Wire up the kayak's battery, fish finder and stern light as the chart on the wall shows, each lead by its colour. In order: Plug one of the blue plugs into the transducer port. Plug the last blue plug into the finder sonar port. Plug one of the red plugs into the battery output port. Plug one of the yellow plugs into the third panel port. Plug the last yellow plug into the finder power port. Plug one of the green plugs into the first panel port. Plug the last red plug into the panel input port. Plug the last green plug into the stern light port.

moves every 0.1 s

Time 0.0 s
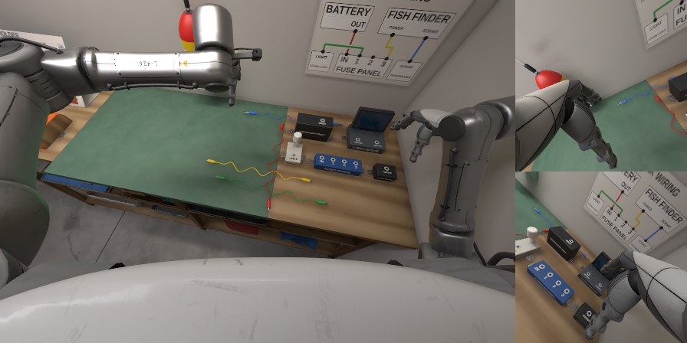C560 R615620346500600500499500600104t509490633i525612635m507613635r489613631e615630259 L486603384500600500502500400104t509510633i525388635m507387635r489387631e402556327 E499560

R499499499 L499499499
L494501500500499500500
L476509506501494499500
L445523514501485497500e471512482
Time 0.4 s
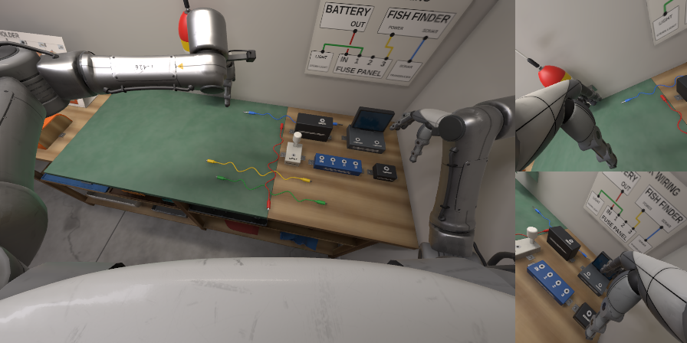C560 R615620346500600500499500600104t509490633i525612635m507613635r489613631e615630259 L479606386501600500508500400104t509510633i525388635m507387635r489387631e399557325 E499560

L411537518501477497500e455515469
L384545514503473499500e447517458
L373547503504472501500e446515450
L378543491504474503500e453510450
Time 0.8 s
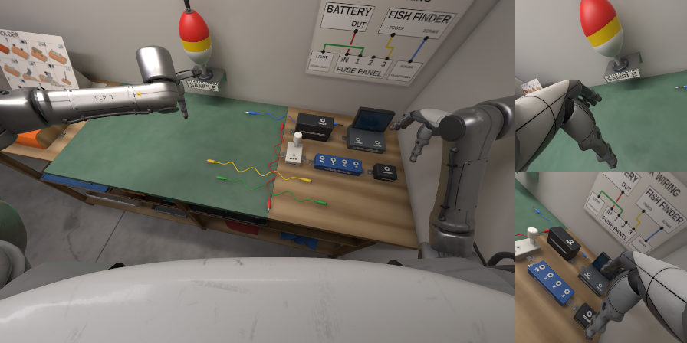C560 R616620346500600500498500600104t509490633i525612635m507613635r489613631e616630258 L431625390501600505546503411104t509510633i525388635m507387635r489387631e379563308 E499560

L400532484503480504500e465505458
L433519485502487504500e478503471
L470508492501493502500e492501489
L493502498
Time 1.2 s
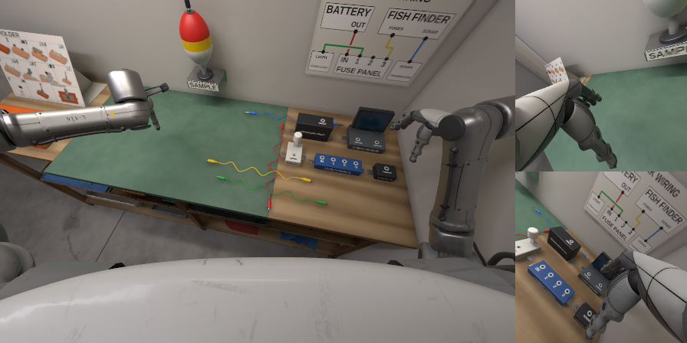C560 R616620346500600500498500600104t509490633i525612635m507613635r489613631e616630259 L407633386497600507560507420104t509510633i525388635m506387635r489387631e368564295 E499560

L501499500500500501500
hold
hold
hold
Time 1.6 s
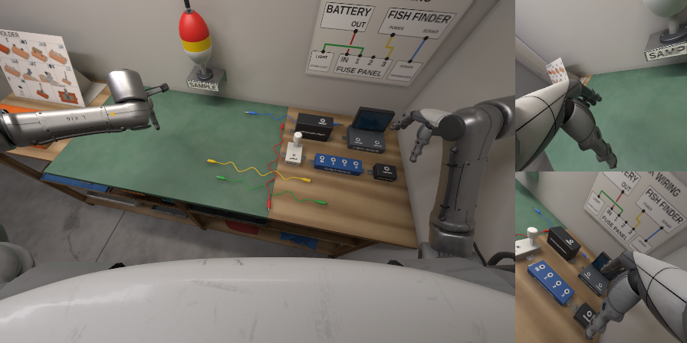C560 R616620346500600500498500600104t509490633i525612635m507613635r489613631e616630259 L407632386496600507560507420104t509510633i525388635m506387635r489387631e367564295 E499560

L501498499
L501498498
L501498498
hold
hold
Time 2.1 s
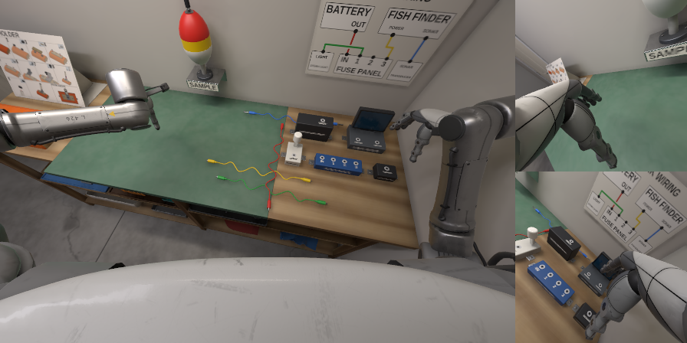C560 R616620346500600500498500600104t509490633i525612635m507613635r489613631e616630259 L407632386496600507560507420104t509510633i525388635m506387635r489387631e367564295 E499560

hold
R497501499
R488506501500499501500
R473514505499497502500
R455523507498495502500e484508502
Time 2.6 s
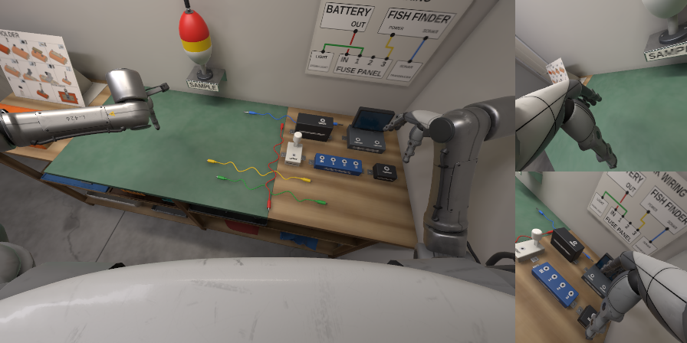C560 R610623347498600499496501600104t509490633i525612635m507613635r489613631e613632259 L407632386496600507560508420104t509510633i525388635m506387635r489387631e367564295 E499560

R437530507497493503500e480511501
R421533503497491505500e473514500
R410533499498490506500e468515500
R401530492499489507500e465515498
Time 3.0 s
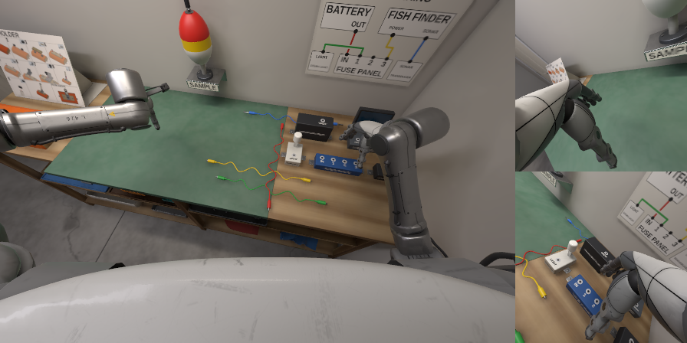C560 R577637348494600494484505599104t509490633i525612635m507613635r489613631e602638259 L407632386496600506560507420104t509510633i525388635m506387635r489387631e367564294 E499560

R397525485499488508500e464514497
R399518479500488508500e464512497
R408511475501489508500e467510496
R421505473501490508500e472508496
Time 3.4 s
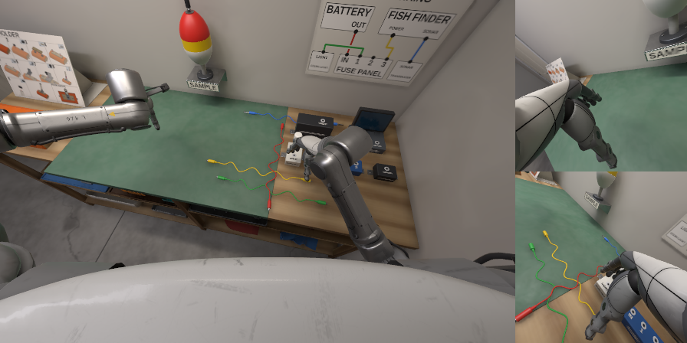C560 R535646340485599492467503594104t509490633i525612635m507613635r489613631e588643257 L407632386496600506560507420104t509510633i525388635m506387635r489387631e368564295 E499560

R438501476501491508500e478506497
R457499481501494506500e485503498
R478498489500497504500
R493498496
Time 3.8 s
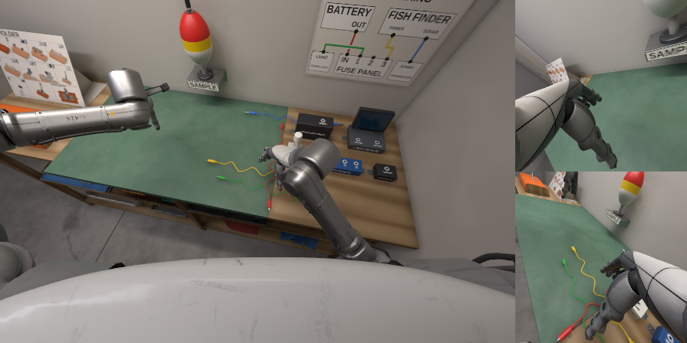C560 R515646333479597491459500591104t509490633i525612635m507613635r489613631e581645256 L407632386496600507560507420104t509510633i525388635m506387635r489387631e368564295 E499560

hold
hold
hold
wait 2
R502499498
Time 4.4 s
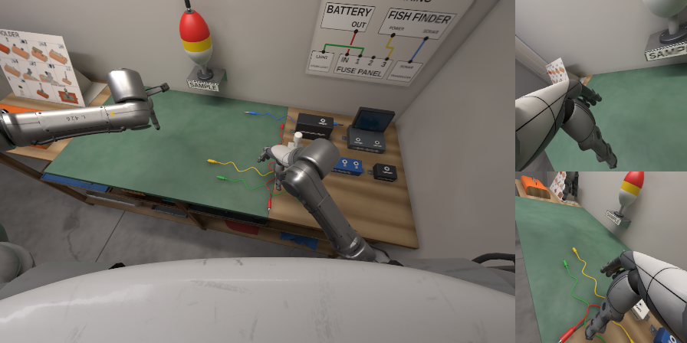C560 R514646333478597491459499591104t509490633i525612635m507613635r489613631e581645256 L407632386496600507560507420104t509510633i525388635m506387635r489387631e368564295 E499560

hold
R502499498
hold
hold
hold
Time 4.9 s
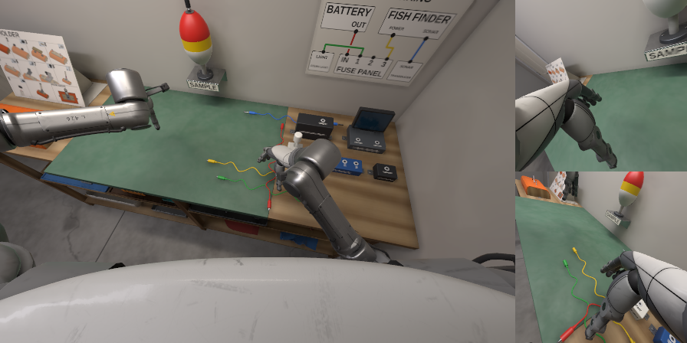C560 R515646332478597491459499591104t509490633i525612635m507613635r489613631e581645255 L407632386496600506560507420104t509510633i525388635m506387635r489387631e368564295 E499560

B500500497
B500499489
B500498479
B500497469
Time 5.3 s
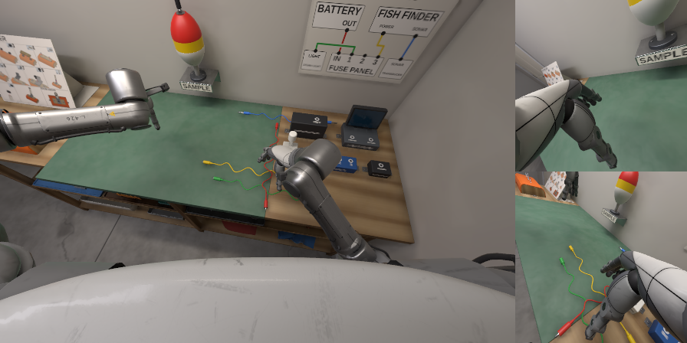C560 R515646332478597491459500591104t509490633i525612635m507613635r489613631e581645256 L407632386497600507560507420104t509510633i525388635m506387635r489387631e367564293 E499560

B500496459
B500495450
B499494442
B499494436
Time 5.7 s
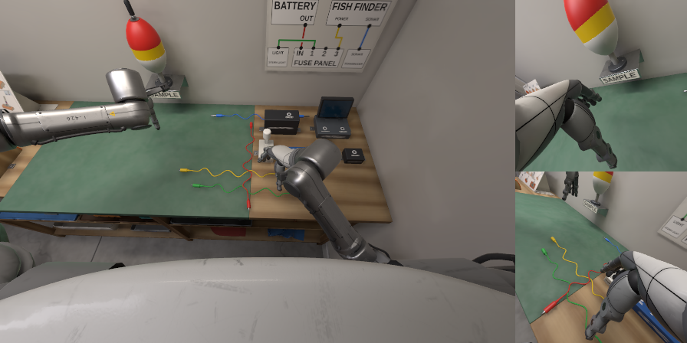C560 R515646332478597491459500591104t509490633i525612635m507613635r489613631e580645257 L407632386496600506560507420104t509510633i525388635m506387635r489387631e366564291 E499560

B499494430
B500493425
B500492422
B499492420
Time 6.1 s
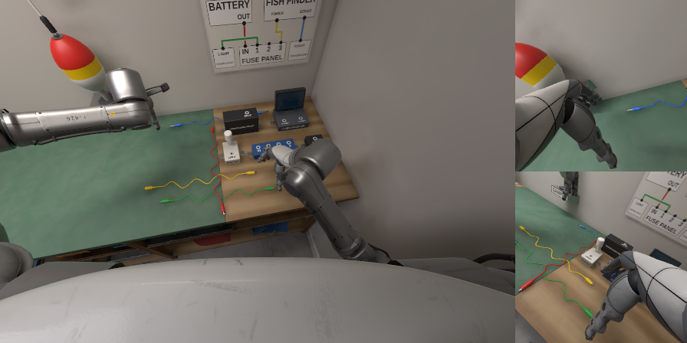C560 R515646332478597491459500591104t509490633i525612635m507613635r489613631e580645257 L407632386496600506560507420104t509510633i525388635m506387635r489387631e365564290 E499560

B499492419
B499493420
R500499498 B499493422
B499493425
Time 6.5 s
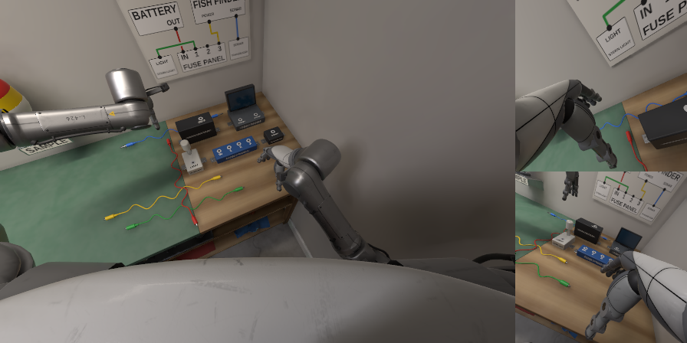C560 R514646332478597491459499591104t509490633i525612635m507613635r489613631e579645257 L407632386496600506560507420104t509510633i525388635m506387635r489387631e365564291 E499560

B500493431
B500494437
B500495443
B500496451
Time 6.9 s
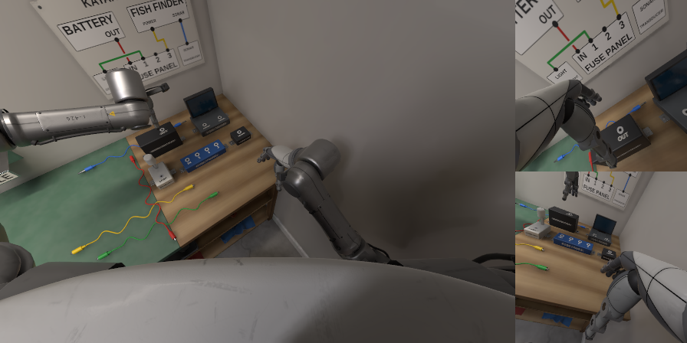C560 R514646332478597491459499591104t509490633i525612635m507613635r489613631e579645256 L407632386496600506560507420104t509510633i525388635m506387635r489387631e366564292 E499560

L500499498501500500500 B500496461
L500499498 B500497470
B500498480
B500499490
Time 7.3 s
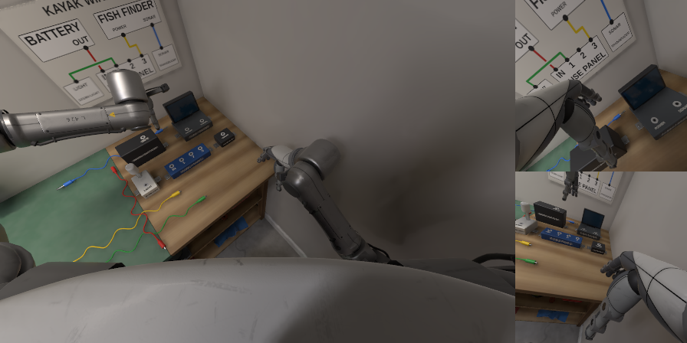C560 R514646332478597491459499591104t509490633i525612635m507613635r489613631e580645256 L407632386496600507560508420104t509510633i525388635m506387635r489387631e367564294 E499560

hold
hold
hold
E512499
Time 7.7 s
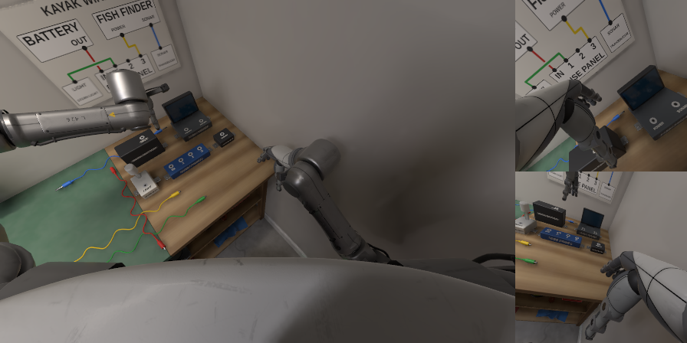C560 R514646332478597491459499591104t509490633i525612635m507613635r489613631e581645255 L407632386496600507560508420104t509510633i525388635m506387635r489387631e368564294 E499560

E538496
E571493
E596490
E605489
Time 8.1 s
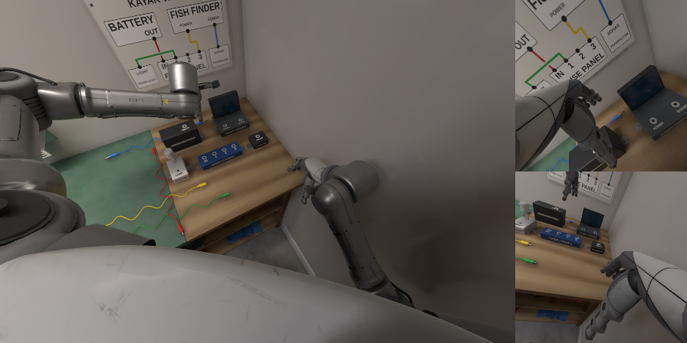C558 R543646325476597497487499599104t509490633i525612635m507613635r489613631e584645232 L456633407499600508534508406104t509510633i525388635m506387635r489387631e391564332 E517558

E593490
E563493
hold
hold
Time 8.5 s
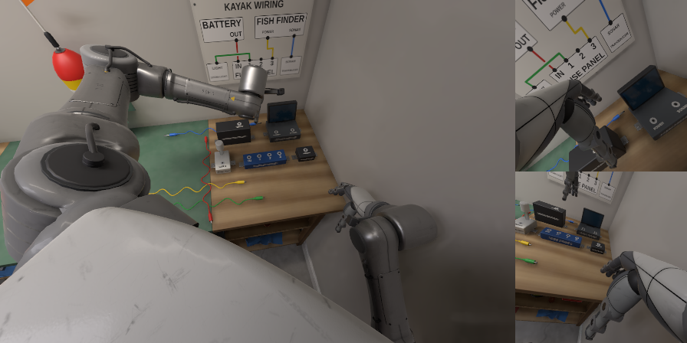C557 R566647311476597504514499599104t509490633i525612635m507613635r489613631e580646211 L504633414501600508507508401104t509510633i525388635m506387635r489387631e422565358 E532556

hold
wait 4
Li499500500m500504500
Li497500500m499525496r499517501
Li494500500m499554477r499546491
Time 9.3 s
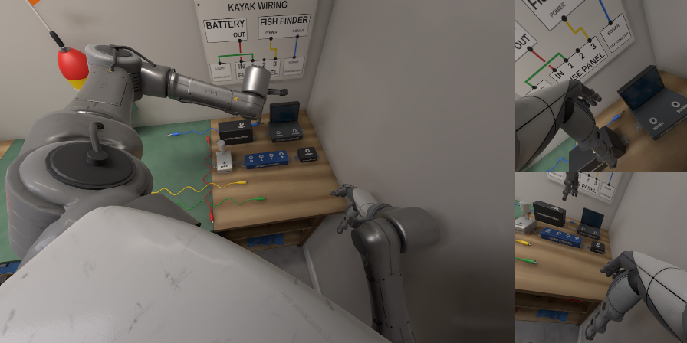C557 R566647310476597504515499599104t509490633i525612635m507613635r489613631e580646210 L506633414501600508507508401103t509510633i524387635m506395635r488390632e423565359 E533556

Li493500500m500557458r500566460
Lm501536454r501550443
Lm501514471r502523452
Lr501503477
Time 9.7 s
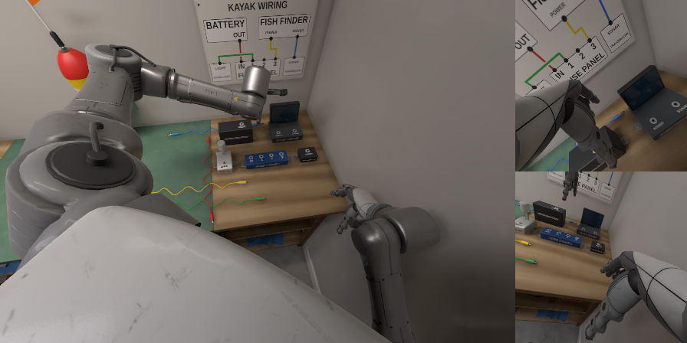C557 R566647310476597504515499599104t509490633i525612635m507613635r489613631e580646210 L506633414501600508507508401074t509510633i517389635m506451587r489457579e423565359 E533556

Lm500502493r500500493
Lt500497501i499501501
L490502499500500502500t501494501i499505501r500500499
L477505501500499504500t501491501i499508501m500500499
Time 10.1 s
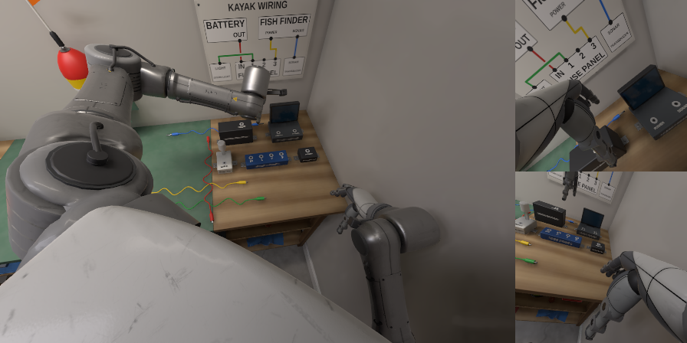C557 R566647310476597504515499599104t509490633i525612635m507613635r489613631e580646210 L504634414500600508506508401069t509507634i516391635m506453580r489457572e422565358 E533556

L462510503499498508500t502489500i500510500
L449514504498498512500t501491500i500510500
L444517504498497515500t501491500i500510500e484493493
L443517504498497516500t501491500i500510500e489495495
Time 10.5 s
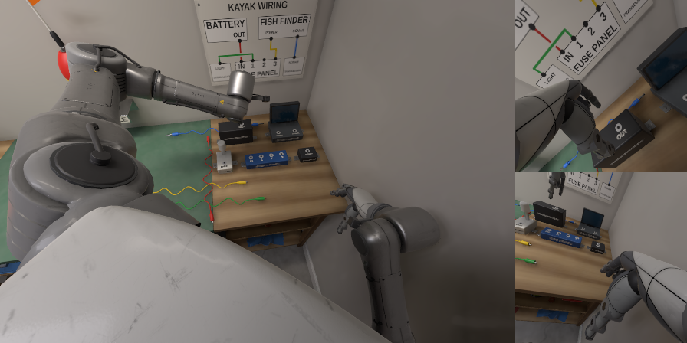C557 R566647310476597504515499599104t509490633i525612635m507613635r489613631e580646210 L487639416487599506508507401052t511496634i516403636m506453580r489457572e415563355 E533556

L443516505498497518500t502490500i500511500e492497496
L444517505497497518500t501491500i500510500
L445516505497496519500t501491500i500510500
L445517504497496519500t501491500i500510500
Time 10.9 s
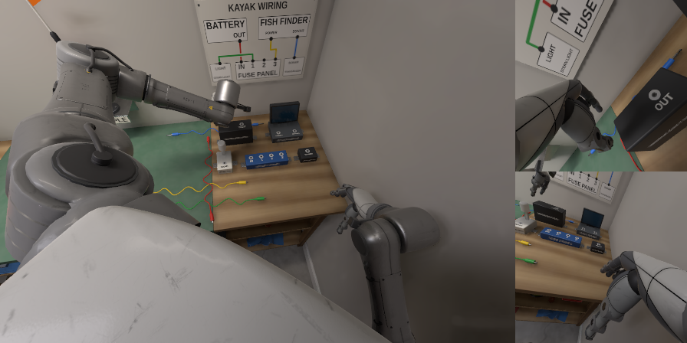C557 R567647310476597504515499599104t509490633i525612635m507613635r489613631e580646210 L458648418458591499512505401033t513484634i516417636m506453580r489457572e411562353 E533556

L444517505497497519500t501492500i500511500
L444517505497497519500t501493500i500506500e502507500
L444518505497497518500t501492500i500505500
L444518505497498517500t500494499i501510498r500500499
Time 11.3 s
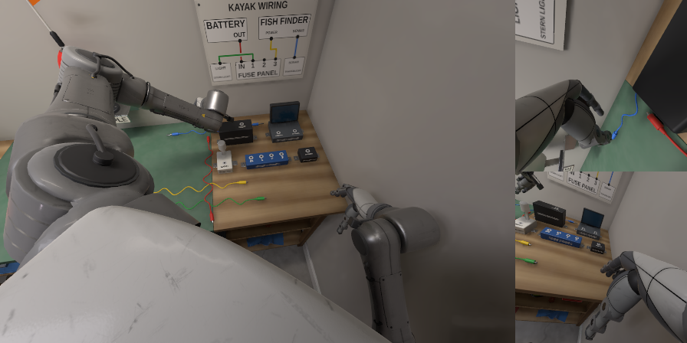C557 R567647310477597504515499599104t509490633i525612635m507613635r489613631e580646210 L432655420435576492515503401019t514475634i516426636m507453580r489457572e411565353 E533556

L443519504497498515500t500501500i500502500
L444520504497498514500t500499500
L455523503498499511500t500494499i500504499e506519499
L470525502499500507500t500497500i499499500r500500501
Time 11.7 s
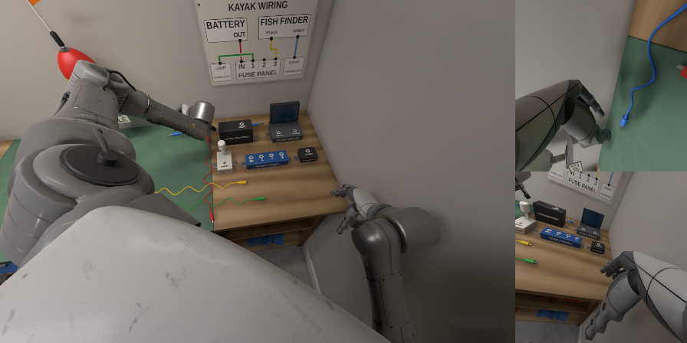C557 R567647310477597504515499599104t509490633i525612635m507613635r489613631e581646210 L410663422423562487518501402016t515473634i517429636m507453580r489457571e412572351 E533556

L486522501
L496517499
L500509498
L501503498i500499500
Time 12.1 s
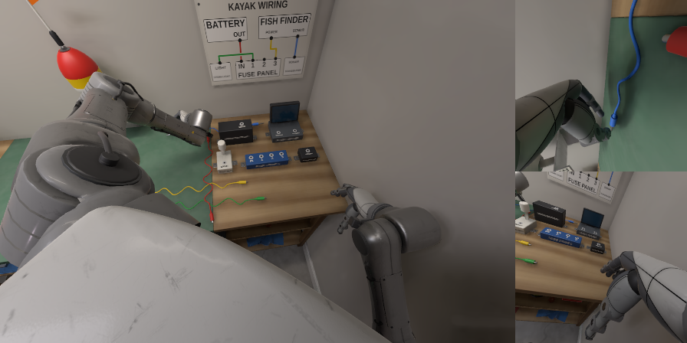C557 R567646310476597504515499599104t509490633i525612635m507613635r489613631e581646210 L404671423420559486518501402013t515470634i516429636m507453580r489457572e414578351 E533556

hold
hold
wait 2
L501498499
L502498499
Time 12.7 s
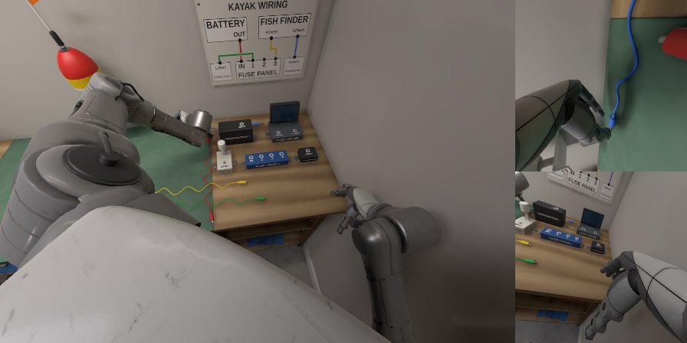C557 R567646310476597504515499599104t509490633i525612635m507613635r489613631e581646210 L404672423420559487518502402013t515470634i516429635m507453580r489457572e414578351 E533556

L502498499
hold
hold
L502503498
L503508498
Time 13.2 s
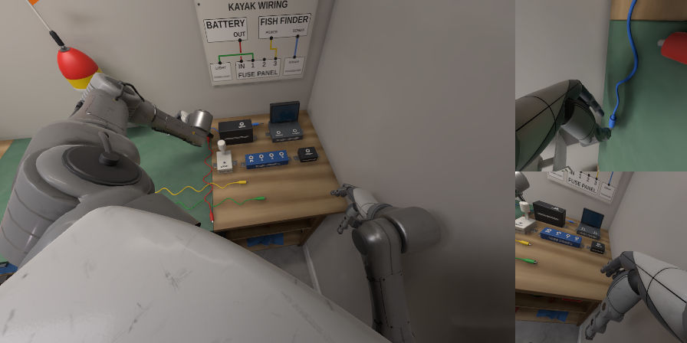C557 R567646310477597504515499599104t509490633i525612635m507613635r489613631e581646210 L405672423420559487518501402013t515470634i516429635m507453580r489457572e415579351 E533556

L502510498
L501508499
L501505499
L500503499
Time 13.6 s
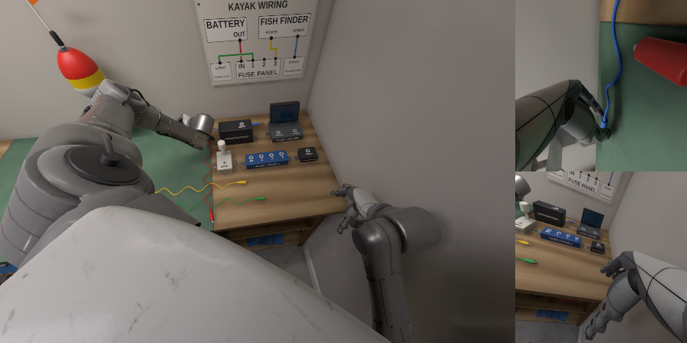C557 R567646310476597504515499599104t509490633i525612635m507613635r489613631e581646210 L405676423420559486518501402013t515471634i516429635m507453580r489457572e417582351 E533556

hold
L500501498500499500500
hold
Lt500498500i500502500
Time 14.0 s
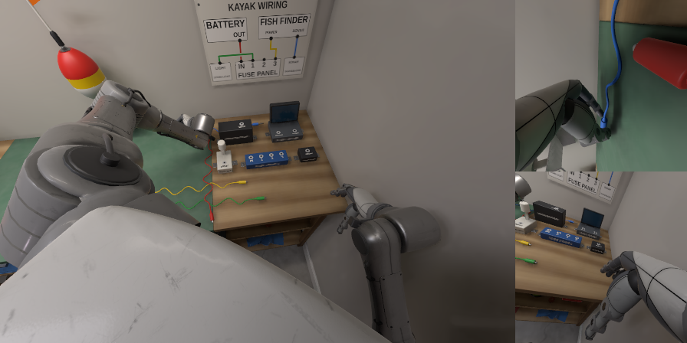C557 R567647311476597504515499599104t509490633i525612635m507613635r489613631e580646210 L405676423420559486519502402013t515470634i516429635m507453580r489457572e417583351 E533556

Lt501495500i500505500
hold
Lt501495500i501506500
Lt501494500i501506500
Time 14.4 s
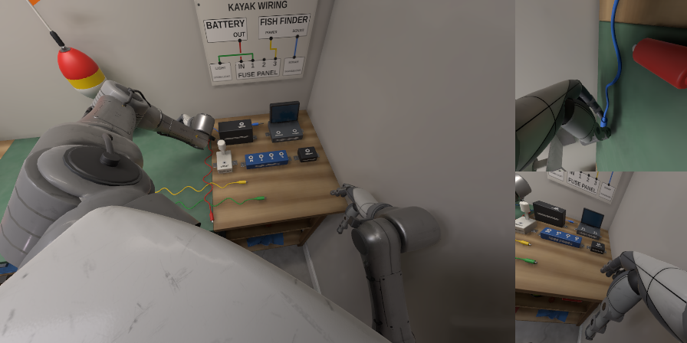C557 R567647311476597504515499599104t509490633i525612635m507613635r489613631e580646211 L405676423420558486519501402010t515469635i516432636m507453580r489457572e417583351 E533556

Lt501493500i501506500
Lt501492499i501507499
Lt502491499i501508499
Lt502490499i501508499
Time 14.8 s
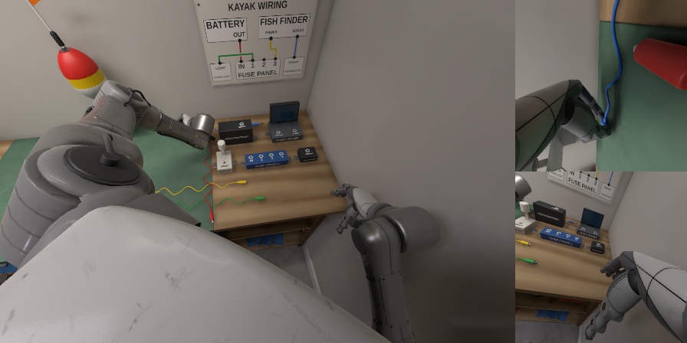C557 R566647311476597504515499599104t509490633i525612635m507613635r489613631e580646211 L405676423420558486519501402005t516467635i517438636m507453580r489457572e417583351 E533556

hold
Lt501492498i501505498r500500499
Lt502488496i502510496m500500498r500500497
Lt502483494i503514494m500500496
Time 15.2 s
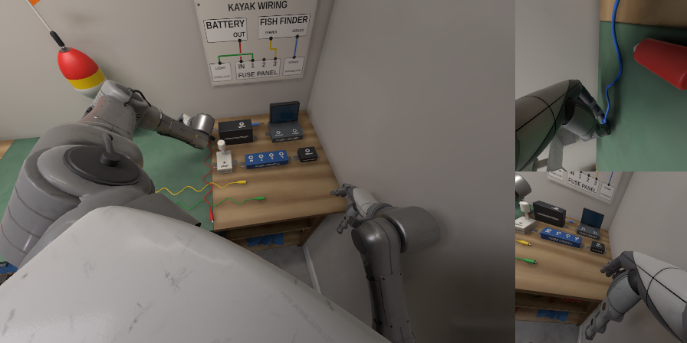C557 R566647311476597504515499599104t509490633i525612635m507613635r489613631e580646211 L405676423420558486519501402003t516466636i517440636m506453580r489457571e417583351 E533556

Lt502483494r500500497
Lt502483495i502514495m500500497r500500497
Lt502483495m500500497r500500497
Lt502484495m500500497r500500497
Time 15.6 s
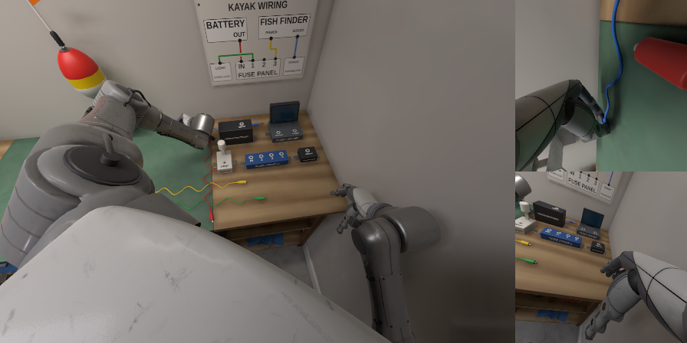C557 R567646311476597504515499599104t509490633i525612635m507613635r489613631e580646211 L405676423420558486519502402002t516464635i517440636m507453575r489457567e417583351 E533556

Lt502484495m500500497r500499497
Lt502484495m500500497r500499497
L500500498t502484495m500500497r500499497
L499488497501501499500t502484495m500500497r500499497
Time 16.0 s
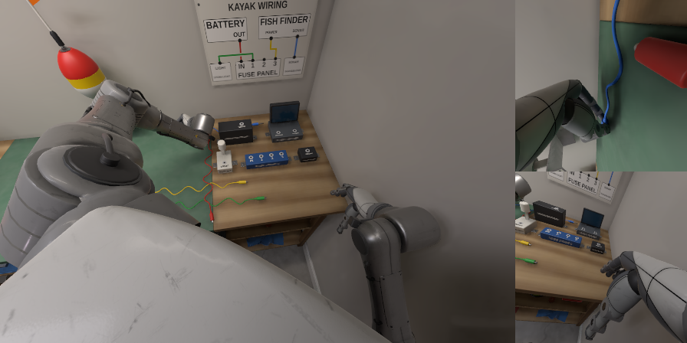C557 R567646311476597504515499599104t509490633i525612635m507613635r489613631e580646210 L405676423420559486518501402002t516464635i517440636m507453571r489456562e417583351 E533556

L497471496501501497500t502484495m500500497e483473500
L492450493501501493500t502484495m500499497r500499498e468452495
L487436489502502488500t502484495r500498499e457437487
L484431487502503484500t501484495
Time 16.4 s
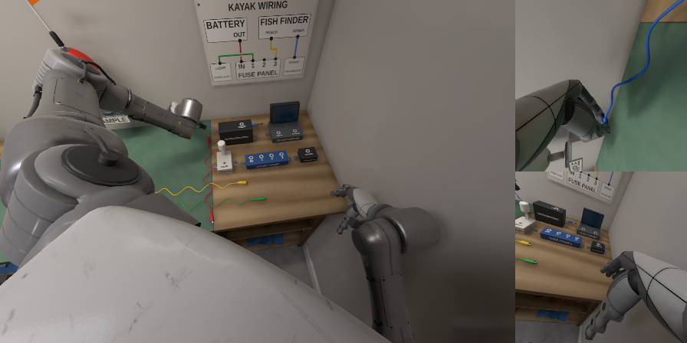C557 R567647310476597504515499599104t509490633i525612635m507613635r489613631e581646209 L402655420428569491515502401002t516464635i517440636m507452568r489454560e404564348 E533556

L482431487502503482500t501484495
L482434487502503480500t501484495
L482435487502503478500t501484496
L482438484502503476500t501484496
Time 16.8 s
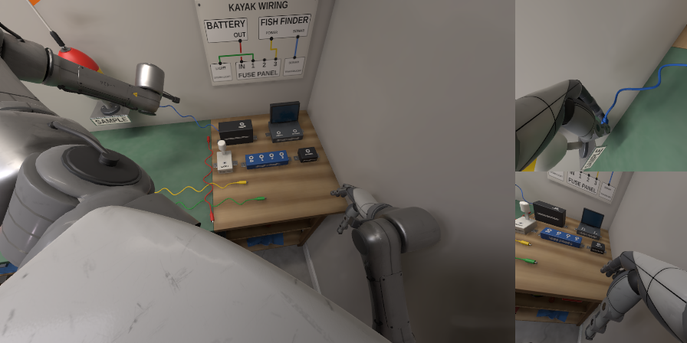C557 R567647310476597504515500599104t509490633i525612635m507613635r489613631e581646210 L395629415451587497510502401002t516464635i517440636m507452568r489453560e387536331 E533556

L482441480502503474500t501484495
L482446473501503473500t501484495
L483451468501504473500t501484495e491452446
L485459464501504474500t501485495e496459450
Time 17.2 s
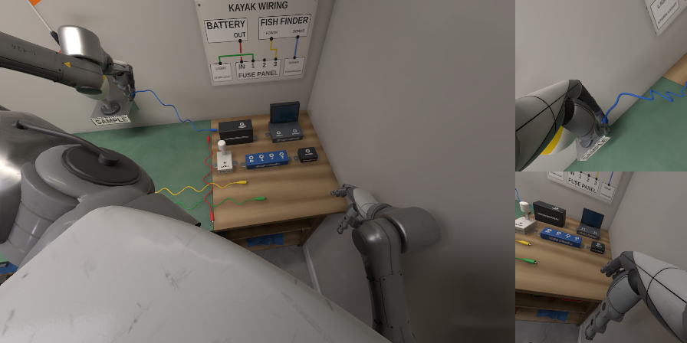C557 R567647311476597504515499599104t509490633i525612635m507613635r489613631e581646210 L390611406482598500506501400002t516464635i517439636m507452568r489453560e380512309 E533556

L485466460500503474500t501485495
L488476464500502478500t501485495
L492483472501502483500t501485495e531460502
L496490475501502486500t501485495e531469512
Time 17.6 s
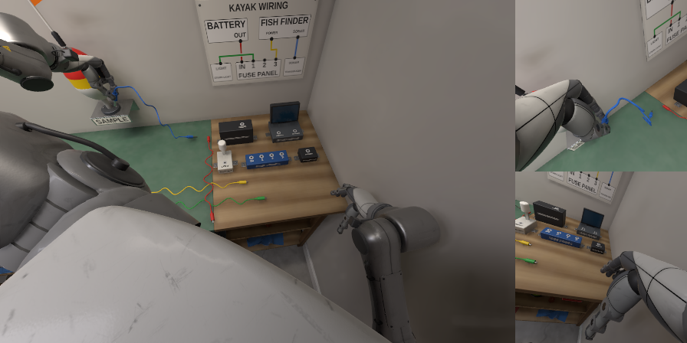C557 R567647311477597504515499599104t509490633i525612635m507613635r489613631e581646211 L386599391515599501502501400002t516464635i517439636m507452568r489453560e387495299 E533556

L497493474499502487500t501485495
L494493466499502484500t501485496
L491495451499503478500t501485496
L491498440499504475500t501485496
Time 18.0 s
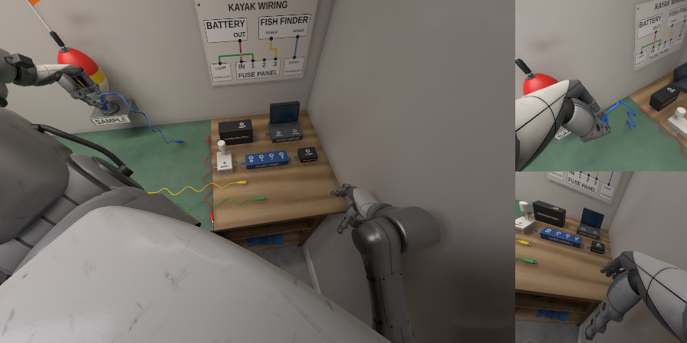C557 R567647311476597504515500599104t509490633i525612635m507613635r489613631e581646210 L384597374540591500498501400002t516464635i517439636m507452568r489453560e394488301 E533556

L493504436498505476500t501484495e495509508
L499512436498506483500t501484495
L506519437499506491500t501485495
L515528441499506496500t501485495
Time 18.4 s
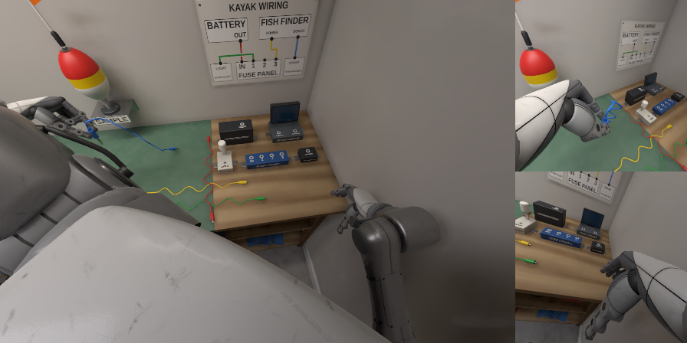C557 R567647311476597504515500599104t509490633i525612635m507613635r489613631e581646210 L386603348557582496491501400002t516464635i517439636m507452568r489453560e392491302 E533556

L522537447499506498500t501485495
L527545457499506499500t501485495
L531551467499506500500t501485496
L535554476499506500500t501485496
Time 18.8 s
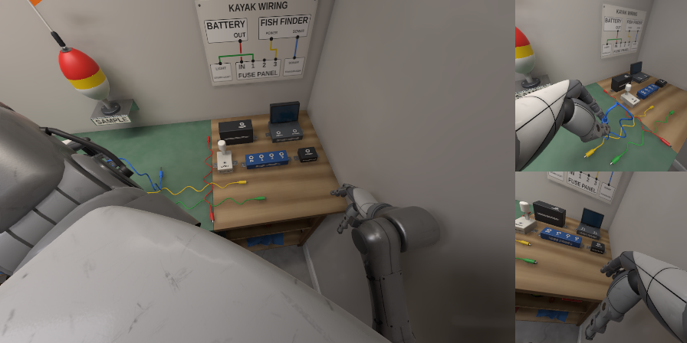C557 R567647311476597504515499599104t509490633i525612635m507613635r489613631e581646211 L396621333558581492484501401002t516464635i517439636m507452568r489453560e386500306 E533556

L538553483499506500500t501485496
L543550487499506500500t501485495i503515494
L549546491499506501500t501485495
L555539495500506501500t501485495
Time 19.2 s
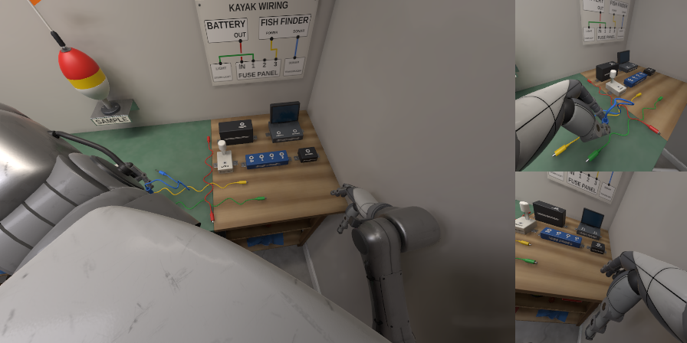C557 R567647311477597504515499599104t509490633i525612635m507613635r489613631e581646210 L417645327557581485475500403002t516464635i518440636m507452568r489453560e380518314 E533556

L559531498500506501500t501484496i502515495
L562523502500505501500t501484496
L565516506500505501500t501484496
L567510508500506501500t501485495
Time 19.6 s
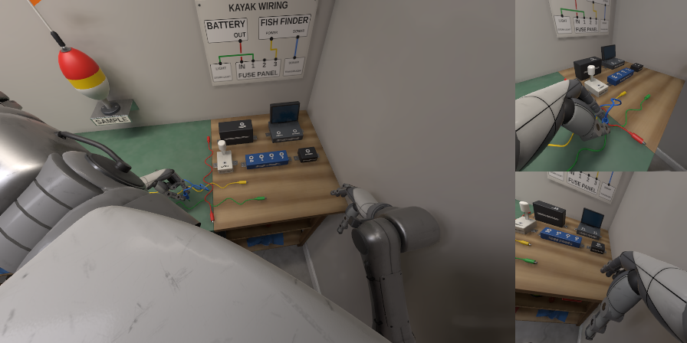C557 R567647311477597504515499599104t509490633i525612635m507613635r489613631e581646210 L441655329556581482468500405002t516464635i518439636m507452568r489453560e380533321 E533556

L568505509500506500500t501485495
L567502510500505500500t501485495
L567501511500505500500t501485495e523526533
L567500512500505501500t501485495e532524539
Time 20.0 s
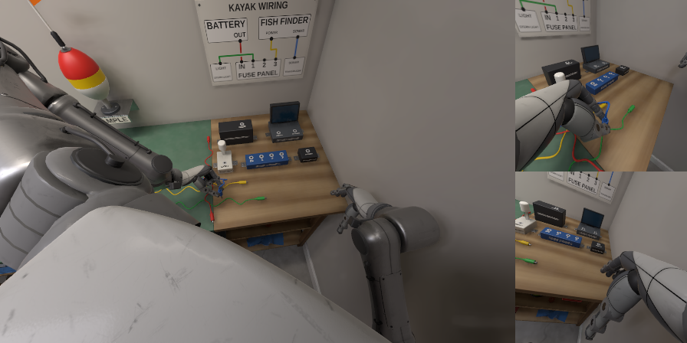C557 R567647311477597504515499599104t509490633i525612635m507613635r489613631e581646211 L474657334554581476460500409002t516464635i518439636m507452568r489453560e386545332 E533556

L567499513500505501500t501485495e538523540
L567499513500505500500t501485495e545520541
L567499513500505500500t501485495e549518539
L567498515500505500500t501485496e563507542
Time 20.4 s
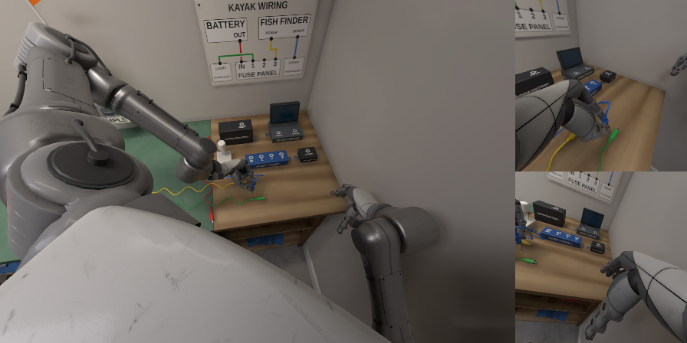C557 R567647311477597504515499599104t509490633i525612635m507613635r489613631e581646210 L499657340552581473454500411002t516464635i518440636m507452568r489453560e404554350 E533556

L566497516500504501500t501485496e582493545
L566496519501504501500t501485496e598479541
L564496522501504501500t501484495i502515494e599473529
L561494528501504501500t502483495e590471516
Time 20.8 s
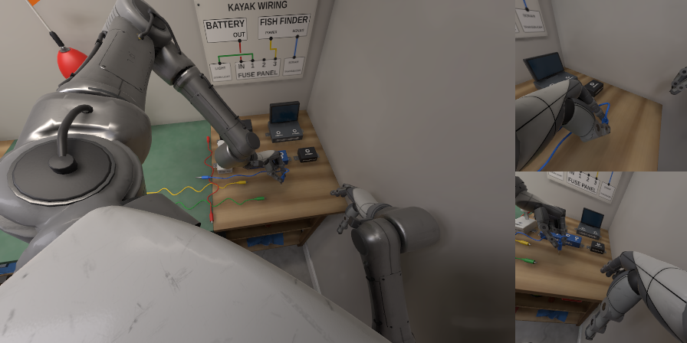C557 R566647310477597504515500599104t509490633i525612635m507613635r489613631e580646210 L530656349550581469447500415002t516464635i517440636m507452568r489453560e441547366 E533556

L557492534501504501500t502483495e576475506
L549489542501504500500t502483495e554479500
Re501498500 L541486550501503500500t502483495
L534486556501503500500t502483495e525491498
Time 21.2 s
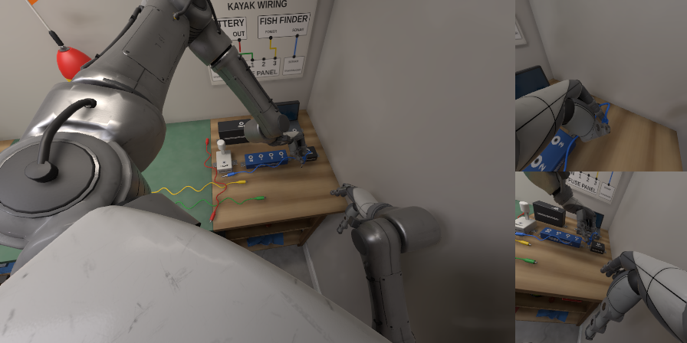C557 R566646310476597504515499599104t509490633i525612635m507613635r489613631e580646210 L548652366548581466443500418002t516464635i517439636m507452568r489453560e465538367 E533556

L529486560501503500500t502483495e517498499
L522494553t502483495e513510500
L516503542501501500500t502483495e508521501
L509512525t502484495
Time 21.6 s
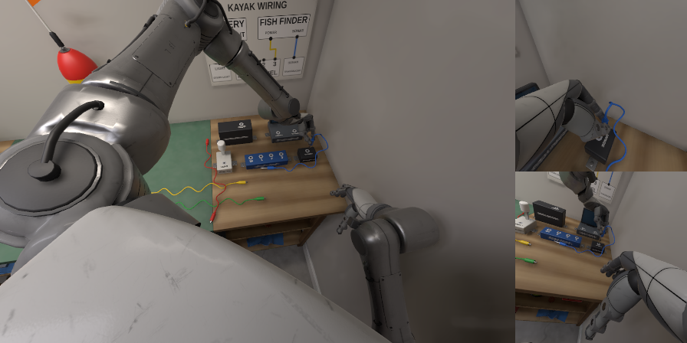C557 R566647310477597504515500599104t509490633i525612635m507613635r489613631e580646210 L559650389547581464439500421002t516464635i517439636m507452568r489453560e470541367 E533556

L503515510t502484495
L500511501t502484495
L499505498t502483495
Lt501487496i502511496
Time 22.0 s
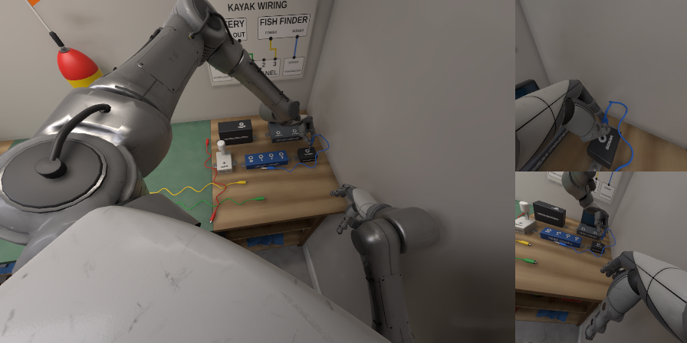C557 R566647310476597504515499599104t509490633i525612635m507613635r489613631e580646210 L560655392547581465439500421002t516464635i517439636m507452568r489453560e471547367 E533556

Lt501491498i501508498m500500501r500501501
Lt501491498m500500502r500501502
Lt501491498
Li502510497m500500502r500501502
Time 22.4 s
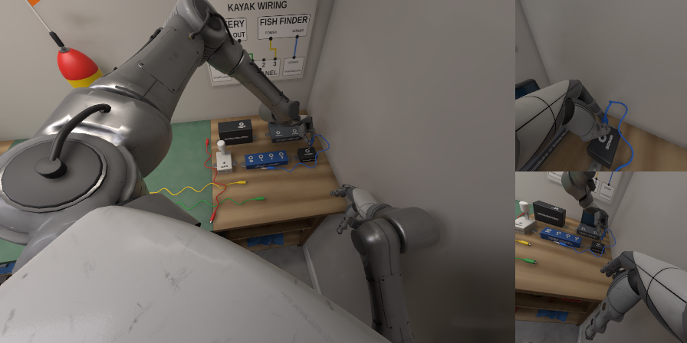C557 R566647310476597504515499599104t509490633i525612635m507613635r489613631e580646210 L560655392547581465439501420003t516464635i517438637m507452570r489454562e471547367 E533556

L499499498
hold
L499499498
hold
hold
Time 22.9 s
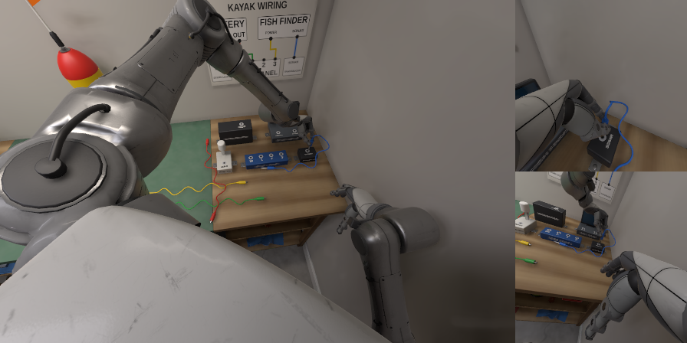C557 R566647310476597504515499599104t509490633i525612635m507613635r489613631e580646210 L559655392547581465440501420003t516464635i518439637m507452571r489455563e470547367 E533556

L498501499502500499500
L496503499503500498500
L496503498
L499502498501500499500
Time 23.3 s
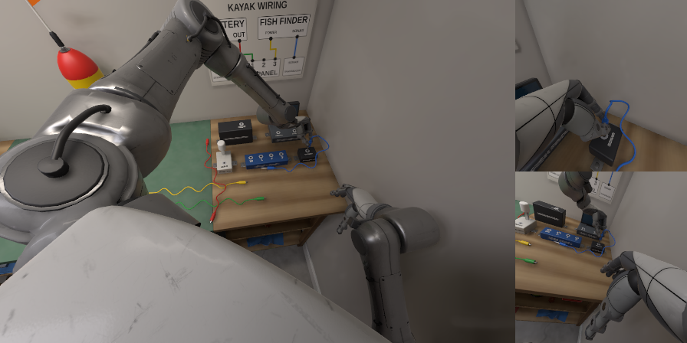C557 R566647310476597504515499599104t509490633i525612635m507613635r489613631e580646210 L558657392548581467440504420003t516464635i518439637m507452571r489455563e469549367 E533556

L500502498
L500502499
L500502499
L500502498
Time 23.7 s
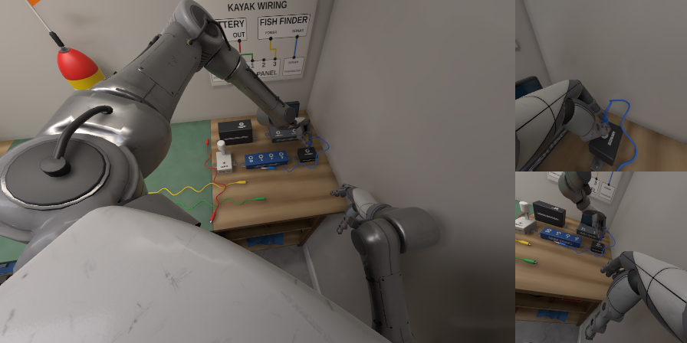C557 R566647310476597504515499599104t509490633i525612635m507613635r489613631e580646210 L558658392549581467440504420003t516464635i518439637m507452571r489455563e468550367 E533556

L500501498
hold
hold
L500500499t502489497i501511496m500501501
L500501499t502484495i502515494m500501500
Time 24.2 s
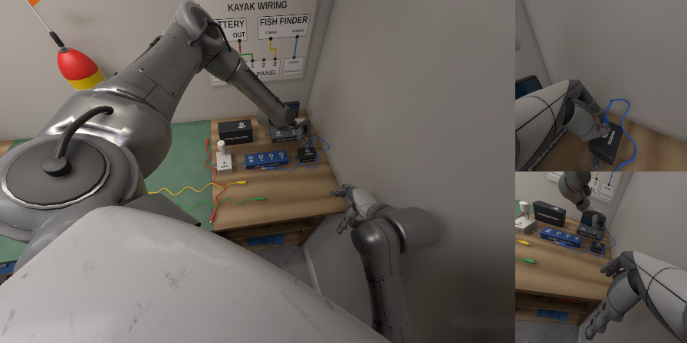C557 R566647310476597504515499599104t509490633i525612635m507613635r489613631e580646210 L558659392549581467440504420002t516464635i517439636m507452571r489455563e469551367 E533556

L500502499t503482494i503517493m500500499r500499499
L500504499t503482494i503517494m500499498r500499498
L500505499t503483494m500499497
L500505499t503482494i503519493
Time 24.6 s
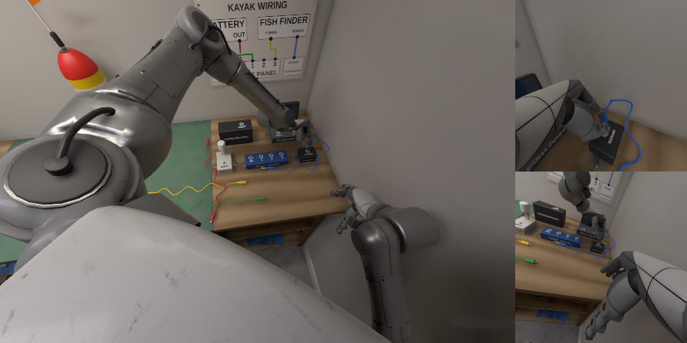C557 R566647310476597504515499599104t509490633i525612635m507613635r489613631e580646210 L558660392549581467440504420002t516463635i518439636m507451569r489454561e469553368 E533556

L500507498t503479493i504523491
L500508498t503476491i503525488r500500499
L500506499t504473490i504528487
L500507499t504470487i506530485
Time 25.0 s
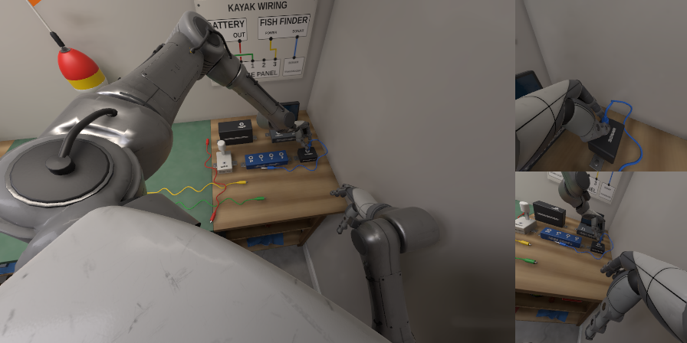C557 R566647311476597504515499599104t509490633i525612635m507613635r489613631e580646210 L559662392549581467440504420001t516463635i519439636m507451568r489454560e469555368 E533556

L500509498t505467486i505533483
L500510498t505467486
L500512499t505467486
L500511499t505467486i506532484
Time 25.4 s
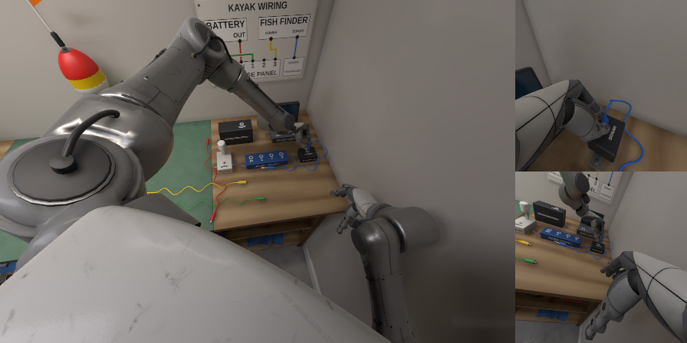C557 R566647311476597504515499599104t509490633i525612635m507613635r489613631e580646211 L559664393549581467440504420001t516463635i518440636m507452568r489454560e469558368 E533556

Lt505467486
Lt505467486
L500503498t505467486
L500500499t504475490i505525489
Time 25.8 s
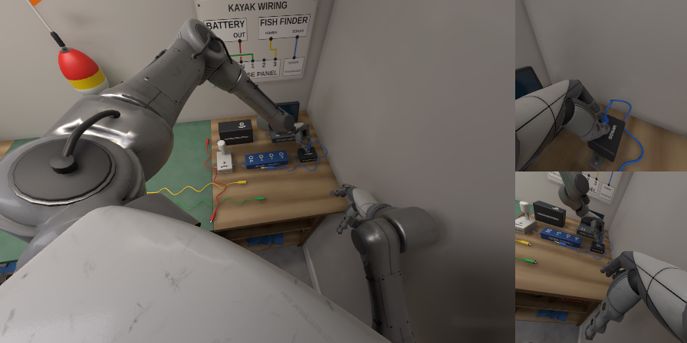C557 R566647311476597504515499599104t509490633i525612635m507613635r489613631e580646210 L559665393549581467440504420001t516463635i518440636m507452568r489454560e469558367 E533556

L500499499t501491498i501509497
L500498498t500501500i501500500
L500497498i500499500
Li500499500
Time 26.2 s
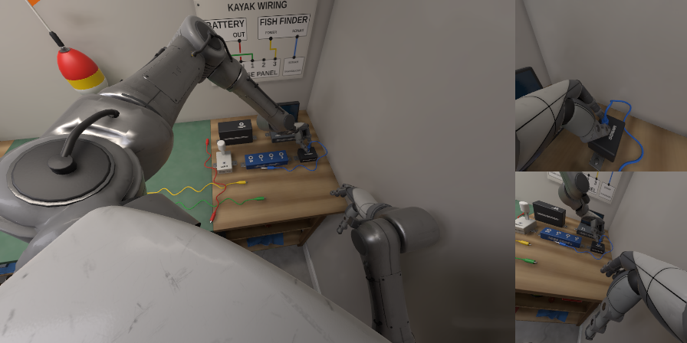C557 R566647310476597504515499599104t509490633i525612635m507613635r489613631e580646210 L558664392549581467440504420004t516465635i518438636m507451568r489454560e469557367 E533556

Lt500500499
Lt500502499i500498499
L500498499t499505499i499493499m500501503r500501503
Lt499507500i499490499m500502505r500502506
Lt499503500i499493500m500501508r500503507
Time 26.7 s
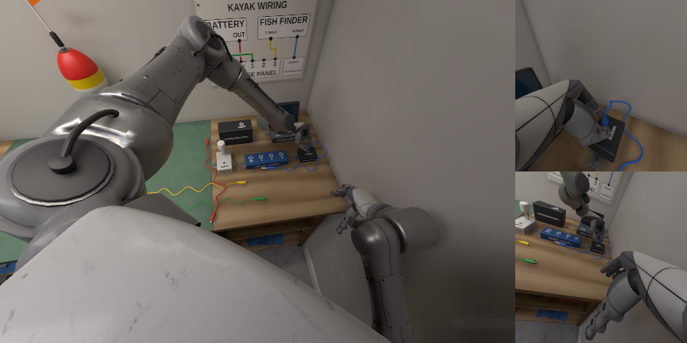C557 R566647310476597504515499599104t509490633i525612635m507613635r489613631e580646210 L558664392549581467440504420011t515470634i517432635m507453571r489455563e469557367 E533556

L498494500t501495500i500503500m500500510r500502508
L494482502t501493499i501506499m500500507
L491471504502504499500t500498500i500501500
L489465502506514498500t500498500i500501500
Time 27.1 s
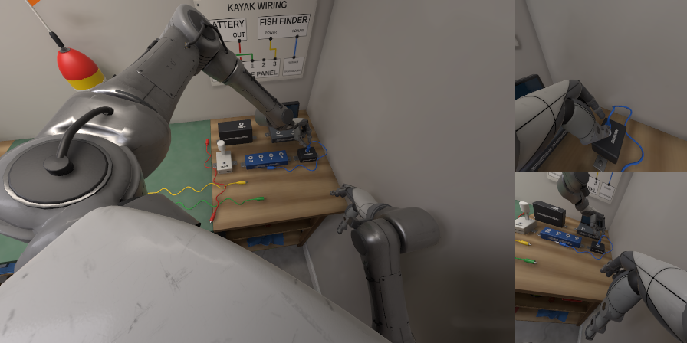C557 R566647310476597504515499599104t509490633i525612635m507613635r489613631e580646210 L556658393548581467438505422006t516466634i517434635m507453580r489457571e465552368 E533556

L488466497510521496500t500497499i500504499
L487476490511523494500t501484495i502516495m500500497r500499498
L485486486511522494500t500500501i500501500m500499500r500500501e439561484
L481492483513521495500t499497500i500502500r500499500e455552483
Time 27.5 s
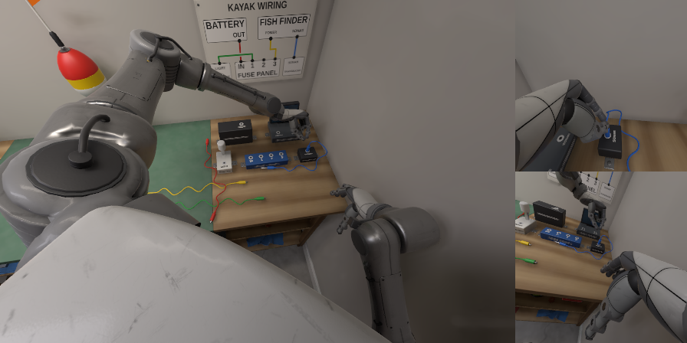C557 R566647310476597504515499599104t509490633i525612635m507613635r489613631e580646210 L551648390542584466417520447000t517457632i518442633m507453578r489456570e441564365 E533556

L482495477514521496500t500490496i501509496m500500498r500500498e467534485
L486500478513515500500t499503501i499496502m500500501r500500501e482512493
L492503483510508503500e496490501
L495504485509505504500i499492503r500500502e508475507
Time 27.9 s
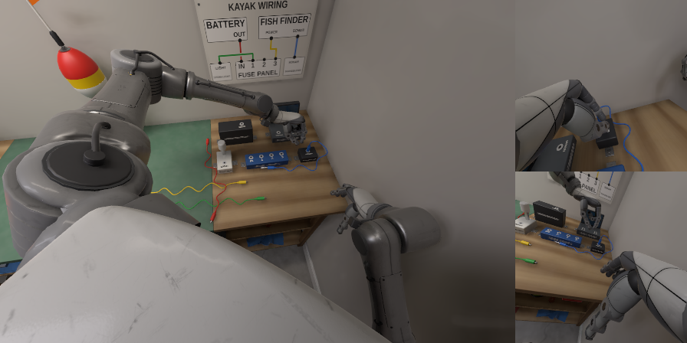C557 R567646310477597504515499599104t509490633i525612635m507613635r489613631e581646210 L545648383535590473408528471000t517461634i517438635m507453580r489457571e433567362 E533556

L496504485509504504500
L498505483509504504500
L497504488508502505500
L495504494509500507500e559444505
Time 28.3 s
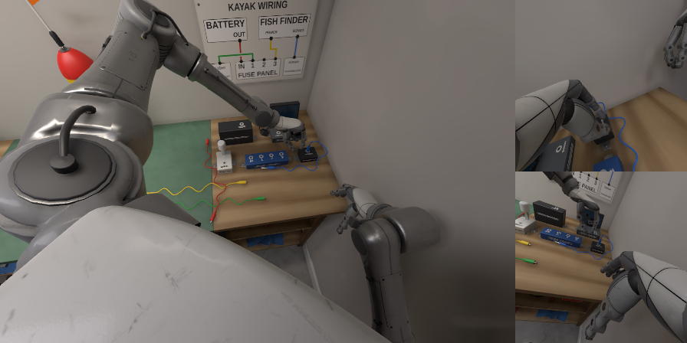C557 R566647310477597504515500599104t509490633i525612635m507613635r489613631e580646210 L543650378529594484406526479004t516464634i517435636m507452580r489456571e447545367 E533556

L495506495509499507500e555458500
L496506494509500507500
L496507493509500507500
L497513490512500510500
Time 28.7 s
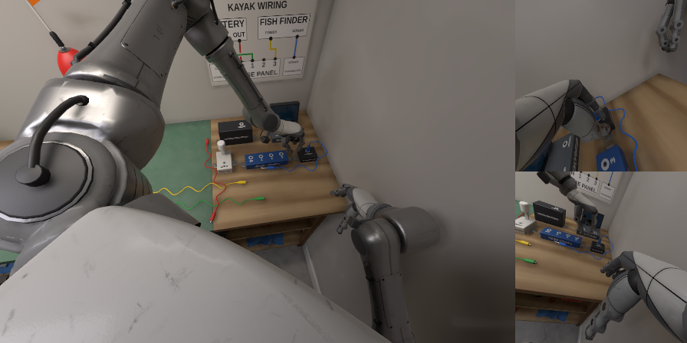C557 R566647310476597504515499599104t509490633i525612635m507613635r489613631e580646210 L541653377521598497404520481004t516464634i517435636m507452580r489456571e467531366 E533556

L498521487519499514500e585486481
L499525489521499515500e577501480
L498528491517500513500e551515486
L497527494509501508500e528520493
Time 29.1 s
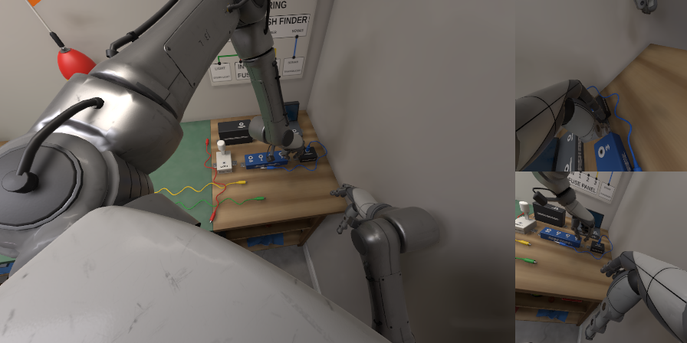C557 R566647311476597504515499599104t509490633i525612635m507613635r489613631e579646210 L538663375503597522402507484004t516464635i517435636m507452580r489456571e493530361 E533556

L497522496
L499514497501500501500
hold
L500501497
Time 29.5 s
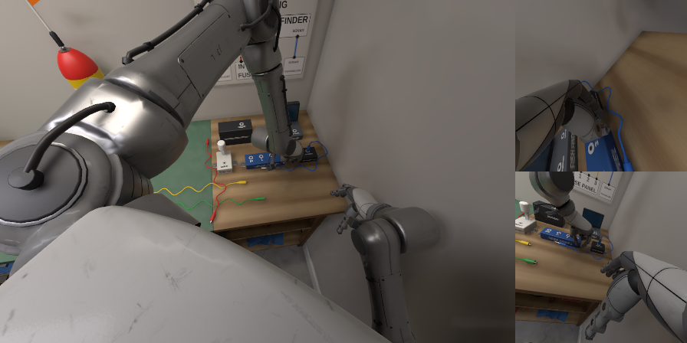C557 R566647310477597504515499599104t509490633i525612635m507613635r489613631e580646210 L538669374501597525401505485004t516464635i517435636m507452580r489456571e499536359 E533556

hold
hold
hold
L501506499
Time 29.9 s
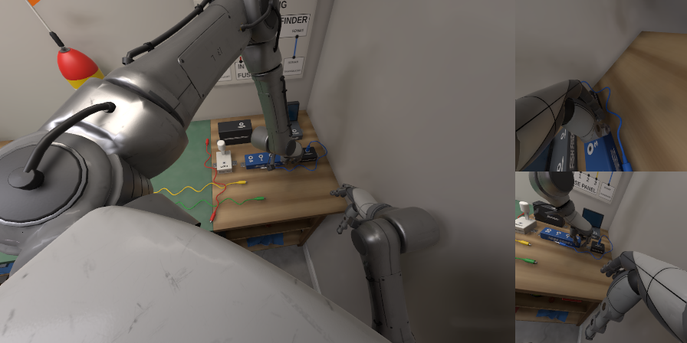C557 R566647310476597504515499599104t509490633i525612635m507613635r489613631e580646210 L538669374501597526401505485004t516464635i517435636m507452580r489456571e498536359 E533556

L502511499
L501512499
L501510499
L501508499
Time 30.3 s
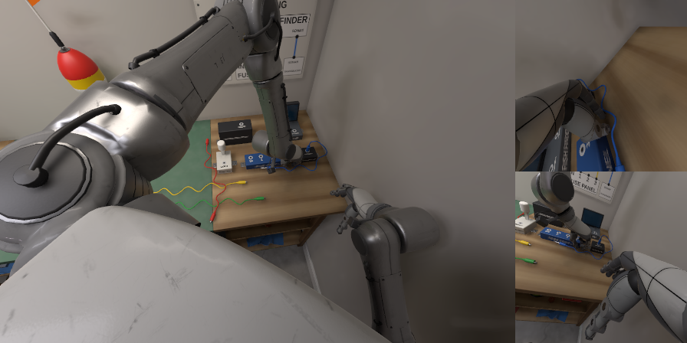C557 R566647310476597504515499599104t509490633i525612635m507613635r489613631e580646210 L539675374500597525401505484004t516464635i517435636m507452580r489456571e499541359 E533556

L500504498501500501500
L499502495
L499502492500500500500
L498502486499501499500t500501500
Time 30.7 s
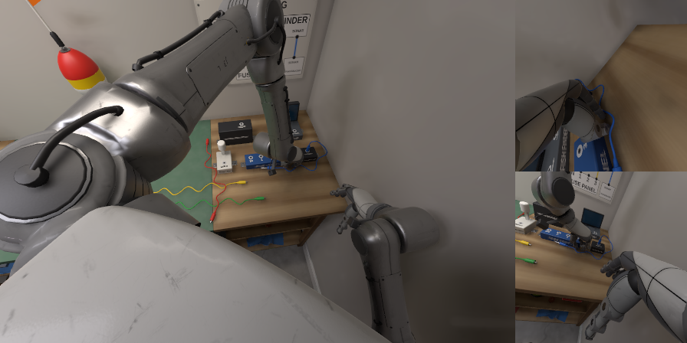C557 R566647311476597504515499599104t509490633i525612635m507613635r489613631e580646210 L539675373500596526401504485003t516463634i517435636m507452580r489456571e501541359 E533556

L497502482e503505499
L497502487499500499500e503505499
L498502494499500499500t500503501e500503500
hold
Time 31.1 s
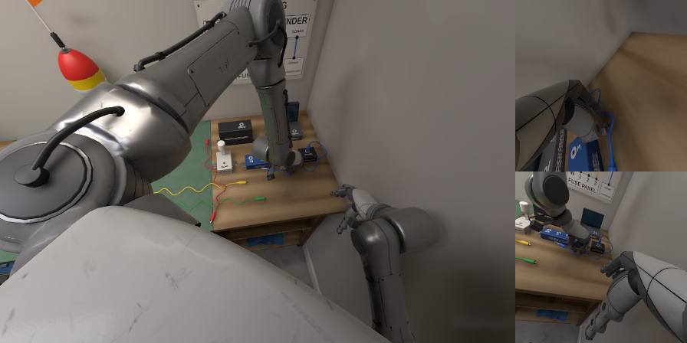C557 R566647311476597504515499599104t509490633i525612635m507613635r489613631e580646210 L538676369501597526401505485002t517462634i517435636m507452580r489456571e502542359 E533556

Lt499504501
hold
L499502498
L499502497499500500500t499505501
L498502495495502499500
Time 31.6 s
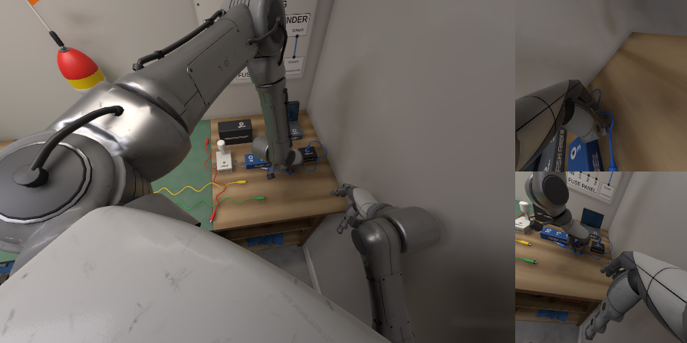C557 R566646311476597504515499599104t509490633i525612635m507613635r489613631e580646210 L539675369501597525401505485003t516463634i517435636m507452580r489456571e502541359 E533556

L498502492491504499500t499505501
L497502487489504499500
L496502482489504499500
L496502477489505499500
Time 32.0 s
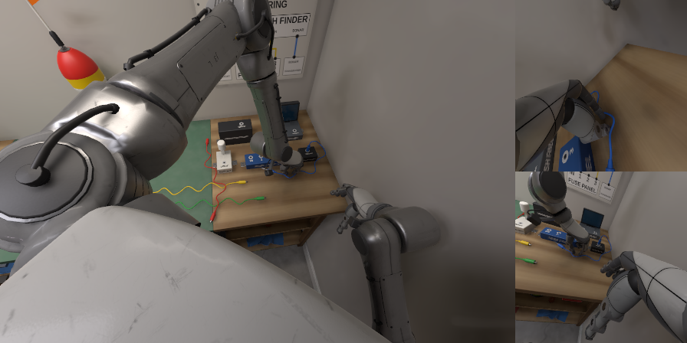C557 R566646310476597504515499599104t509490633i525612635m507613635r489613631e580646210 L538675364503599511401504491004t516464634i517435636m507452580r489456571e494541362 E533556

L496502474489505500500
L497502472488505500500
L497502472489504500500
L496502474493502499500
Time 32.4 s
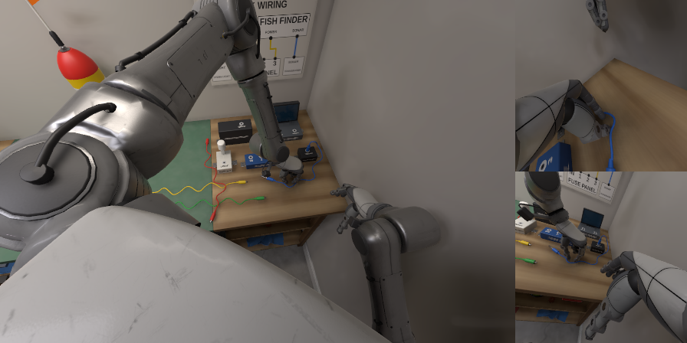C557 R566646310476597504515499599104t509490633i525612635m507613635r489613631e580646210 L537675354503600497400503496005t516465634i517435636m507452580r489456571e488542364 E533556

L497501477497501499500
L498501481
L499501487
L498498494
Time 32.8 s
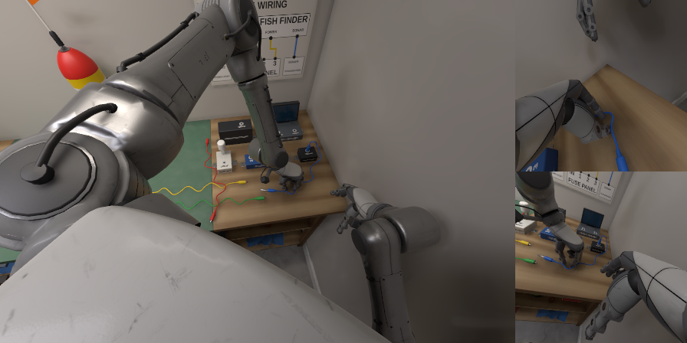C557 R566646311476597504515499599104t509490633i525612635m507613635r489613631e580646210 L537675345504600493400504498006t516466634i517435636m507452580r489456571e489543364 E533556

L498492500t500501501
L499481502t500499500
L499472500i499498500
L500467498t500502499i499495500
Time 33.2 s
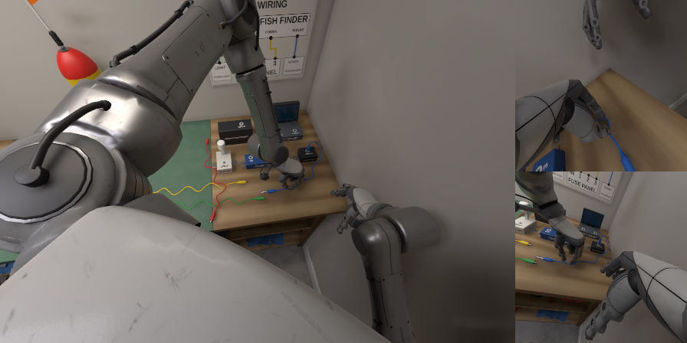C557 R566646310476597504515499599104t509490633i525612635m507613635r489613631e580646210 L536668346504600493400504498006t516466635i517435636m507452580r489456571e488536363 E533556

L500466498
L500472498
L500480499
L500490500
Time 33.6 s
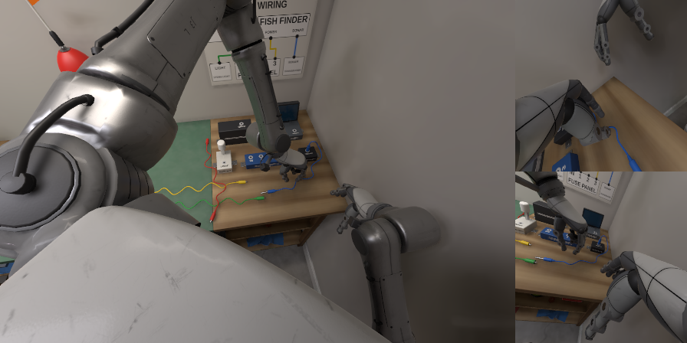C557 R566646311476597504515499599104t509490633i525612635m507613635r489613631e580646210 L536656346504600493400504498011t515469634i516431636m507452580r489456571e486524362 E533556

hold
L500499499
hold
R500500497 L500498499500500501500
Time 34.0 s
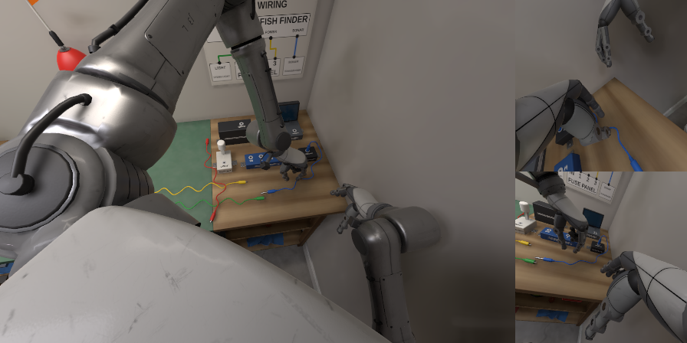C557 R566646310476597504515499599104t509490633i525612635m507613635r489613631e580646210 L536656346504600493400504498011t515469634i516431636m507452580r489456571e486523361 E533556

R500503488499502501500 L502495504499497506500
R501506477497504501500 L504491511497494513500
R502511465495507502500 L509484519494491521500
R502514456493510503500 L514479524491489527500
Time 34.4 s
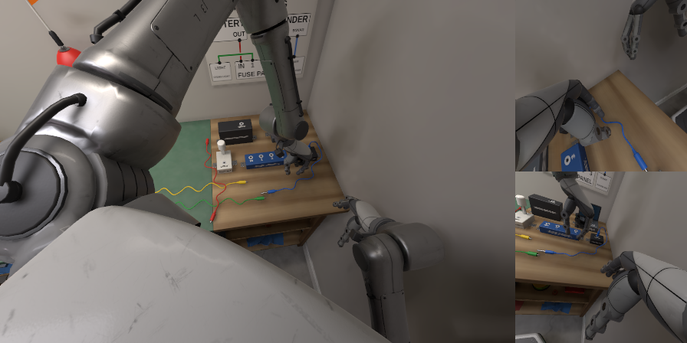C557 R567650299474597501523505597104t509490633i525612635m507613635r489613631e577646202 L538651352482597485403481488011t515469634i516431636m507452580r489456571e496516355 E533556

R503516451492512504500 L515476528490486529500e539482474
R502515453491512504500 L514477528491484529500e524495485
R500513460492510504500 L508481526495481527500e514506495
R500511469495507503500 L503486523498479523500e509510499
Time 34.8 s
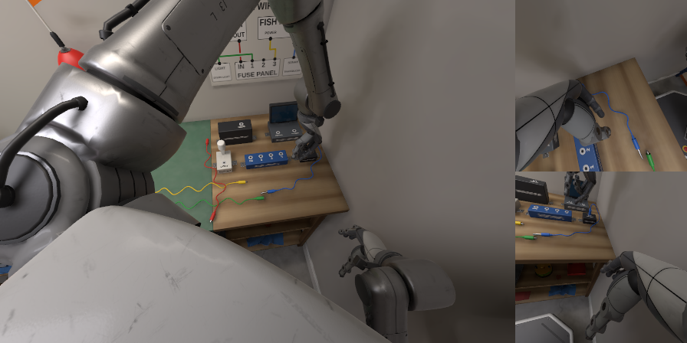C557 R567657281468595495538517591104t509490633i525612635m507613635r489613631e568646184 L541642362453581465424442470011t515469634i516431636m507452580r489456571e507512349 E533556

R500507478497504501500 L499492515503479517500e511506496
R500504485498502501500 L495497506507481512500e515500490
R500502491 L491502499511483510500e515496488
R500501496499500500500 L488506494514484508500e506496494
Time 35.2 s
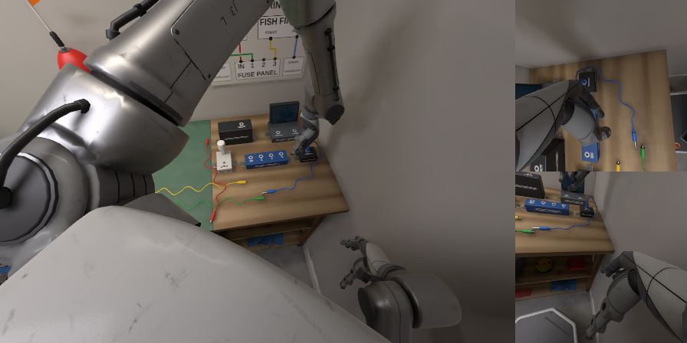C557 R568658275466594494540520590104t509490633i525612635m507613635r489613631e566644177 L539642365449576459448435445011t515469634i516431636m507452580r489456571e512512346 E533556

L487509490516486508500e498499501
L486512487517487508500e497504504
L487513485518487508500e506509500
L487515484519487510500e514514496
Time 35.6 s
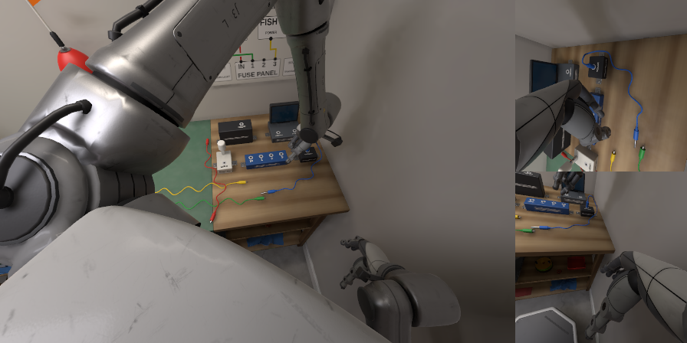C557 R568658275467594494540520589104t509490633i525612635m507613635r489613631e567644177 L534647360446578469469447421011t515469634i516431636m507452580r489456571e513513345 E533556

L487516484519487512500e519522495
L487517483519487514500e520531496
L486519483518486516500e518542499
L486521483517485518500e515551501
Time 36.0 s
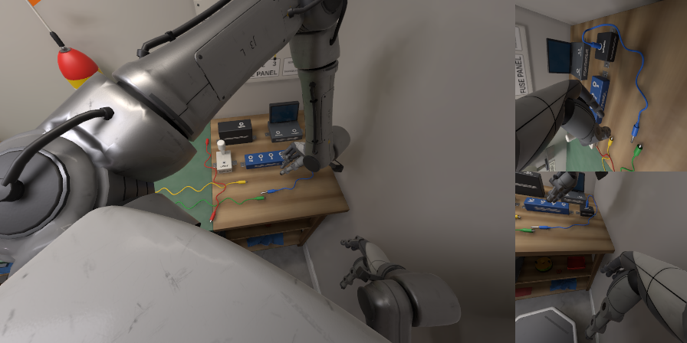C557 R568658275467594494540520589104t509490633i525612635m507613635r489613631e566644178 L527654354435573478496468405011t515469634i516431636m507452580r489456571e520525344 E533556

L485525481518486520500e514563500
Re500499501 L485529479518488521500e513572496
L487529480516491518500e507570494
L489526482513493514500e502563493
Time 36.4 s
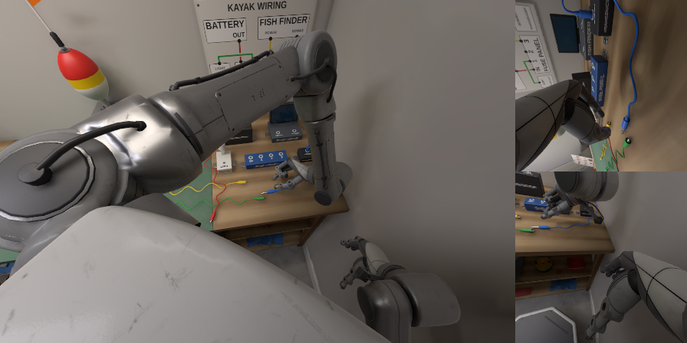C557 R568659275467594494540520589104t509490633i525612635m507613635r489613631e566644177 L522666346421558482518494402011t515469634i516431636m507452580r489456571e525552343 E533556

L492521488509496510500e498550494
L494516493505498506500e495536497
L496509496e496520499
Le498508500
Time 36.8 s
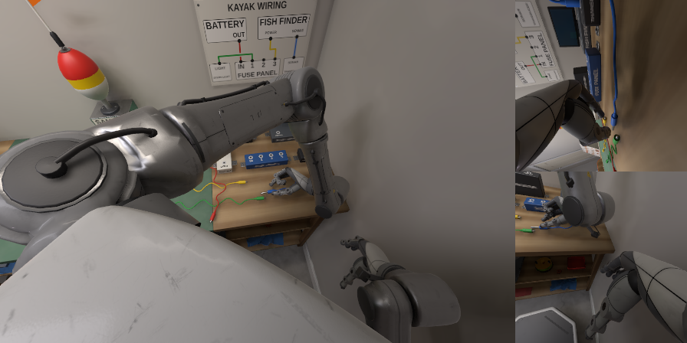C557 R568659275467594494540520589104t509490633i525612635m507613635r489613631e566644177 L520671344417553483521502402011t515469634i516431636m507452580r489456571e523568342 E533556

L499500499
hold
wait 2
R498499500 L498499501
hold
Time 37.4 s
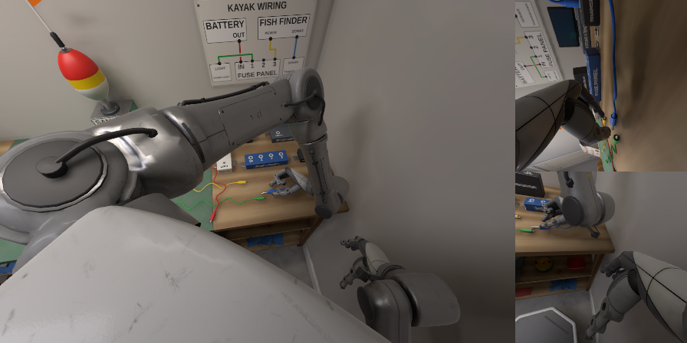C557 R568659275467594494540520589104t509490633i525612635m507613635r489613631e566644177 L520671344417553483521502402011t515469634i516431636m507452580r489456571e523568342 E533556

hold
hold
L499506500500499500500
L499511499e495517500
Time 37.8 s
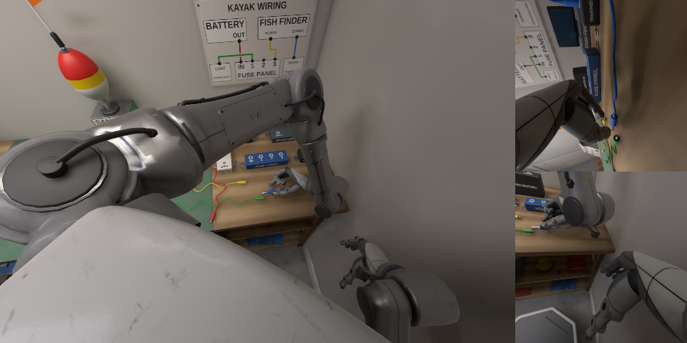C557 R568659275467594494540520589104t509490633i525612635m507613635r489613631e566644177 L520672344417553483521502402011t515469634i516431636m507452580r489456571e523569342 E533556

L499513499e493520500
L498512500e493518500
L498509500e494513500
L498505499e498508499
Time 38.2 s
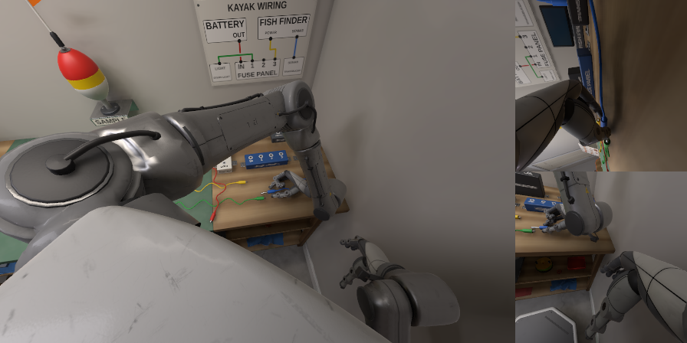C557 R568658276467594494540520589104t509490633i525612635m507613635r489613631e566644177 L520677344417553482522502402011t515469634i516431636m507452580r489456571e520576342 E533556

Lt500498500i500502500
L499504499t501495500i501506500
R499500501
Li501507500
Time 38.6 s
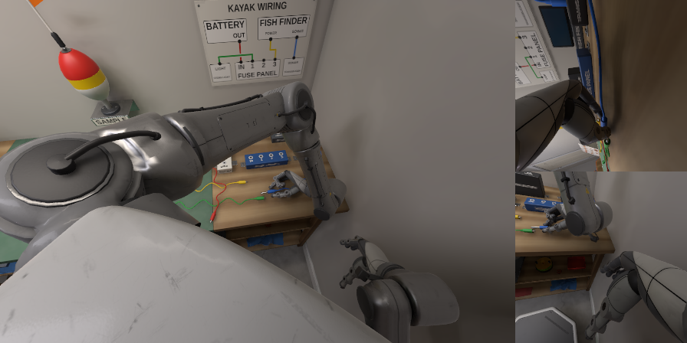C556 R568659276467594494540520589104t509490633i525612635m507613635r489613631e566644178 L520677345417553482522501402010t515469635i516432636m507452580r489456571e520576343 E533556

Lt501493499i501509499
Li501510499
Li501511499
Lt502492499i502512498
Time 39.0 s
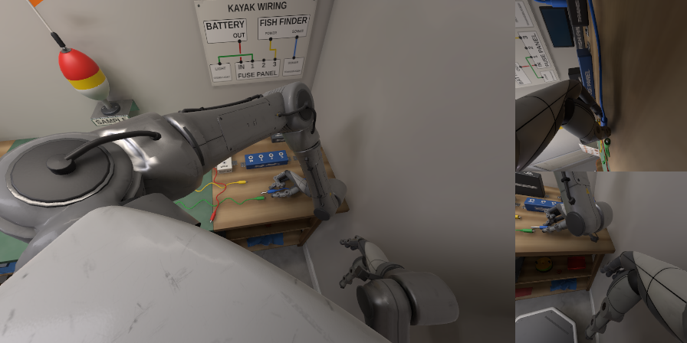C556 R568659276467594494540520589104t509490633i525612635m507613635r489613631e566644178 L520677345417553483521502402009t515469635i516434638m507452580r489456571e520576343 E533556

hold
hold
Lt501491499
hold
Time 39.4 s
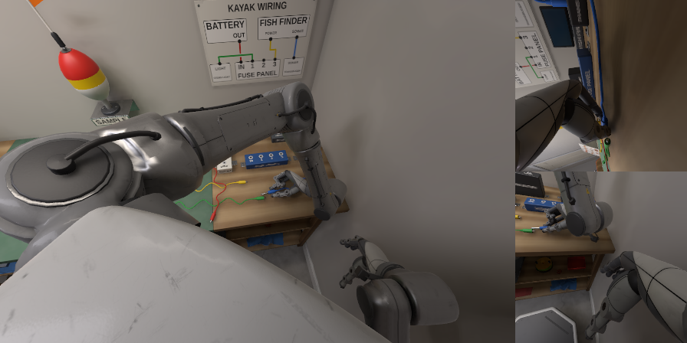C556 R568659276467594494540520589104t509490633i525612635m507613635r489613631e566644178 L520677345417553483522502402007t515468636i517437637m507452580r489456571e520576343 E533556

Lt502490499
Lt502489499
Lt502490499i501506499
Lt502488497i502510497m500501499r500500499
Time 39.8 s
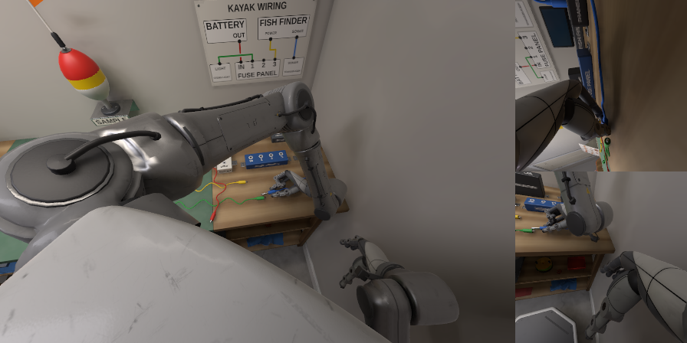C556 R568659276467594494540520590104t509490633i525612635m507613635r489613631e566644178 L520677345417553482522501402004t516466637i517439637m507452580r489456571e520576343 E533556

Lt502484495i502515495m500500496r500500497
Lt503480493i503517494
Lt503479493m500500496r500500497
Lt503479494m500500497r500500497
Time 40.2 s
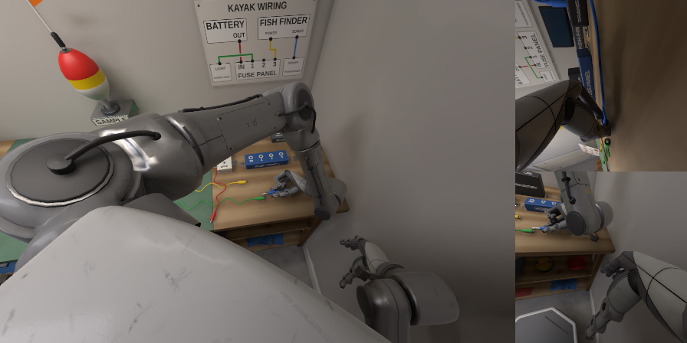C557 R568659276467594494540520589104t509490633i525612635m507613635r489613631e566644178 L520677345417553482522501402004t515468636i518443636m507453577r489456569e520576343 E533556

Lt503478494m500500497r500500497
Lt503478494m500500497r500500497
Lt503478494m500500497r500499497
L498502498t503478494m500500497r500499497
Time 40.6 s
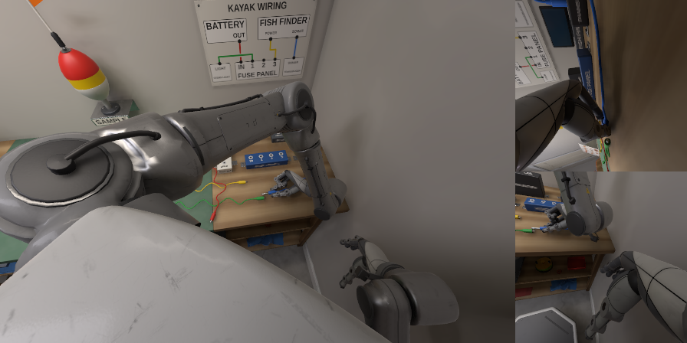C556 R568659276467594494540520589104t509490633i525612635m507613635r489613631e566644178 L520677345417553482522502402004t515468636i518444636m507453572r489456564e520576343 E533556

L498492498t503478494m500500497r500499497
L498479501501500497500t503479494m500500497
L500463508503501490500t503480495i502512496m500499497r500499498
L503455515504503484500t502482495i501510496
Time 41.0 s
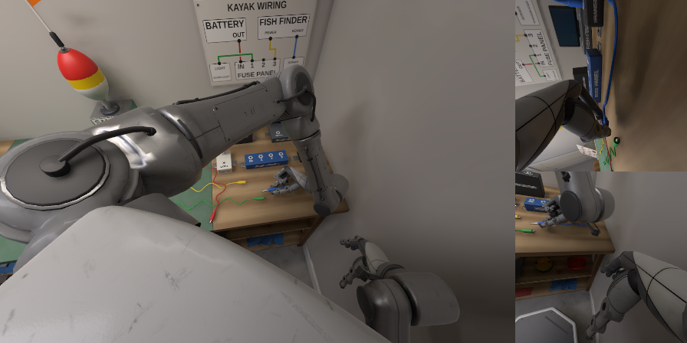C557 R567659276467594494540520589104t509490633i525612635m507613635r489613631e566644177 L520671345419556483521502402004t515468636i518444636m507453569r489455562e518566347 E533556

L506460524503503480500t502480495i501512496r500498499
L508471533503503479500t503479494i502513495e472456522
L509481538503503478500t503479494i503514495e469467519
L510486539503503477500t503479494e463474519
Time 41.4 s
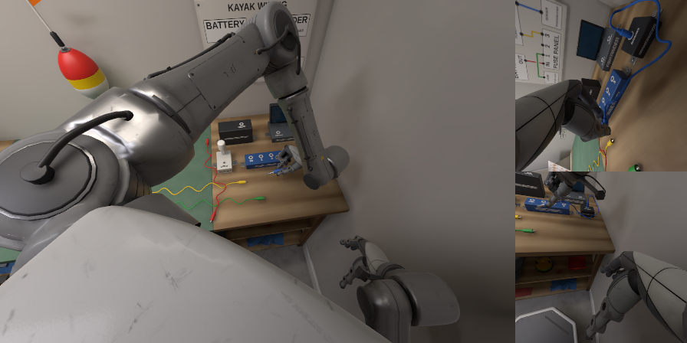C557 R568658276467594494540520589104t509490633i525612635m507613635r489613631e566644178 L525656359442581492516502401003t516466636i519442637m507452568r489453560e506546357 E533556

L510489538503503477500t502482495e456485520
L509491537503503476500t502482495e447497521
L508493537503503476500e447500518
L507494537503503476500
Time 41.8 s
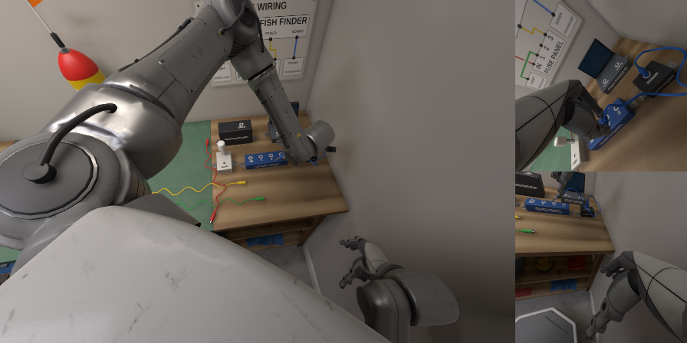C557 R568659276467594494540520590104t509490633i525612635m507613635r489613631e566644177 L531654376472596497512501401003t516465636i520441637m507452568r489453560e486542365 E533556

L509494537502503475500
L509494537502503475500e444517509
L508494538502503475500
L508495540502503475500
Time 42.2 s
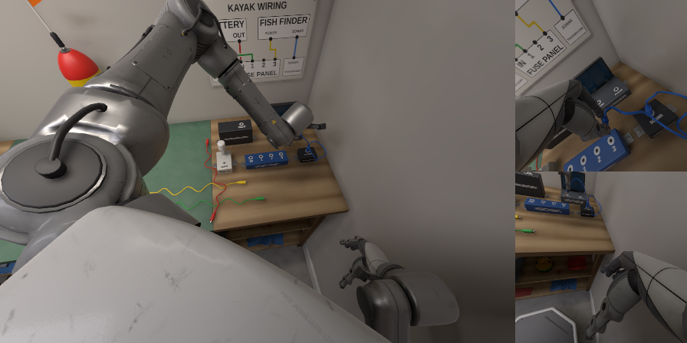C557 R568659276467594494540520589104t509490633i525612635m507613635r489613631e566644177 L537651392507600500508500400003t516465636i520441637m507452568r489453560e464546368 E533556

L509495541502503476500
L510495542502503476500e467523498
L512496544501503477500e475526497
L512499544501503479500e483532496
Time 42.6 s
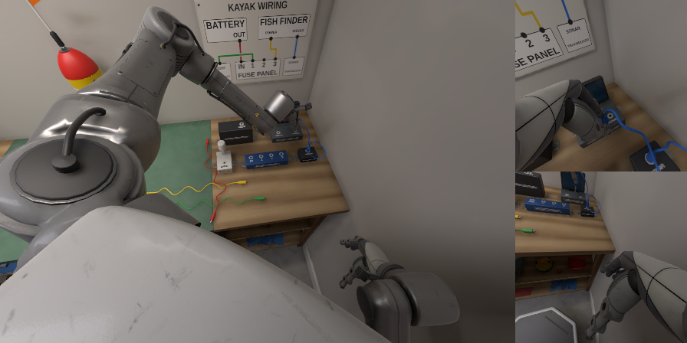C557 R568658276467594494540520589104t509490633i525612635m507613635r489613631e566644177 L543648410539592501503500400003t516465636i520441637m507452568r489453560e452554367 E533556

L509507536501502484500e490540495
L506515525501501490500e494541493
L503517513501500494500e499533494
L500514504
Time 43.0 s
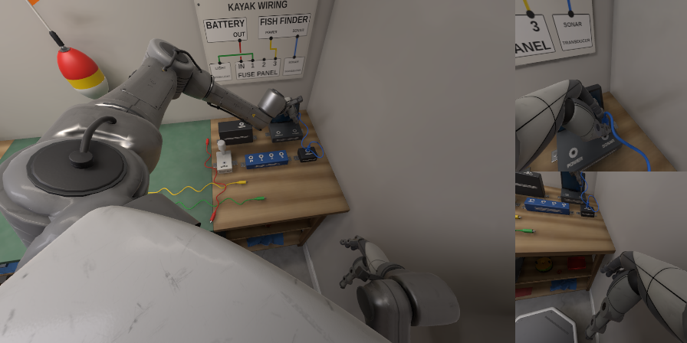C557 R568658275467594494540520589104t509490633i525612635m507613635r489613631e566644177 L547653422553585500500500400003t516465636i520441637m507452568r489453560e449568365 E533556

L500508499
L500503498t504487496i500513495
Lt504490498i499510497m500500501r500501500
Lt503490498m500500502r500501501
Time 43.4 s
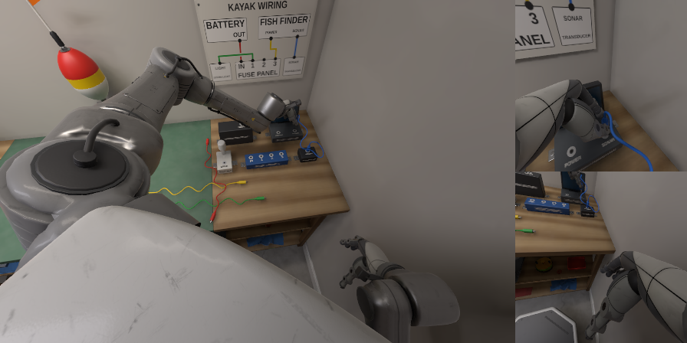C557 R568658275467594494540520589104t509490633i525612635m507613635r489613631e566644177 L547655422554584500501500400003t516466636i518441637m507452568r489453560e449571365 E533556

Lt504489498r500501502
L500499499t504489497m500501502
L501498498t504489497
Lt504489497r500500501
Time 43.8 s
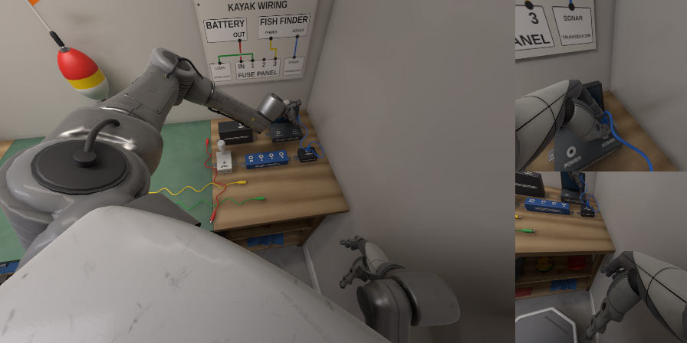C557 R568658275467594494540520589104t509490633i525612635m507613635r489613631e566644177 L547655422554584501501500400003t516466636i517441637m507452570r489454562e449571365 E533556

L501499498t504489497i502511496m500500501
Lt504489498
Lt503489498
hold
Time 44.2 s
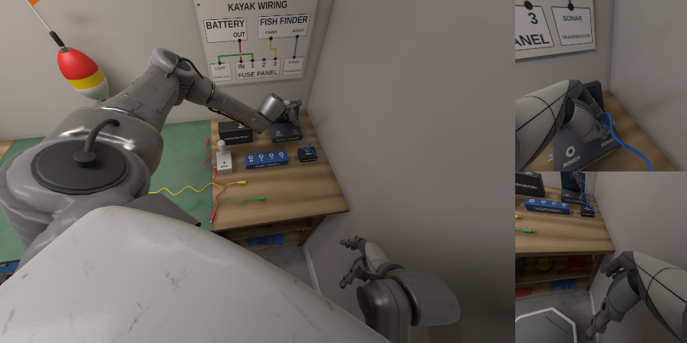C557 R568658275467594494540520589104t509490633i525612635m507613635r489613631e566644177 L547655422554584501501500400004t516467636i518442636m507452571r489454563e449571365 E533556

Lt503488497
hold
R498498506
R496497518501499499500
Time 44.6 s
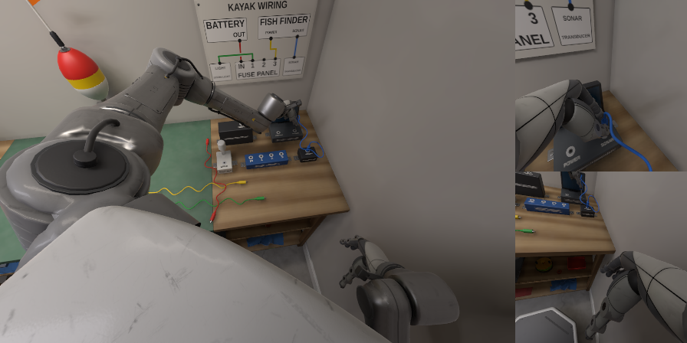C557 R567658277467594494540520589104t509490633i525612635m507613635r489613631e566645179 L547655422554584501501500400003t516466636i518442636m507452571r489454563e449571365 E533556

R493495533503498497500
R489492547504497495500e516506548
R487491555505496494500e525503554
R487490556505495494500e530499555
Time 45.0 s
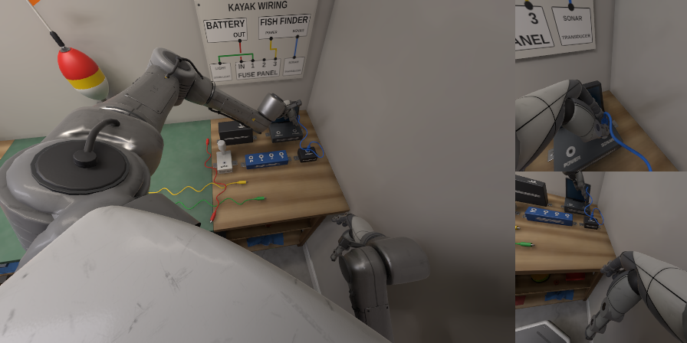C557 R563656296473596497537513592104t509490633i525612635m507613635r489613631e572647197 L547655422554584501501500400003t516466636i518442636m507452571r489454563e449571365 E533556

R487490555506495495500e529495554
R487490554506495495500e532490553
R489491549506496496500e526488548
R491492540505497497500e523487540
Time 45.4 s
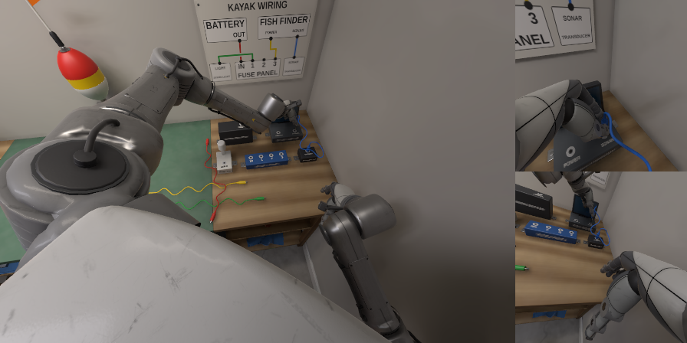C557 R558652319481598502531504595104t509490633i525612635m507613635r489613631e584644220 L547655422554584501501500400003t516466636i518442636m507452571r489454563e449571364 E533556

R493494529503498498500e518489530
R496496519502499499500e509492520
R498497510e502497510
hold
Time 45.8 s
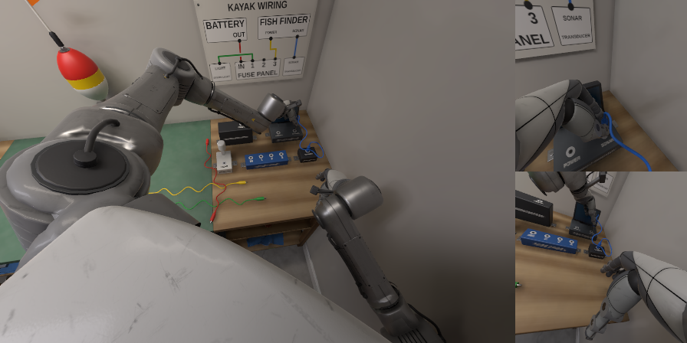C557 R556651329483598504529501596104t509490633i525612635m507613635r489613631e588640229 L547655422554584501501500400003t516466636i518442636m507452571r489454563e449571364 E533556

R500499499501500500500
hold
hold
hold
R501499499
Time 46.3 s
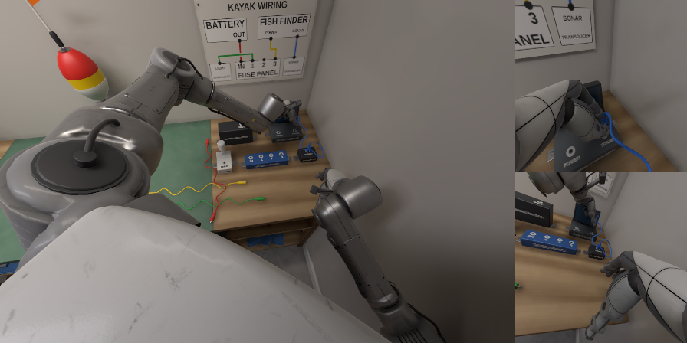C557 R556651329483598504529501596104t509490633i525612635m507613635r489613631e588640229 L547655422554584501501500400003t516466636i518442636m507452571r489454563e449571364 E533556

R502499498
hold
hold
L500498499
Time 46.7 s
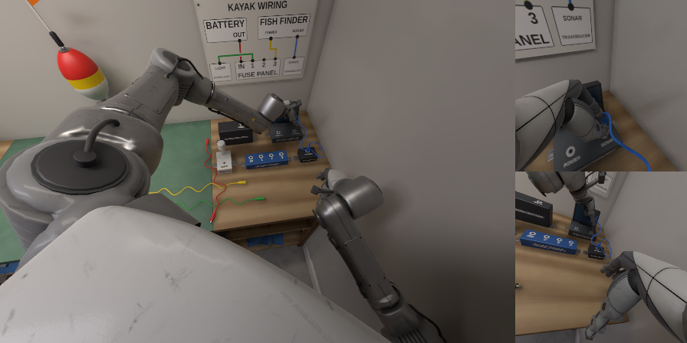C557 R556651329483598504529501596104t509490633i525612635m507613635r489613631e588640229 L547655422554584501501500400003t516466636i518442636m507452571r489454563e449571364 E533556

L500498501501500501500
L500498502502500502500
L501500501502500502500
L501502499
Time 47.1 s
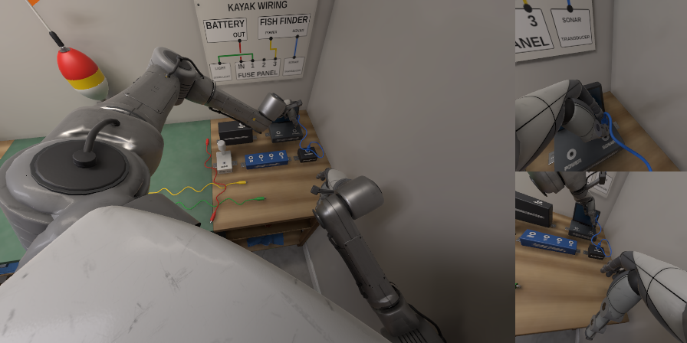C557 R556651329483598504529501596104t509490633i525612635m507613635r489613631e588640229 L547655423553585502501502400003t516466636i518442636m507452571r489454563e450571364 E533556

L500503498
L500502499
L500502499
L500502498
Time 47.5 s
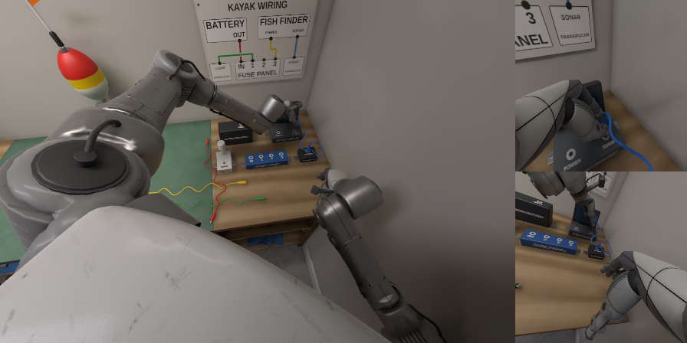C557 R556651329483598504529501596104t509490633i525612635m507613635r489613631e588640229 L547657423552585502501502400003t516466636i518442636m507452571r489454563e450572364 E533556

hold
L501500498
L501500499
L500500499
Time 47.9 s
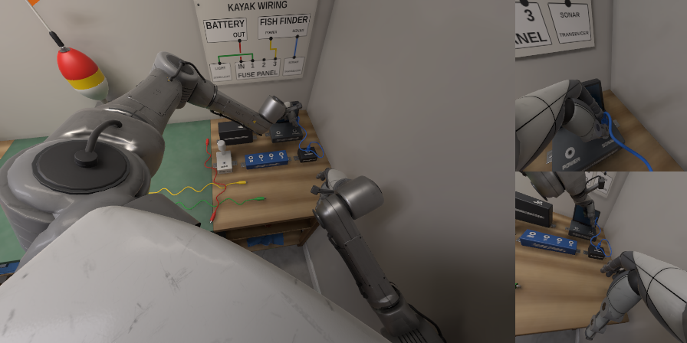C557 R556651329483598505529501596104t509490633i525612635m507613635r489613631e588640229 L547658423552585502501502400003t516466636i518442636m507452571r489454563e451573364 E533556

hold
hold
hold
L500500499t502485496i502515495
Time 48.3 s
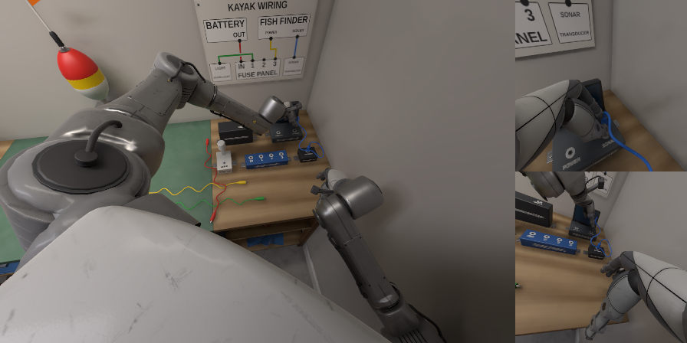C557 R556651329483598504529501596104t509490633i525612635m507613635r489613631e588640229 L547658423552585502501502400003t516466636i518442636m507452571r489454563e450573364 E533556

L500501498t502481495i503519493m500500499r500500499
L500503498t502481494m500499498r500500498
L500504499t502481494
L500504499t502480494m500499498
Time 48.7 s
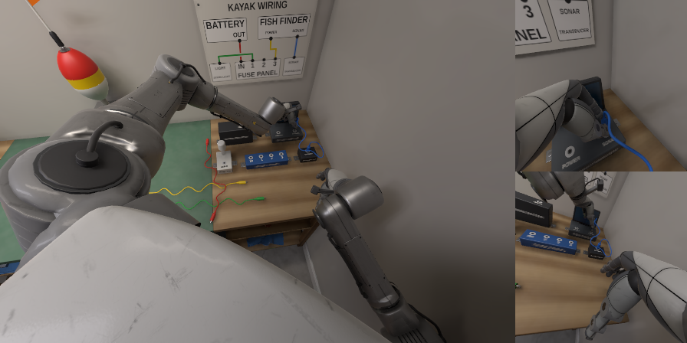C557 R556651329483598504529501596104t509490633i525612635m507613635r489613631e588640229 L547660423552585502501502400003t516466636i518442636m507452569r489454561e451574364 E533556

L501504498t502481494i503519492r500499499
L501505498t502481494e501514496
L500506498t502478493i504522490m500500499e501515496
L500507499t503474492i505525489e503511497
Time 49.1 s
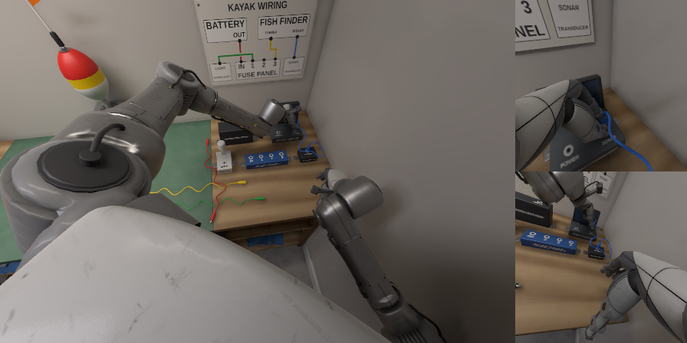C557 R556651329483598505529501596104t509490633i525612635m507613635r489613631e588640230 L547662423552585502501502400004t516467635i518443636m507451568r489453560e450578363 E533556

L500507499t503471490i505527487e504509498
L500507498t503468488i505530485e504508498
L500508498t504465487i507533483e505508498
L500509499t504464486i507534482e504509497
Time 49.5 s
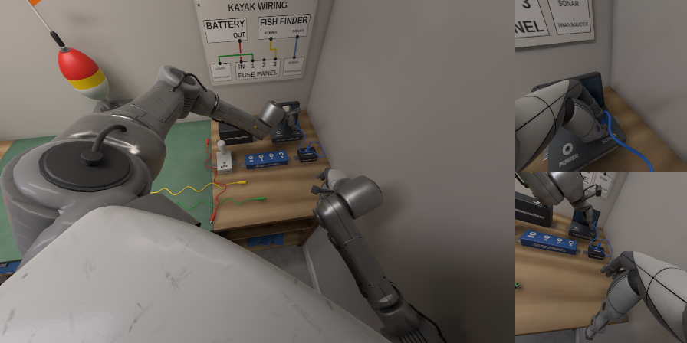C557 R556650329483598505529500596104t509490633i525612635m507613635r489613631e589640230 L547663423553585502501502400003t516466635i518443636m507451568r489453560e451580363 E533556

L500511499t504464486e505510497
R501500500 L500513498t504464485e505510497
L500511498t504464485e504509497
L500508498t504464486e504507498
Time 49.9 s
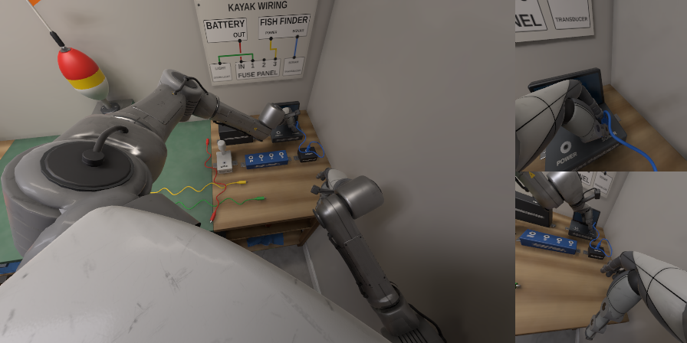C557 R556651329483598505529501596104t509490633i525612635m507613635r489613631e589640230 L547666423553585502501502400003t516466635i518443636m507451568r489453560e451582362 E533556

Lt504464486i507533482e504505498
L500503498t504464486
L500501498t503472491i505526488
L500500499t501490498i502509497
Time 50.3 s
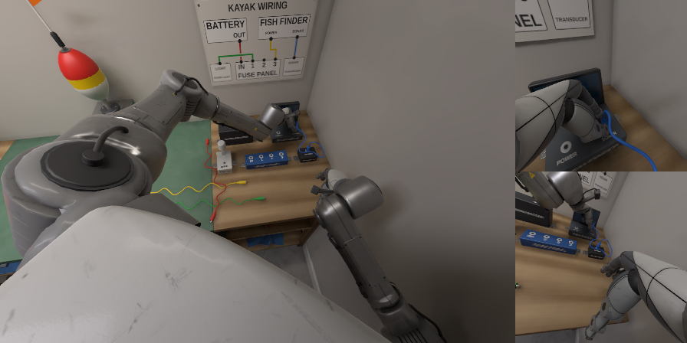C557 R556651329483598505529501596104t509490633i525612635m507613635r489613631e589640230 L547666423552585502501502400003t516466636i518443636m507451568r489453560e451582362 E533556

L500499498t500501500i500499500
L500498498
hold
Lt500500499i500500499
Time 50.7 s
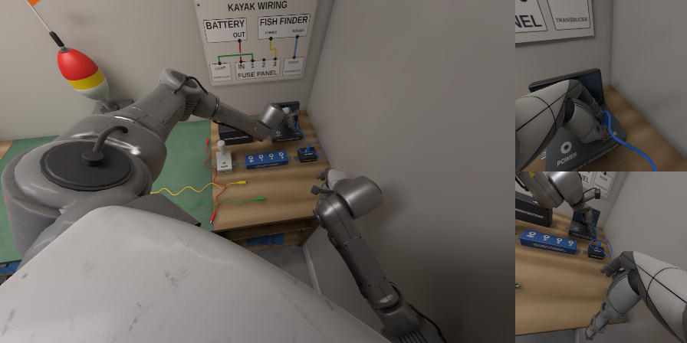C557 R556651329483598504529501596104t509490633i525612635m507613635r489613631e588640229 L547665423552585502501502400006t515469636i518441636m507451568r489453560e451581362 E533556

Lt500502499i500498499
Lt500504499i499492499m500501503r500501503
Lt499506499i498486499m500501505r500501506
Lt500503499i499490500m500501508
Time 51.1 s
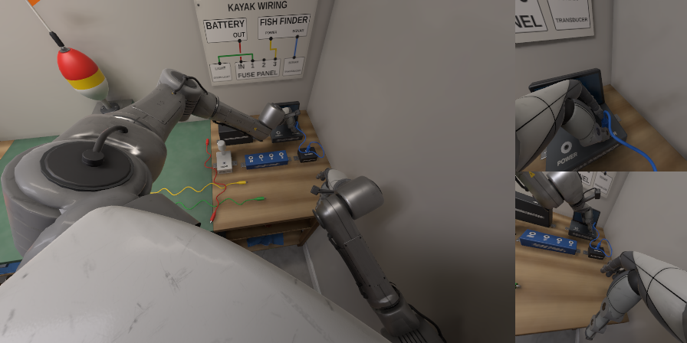C557 R556651329483598504529501596104t509490633i525612635m507613635r489613631e588640229 L547665423552585502501502400013t515472635i517434635m507452570r489454563e451581362 E533556

Lt500499499i499495500m500500505r500501506
L497492498t501496500m500499504r500502505
L493479497i500501500m500500502r500502504
L484472489500497503500t500497500m499500502e485472507
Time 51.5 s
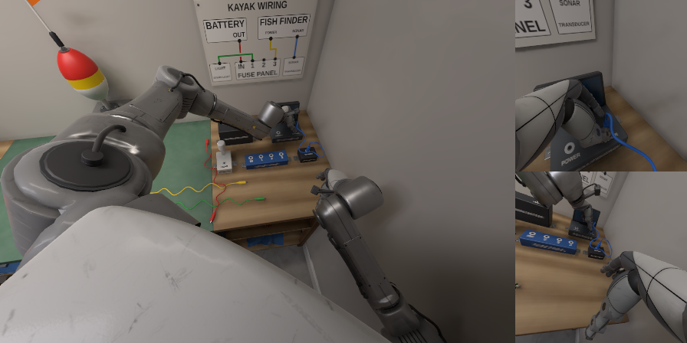C557 R556651329483598504529501596104t509490633i525612635m507613635r489613631e588640229 L546663422552585502501502400015t515471634i516429635m507452576r489456570e448578362 E533556

L472473472500492509500m499500502e482463507
L465481458499488514500t500499500m500500502r500500501e487464506
L465492451497486517500m500500502
L466500450496485520500m500500502
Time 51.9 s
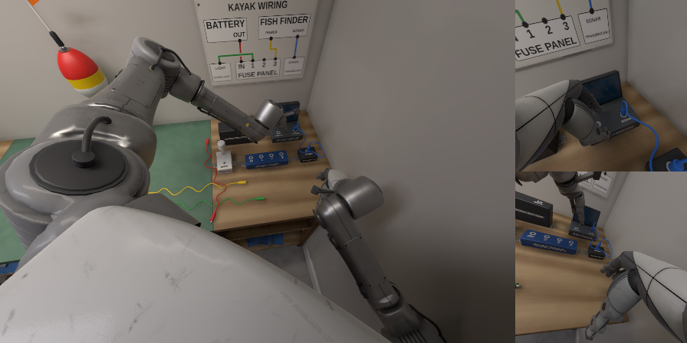C557 R556651329483598504529501596104t509490633i525612635m507613635r489613631e589640229 L532654408537593509517503401012t515469634i517429635m507453578r489456571e442565365 E533556

L467503451494483521500m500500502e514489504
L468504452493482522500e523491505
L469503453492482523500
L470503454490482523500
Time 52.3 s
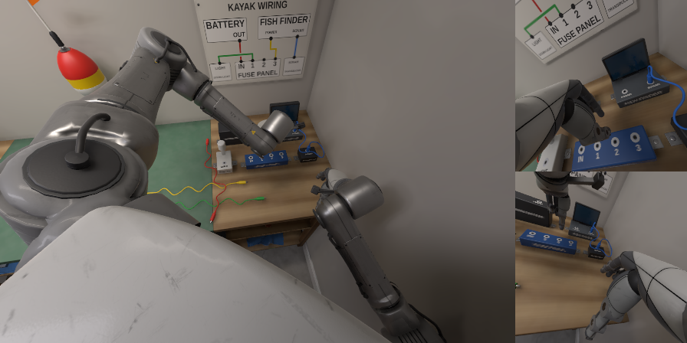C557 R556651329483598504529501596104t509490633i525612635m507613635r489613631e588640229 L516656387506600505541502409012t515469634i517429635m507453580r489456571e447561366 E533556

L470504455488481522500e524504502
L469505455486481521500e522505501
L469504456485481520500e517507500
L469504457484480519500e514506500
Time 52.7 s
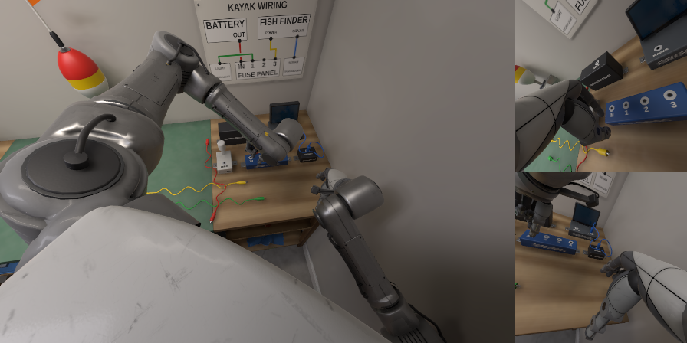C557 R556651329483598505529501596104t509490633i525612635m507613635r489613631e588640229 L501658368479597484564501423012t515469634i517429635m507453580r489456571e453564366 E533556

L468505457483481518500e517498501
L468505456482481516500e518490502
L466505456482481515500e514492501
L465505456481482513500e506498500
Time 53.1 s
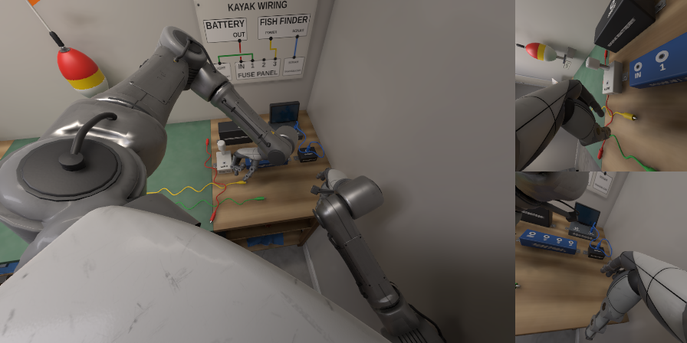C557 R556651329483598504529501596104t509490633i525612635m507613635r489613631e588640229 L486660348467582454582502443012t515469634i517429635m507453580r489456571e458561367 E533556

L464506455481482511500e494507499
L462507453482483510500e483513498
L461508452482484508500
L465512457485487506500
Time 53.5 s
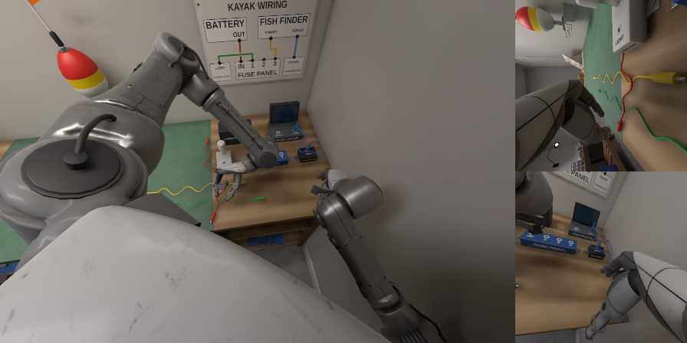C557 R556651329483598505529501596104t509490633i525612635m507613635r489613631e588640229 L471662327471562427594502465012t515469634i517429635m507453580r489456571e451565366 E533556

L474518467489491504500
L485520479494495502500
L494518490
L499513497
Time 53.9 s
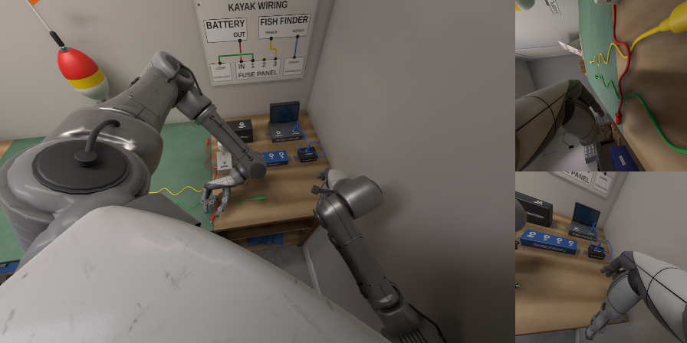C557 R557651329483598505529501596104t509490633i525612635m507613635r489613631e589640230 L463670318476553419596502473012t515469634i517429635m507453580r489456571e448573364 E533556

L500506499500499500500
hold
hold
hold
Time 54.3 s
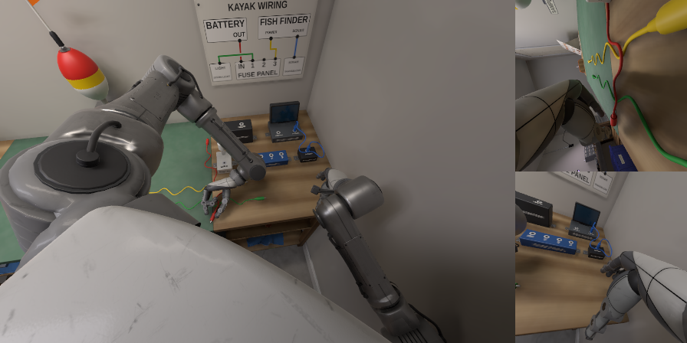C557 R556651329483598504529501596104t509490633i525612635m507613635r489613631e589640230 L463671318477553418596502474012t515469634i517429635m507453580r489456571e448575363 E533556

L501504499
L501510499500501500500
L501513498
L500512499
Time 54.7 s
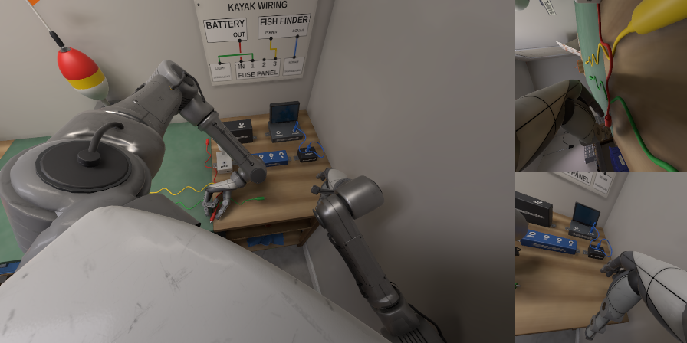C557 R556651329483598504529501596104t509490633i525612635m507613635r489613631e589640230 L463674318476553418596502473012t515469634i517429635m507453580r489456571e449578363 E533556

L500508499
L500505498
Lt500499500
Lt501496500i500504500
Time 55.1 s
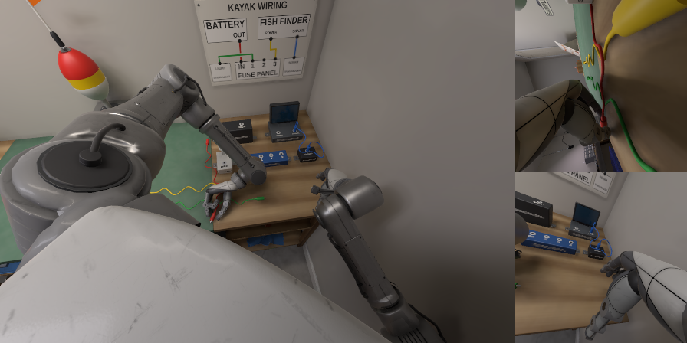C557 R556651329483598505529501596104t509490633i525612635m507613635r489613631e588640230 L463677318476552418596501473012t515469634i516429635m507453580r489456571e449579363 E533556

hold
Li500505500
Lt501495500i501505500
Li501505500
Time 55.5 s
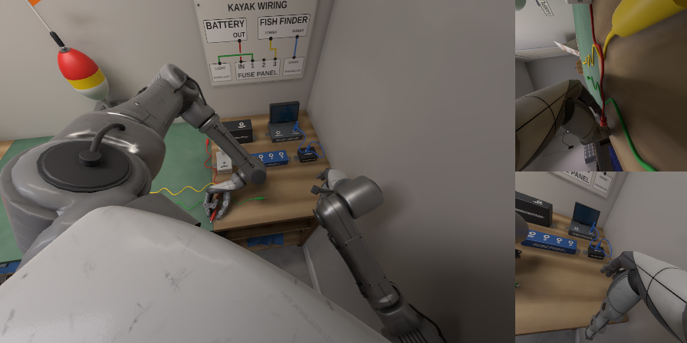C557 R556651329483598505529501596104t509490633i525612635m507613635r489613631e588640230 L463677318476552418596501473009t516468635i516432636m507453580r489456571e449579363 E533556

Lt501494500i501506500
Lt501493499i501508499
Lt501492499i501509499
Lt501491499i501509499
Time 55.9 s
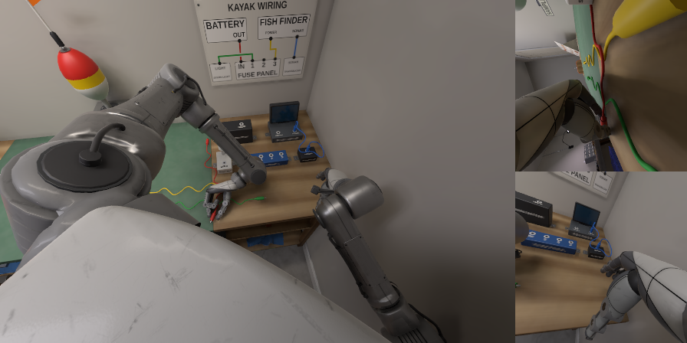C557 R556651329483598505529501596104t509490633i525612635m507613635r489613631e588640230 L463677318476552418596501473007t516467635i516435637m507453580r489456571e449579363 E533556

Li501510499
Lt502490499
L499504498t502489498
Lt501491498i501509498
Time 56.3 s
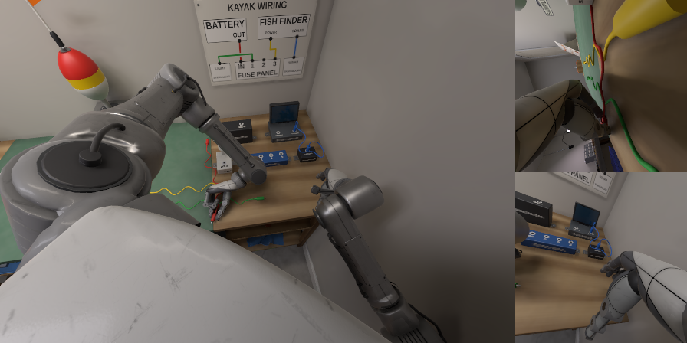C557 R556651329483598505529501596104t509490633i525612635m507613635r489613631e588640230 L463677318476552418596501473004t516466636i517439637m507453580r489456571e449579363 E533556

Lt502486496i502513496m500500498r500500498
Lt502481494i503518494m500500496r500500497
Lt502480494r500500497
Lt502480494i503519494m500500497r500500497
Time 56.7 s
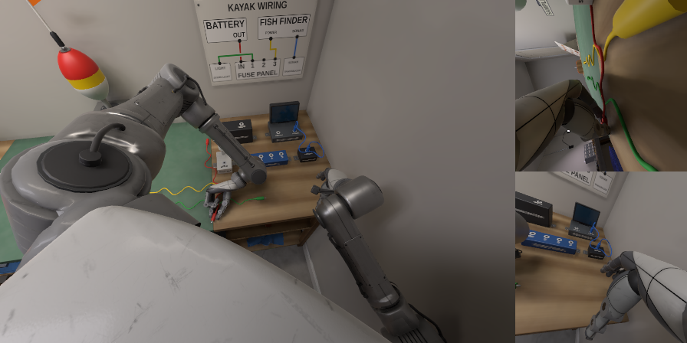C557 R556651329483598505529501596104t509490633i525612635m507613635r489613631e588640230 L463677318476552418596501473003t516466636i517440637m507453577r489456569e449579363 E533556

Lt502480494m500500497r500500497
Lt502480494m500500497r500500497
Lt503480494m500500497r500500497
L500502498t503479494m500500497r500499497
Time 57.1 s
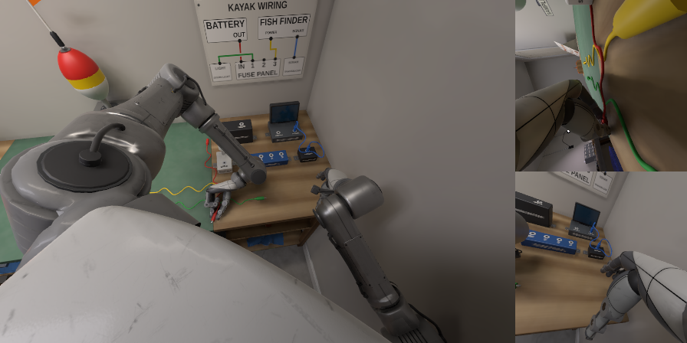C557 R556651329483598505529501596104t509490633i525612635m507613635r489613631e589640230 L463677318476552418596501473003t516466636i518442636m507452573r489456565e449579363 E533556

L500492500502500501500t503479494m500500497r500499497
L501479504504502500500t503479494m500500497r500499497
L503463515507505498500t502481494i502514495m500500497
L505454525509508497500t502485496i502510497m500499497r500499498
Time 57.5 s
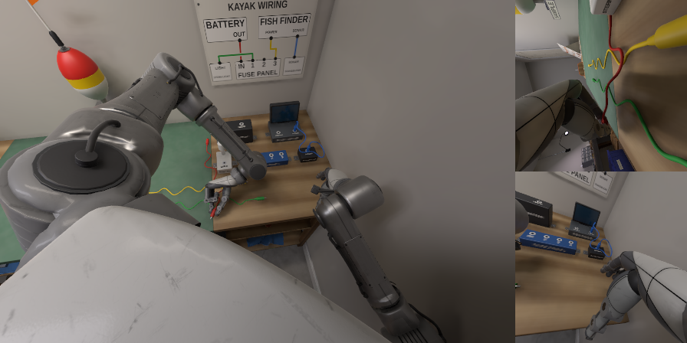C557 R556650329483598504529501596104t509490633i525612635m507613635r489613631e589640229 L464668321474557422595501470003t516467636i518442636m507452570r489455562e447571364 E533556

L504454531511511496500t502486496i502509497m500499499r500499500
L500458535513512495500t502484496i501510497
L495463536514513494500t502482495i501511496r500499500
L490468536515514492500t503481495i502513496
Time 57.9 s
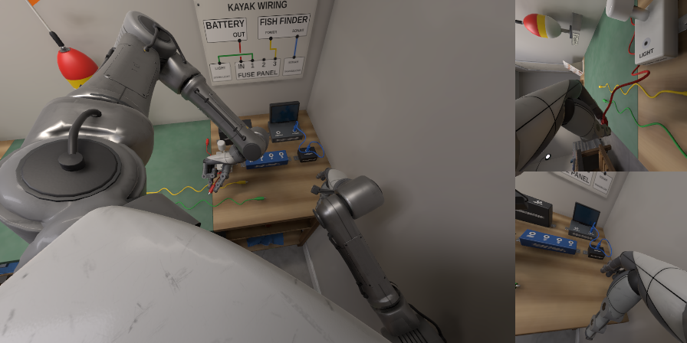C557 R556651329483598504529501596104t509490633i525612635m507613635r489613631e588640230 L463651337468573439589501454004t516467636i517442636m507451569r489454561e441552366 E533556

L486473536515515491500t503480495i503515495m500500499
L482478536515515490500t502481495i503518494
L480483535515515489500t502482495
L478486535515515488500t502481494r500500499e455481479
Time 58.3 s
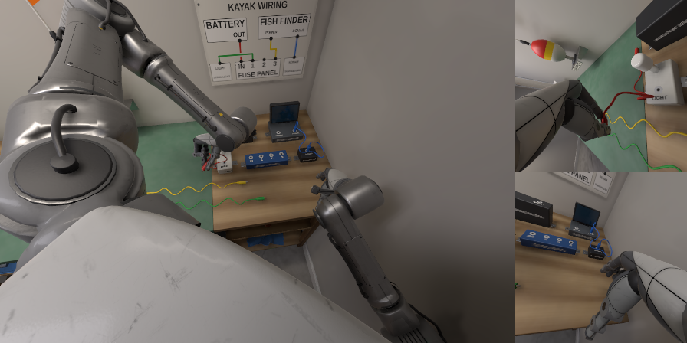C557 R556651329483598504529501596104t509490633i525612635m507613635r489613631e589640230 L458643352469587461579500438003t516466636i518441636m507451568r489453561e424541360 E533556

L478489535514515487500t502480494e453482475
L478491534513516486500
L480494535513516485500
L484496535513516484500t502481494
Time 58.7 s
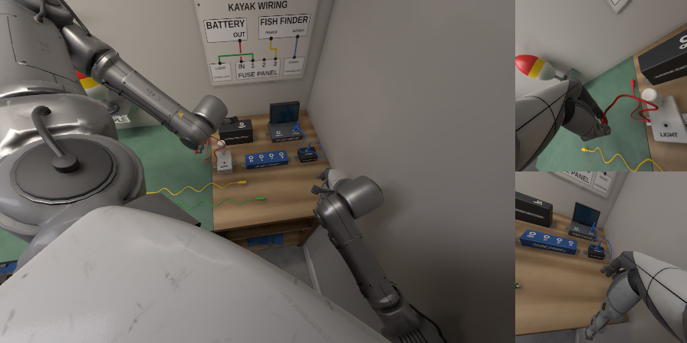C557 R557651329483598504529501596104t509490633i525612635m507613635r489613631e589640230 L449639371483598487561500420003t516466636i517441636m507451568r489454560e404534348 E533556

L490497536512516483500t502481494
L497498535511516482500t502481494
L506499535510516482500t502480494
L515500534508516482500t502480494
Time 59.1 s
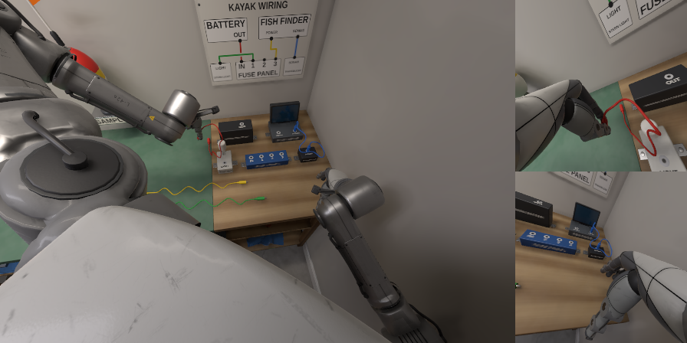C557 R557650329483598505529501596104t509490633i525612635m507613635r489613631e589640230 L449639388507600503540500409003t516466636i517441636m507451568r489454560e392532337 E533556

L526500533507515482500t502481494
L534500531506514482500t502481494
L541499530504513484500t502481495e511510514
L545499529503512485500t502481495e517513519
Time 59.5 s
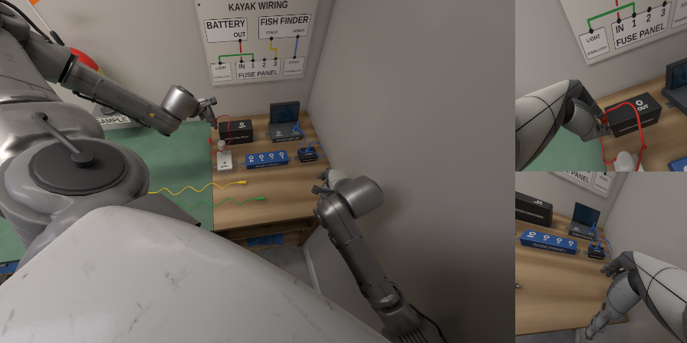C557 R557651329483598505529501596104t509490633i525612635m507613635r489613631e589640230 L463639402532595506520500402003t516466636i517441636m507451568r489454560e394535340 E533556

L546498529503511486500t502481495e516520518
L544500529502510487500t502480494e514529516
L535506525501507490500t502480494e510536512
L524512518501504494500t502480494e509537509
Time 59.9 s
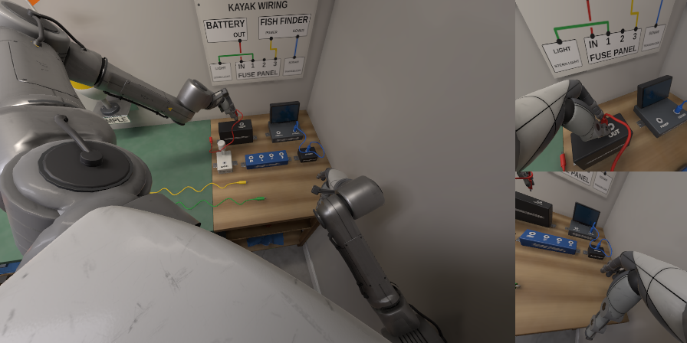C557 R557651329483598505529501596104t509490633i525612635m507613635r489613631e589640229 L482640414548588502506499400003t516466636i517442636m507451568r489454560e400546346 E533556

L512514509501502497500t502480494e505531504
L504513503t502480494e501523500
L500507499t502482495i503515495
Lt502486496i502511496
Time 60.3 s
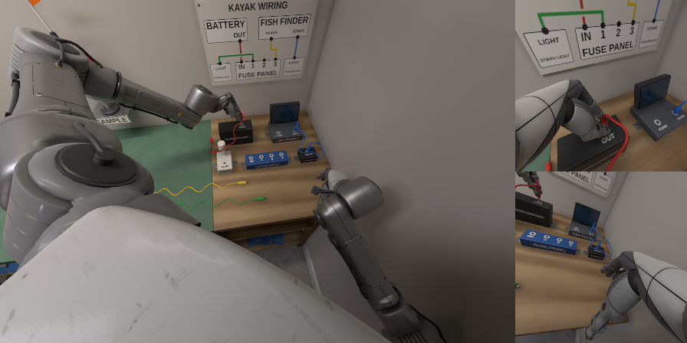C557 R557651329483598505529501596104t509490633i525612635m507613635r489613631e589640229 L485646417550586502504500400003t516466636i517442636m507451568r489454560e401555347 E533556

Lt501488497i501510497m500500501r500500501
Li501510497m500501502r500501502
Li502512496m500501503r500501503
Lt501489497
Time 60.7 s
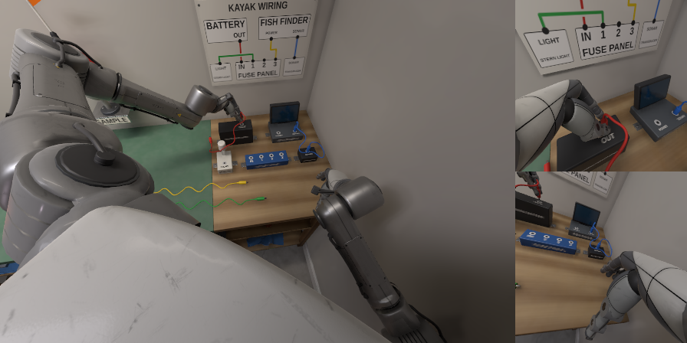C557 R557651329483598504529501596104t509490633i525612635m507613635r489613631e589640229 L485646417551586502504500400003t516466636i518441637m507452569r489454562e401555347 E533556

hold
hold
hold
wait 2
L500499499
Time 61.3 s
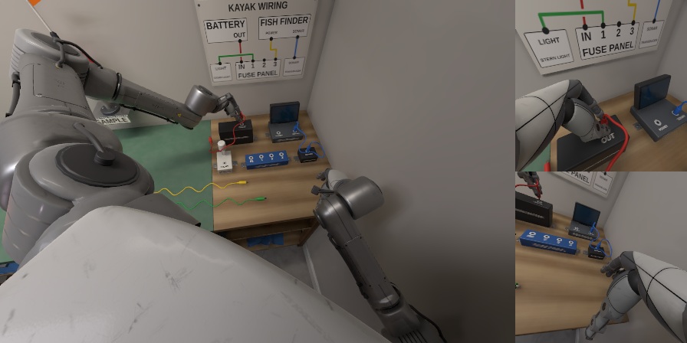C557 R557651329483598504529501596104t509490633i525612635m507613635r489613631e589640229 L485646417551586502504500400003t516466636i518441636m507452571r489454563e401555347 E533556

L501500500499500501500
L501501502498500503500
L501501502498500504500
L501502501t502487497
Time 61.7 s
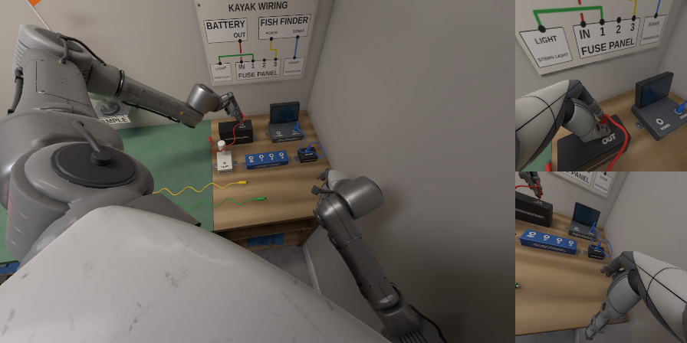C557 R557651329483598504529501596104t509490633i525612635m507613635r489613631e589640229 L485647418548588500504498400003t516466636i518441636m507452571r489454563e403554349 E533556

L501502499i501510497
L500501498m500500501
L500501498t502488497i501511496
L500501499
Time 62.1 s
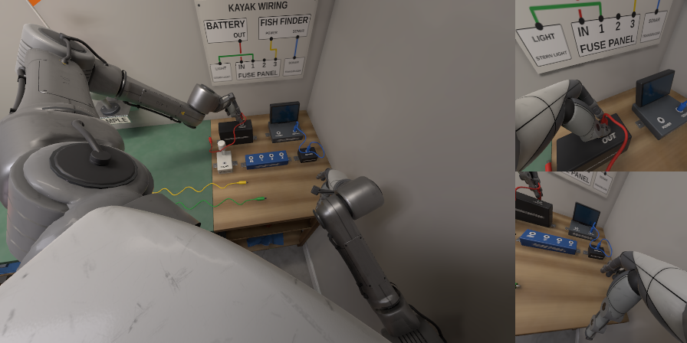C557 R557651329483598505529501596104t509490633i525612635m507613635r489613631e589640229 L485648418547588500504498400003t516466636i517441637m507452571r489454563e404554349 E533556

hold
L500500499
hold
L500500499t502487497i502512496
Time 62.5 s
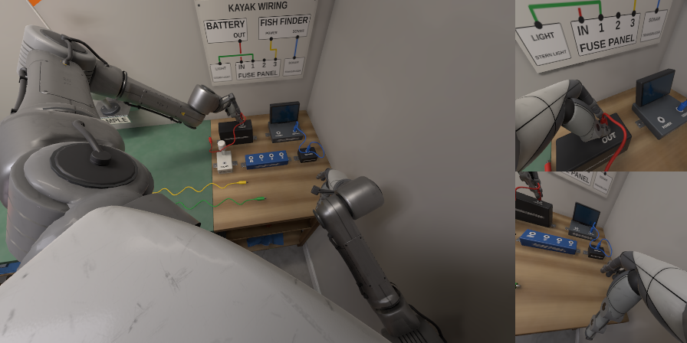C557 R557651329483598505529501596104t509490633i525612635m507613635r489613631e589640229 L485649418547588500504498400003t516466636i517441636m507452572r489454563e404555349 E533556

Lt502486497i502513496m500500499
Lt502485496i502515495m500499498r500500499
Lt503484496i503516495m500499497r500499498
Lt503477492i504523491m500500499r500500499
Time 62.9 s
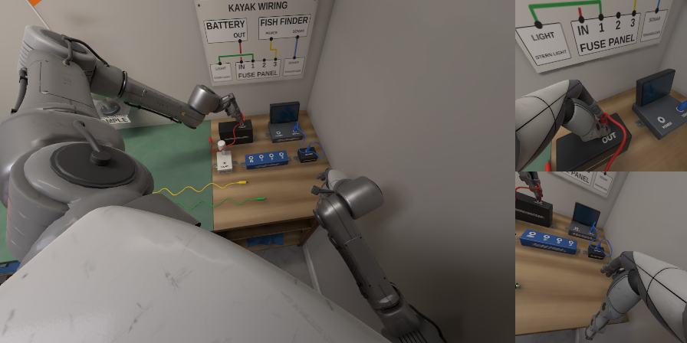C557 R557651329483598505529501596104t509490633i525612635m507613635r489613631e589640229 L485649418547588500504498400003t516466636i517441637m507452570r489454562e404555349 E533556

L500501498t504467487i506532485
L501502498t505463484i506535482m500500499
L501503499t505463485r500499499
L501505499t505463485
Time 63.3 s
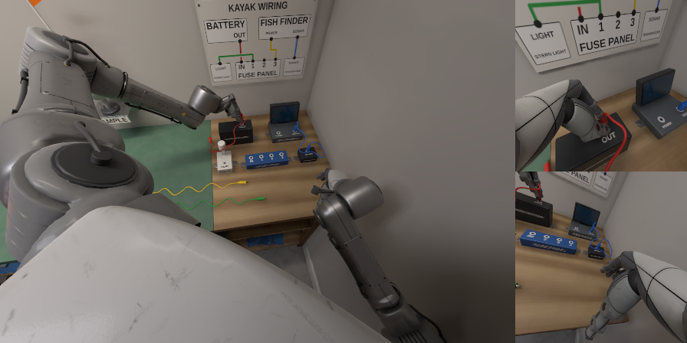C557 R557651329483598505529501596104t509490633i525612635m507613635r489613631e589640229 L485649418547588500504498400002t516465636i518442636m507452568r489454562e404555349 E533556

L500506498t505463485
L500506498t505463484
L500507498t505463484
L500509498t505463484
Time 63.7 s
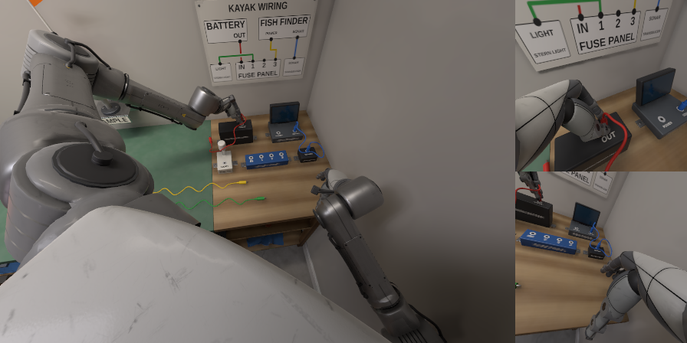C557 R557651329483598505529501596104t509490633i525612635m507613635r489613631e589640230 L485650419547588500504498400002t516465636i518442636m507452568r489453561e404557350 E533556

L500510498t505463485
Lt505464485r500500499
L500506498t505463485
Lt505463484i506534483
L500503498t505462484
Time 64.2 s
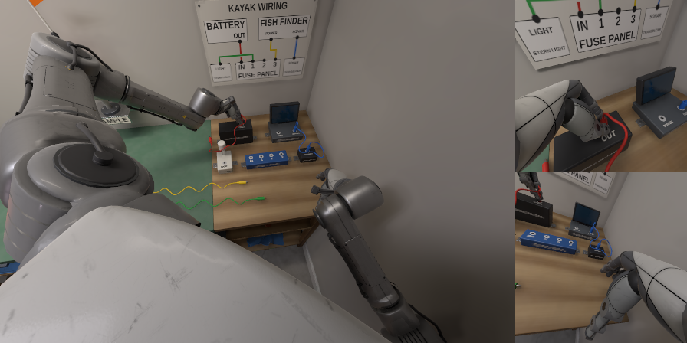C557 R557651330483598505529501596104t509490633i525612635m507613635r489613631e589640230 L485651419547588500504498400002t516465636i518442636m507452568r489453560e404558350 E533556

L501501498t502478493i503520492
L501500499t500498500i500502500
L500499498t500501500i500499500
L500499498
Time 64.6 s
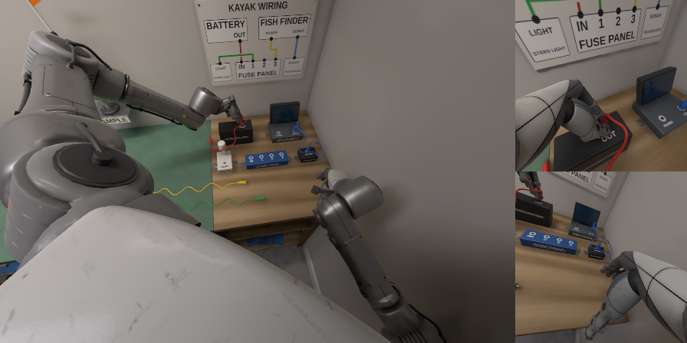C557 R557651329483598504529501596104t509490633i525612635m507613635r489613631e589640229 L485651418547588500504498400005t515467636i518441637m507452568r489453560e404557349 E533556

L501499498t500500499i500499500
hold
Lt499503499i499494499
Lt500504499i498484499m500501505r500502505
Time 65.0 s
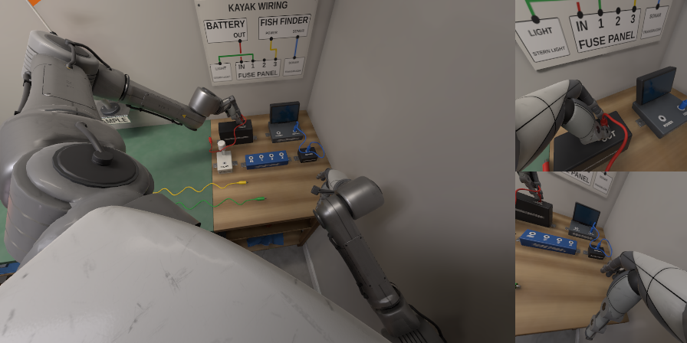C557 R557651329483598504529501596104t509490633i525612635m507613635r489613631e589640229 L485651418547588500504498400008t515470635i518439637m507452568r489453560e404557349 E533556

Lt499505498i497480497m500502508r500503507
Lt500501499i498489498m500501505r500502508
Lt500499500i499500500m500500502r500501506
L497492499t501497500i501506501m500500502r500500504
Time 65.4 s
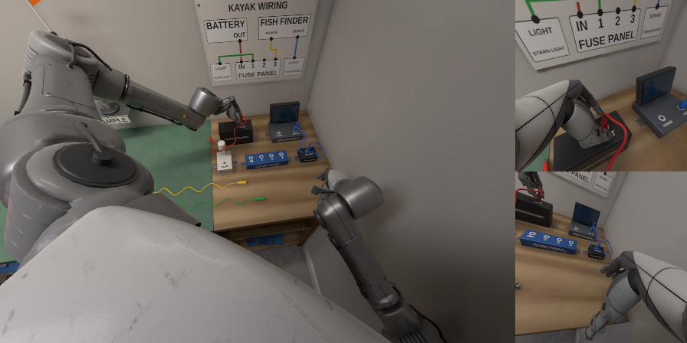C557 R557651329483598504529501596104t509490633i525612635m507613635r489613631e589640229 L485651418547588500504498400017t515472634i516425634m507453574r489456568e404557349 E533556

L493479498r500500503
L483473490500500503500t500498500
L469476478500500509500i500501500m500500502
L459486467500499515500m500500502e483465484
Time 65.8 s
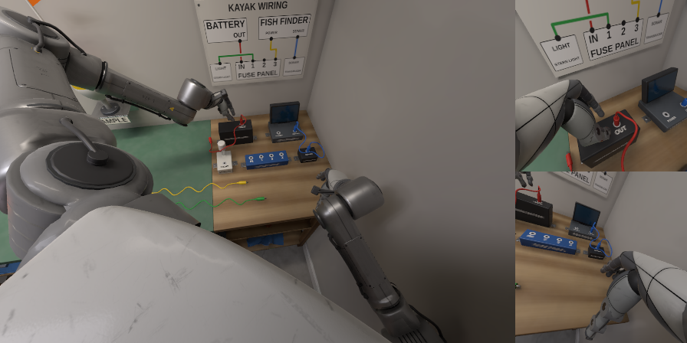C557 R557651329483598504529501596104t509490633i525612635m507613635r489613631e589640229 L475641412539592501505498400012t515469634i517429635m507454577r489456571e398546345 E533556

L456499461500499518500m500500502e486473485
L457508460499499521500m500500502
L458511460498500523500m499499502
L458512460498500524500
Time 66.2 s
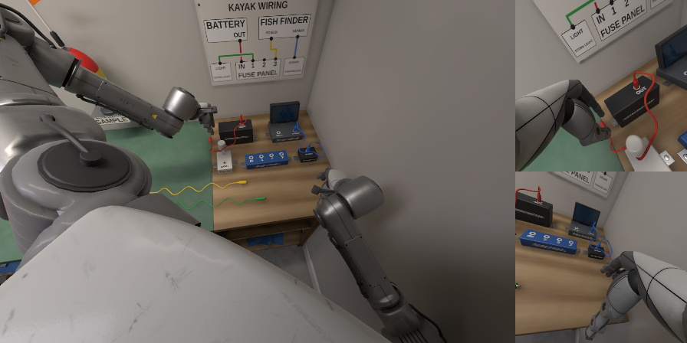C557 R557651329483598504529501596104t509490633i525612635m507613635r489613631e589640230 L458644398514599500507499400012t515469634i517429635m507454579r489456571e393537339 E533556

L459512460498499524500
L459512460499498525500
L460513460498499526500e503506504
L460514460498499526500e505509507
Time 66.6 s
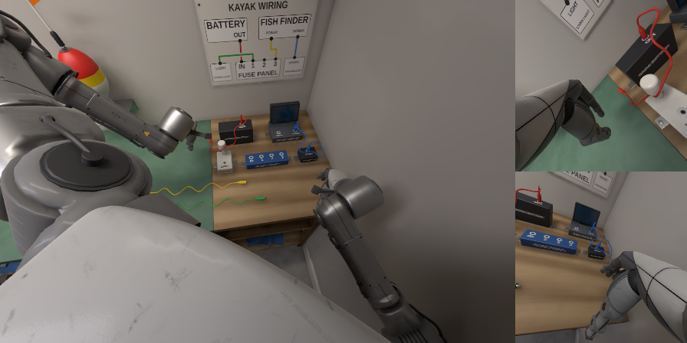C557 R557651329483598504529501596104t509490633i525612635m507613635r489613631e589640230 L436650379474597498509500400012t515469634i517429635m506453580r489456571e391537337 E533556

L460513461498498526500e507515509
L459513461498498526500e507518510
L459514461497499525500e510522511
L458515461497499525500e507527509
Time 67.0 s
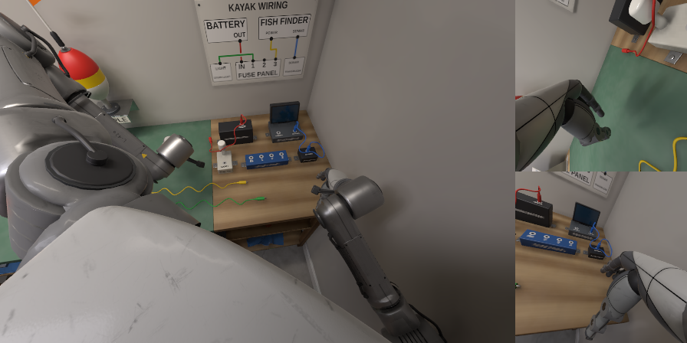C557 R557651329483598504529501596104t509490633i525612635m507613635r489613631e589640230 L420655365446584495511501401012t515469634i517429635m506453580r489456571e393544340 E533556

Re500500501 L457515460498498524500e503532504
L456516459498498522500e502533502
L456517459498498520500e505534502
L462520464498499517500
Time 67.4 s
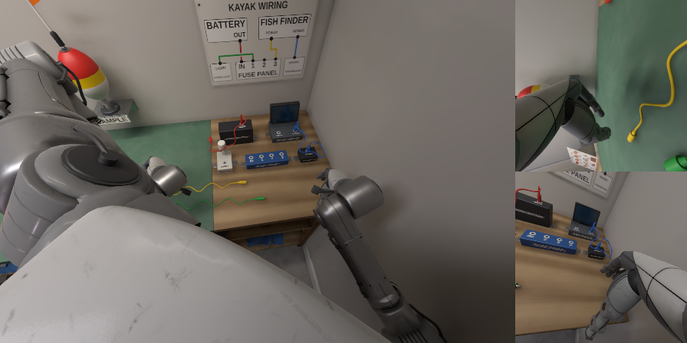C557 R557651329483598505529501596104t509490633i525612635m507613635r489613631e589640230 L398662346421560491513502401012t515469634i517429635m506453580r489456571e394557341 E533556

L472523473499499512500
L483523483499499506500
L494519493
L500513498500500501500
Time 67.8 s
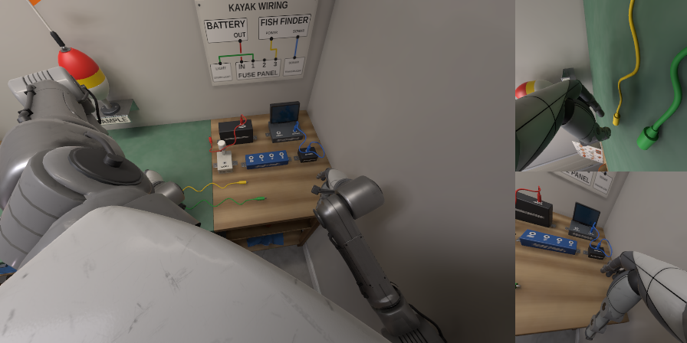C557 R557651329483598504529501596104t509490633i525612635m507613635r489613631e589640230 L391670340416553489514502401012t515469634i517429635m506453580r489456571e396568341 E533556

hold
L500500498
hold
hold
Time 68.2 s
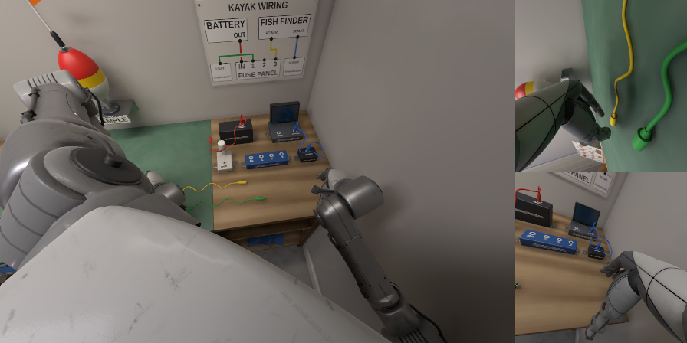C557 R557651329483598505529501596104t509490633i525612635m507613635r489613631e589640230 L391671340416553489514502401012t515469634i517429635m506453580r489456571e397570341 E533556

L500505499
L500511499
L501512499e507511503
L501511499e507510503
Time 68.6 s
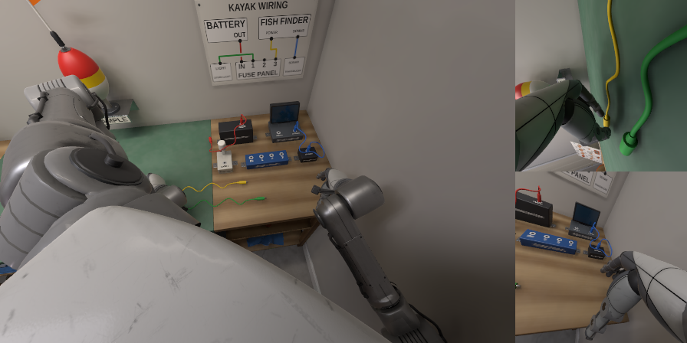C557 R557651329483598504529501596104t509490633i525612635m507613635r489613631e589640230 L391675340416553489514502401012t515469634i517429635m506453580r489456571e398573342 E533556

L501508499e504506502
L500505499
Lt500498500i499501500
Lt501495500i500504500
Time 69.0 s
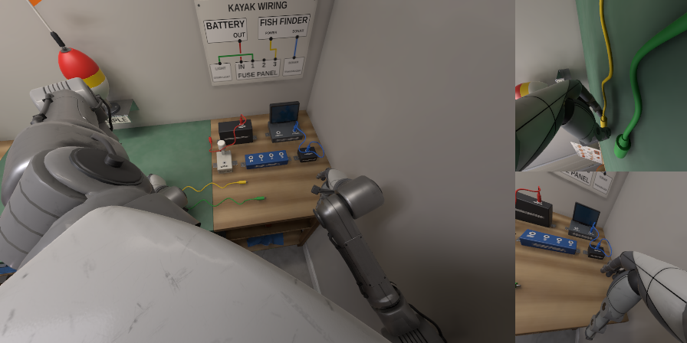C557 R557651330483598505529501596104t509490633i525612635m507613635r489613631e589640230 L391677341415552489513502401012t515469634i516430635m506453580r489456571e399575343 E533556

Li500505500
Lt501495500i501505500
Lt501493500i501506500
Li501506500
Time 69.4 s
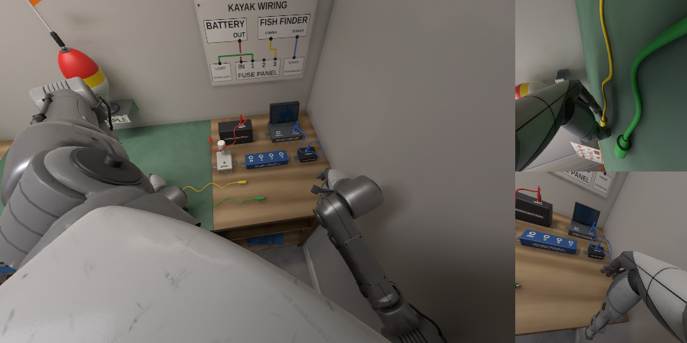C557 R556651330483598505529501596104t509490633i525612635m507613635r489613631e589640230 L391677341415552489514501401010t515469635i516433636m506453580r489456571e399574343 E533556

Lt502491499i501507499
Lt502490499i501509499
Lt502489498
Lt502489498i501508499
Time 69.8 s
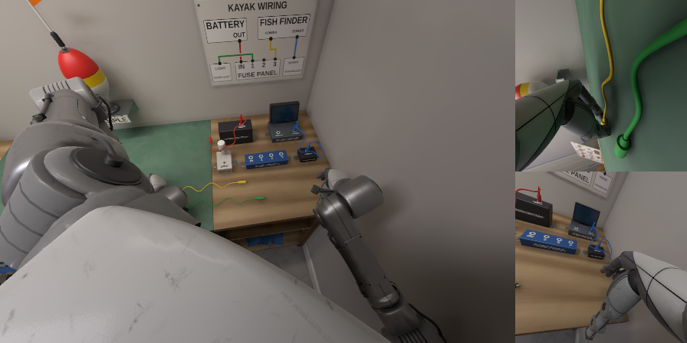C557 R556651330483598505529501596104t509490633i525612635m507613635r489613631e588640230 L391677341415552489514501401006t515468636i517437637m506453580r489456571e399574343 E533556

Lt502488499i501508499
hold
Lt502487498
L499504499t502487496i502509497
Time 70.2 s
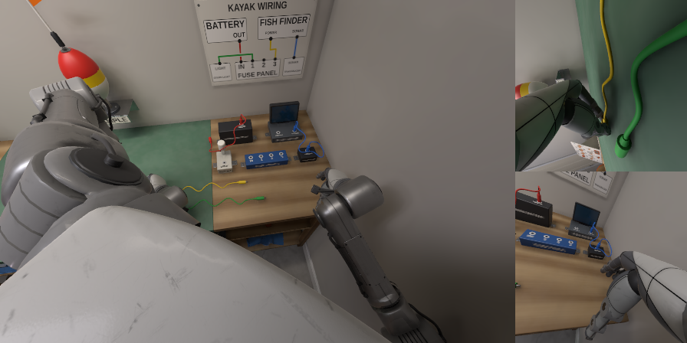C557 R556651330483598505529501596104t509490633i525612635m507613635r489613631e588640230 L391677341415552489514501401004t516466637i517440637m506453580r489456571e399574343 E533556

Lt502483494i502514495m501500497r500500497
Lt503478493i503518494
Lt503478493i503517494m500500497r500500497
Lt503479494m500500497r500500497
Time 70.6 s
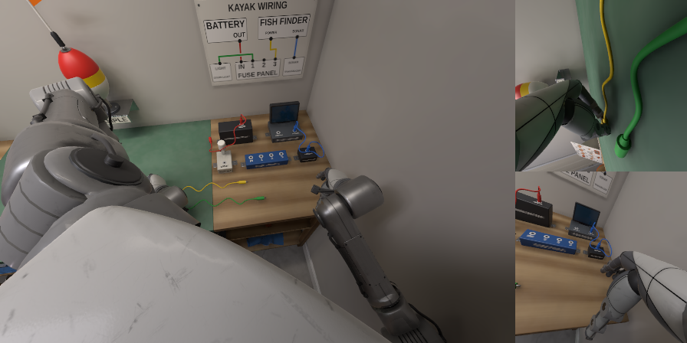C557 R557651330483598505529501596104t509490633i525612635m507613635r489613631e589640230 L391677341415552489514501401003t516466636i517441637m507453577r489456568e399574343 E533556

Lt503479494m500500497r500500497
Lt503479494m500500497r500500497
Lt503479494m500500497r500499497
Lt503479494m500500497r500499497
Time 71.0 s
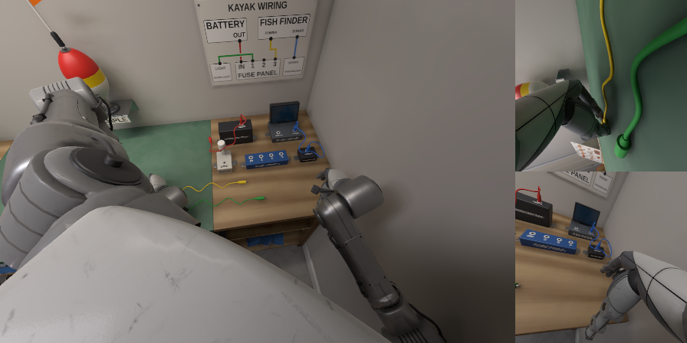C557 R557651330483598505529501596104t509490633i525612635m507613635r489613631e589640230 L391677341415552489514502401003t516466636i517441636m507453573r489456564e399574343 E533556

L500502499t503479494m500500497r500499497
L502493500501500498500t503479494m500500497r500499497
L508482501501500497500t503479494m500500497
L525476501501501494500t502482495i502515495m500499497r500499498
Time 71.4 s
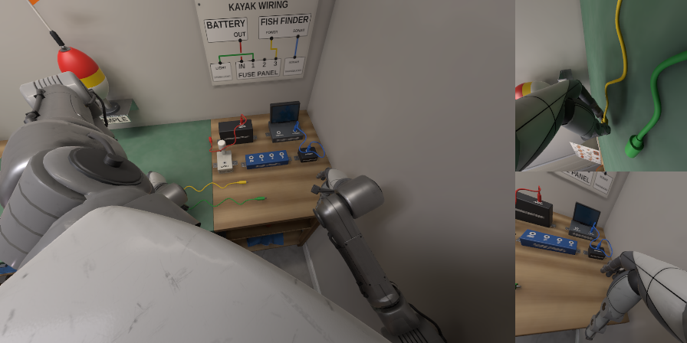C557 R557650329483598504529501596104t509490633i525612635m507613635r489613631e589640230 L394672341417555490513502401002t516465636i517440637m507452569r489454561e398571342 E533556

L544476500501502490500t502484495i502514495e503485506
L552479498502502487500t502482495i503515495e506490507
L553483496502502486500t502481494i503517494e506495506
L552485494501502485500t502481494i503518494e508498506
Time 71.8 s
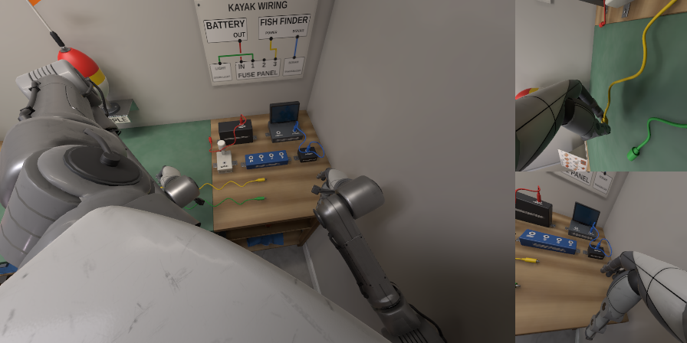C557 R557651329483598504529501596104t509490633i525612635m507613635r489613631e589640230 L416665340429570494511502401002t516464636i518440637m507451568r489454560e399567344 E533556

L552485493501502484500t502481494
L552485493502502484500t502482494
L549487493501502485500t502482494
L539493493500502488500t502481494e488520486
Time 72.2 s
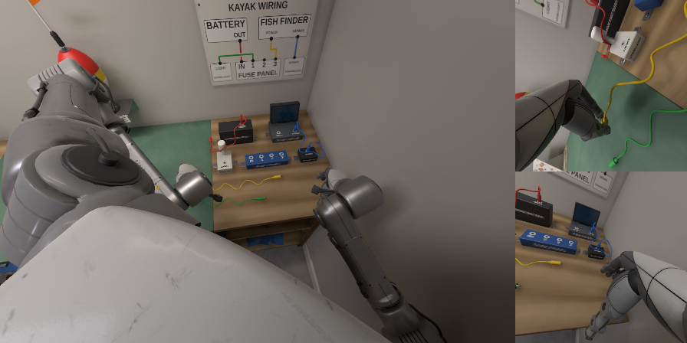C557 R557651329483598504529501596104t509490633i525612635m507613635r489613631e589640230 L439660338447585497508501400003t516465636i517441637m507452568r489454560e402568346 E533556

L523495496500501492500t502480494e469532465
L511496498501501495500t502480494e466536457
L510496498501501496500t502480494e473536459
L511496498501501496500t502480494e482533464
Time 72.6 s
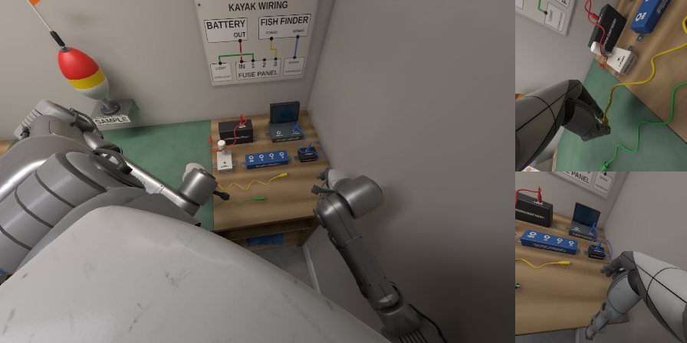C557 R557650329483598505529501596104t509490633i525612635m507613635r489613631e589640230 L446658338454589497507500400003t516465636i517441637m507452568r489454560e391582331 E533556

L513496498501501496500t502480494e488529470
L513497498502501495500t502480494e493528471
L522495497502501493500t502481494e496542462
L537492496501502488500t502481494e507565445
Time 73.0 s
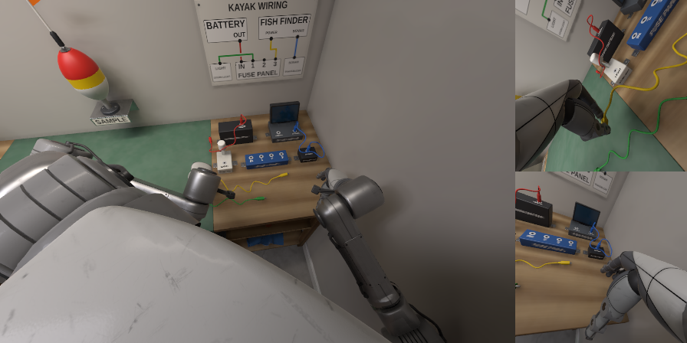C557 R557651329483598504529501596104t509490633i525612635m507613635r489613631e589640230 L455657338463593498505500400003t516465636i517441637m507452568r489454560e387597317 E533556

L547490496501502485500t502481494e522575439
L550490496502502484500t502480494e534567449
L552490497502502484500t502480494e540553465
L553491498501502484500t502481494e540538483
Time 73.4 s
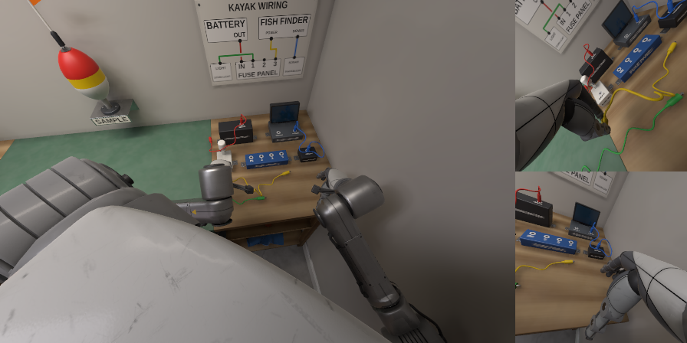C557 R557650330483598505529501596104t509490633i525612635m507613635r489613631e589640230 L474653337482598499503500400003t516465636i517441637m507452568r489454560e400625297 E533556

L553492499501503484500t502481494e537525498
L553493500501503484500t502481494e534519504
L552493503501502484500t502481494e533516506
L552493507500502484500t502481494e532513507
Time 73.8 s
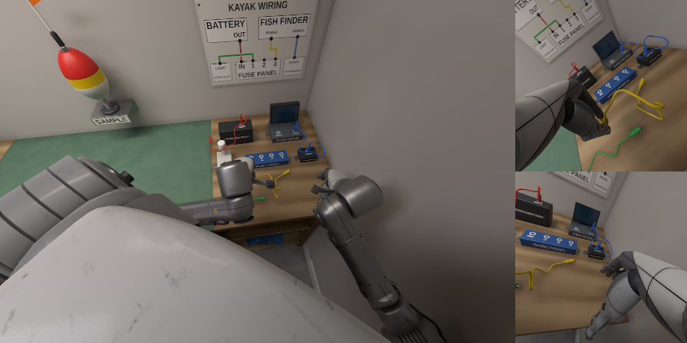C557 R557651330483598504529501596104t509490633i525612635m507613635r489613631e589640230 L498650338505600501500501400003t516465636i517441637m507452568r489454560e416634297 E533556

L550494514500502484500t502481494e527509509
L547497522500503483500t502481494e521505510
L539499531499503483500t502481494e513501512
L530501541499502484500t502481494e505497514
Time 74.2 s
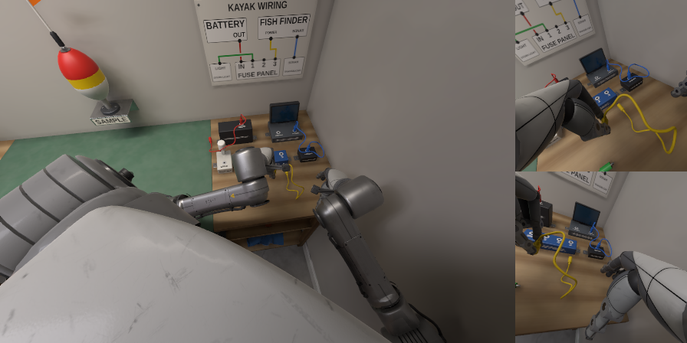C557 R556651329483598505529501596104t509490633i525612635m507613635r489613631e588640230 L520649350530595498496499400003t516465636i517441637m507452568r489454560e425637302 E533556

L520503549500502485500t502481494e500493516
L512504553500501487500t502481494e496491516
L507506555500501488500t502481494e497491517
L506507556500501489500t502481494i503518493e500491518
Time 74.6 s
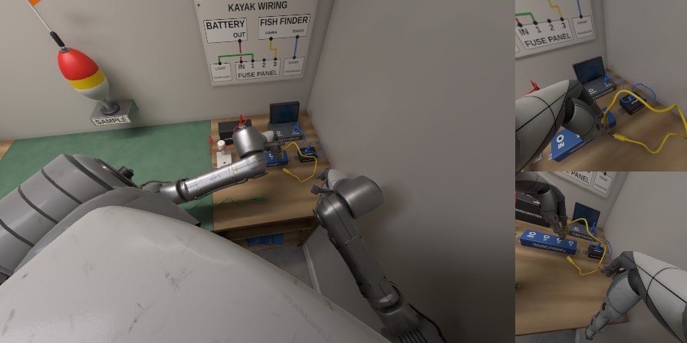C557 R556651329483598505529501596104t509490633i525612635m507613635r489613631e589640230 L526651373547588496494499400003t516465636i517441637m507452568r489454560e425633309 E533556

L507511548501500491500t502481494e504494515
L508515533501500494500t502481494e508498508
L507518518501500496500t502481494e508503501
L503516506t502481495
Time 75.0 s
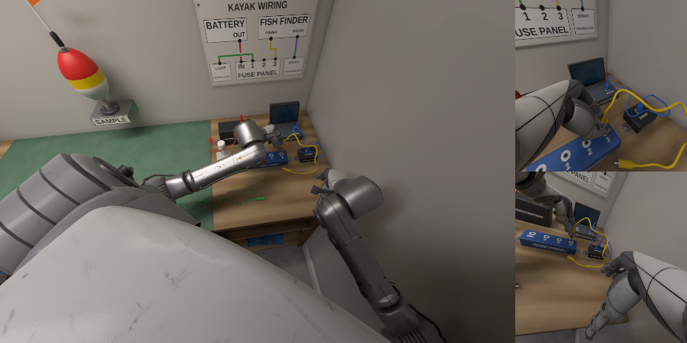C557 R556651329483598504529501596104t509490633i525612635m507613635r489613631e589640229 L529658386553584496493499400003t516465636i517441637m507452568r489454560e428632313 E533556

L500511500t501481495
L500505498t502483495i503516494
Lt501487496i502512496
Lt501488497i502510497m500500501r500500502
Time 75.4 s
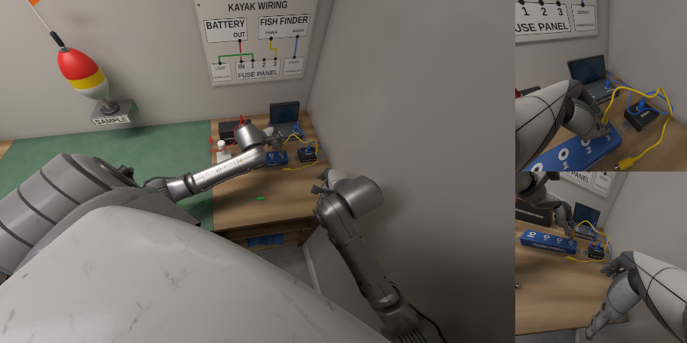C557 R556651329483598505529501596104t509490633i525612635m507613635r489613631e589640230 L529660386554584496493500400003t516465636i517440637m507452568r489454560e428633312 E533556

Lt501488497m500500502
Lt501488497i502511496m500501503r500501503
Lt501489497
Lt501489497
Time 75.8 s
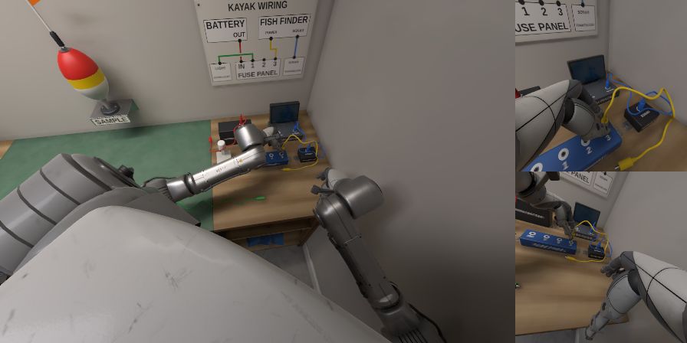C557 R556651329483598504529501596104t509490633i525612635m507613635r489613631e589640230 L529660386554584496493500400003t516465636i518440636m507452571r489455563e428633312 E533556

Lt501489497
Lt501488497
Lt501488497
hold
L500500500501500500500
L499503501503500501500
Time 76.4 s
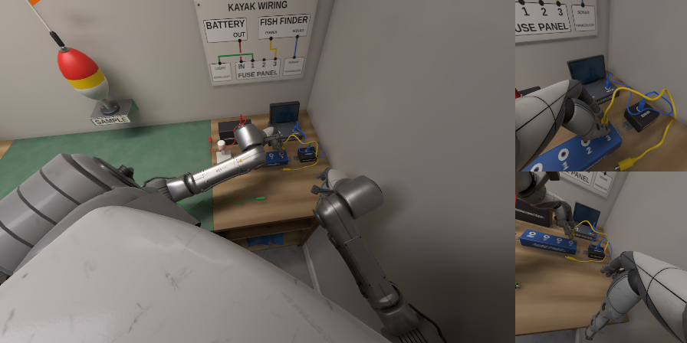C557 R556651329483598504529501596104t509490633i525612635m507613635r489613631e589640230 L529660386554584496493500400003t516465636i518440636m507452571r489455563e428633312 E533556

L499504500
L500502499
L500501499
L500501499
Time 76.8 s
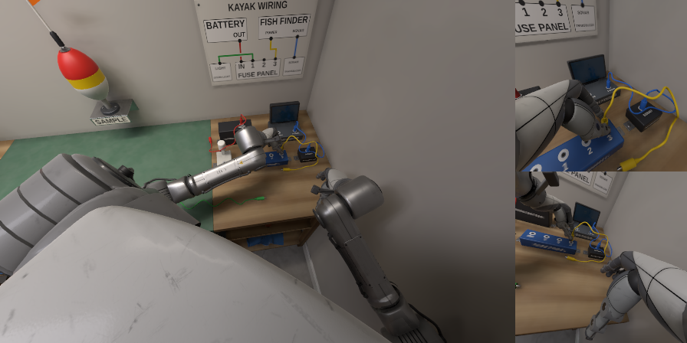C557 R556651329483598504529501596104t509490633i525612635m507613635r489613631e589640230 L529662387553585498493502400003t516465636i518440636m507452571r489455563e429634311 E533556

L500501499
hold
L500500499
hold
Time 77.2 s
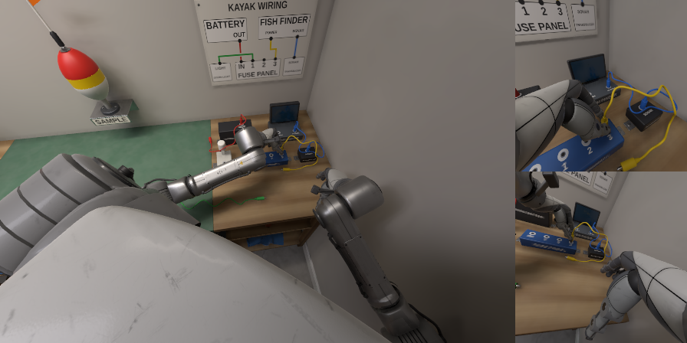C557 R556651329483598505529501596104t509490633i525612635m507613635r489613631e589640230 L529663387553585498493502400003t516465636i518440636m507452571r489455563e429634311 E533556

hold
hold
hold
hold
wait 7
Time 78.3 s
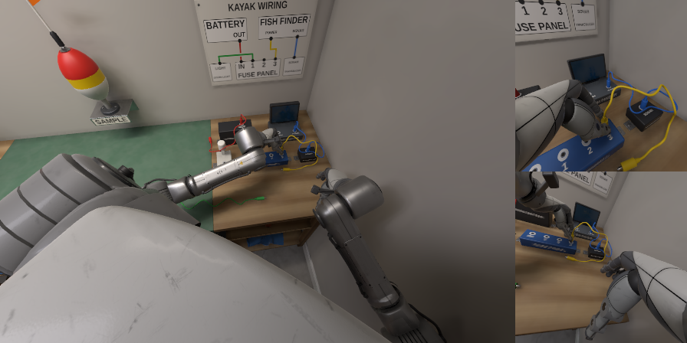C557 R556651329483598504529501596104t509490633i525612635m507613635r489613631e589640230 L529663387553585498493502400003t516465636i518440636m507452571r489455563e429634311 E533556

hold
hold
hold
hold
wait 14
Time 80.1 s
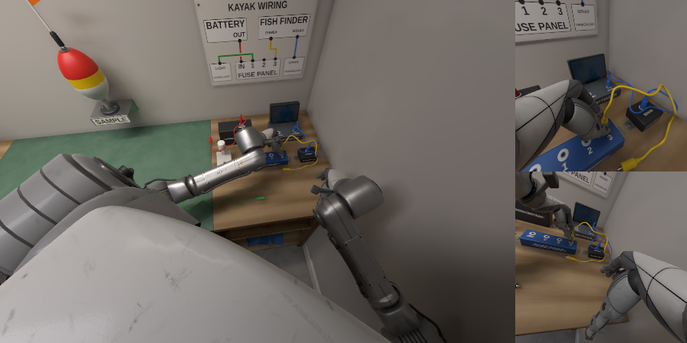C557 R556651329483598504529501596104t509490633i525612635m507613635r489613631e589640230 L529663387553585498493502400003t516465636i518440636m507452571r489455563e429634311 E533556

hold
hold
hold
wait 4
L501500498t503486496i502512496m500500501
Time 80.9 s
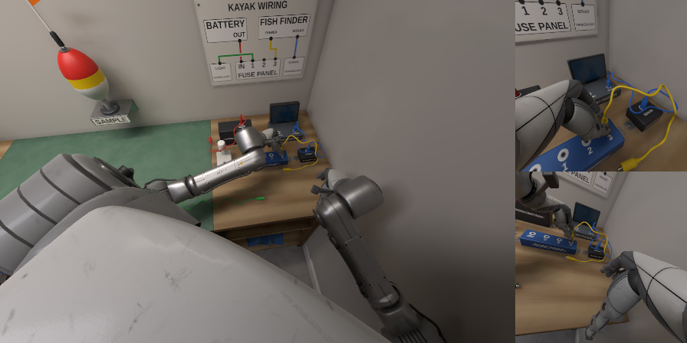C557 R556651329483598504529501596104t509490633i525612635m507613635r489613631e589640230 L529663387553585499493503400002t516465636i518441636m507452571r489455563e429634311 E533556

L501501498t503481495i502517494m500499500
L501503498t504479494i503519493m500499499r500499499
L500504498t504477492i503522491m500499497r500499498
L500505498t504474491i504525489
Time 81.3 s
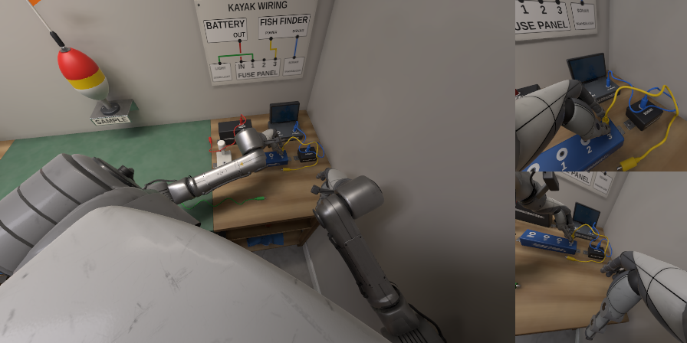C557 R556651329483598505529501596104t509490633i525612635m507613635r489613631e589640230 L529664387553585499493503400002t516464636i521441637m507451569r489454562e429634311 E533556

L500505499t505471489i502528487
L501506499500500500500t505468488i502531485r500500499
L501507499t506465486i506534483
L500509498t506464485i507535482m500500499
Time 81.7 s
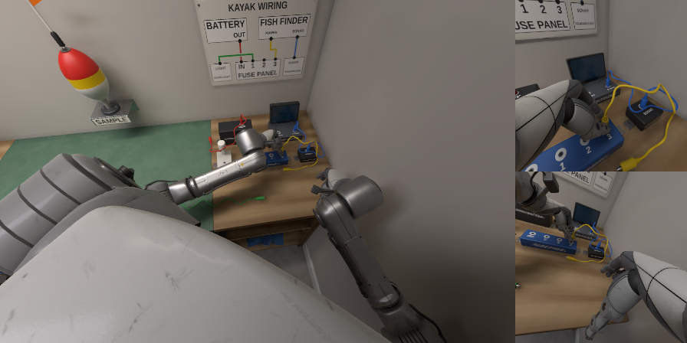C557 R557651330483598505529501596104t509490633i525612635m507613635r489613631e589640230 L529664388553585499493503400002t516464636i518441636m507451568r489454561e430634311 E533556

L499510498t506464484
Lt506464484
Lt506464484
L500503498t506464484
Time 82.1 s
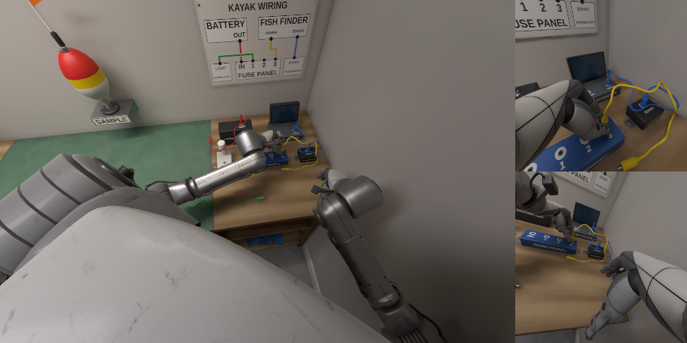C557 R557651330483598505529501596104t509490633i525612635m507613635r489613631e589640230 L529665388553585499493503400002t516464636i517441636m507451568r489454560e430635310 E533556

L500501498t504472490i505527488
L500500498t501490498i501510497
L500499498t500501500i500499500
L500498498
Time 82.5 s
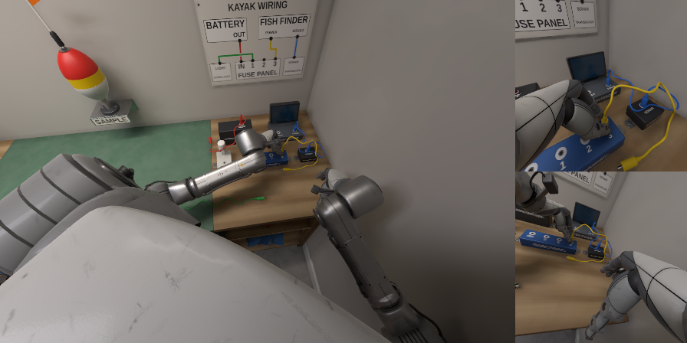C557 R557651329483598504529501596104t509490633i525612635m507613635r489613631e589640230 L529665387553585499493503400005t516466636i517439637m507451568r489454560e429635310 E533556

hold
Lt500500499i500500499
Lt500502499i500498499
Lt499505499i499493499m500501503r500501503
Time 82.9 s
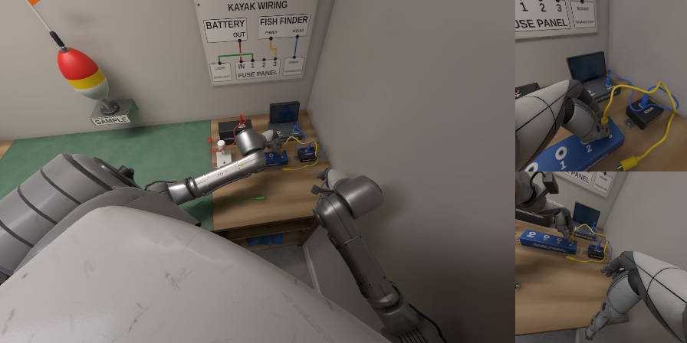C557 R556651329483598504529501596104t509490633i525612635m507613635r489613631e589640230 L529665387553585499493503400007t516467635i517437636m507451568r489454560e429635310 E533556

Lt499506499i499489498m500501505r500502506
Lt500503499i499492499m500501509r500503507
Lt500499500i499496500m500500505r500502507
R500500494501500501500 L499495498t500499500m500499504
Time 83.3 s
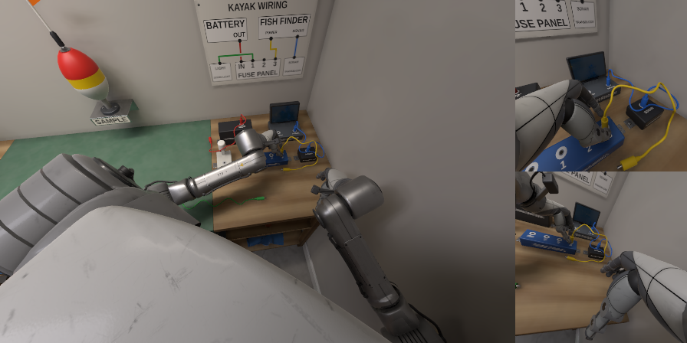C557 R556651329483598505529501596104t509490633i525612635m507613635r489613631e589640230 L529665387553585499493503400014t515471634i516428635m507453575r489457569e429635310 E533556

R498503482502501502500 L493486496t500499500m500500502r500500503
R496507467503502503500 L482479490i500501500m500500502
R495511451505503505500 L468477479m500500502e465490490
R493513440506504508500 L458478469m500500502e455488481
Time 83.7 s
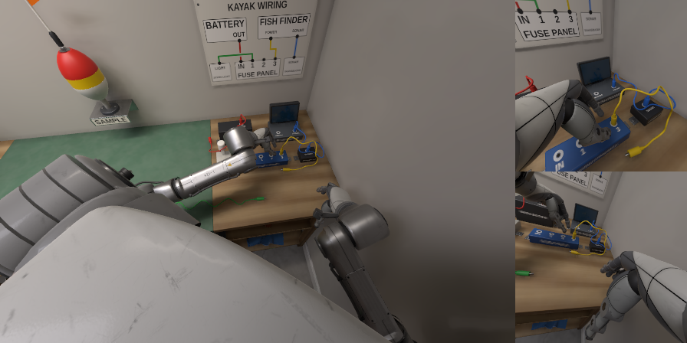C557 R554654313477597511533497594104t509490633i525612635m507613635r489613631e586644213 L519657381553585499493503400013t515470634i516428635m507453578r489457571e420632307 E533556

R493514436507504509500 L454479465m500500502r500500501e453486475
R494514441507504508500 L456480464500500501500m499500502e455484473
R495513452505503507500 L460483461500501504500
R496510463503501505500 L472490462500502510500
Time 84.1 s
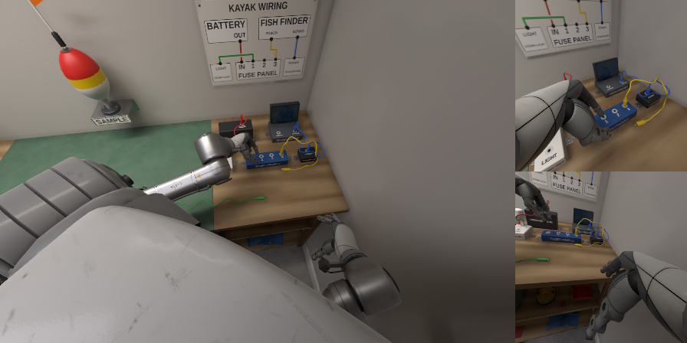C556 R552659292468592521538492592104t509490633i525612635m507613635r489613631e581642180 L501649366549587499493503400013t515470634i516428635m506453579r489457572e402626296 E533556

R497507474502501503500 L492499471501504520500m500500501
R499505484 L512507483502505528500
R501503493 L528512496503505532500
L538514505504505532500
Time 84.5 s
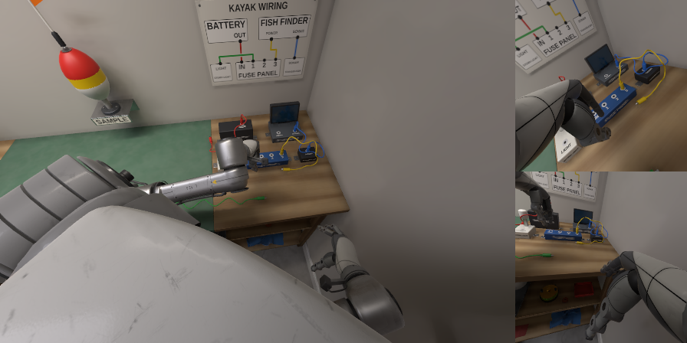C557 R551661286467592522539492592104t509490633i525612635m507613635r489613631e579639169 L505653360512599501486503401013t515470634i516428635m507453580r489457572e410627307 E533556

L543515509504505531500
L544516509505505530500e577503545
R499499498 L543516509506505529500e575498537
L542517510506505529500e575494528
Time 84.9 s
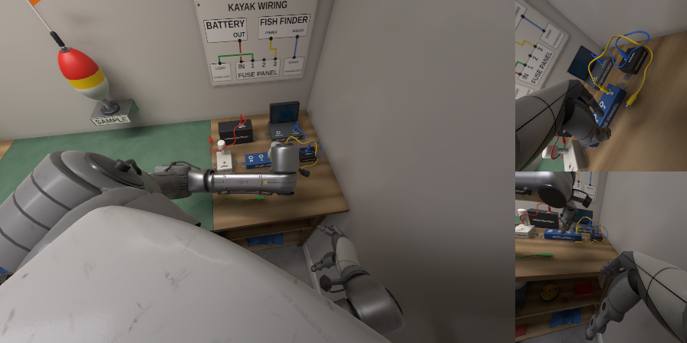C557 R551661286466592522539492592104t509490633i525612635m507613635r489613631e578639168 L521661365468594510478502403013t515470634i516428635m507453580r489457572e441629325 E533556

L541519510507505529500e573492520
L538519509507505527500e567491513
L529516507506504522500e554492505
L520513504505503516500e539493500
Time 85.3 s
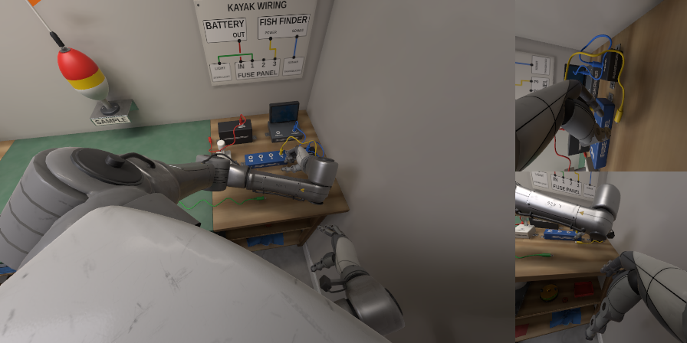C557 R551661286466591522539492592104t509490633i525612635m507613635r489613631e578639168 L533667369439577519472501404013t515470634i516428635m507453580r489457572e469625331 E533556

R498499499501500500500 L513510501503502509500
L507507500502501504500
L502503500501501501500
hold
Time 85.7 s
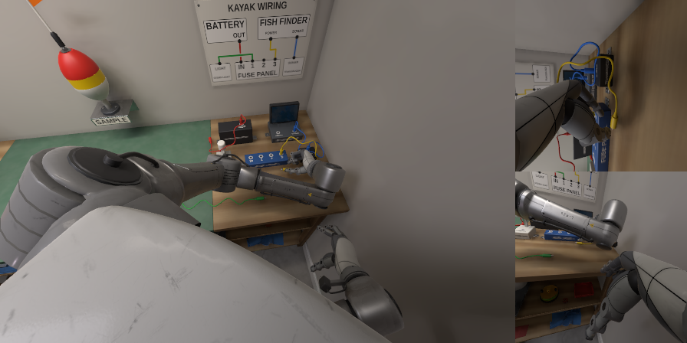C557 R551661286466591523539491592104t509490633i525612635m507613635r489613631e578639168 L537671370432569523470502405013t515470634i516428635m507453580r489457572e477625331 E533556

hold
hold
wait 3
R498500500 L498500499
hold
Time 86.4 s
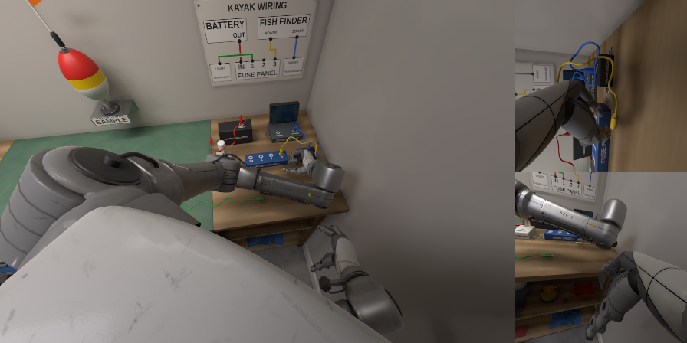C557 R551661286466591523539491592104t509490633i525612635m507613635r489613631e577639168 L537671370432570523470502405013t515470634i516428635m507453580r489457572e476625331 E533556

hold
hold
L499505500
L499510500
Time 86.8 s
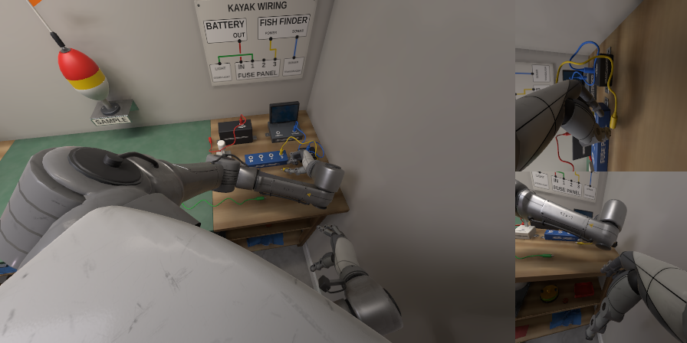C557 R550661286466591523539491592104t509490633i525612635m507613635r489613631e577639168 L537672370432570523470502405013t515470634i516428635m507453580r489457572e476625330 E533556

L500512499
L500511499
L499509499
L499505499500500500500
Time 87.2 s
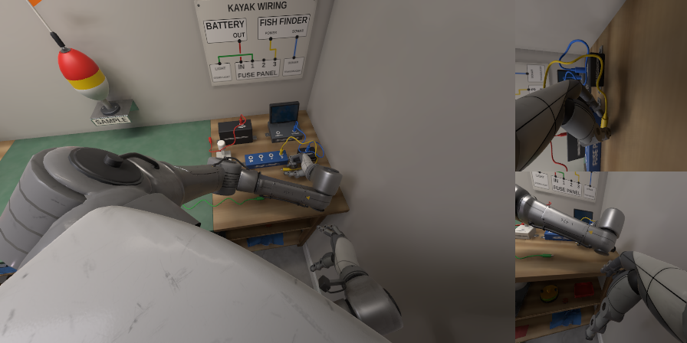C557 R550661286466591523539491592104t509490633i525612635m507613635r489613631e577639168 L537676370432569523470502405013t515470634i516428635m507453580r489457572e477626329 E533556

L499503499
Lt500497500i500504500
Lt501496500i501505500
Li501505500
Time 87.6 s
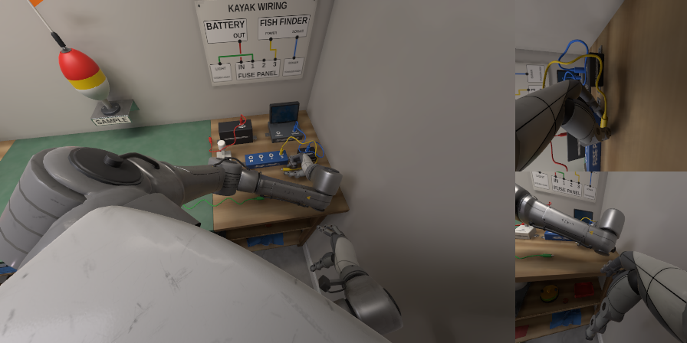C556 R551661287466591523539491592104t509490633i525612635m507613635r489613631e578639169 L537677370431569523470502405012t515470634i516431636m507453580r489457572e478626329 E533556

Lt501495500i501506500
Lt501494500i501507500
Lt501493500i501508500
Lt501492499i501509499
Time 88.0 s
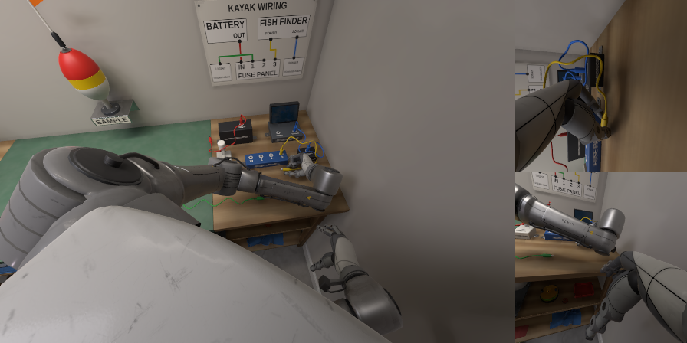C556 R551661287466591523539491592104t509490633i525612635m507613635r489613631e578639169 L537676370432569523470502405010t515469635i516434637m507453580r489457572e478626329 E533556

Lt501490499i501510499
Lt502490499i502510499
Lt502490499
Lt501492498i501506498
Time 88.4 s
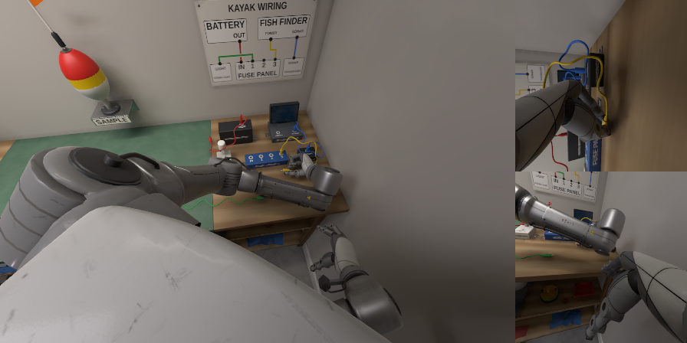C556 R551661287466591523539491592104t509490633i525612635m507613635r489613631e578639169 L537676370431569523470502405005t515468636i518441637m507453580r489457572e478626329 E533556

Lt502488496i501509497m500500499r500500499
Lt502482495i502513496m500500496r500500497
Lt503479494i502513495
Lt503479494m500500497r500500497
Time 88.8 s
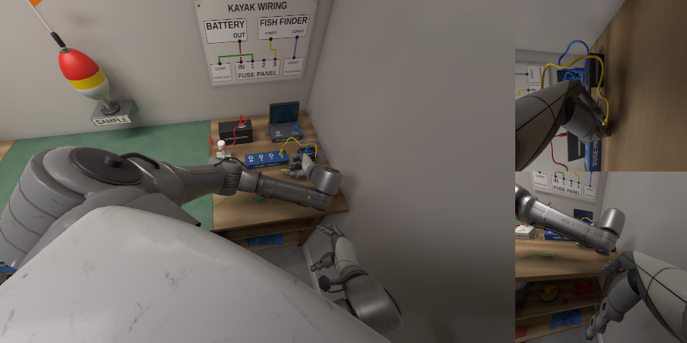C557 R551661287466591523539491592104t509490633i525612635m507613635r489613631e578639169 L537676370431569523470501405004t515469636i518444636m507453578r489457570e478626329 E533556

Lt503479494m500500497r500500497
Lt503480494m500500497r500500497
hold
Lt503481494m500500497r500499497
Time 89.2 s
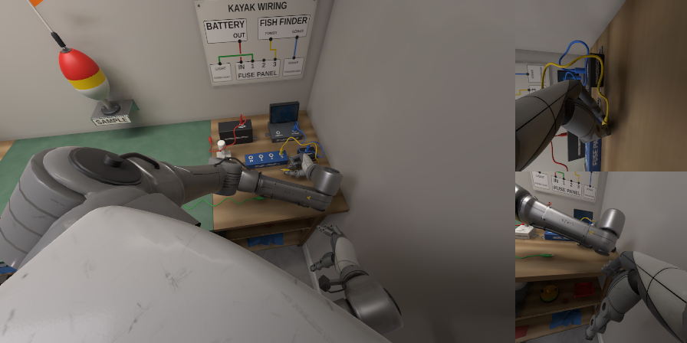C556 R551661287466591523539491592104t509490633i525612635m507613635r489613631e578639169 L538676370432569523470502405004t516467635i518442636m507453574r489457566e478626329 E533556

L496503498t503483495i502511496m500500497r500499497
L492502495500499499500t502485496i501509497m500500497
L486502491500497500500t502488497m500500497r500499498
L480502487500496500500t502490498i502510497m500499498
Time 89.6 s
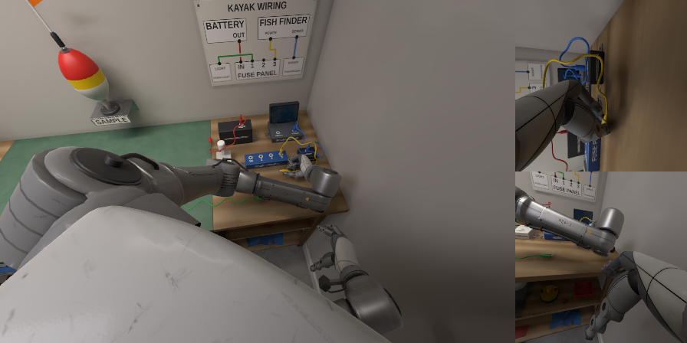C557 R550661286466591523539491592104t509490633i525612635m507613635r489613631e577639168 L535676368431569522471502404002t516464635i517439637m507453570r489456563e476627328 E533556

L477502484500496500500t501492498m500499500r500499499
L477502482499496500500t501493498i502510497m500500502r500499501e483514486
L480502484499495500500r500500502e487520473
L484502488500494500500i501509497m500501502e494521467
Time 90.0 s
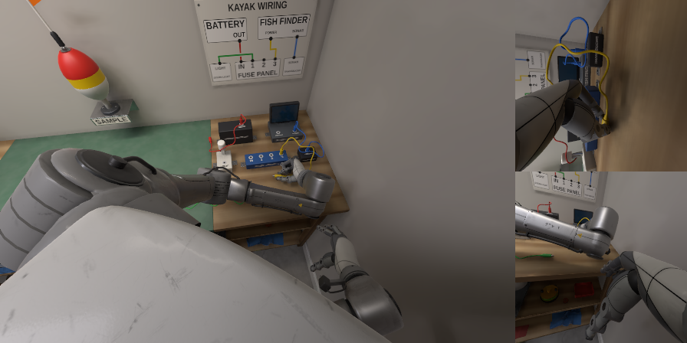C557 R551661286466591523539491592104t509490633i525612635m507613635r489613631e578639168 L528676362431570519476502403003t516465635i517439637m507452571r489455562e469633322 E533556

L489504493501495503500m500500502r500501502e501515472
L495505496501498506500m500500502e509509481
L498507498501500509500t501493499e512505487
L498507499502500509500r500500501e513504489
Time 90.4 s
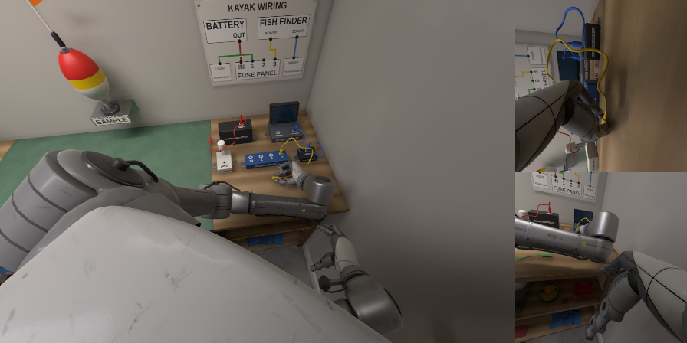C556 R551661287466591523539491592104t509490633i525612635m507613635r489613631e578639169 L525676360426566516481502402003t516464635i517438637m507452573r489455565e472637313 E533556

L498508499502500509500m500500501e513503489
L497509499501500509500e512502489
L497508499501500507500e509502492
hold
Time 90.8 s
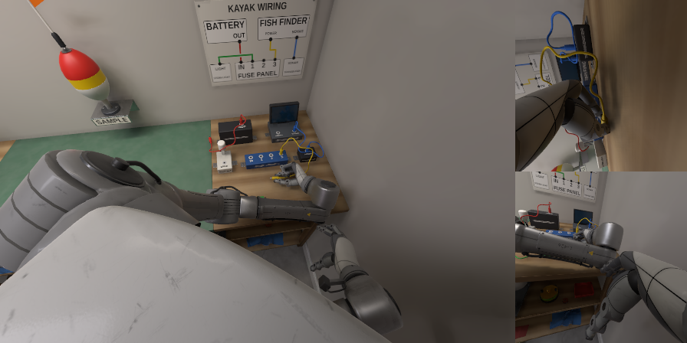C556 R551661287466591523539491592104t509490633i525612635m507613635r489613631e577639169 L525677360417553517481502402002t516464635i517438637m507452574r489455566e478637310 E533556

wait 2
Lt501490497i502514496
Lt502485495i503518494m500500498r500500499
Lt502484495i504519494m500500497r500499497
L496505500t502484495m500500497
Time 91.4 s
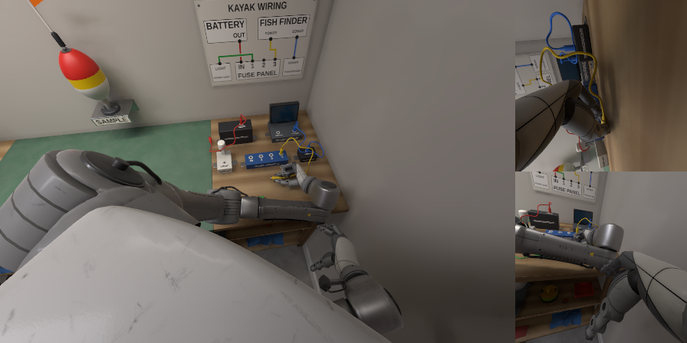C556 R551661287466591523539491592104t509490633i525612635m507613635r489613631e578639169 L525677360417553517481502402002t516464635i517439637m507452573r489455564e478637310 E533556

L496495500500499498500t502484495i503519493m500500497r500499497e497504492
L496483501499499496500t501486495m500500497r500499498e496506487
L495467505498498490500t501485495m500499497r500499498e492505491
L492457510497496483500t502484495i503516494e490503496
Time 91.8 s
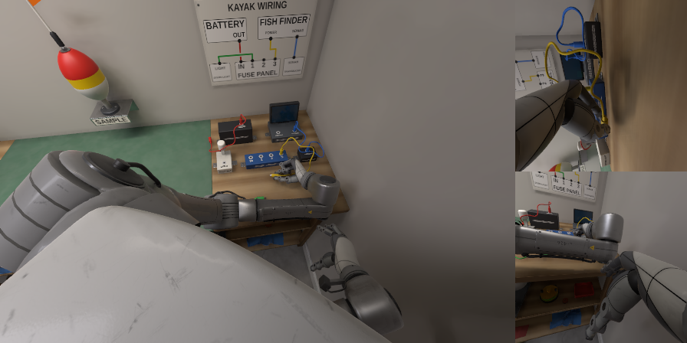C557 R551661286466591523539491592104t509490633i525612635m507613635r489613631e577639168 L524670360421559515483502402002t516464635i517441636m507452569r489454561e476639306 E533556

L489457516497494480500t502483495e490501501
L488462521497494479500t502483495
L488469525498494479500t502483495
L487476528499494478500t502483495
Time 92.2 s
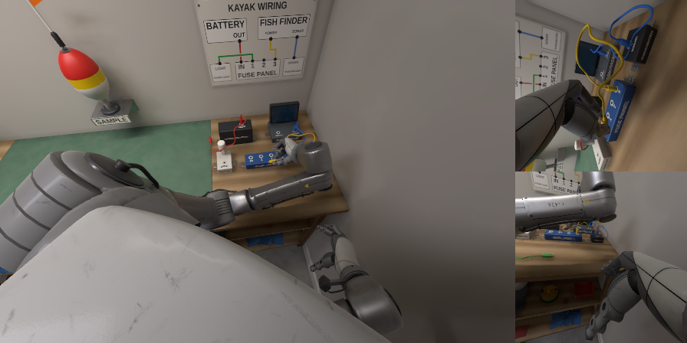C557 R551661286466591523539491592104t509490633i525612635m507613635r489613631e578639168 L521655369443582506492501400003t516465635i518440637m507451568r489453561e472640307 E533556

L488481528499494478500t501485496i502514495
L489484528499494478500t501486496i502513496
L491487528500494477500t501485496i502514496
L492490528501494477500t502483495i503516495
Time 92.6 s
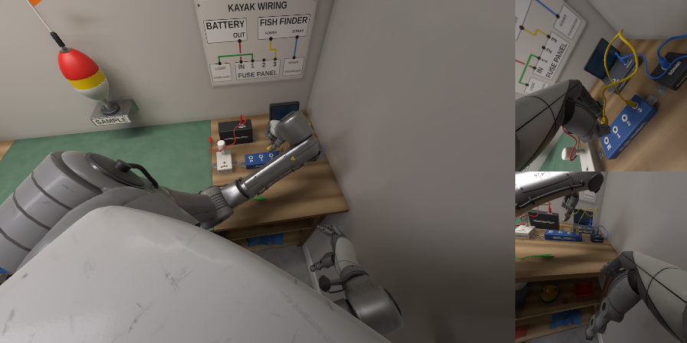C557 R551661286466591523539491592104t509490633i525612635m507613635r489613631e578639168 L518649381473596500501500400003t516465635i517440637m507451568r489453561e470639309 E533556

L494493528502494477500t502482495i503517494e489500504
L497496528502494477500t502483495e482498509
L501498529502494477500t502483495e486499507
L503501531503494477500t502483495e488499504
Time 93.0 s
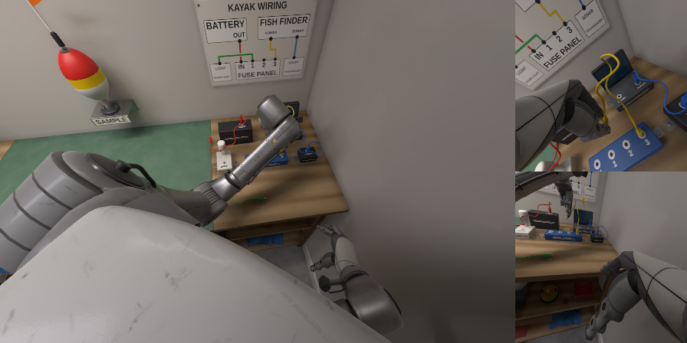C557 R551661286466591523539491592104t509490633i525612635m507613635r489613631e578639168 L518647394507600500510500401003t516465635i518440637m507451568r489453561e465638311 E533556

L507505533504494477500t502483495e488499504
L509508533504494477500t502483495e491499503
L511511535504494478500t502483495i502518494
L512514536505495480500t502483495
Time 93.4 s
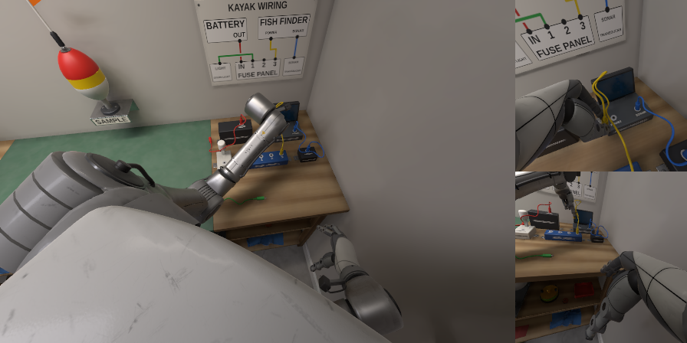C557 R551661286466591523539491592104t509490633i525612635m507613635r489613631e578639168 L522649407535593506518499402003t516465635i518440637m507451568r489453561e463638313 E533556

L511519528504496485500t502483495
L508522518503497491500t502482495
L504520508t502481495
L502515501t502481495
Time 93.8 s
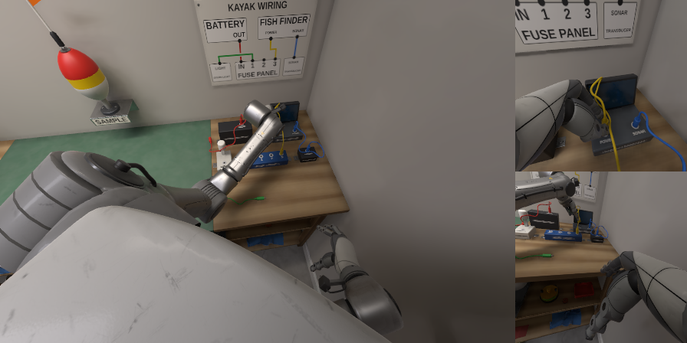C557 R551661286466591523539491592104t509490633i525612635m507613635r489613631e578639168 L527658419552585511523499403003t516466636i518442636m507451568r489453561e465638313 E533556

L501509499t502483495i502515495
L500503499t502486496i502511496
Lt502488497i502510497m500500501r500500501
Lm500501502r500501502
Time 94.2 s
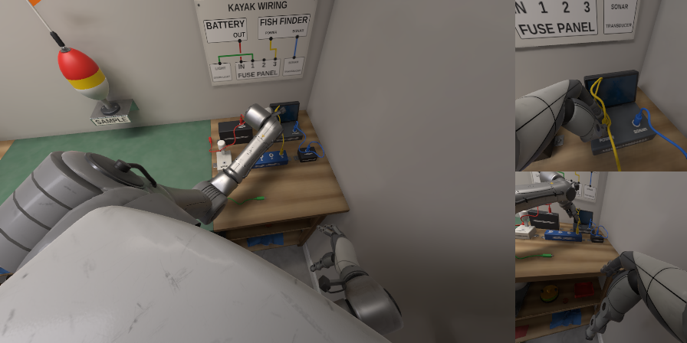C557 R551661286466591523539491592104t509490633i525612635m507613635r489613631e578639168 L527660419552585512523500403004t516467636i518442636m507451568r489453561e465638312 E533556

Lt502487497i501509497m500501503
hold
hold
L501499499
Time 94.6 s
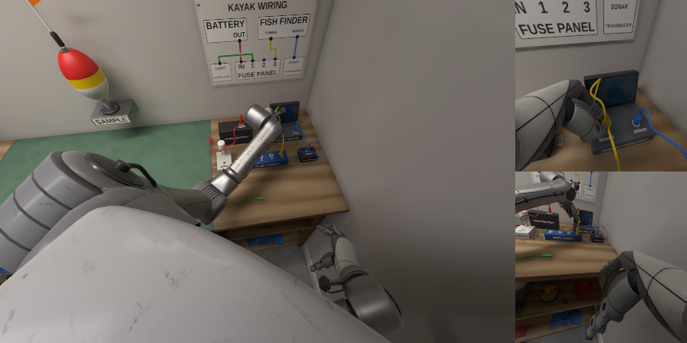C557 R551661286466591523539491592104t509490633i525612635m507613635r489613631e578639168 L527660419552585512523500403004t515468636i519443636m507452571r489454562e465638312 E533556

Lt502485497i501509497r500500501
hold
hold
hold
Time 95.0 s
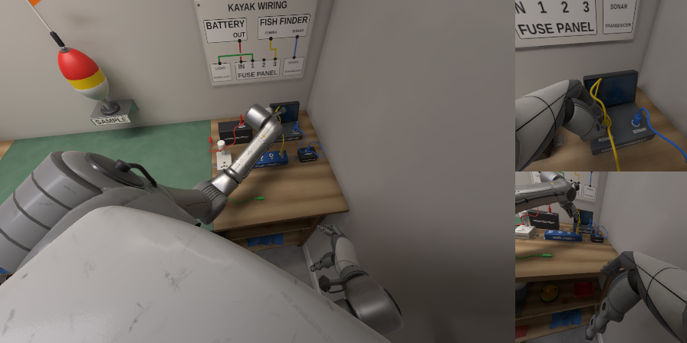C557 R551661286466591523539491592104t509490633i525612635m507613635r489613631e578639168 L528660419552585512523500403004t515468636i518444636m507452571r489454563e466638312 E533556

L497499501501500497500t502484496i501510497
L496500503503500495500
L496502502502500496500
L498504501
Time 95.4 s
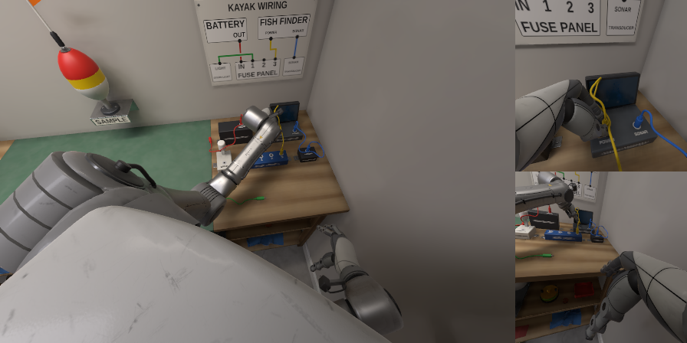C557 R551661286466591523539491592104t509490633i525612635m507613635r489613631e578639168 L527661420556582514523501403004t515467636i518443636m507452571r489454563e464639311 E533556

L500503500
L500502499
L500501499
L499501499
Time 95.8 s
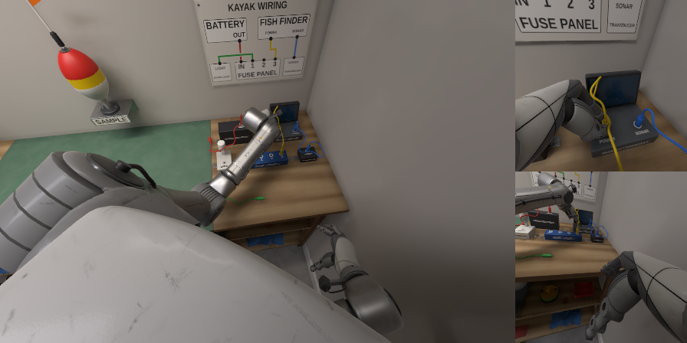C557 R551661286466591523539491592104t509490633i525612635m507613635r489613631e578639168 L527662420556582514523501403004t515467636i518443636m507452571r489454563e464639311 E533556

L500501499
hold
hold
hold
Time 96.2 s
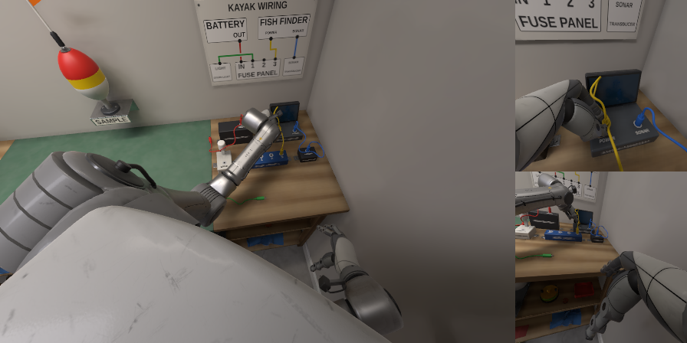C557 R551661286466591523539491592104t509490633i525612635m507613635r489613631e578639168 L527663420556582514523501403004t515467636i518443636m507452571r489454563e465639311 E533556

L499500499t503480495i503514495e494499503
L499501499t503476493i503519493m500500499r500500499e491498504
L499503499t503476493m500499498r500500498e495499503
L500504500t503473491i501523490r500499498
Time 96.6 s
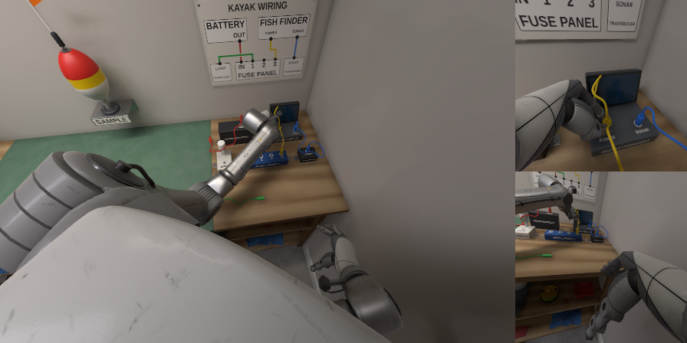C557 R551661286466591523539491592104t509490633i525612635m507613635r489613631e578639168 L527663420556582514523501403002t516467636i524444636m507452570r489454563e462638312 E533556

L500505500t504470490i499524489m500499498r500499498
L500506501t504467488i499527487
L500507500t504464486i503531484
L499508499t505461484i506533483
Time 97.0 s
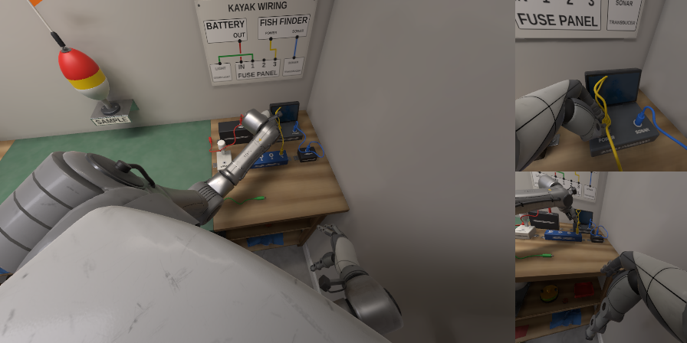C556 R551661287466591523539491592104t509490633i525612635m507613635r489613631e578639169 L527664421556582514523501403003t516467636i518443636m507451568r489453561e462638312 E533556

L499509499t505460483i506535481
L499510499t505460483
Lt505460483
Lt505460483
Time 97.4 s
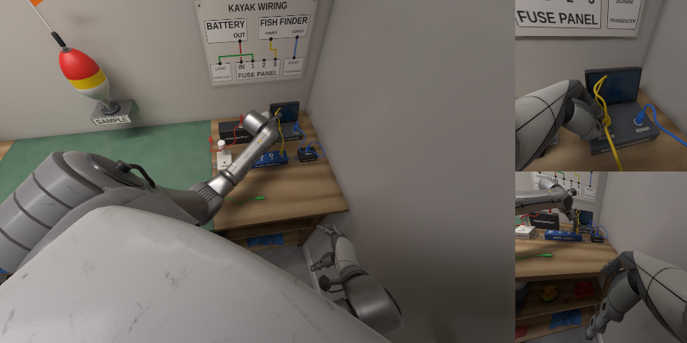C556 R551661287466591523539491592104t509490633i525612635m507613635r489613631e578639169 L527665421556581514523501403003t516466636i519444636m507451568r489453561e463639313 E533556

L499503500t505460483
L499501499t505460484i506534482
L499499499t504470489i504524489m500501502r500501502
L499498499t501488495i500502498m500500506r500501506
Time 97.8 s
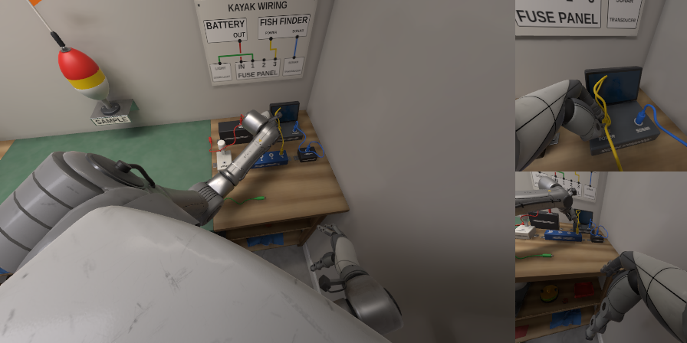C557 R551661286466591523539491592104t509490633i525612635m507613635r489613631e578639168 L527665420556582514523501403003t516467636i518443636m507451568r489454561e462638312 E533556

Lt500501498i498488500m500503509r500504508
L499498499t500503498i498484500m500501509r500503508
L499497500i499486499m500502505r500501505
Lt500502499i500494499m500500502
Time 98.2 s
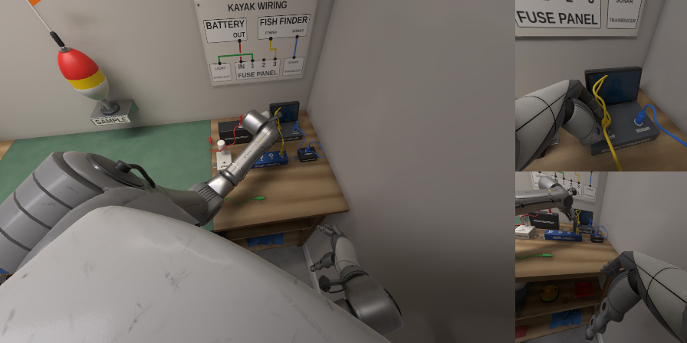C557 R551661286466591523539491592104t509490633i525612635m507613635r489613631e578639168 L527665420556582514523501403011t515469634i516429636m507453579r489457570e462638312 E533556

Li500500499m500500502
Lt500499500i500502500
hold
L499497498t500502501i500499501
L495487497
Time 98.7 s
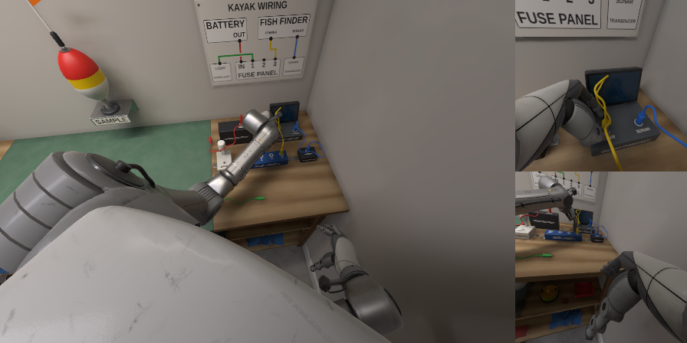C557 R551661286466591523539491592104t509490633i525612635m507613635r489613631e578639168 L527664420556582514523501403012t515469634i517429635m507453580r489456571e462638312 E533556

L490476494500502501500
L487474486500512506500
L487478477499522511500t500498500i499502500
L489486471499528514500
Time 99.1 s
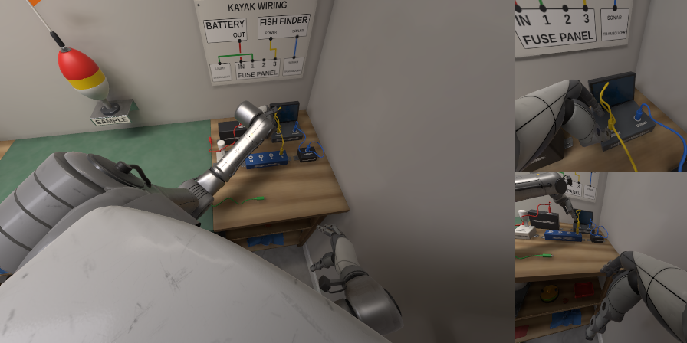C557 R551661286466591523539491592104t509490633i525612635m507613635r489613631e578639168 L522655414550586506507502400014t515471634i517428636m507453580r489456571e452637314 E533556

L492494470500531515500
L495499471502531514500e461482518
L497500471503531514500
L497501472505531514500
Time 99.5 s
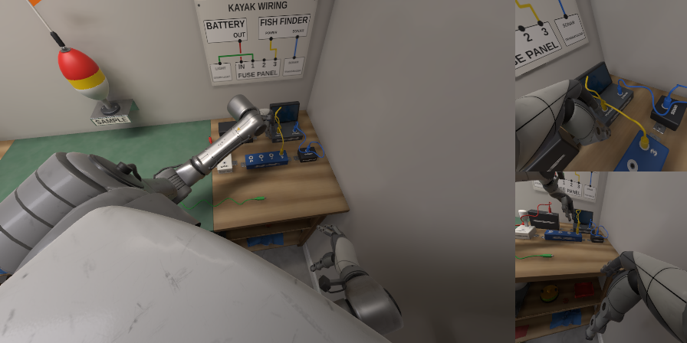C557 R551661286466591523539491592104t509490633i525612635m507613635r489613631e578639168 L519655401529595491463502407012t515469634i516429636m507453580r489456571e436631320 E533556

L497501473507531513500
L496501473508531512500
L496502472509532511500
L497502472511532510500
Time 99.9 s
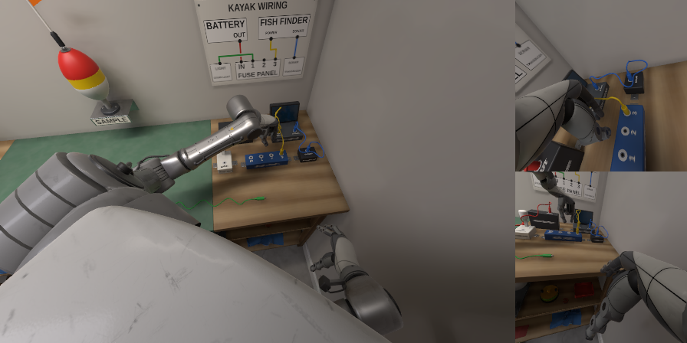C557 R551661286466591523539491592104t509490633i525612635m507613635r489613631e578639168 L517656390506600496425502433012t515469634i516429636m507453580r489456571e425624325 E533556

L497502473512531508500
L496502473513530506500
L495502473513531505500
L494503473514531504500
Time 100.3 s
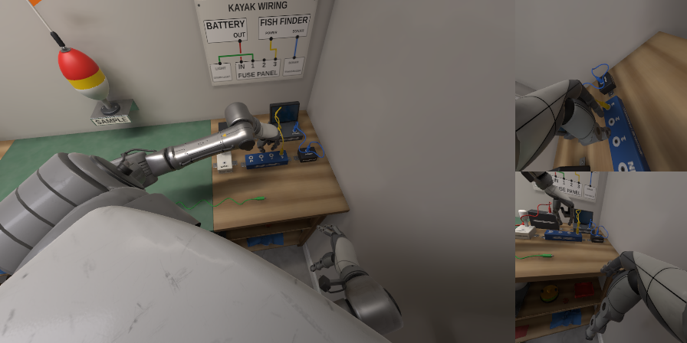C557 R551661286466591523539491592104t509490633i525612635m507613635r489613631e578639168 L515657381498599513405502468012t515469634i516429636m507453580r489456571e415617326 E533556

L494503474515531502500
L494503473514531500500
L493503473514530498500
L492504473514531496500
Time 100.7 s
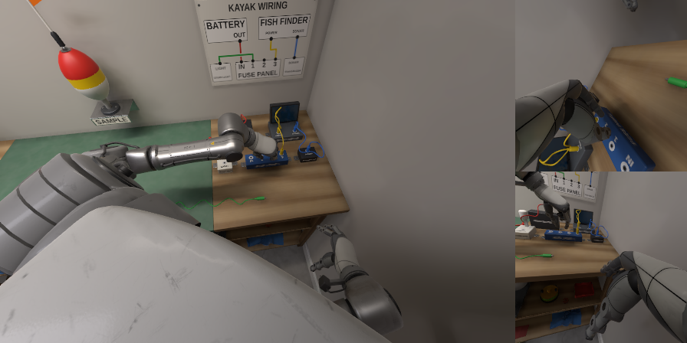C557 R551661286466591523539491592104t509490633i525612635m507613635r489613631e578639168 L513658370509593536402502519012t515469634i516429636m507453580r489456571e404609326 E533556

L492504474514531495500
L492504474513531493500
L492504474512531492500e482461512
L492504475510530491500
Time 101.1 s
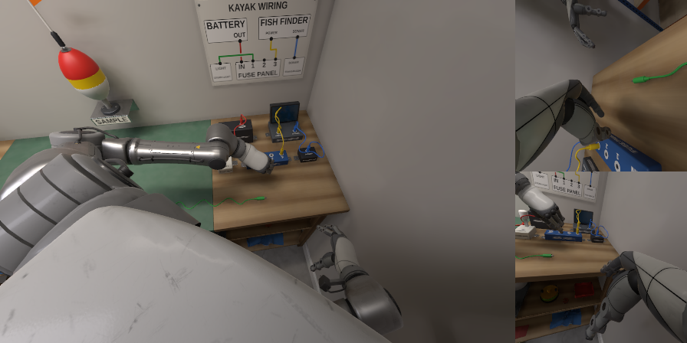C557 R551661286466591523539491592104t509490633i525612635m507613635r489613631e578639168 L511659359536582545421501561012t515469634i516429636m507453580r489456571e394595328 E533556

L492504476509528490500
L490504478508526490500e500464519
L491504479506524490500e498493501
L493504477505525489500e497517488
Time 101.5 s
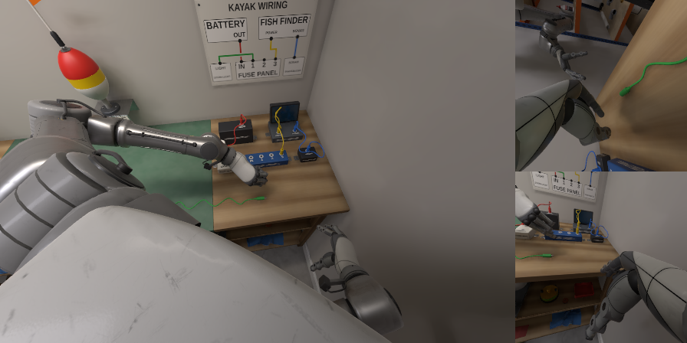C557 R551661286466591523539491592104t509490633i525612635m507613635r489613631e578639168 L508661349562570535450501587012t515469634i516429636m507453580r489456571e392582333 E533556

R500499498 L493506472504527488500
L493509471503527487500
L495514477502522489500
L497518483501514493500
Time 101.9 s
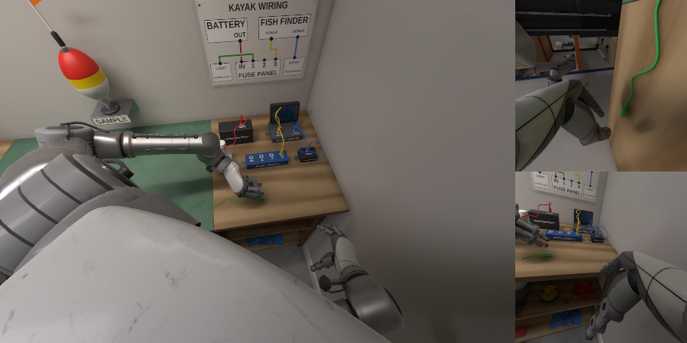C557 R551661286466591523539491592104t509490633i525612635m507613635r489613631e578639168 L506665338583555512484501599012t515469634i516429636m507453581r489456571e393594326 E533556

L499519491500507497500
L500515496
L500507498
hold
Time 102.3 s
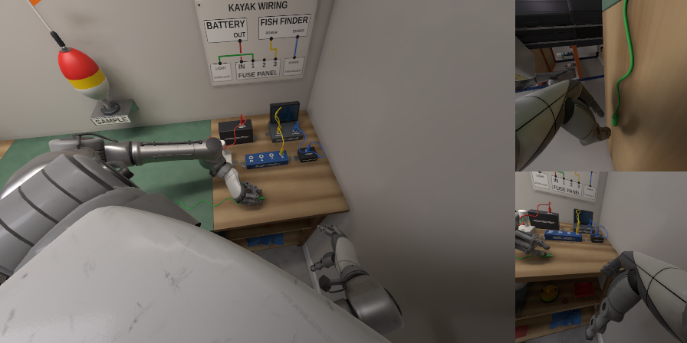C557 R551661286466591523539491592104t509490633i525612635m507613635r489613631e578639168 L505671335585553507490502600012t515469634i516429636m507453580r489456571e395599324 E533556

hold
L500499499
L500501499
L500507499
L500511499500499500500
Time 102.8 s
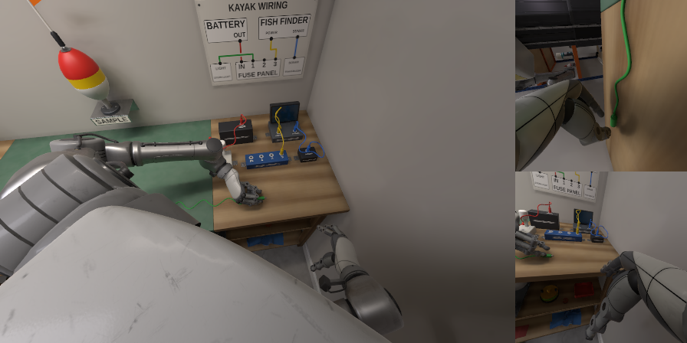C557 R551661286466591523539491592104t509490633i525612635m507613635r489613631e578639168 L505672335585553507490502600012t515469634i516429636m507453581r489456571e395600324 E533556

L500512499e504506500
L501511499
L501508499
L500504498
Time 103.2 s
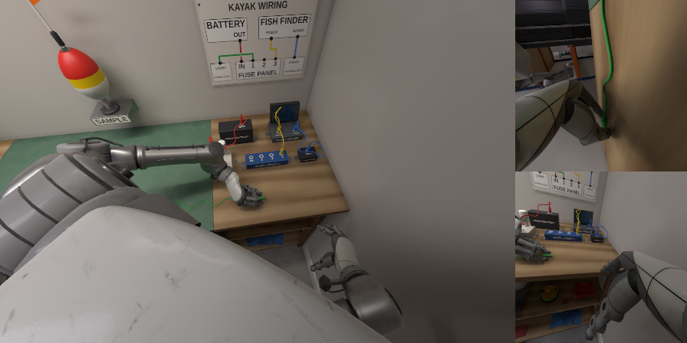C557 R551661286466591523539491592104t509490633i525612635m507613635r489613631e578639168 L506677335585552508490502599012t515469634i516429636m507453580r489456571e397603324 E533556

Lt501497500i501505500
L500503499t501494500i501507500
Li501508500
Lt501493499i501509499
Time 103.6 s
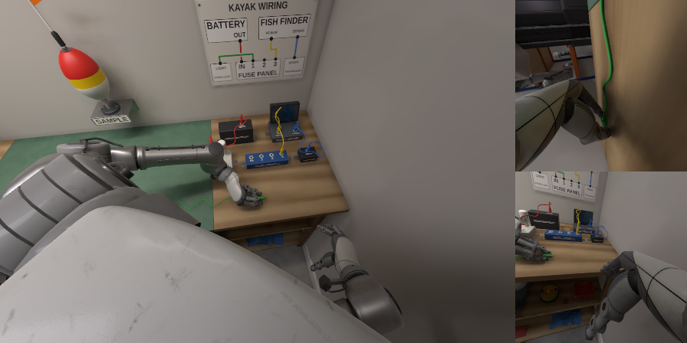C556 R551661287466591523539491592104t509490633i525612635m507613635r489613631e579639169 L506677336585552508489501599010t515469635i516432637m507453581r489456571e397603324 E533556

Lt501492499i501510499
Lt502491499i502511499
Li502511498
Lt502490499
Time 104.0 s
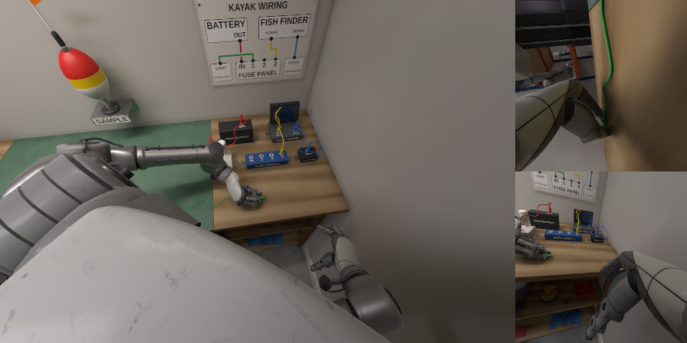C556 R551661287466591523539491592104t509490633i525612635m507613635r489613631e578639169 L506677336585552508489501599006t515467636i517438637m507453581r489456571e397603324 E533556

Lt502490499
Lt501494498i501507498
Lt501489497i502512497m500500498r500500499
Lt502484495i503516495m500500496r500500497
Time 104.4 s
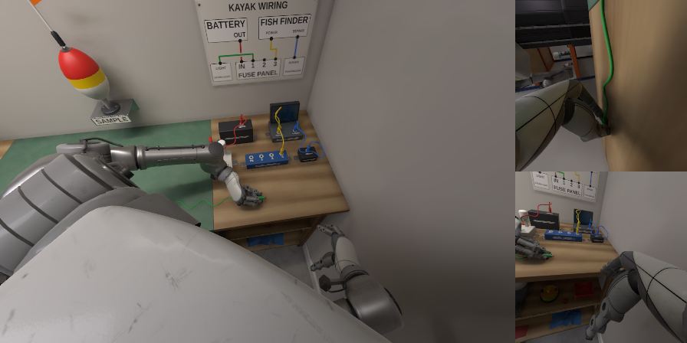C556 R551661287466591523539491592104t509490633i525612635m507613635r489613631e578639169 L506677336585552508489502599004t516466636i517439637m507453580r489456571e397603324 E533556

Lt502482495i503518494
Lt502482495m500500496r500500497
Lt502481494i503517494m500500497r500500497
Lt502481494m500500497r500500497
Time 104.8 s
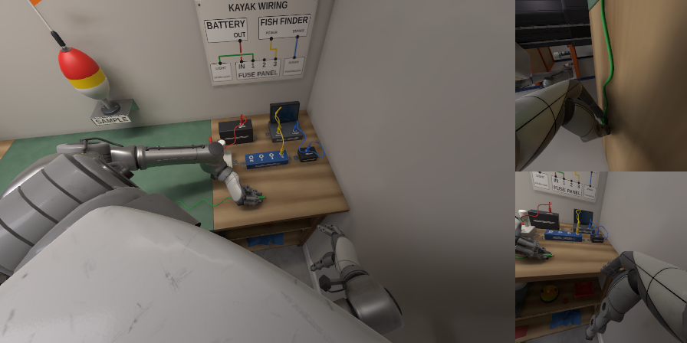C556 R551661287466591523539491592104t509490633i525612635m507613635r489613631e578639169 L506677336585552508489502599002t516466635i517441637m507453575r489456566e397603324 E533556

Lt502481494m500500497r500500497
L500500499t502482495m500500497r500499497
L500491501499500503500t502482495m500500497r500499497
L500481505499498506500t502482495m500500497r500499497
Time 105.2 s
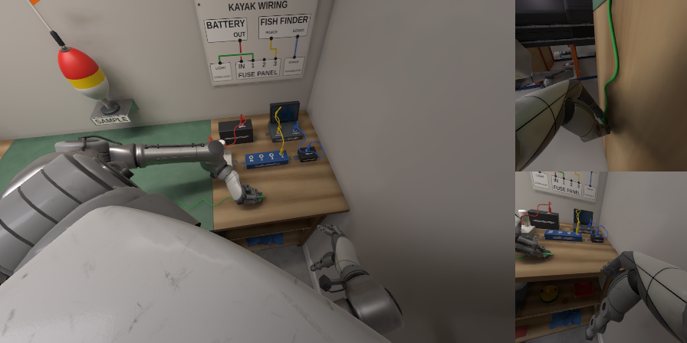C557 R551661286466591523539491592104t509490633i525612635m507613635r489613631e578639168 L505674336583555508489502599002t516465635i517441637m507453571r489455563e396601324 E533556

L502476513499495512500t501485496i502515495m500500497
L504477519498493518500t501489497i501511497m500499498r500499498
L505481521496492521500t501490497r500499500
L505485521496491522500i502510497m500499501r500499501
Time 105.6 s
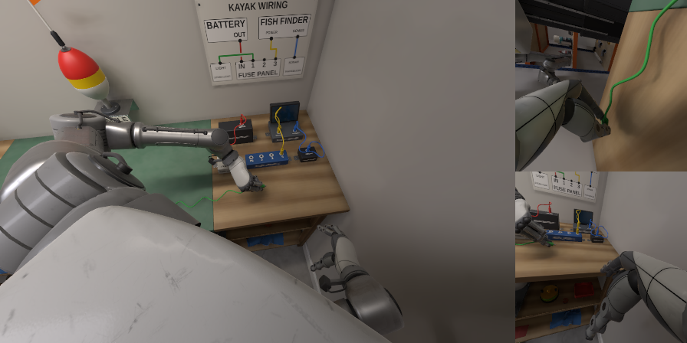C557 R551661286466591523539491592104t509490633i525612635m507613635r489613631e578639168 L506667343568572512480502598003t516466635i517441637m507452569r489454561e398590334 E533556

L505487521495491522500t502488497m500500502r500500502e520478528
L505487520494492522500t502487497i501508498
L505488520494492522500t502485496i501508497
L505489519493491521500t502484496i501510497
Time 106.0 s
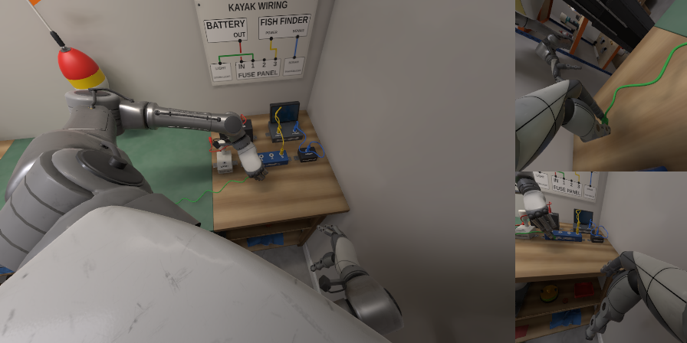C557 R551661286466591523539491592104t509490633i525612635m507613635r489613631e578639168 L507663353539591512467502594003t516466635i517441637m507452571r489454563e407582345 E533556

L505490519492491521500t502485496i502514496m500499499r500500499
L505491518491491521500t501488497i502514496m500499498
L506491519491491521500t502487496i503516495r500499498
L506491520491492520500t502485496
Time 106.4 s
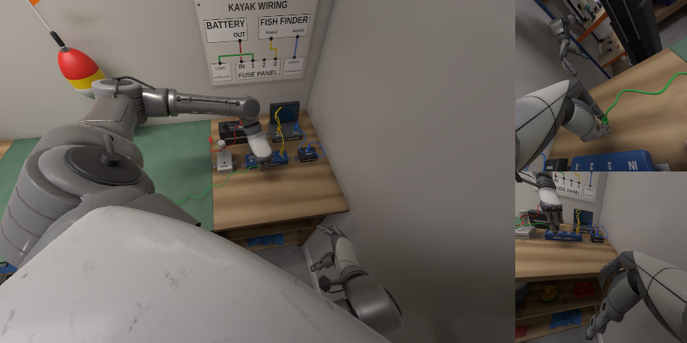C557 R551661286466591523539491592104t509490633i525612635m507613635r489613631e578639168 L507660362505600501453501588003t516466635i518441637m507451569r489454561e419580353 E533556

L506491521490492520500t502483495i503516495m500500499
L505492521489491520500t502481494i502516494
L505492522488491519500t503481494
L505492524488492518500t503481494
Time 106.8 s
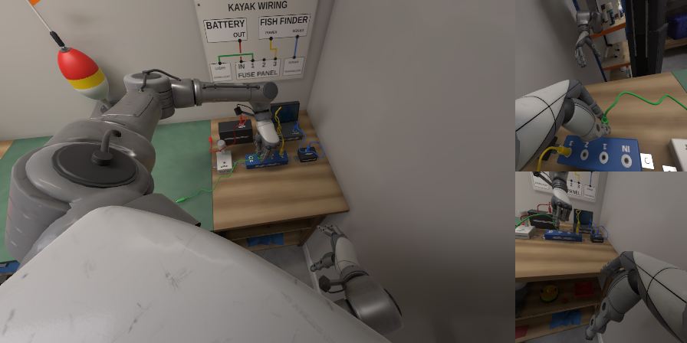C557 R551661286466591523539491592104t509490633i525612635m507613635r489613631e578639168 L508657370481597485443501582003t516465635i517441637m507451568r489453561e436580360 E533556

L505493527488492518500t502482495i503517494
L504496528489492517500
L504504523492495512500
L503511515495497507500
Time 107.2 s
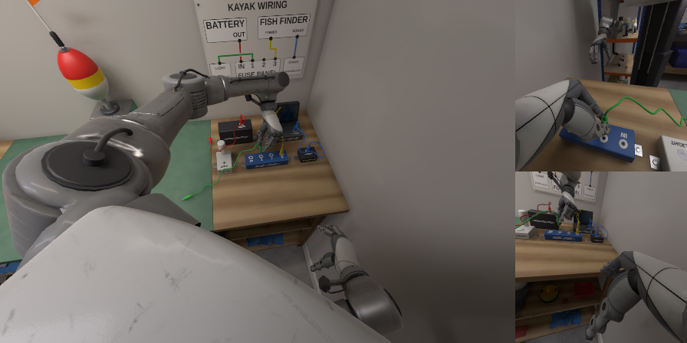C557 R551661286466591523539491592104t509490633i525612635m507613635r489613631e577639168 L509656382462585465433501574002t516464635i517440637m507451568r489453561e457582362 E533556

L500514506
L499512500
L499507498501501500500t502486496i503515495
Lt502490497i502511496
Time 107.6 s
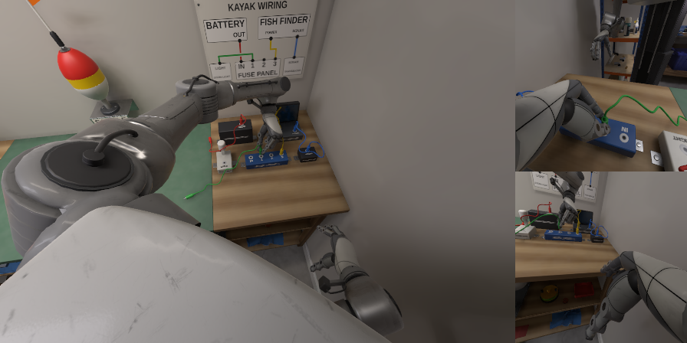C557 R551661286466591523539491592104t509490633i525612635m507613635r489613631e578639168 L509660383460584464433501574003t516464635i518440637m507451568r489453561e464585361 E533556

L500499499i501511497m500500501r500501501
Lm500501502r500501502
hold
Lm500500502
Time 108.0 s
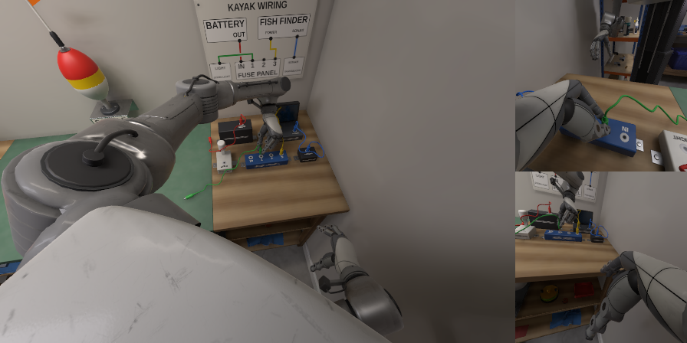C557 R551661286466591523539491592104t509490633i525612635m507613635r489613631e578639168 L509660383460585464433500574003t516465635i517440637m507452570r489454562e464585361 E533556

hold
hold
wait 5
L501501499501500502500
L502504499502500503500
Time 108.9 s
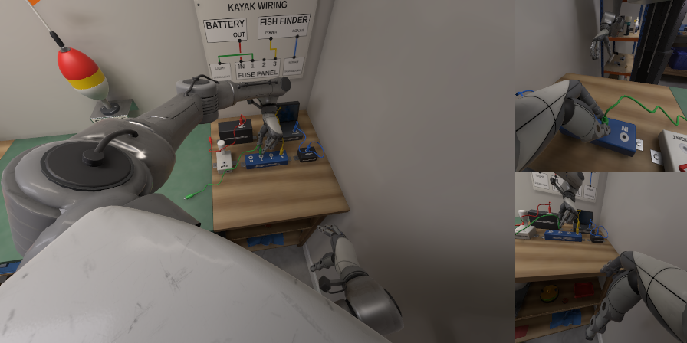C557 R551661286466591523539491592104t509490633i525612635m507613635r489613631e578639168 L509661383460584464433499574003t516465635i517441637m507452571r489454562e465585361 E533556

L502504498
L500503498
L499502498
L500501498
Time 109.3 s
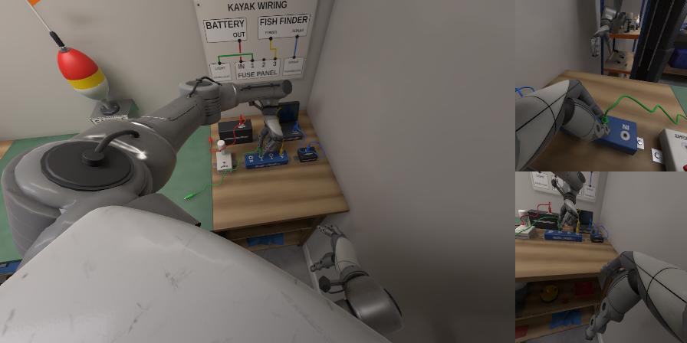C557 R550661286466591523539491592104t509490633i525612635m507613635r489613631e577639168 L509662383458584465433497574003t516465635i517441637m507452571r489454562e466586361 E533556

L500501499
hold
L500500498
L500500498
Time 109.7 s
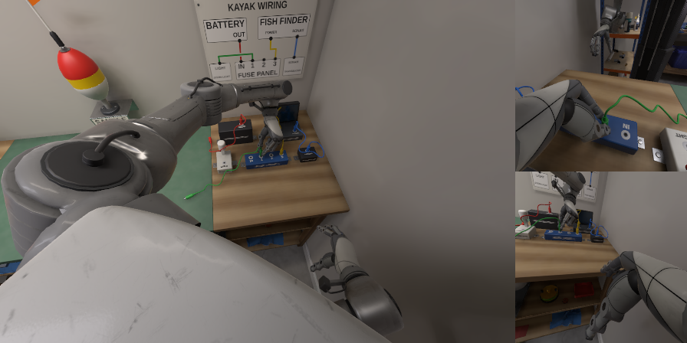C557 R551661286466591523539491592104t509490633i525612635m507613635r489613631e578639168 L509663383458584465433497574003t516465635i517441637m507452571r489454562e467586360 E533556

hold
Lt502488497r500500501
Lt502489497
hold
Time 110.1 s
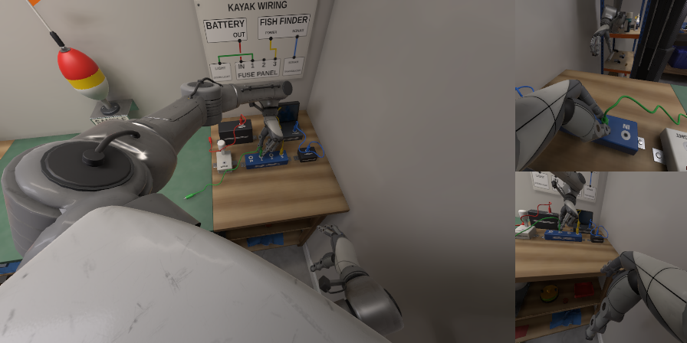C557 R551661286466591523539491592104t509490633i525612635m507613635r489613631e578639168 L509663383458584465433497574003t516465635i517441637m507452571r489454563e467586360 E533556

Lt502487497i502512497
L499500499t503482495i503517494
L499501499t503480494i503518493m500500499r500500499
L499503499t503479493i504520492m500500498r500500498
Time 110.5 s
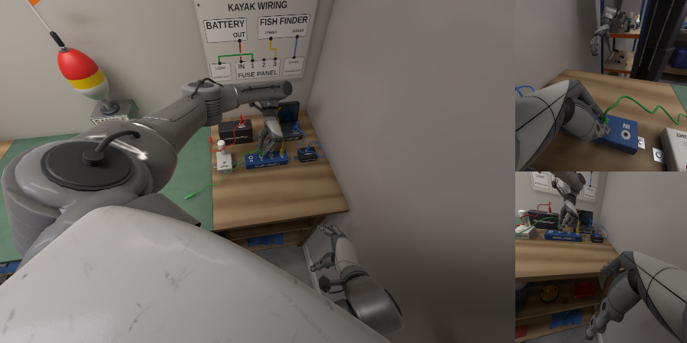C557 R551661286466591523539491592104t509490633i525612635m507613635r489613631e578639168 L509664383458584465433497574002t516465635i517441637m507452570r489454563e467586360 E533556

L499504499t503476492i504523491r500499498
L500504498t503473491i503526489m500500498r500499498
L500505497t504471489i499529486
L500506497t505468487i503533484
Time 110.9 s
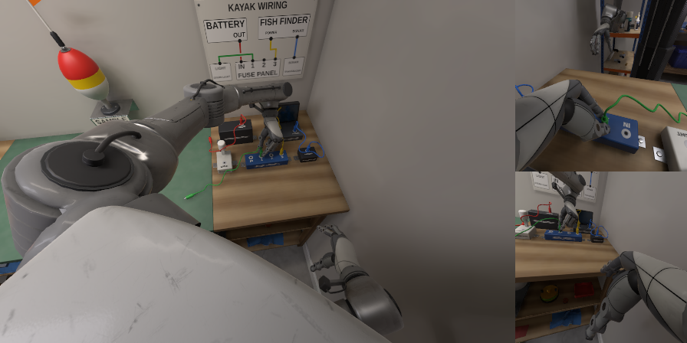C557 R551661286466591523539491592104t509490633i525612635m507613635r489613631e578639168 L509665384458584465433497574002t516464635i518440637m507452568r489453561e469587360 E533556

L499507498t505466485i506535482
L499508499t506466485
L499509499t506466485
Lt506466485
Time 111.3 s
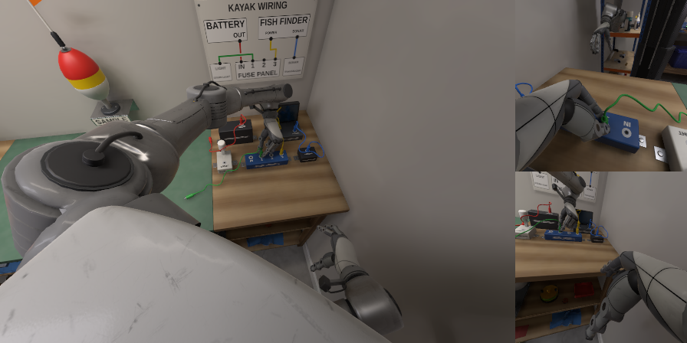C557 R551661286466591523539491592104t509490633i525612635m507613635r489613631e578639169 L509666384458584465433497574001t516464635i518441637m507452568r489453561e470588360 E533556

Lt504466485e505500499
L499503499t504466485
L499501499t503474490i505527488
L499499499t501491498i501510497
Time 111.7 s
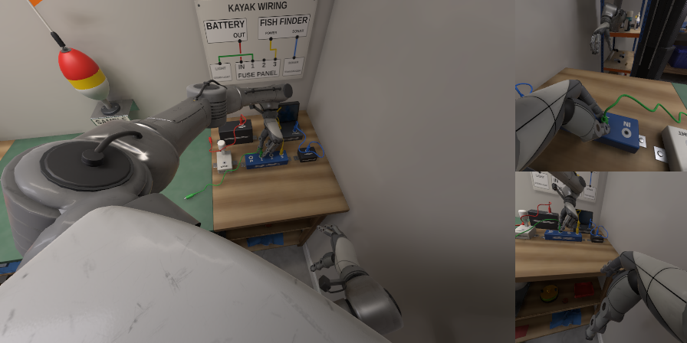C557 R551661286466591523539491592104t509490633i525612635m507613635r489613631e578639168 L509666383458584465433497574002t516464635i517441637m507452568r489453561e470587360 E533556

L499498499t500501500i500499500
L499498499
hold
L500498498t500501500i500500499
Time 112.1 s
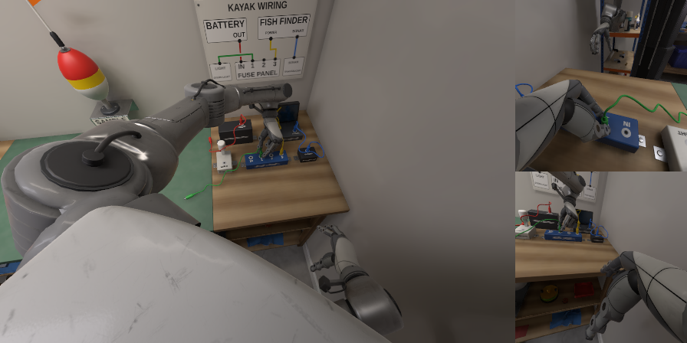C557 R551661286466591523539491592104t509490633i525612635m507613635r489613631e578639168 L509666383458584465433497574005t516466635i517438637m507452568r489453561e469587360 E533556

Lt500503499i500498499
Lt499505499i499493498m500500502r500501503
Lt499507499i499488498m500503505r500501506
Lt500504500i499492500m500501507r500501506
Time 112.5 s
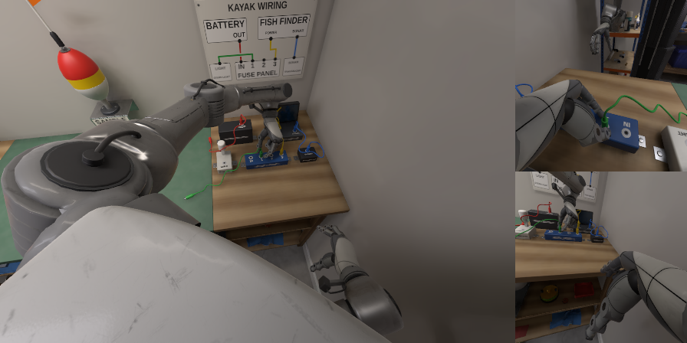C557 R551661286466591523539491592104t509490633i525612635m507613635r489613631e578639168 L509666383458584465433497574014t515472634i517430635m507453571r489454565e469587360 E533556

Lt500501500i499497500m500500504r500501506
L501494500t500498500m500500503r500502505
L504483502t501497500m500500502
L504468505500499500500i500501500r500501502
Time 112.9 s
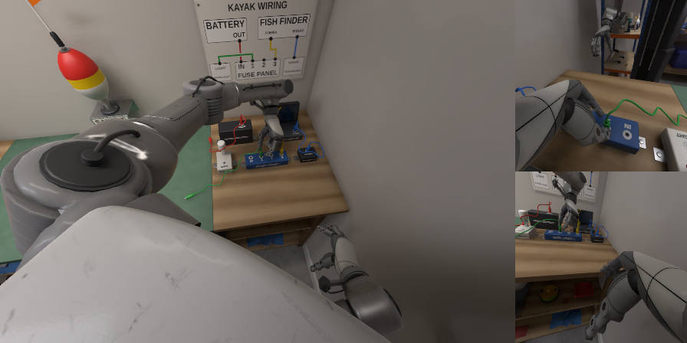C557 R551661286466591523539491592104t509490633i525612635m507613635r489613631e578639167 L510661384458584465433497574013t515470634i516429635m507454575r489456570e468585361 E533556

L499451508500496500500t500499500m500500502
L491441511500491500500m500500502e470468512
L479441511499486500500m500500502e459467509
L467448512499482500500m500500502e452470505
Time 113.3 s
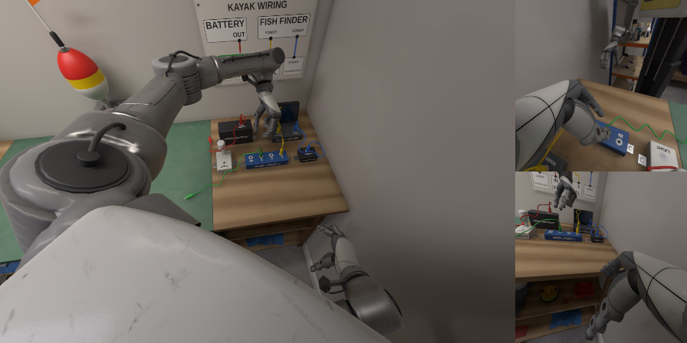C557 R550661286466591523539491592104t509490633i525612635m507613635r489613631e577639168 L506640388462584461425497566012t515470634i516429635m507454577r489457571e454572365 E533556

L456460515499479500500m500500502e448475499
L448473518499478500500m499499502e450482494
L443485520499477500500e453488490
L443493519503478498500e453489488
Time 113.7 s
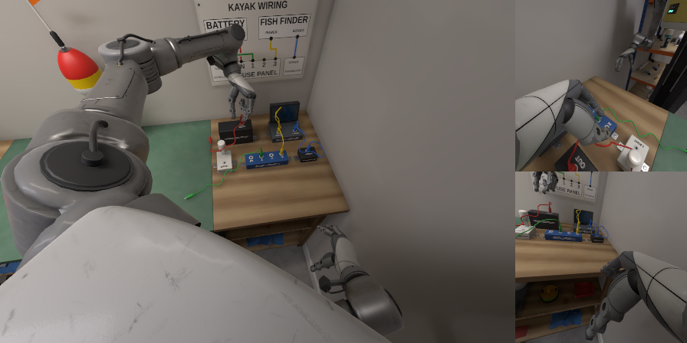C557 R551661286466591523539491592104t509490633i525612635m507613635r489613631e578639168 L483627397479584451406497535013t515470634i516429635m506453579r489457571e432563362 E533556

Re505499503 L448497515511481496500m500500501e444485480
L454499511520483494500e438479473
L460502506527486494500
L466505503531488495500
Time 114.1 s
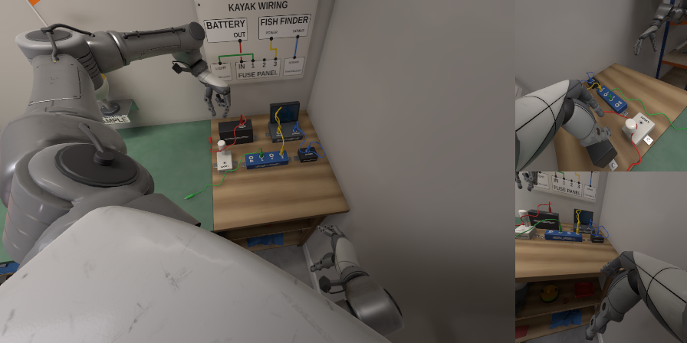C557 R551661286466591523539491592104t509490633i525612635m507613635r489613631e580639168 L465629403495597476401498511012t515470634i516429635m507453580r489457571e406554351 E533556

L472508503533490496500
L475512502534491497500
L478518501534492498500
L483518500530493499500
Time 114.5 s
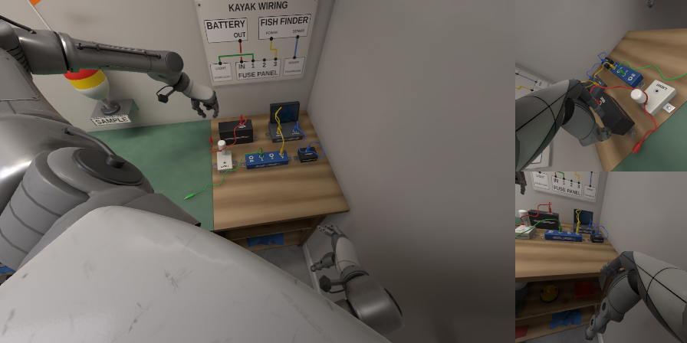C557 R551661286466591523539491592104t509490633i525612635m507613635r489613631e580639168 L454635407498597524400498496012t515470634i516429635m507453580r489457571e389542336 E533556

L490513499521496499500
L495508499513498500500
L495507501510497501500
L500506499509499500500
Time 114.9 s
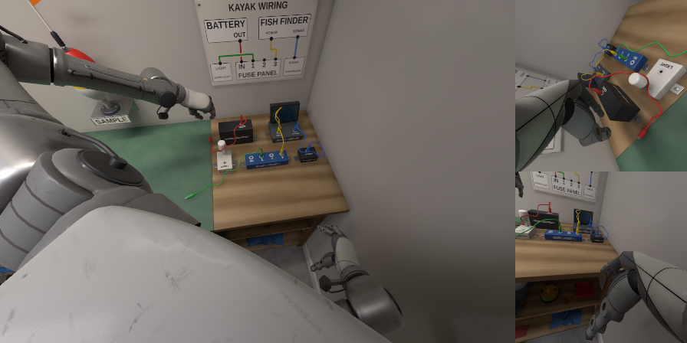C557 R551661286466591523539491592104t509490633i525612635m507613635r489613631e580639168 L451639408495591542400499491012t515470634i516429635m507453580r489457571e386539332 E533556

L503506496508500499500
L501507495508500499500e486530486
Re499501501 L498508495509499499500e485535483
L497509497510498500500e484544479
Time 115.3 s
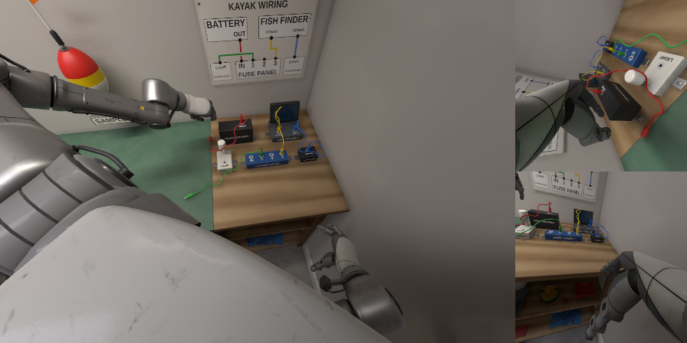C557 R551661286466591523539491592104t509490633i525612635m507613635r489613631e580639168 L452641407495585552400500491012t515470634i516429635m507453580r489457571e381549327 E533556

L494516499516497501500
L490523500523497501500
L485530502527496502500
L484541503527497502500
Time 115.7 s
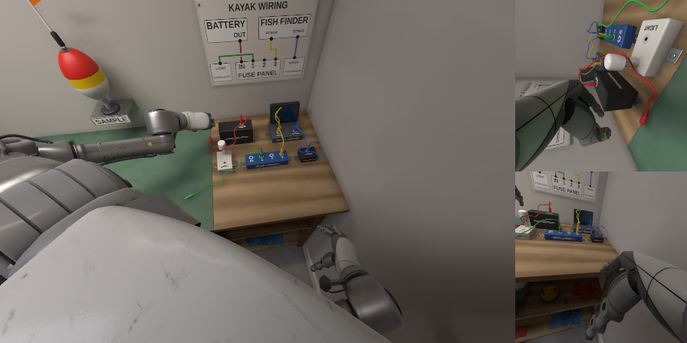C557 R551661286466591523539491592104t509490633i525612635m507613635r489613631e580639168 L447652409492565576401502487012t515470634i516429635m507453580r489457571e376585308 E533556

L490547502521498502500
L500545501511499502500
L507536501
L508525501
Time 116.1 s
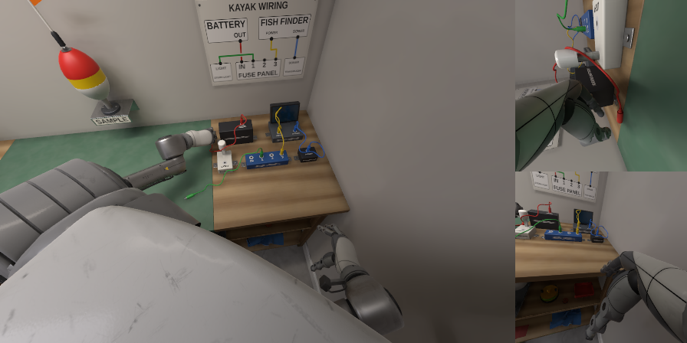C557 R551661286466591523539491592104t509490633i525612635m507613635r489613631e579639168 L447669411490554584401502487012t515470634i516429635m507453580r489457571e387613294 E533556

L505514500
L503505499
hold
hold
hold
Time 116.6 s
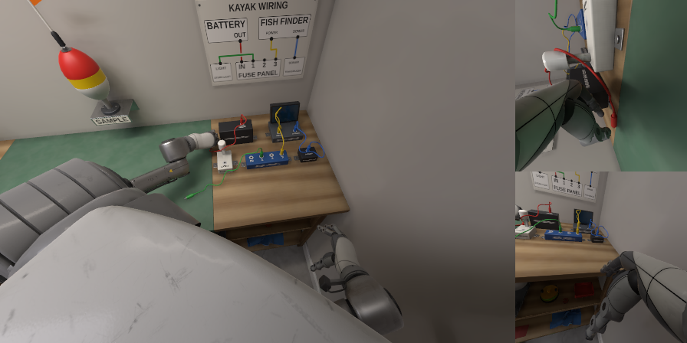C557 R551661286466591523539491592104t509490633i525612635m507613635r489613631e579639169 L448671411490553584401502487012t515470634i516429635m507453580r489457571e390617294 E533556

hold
L500504499
L500510498501499500500
L501512498
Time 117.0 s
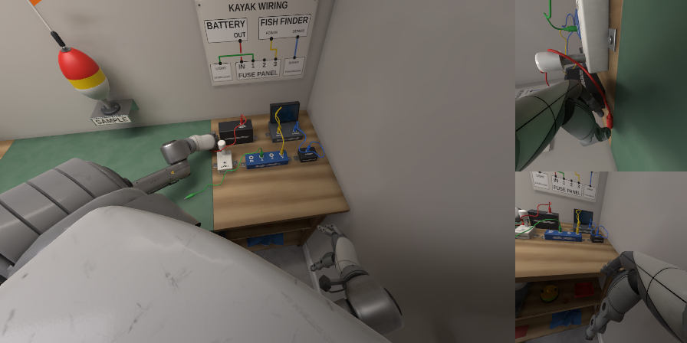C557 R551661286466591523539491592104t509490633i525612635m507613635r489613631e579639169 L448675411489553584401502486012t515470634i516429635m507453580r489457571e392618293 E533556

L500511499
L500507499
L500505499
hold
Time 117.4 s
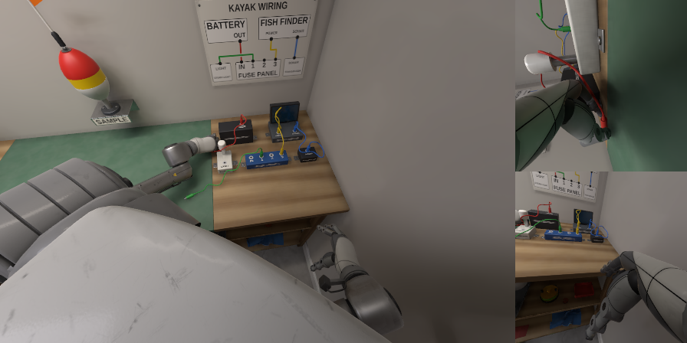C556 R551661287466591523539491592104t509490633i525612635m507613635r489613631e579639169 L448677412489552585401502486013t515470634i516429635m507453580r489457571e394621293 E533556

Lt500498500i500501500
Lt501495500i500504500
hold
Lt501494500i500505500
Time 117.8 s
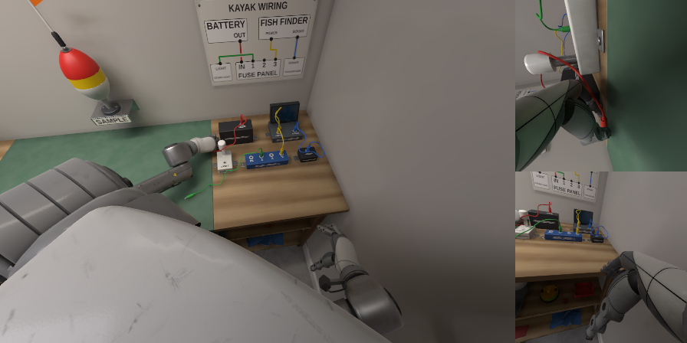C556 R551661287466591523539491592104t509490633i525612635m507613635r489613631e579639169 L448677412489552585401501486011t515470635i516432635m507453580r489457571e394621293 E533556

Lt501493500i500505500
Li500505500
Lt502491499i501506500
Lt502490499i501506500
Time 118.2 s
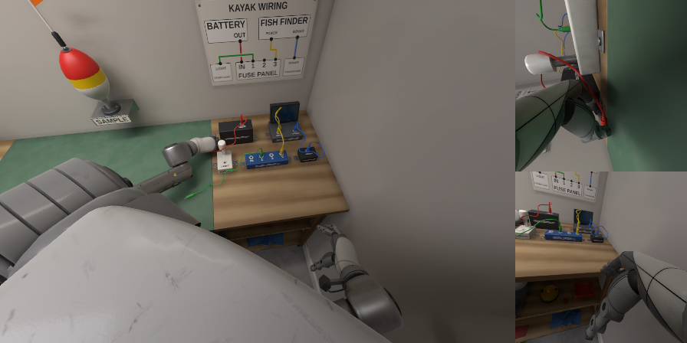C556 R551661287466591523539491592104t509490633i525612635m507613635r489613631e579639169 L448677412489552585401501486007t515468636i517436636m507453580r489457571e394621293 E533556

Li501507500
Lt502489499i501508499
Lt502488499i501508499
Lt501491498
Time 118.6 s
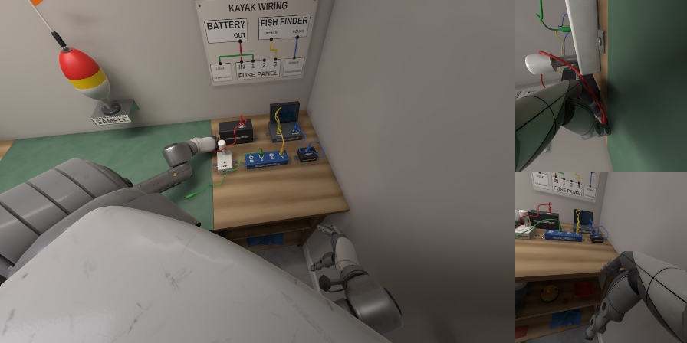C556 R551661287466591523539491592104t509490633i525612635m507613635r489613631e579639169 L448677412489552585401501486004t516466637i517439637m507453580r489457571e394621293 E533556

Lt502486496i502511497m500500498r500500499
Lt503481494i503515495m500500496r500500497
Lt503479493i503516494
Lt503480493m500500497r500500497
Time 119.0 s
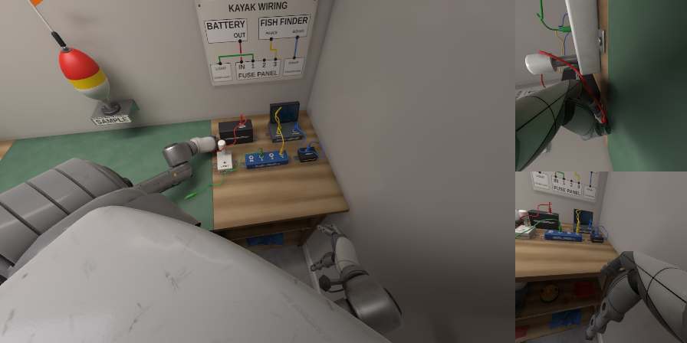C556 R551661287466591523539491592104t509490633i525612635m507613635r489613631e579639169 L448677412489552585401502486002t516465636i518440637m507453577r489457568e394621293 E533556

Lt502480494m500500497r500500497
Lt502481494m500500497r500500497
Lt502481494m500500497r500500497
L499502499t502481494m500500497r500499497
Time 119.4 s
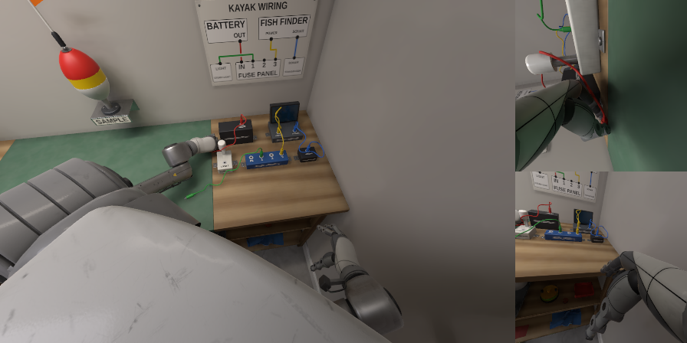C556 R551661287466591523539491592104t509490633i525612635m507613635r489613631e579639169 L448677412489552585401502486002t516465636i517440636m507453573r489456565e394621293 E533556

L496493497t502481494m500500497r500499497
L492481493498499500500t502481494m500500497r500499497
L491470481494498499500t502483495i502515495m500500497r500499498
L493468468489495497500t502487497i501511497m500499498
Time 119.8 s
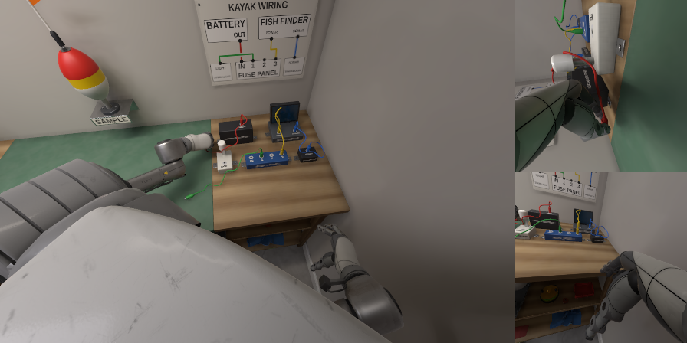C557 R551661286466591523539491592104t509490633i525612635m507613635r489613631e579639168 L445669405488558581401502483002t516464635i518440637m507453569r489455561e387614291 E533556

L497472464484492495500t502488497i501510497r500499500
L500477468480489494500t502487497i502512496m500499500
L502481473479487493500t502486496i502514495
L504483476479487492500t502484495i502515494m500499500r500499499
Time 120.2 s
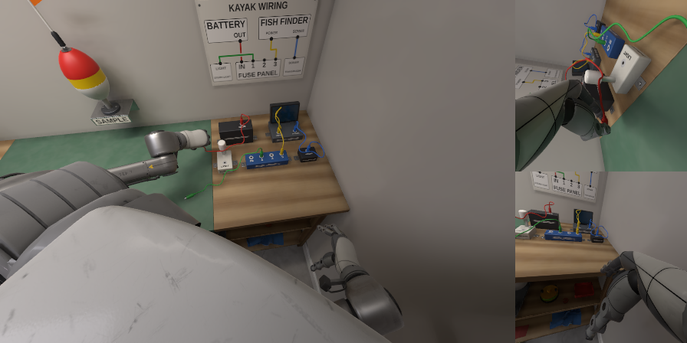C557 R551661286466591523539491592104t509490633i525612635m507613635r489613631e579639169 L444660392483579559406505466003t516465636i517440637m507452569r489454561e375597292 E533556

L507483477480487490500t502482494i502516494m500499499
L509483478480487489500t503481494i503517494
L510484480481487489500t502481494
L511485481481487488500t502482495i503517494
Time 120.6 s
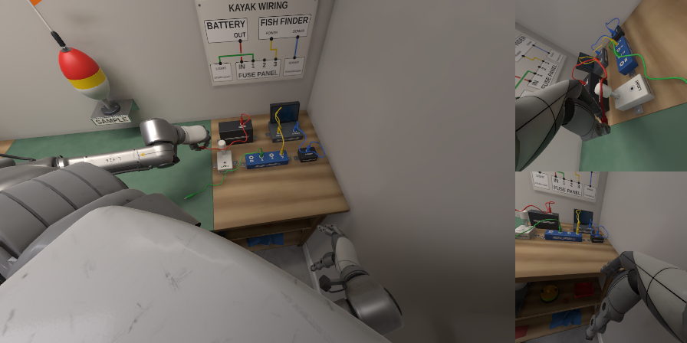C557 R551661286466591523539491592104t509490633i525612635m507613635r489613631e580639169 L448655382489595530416507447003t516464635i517440637m507451568r489453560e371586296 E533556

L512486483482487487500t502484495i503515495
L513486484484487486500t502485496i502514495
L515486485485487485500t502487496i502512496
L517487487485487484500t502489497i501510497m500501501r500500501
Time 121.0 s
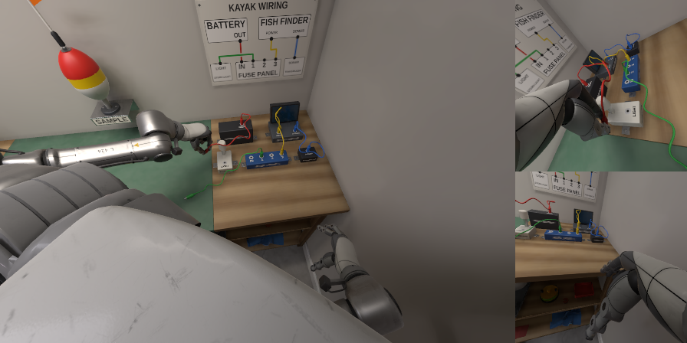C557 R551661286466591523539491592104t509490633i525612635m507613635r489613631e580639169 L455649374507600506430509429003t516464635i518439637m507451568r489453560e370582297 E533556

L520488490486487484500m500501502r500501502
L522489493488486484500
L524490498490486483500
L526492502491486482500t502487497i502513496
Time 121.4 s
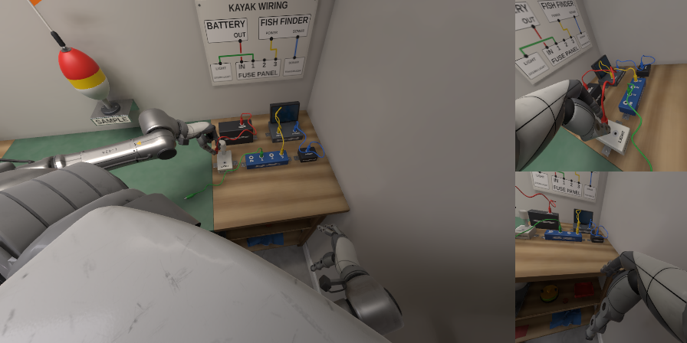C557 R551661286466591523539491592104t509490633i525612635m507613635r489613631e579639169 L466645372532595493449511415003t516464635i517439637m507452570r489454562e372589295 E533556

L528495506492486483500t502486496i502514495m500500499r500500499
L530496509493484484500t502484496i502515495r500499499
L537497512497482489500t502488497i501511497
L543501514499481495500
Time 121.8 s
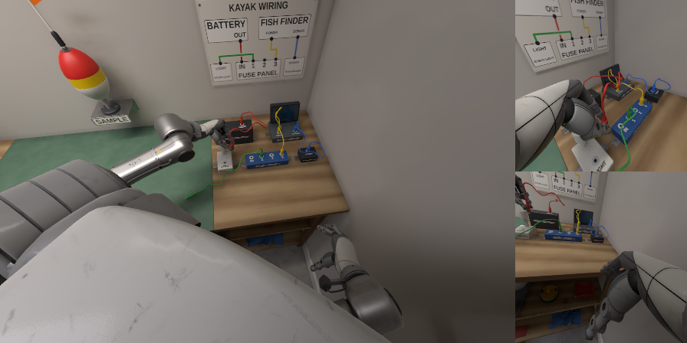C557 R551661286466591523539491592104t509490633i525612635m507613635r489613631e580639169 L481644377552586496473511404003t516464636i517439637m507452569r489454561e384610292 E533556

L546510515500483498500t502487497i502512496
L543520514501488500500t502486496i502514495
L529528507501493501500t502484495i502514495
L513531499t503482494i503515494m500499499r500500499
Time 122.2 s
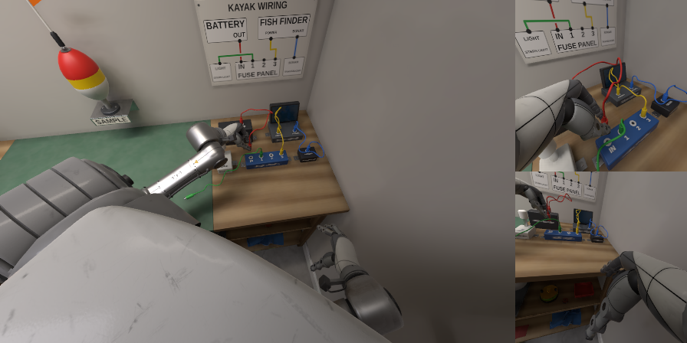C557 R551661286466591523539491592104t509490633i525612635m507613635r489613631e579639169 L495651383552585503488511401003t516465636i517440637m507452569r489453561e406631292 E533556

L502526495t503481494i503517494
L499517495501500500500t502484495i502515495
L500508498t502485496i502514496
L501502499t502489497i502510497
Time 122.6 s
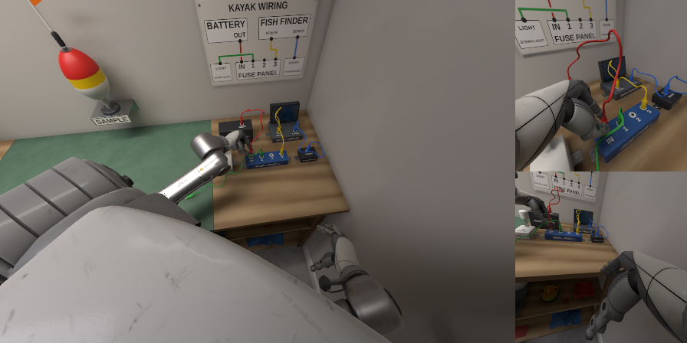C557 R551661286466591523539491592104t509490633i525612635m507613635r489613631e579639169 L496660382552585504489512401003t516464635i517439637m507451568r489453560e410634289 E533556

Lm500501501r500501501
Lm500501502r500501502
Li501511497
hold
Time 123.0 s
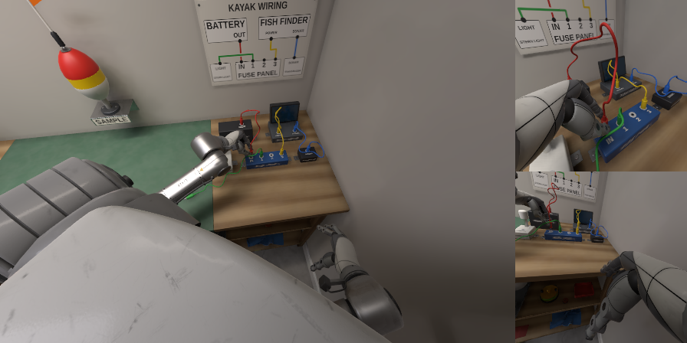C557 R551661286466591523539491592104t509490633i525612635m507613635r489613631e579639169 L496660382552585504489512401003t516464635i518439637m507452570r489454562e410634288 E533556

hold
hold
hold
L499501499502500498500
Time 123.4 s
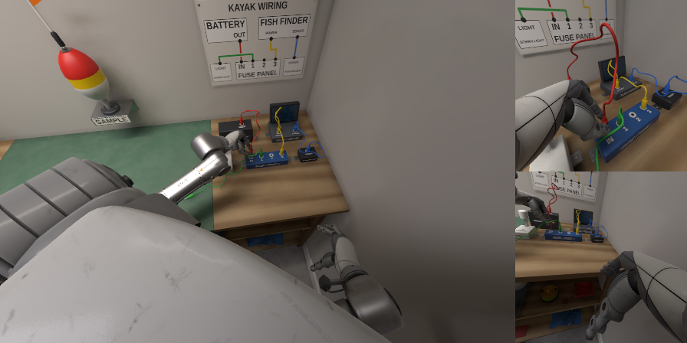C557 R551661286466591523539491592104t509490633i525612635m507613635r489613631e579639169 L496660382553585504489512401003t516465636i517440637m507452570r489454562e410634288 E533556

L498502499504500497500t502487497m500500501r500500501
L498503499
L499503499
L500502499
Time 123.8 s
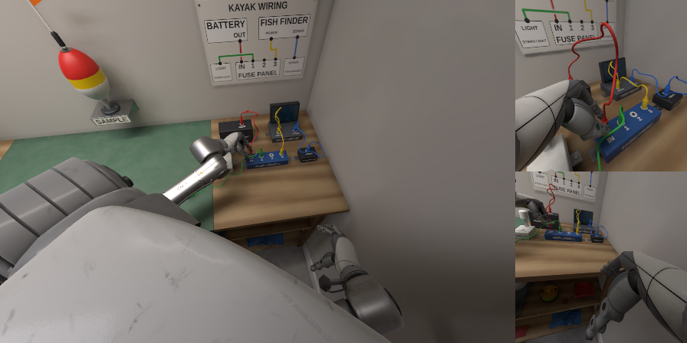C557 R551661286466591523539491592104t509490633i525612635m507613635r489613631e579639169 L496662382554584507489515402003t516465636i517440637m507452571r489454563e410634286 E533556

L500502499
L500501499
L500500499
L500501499
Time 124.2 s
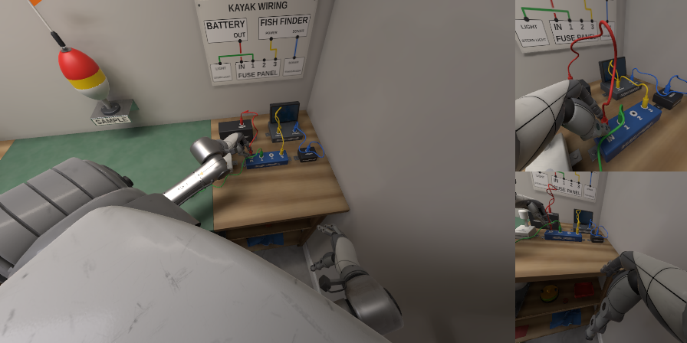C557 R551661286466591523539491592104t509490633i525612635m507613635r489613631e579639169 L496662382554584507489515402003t516465636i517440637m507452571r489454563e410635285 E533556

hold
hold
Lt502485496i502512496
Lt502484496i502513496m500500499r500500499
Lt502483495i502515495m500500498r500499498
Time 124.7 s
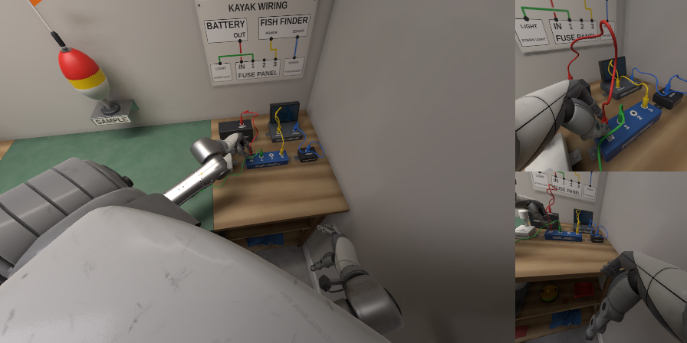C557 R551661287466591523539491592104t509490633i525612635m507613635r489613631e579639169 L496663382554584507489515402003t516465636i517440637m507452571r489454563e410635285 E533556

L500500499t502479493i503519493
L500501499t504470489i506528488
L500502499t505463484i507535482
L500503499t505463484i507535482
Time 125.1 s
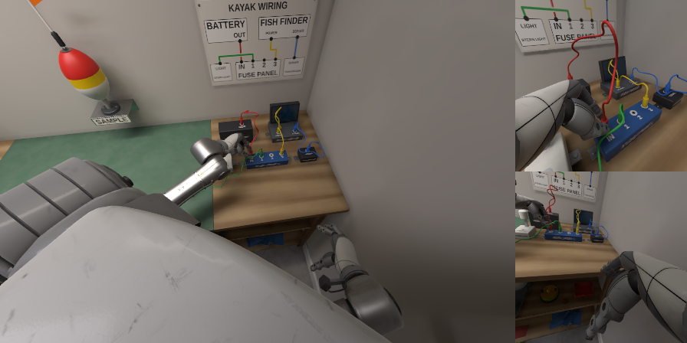C557 R551661287466591523539491592104t509490633i525612635m507613635r489613631e579639169 L496663382554584507489515402001t516464636i517440637m507452569r489453561e410635285 E533556

L500504500t505463484i507535482m500499499
L500505500t505463484r500500499
L500506500t505463484
L500507500t505463484
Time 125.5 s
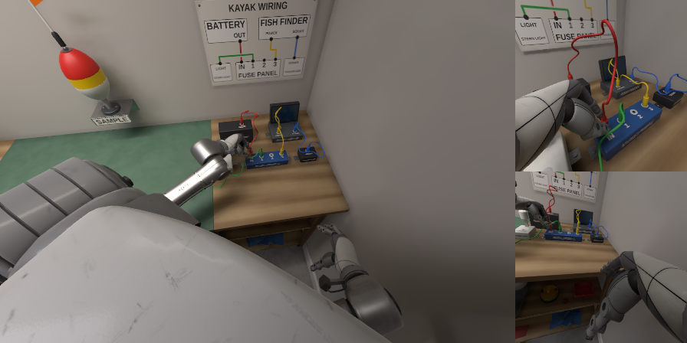C556 R551661287466591523539491592104t509490633i525612635m507613635r489613631e579639169 L496664382555583507489515402002t516464636i518441637m507451568r489453560e411635286 E533556

L500508500t505463484
L501509500500500500500t505463484
L501510500t505463484
Lt505463484
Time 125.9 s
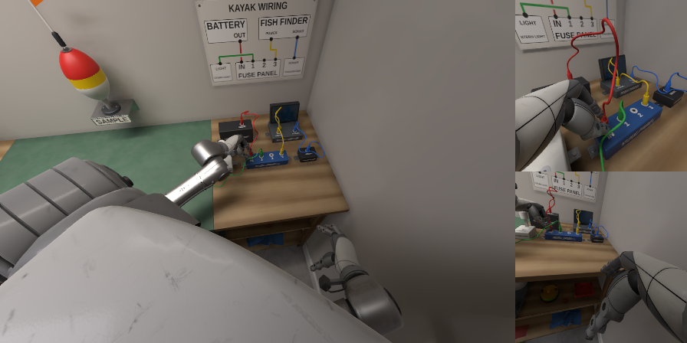C556 R551661287466591523539491592104t509490633i525612635m507613635r489613631e579639169 L496665383555583507489516402002t516464636i518441637m507451568r489453560e411635285 E533556

Lt505463484
L500504500t505463484
L500502500t505463484i507535483
L500500500t503473489i504525489m500501502r500501502
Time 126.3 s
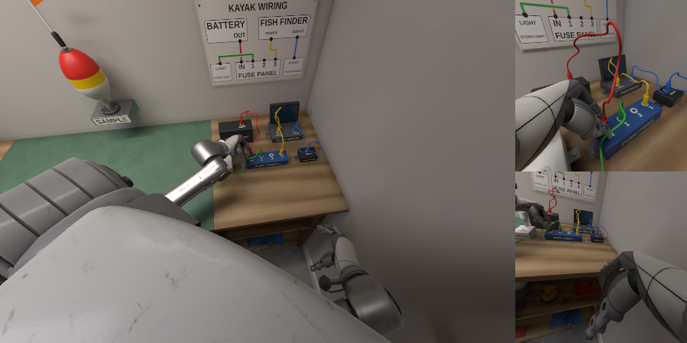C556 R551661287466591523539491592104t509490633i525612635m507613635r489613631e579639169 L496665382555583507489515402002t516464636i517440637m507451568r489453560e411635285 E533556

L500499500t501491496i501505496m500502508r500501506
L500499500t499504499i499491499m500500508r500504508
L500498500t499506499i498489498m500500507r500503508
L500497499i498489499m500500502r500501506
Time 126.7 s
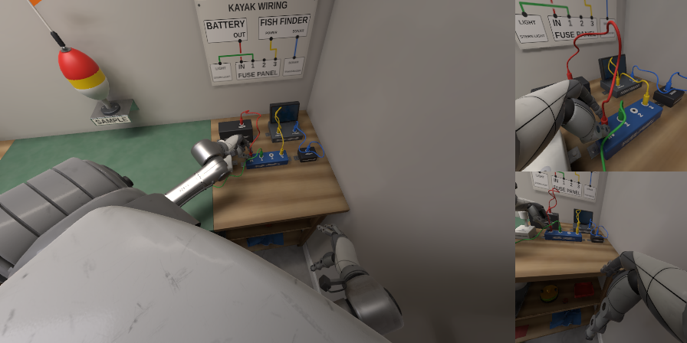C557 R551661287466591523539491592104t509490633i525612635m507613635r489613631e579639169 L496665382555584507489515402005t516466635i517437635m507452576r489456567e411635285 E533556

Lt499504499i499494500m500500502
Lt500501500i500499501m500500502
hold
Lt500499500i500502500
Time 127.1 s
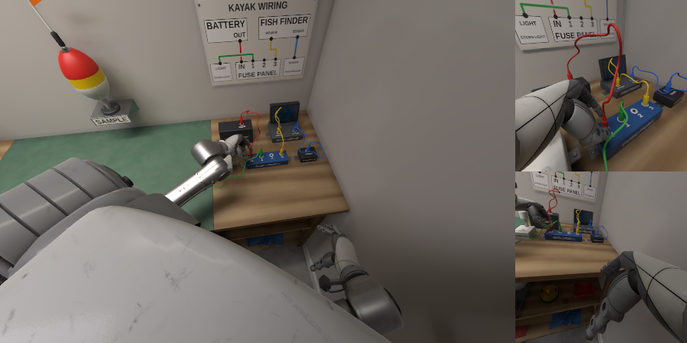C557 R551661286466591523539491592104t509490633i525612635m507613635r489613631e579639169 L496665382555583507489515402014t515470634i516428636m507452578r489456571e411635285 E533556

L498494499t500501500i500499500m500501501
L493483498m500501501
L486475493500498504500
L475474483500493513500
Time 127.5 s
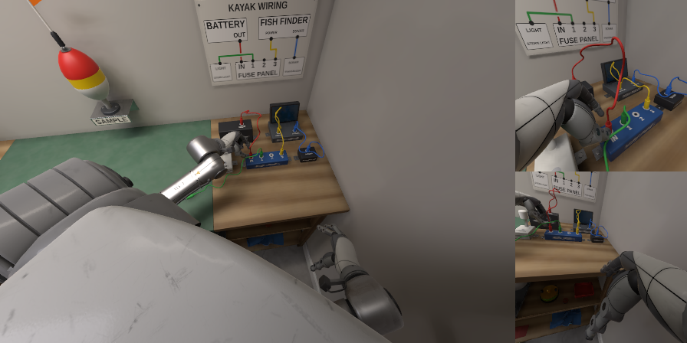C557 R551661286466591523539491592104t509490633i525612635m507613635r489613631e579639169 L493660382554584507489515402014t515470634i517428636m507453580r489456572e408633284 E533556

L467479474500488521500t500499500i500502500
L466488469499486526500t500494499i500507498m500500499r500500499
L468497469497485529500t500498500i499502500m499500500r500501500
L470501472495484530500m500500501r500501500
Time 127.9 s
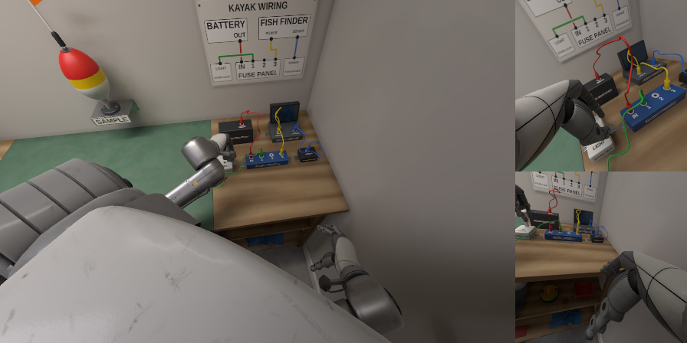C556 R551661287466591523539491592104t509490633i525612635m507613635r489613631e579639169 L477654370518597513504513401008t516467634i517432635m507453579r489457571e408634280 E533556

L472502473494484531500m500500501r500500501e515506515
L472503474492484531500i500499500e517506519
L473503475491485530500r500499500e518506520
L476503478491487527500e526511509
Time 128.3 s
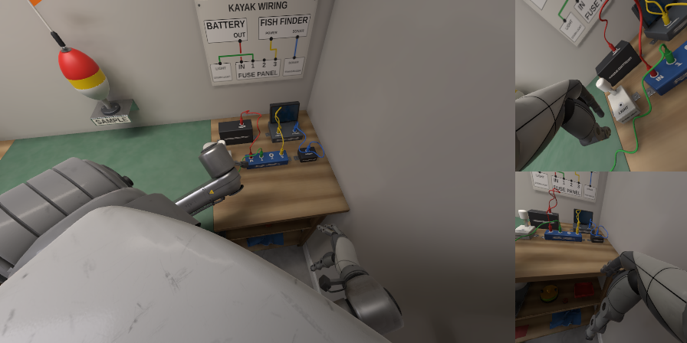C557 R551661287466591523539491592104t509490633i525612635m507613635r489613631e579639169 L463655358474596503523509403011t515469634i516430636m507453580r489457572e414637285 E533556

L478503480491488524500e551524481
L476504478489487524500e569529461
L472507474487486527500e565522461
L468511471485486528500e546512469
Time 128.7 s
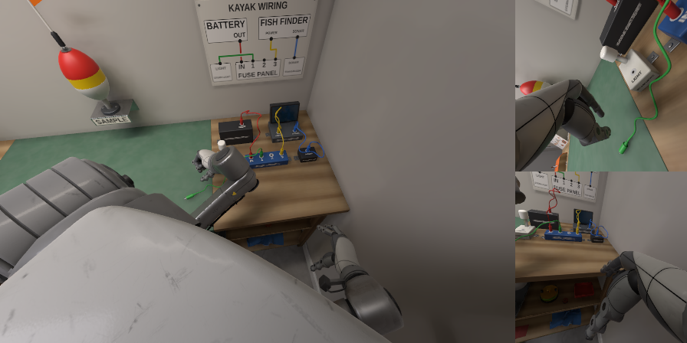C557 R551661287466591523539491592104t509490633i525612635m507613635r489613631e579639169 L450656349444581481539505408011t515469634i516430636m507453580r489456571e437646273 E533556

L466516471484487526500e528505475
L474524479487490521500e521502480
L486531489491494514500e515502490
L496530496495497508500
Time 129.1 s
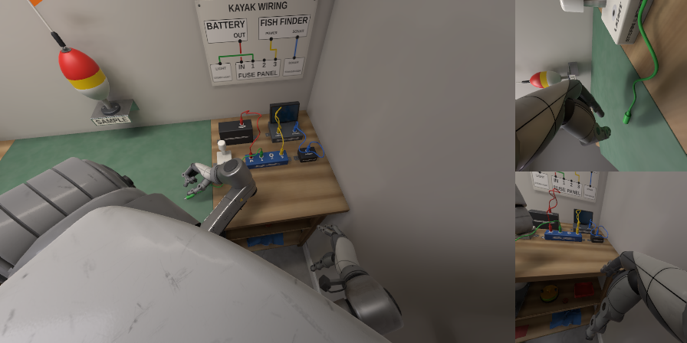C557 R551661287466591523539491592104t509490633i525612635m507613635r489613631e579639169 L439665339428556458551502414011t515469634i516430636m507453580r489456571e447648265 E533556

L499522499
L500512499
hold
hold
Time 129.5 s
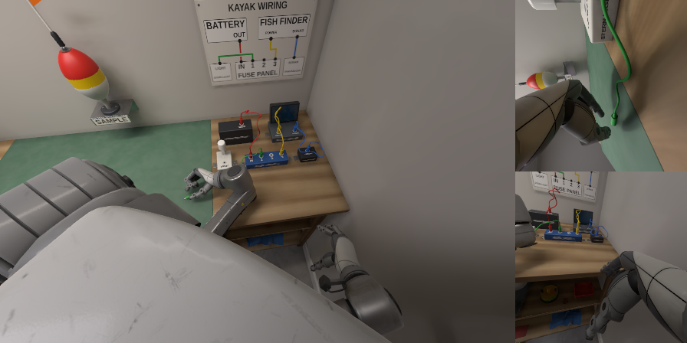C557 R551661286466591523539491592104t509490633i525612635m507613635r489613631e579639169 L439671339427553457552502414011t515469634i516430636m507453580r489456571e447648264 E533556

hold
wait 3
L499500500
hold
hold
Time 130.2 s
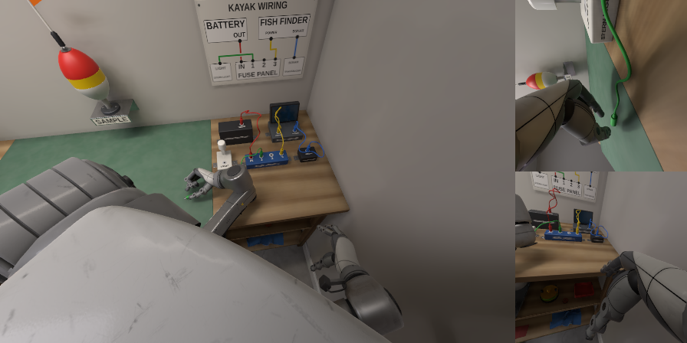C557 R551661287466591523539491592104t509490633i525612635m507613635r489613631e579639169 L439671339427553457552502414011t515469634i516430636m507453580r489456571e447648264 E533556

L500505499
L500511499
L499513499
L499512499
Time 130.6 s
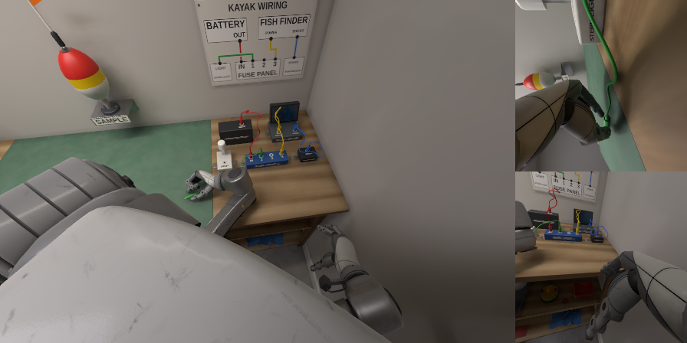C557 R551661287466591523539491592104t509490633i525612635m507613635r489613631e579639169 L439676339427553457552502414011t515469634i516430636m507453580r489456571e448648264 E533556

L499508499
L499505499
Lt500499500i500502500
Lt501496500i501505500
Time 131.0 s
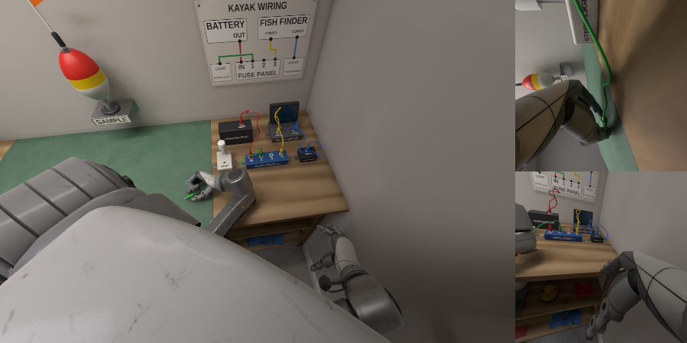C556 R551661287466591523539491592104t509490633i525612635m507613635r489613631e579639169 L439677340427553457552502414011t515468634i516430636m507453580r489456571e448648264 E533556

L499504499
Li501506500
Lt501495500i501508499
Lt501494500i501508499
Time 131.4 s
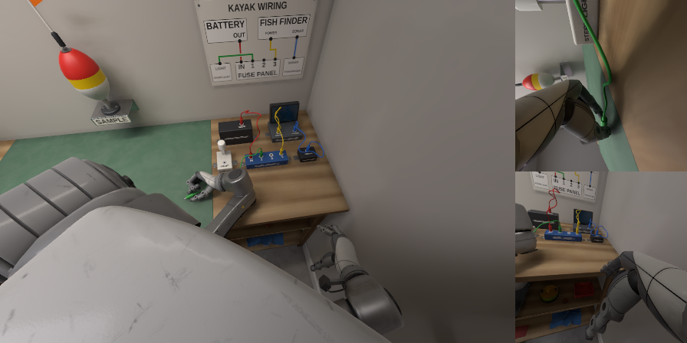C556 R551661287466591523539491592104t509490633i525612635m507613635r489613631e579639169 L439677340427553457552502414008t516468635i517434636m507453580r489456571e448648264 E533556

Li501509499
Lt501493500
Lt501492499i501507499
Lt501491499i501508499
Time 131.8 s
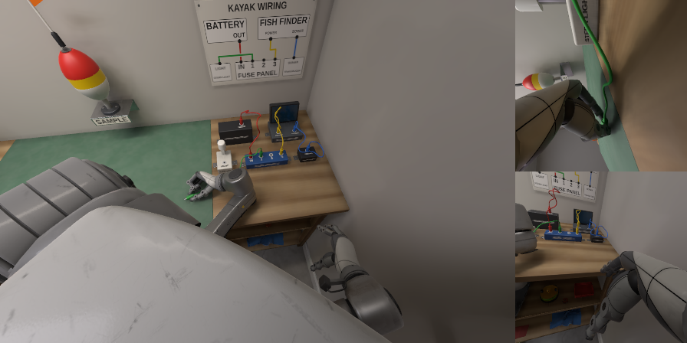C556 R551661287466591523539491592104t509490633i525612635m507613635r489613631e579639169 L439677340427552457552502414005t516466636i517438637m507453580r489456571e448648265 E533556

Lt501492498i501505499
Lt502488497i502509497m500500498r500500498
Lt502483495i502514495m500500496r500500497
Lt502481494i503516494r500500497
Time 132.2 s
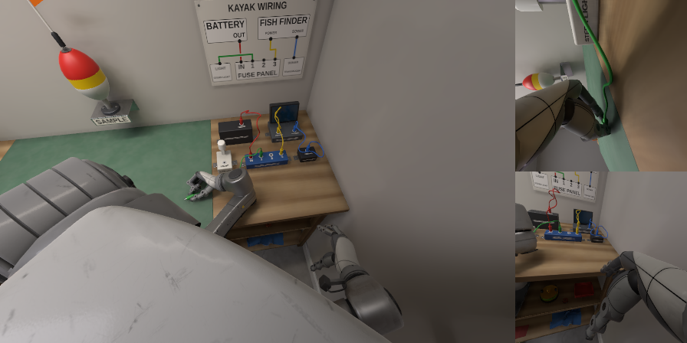C556 R551661287466591523539491592104t509490633i525612635m507613635r489613631e579639170 L439677339427553457552502414003t516466636i517440636m507453578r489456569e448648265 E533556

Lt503480494i503516494m500500497r500500497
Lt503480494m500500497r500500497
Lt502481494m500500497r500500497
Lt502481494m500500497r500500497
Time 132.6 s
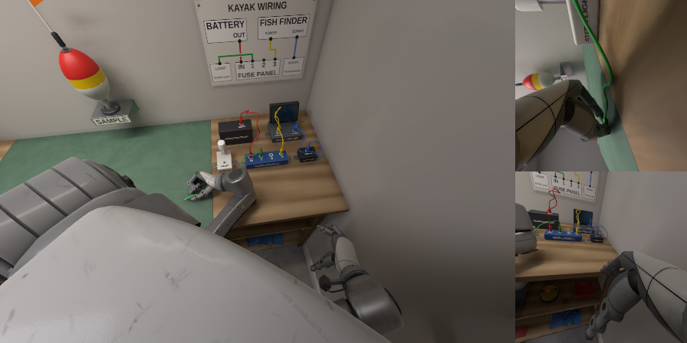C556 R551661287466591523539491592104t509490633i525612635m507613635r489613631e579639170 L439677339427552457552502414003t516465636i517440636m507453574r489456566e448648265 E533556

Lt502481494m500500497r500499497
L498503500t502481494m500500497r500499497
L499494501501500498500t502481494m500500497r500499497
L501483503502500496500t502481494m500500497
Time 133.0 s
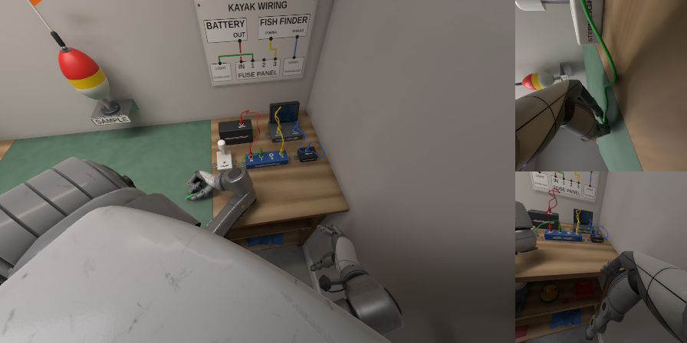C557 R551661287466591523539491592104t509490633i525612635m507613635r489613631e579639169 L439675339428554457552501414002t516464635i518440636m507453570r489455562e448648264 E533556

L506476509507500490500t502484495i502513495m500499497r500499498
L512476515511500483500t502483495i502515494
L514480517512501479500t502484496i502514495m500499499r500499499e507500503
L513484516512501479500t502486496i502513496e506500501
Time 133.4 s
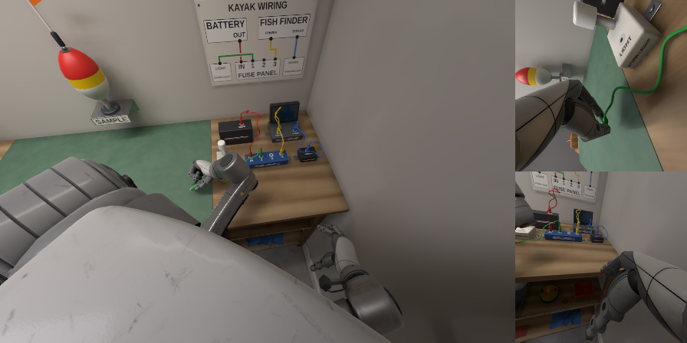C557 R551661287466591523539491592104t509490633i525612635m507613635r489613631e579639169 L445667346444576468552501414002t516464635i518440636m507452568r489454560e451648265 E533556

L511486515513500479500t501490498i501509498e507500498
L510487514513500479500i501509497m500500501r500500501e507500496
L510488513513500479500i501510497m500500502r500501502e507500495
L510489513513500478500i502511496e504500494
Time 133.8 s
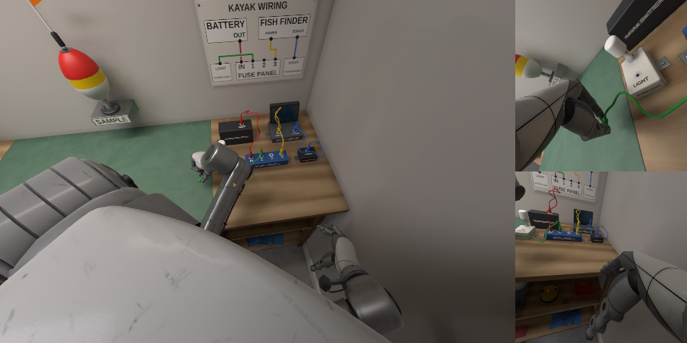C557 R551661286466591523539491592104t509490633i525612635m507613635r489613631e579639169 L451662353472595484552501415003t516464636i517439637m507452569r489454562e454648264 E533556

L509490513514500478500t501490497e491500495
L509490513514501479500t501489497e477499496
L509491513513501479500t502487496i502512496e470497496
L509491514513500478500t502485496i502513496m500500499r500499499e468495495
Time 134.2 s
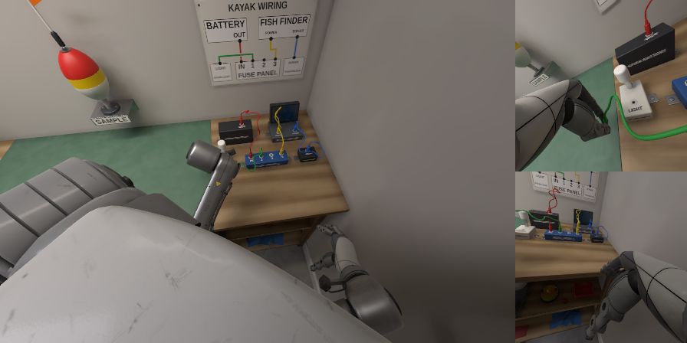C557 R551661287466591523539491592104t509490633i525612635m507613635r489613631e579639169 L457659361503600503552501414003t516464635i518440636m507452570r489455562e447648263 E533556

L510492514513500478500t502484495i502515495m500500498e467494493
L511492515513500478500t502483495i502516494r500499498e467494493
L513492517513500478500t502483495e468493494
L514494518512500479500t502483495i503516494e470492495
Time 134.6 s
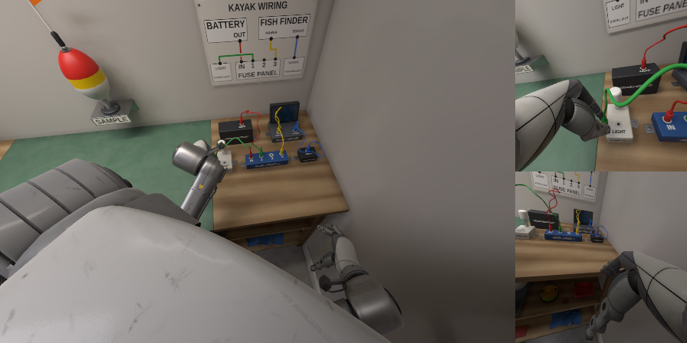C557 R551661287466591523539491592104t509490633i525612635m507613635r489613631e579639169 L464655369534591521552500415002t516464635i517440636m507452568r489454560e434645261 E533556

L513502516510500484500t502483495e476493497
L510511512506500490500t502483495e483495498
L506514506503500495500t502483495e492497497
L502514501t502483495
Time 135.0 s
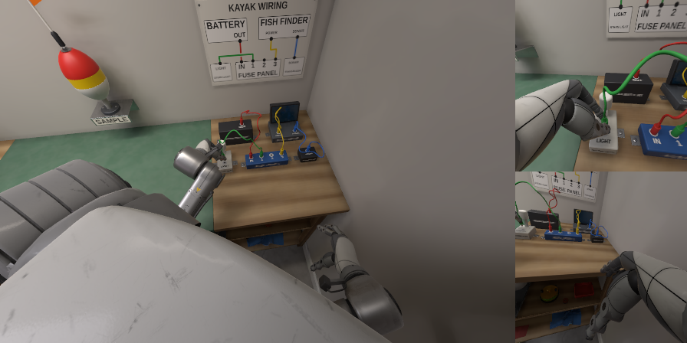C557 R551661287466591523539491592104t509490633i525612635m507613635r489613631e579639169 L468659374546584528552500415002t516464635i518440636m507452568r489454560e427643260 E533556

L500509499t502485496i502514495
Lt501489497i501510496
Lt501490497i501509497m500500501r500500501
Lm500500502r500501502
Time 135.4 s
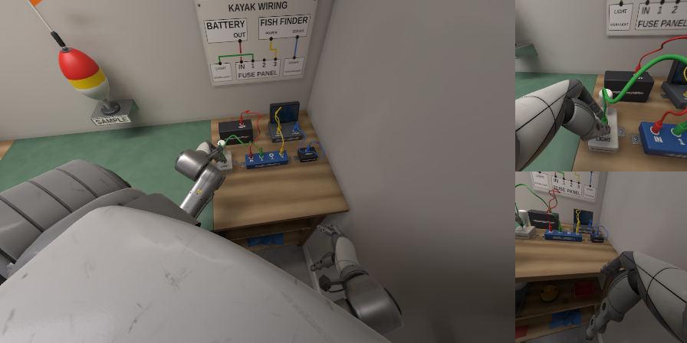C557 R551661287466591523539491592104t509490633i525612635m507613635r489613631e579639169 L468660374546584528552500415003t516464635i517439636m507452569r489454561e427643259 E533556

Lt501490498
Lt501491498i502511497m500501502r500501502
hold
hold
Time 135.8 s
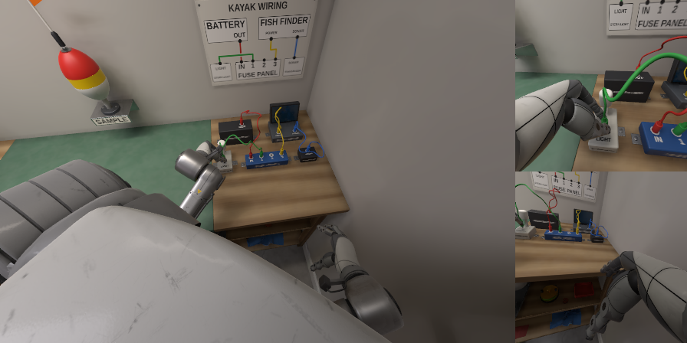C557 R551661287466591523539491592104t509490633i525612635m507613635r489613631e579639169 L468660374546584528552500415002t516464636i518439637m507452571r489455563e427643259 E533556

L499499500501500501500
L499499500502500503500
L499502499
L500504499
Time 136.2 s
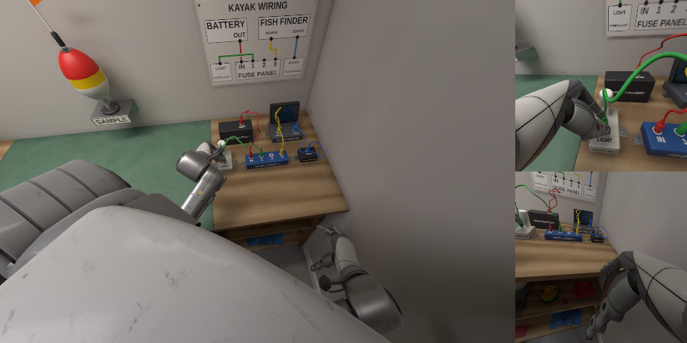C557 R551661287466591523539491592104t509490633i525612635m507613635r489613631e579639169 L467661374543585529552503415002t516464636i518439637m507453571r489455563e427643259 E533556

L500503499
L500501499
L500501499
L500501499
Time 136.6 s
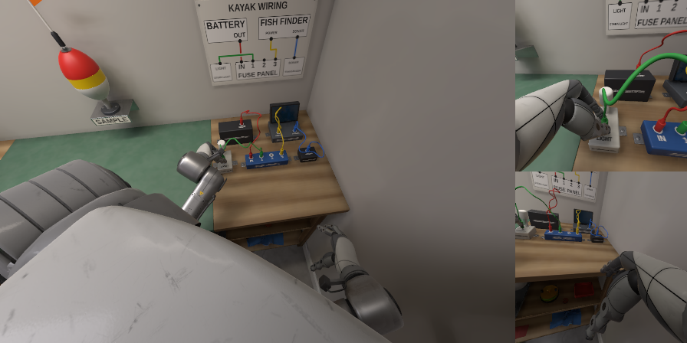C557 R551661287466591523539491592104t509490633i525612635m507613635r489613631e579639169 L468662374543585529552503415002t516464636i518439637m507453571r489455563e428643258 E533556

L500501499
hold
hold
hold
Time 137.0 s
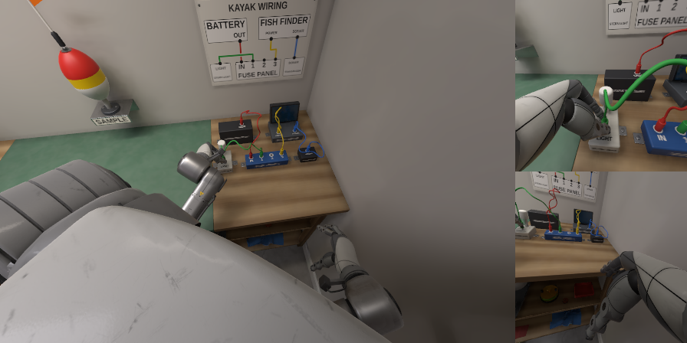C557 R551661287466591523539491592104t509490633i525612635m507613635r489613631e579639169 L468662374543585529552503415002t516464636i518440637m507453571r489455563e428643258 E533556

hold
L500501500
L499502500t502485496i501513495
L499503499t503480494i503518493m500499499r500500499
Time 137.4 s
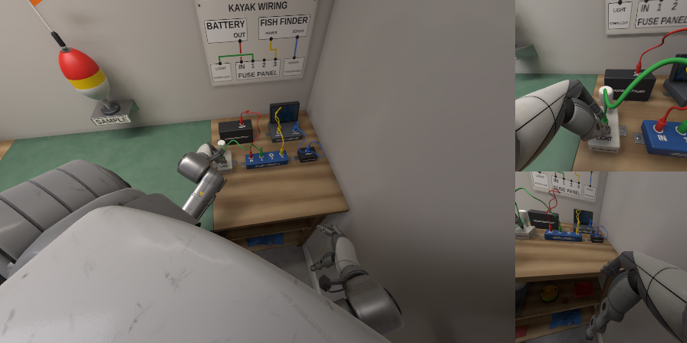C556 R551661287466591523539491592104t509490633i525612635m507613635r489613631e579639169 L467663374544585529552503415002t516465636i517440636m507453571r489455563e428643258 E533556

L499504499t504476492i504522491m500499498r500499499
L500505500t504473490i505525489r500499498
L500506500t504470489i505528487m500500498
L500507500t504468487i506530485
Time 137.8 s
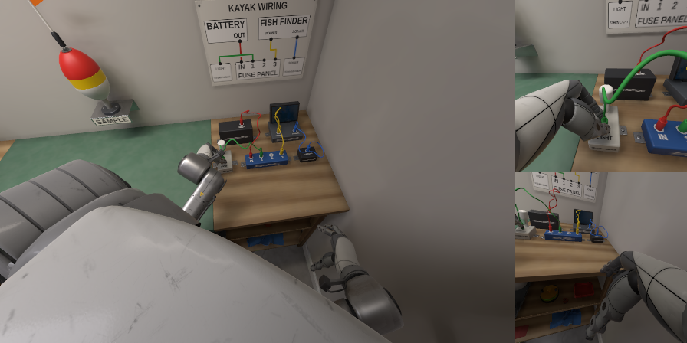C556 R551661287466591523539491592104t509490633i525612635m507613635r489613631e579639169 L467664375544585530552503415002t516464635i517440636m507452569r489454561e428644258 E533556

L499508500t505465485i507533482m500500499
L499509500t505465485e495499500
L500510500t505465485i507532483e491498501
Lt505465485
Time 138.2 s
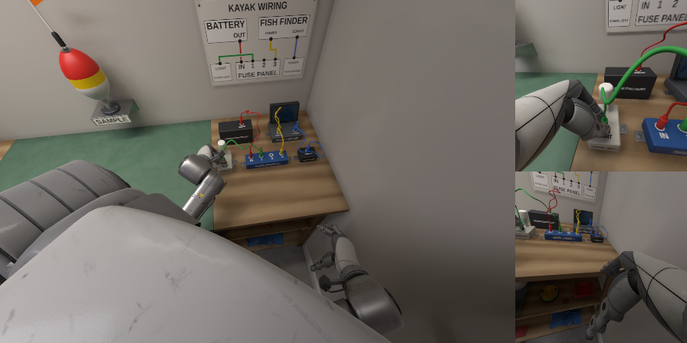C556 R551661287466591523539491592104t509490633i525612635m507613635r489613631e579639169 L467665375544585530552503415001t516464635i517441636m507452568r489454561e426643258 E533556

Lt505465485
L499503499t505465485
L499501500t503473490i505525489
L499500500t501491498i502509497
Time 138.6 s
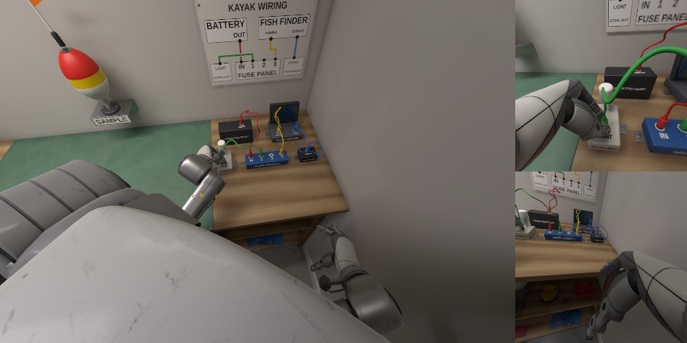C556 R551661287466591523539491592104t509490633i525612635m507613635r489613631e579639169 L467665374544585529552503415002t516464635i517440636m507452568r489454561e425643258 E533556

L499499499t500501500i500499500
L500498499
hold
Lt500500499i500500499
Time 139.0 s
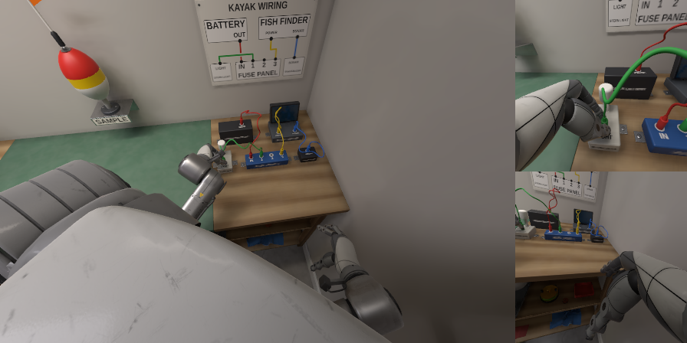C557 R551661287466591523539491592104t509490633i525612635m507613635r489613631e579639169 L468665374543585529552503415005t516466636i517438636m507452568r489454561e426643258 E533556

Lt500502499i500498499
Lt499505499i499493499m500501503r500501503
Lt499507499i498489499m500502505r500501506
Lt500503500i499493500m500501508r500501506
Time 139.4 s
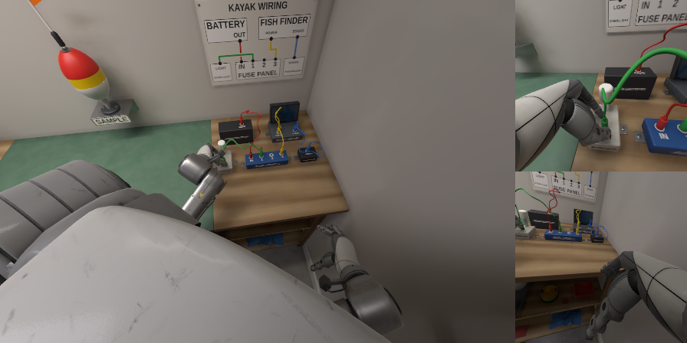C557 R551661287466591523539491592104t509490633i525612635m507613635r489613631e579639169 L468665374543585529552503415014t515471634i516430635m507453572r489455565e426643258 E533556

Lt500499500m500500505r500501506
L496496498m500500503r500502505
L486489493i500501500m499500502
L473482490499503501500i500501500m499500502
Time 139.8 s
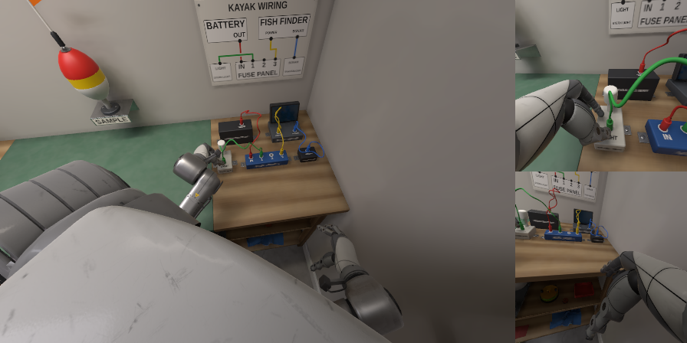C557 R551661286466591523539491592104t509490633i525612635m507613635r489613631e579639169 L465663373543585529552503415012t515470634i516429635m507453576r489457571e423642257 E533556

L458476491498509503500m500500502
L448473494497514506500t500503500i500498500m500500502e426459506
L444472498497517507500t499506500i500494500m500500503e419446510
L448474501497517507500t499507500i500493500e428441510
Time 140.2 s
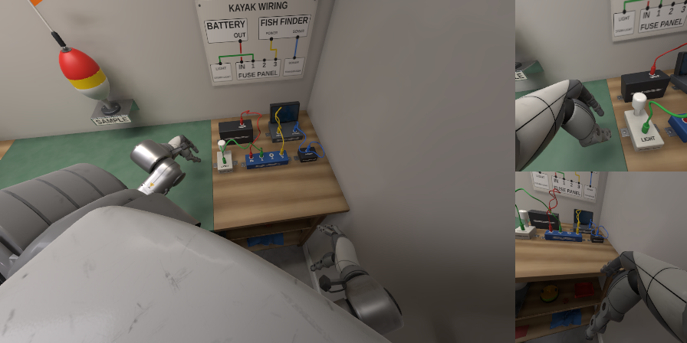C557 R551661287466591523539491592104t509490633i525612635m507613635r489613631e580639169 L442651370540590517533503406018t515473635i517425635m507454579r489457571e396626259 E533556

L457478501498514506500e445447507
L468483500499509505500e463458503
L478488500500505503500e477471501
L486492500500503502500e487482500
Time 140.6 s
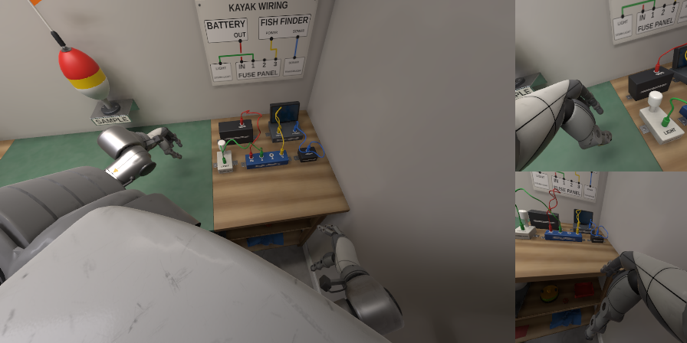C557 R551661287466591523539491592104t509490633i525612635m507613635r489613631e580639169 L429645371537592510520503402023t514476634i517422635m507453580r489457571e378607260 E533556

Le495492500
hold
L500499499500500500500
hold
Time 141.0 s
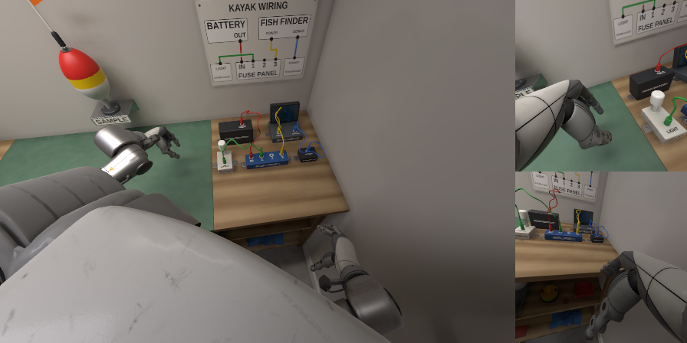C557 R551661287466591523539491592104t509490633i525612635m507613635r489613631e579639169 L428645370536593510519503402023t514476634i517422635m507453580r489457571e377605260 E533556

hold
hold
hold
L501499499
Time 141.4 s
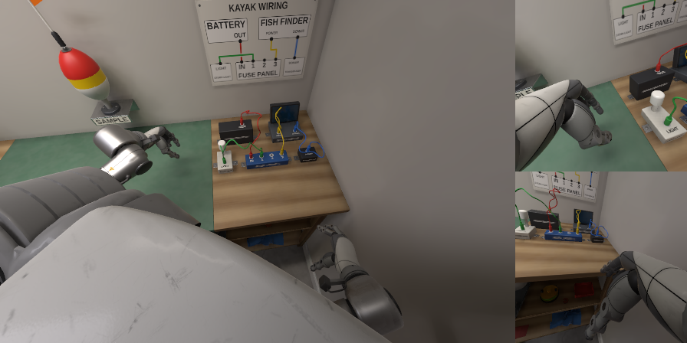C557 R551661287466591523539491592104t509490633i525612635m507613635r489613631e579639169 L428645370536593510520503402023t514476634i517422635m507453580r489457571e377605260 E533556

hold
hold
hold
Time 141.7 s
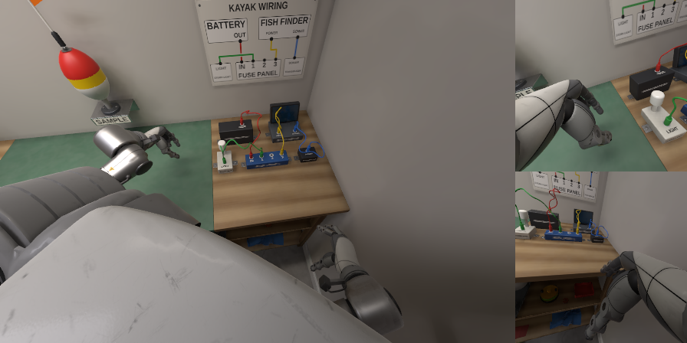C557 R551661287466591523539491592104t509490633i525612635m507613635r489613631e580639169 L428645370536593510520503402023t514476634i517422635m507453580r489457571e377605260 E533556

L501499499
done
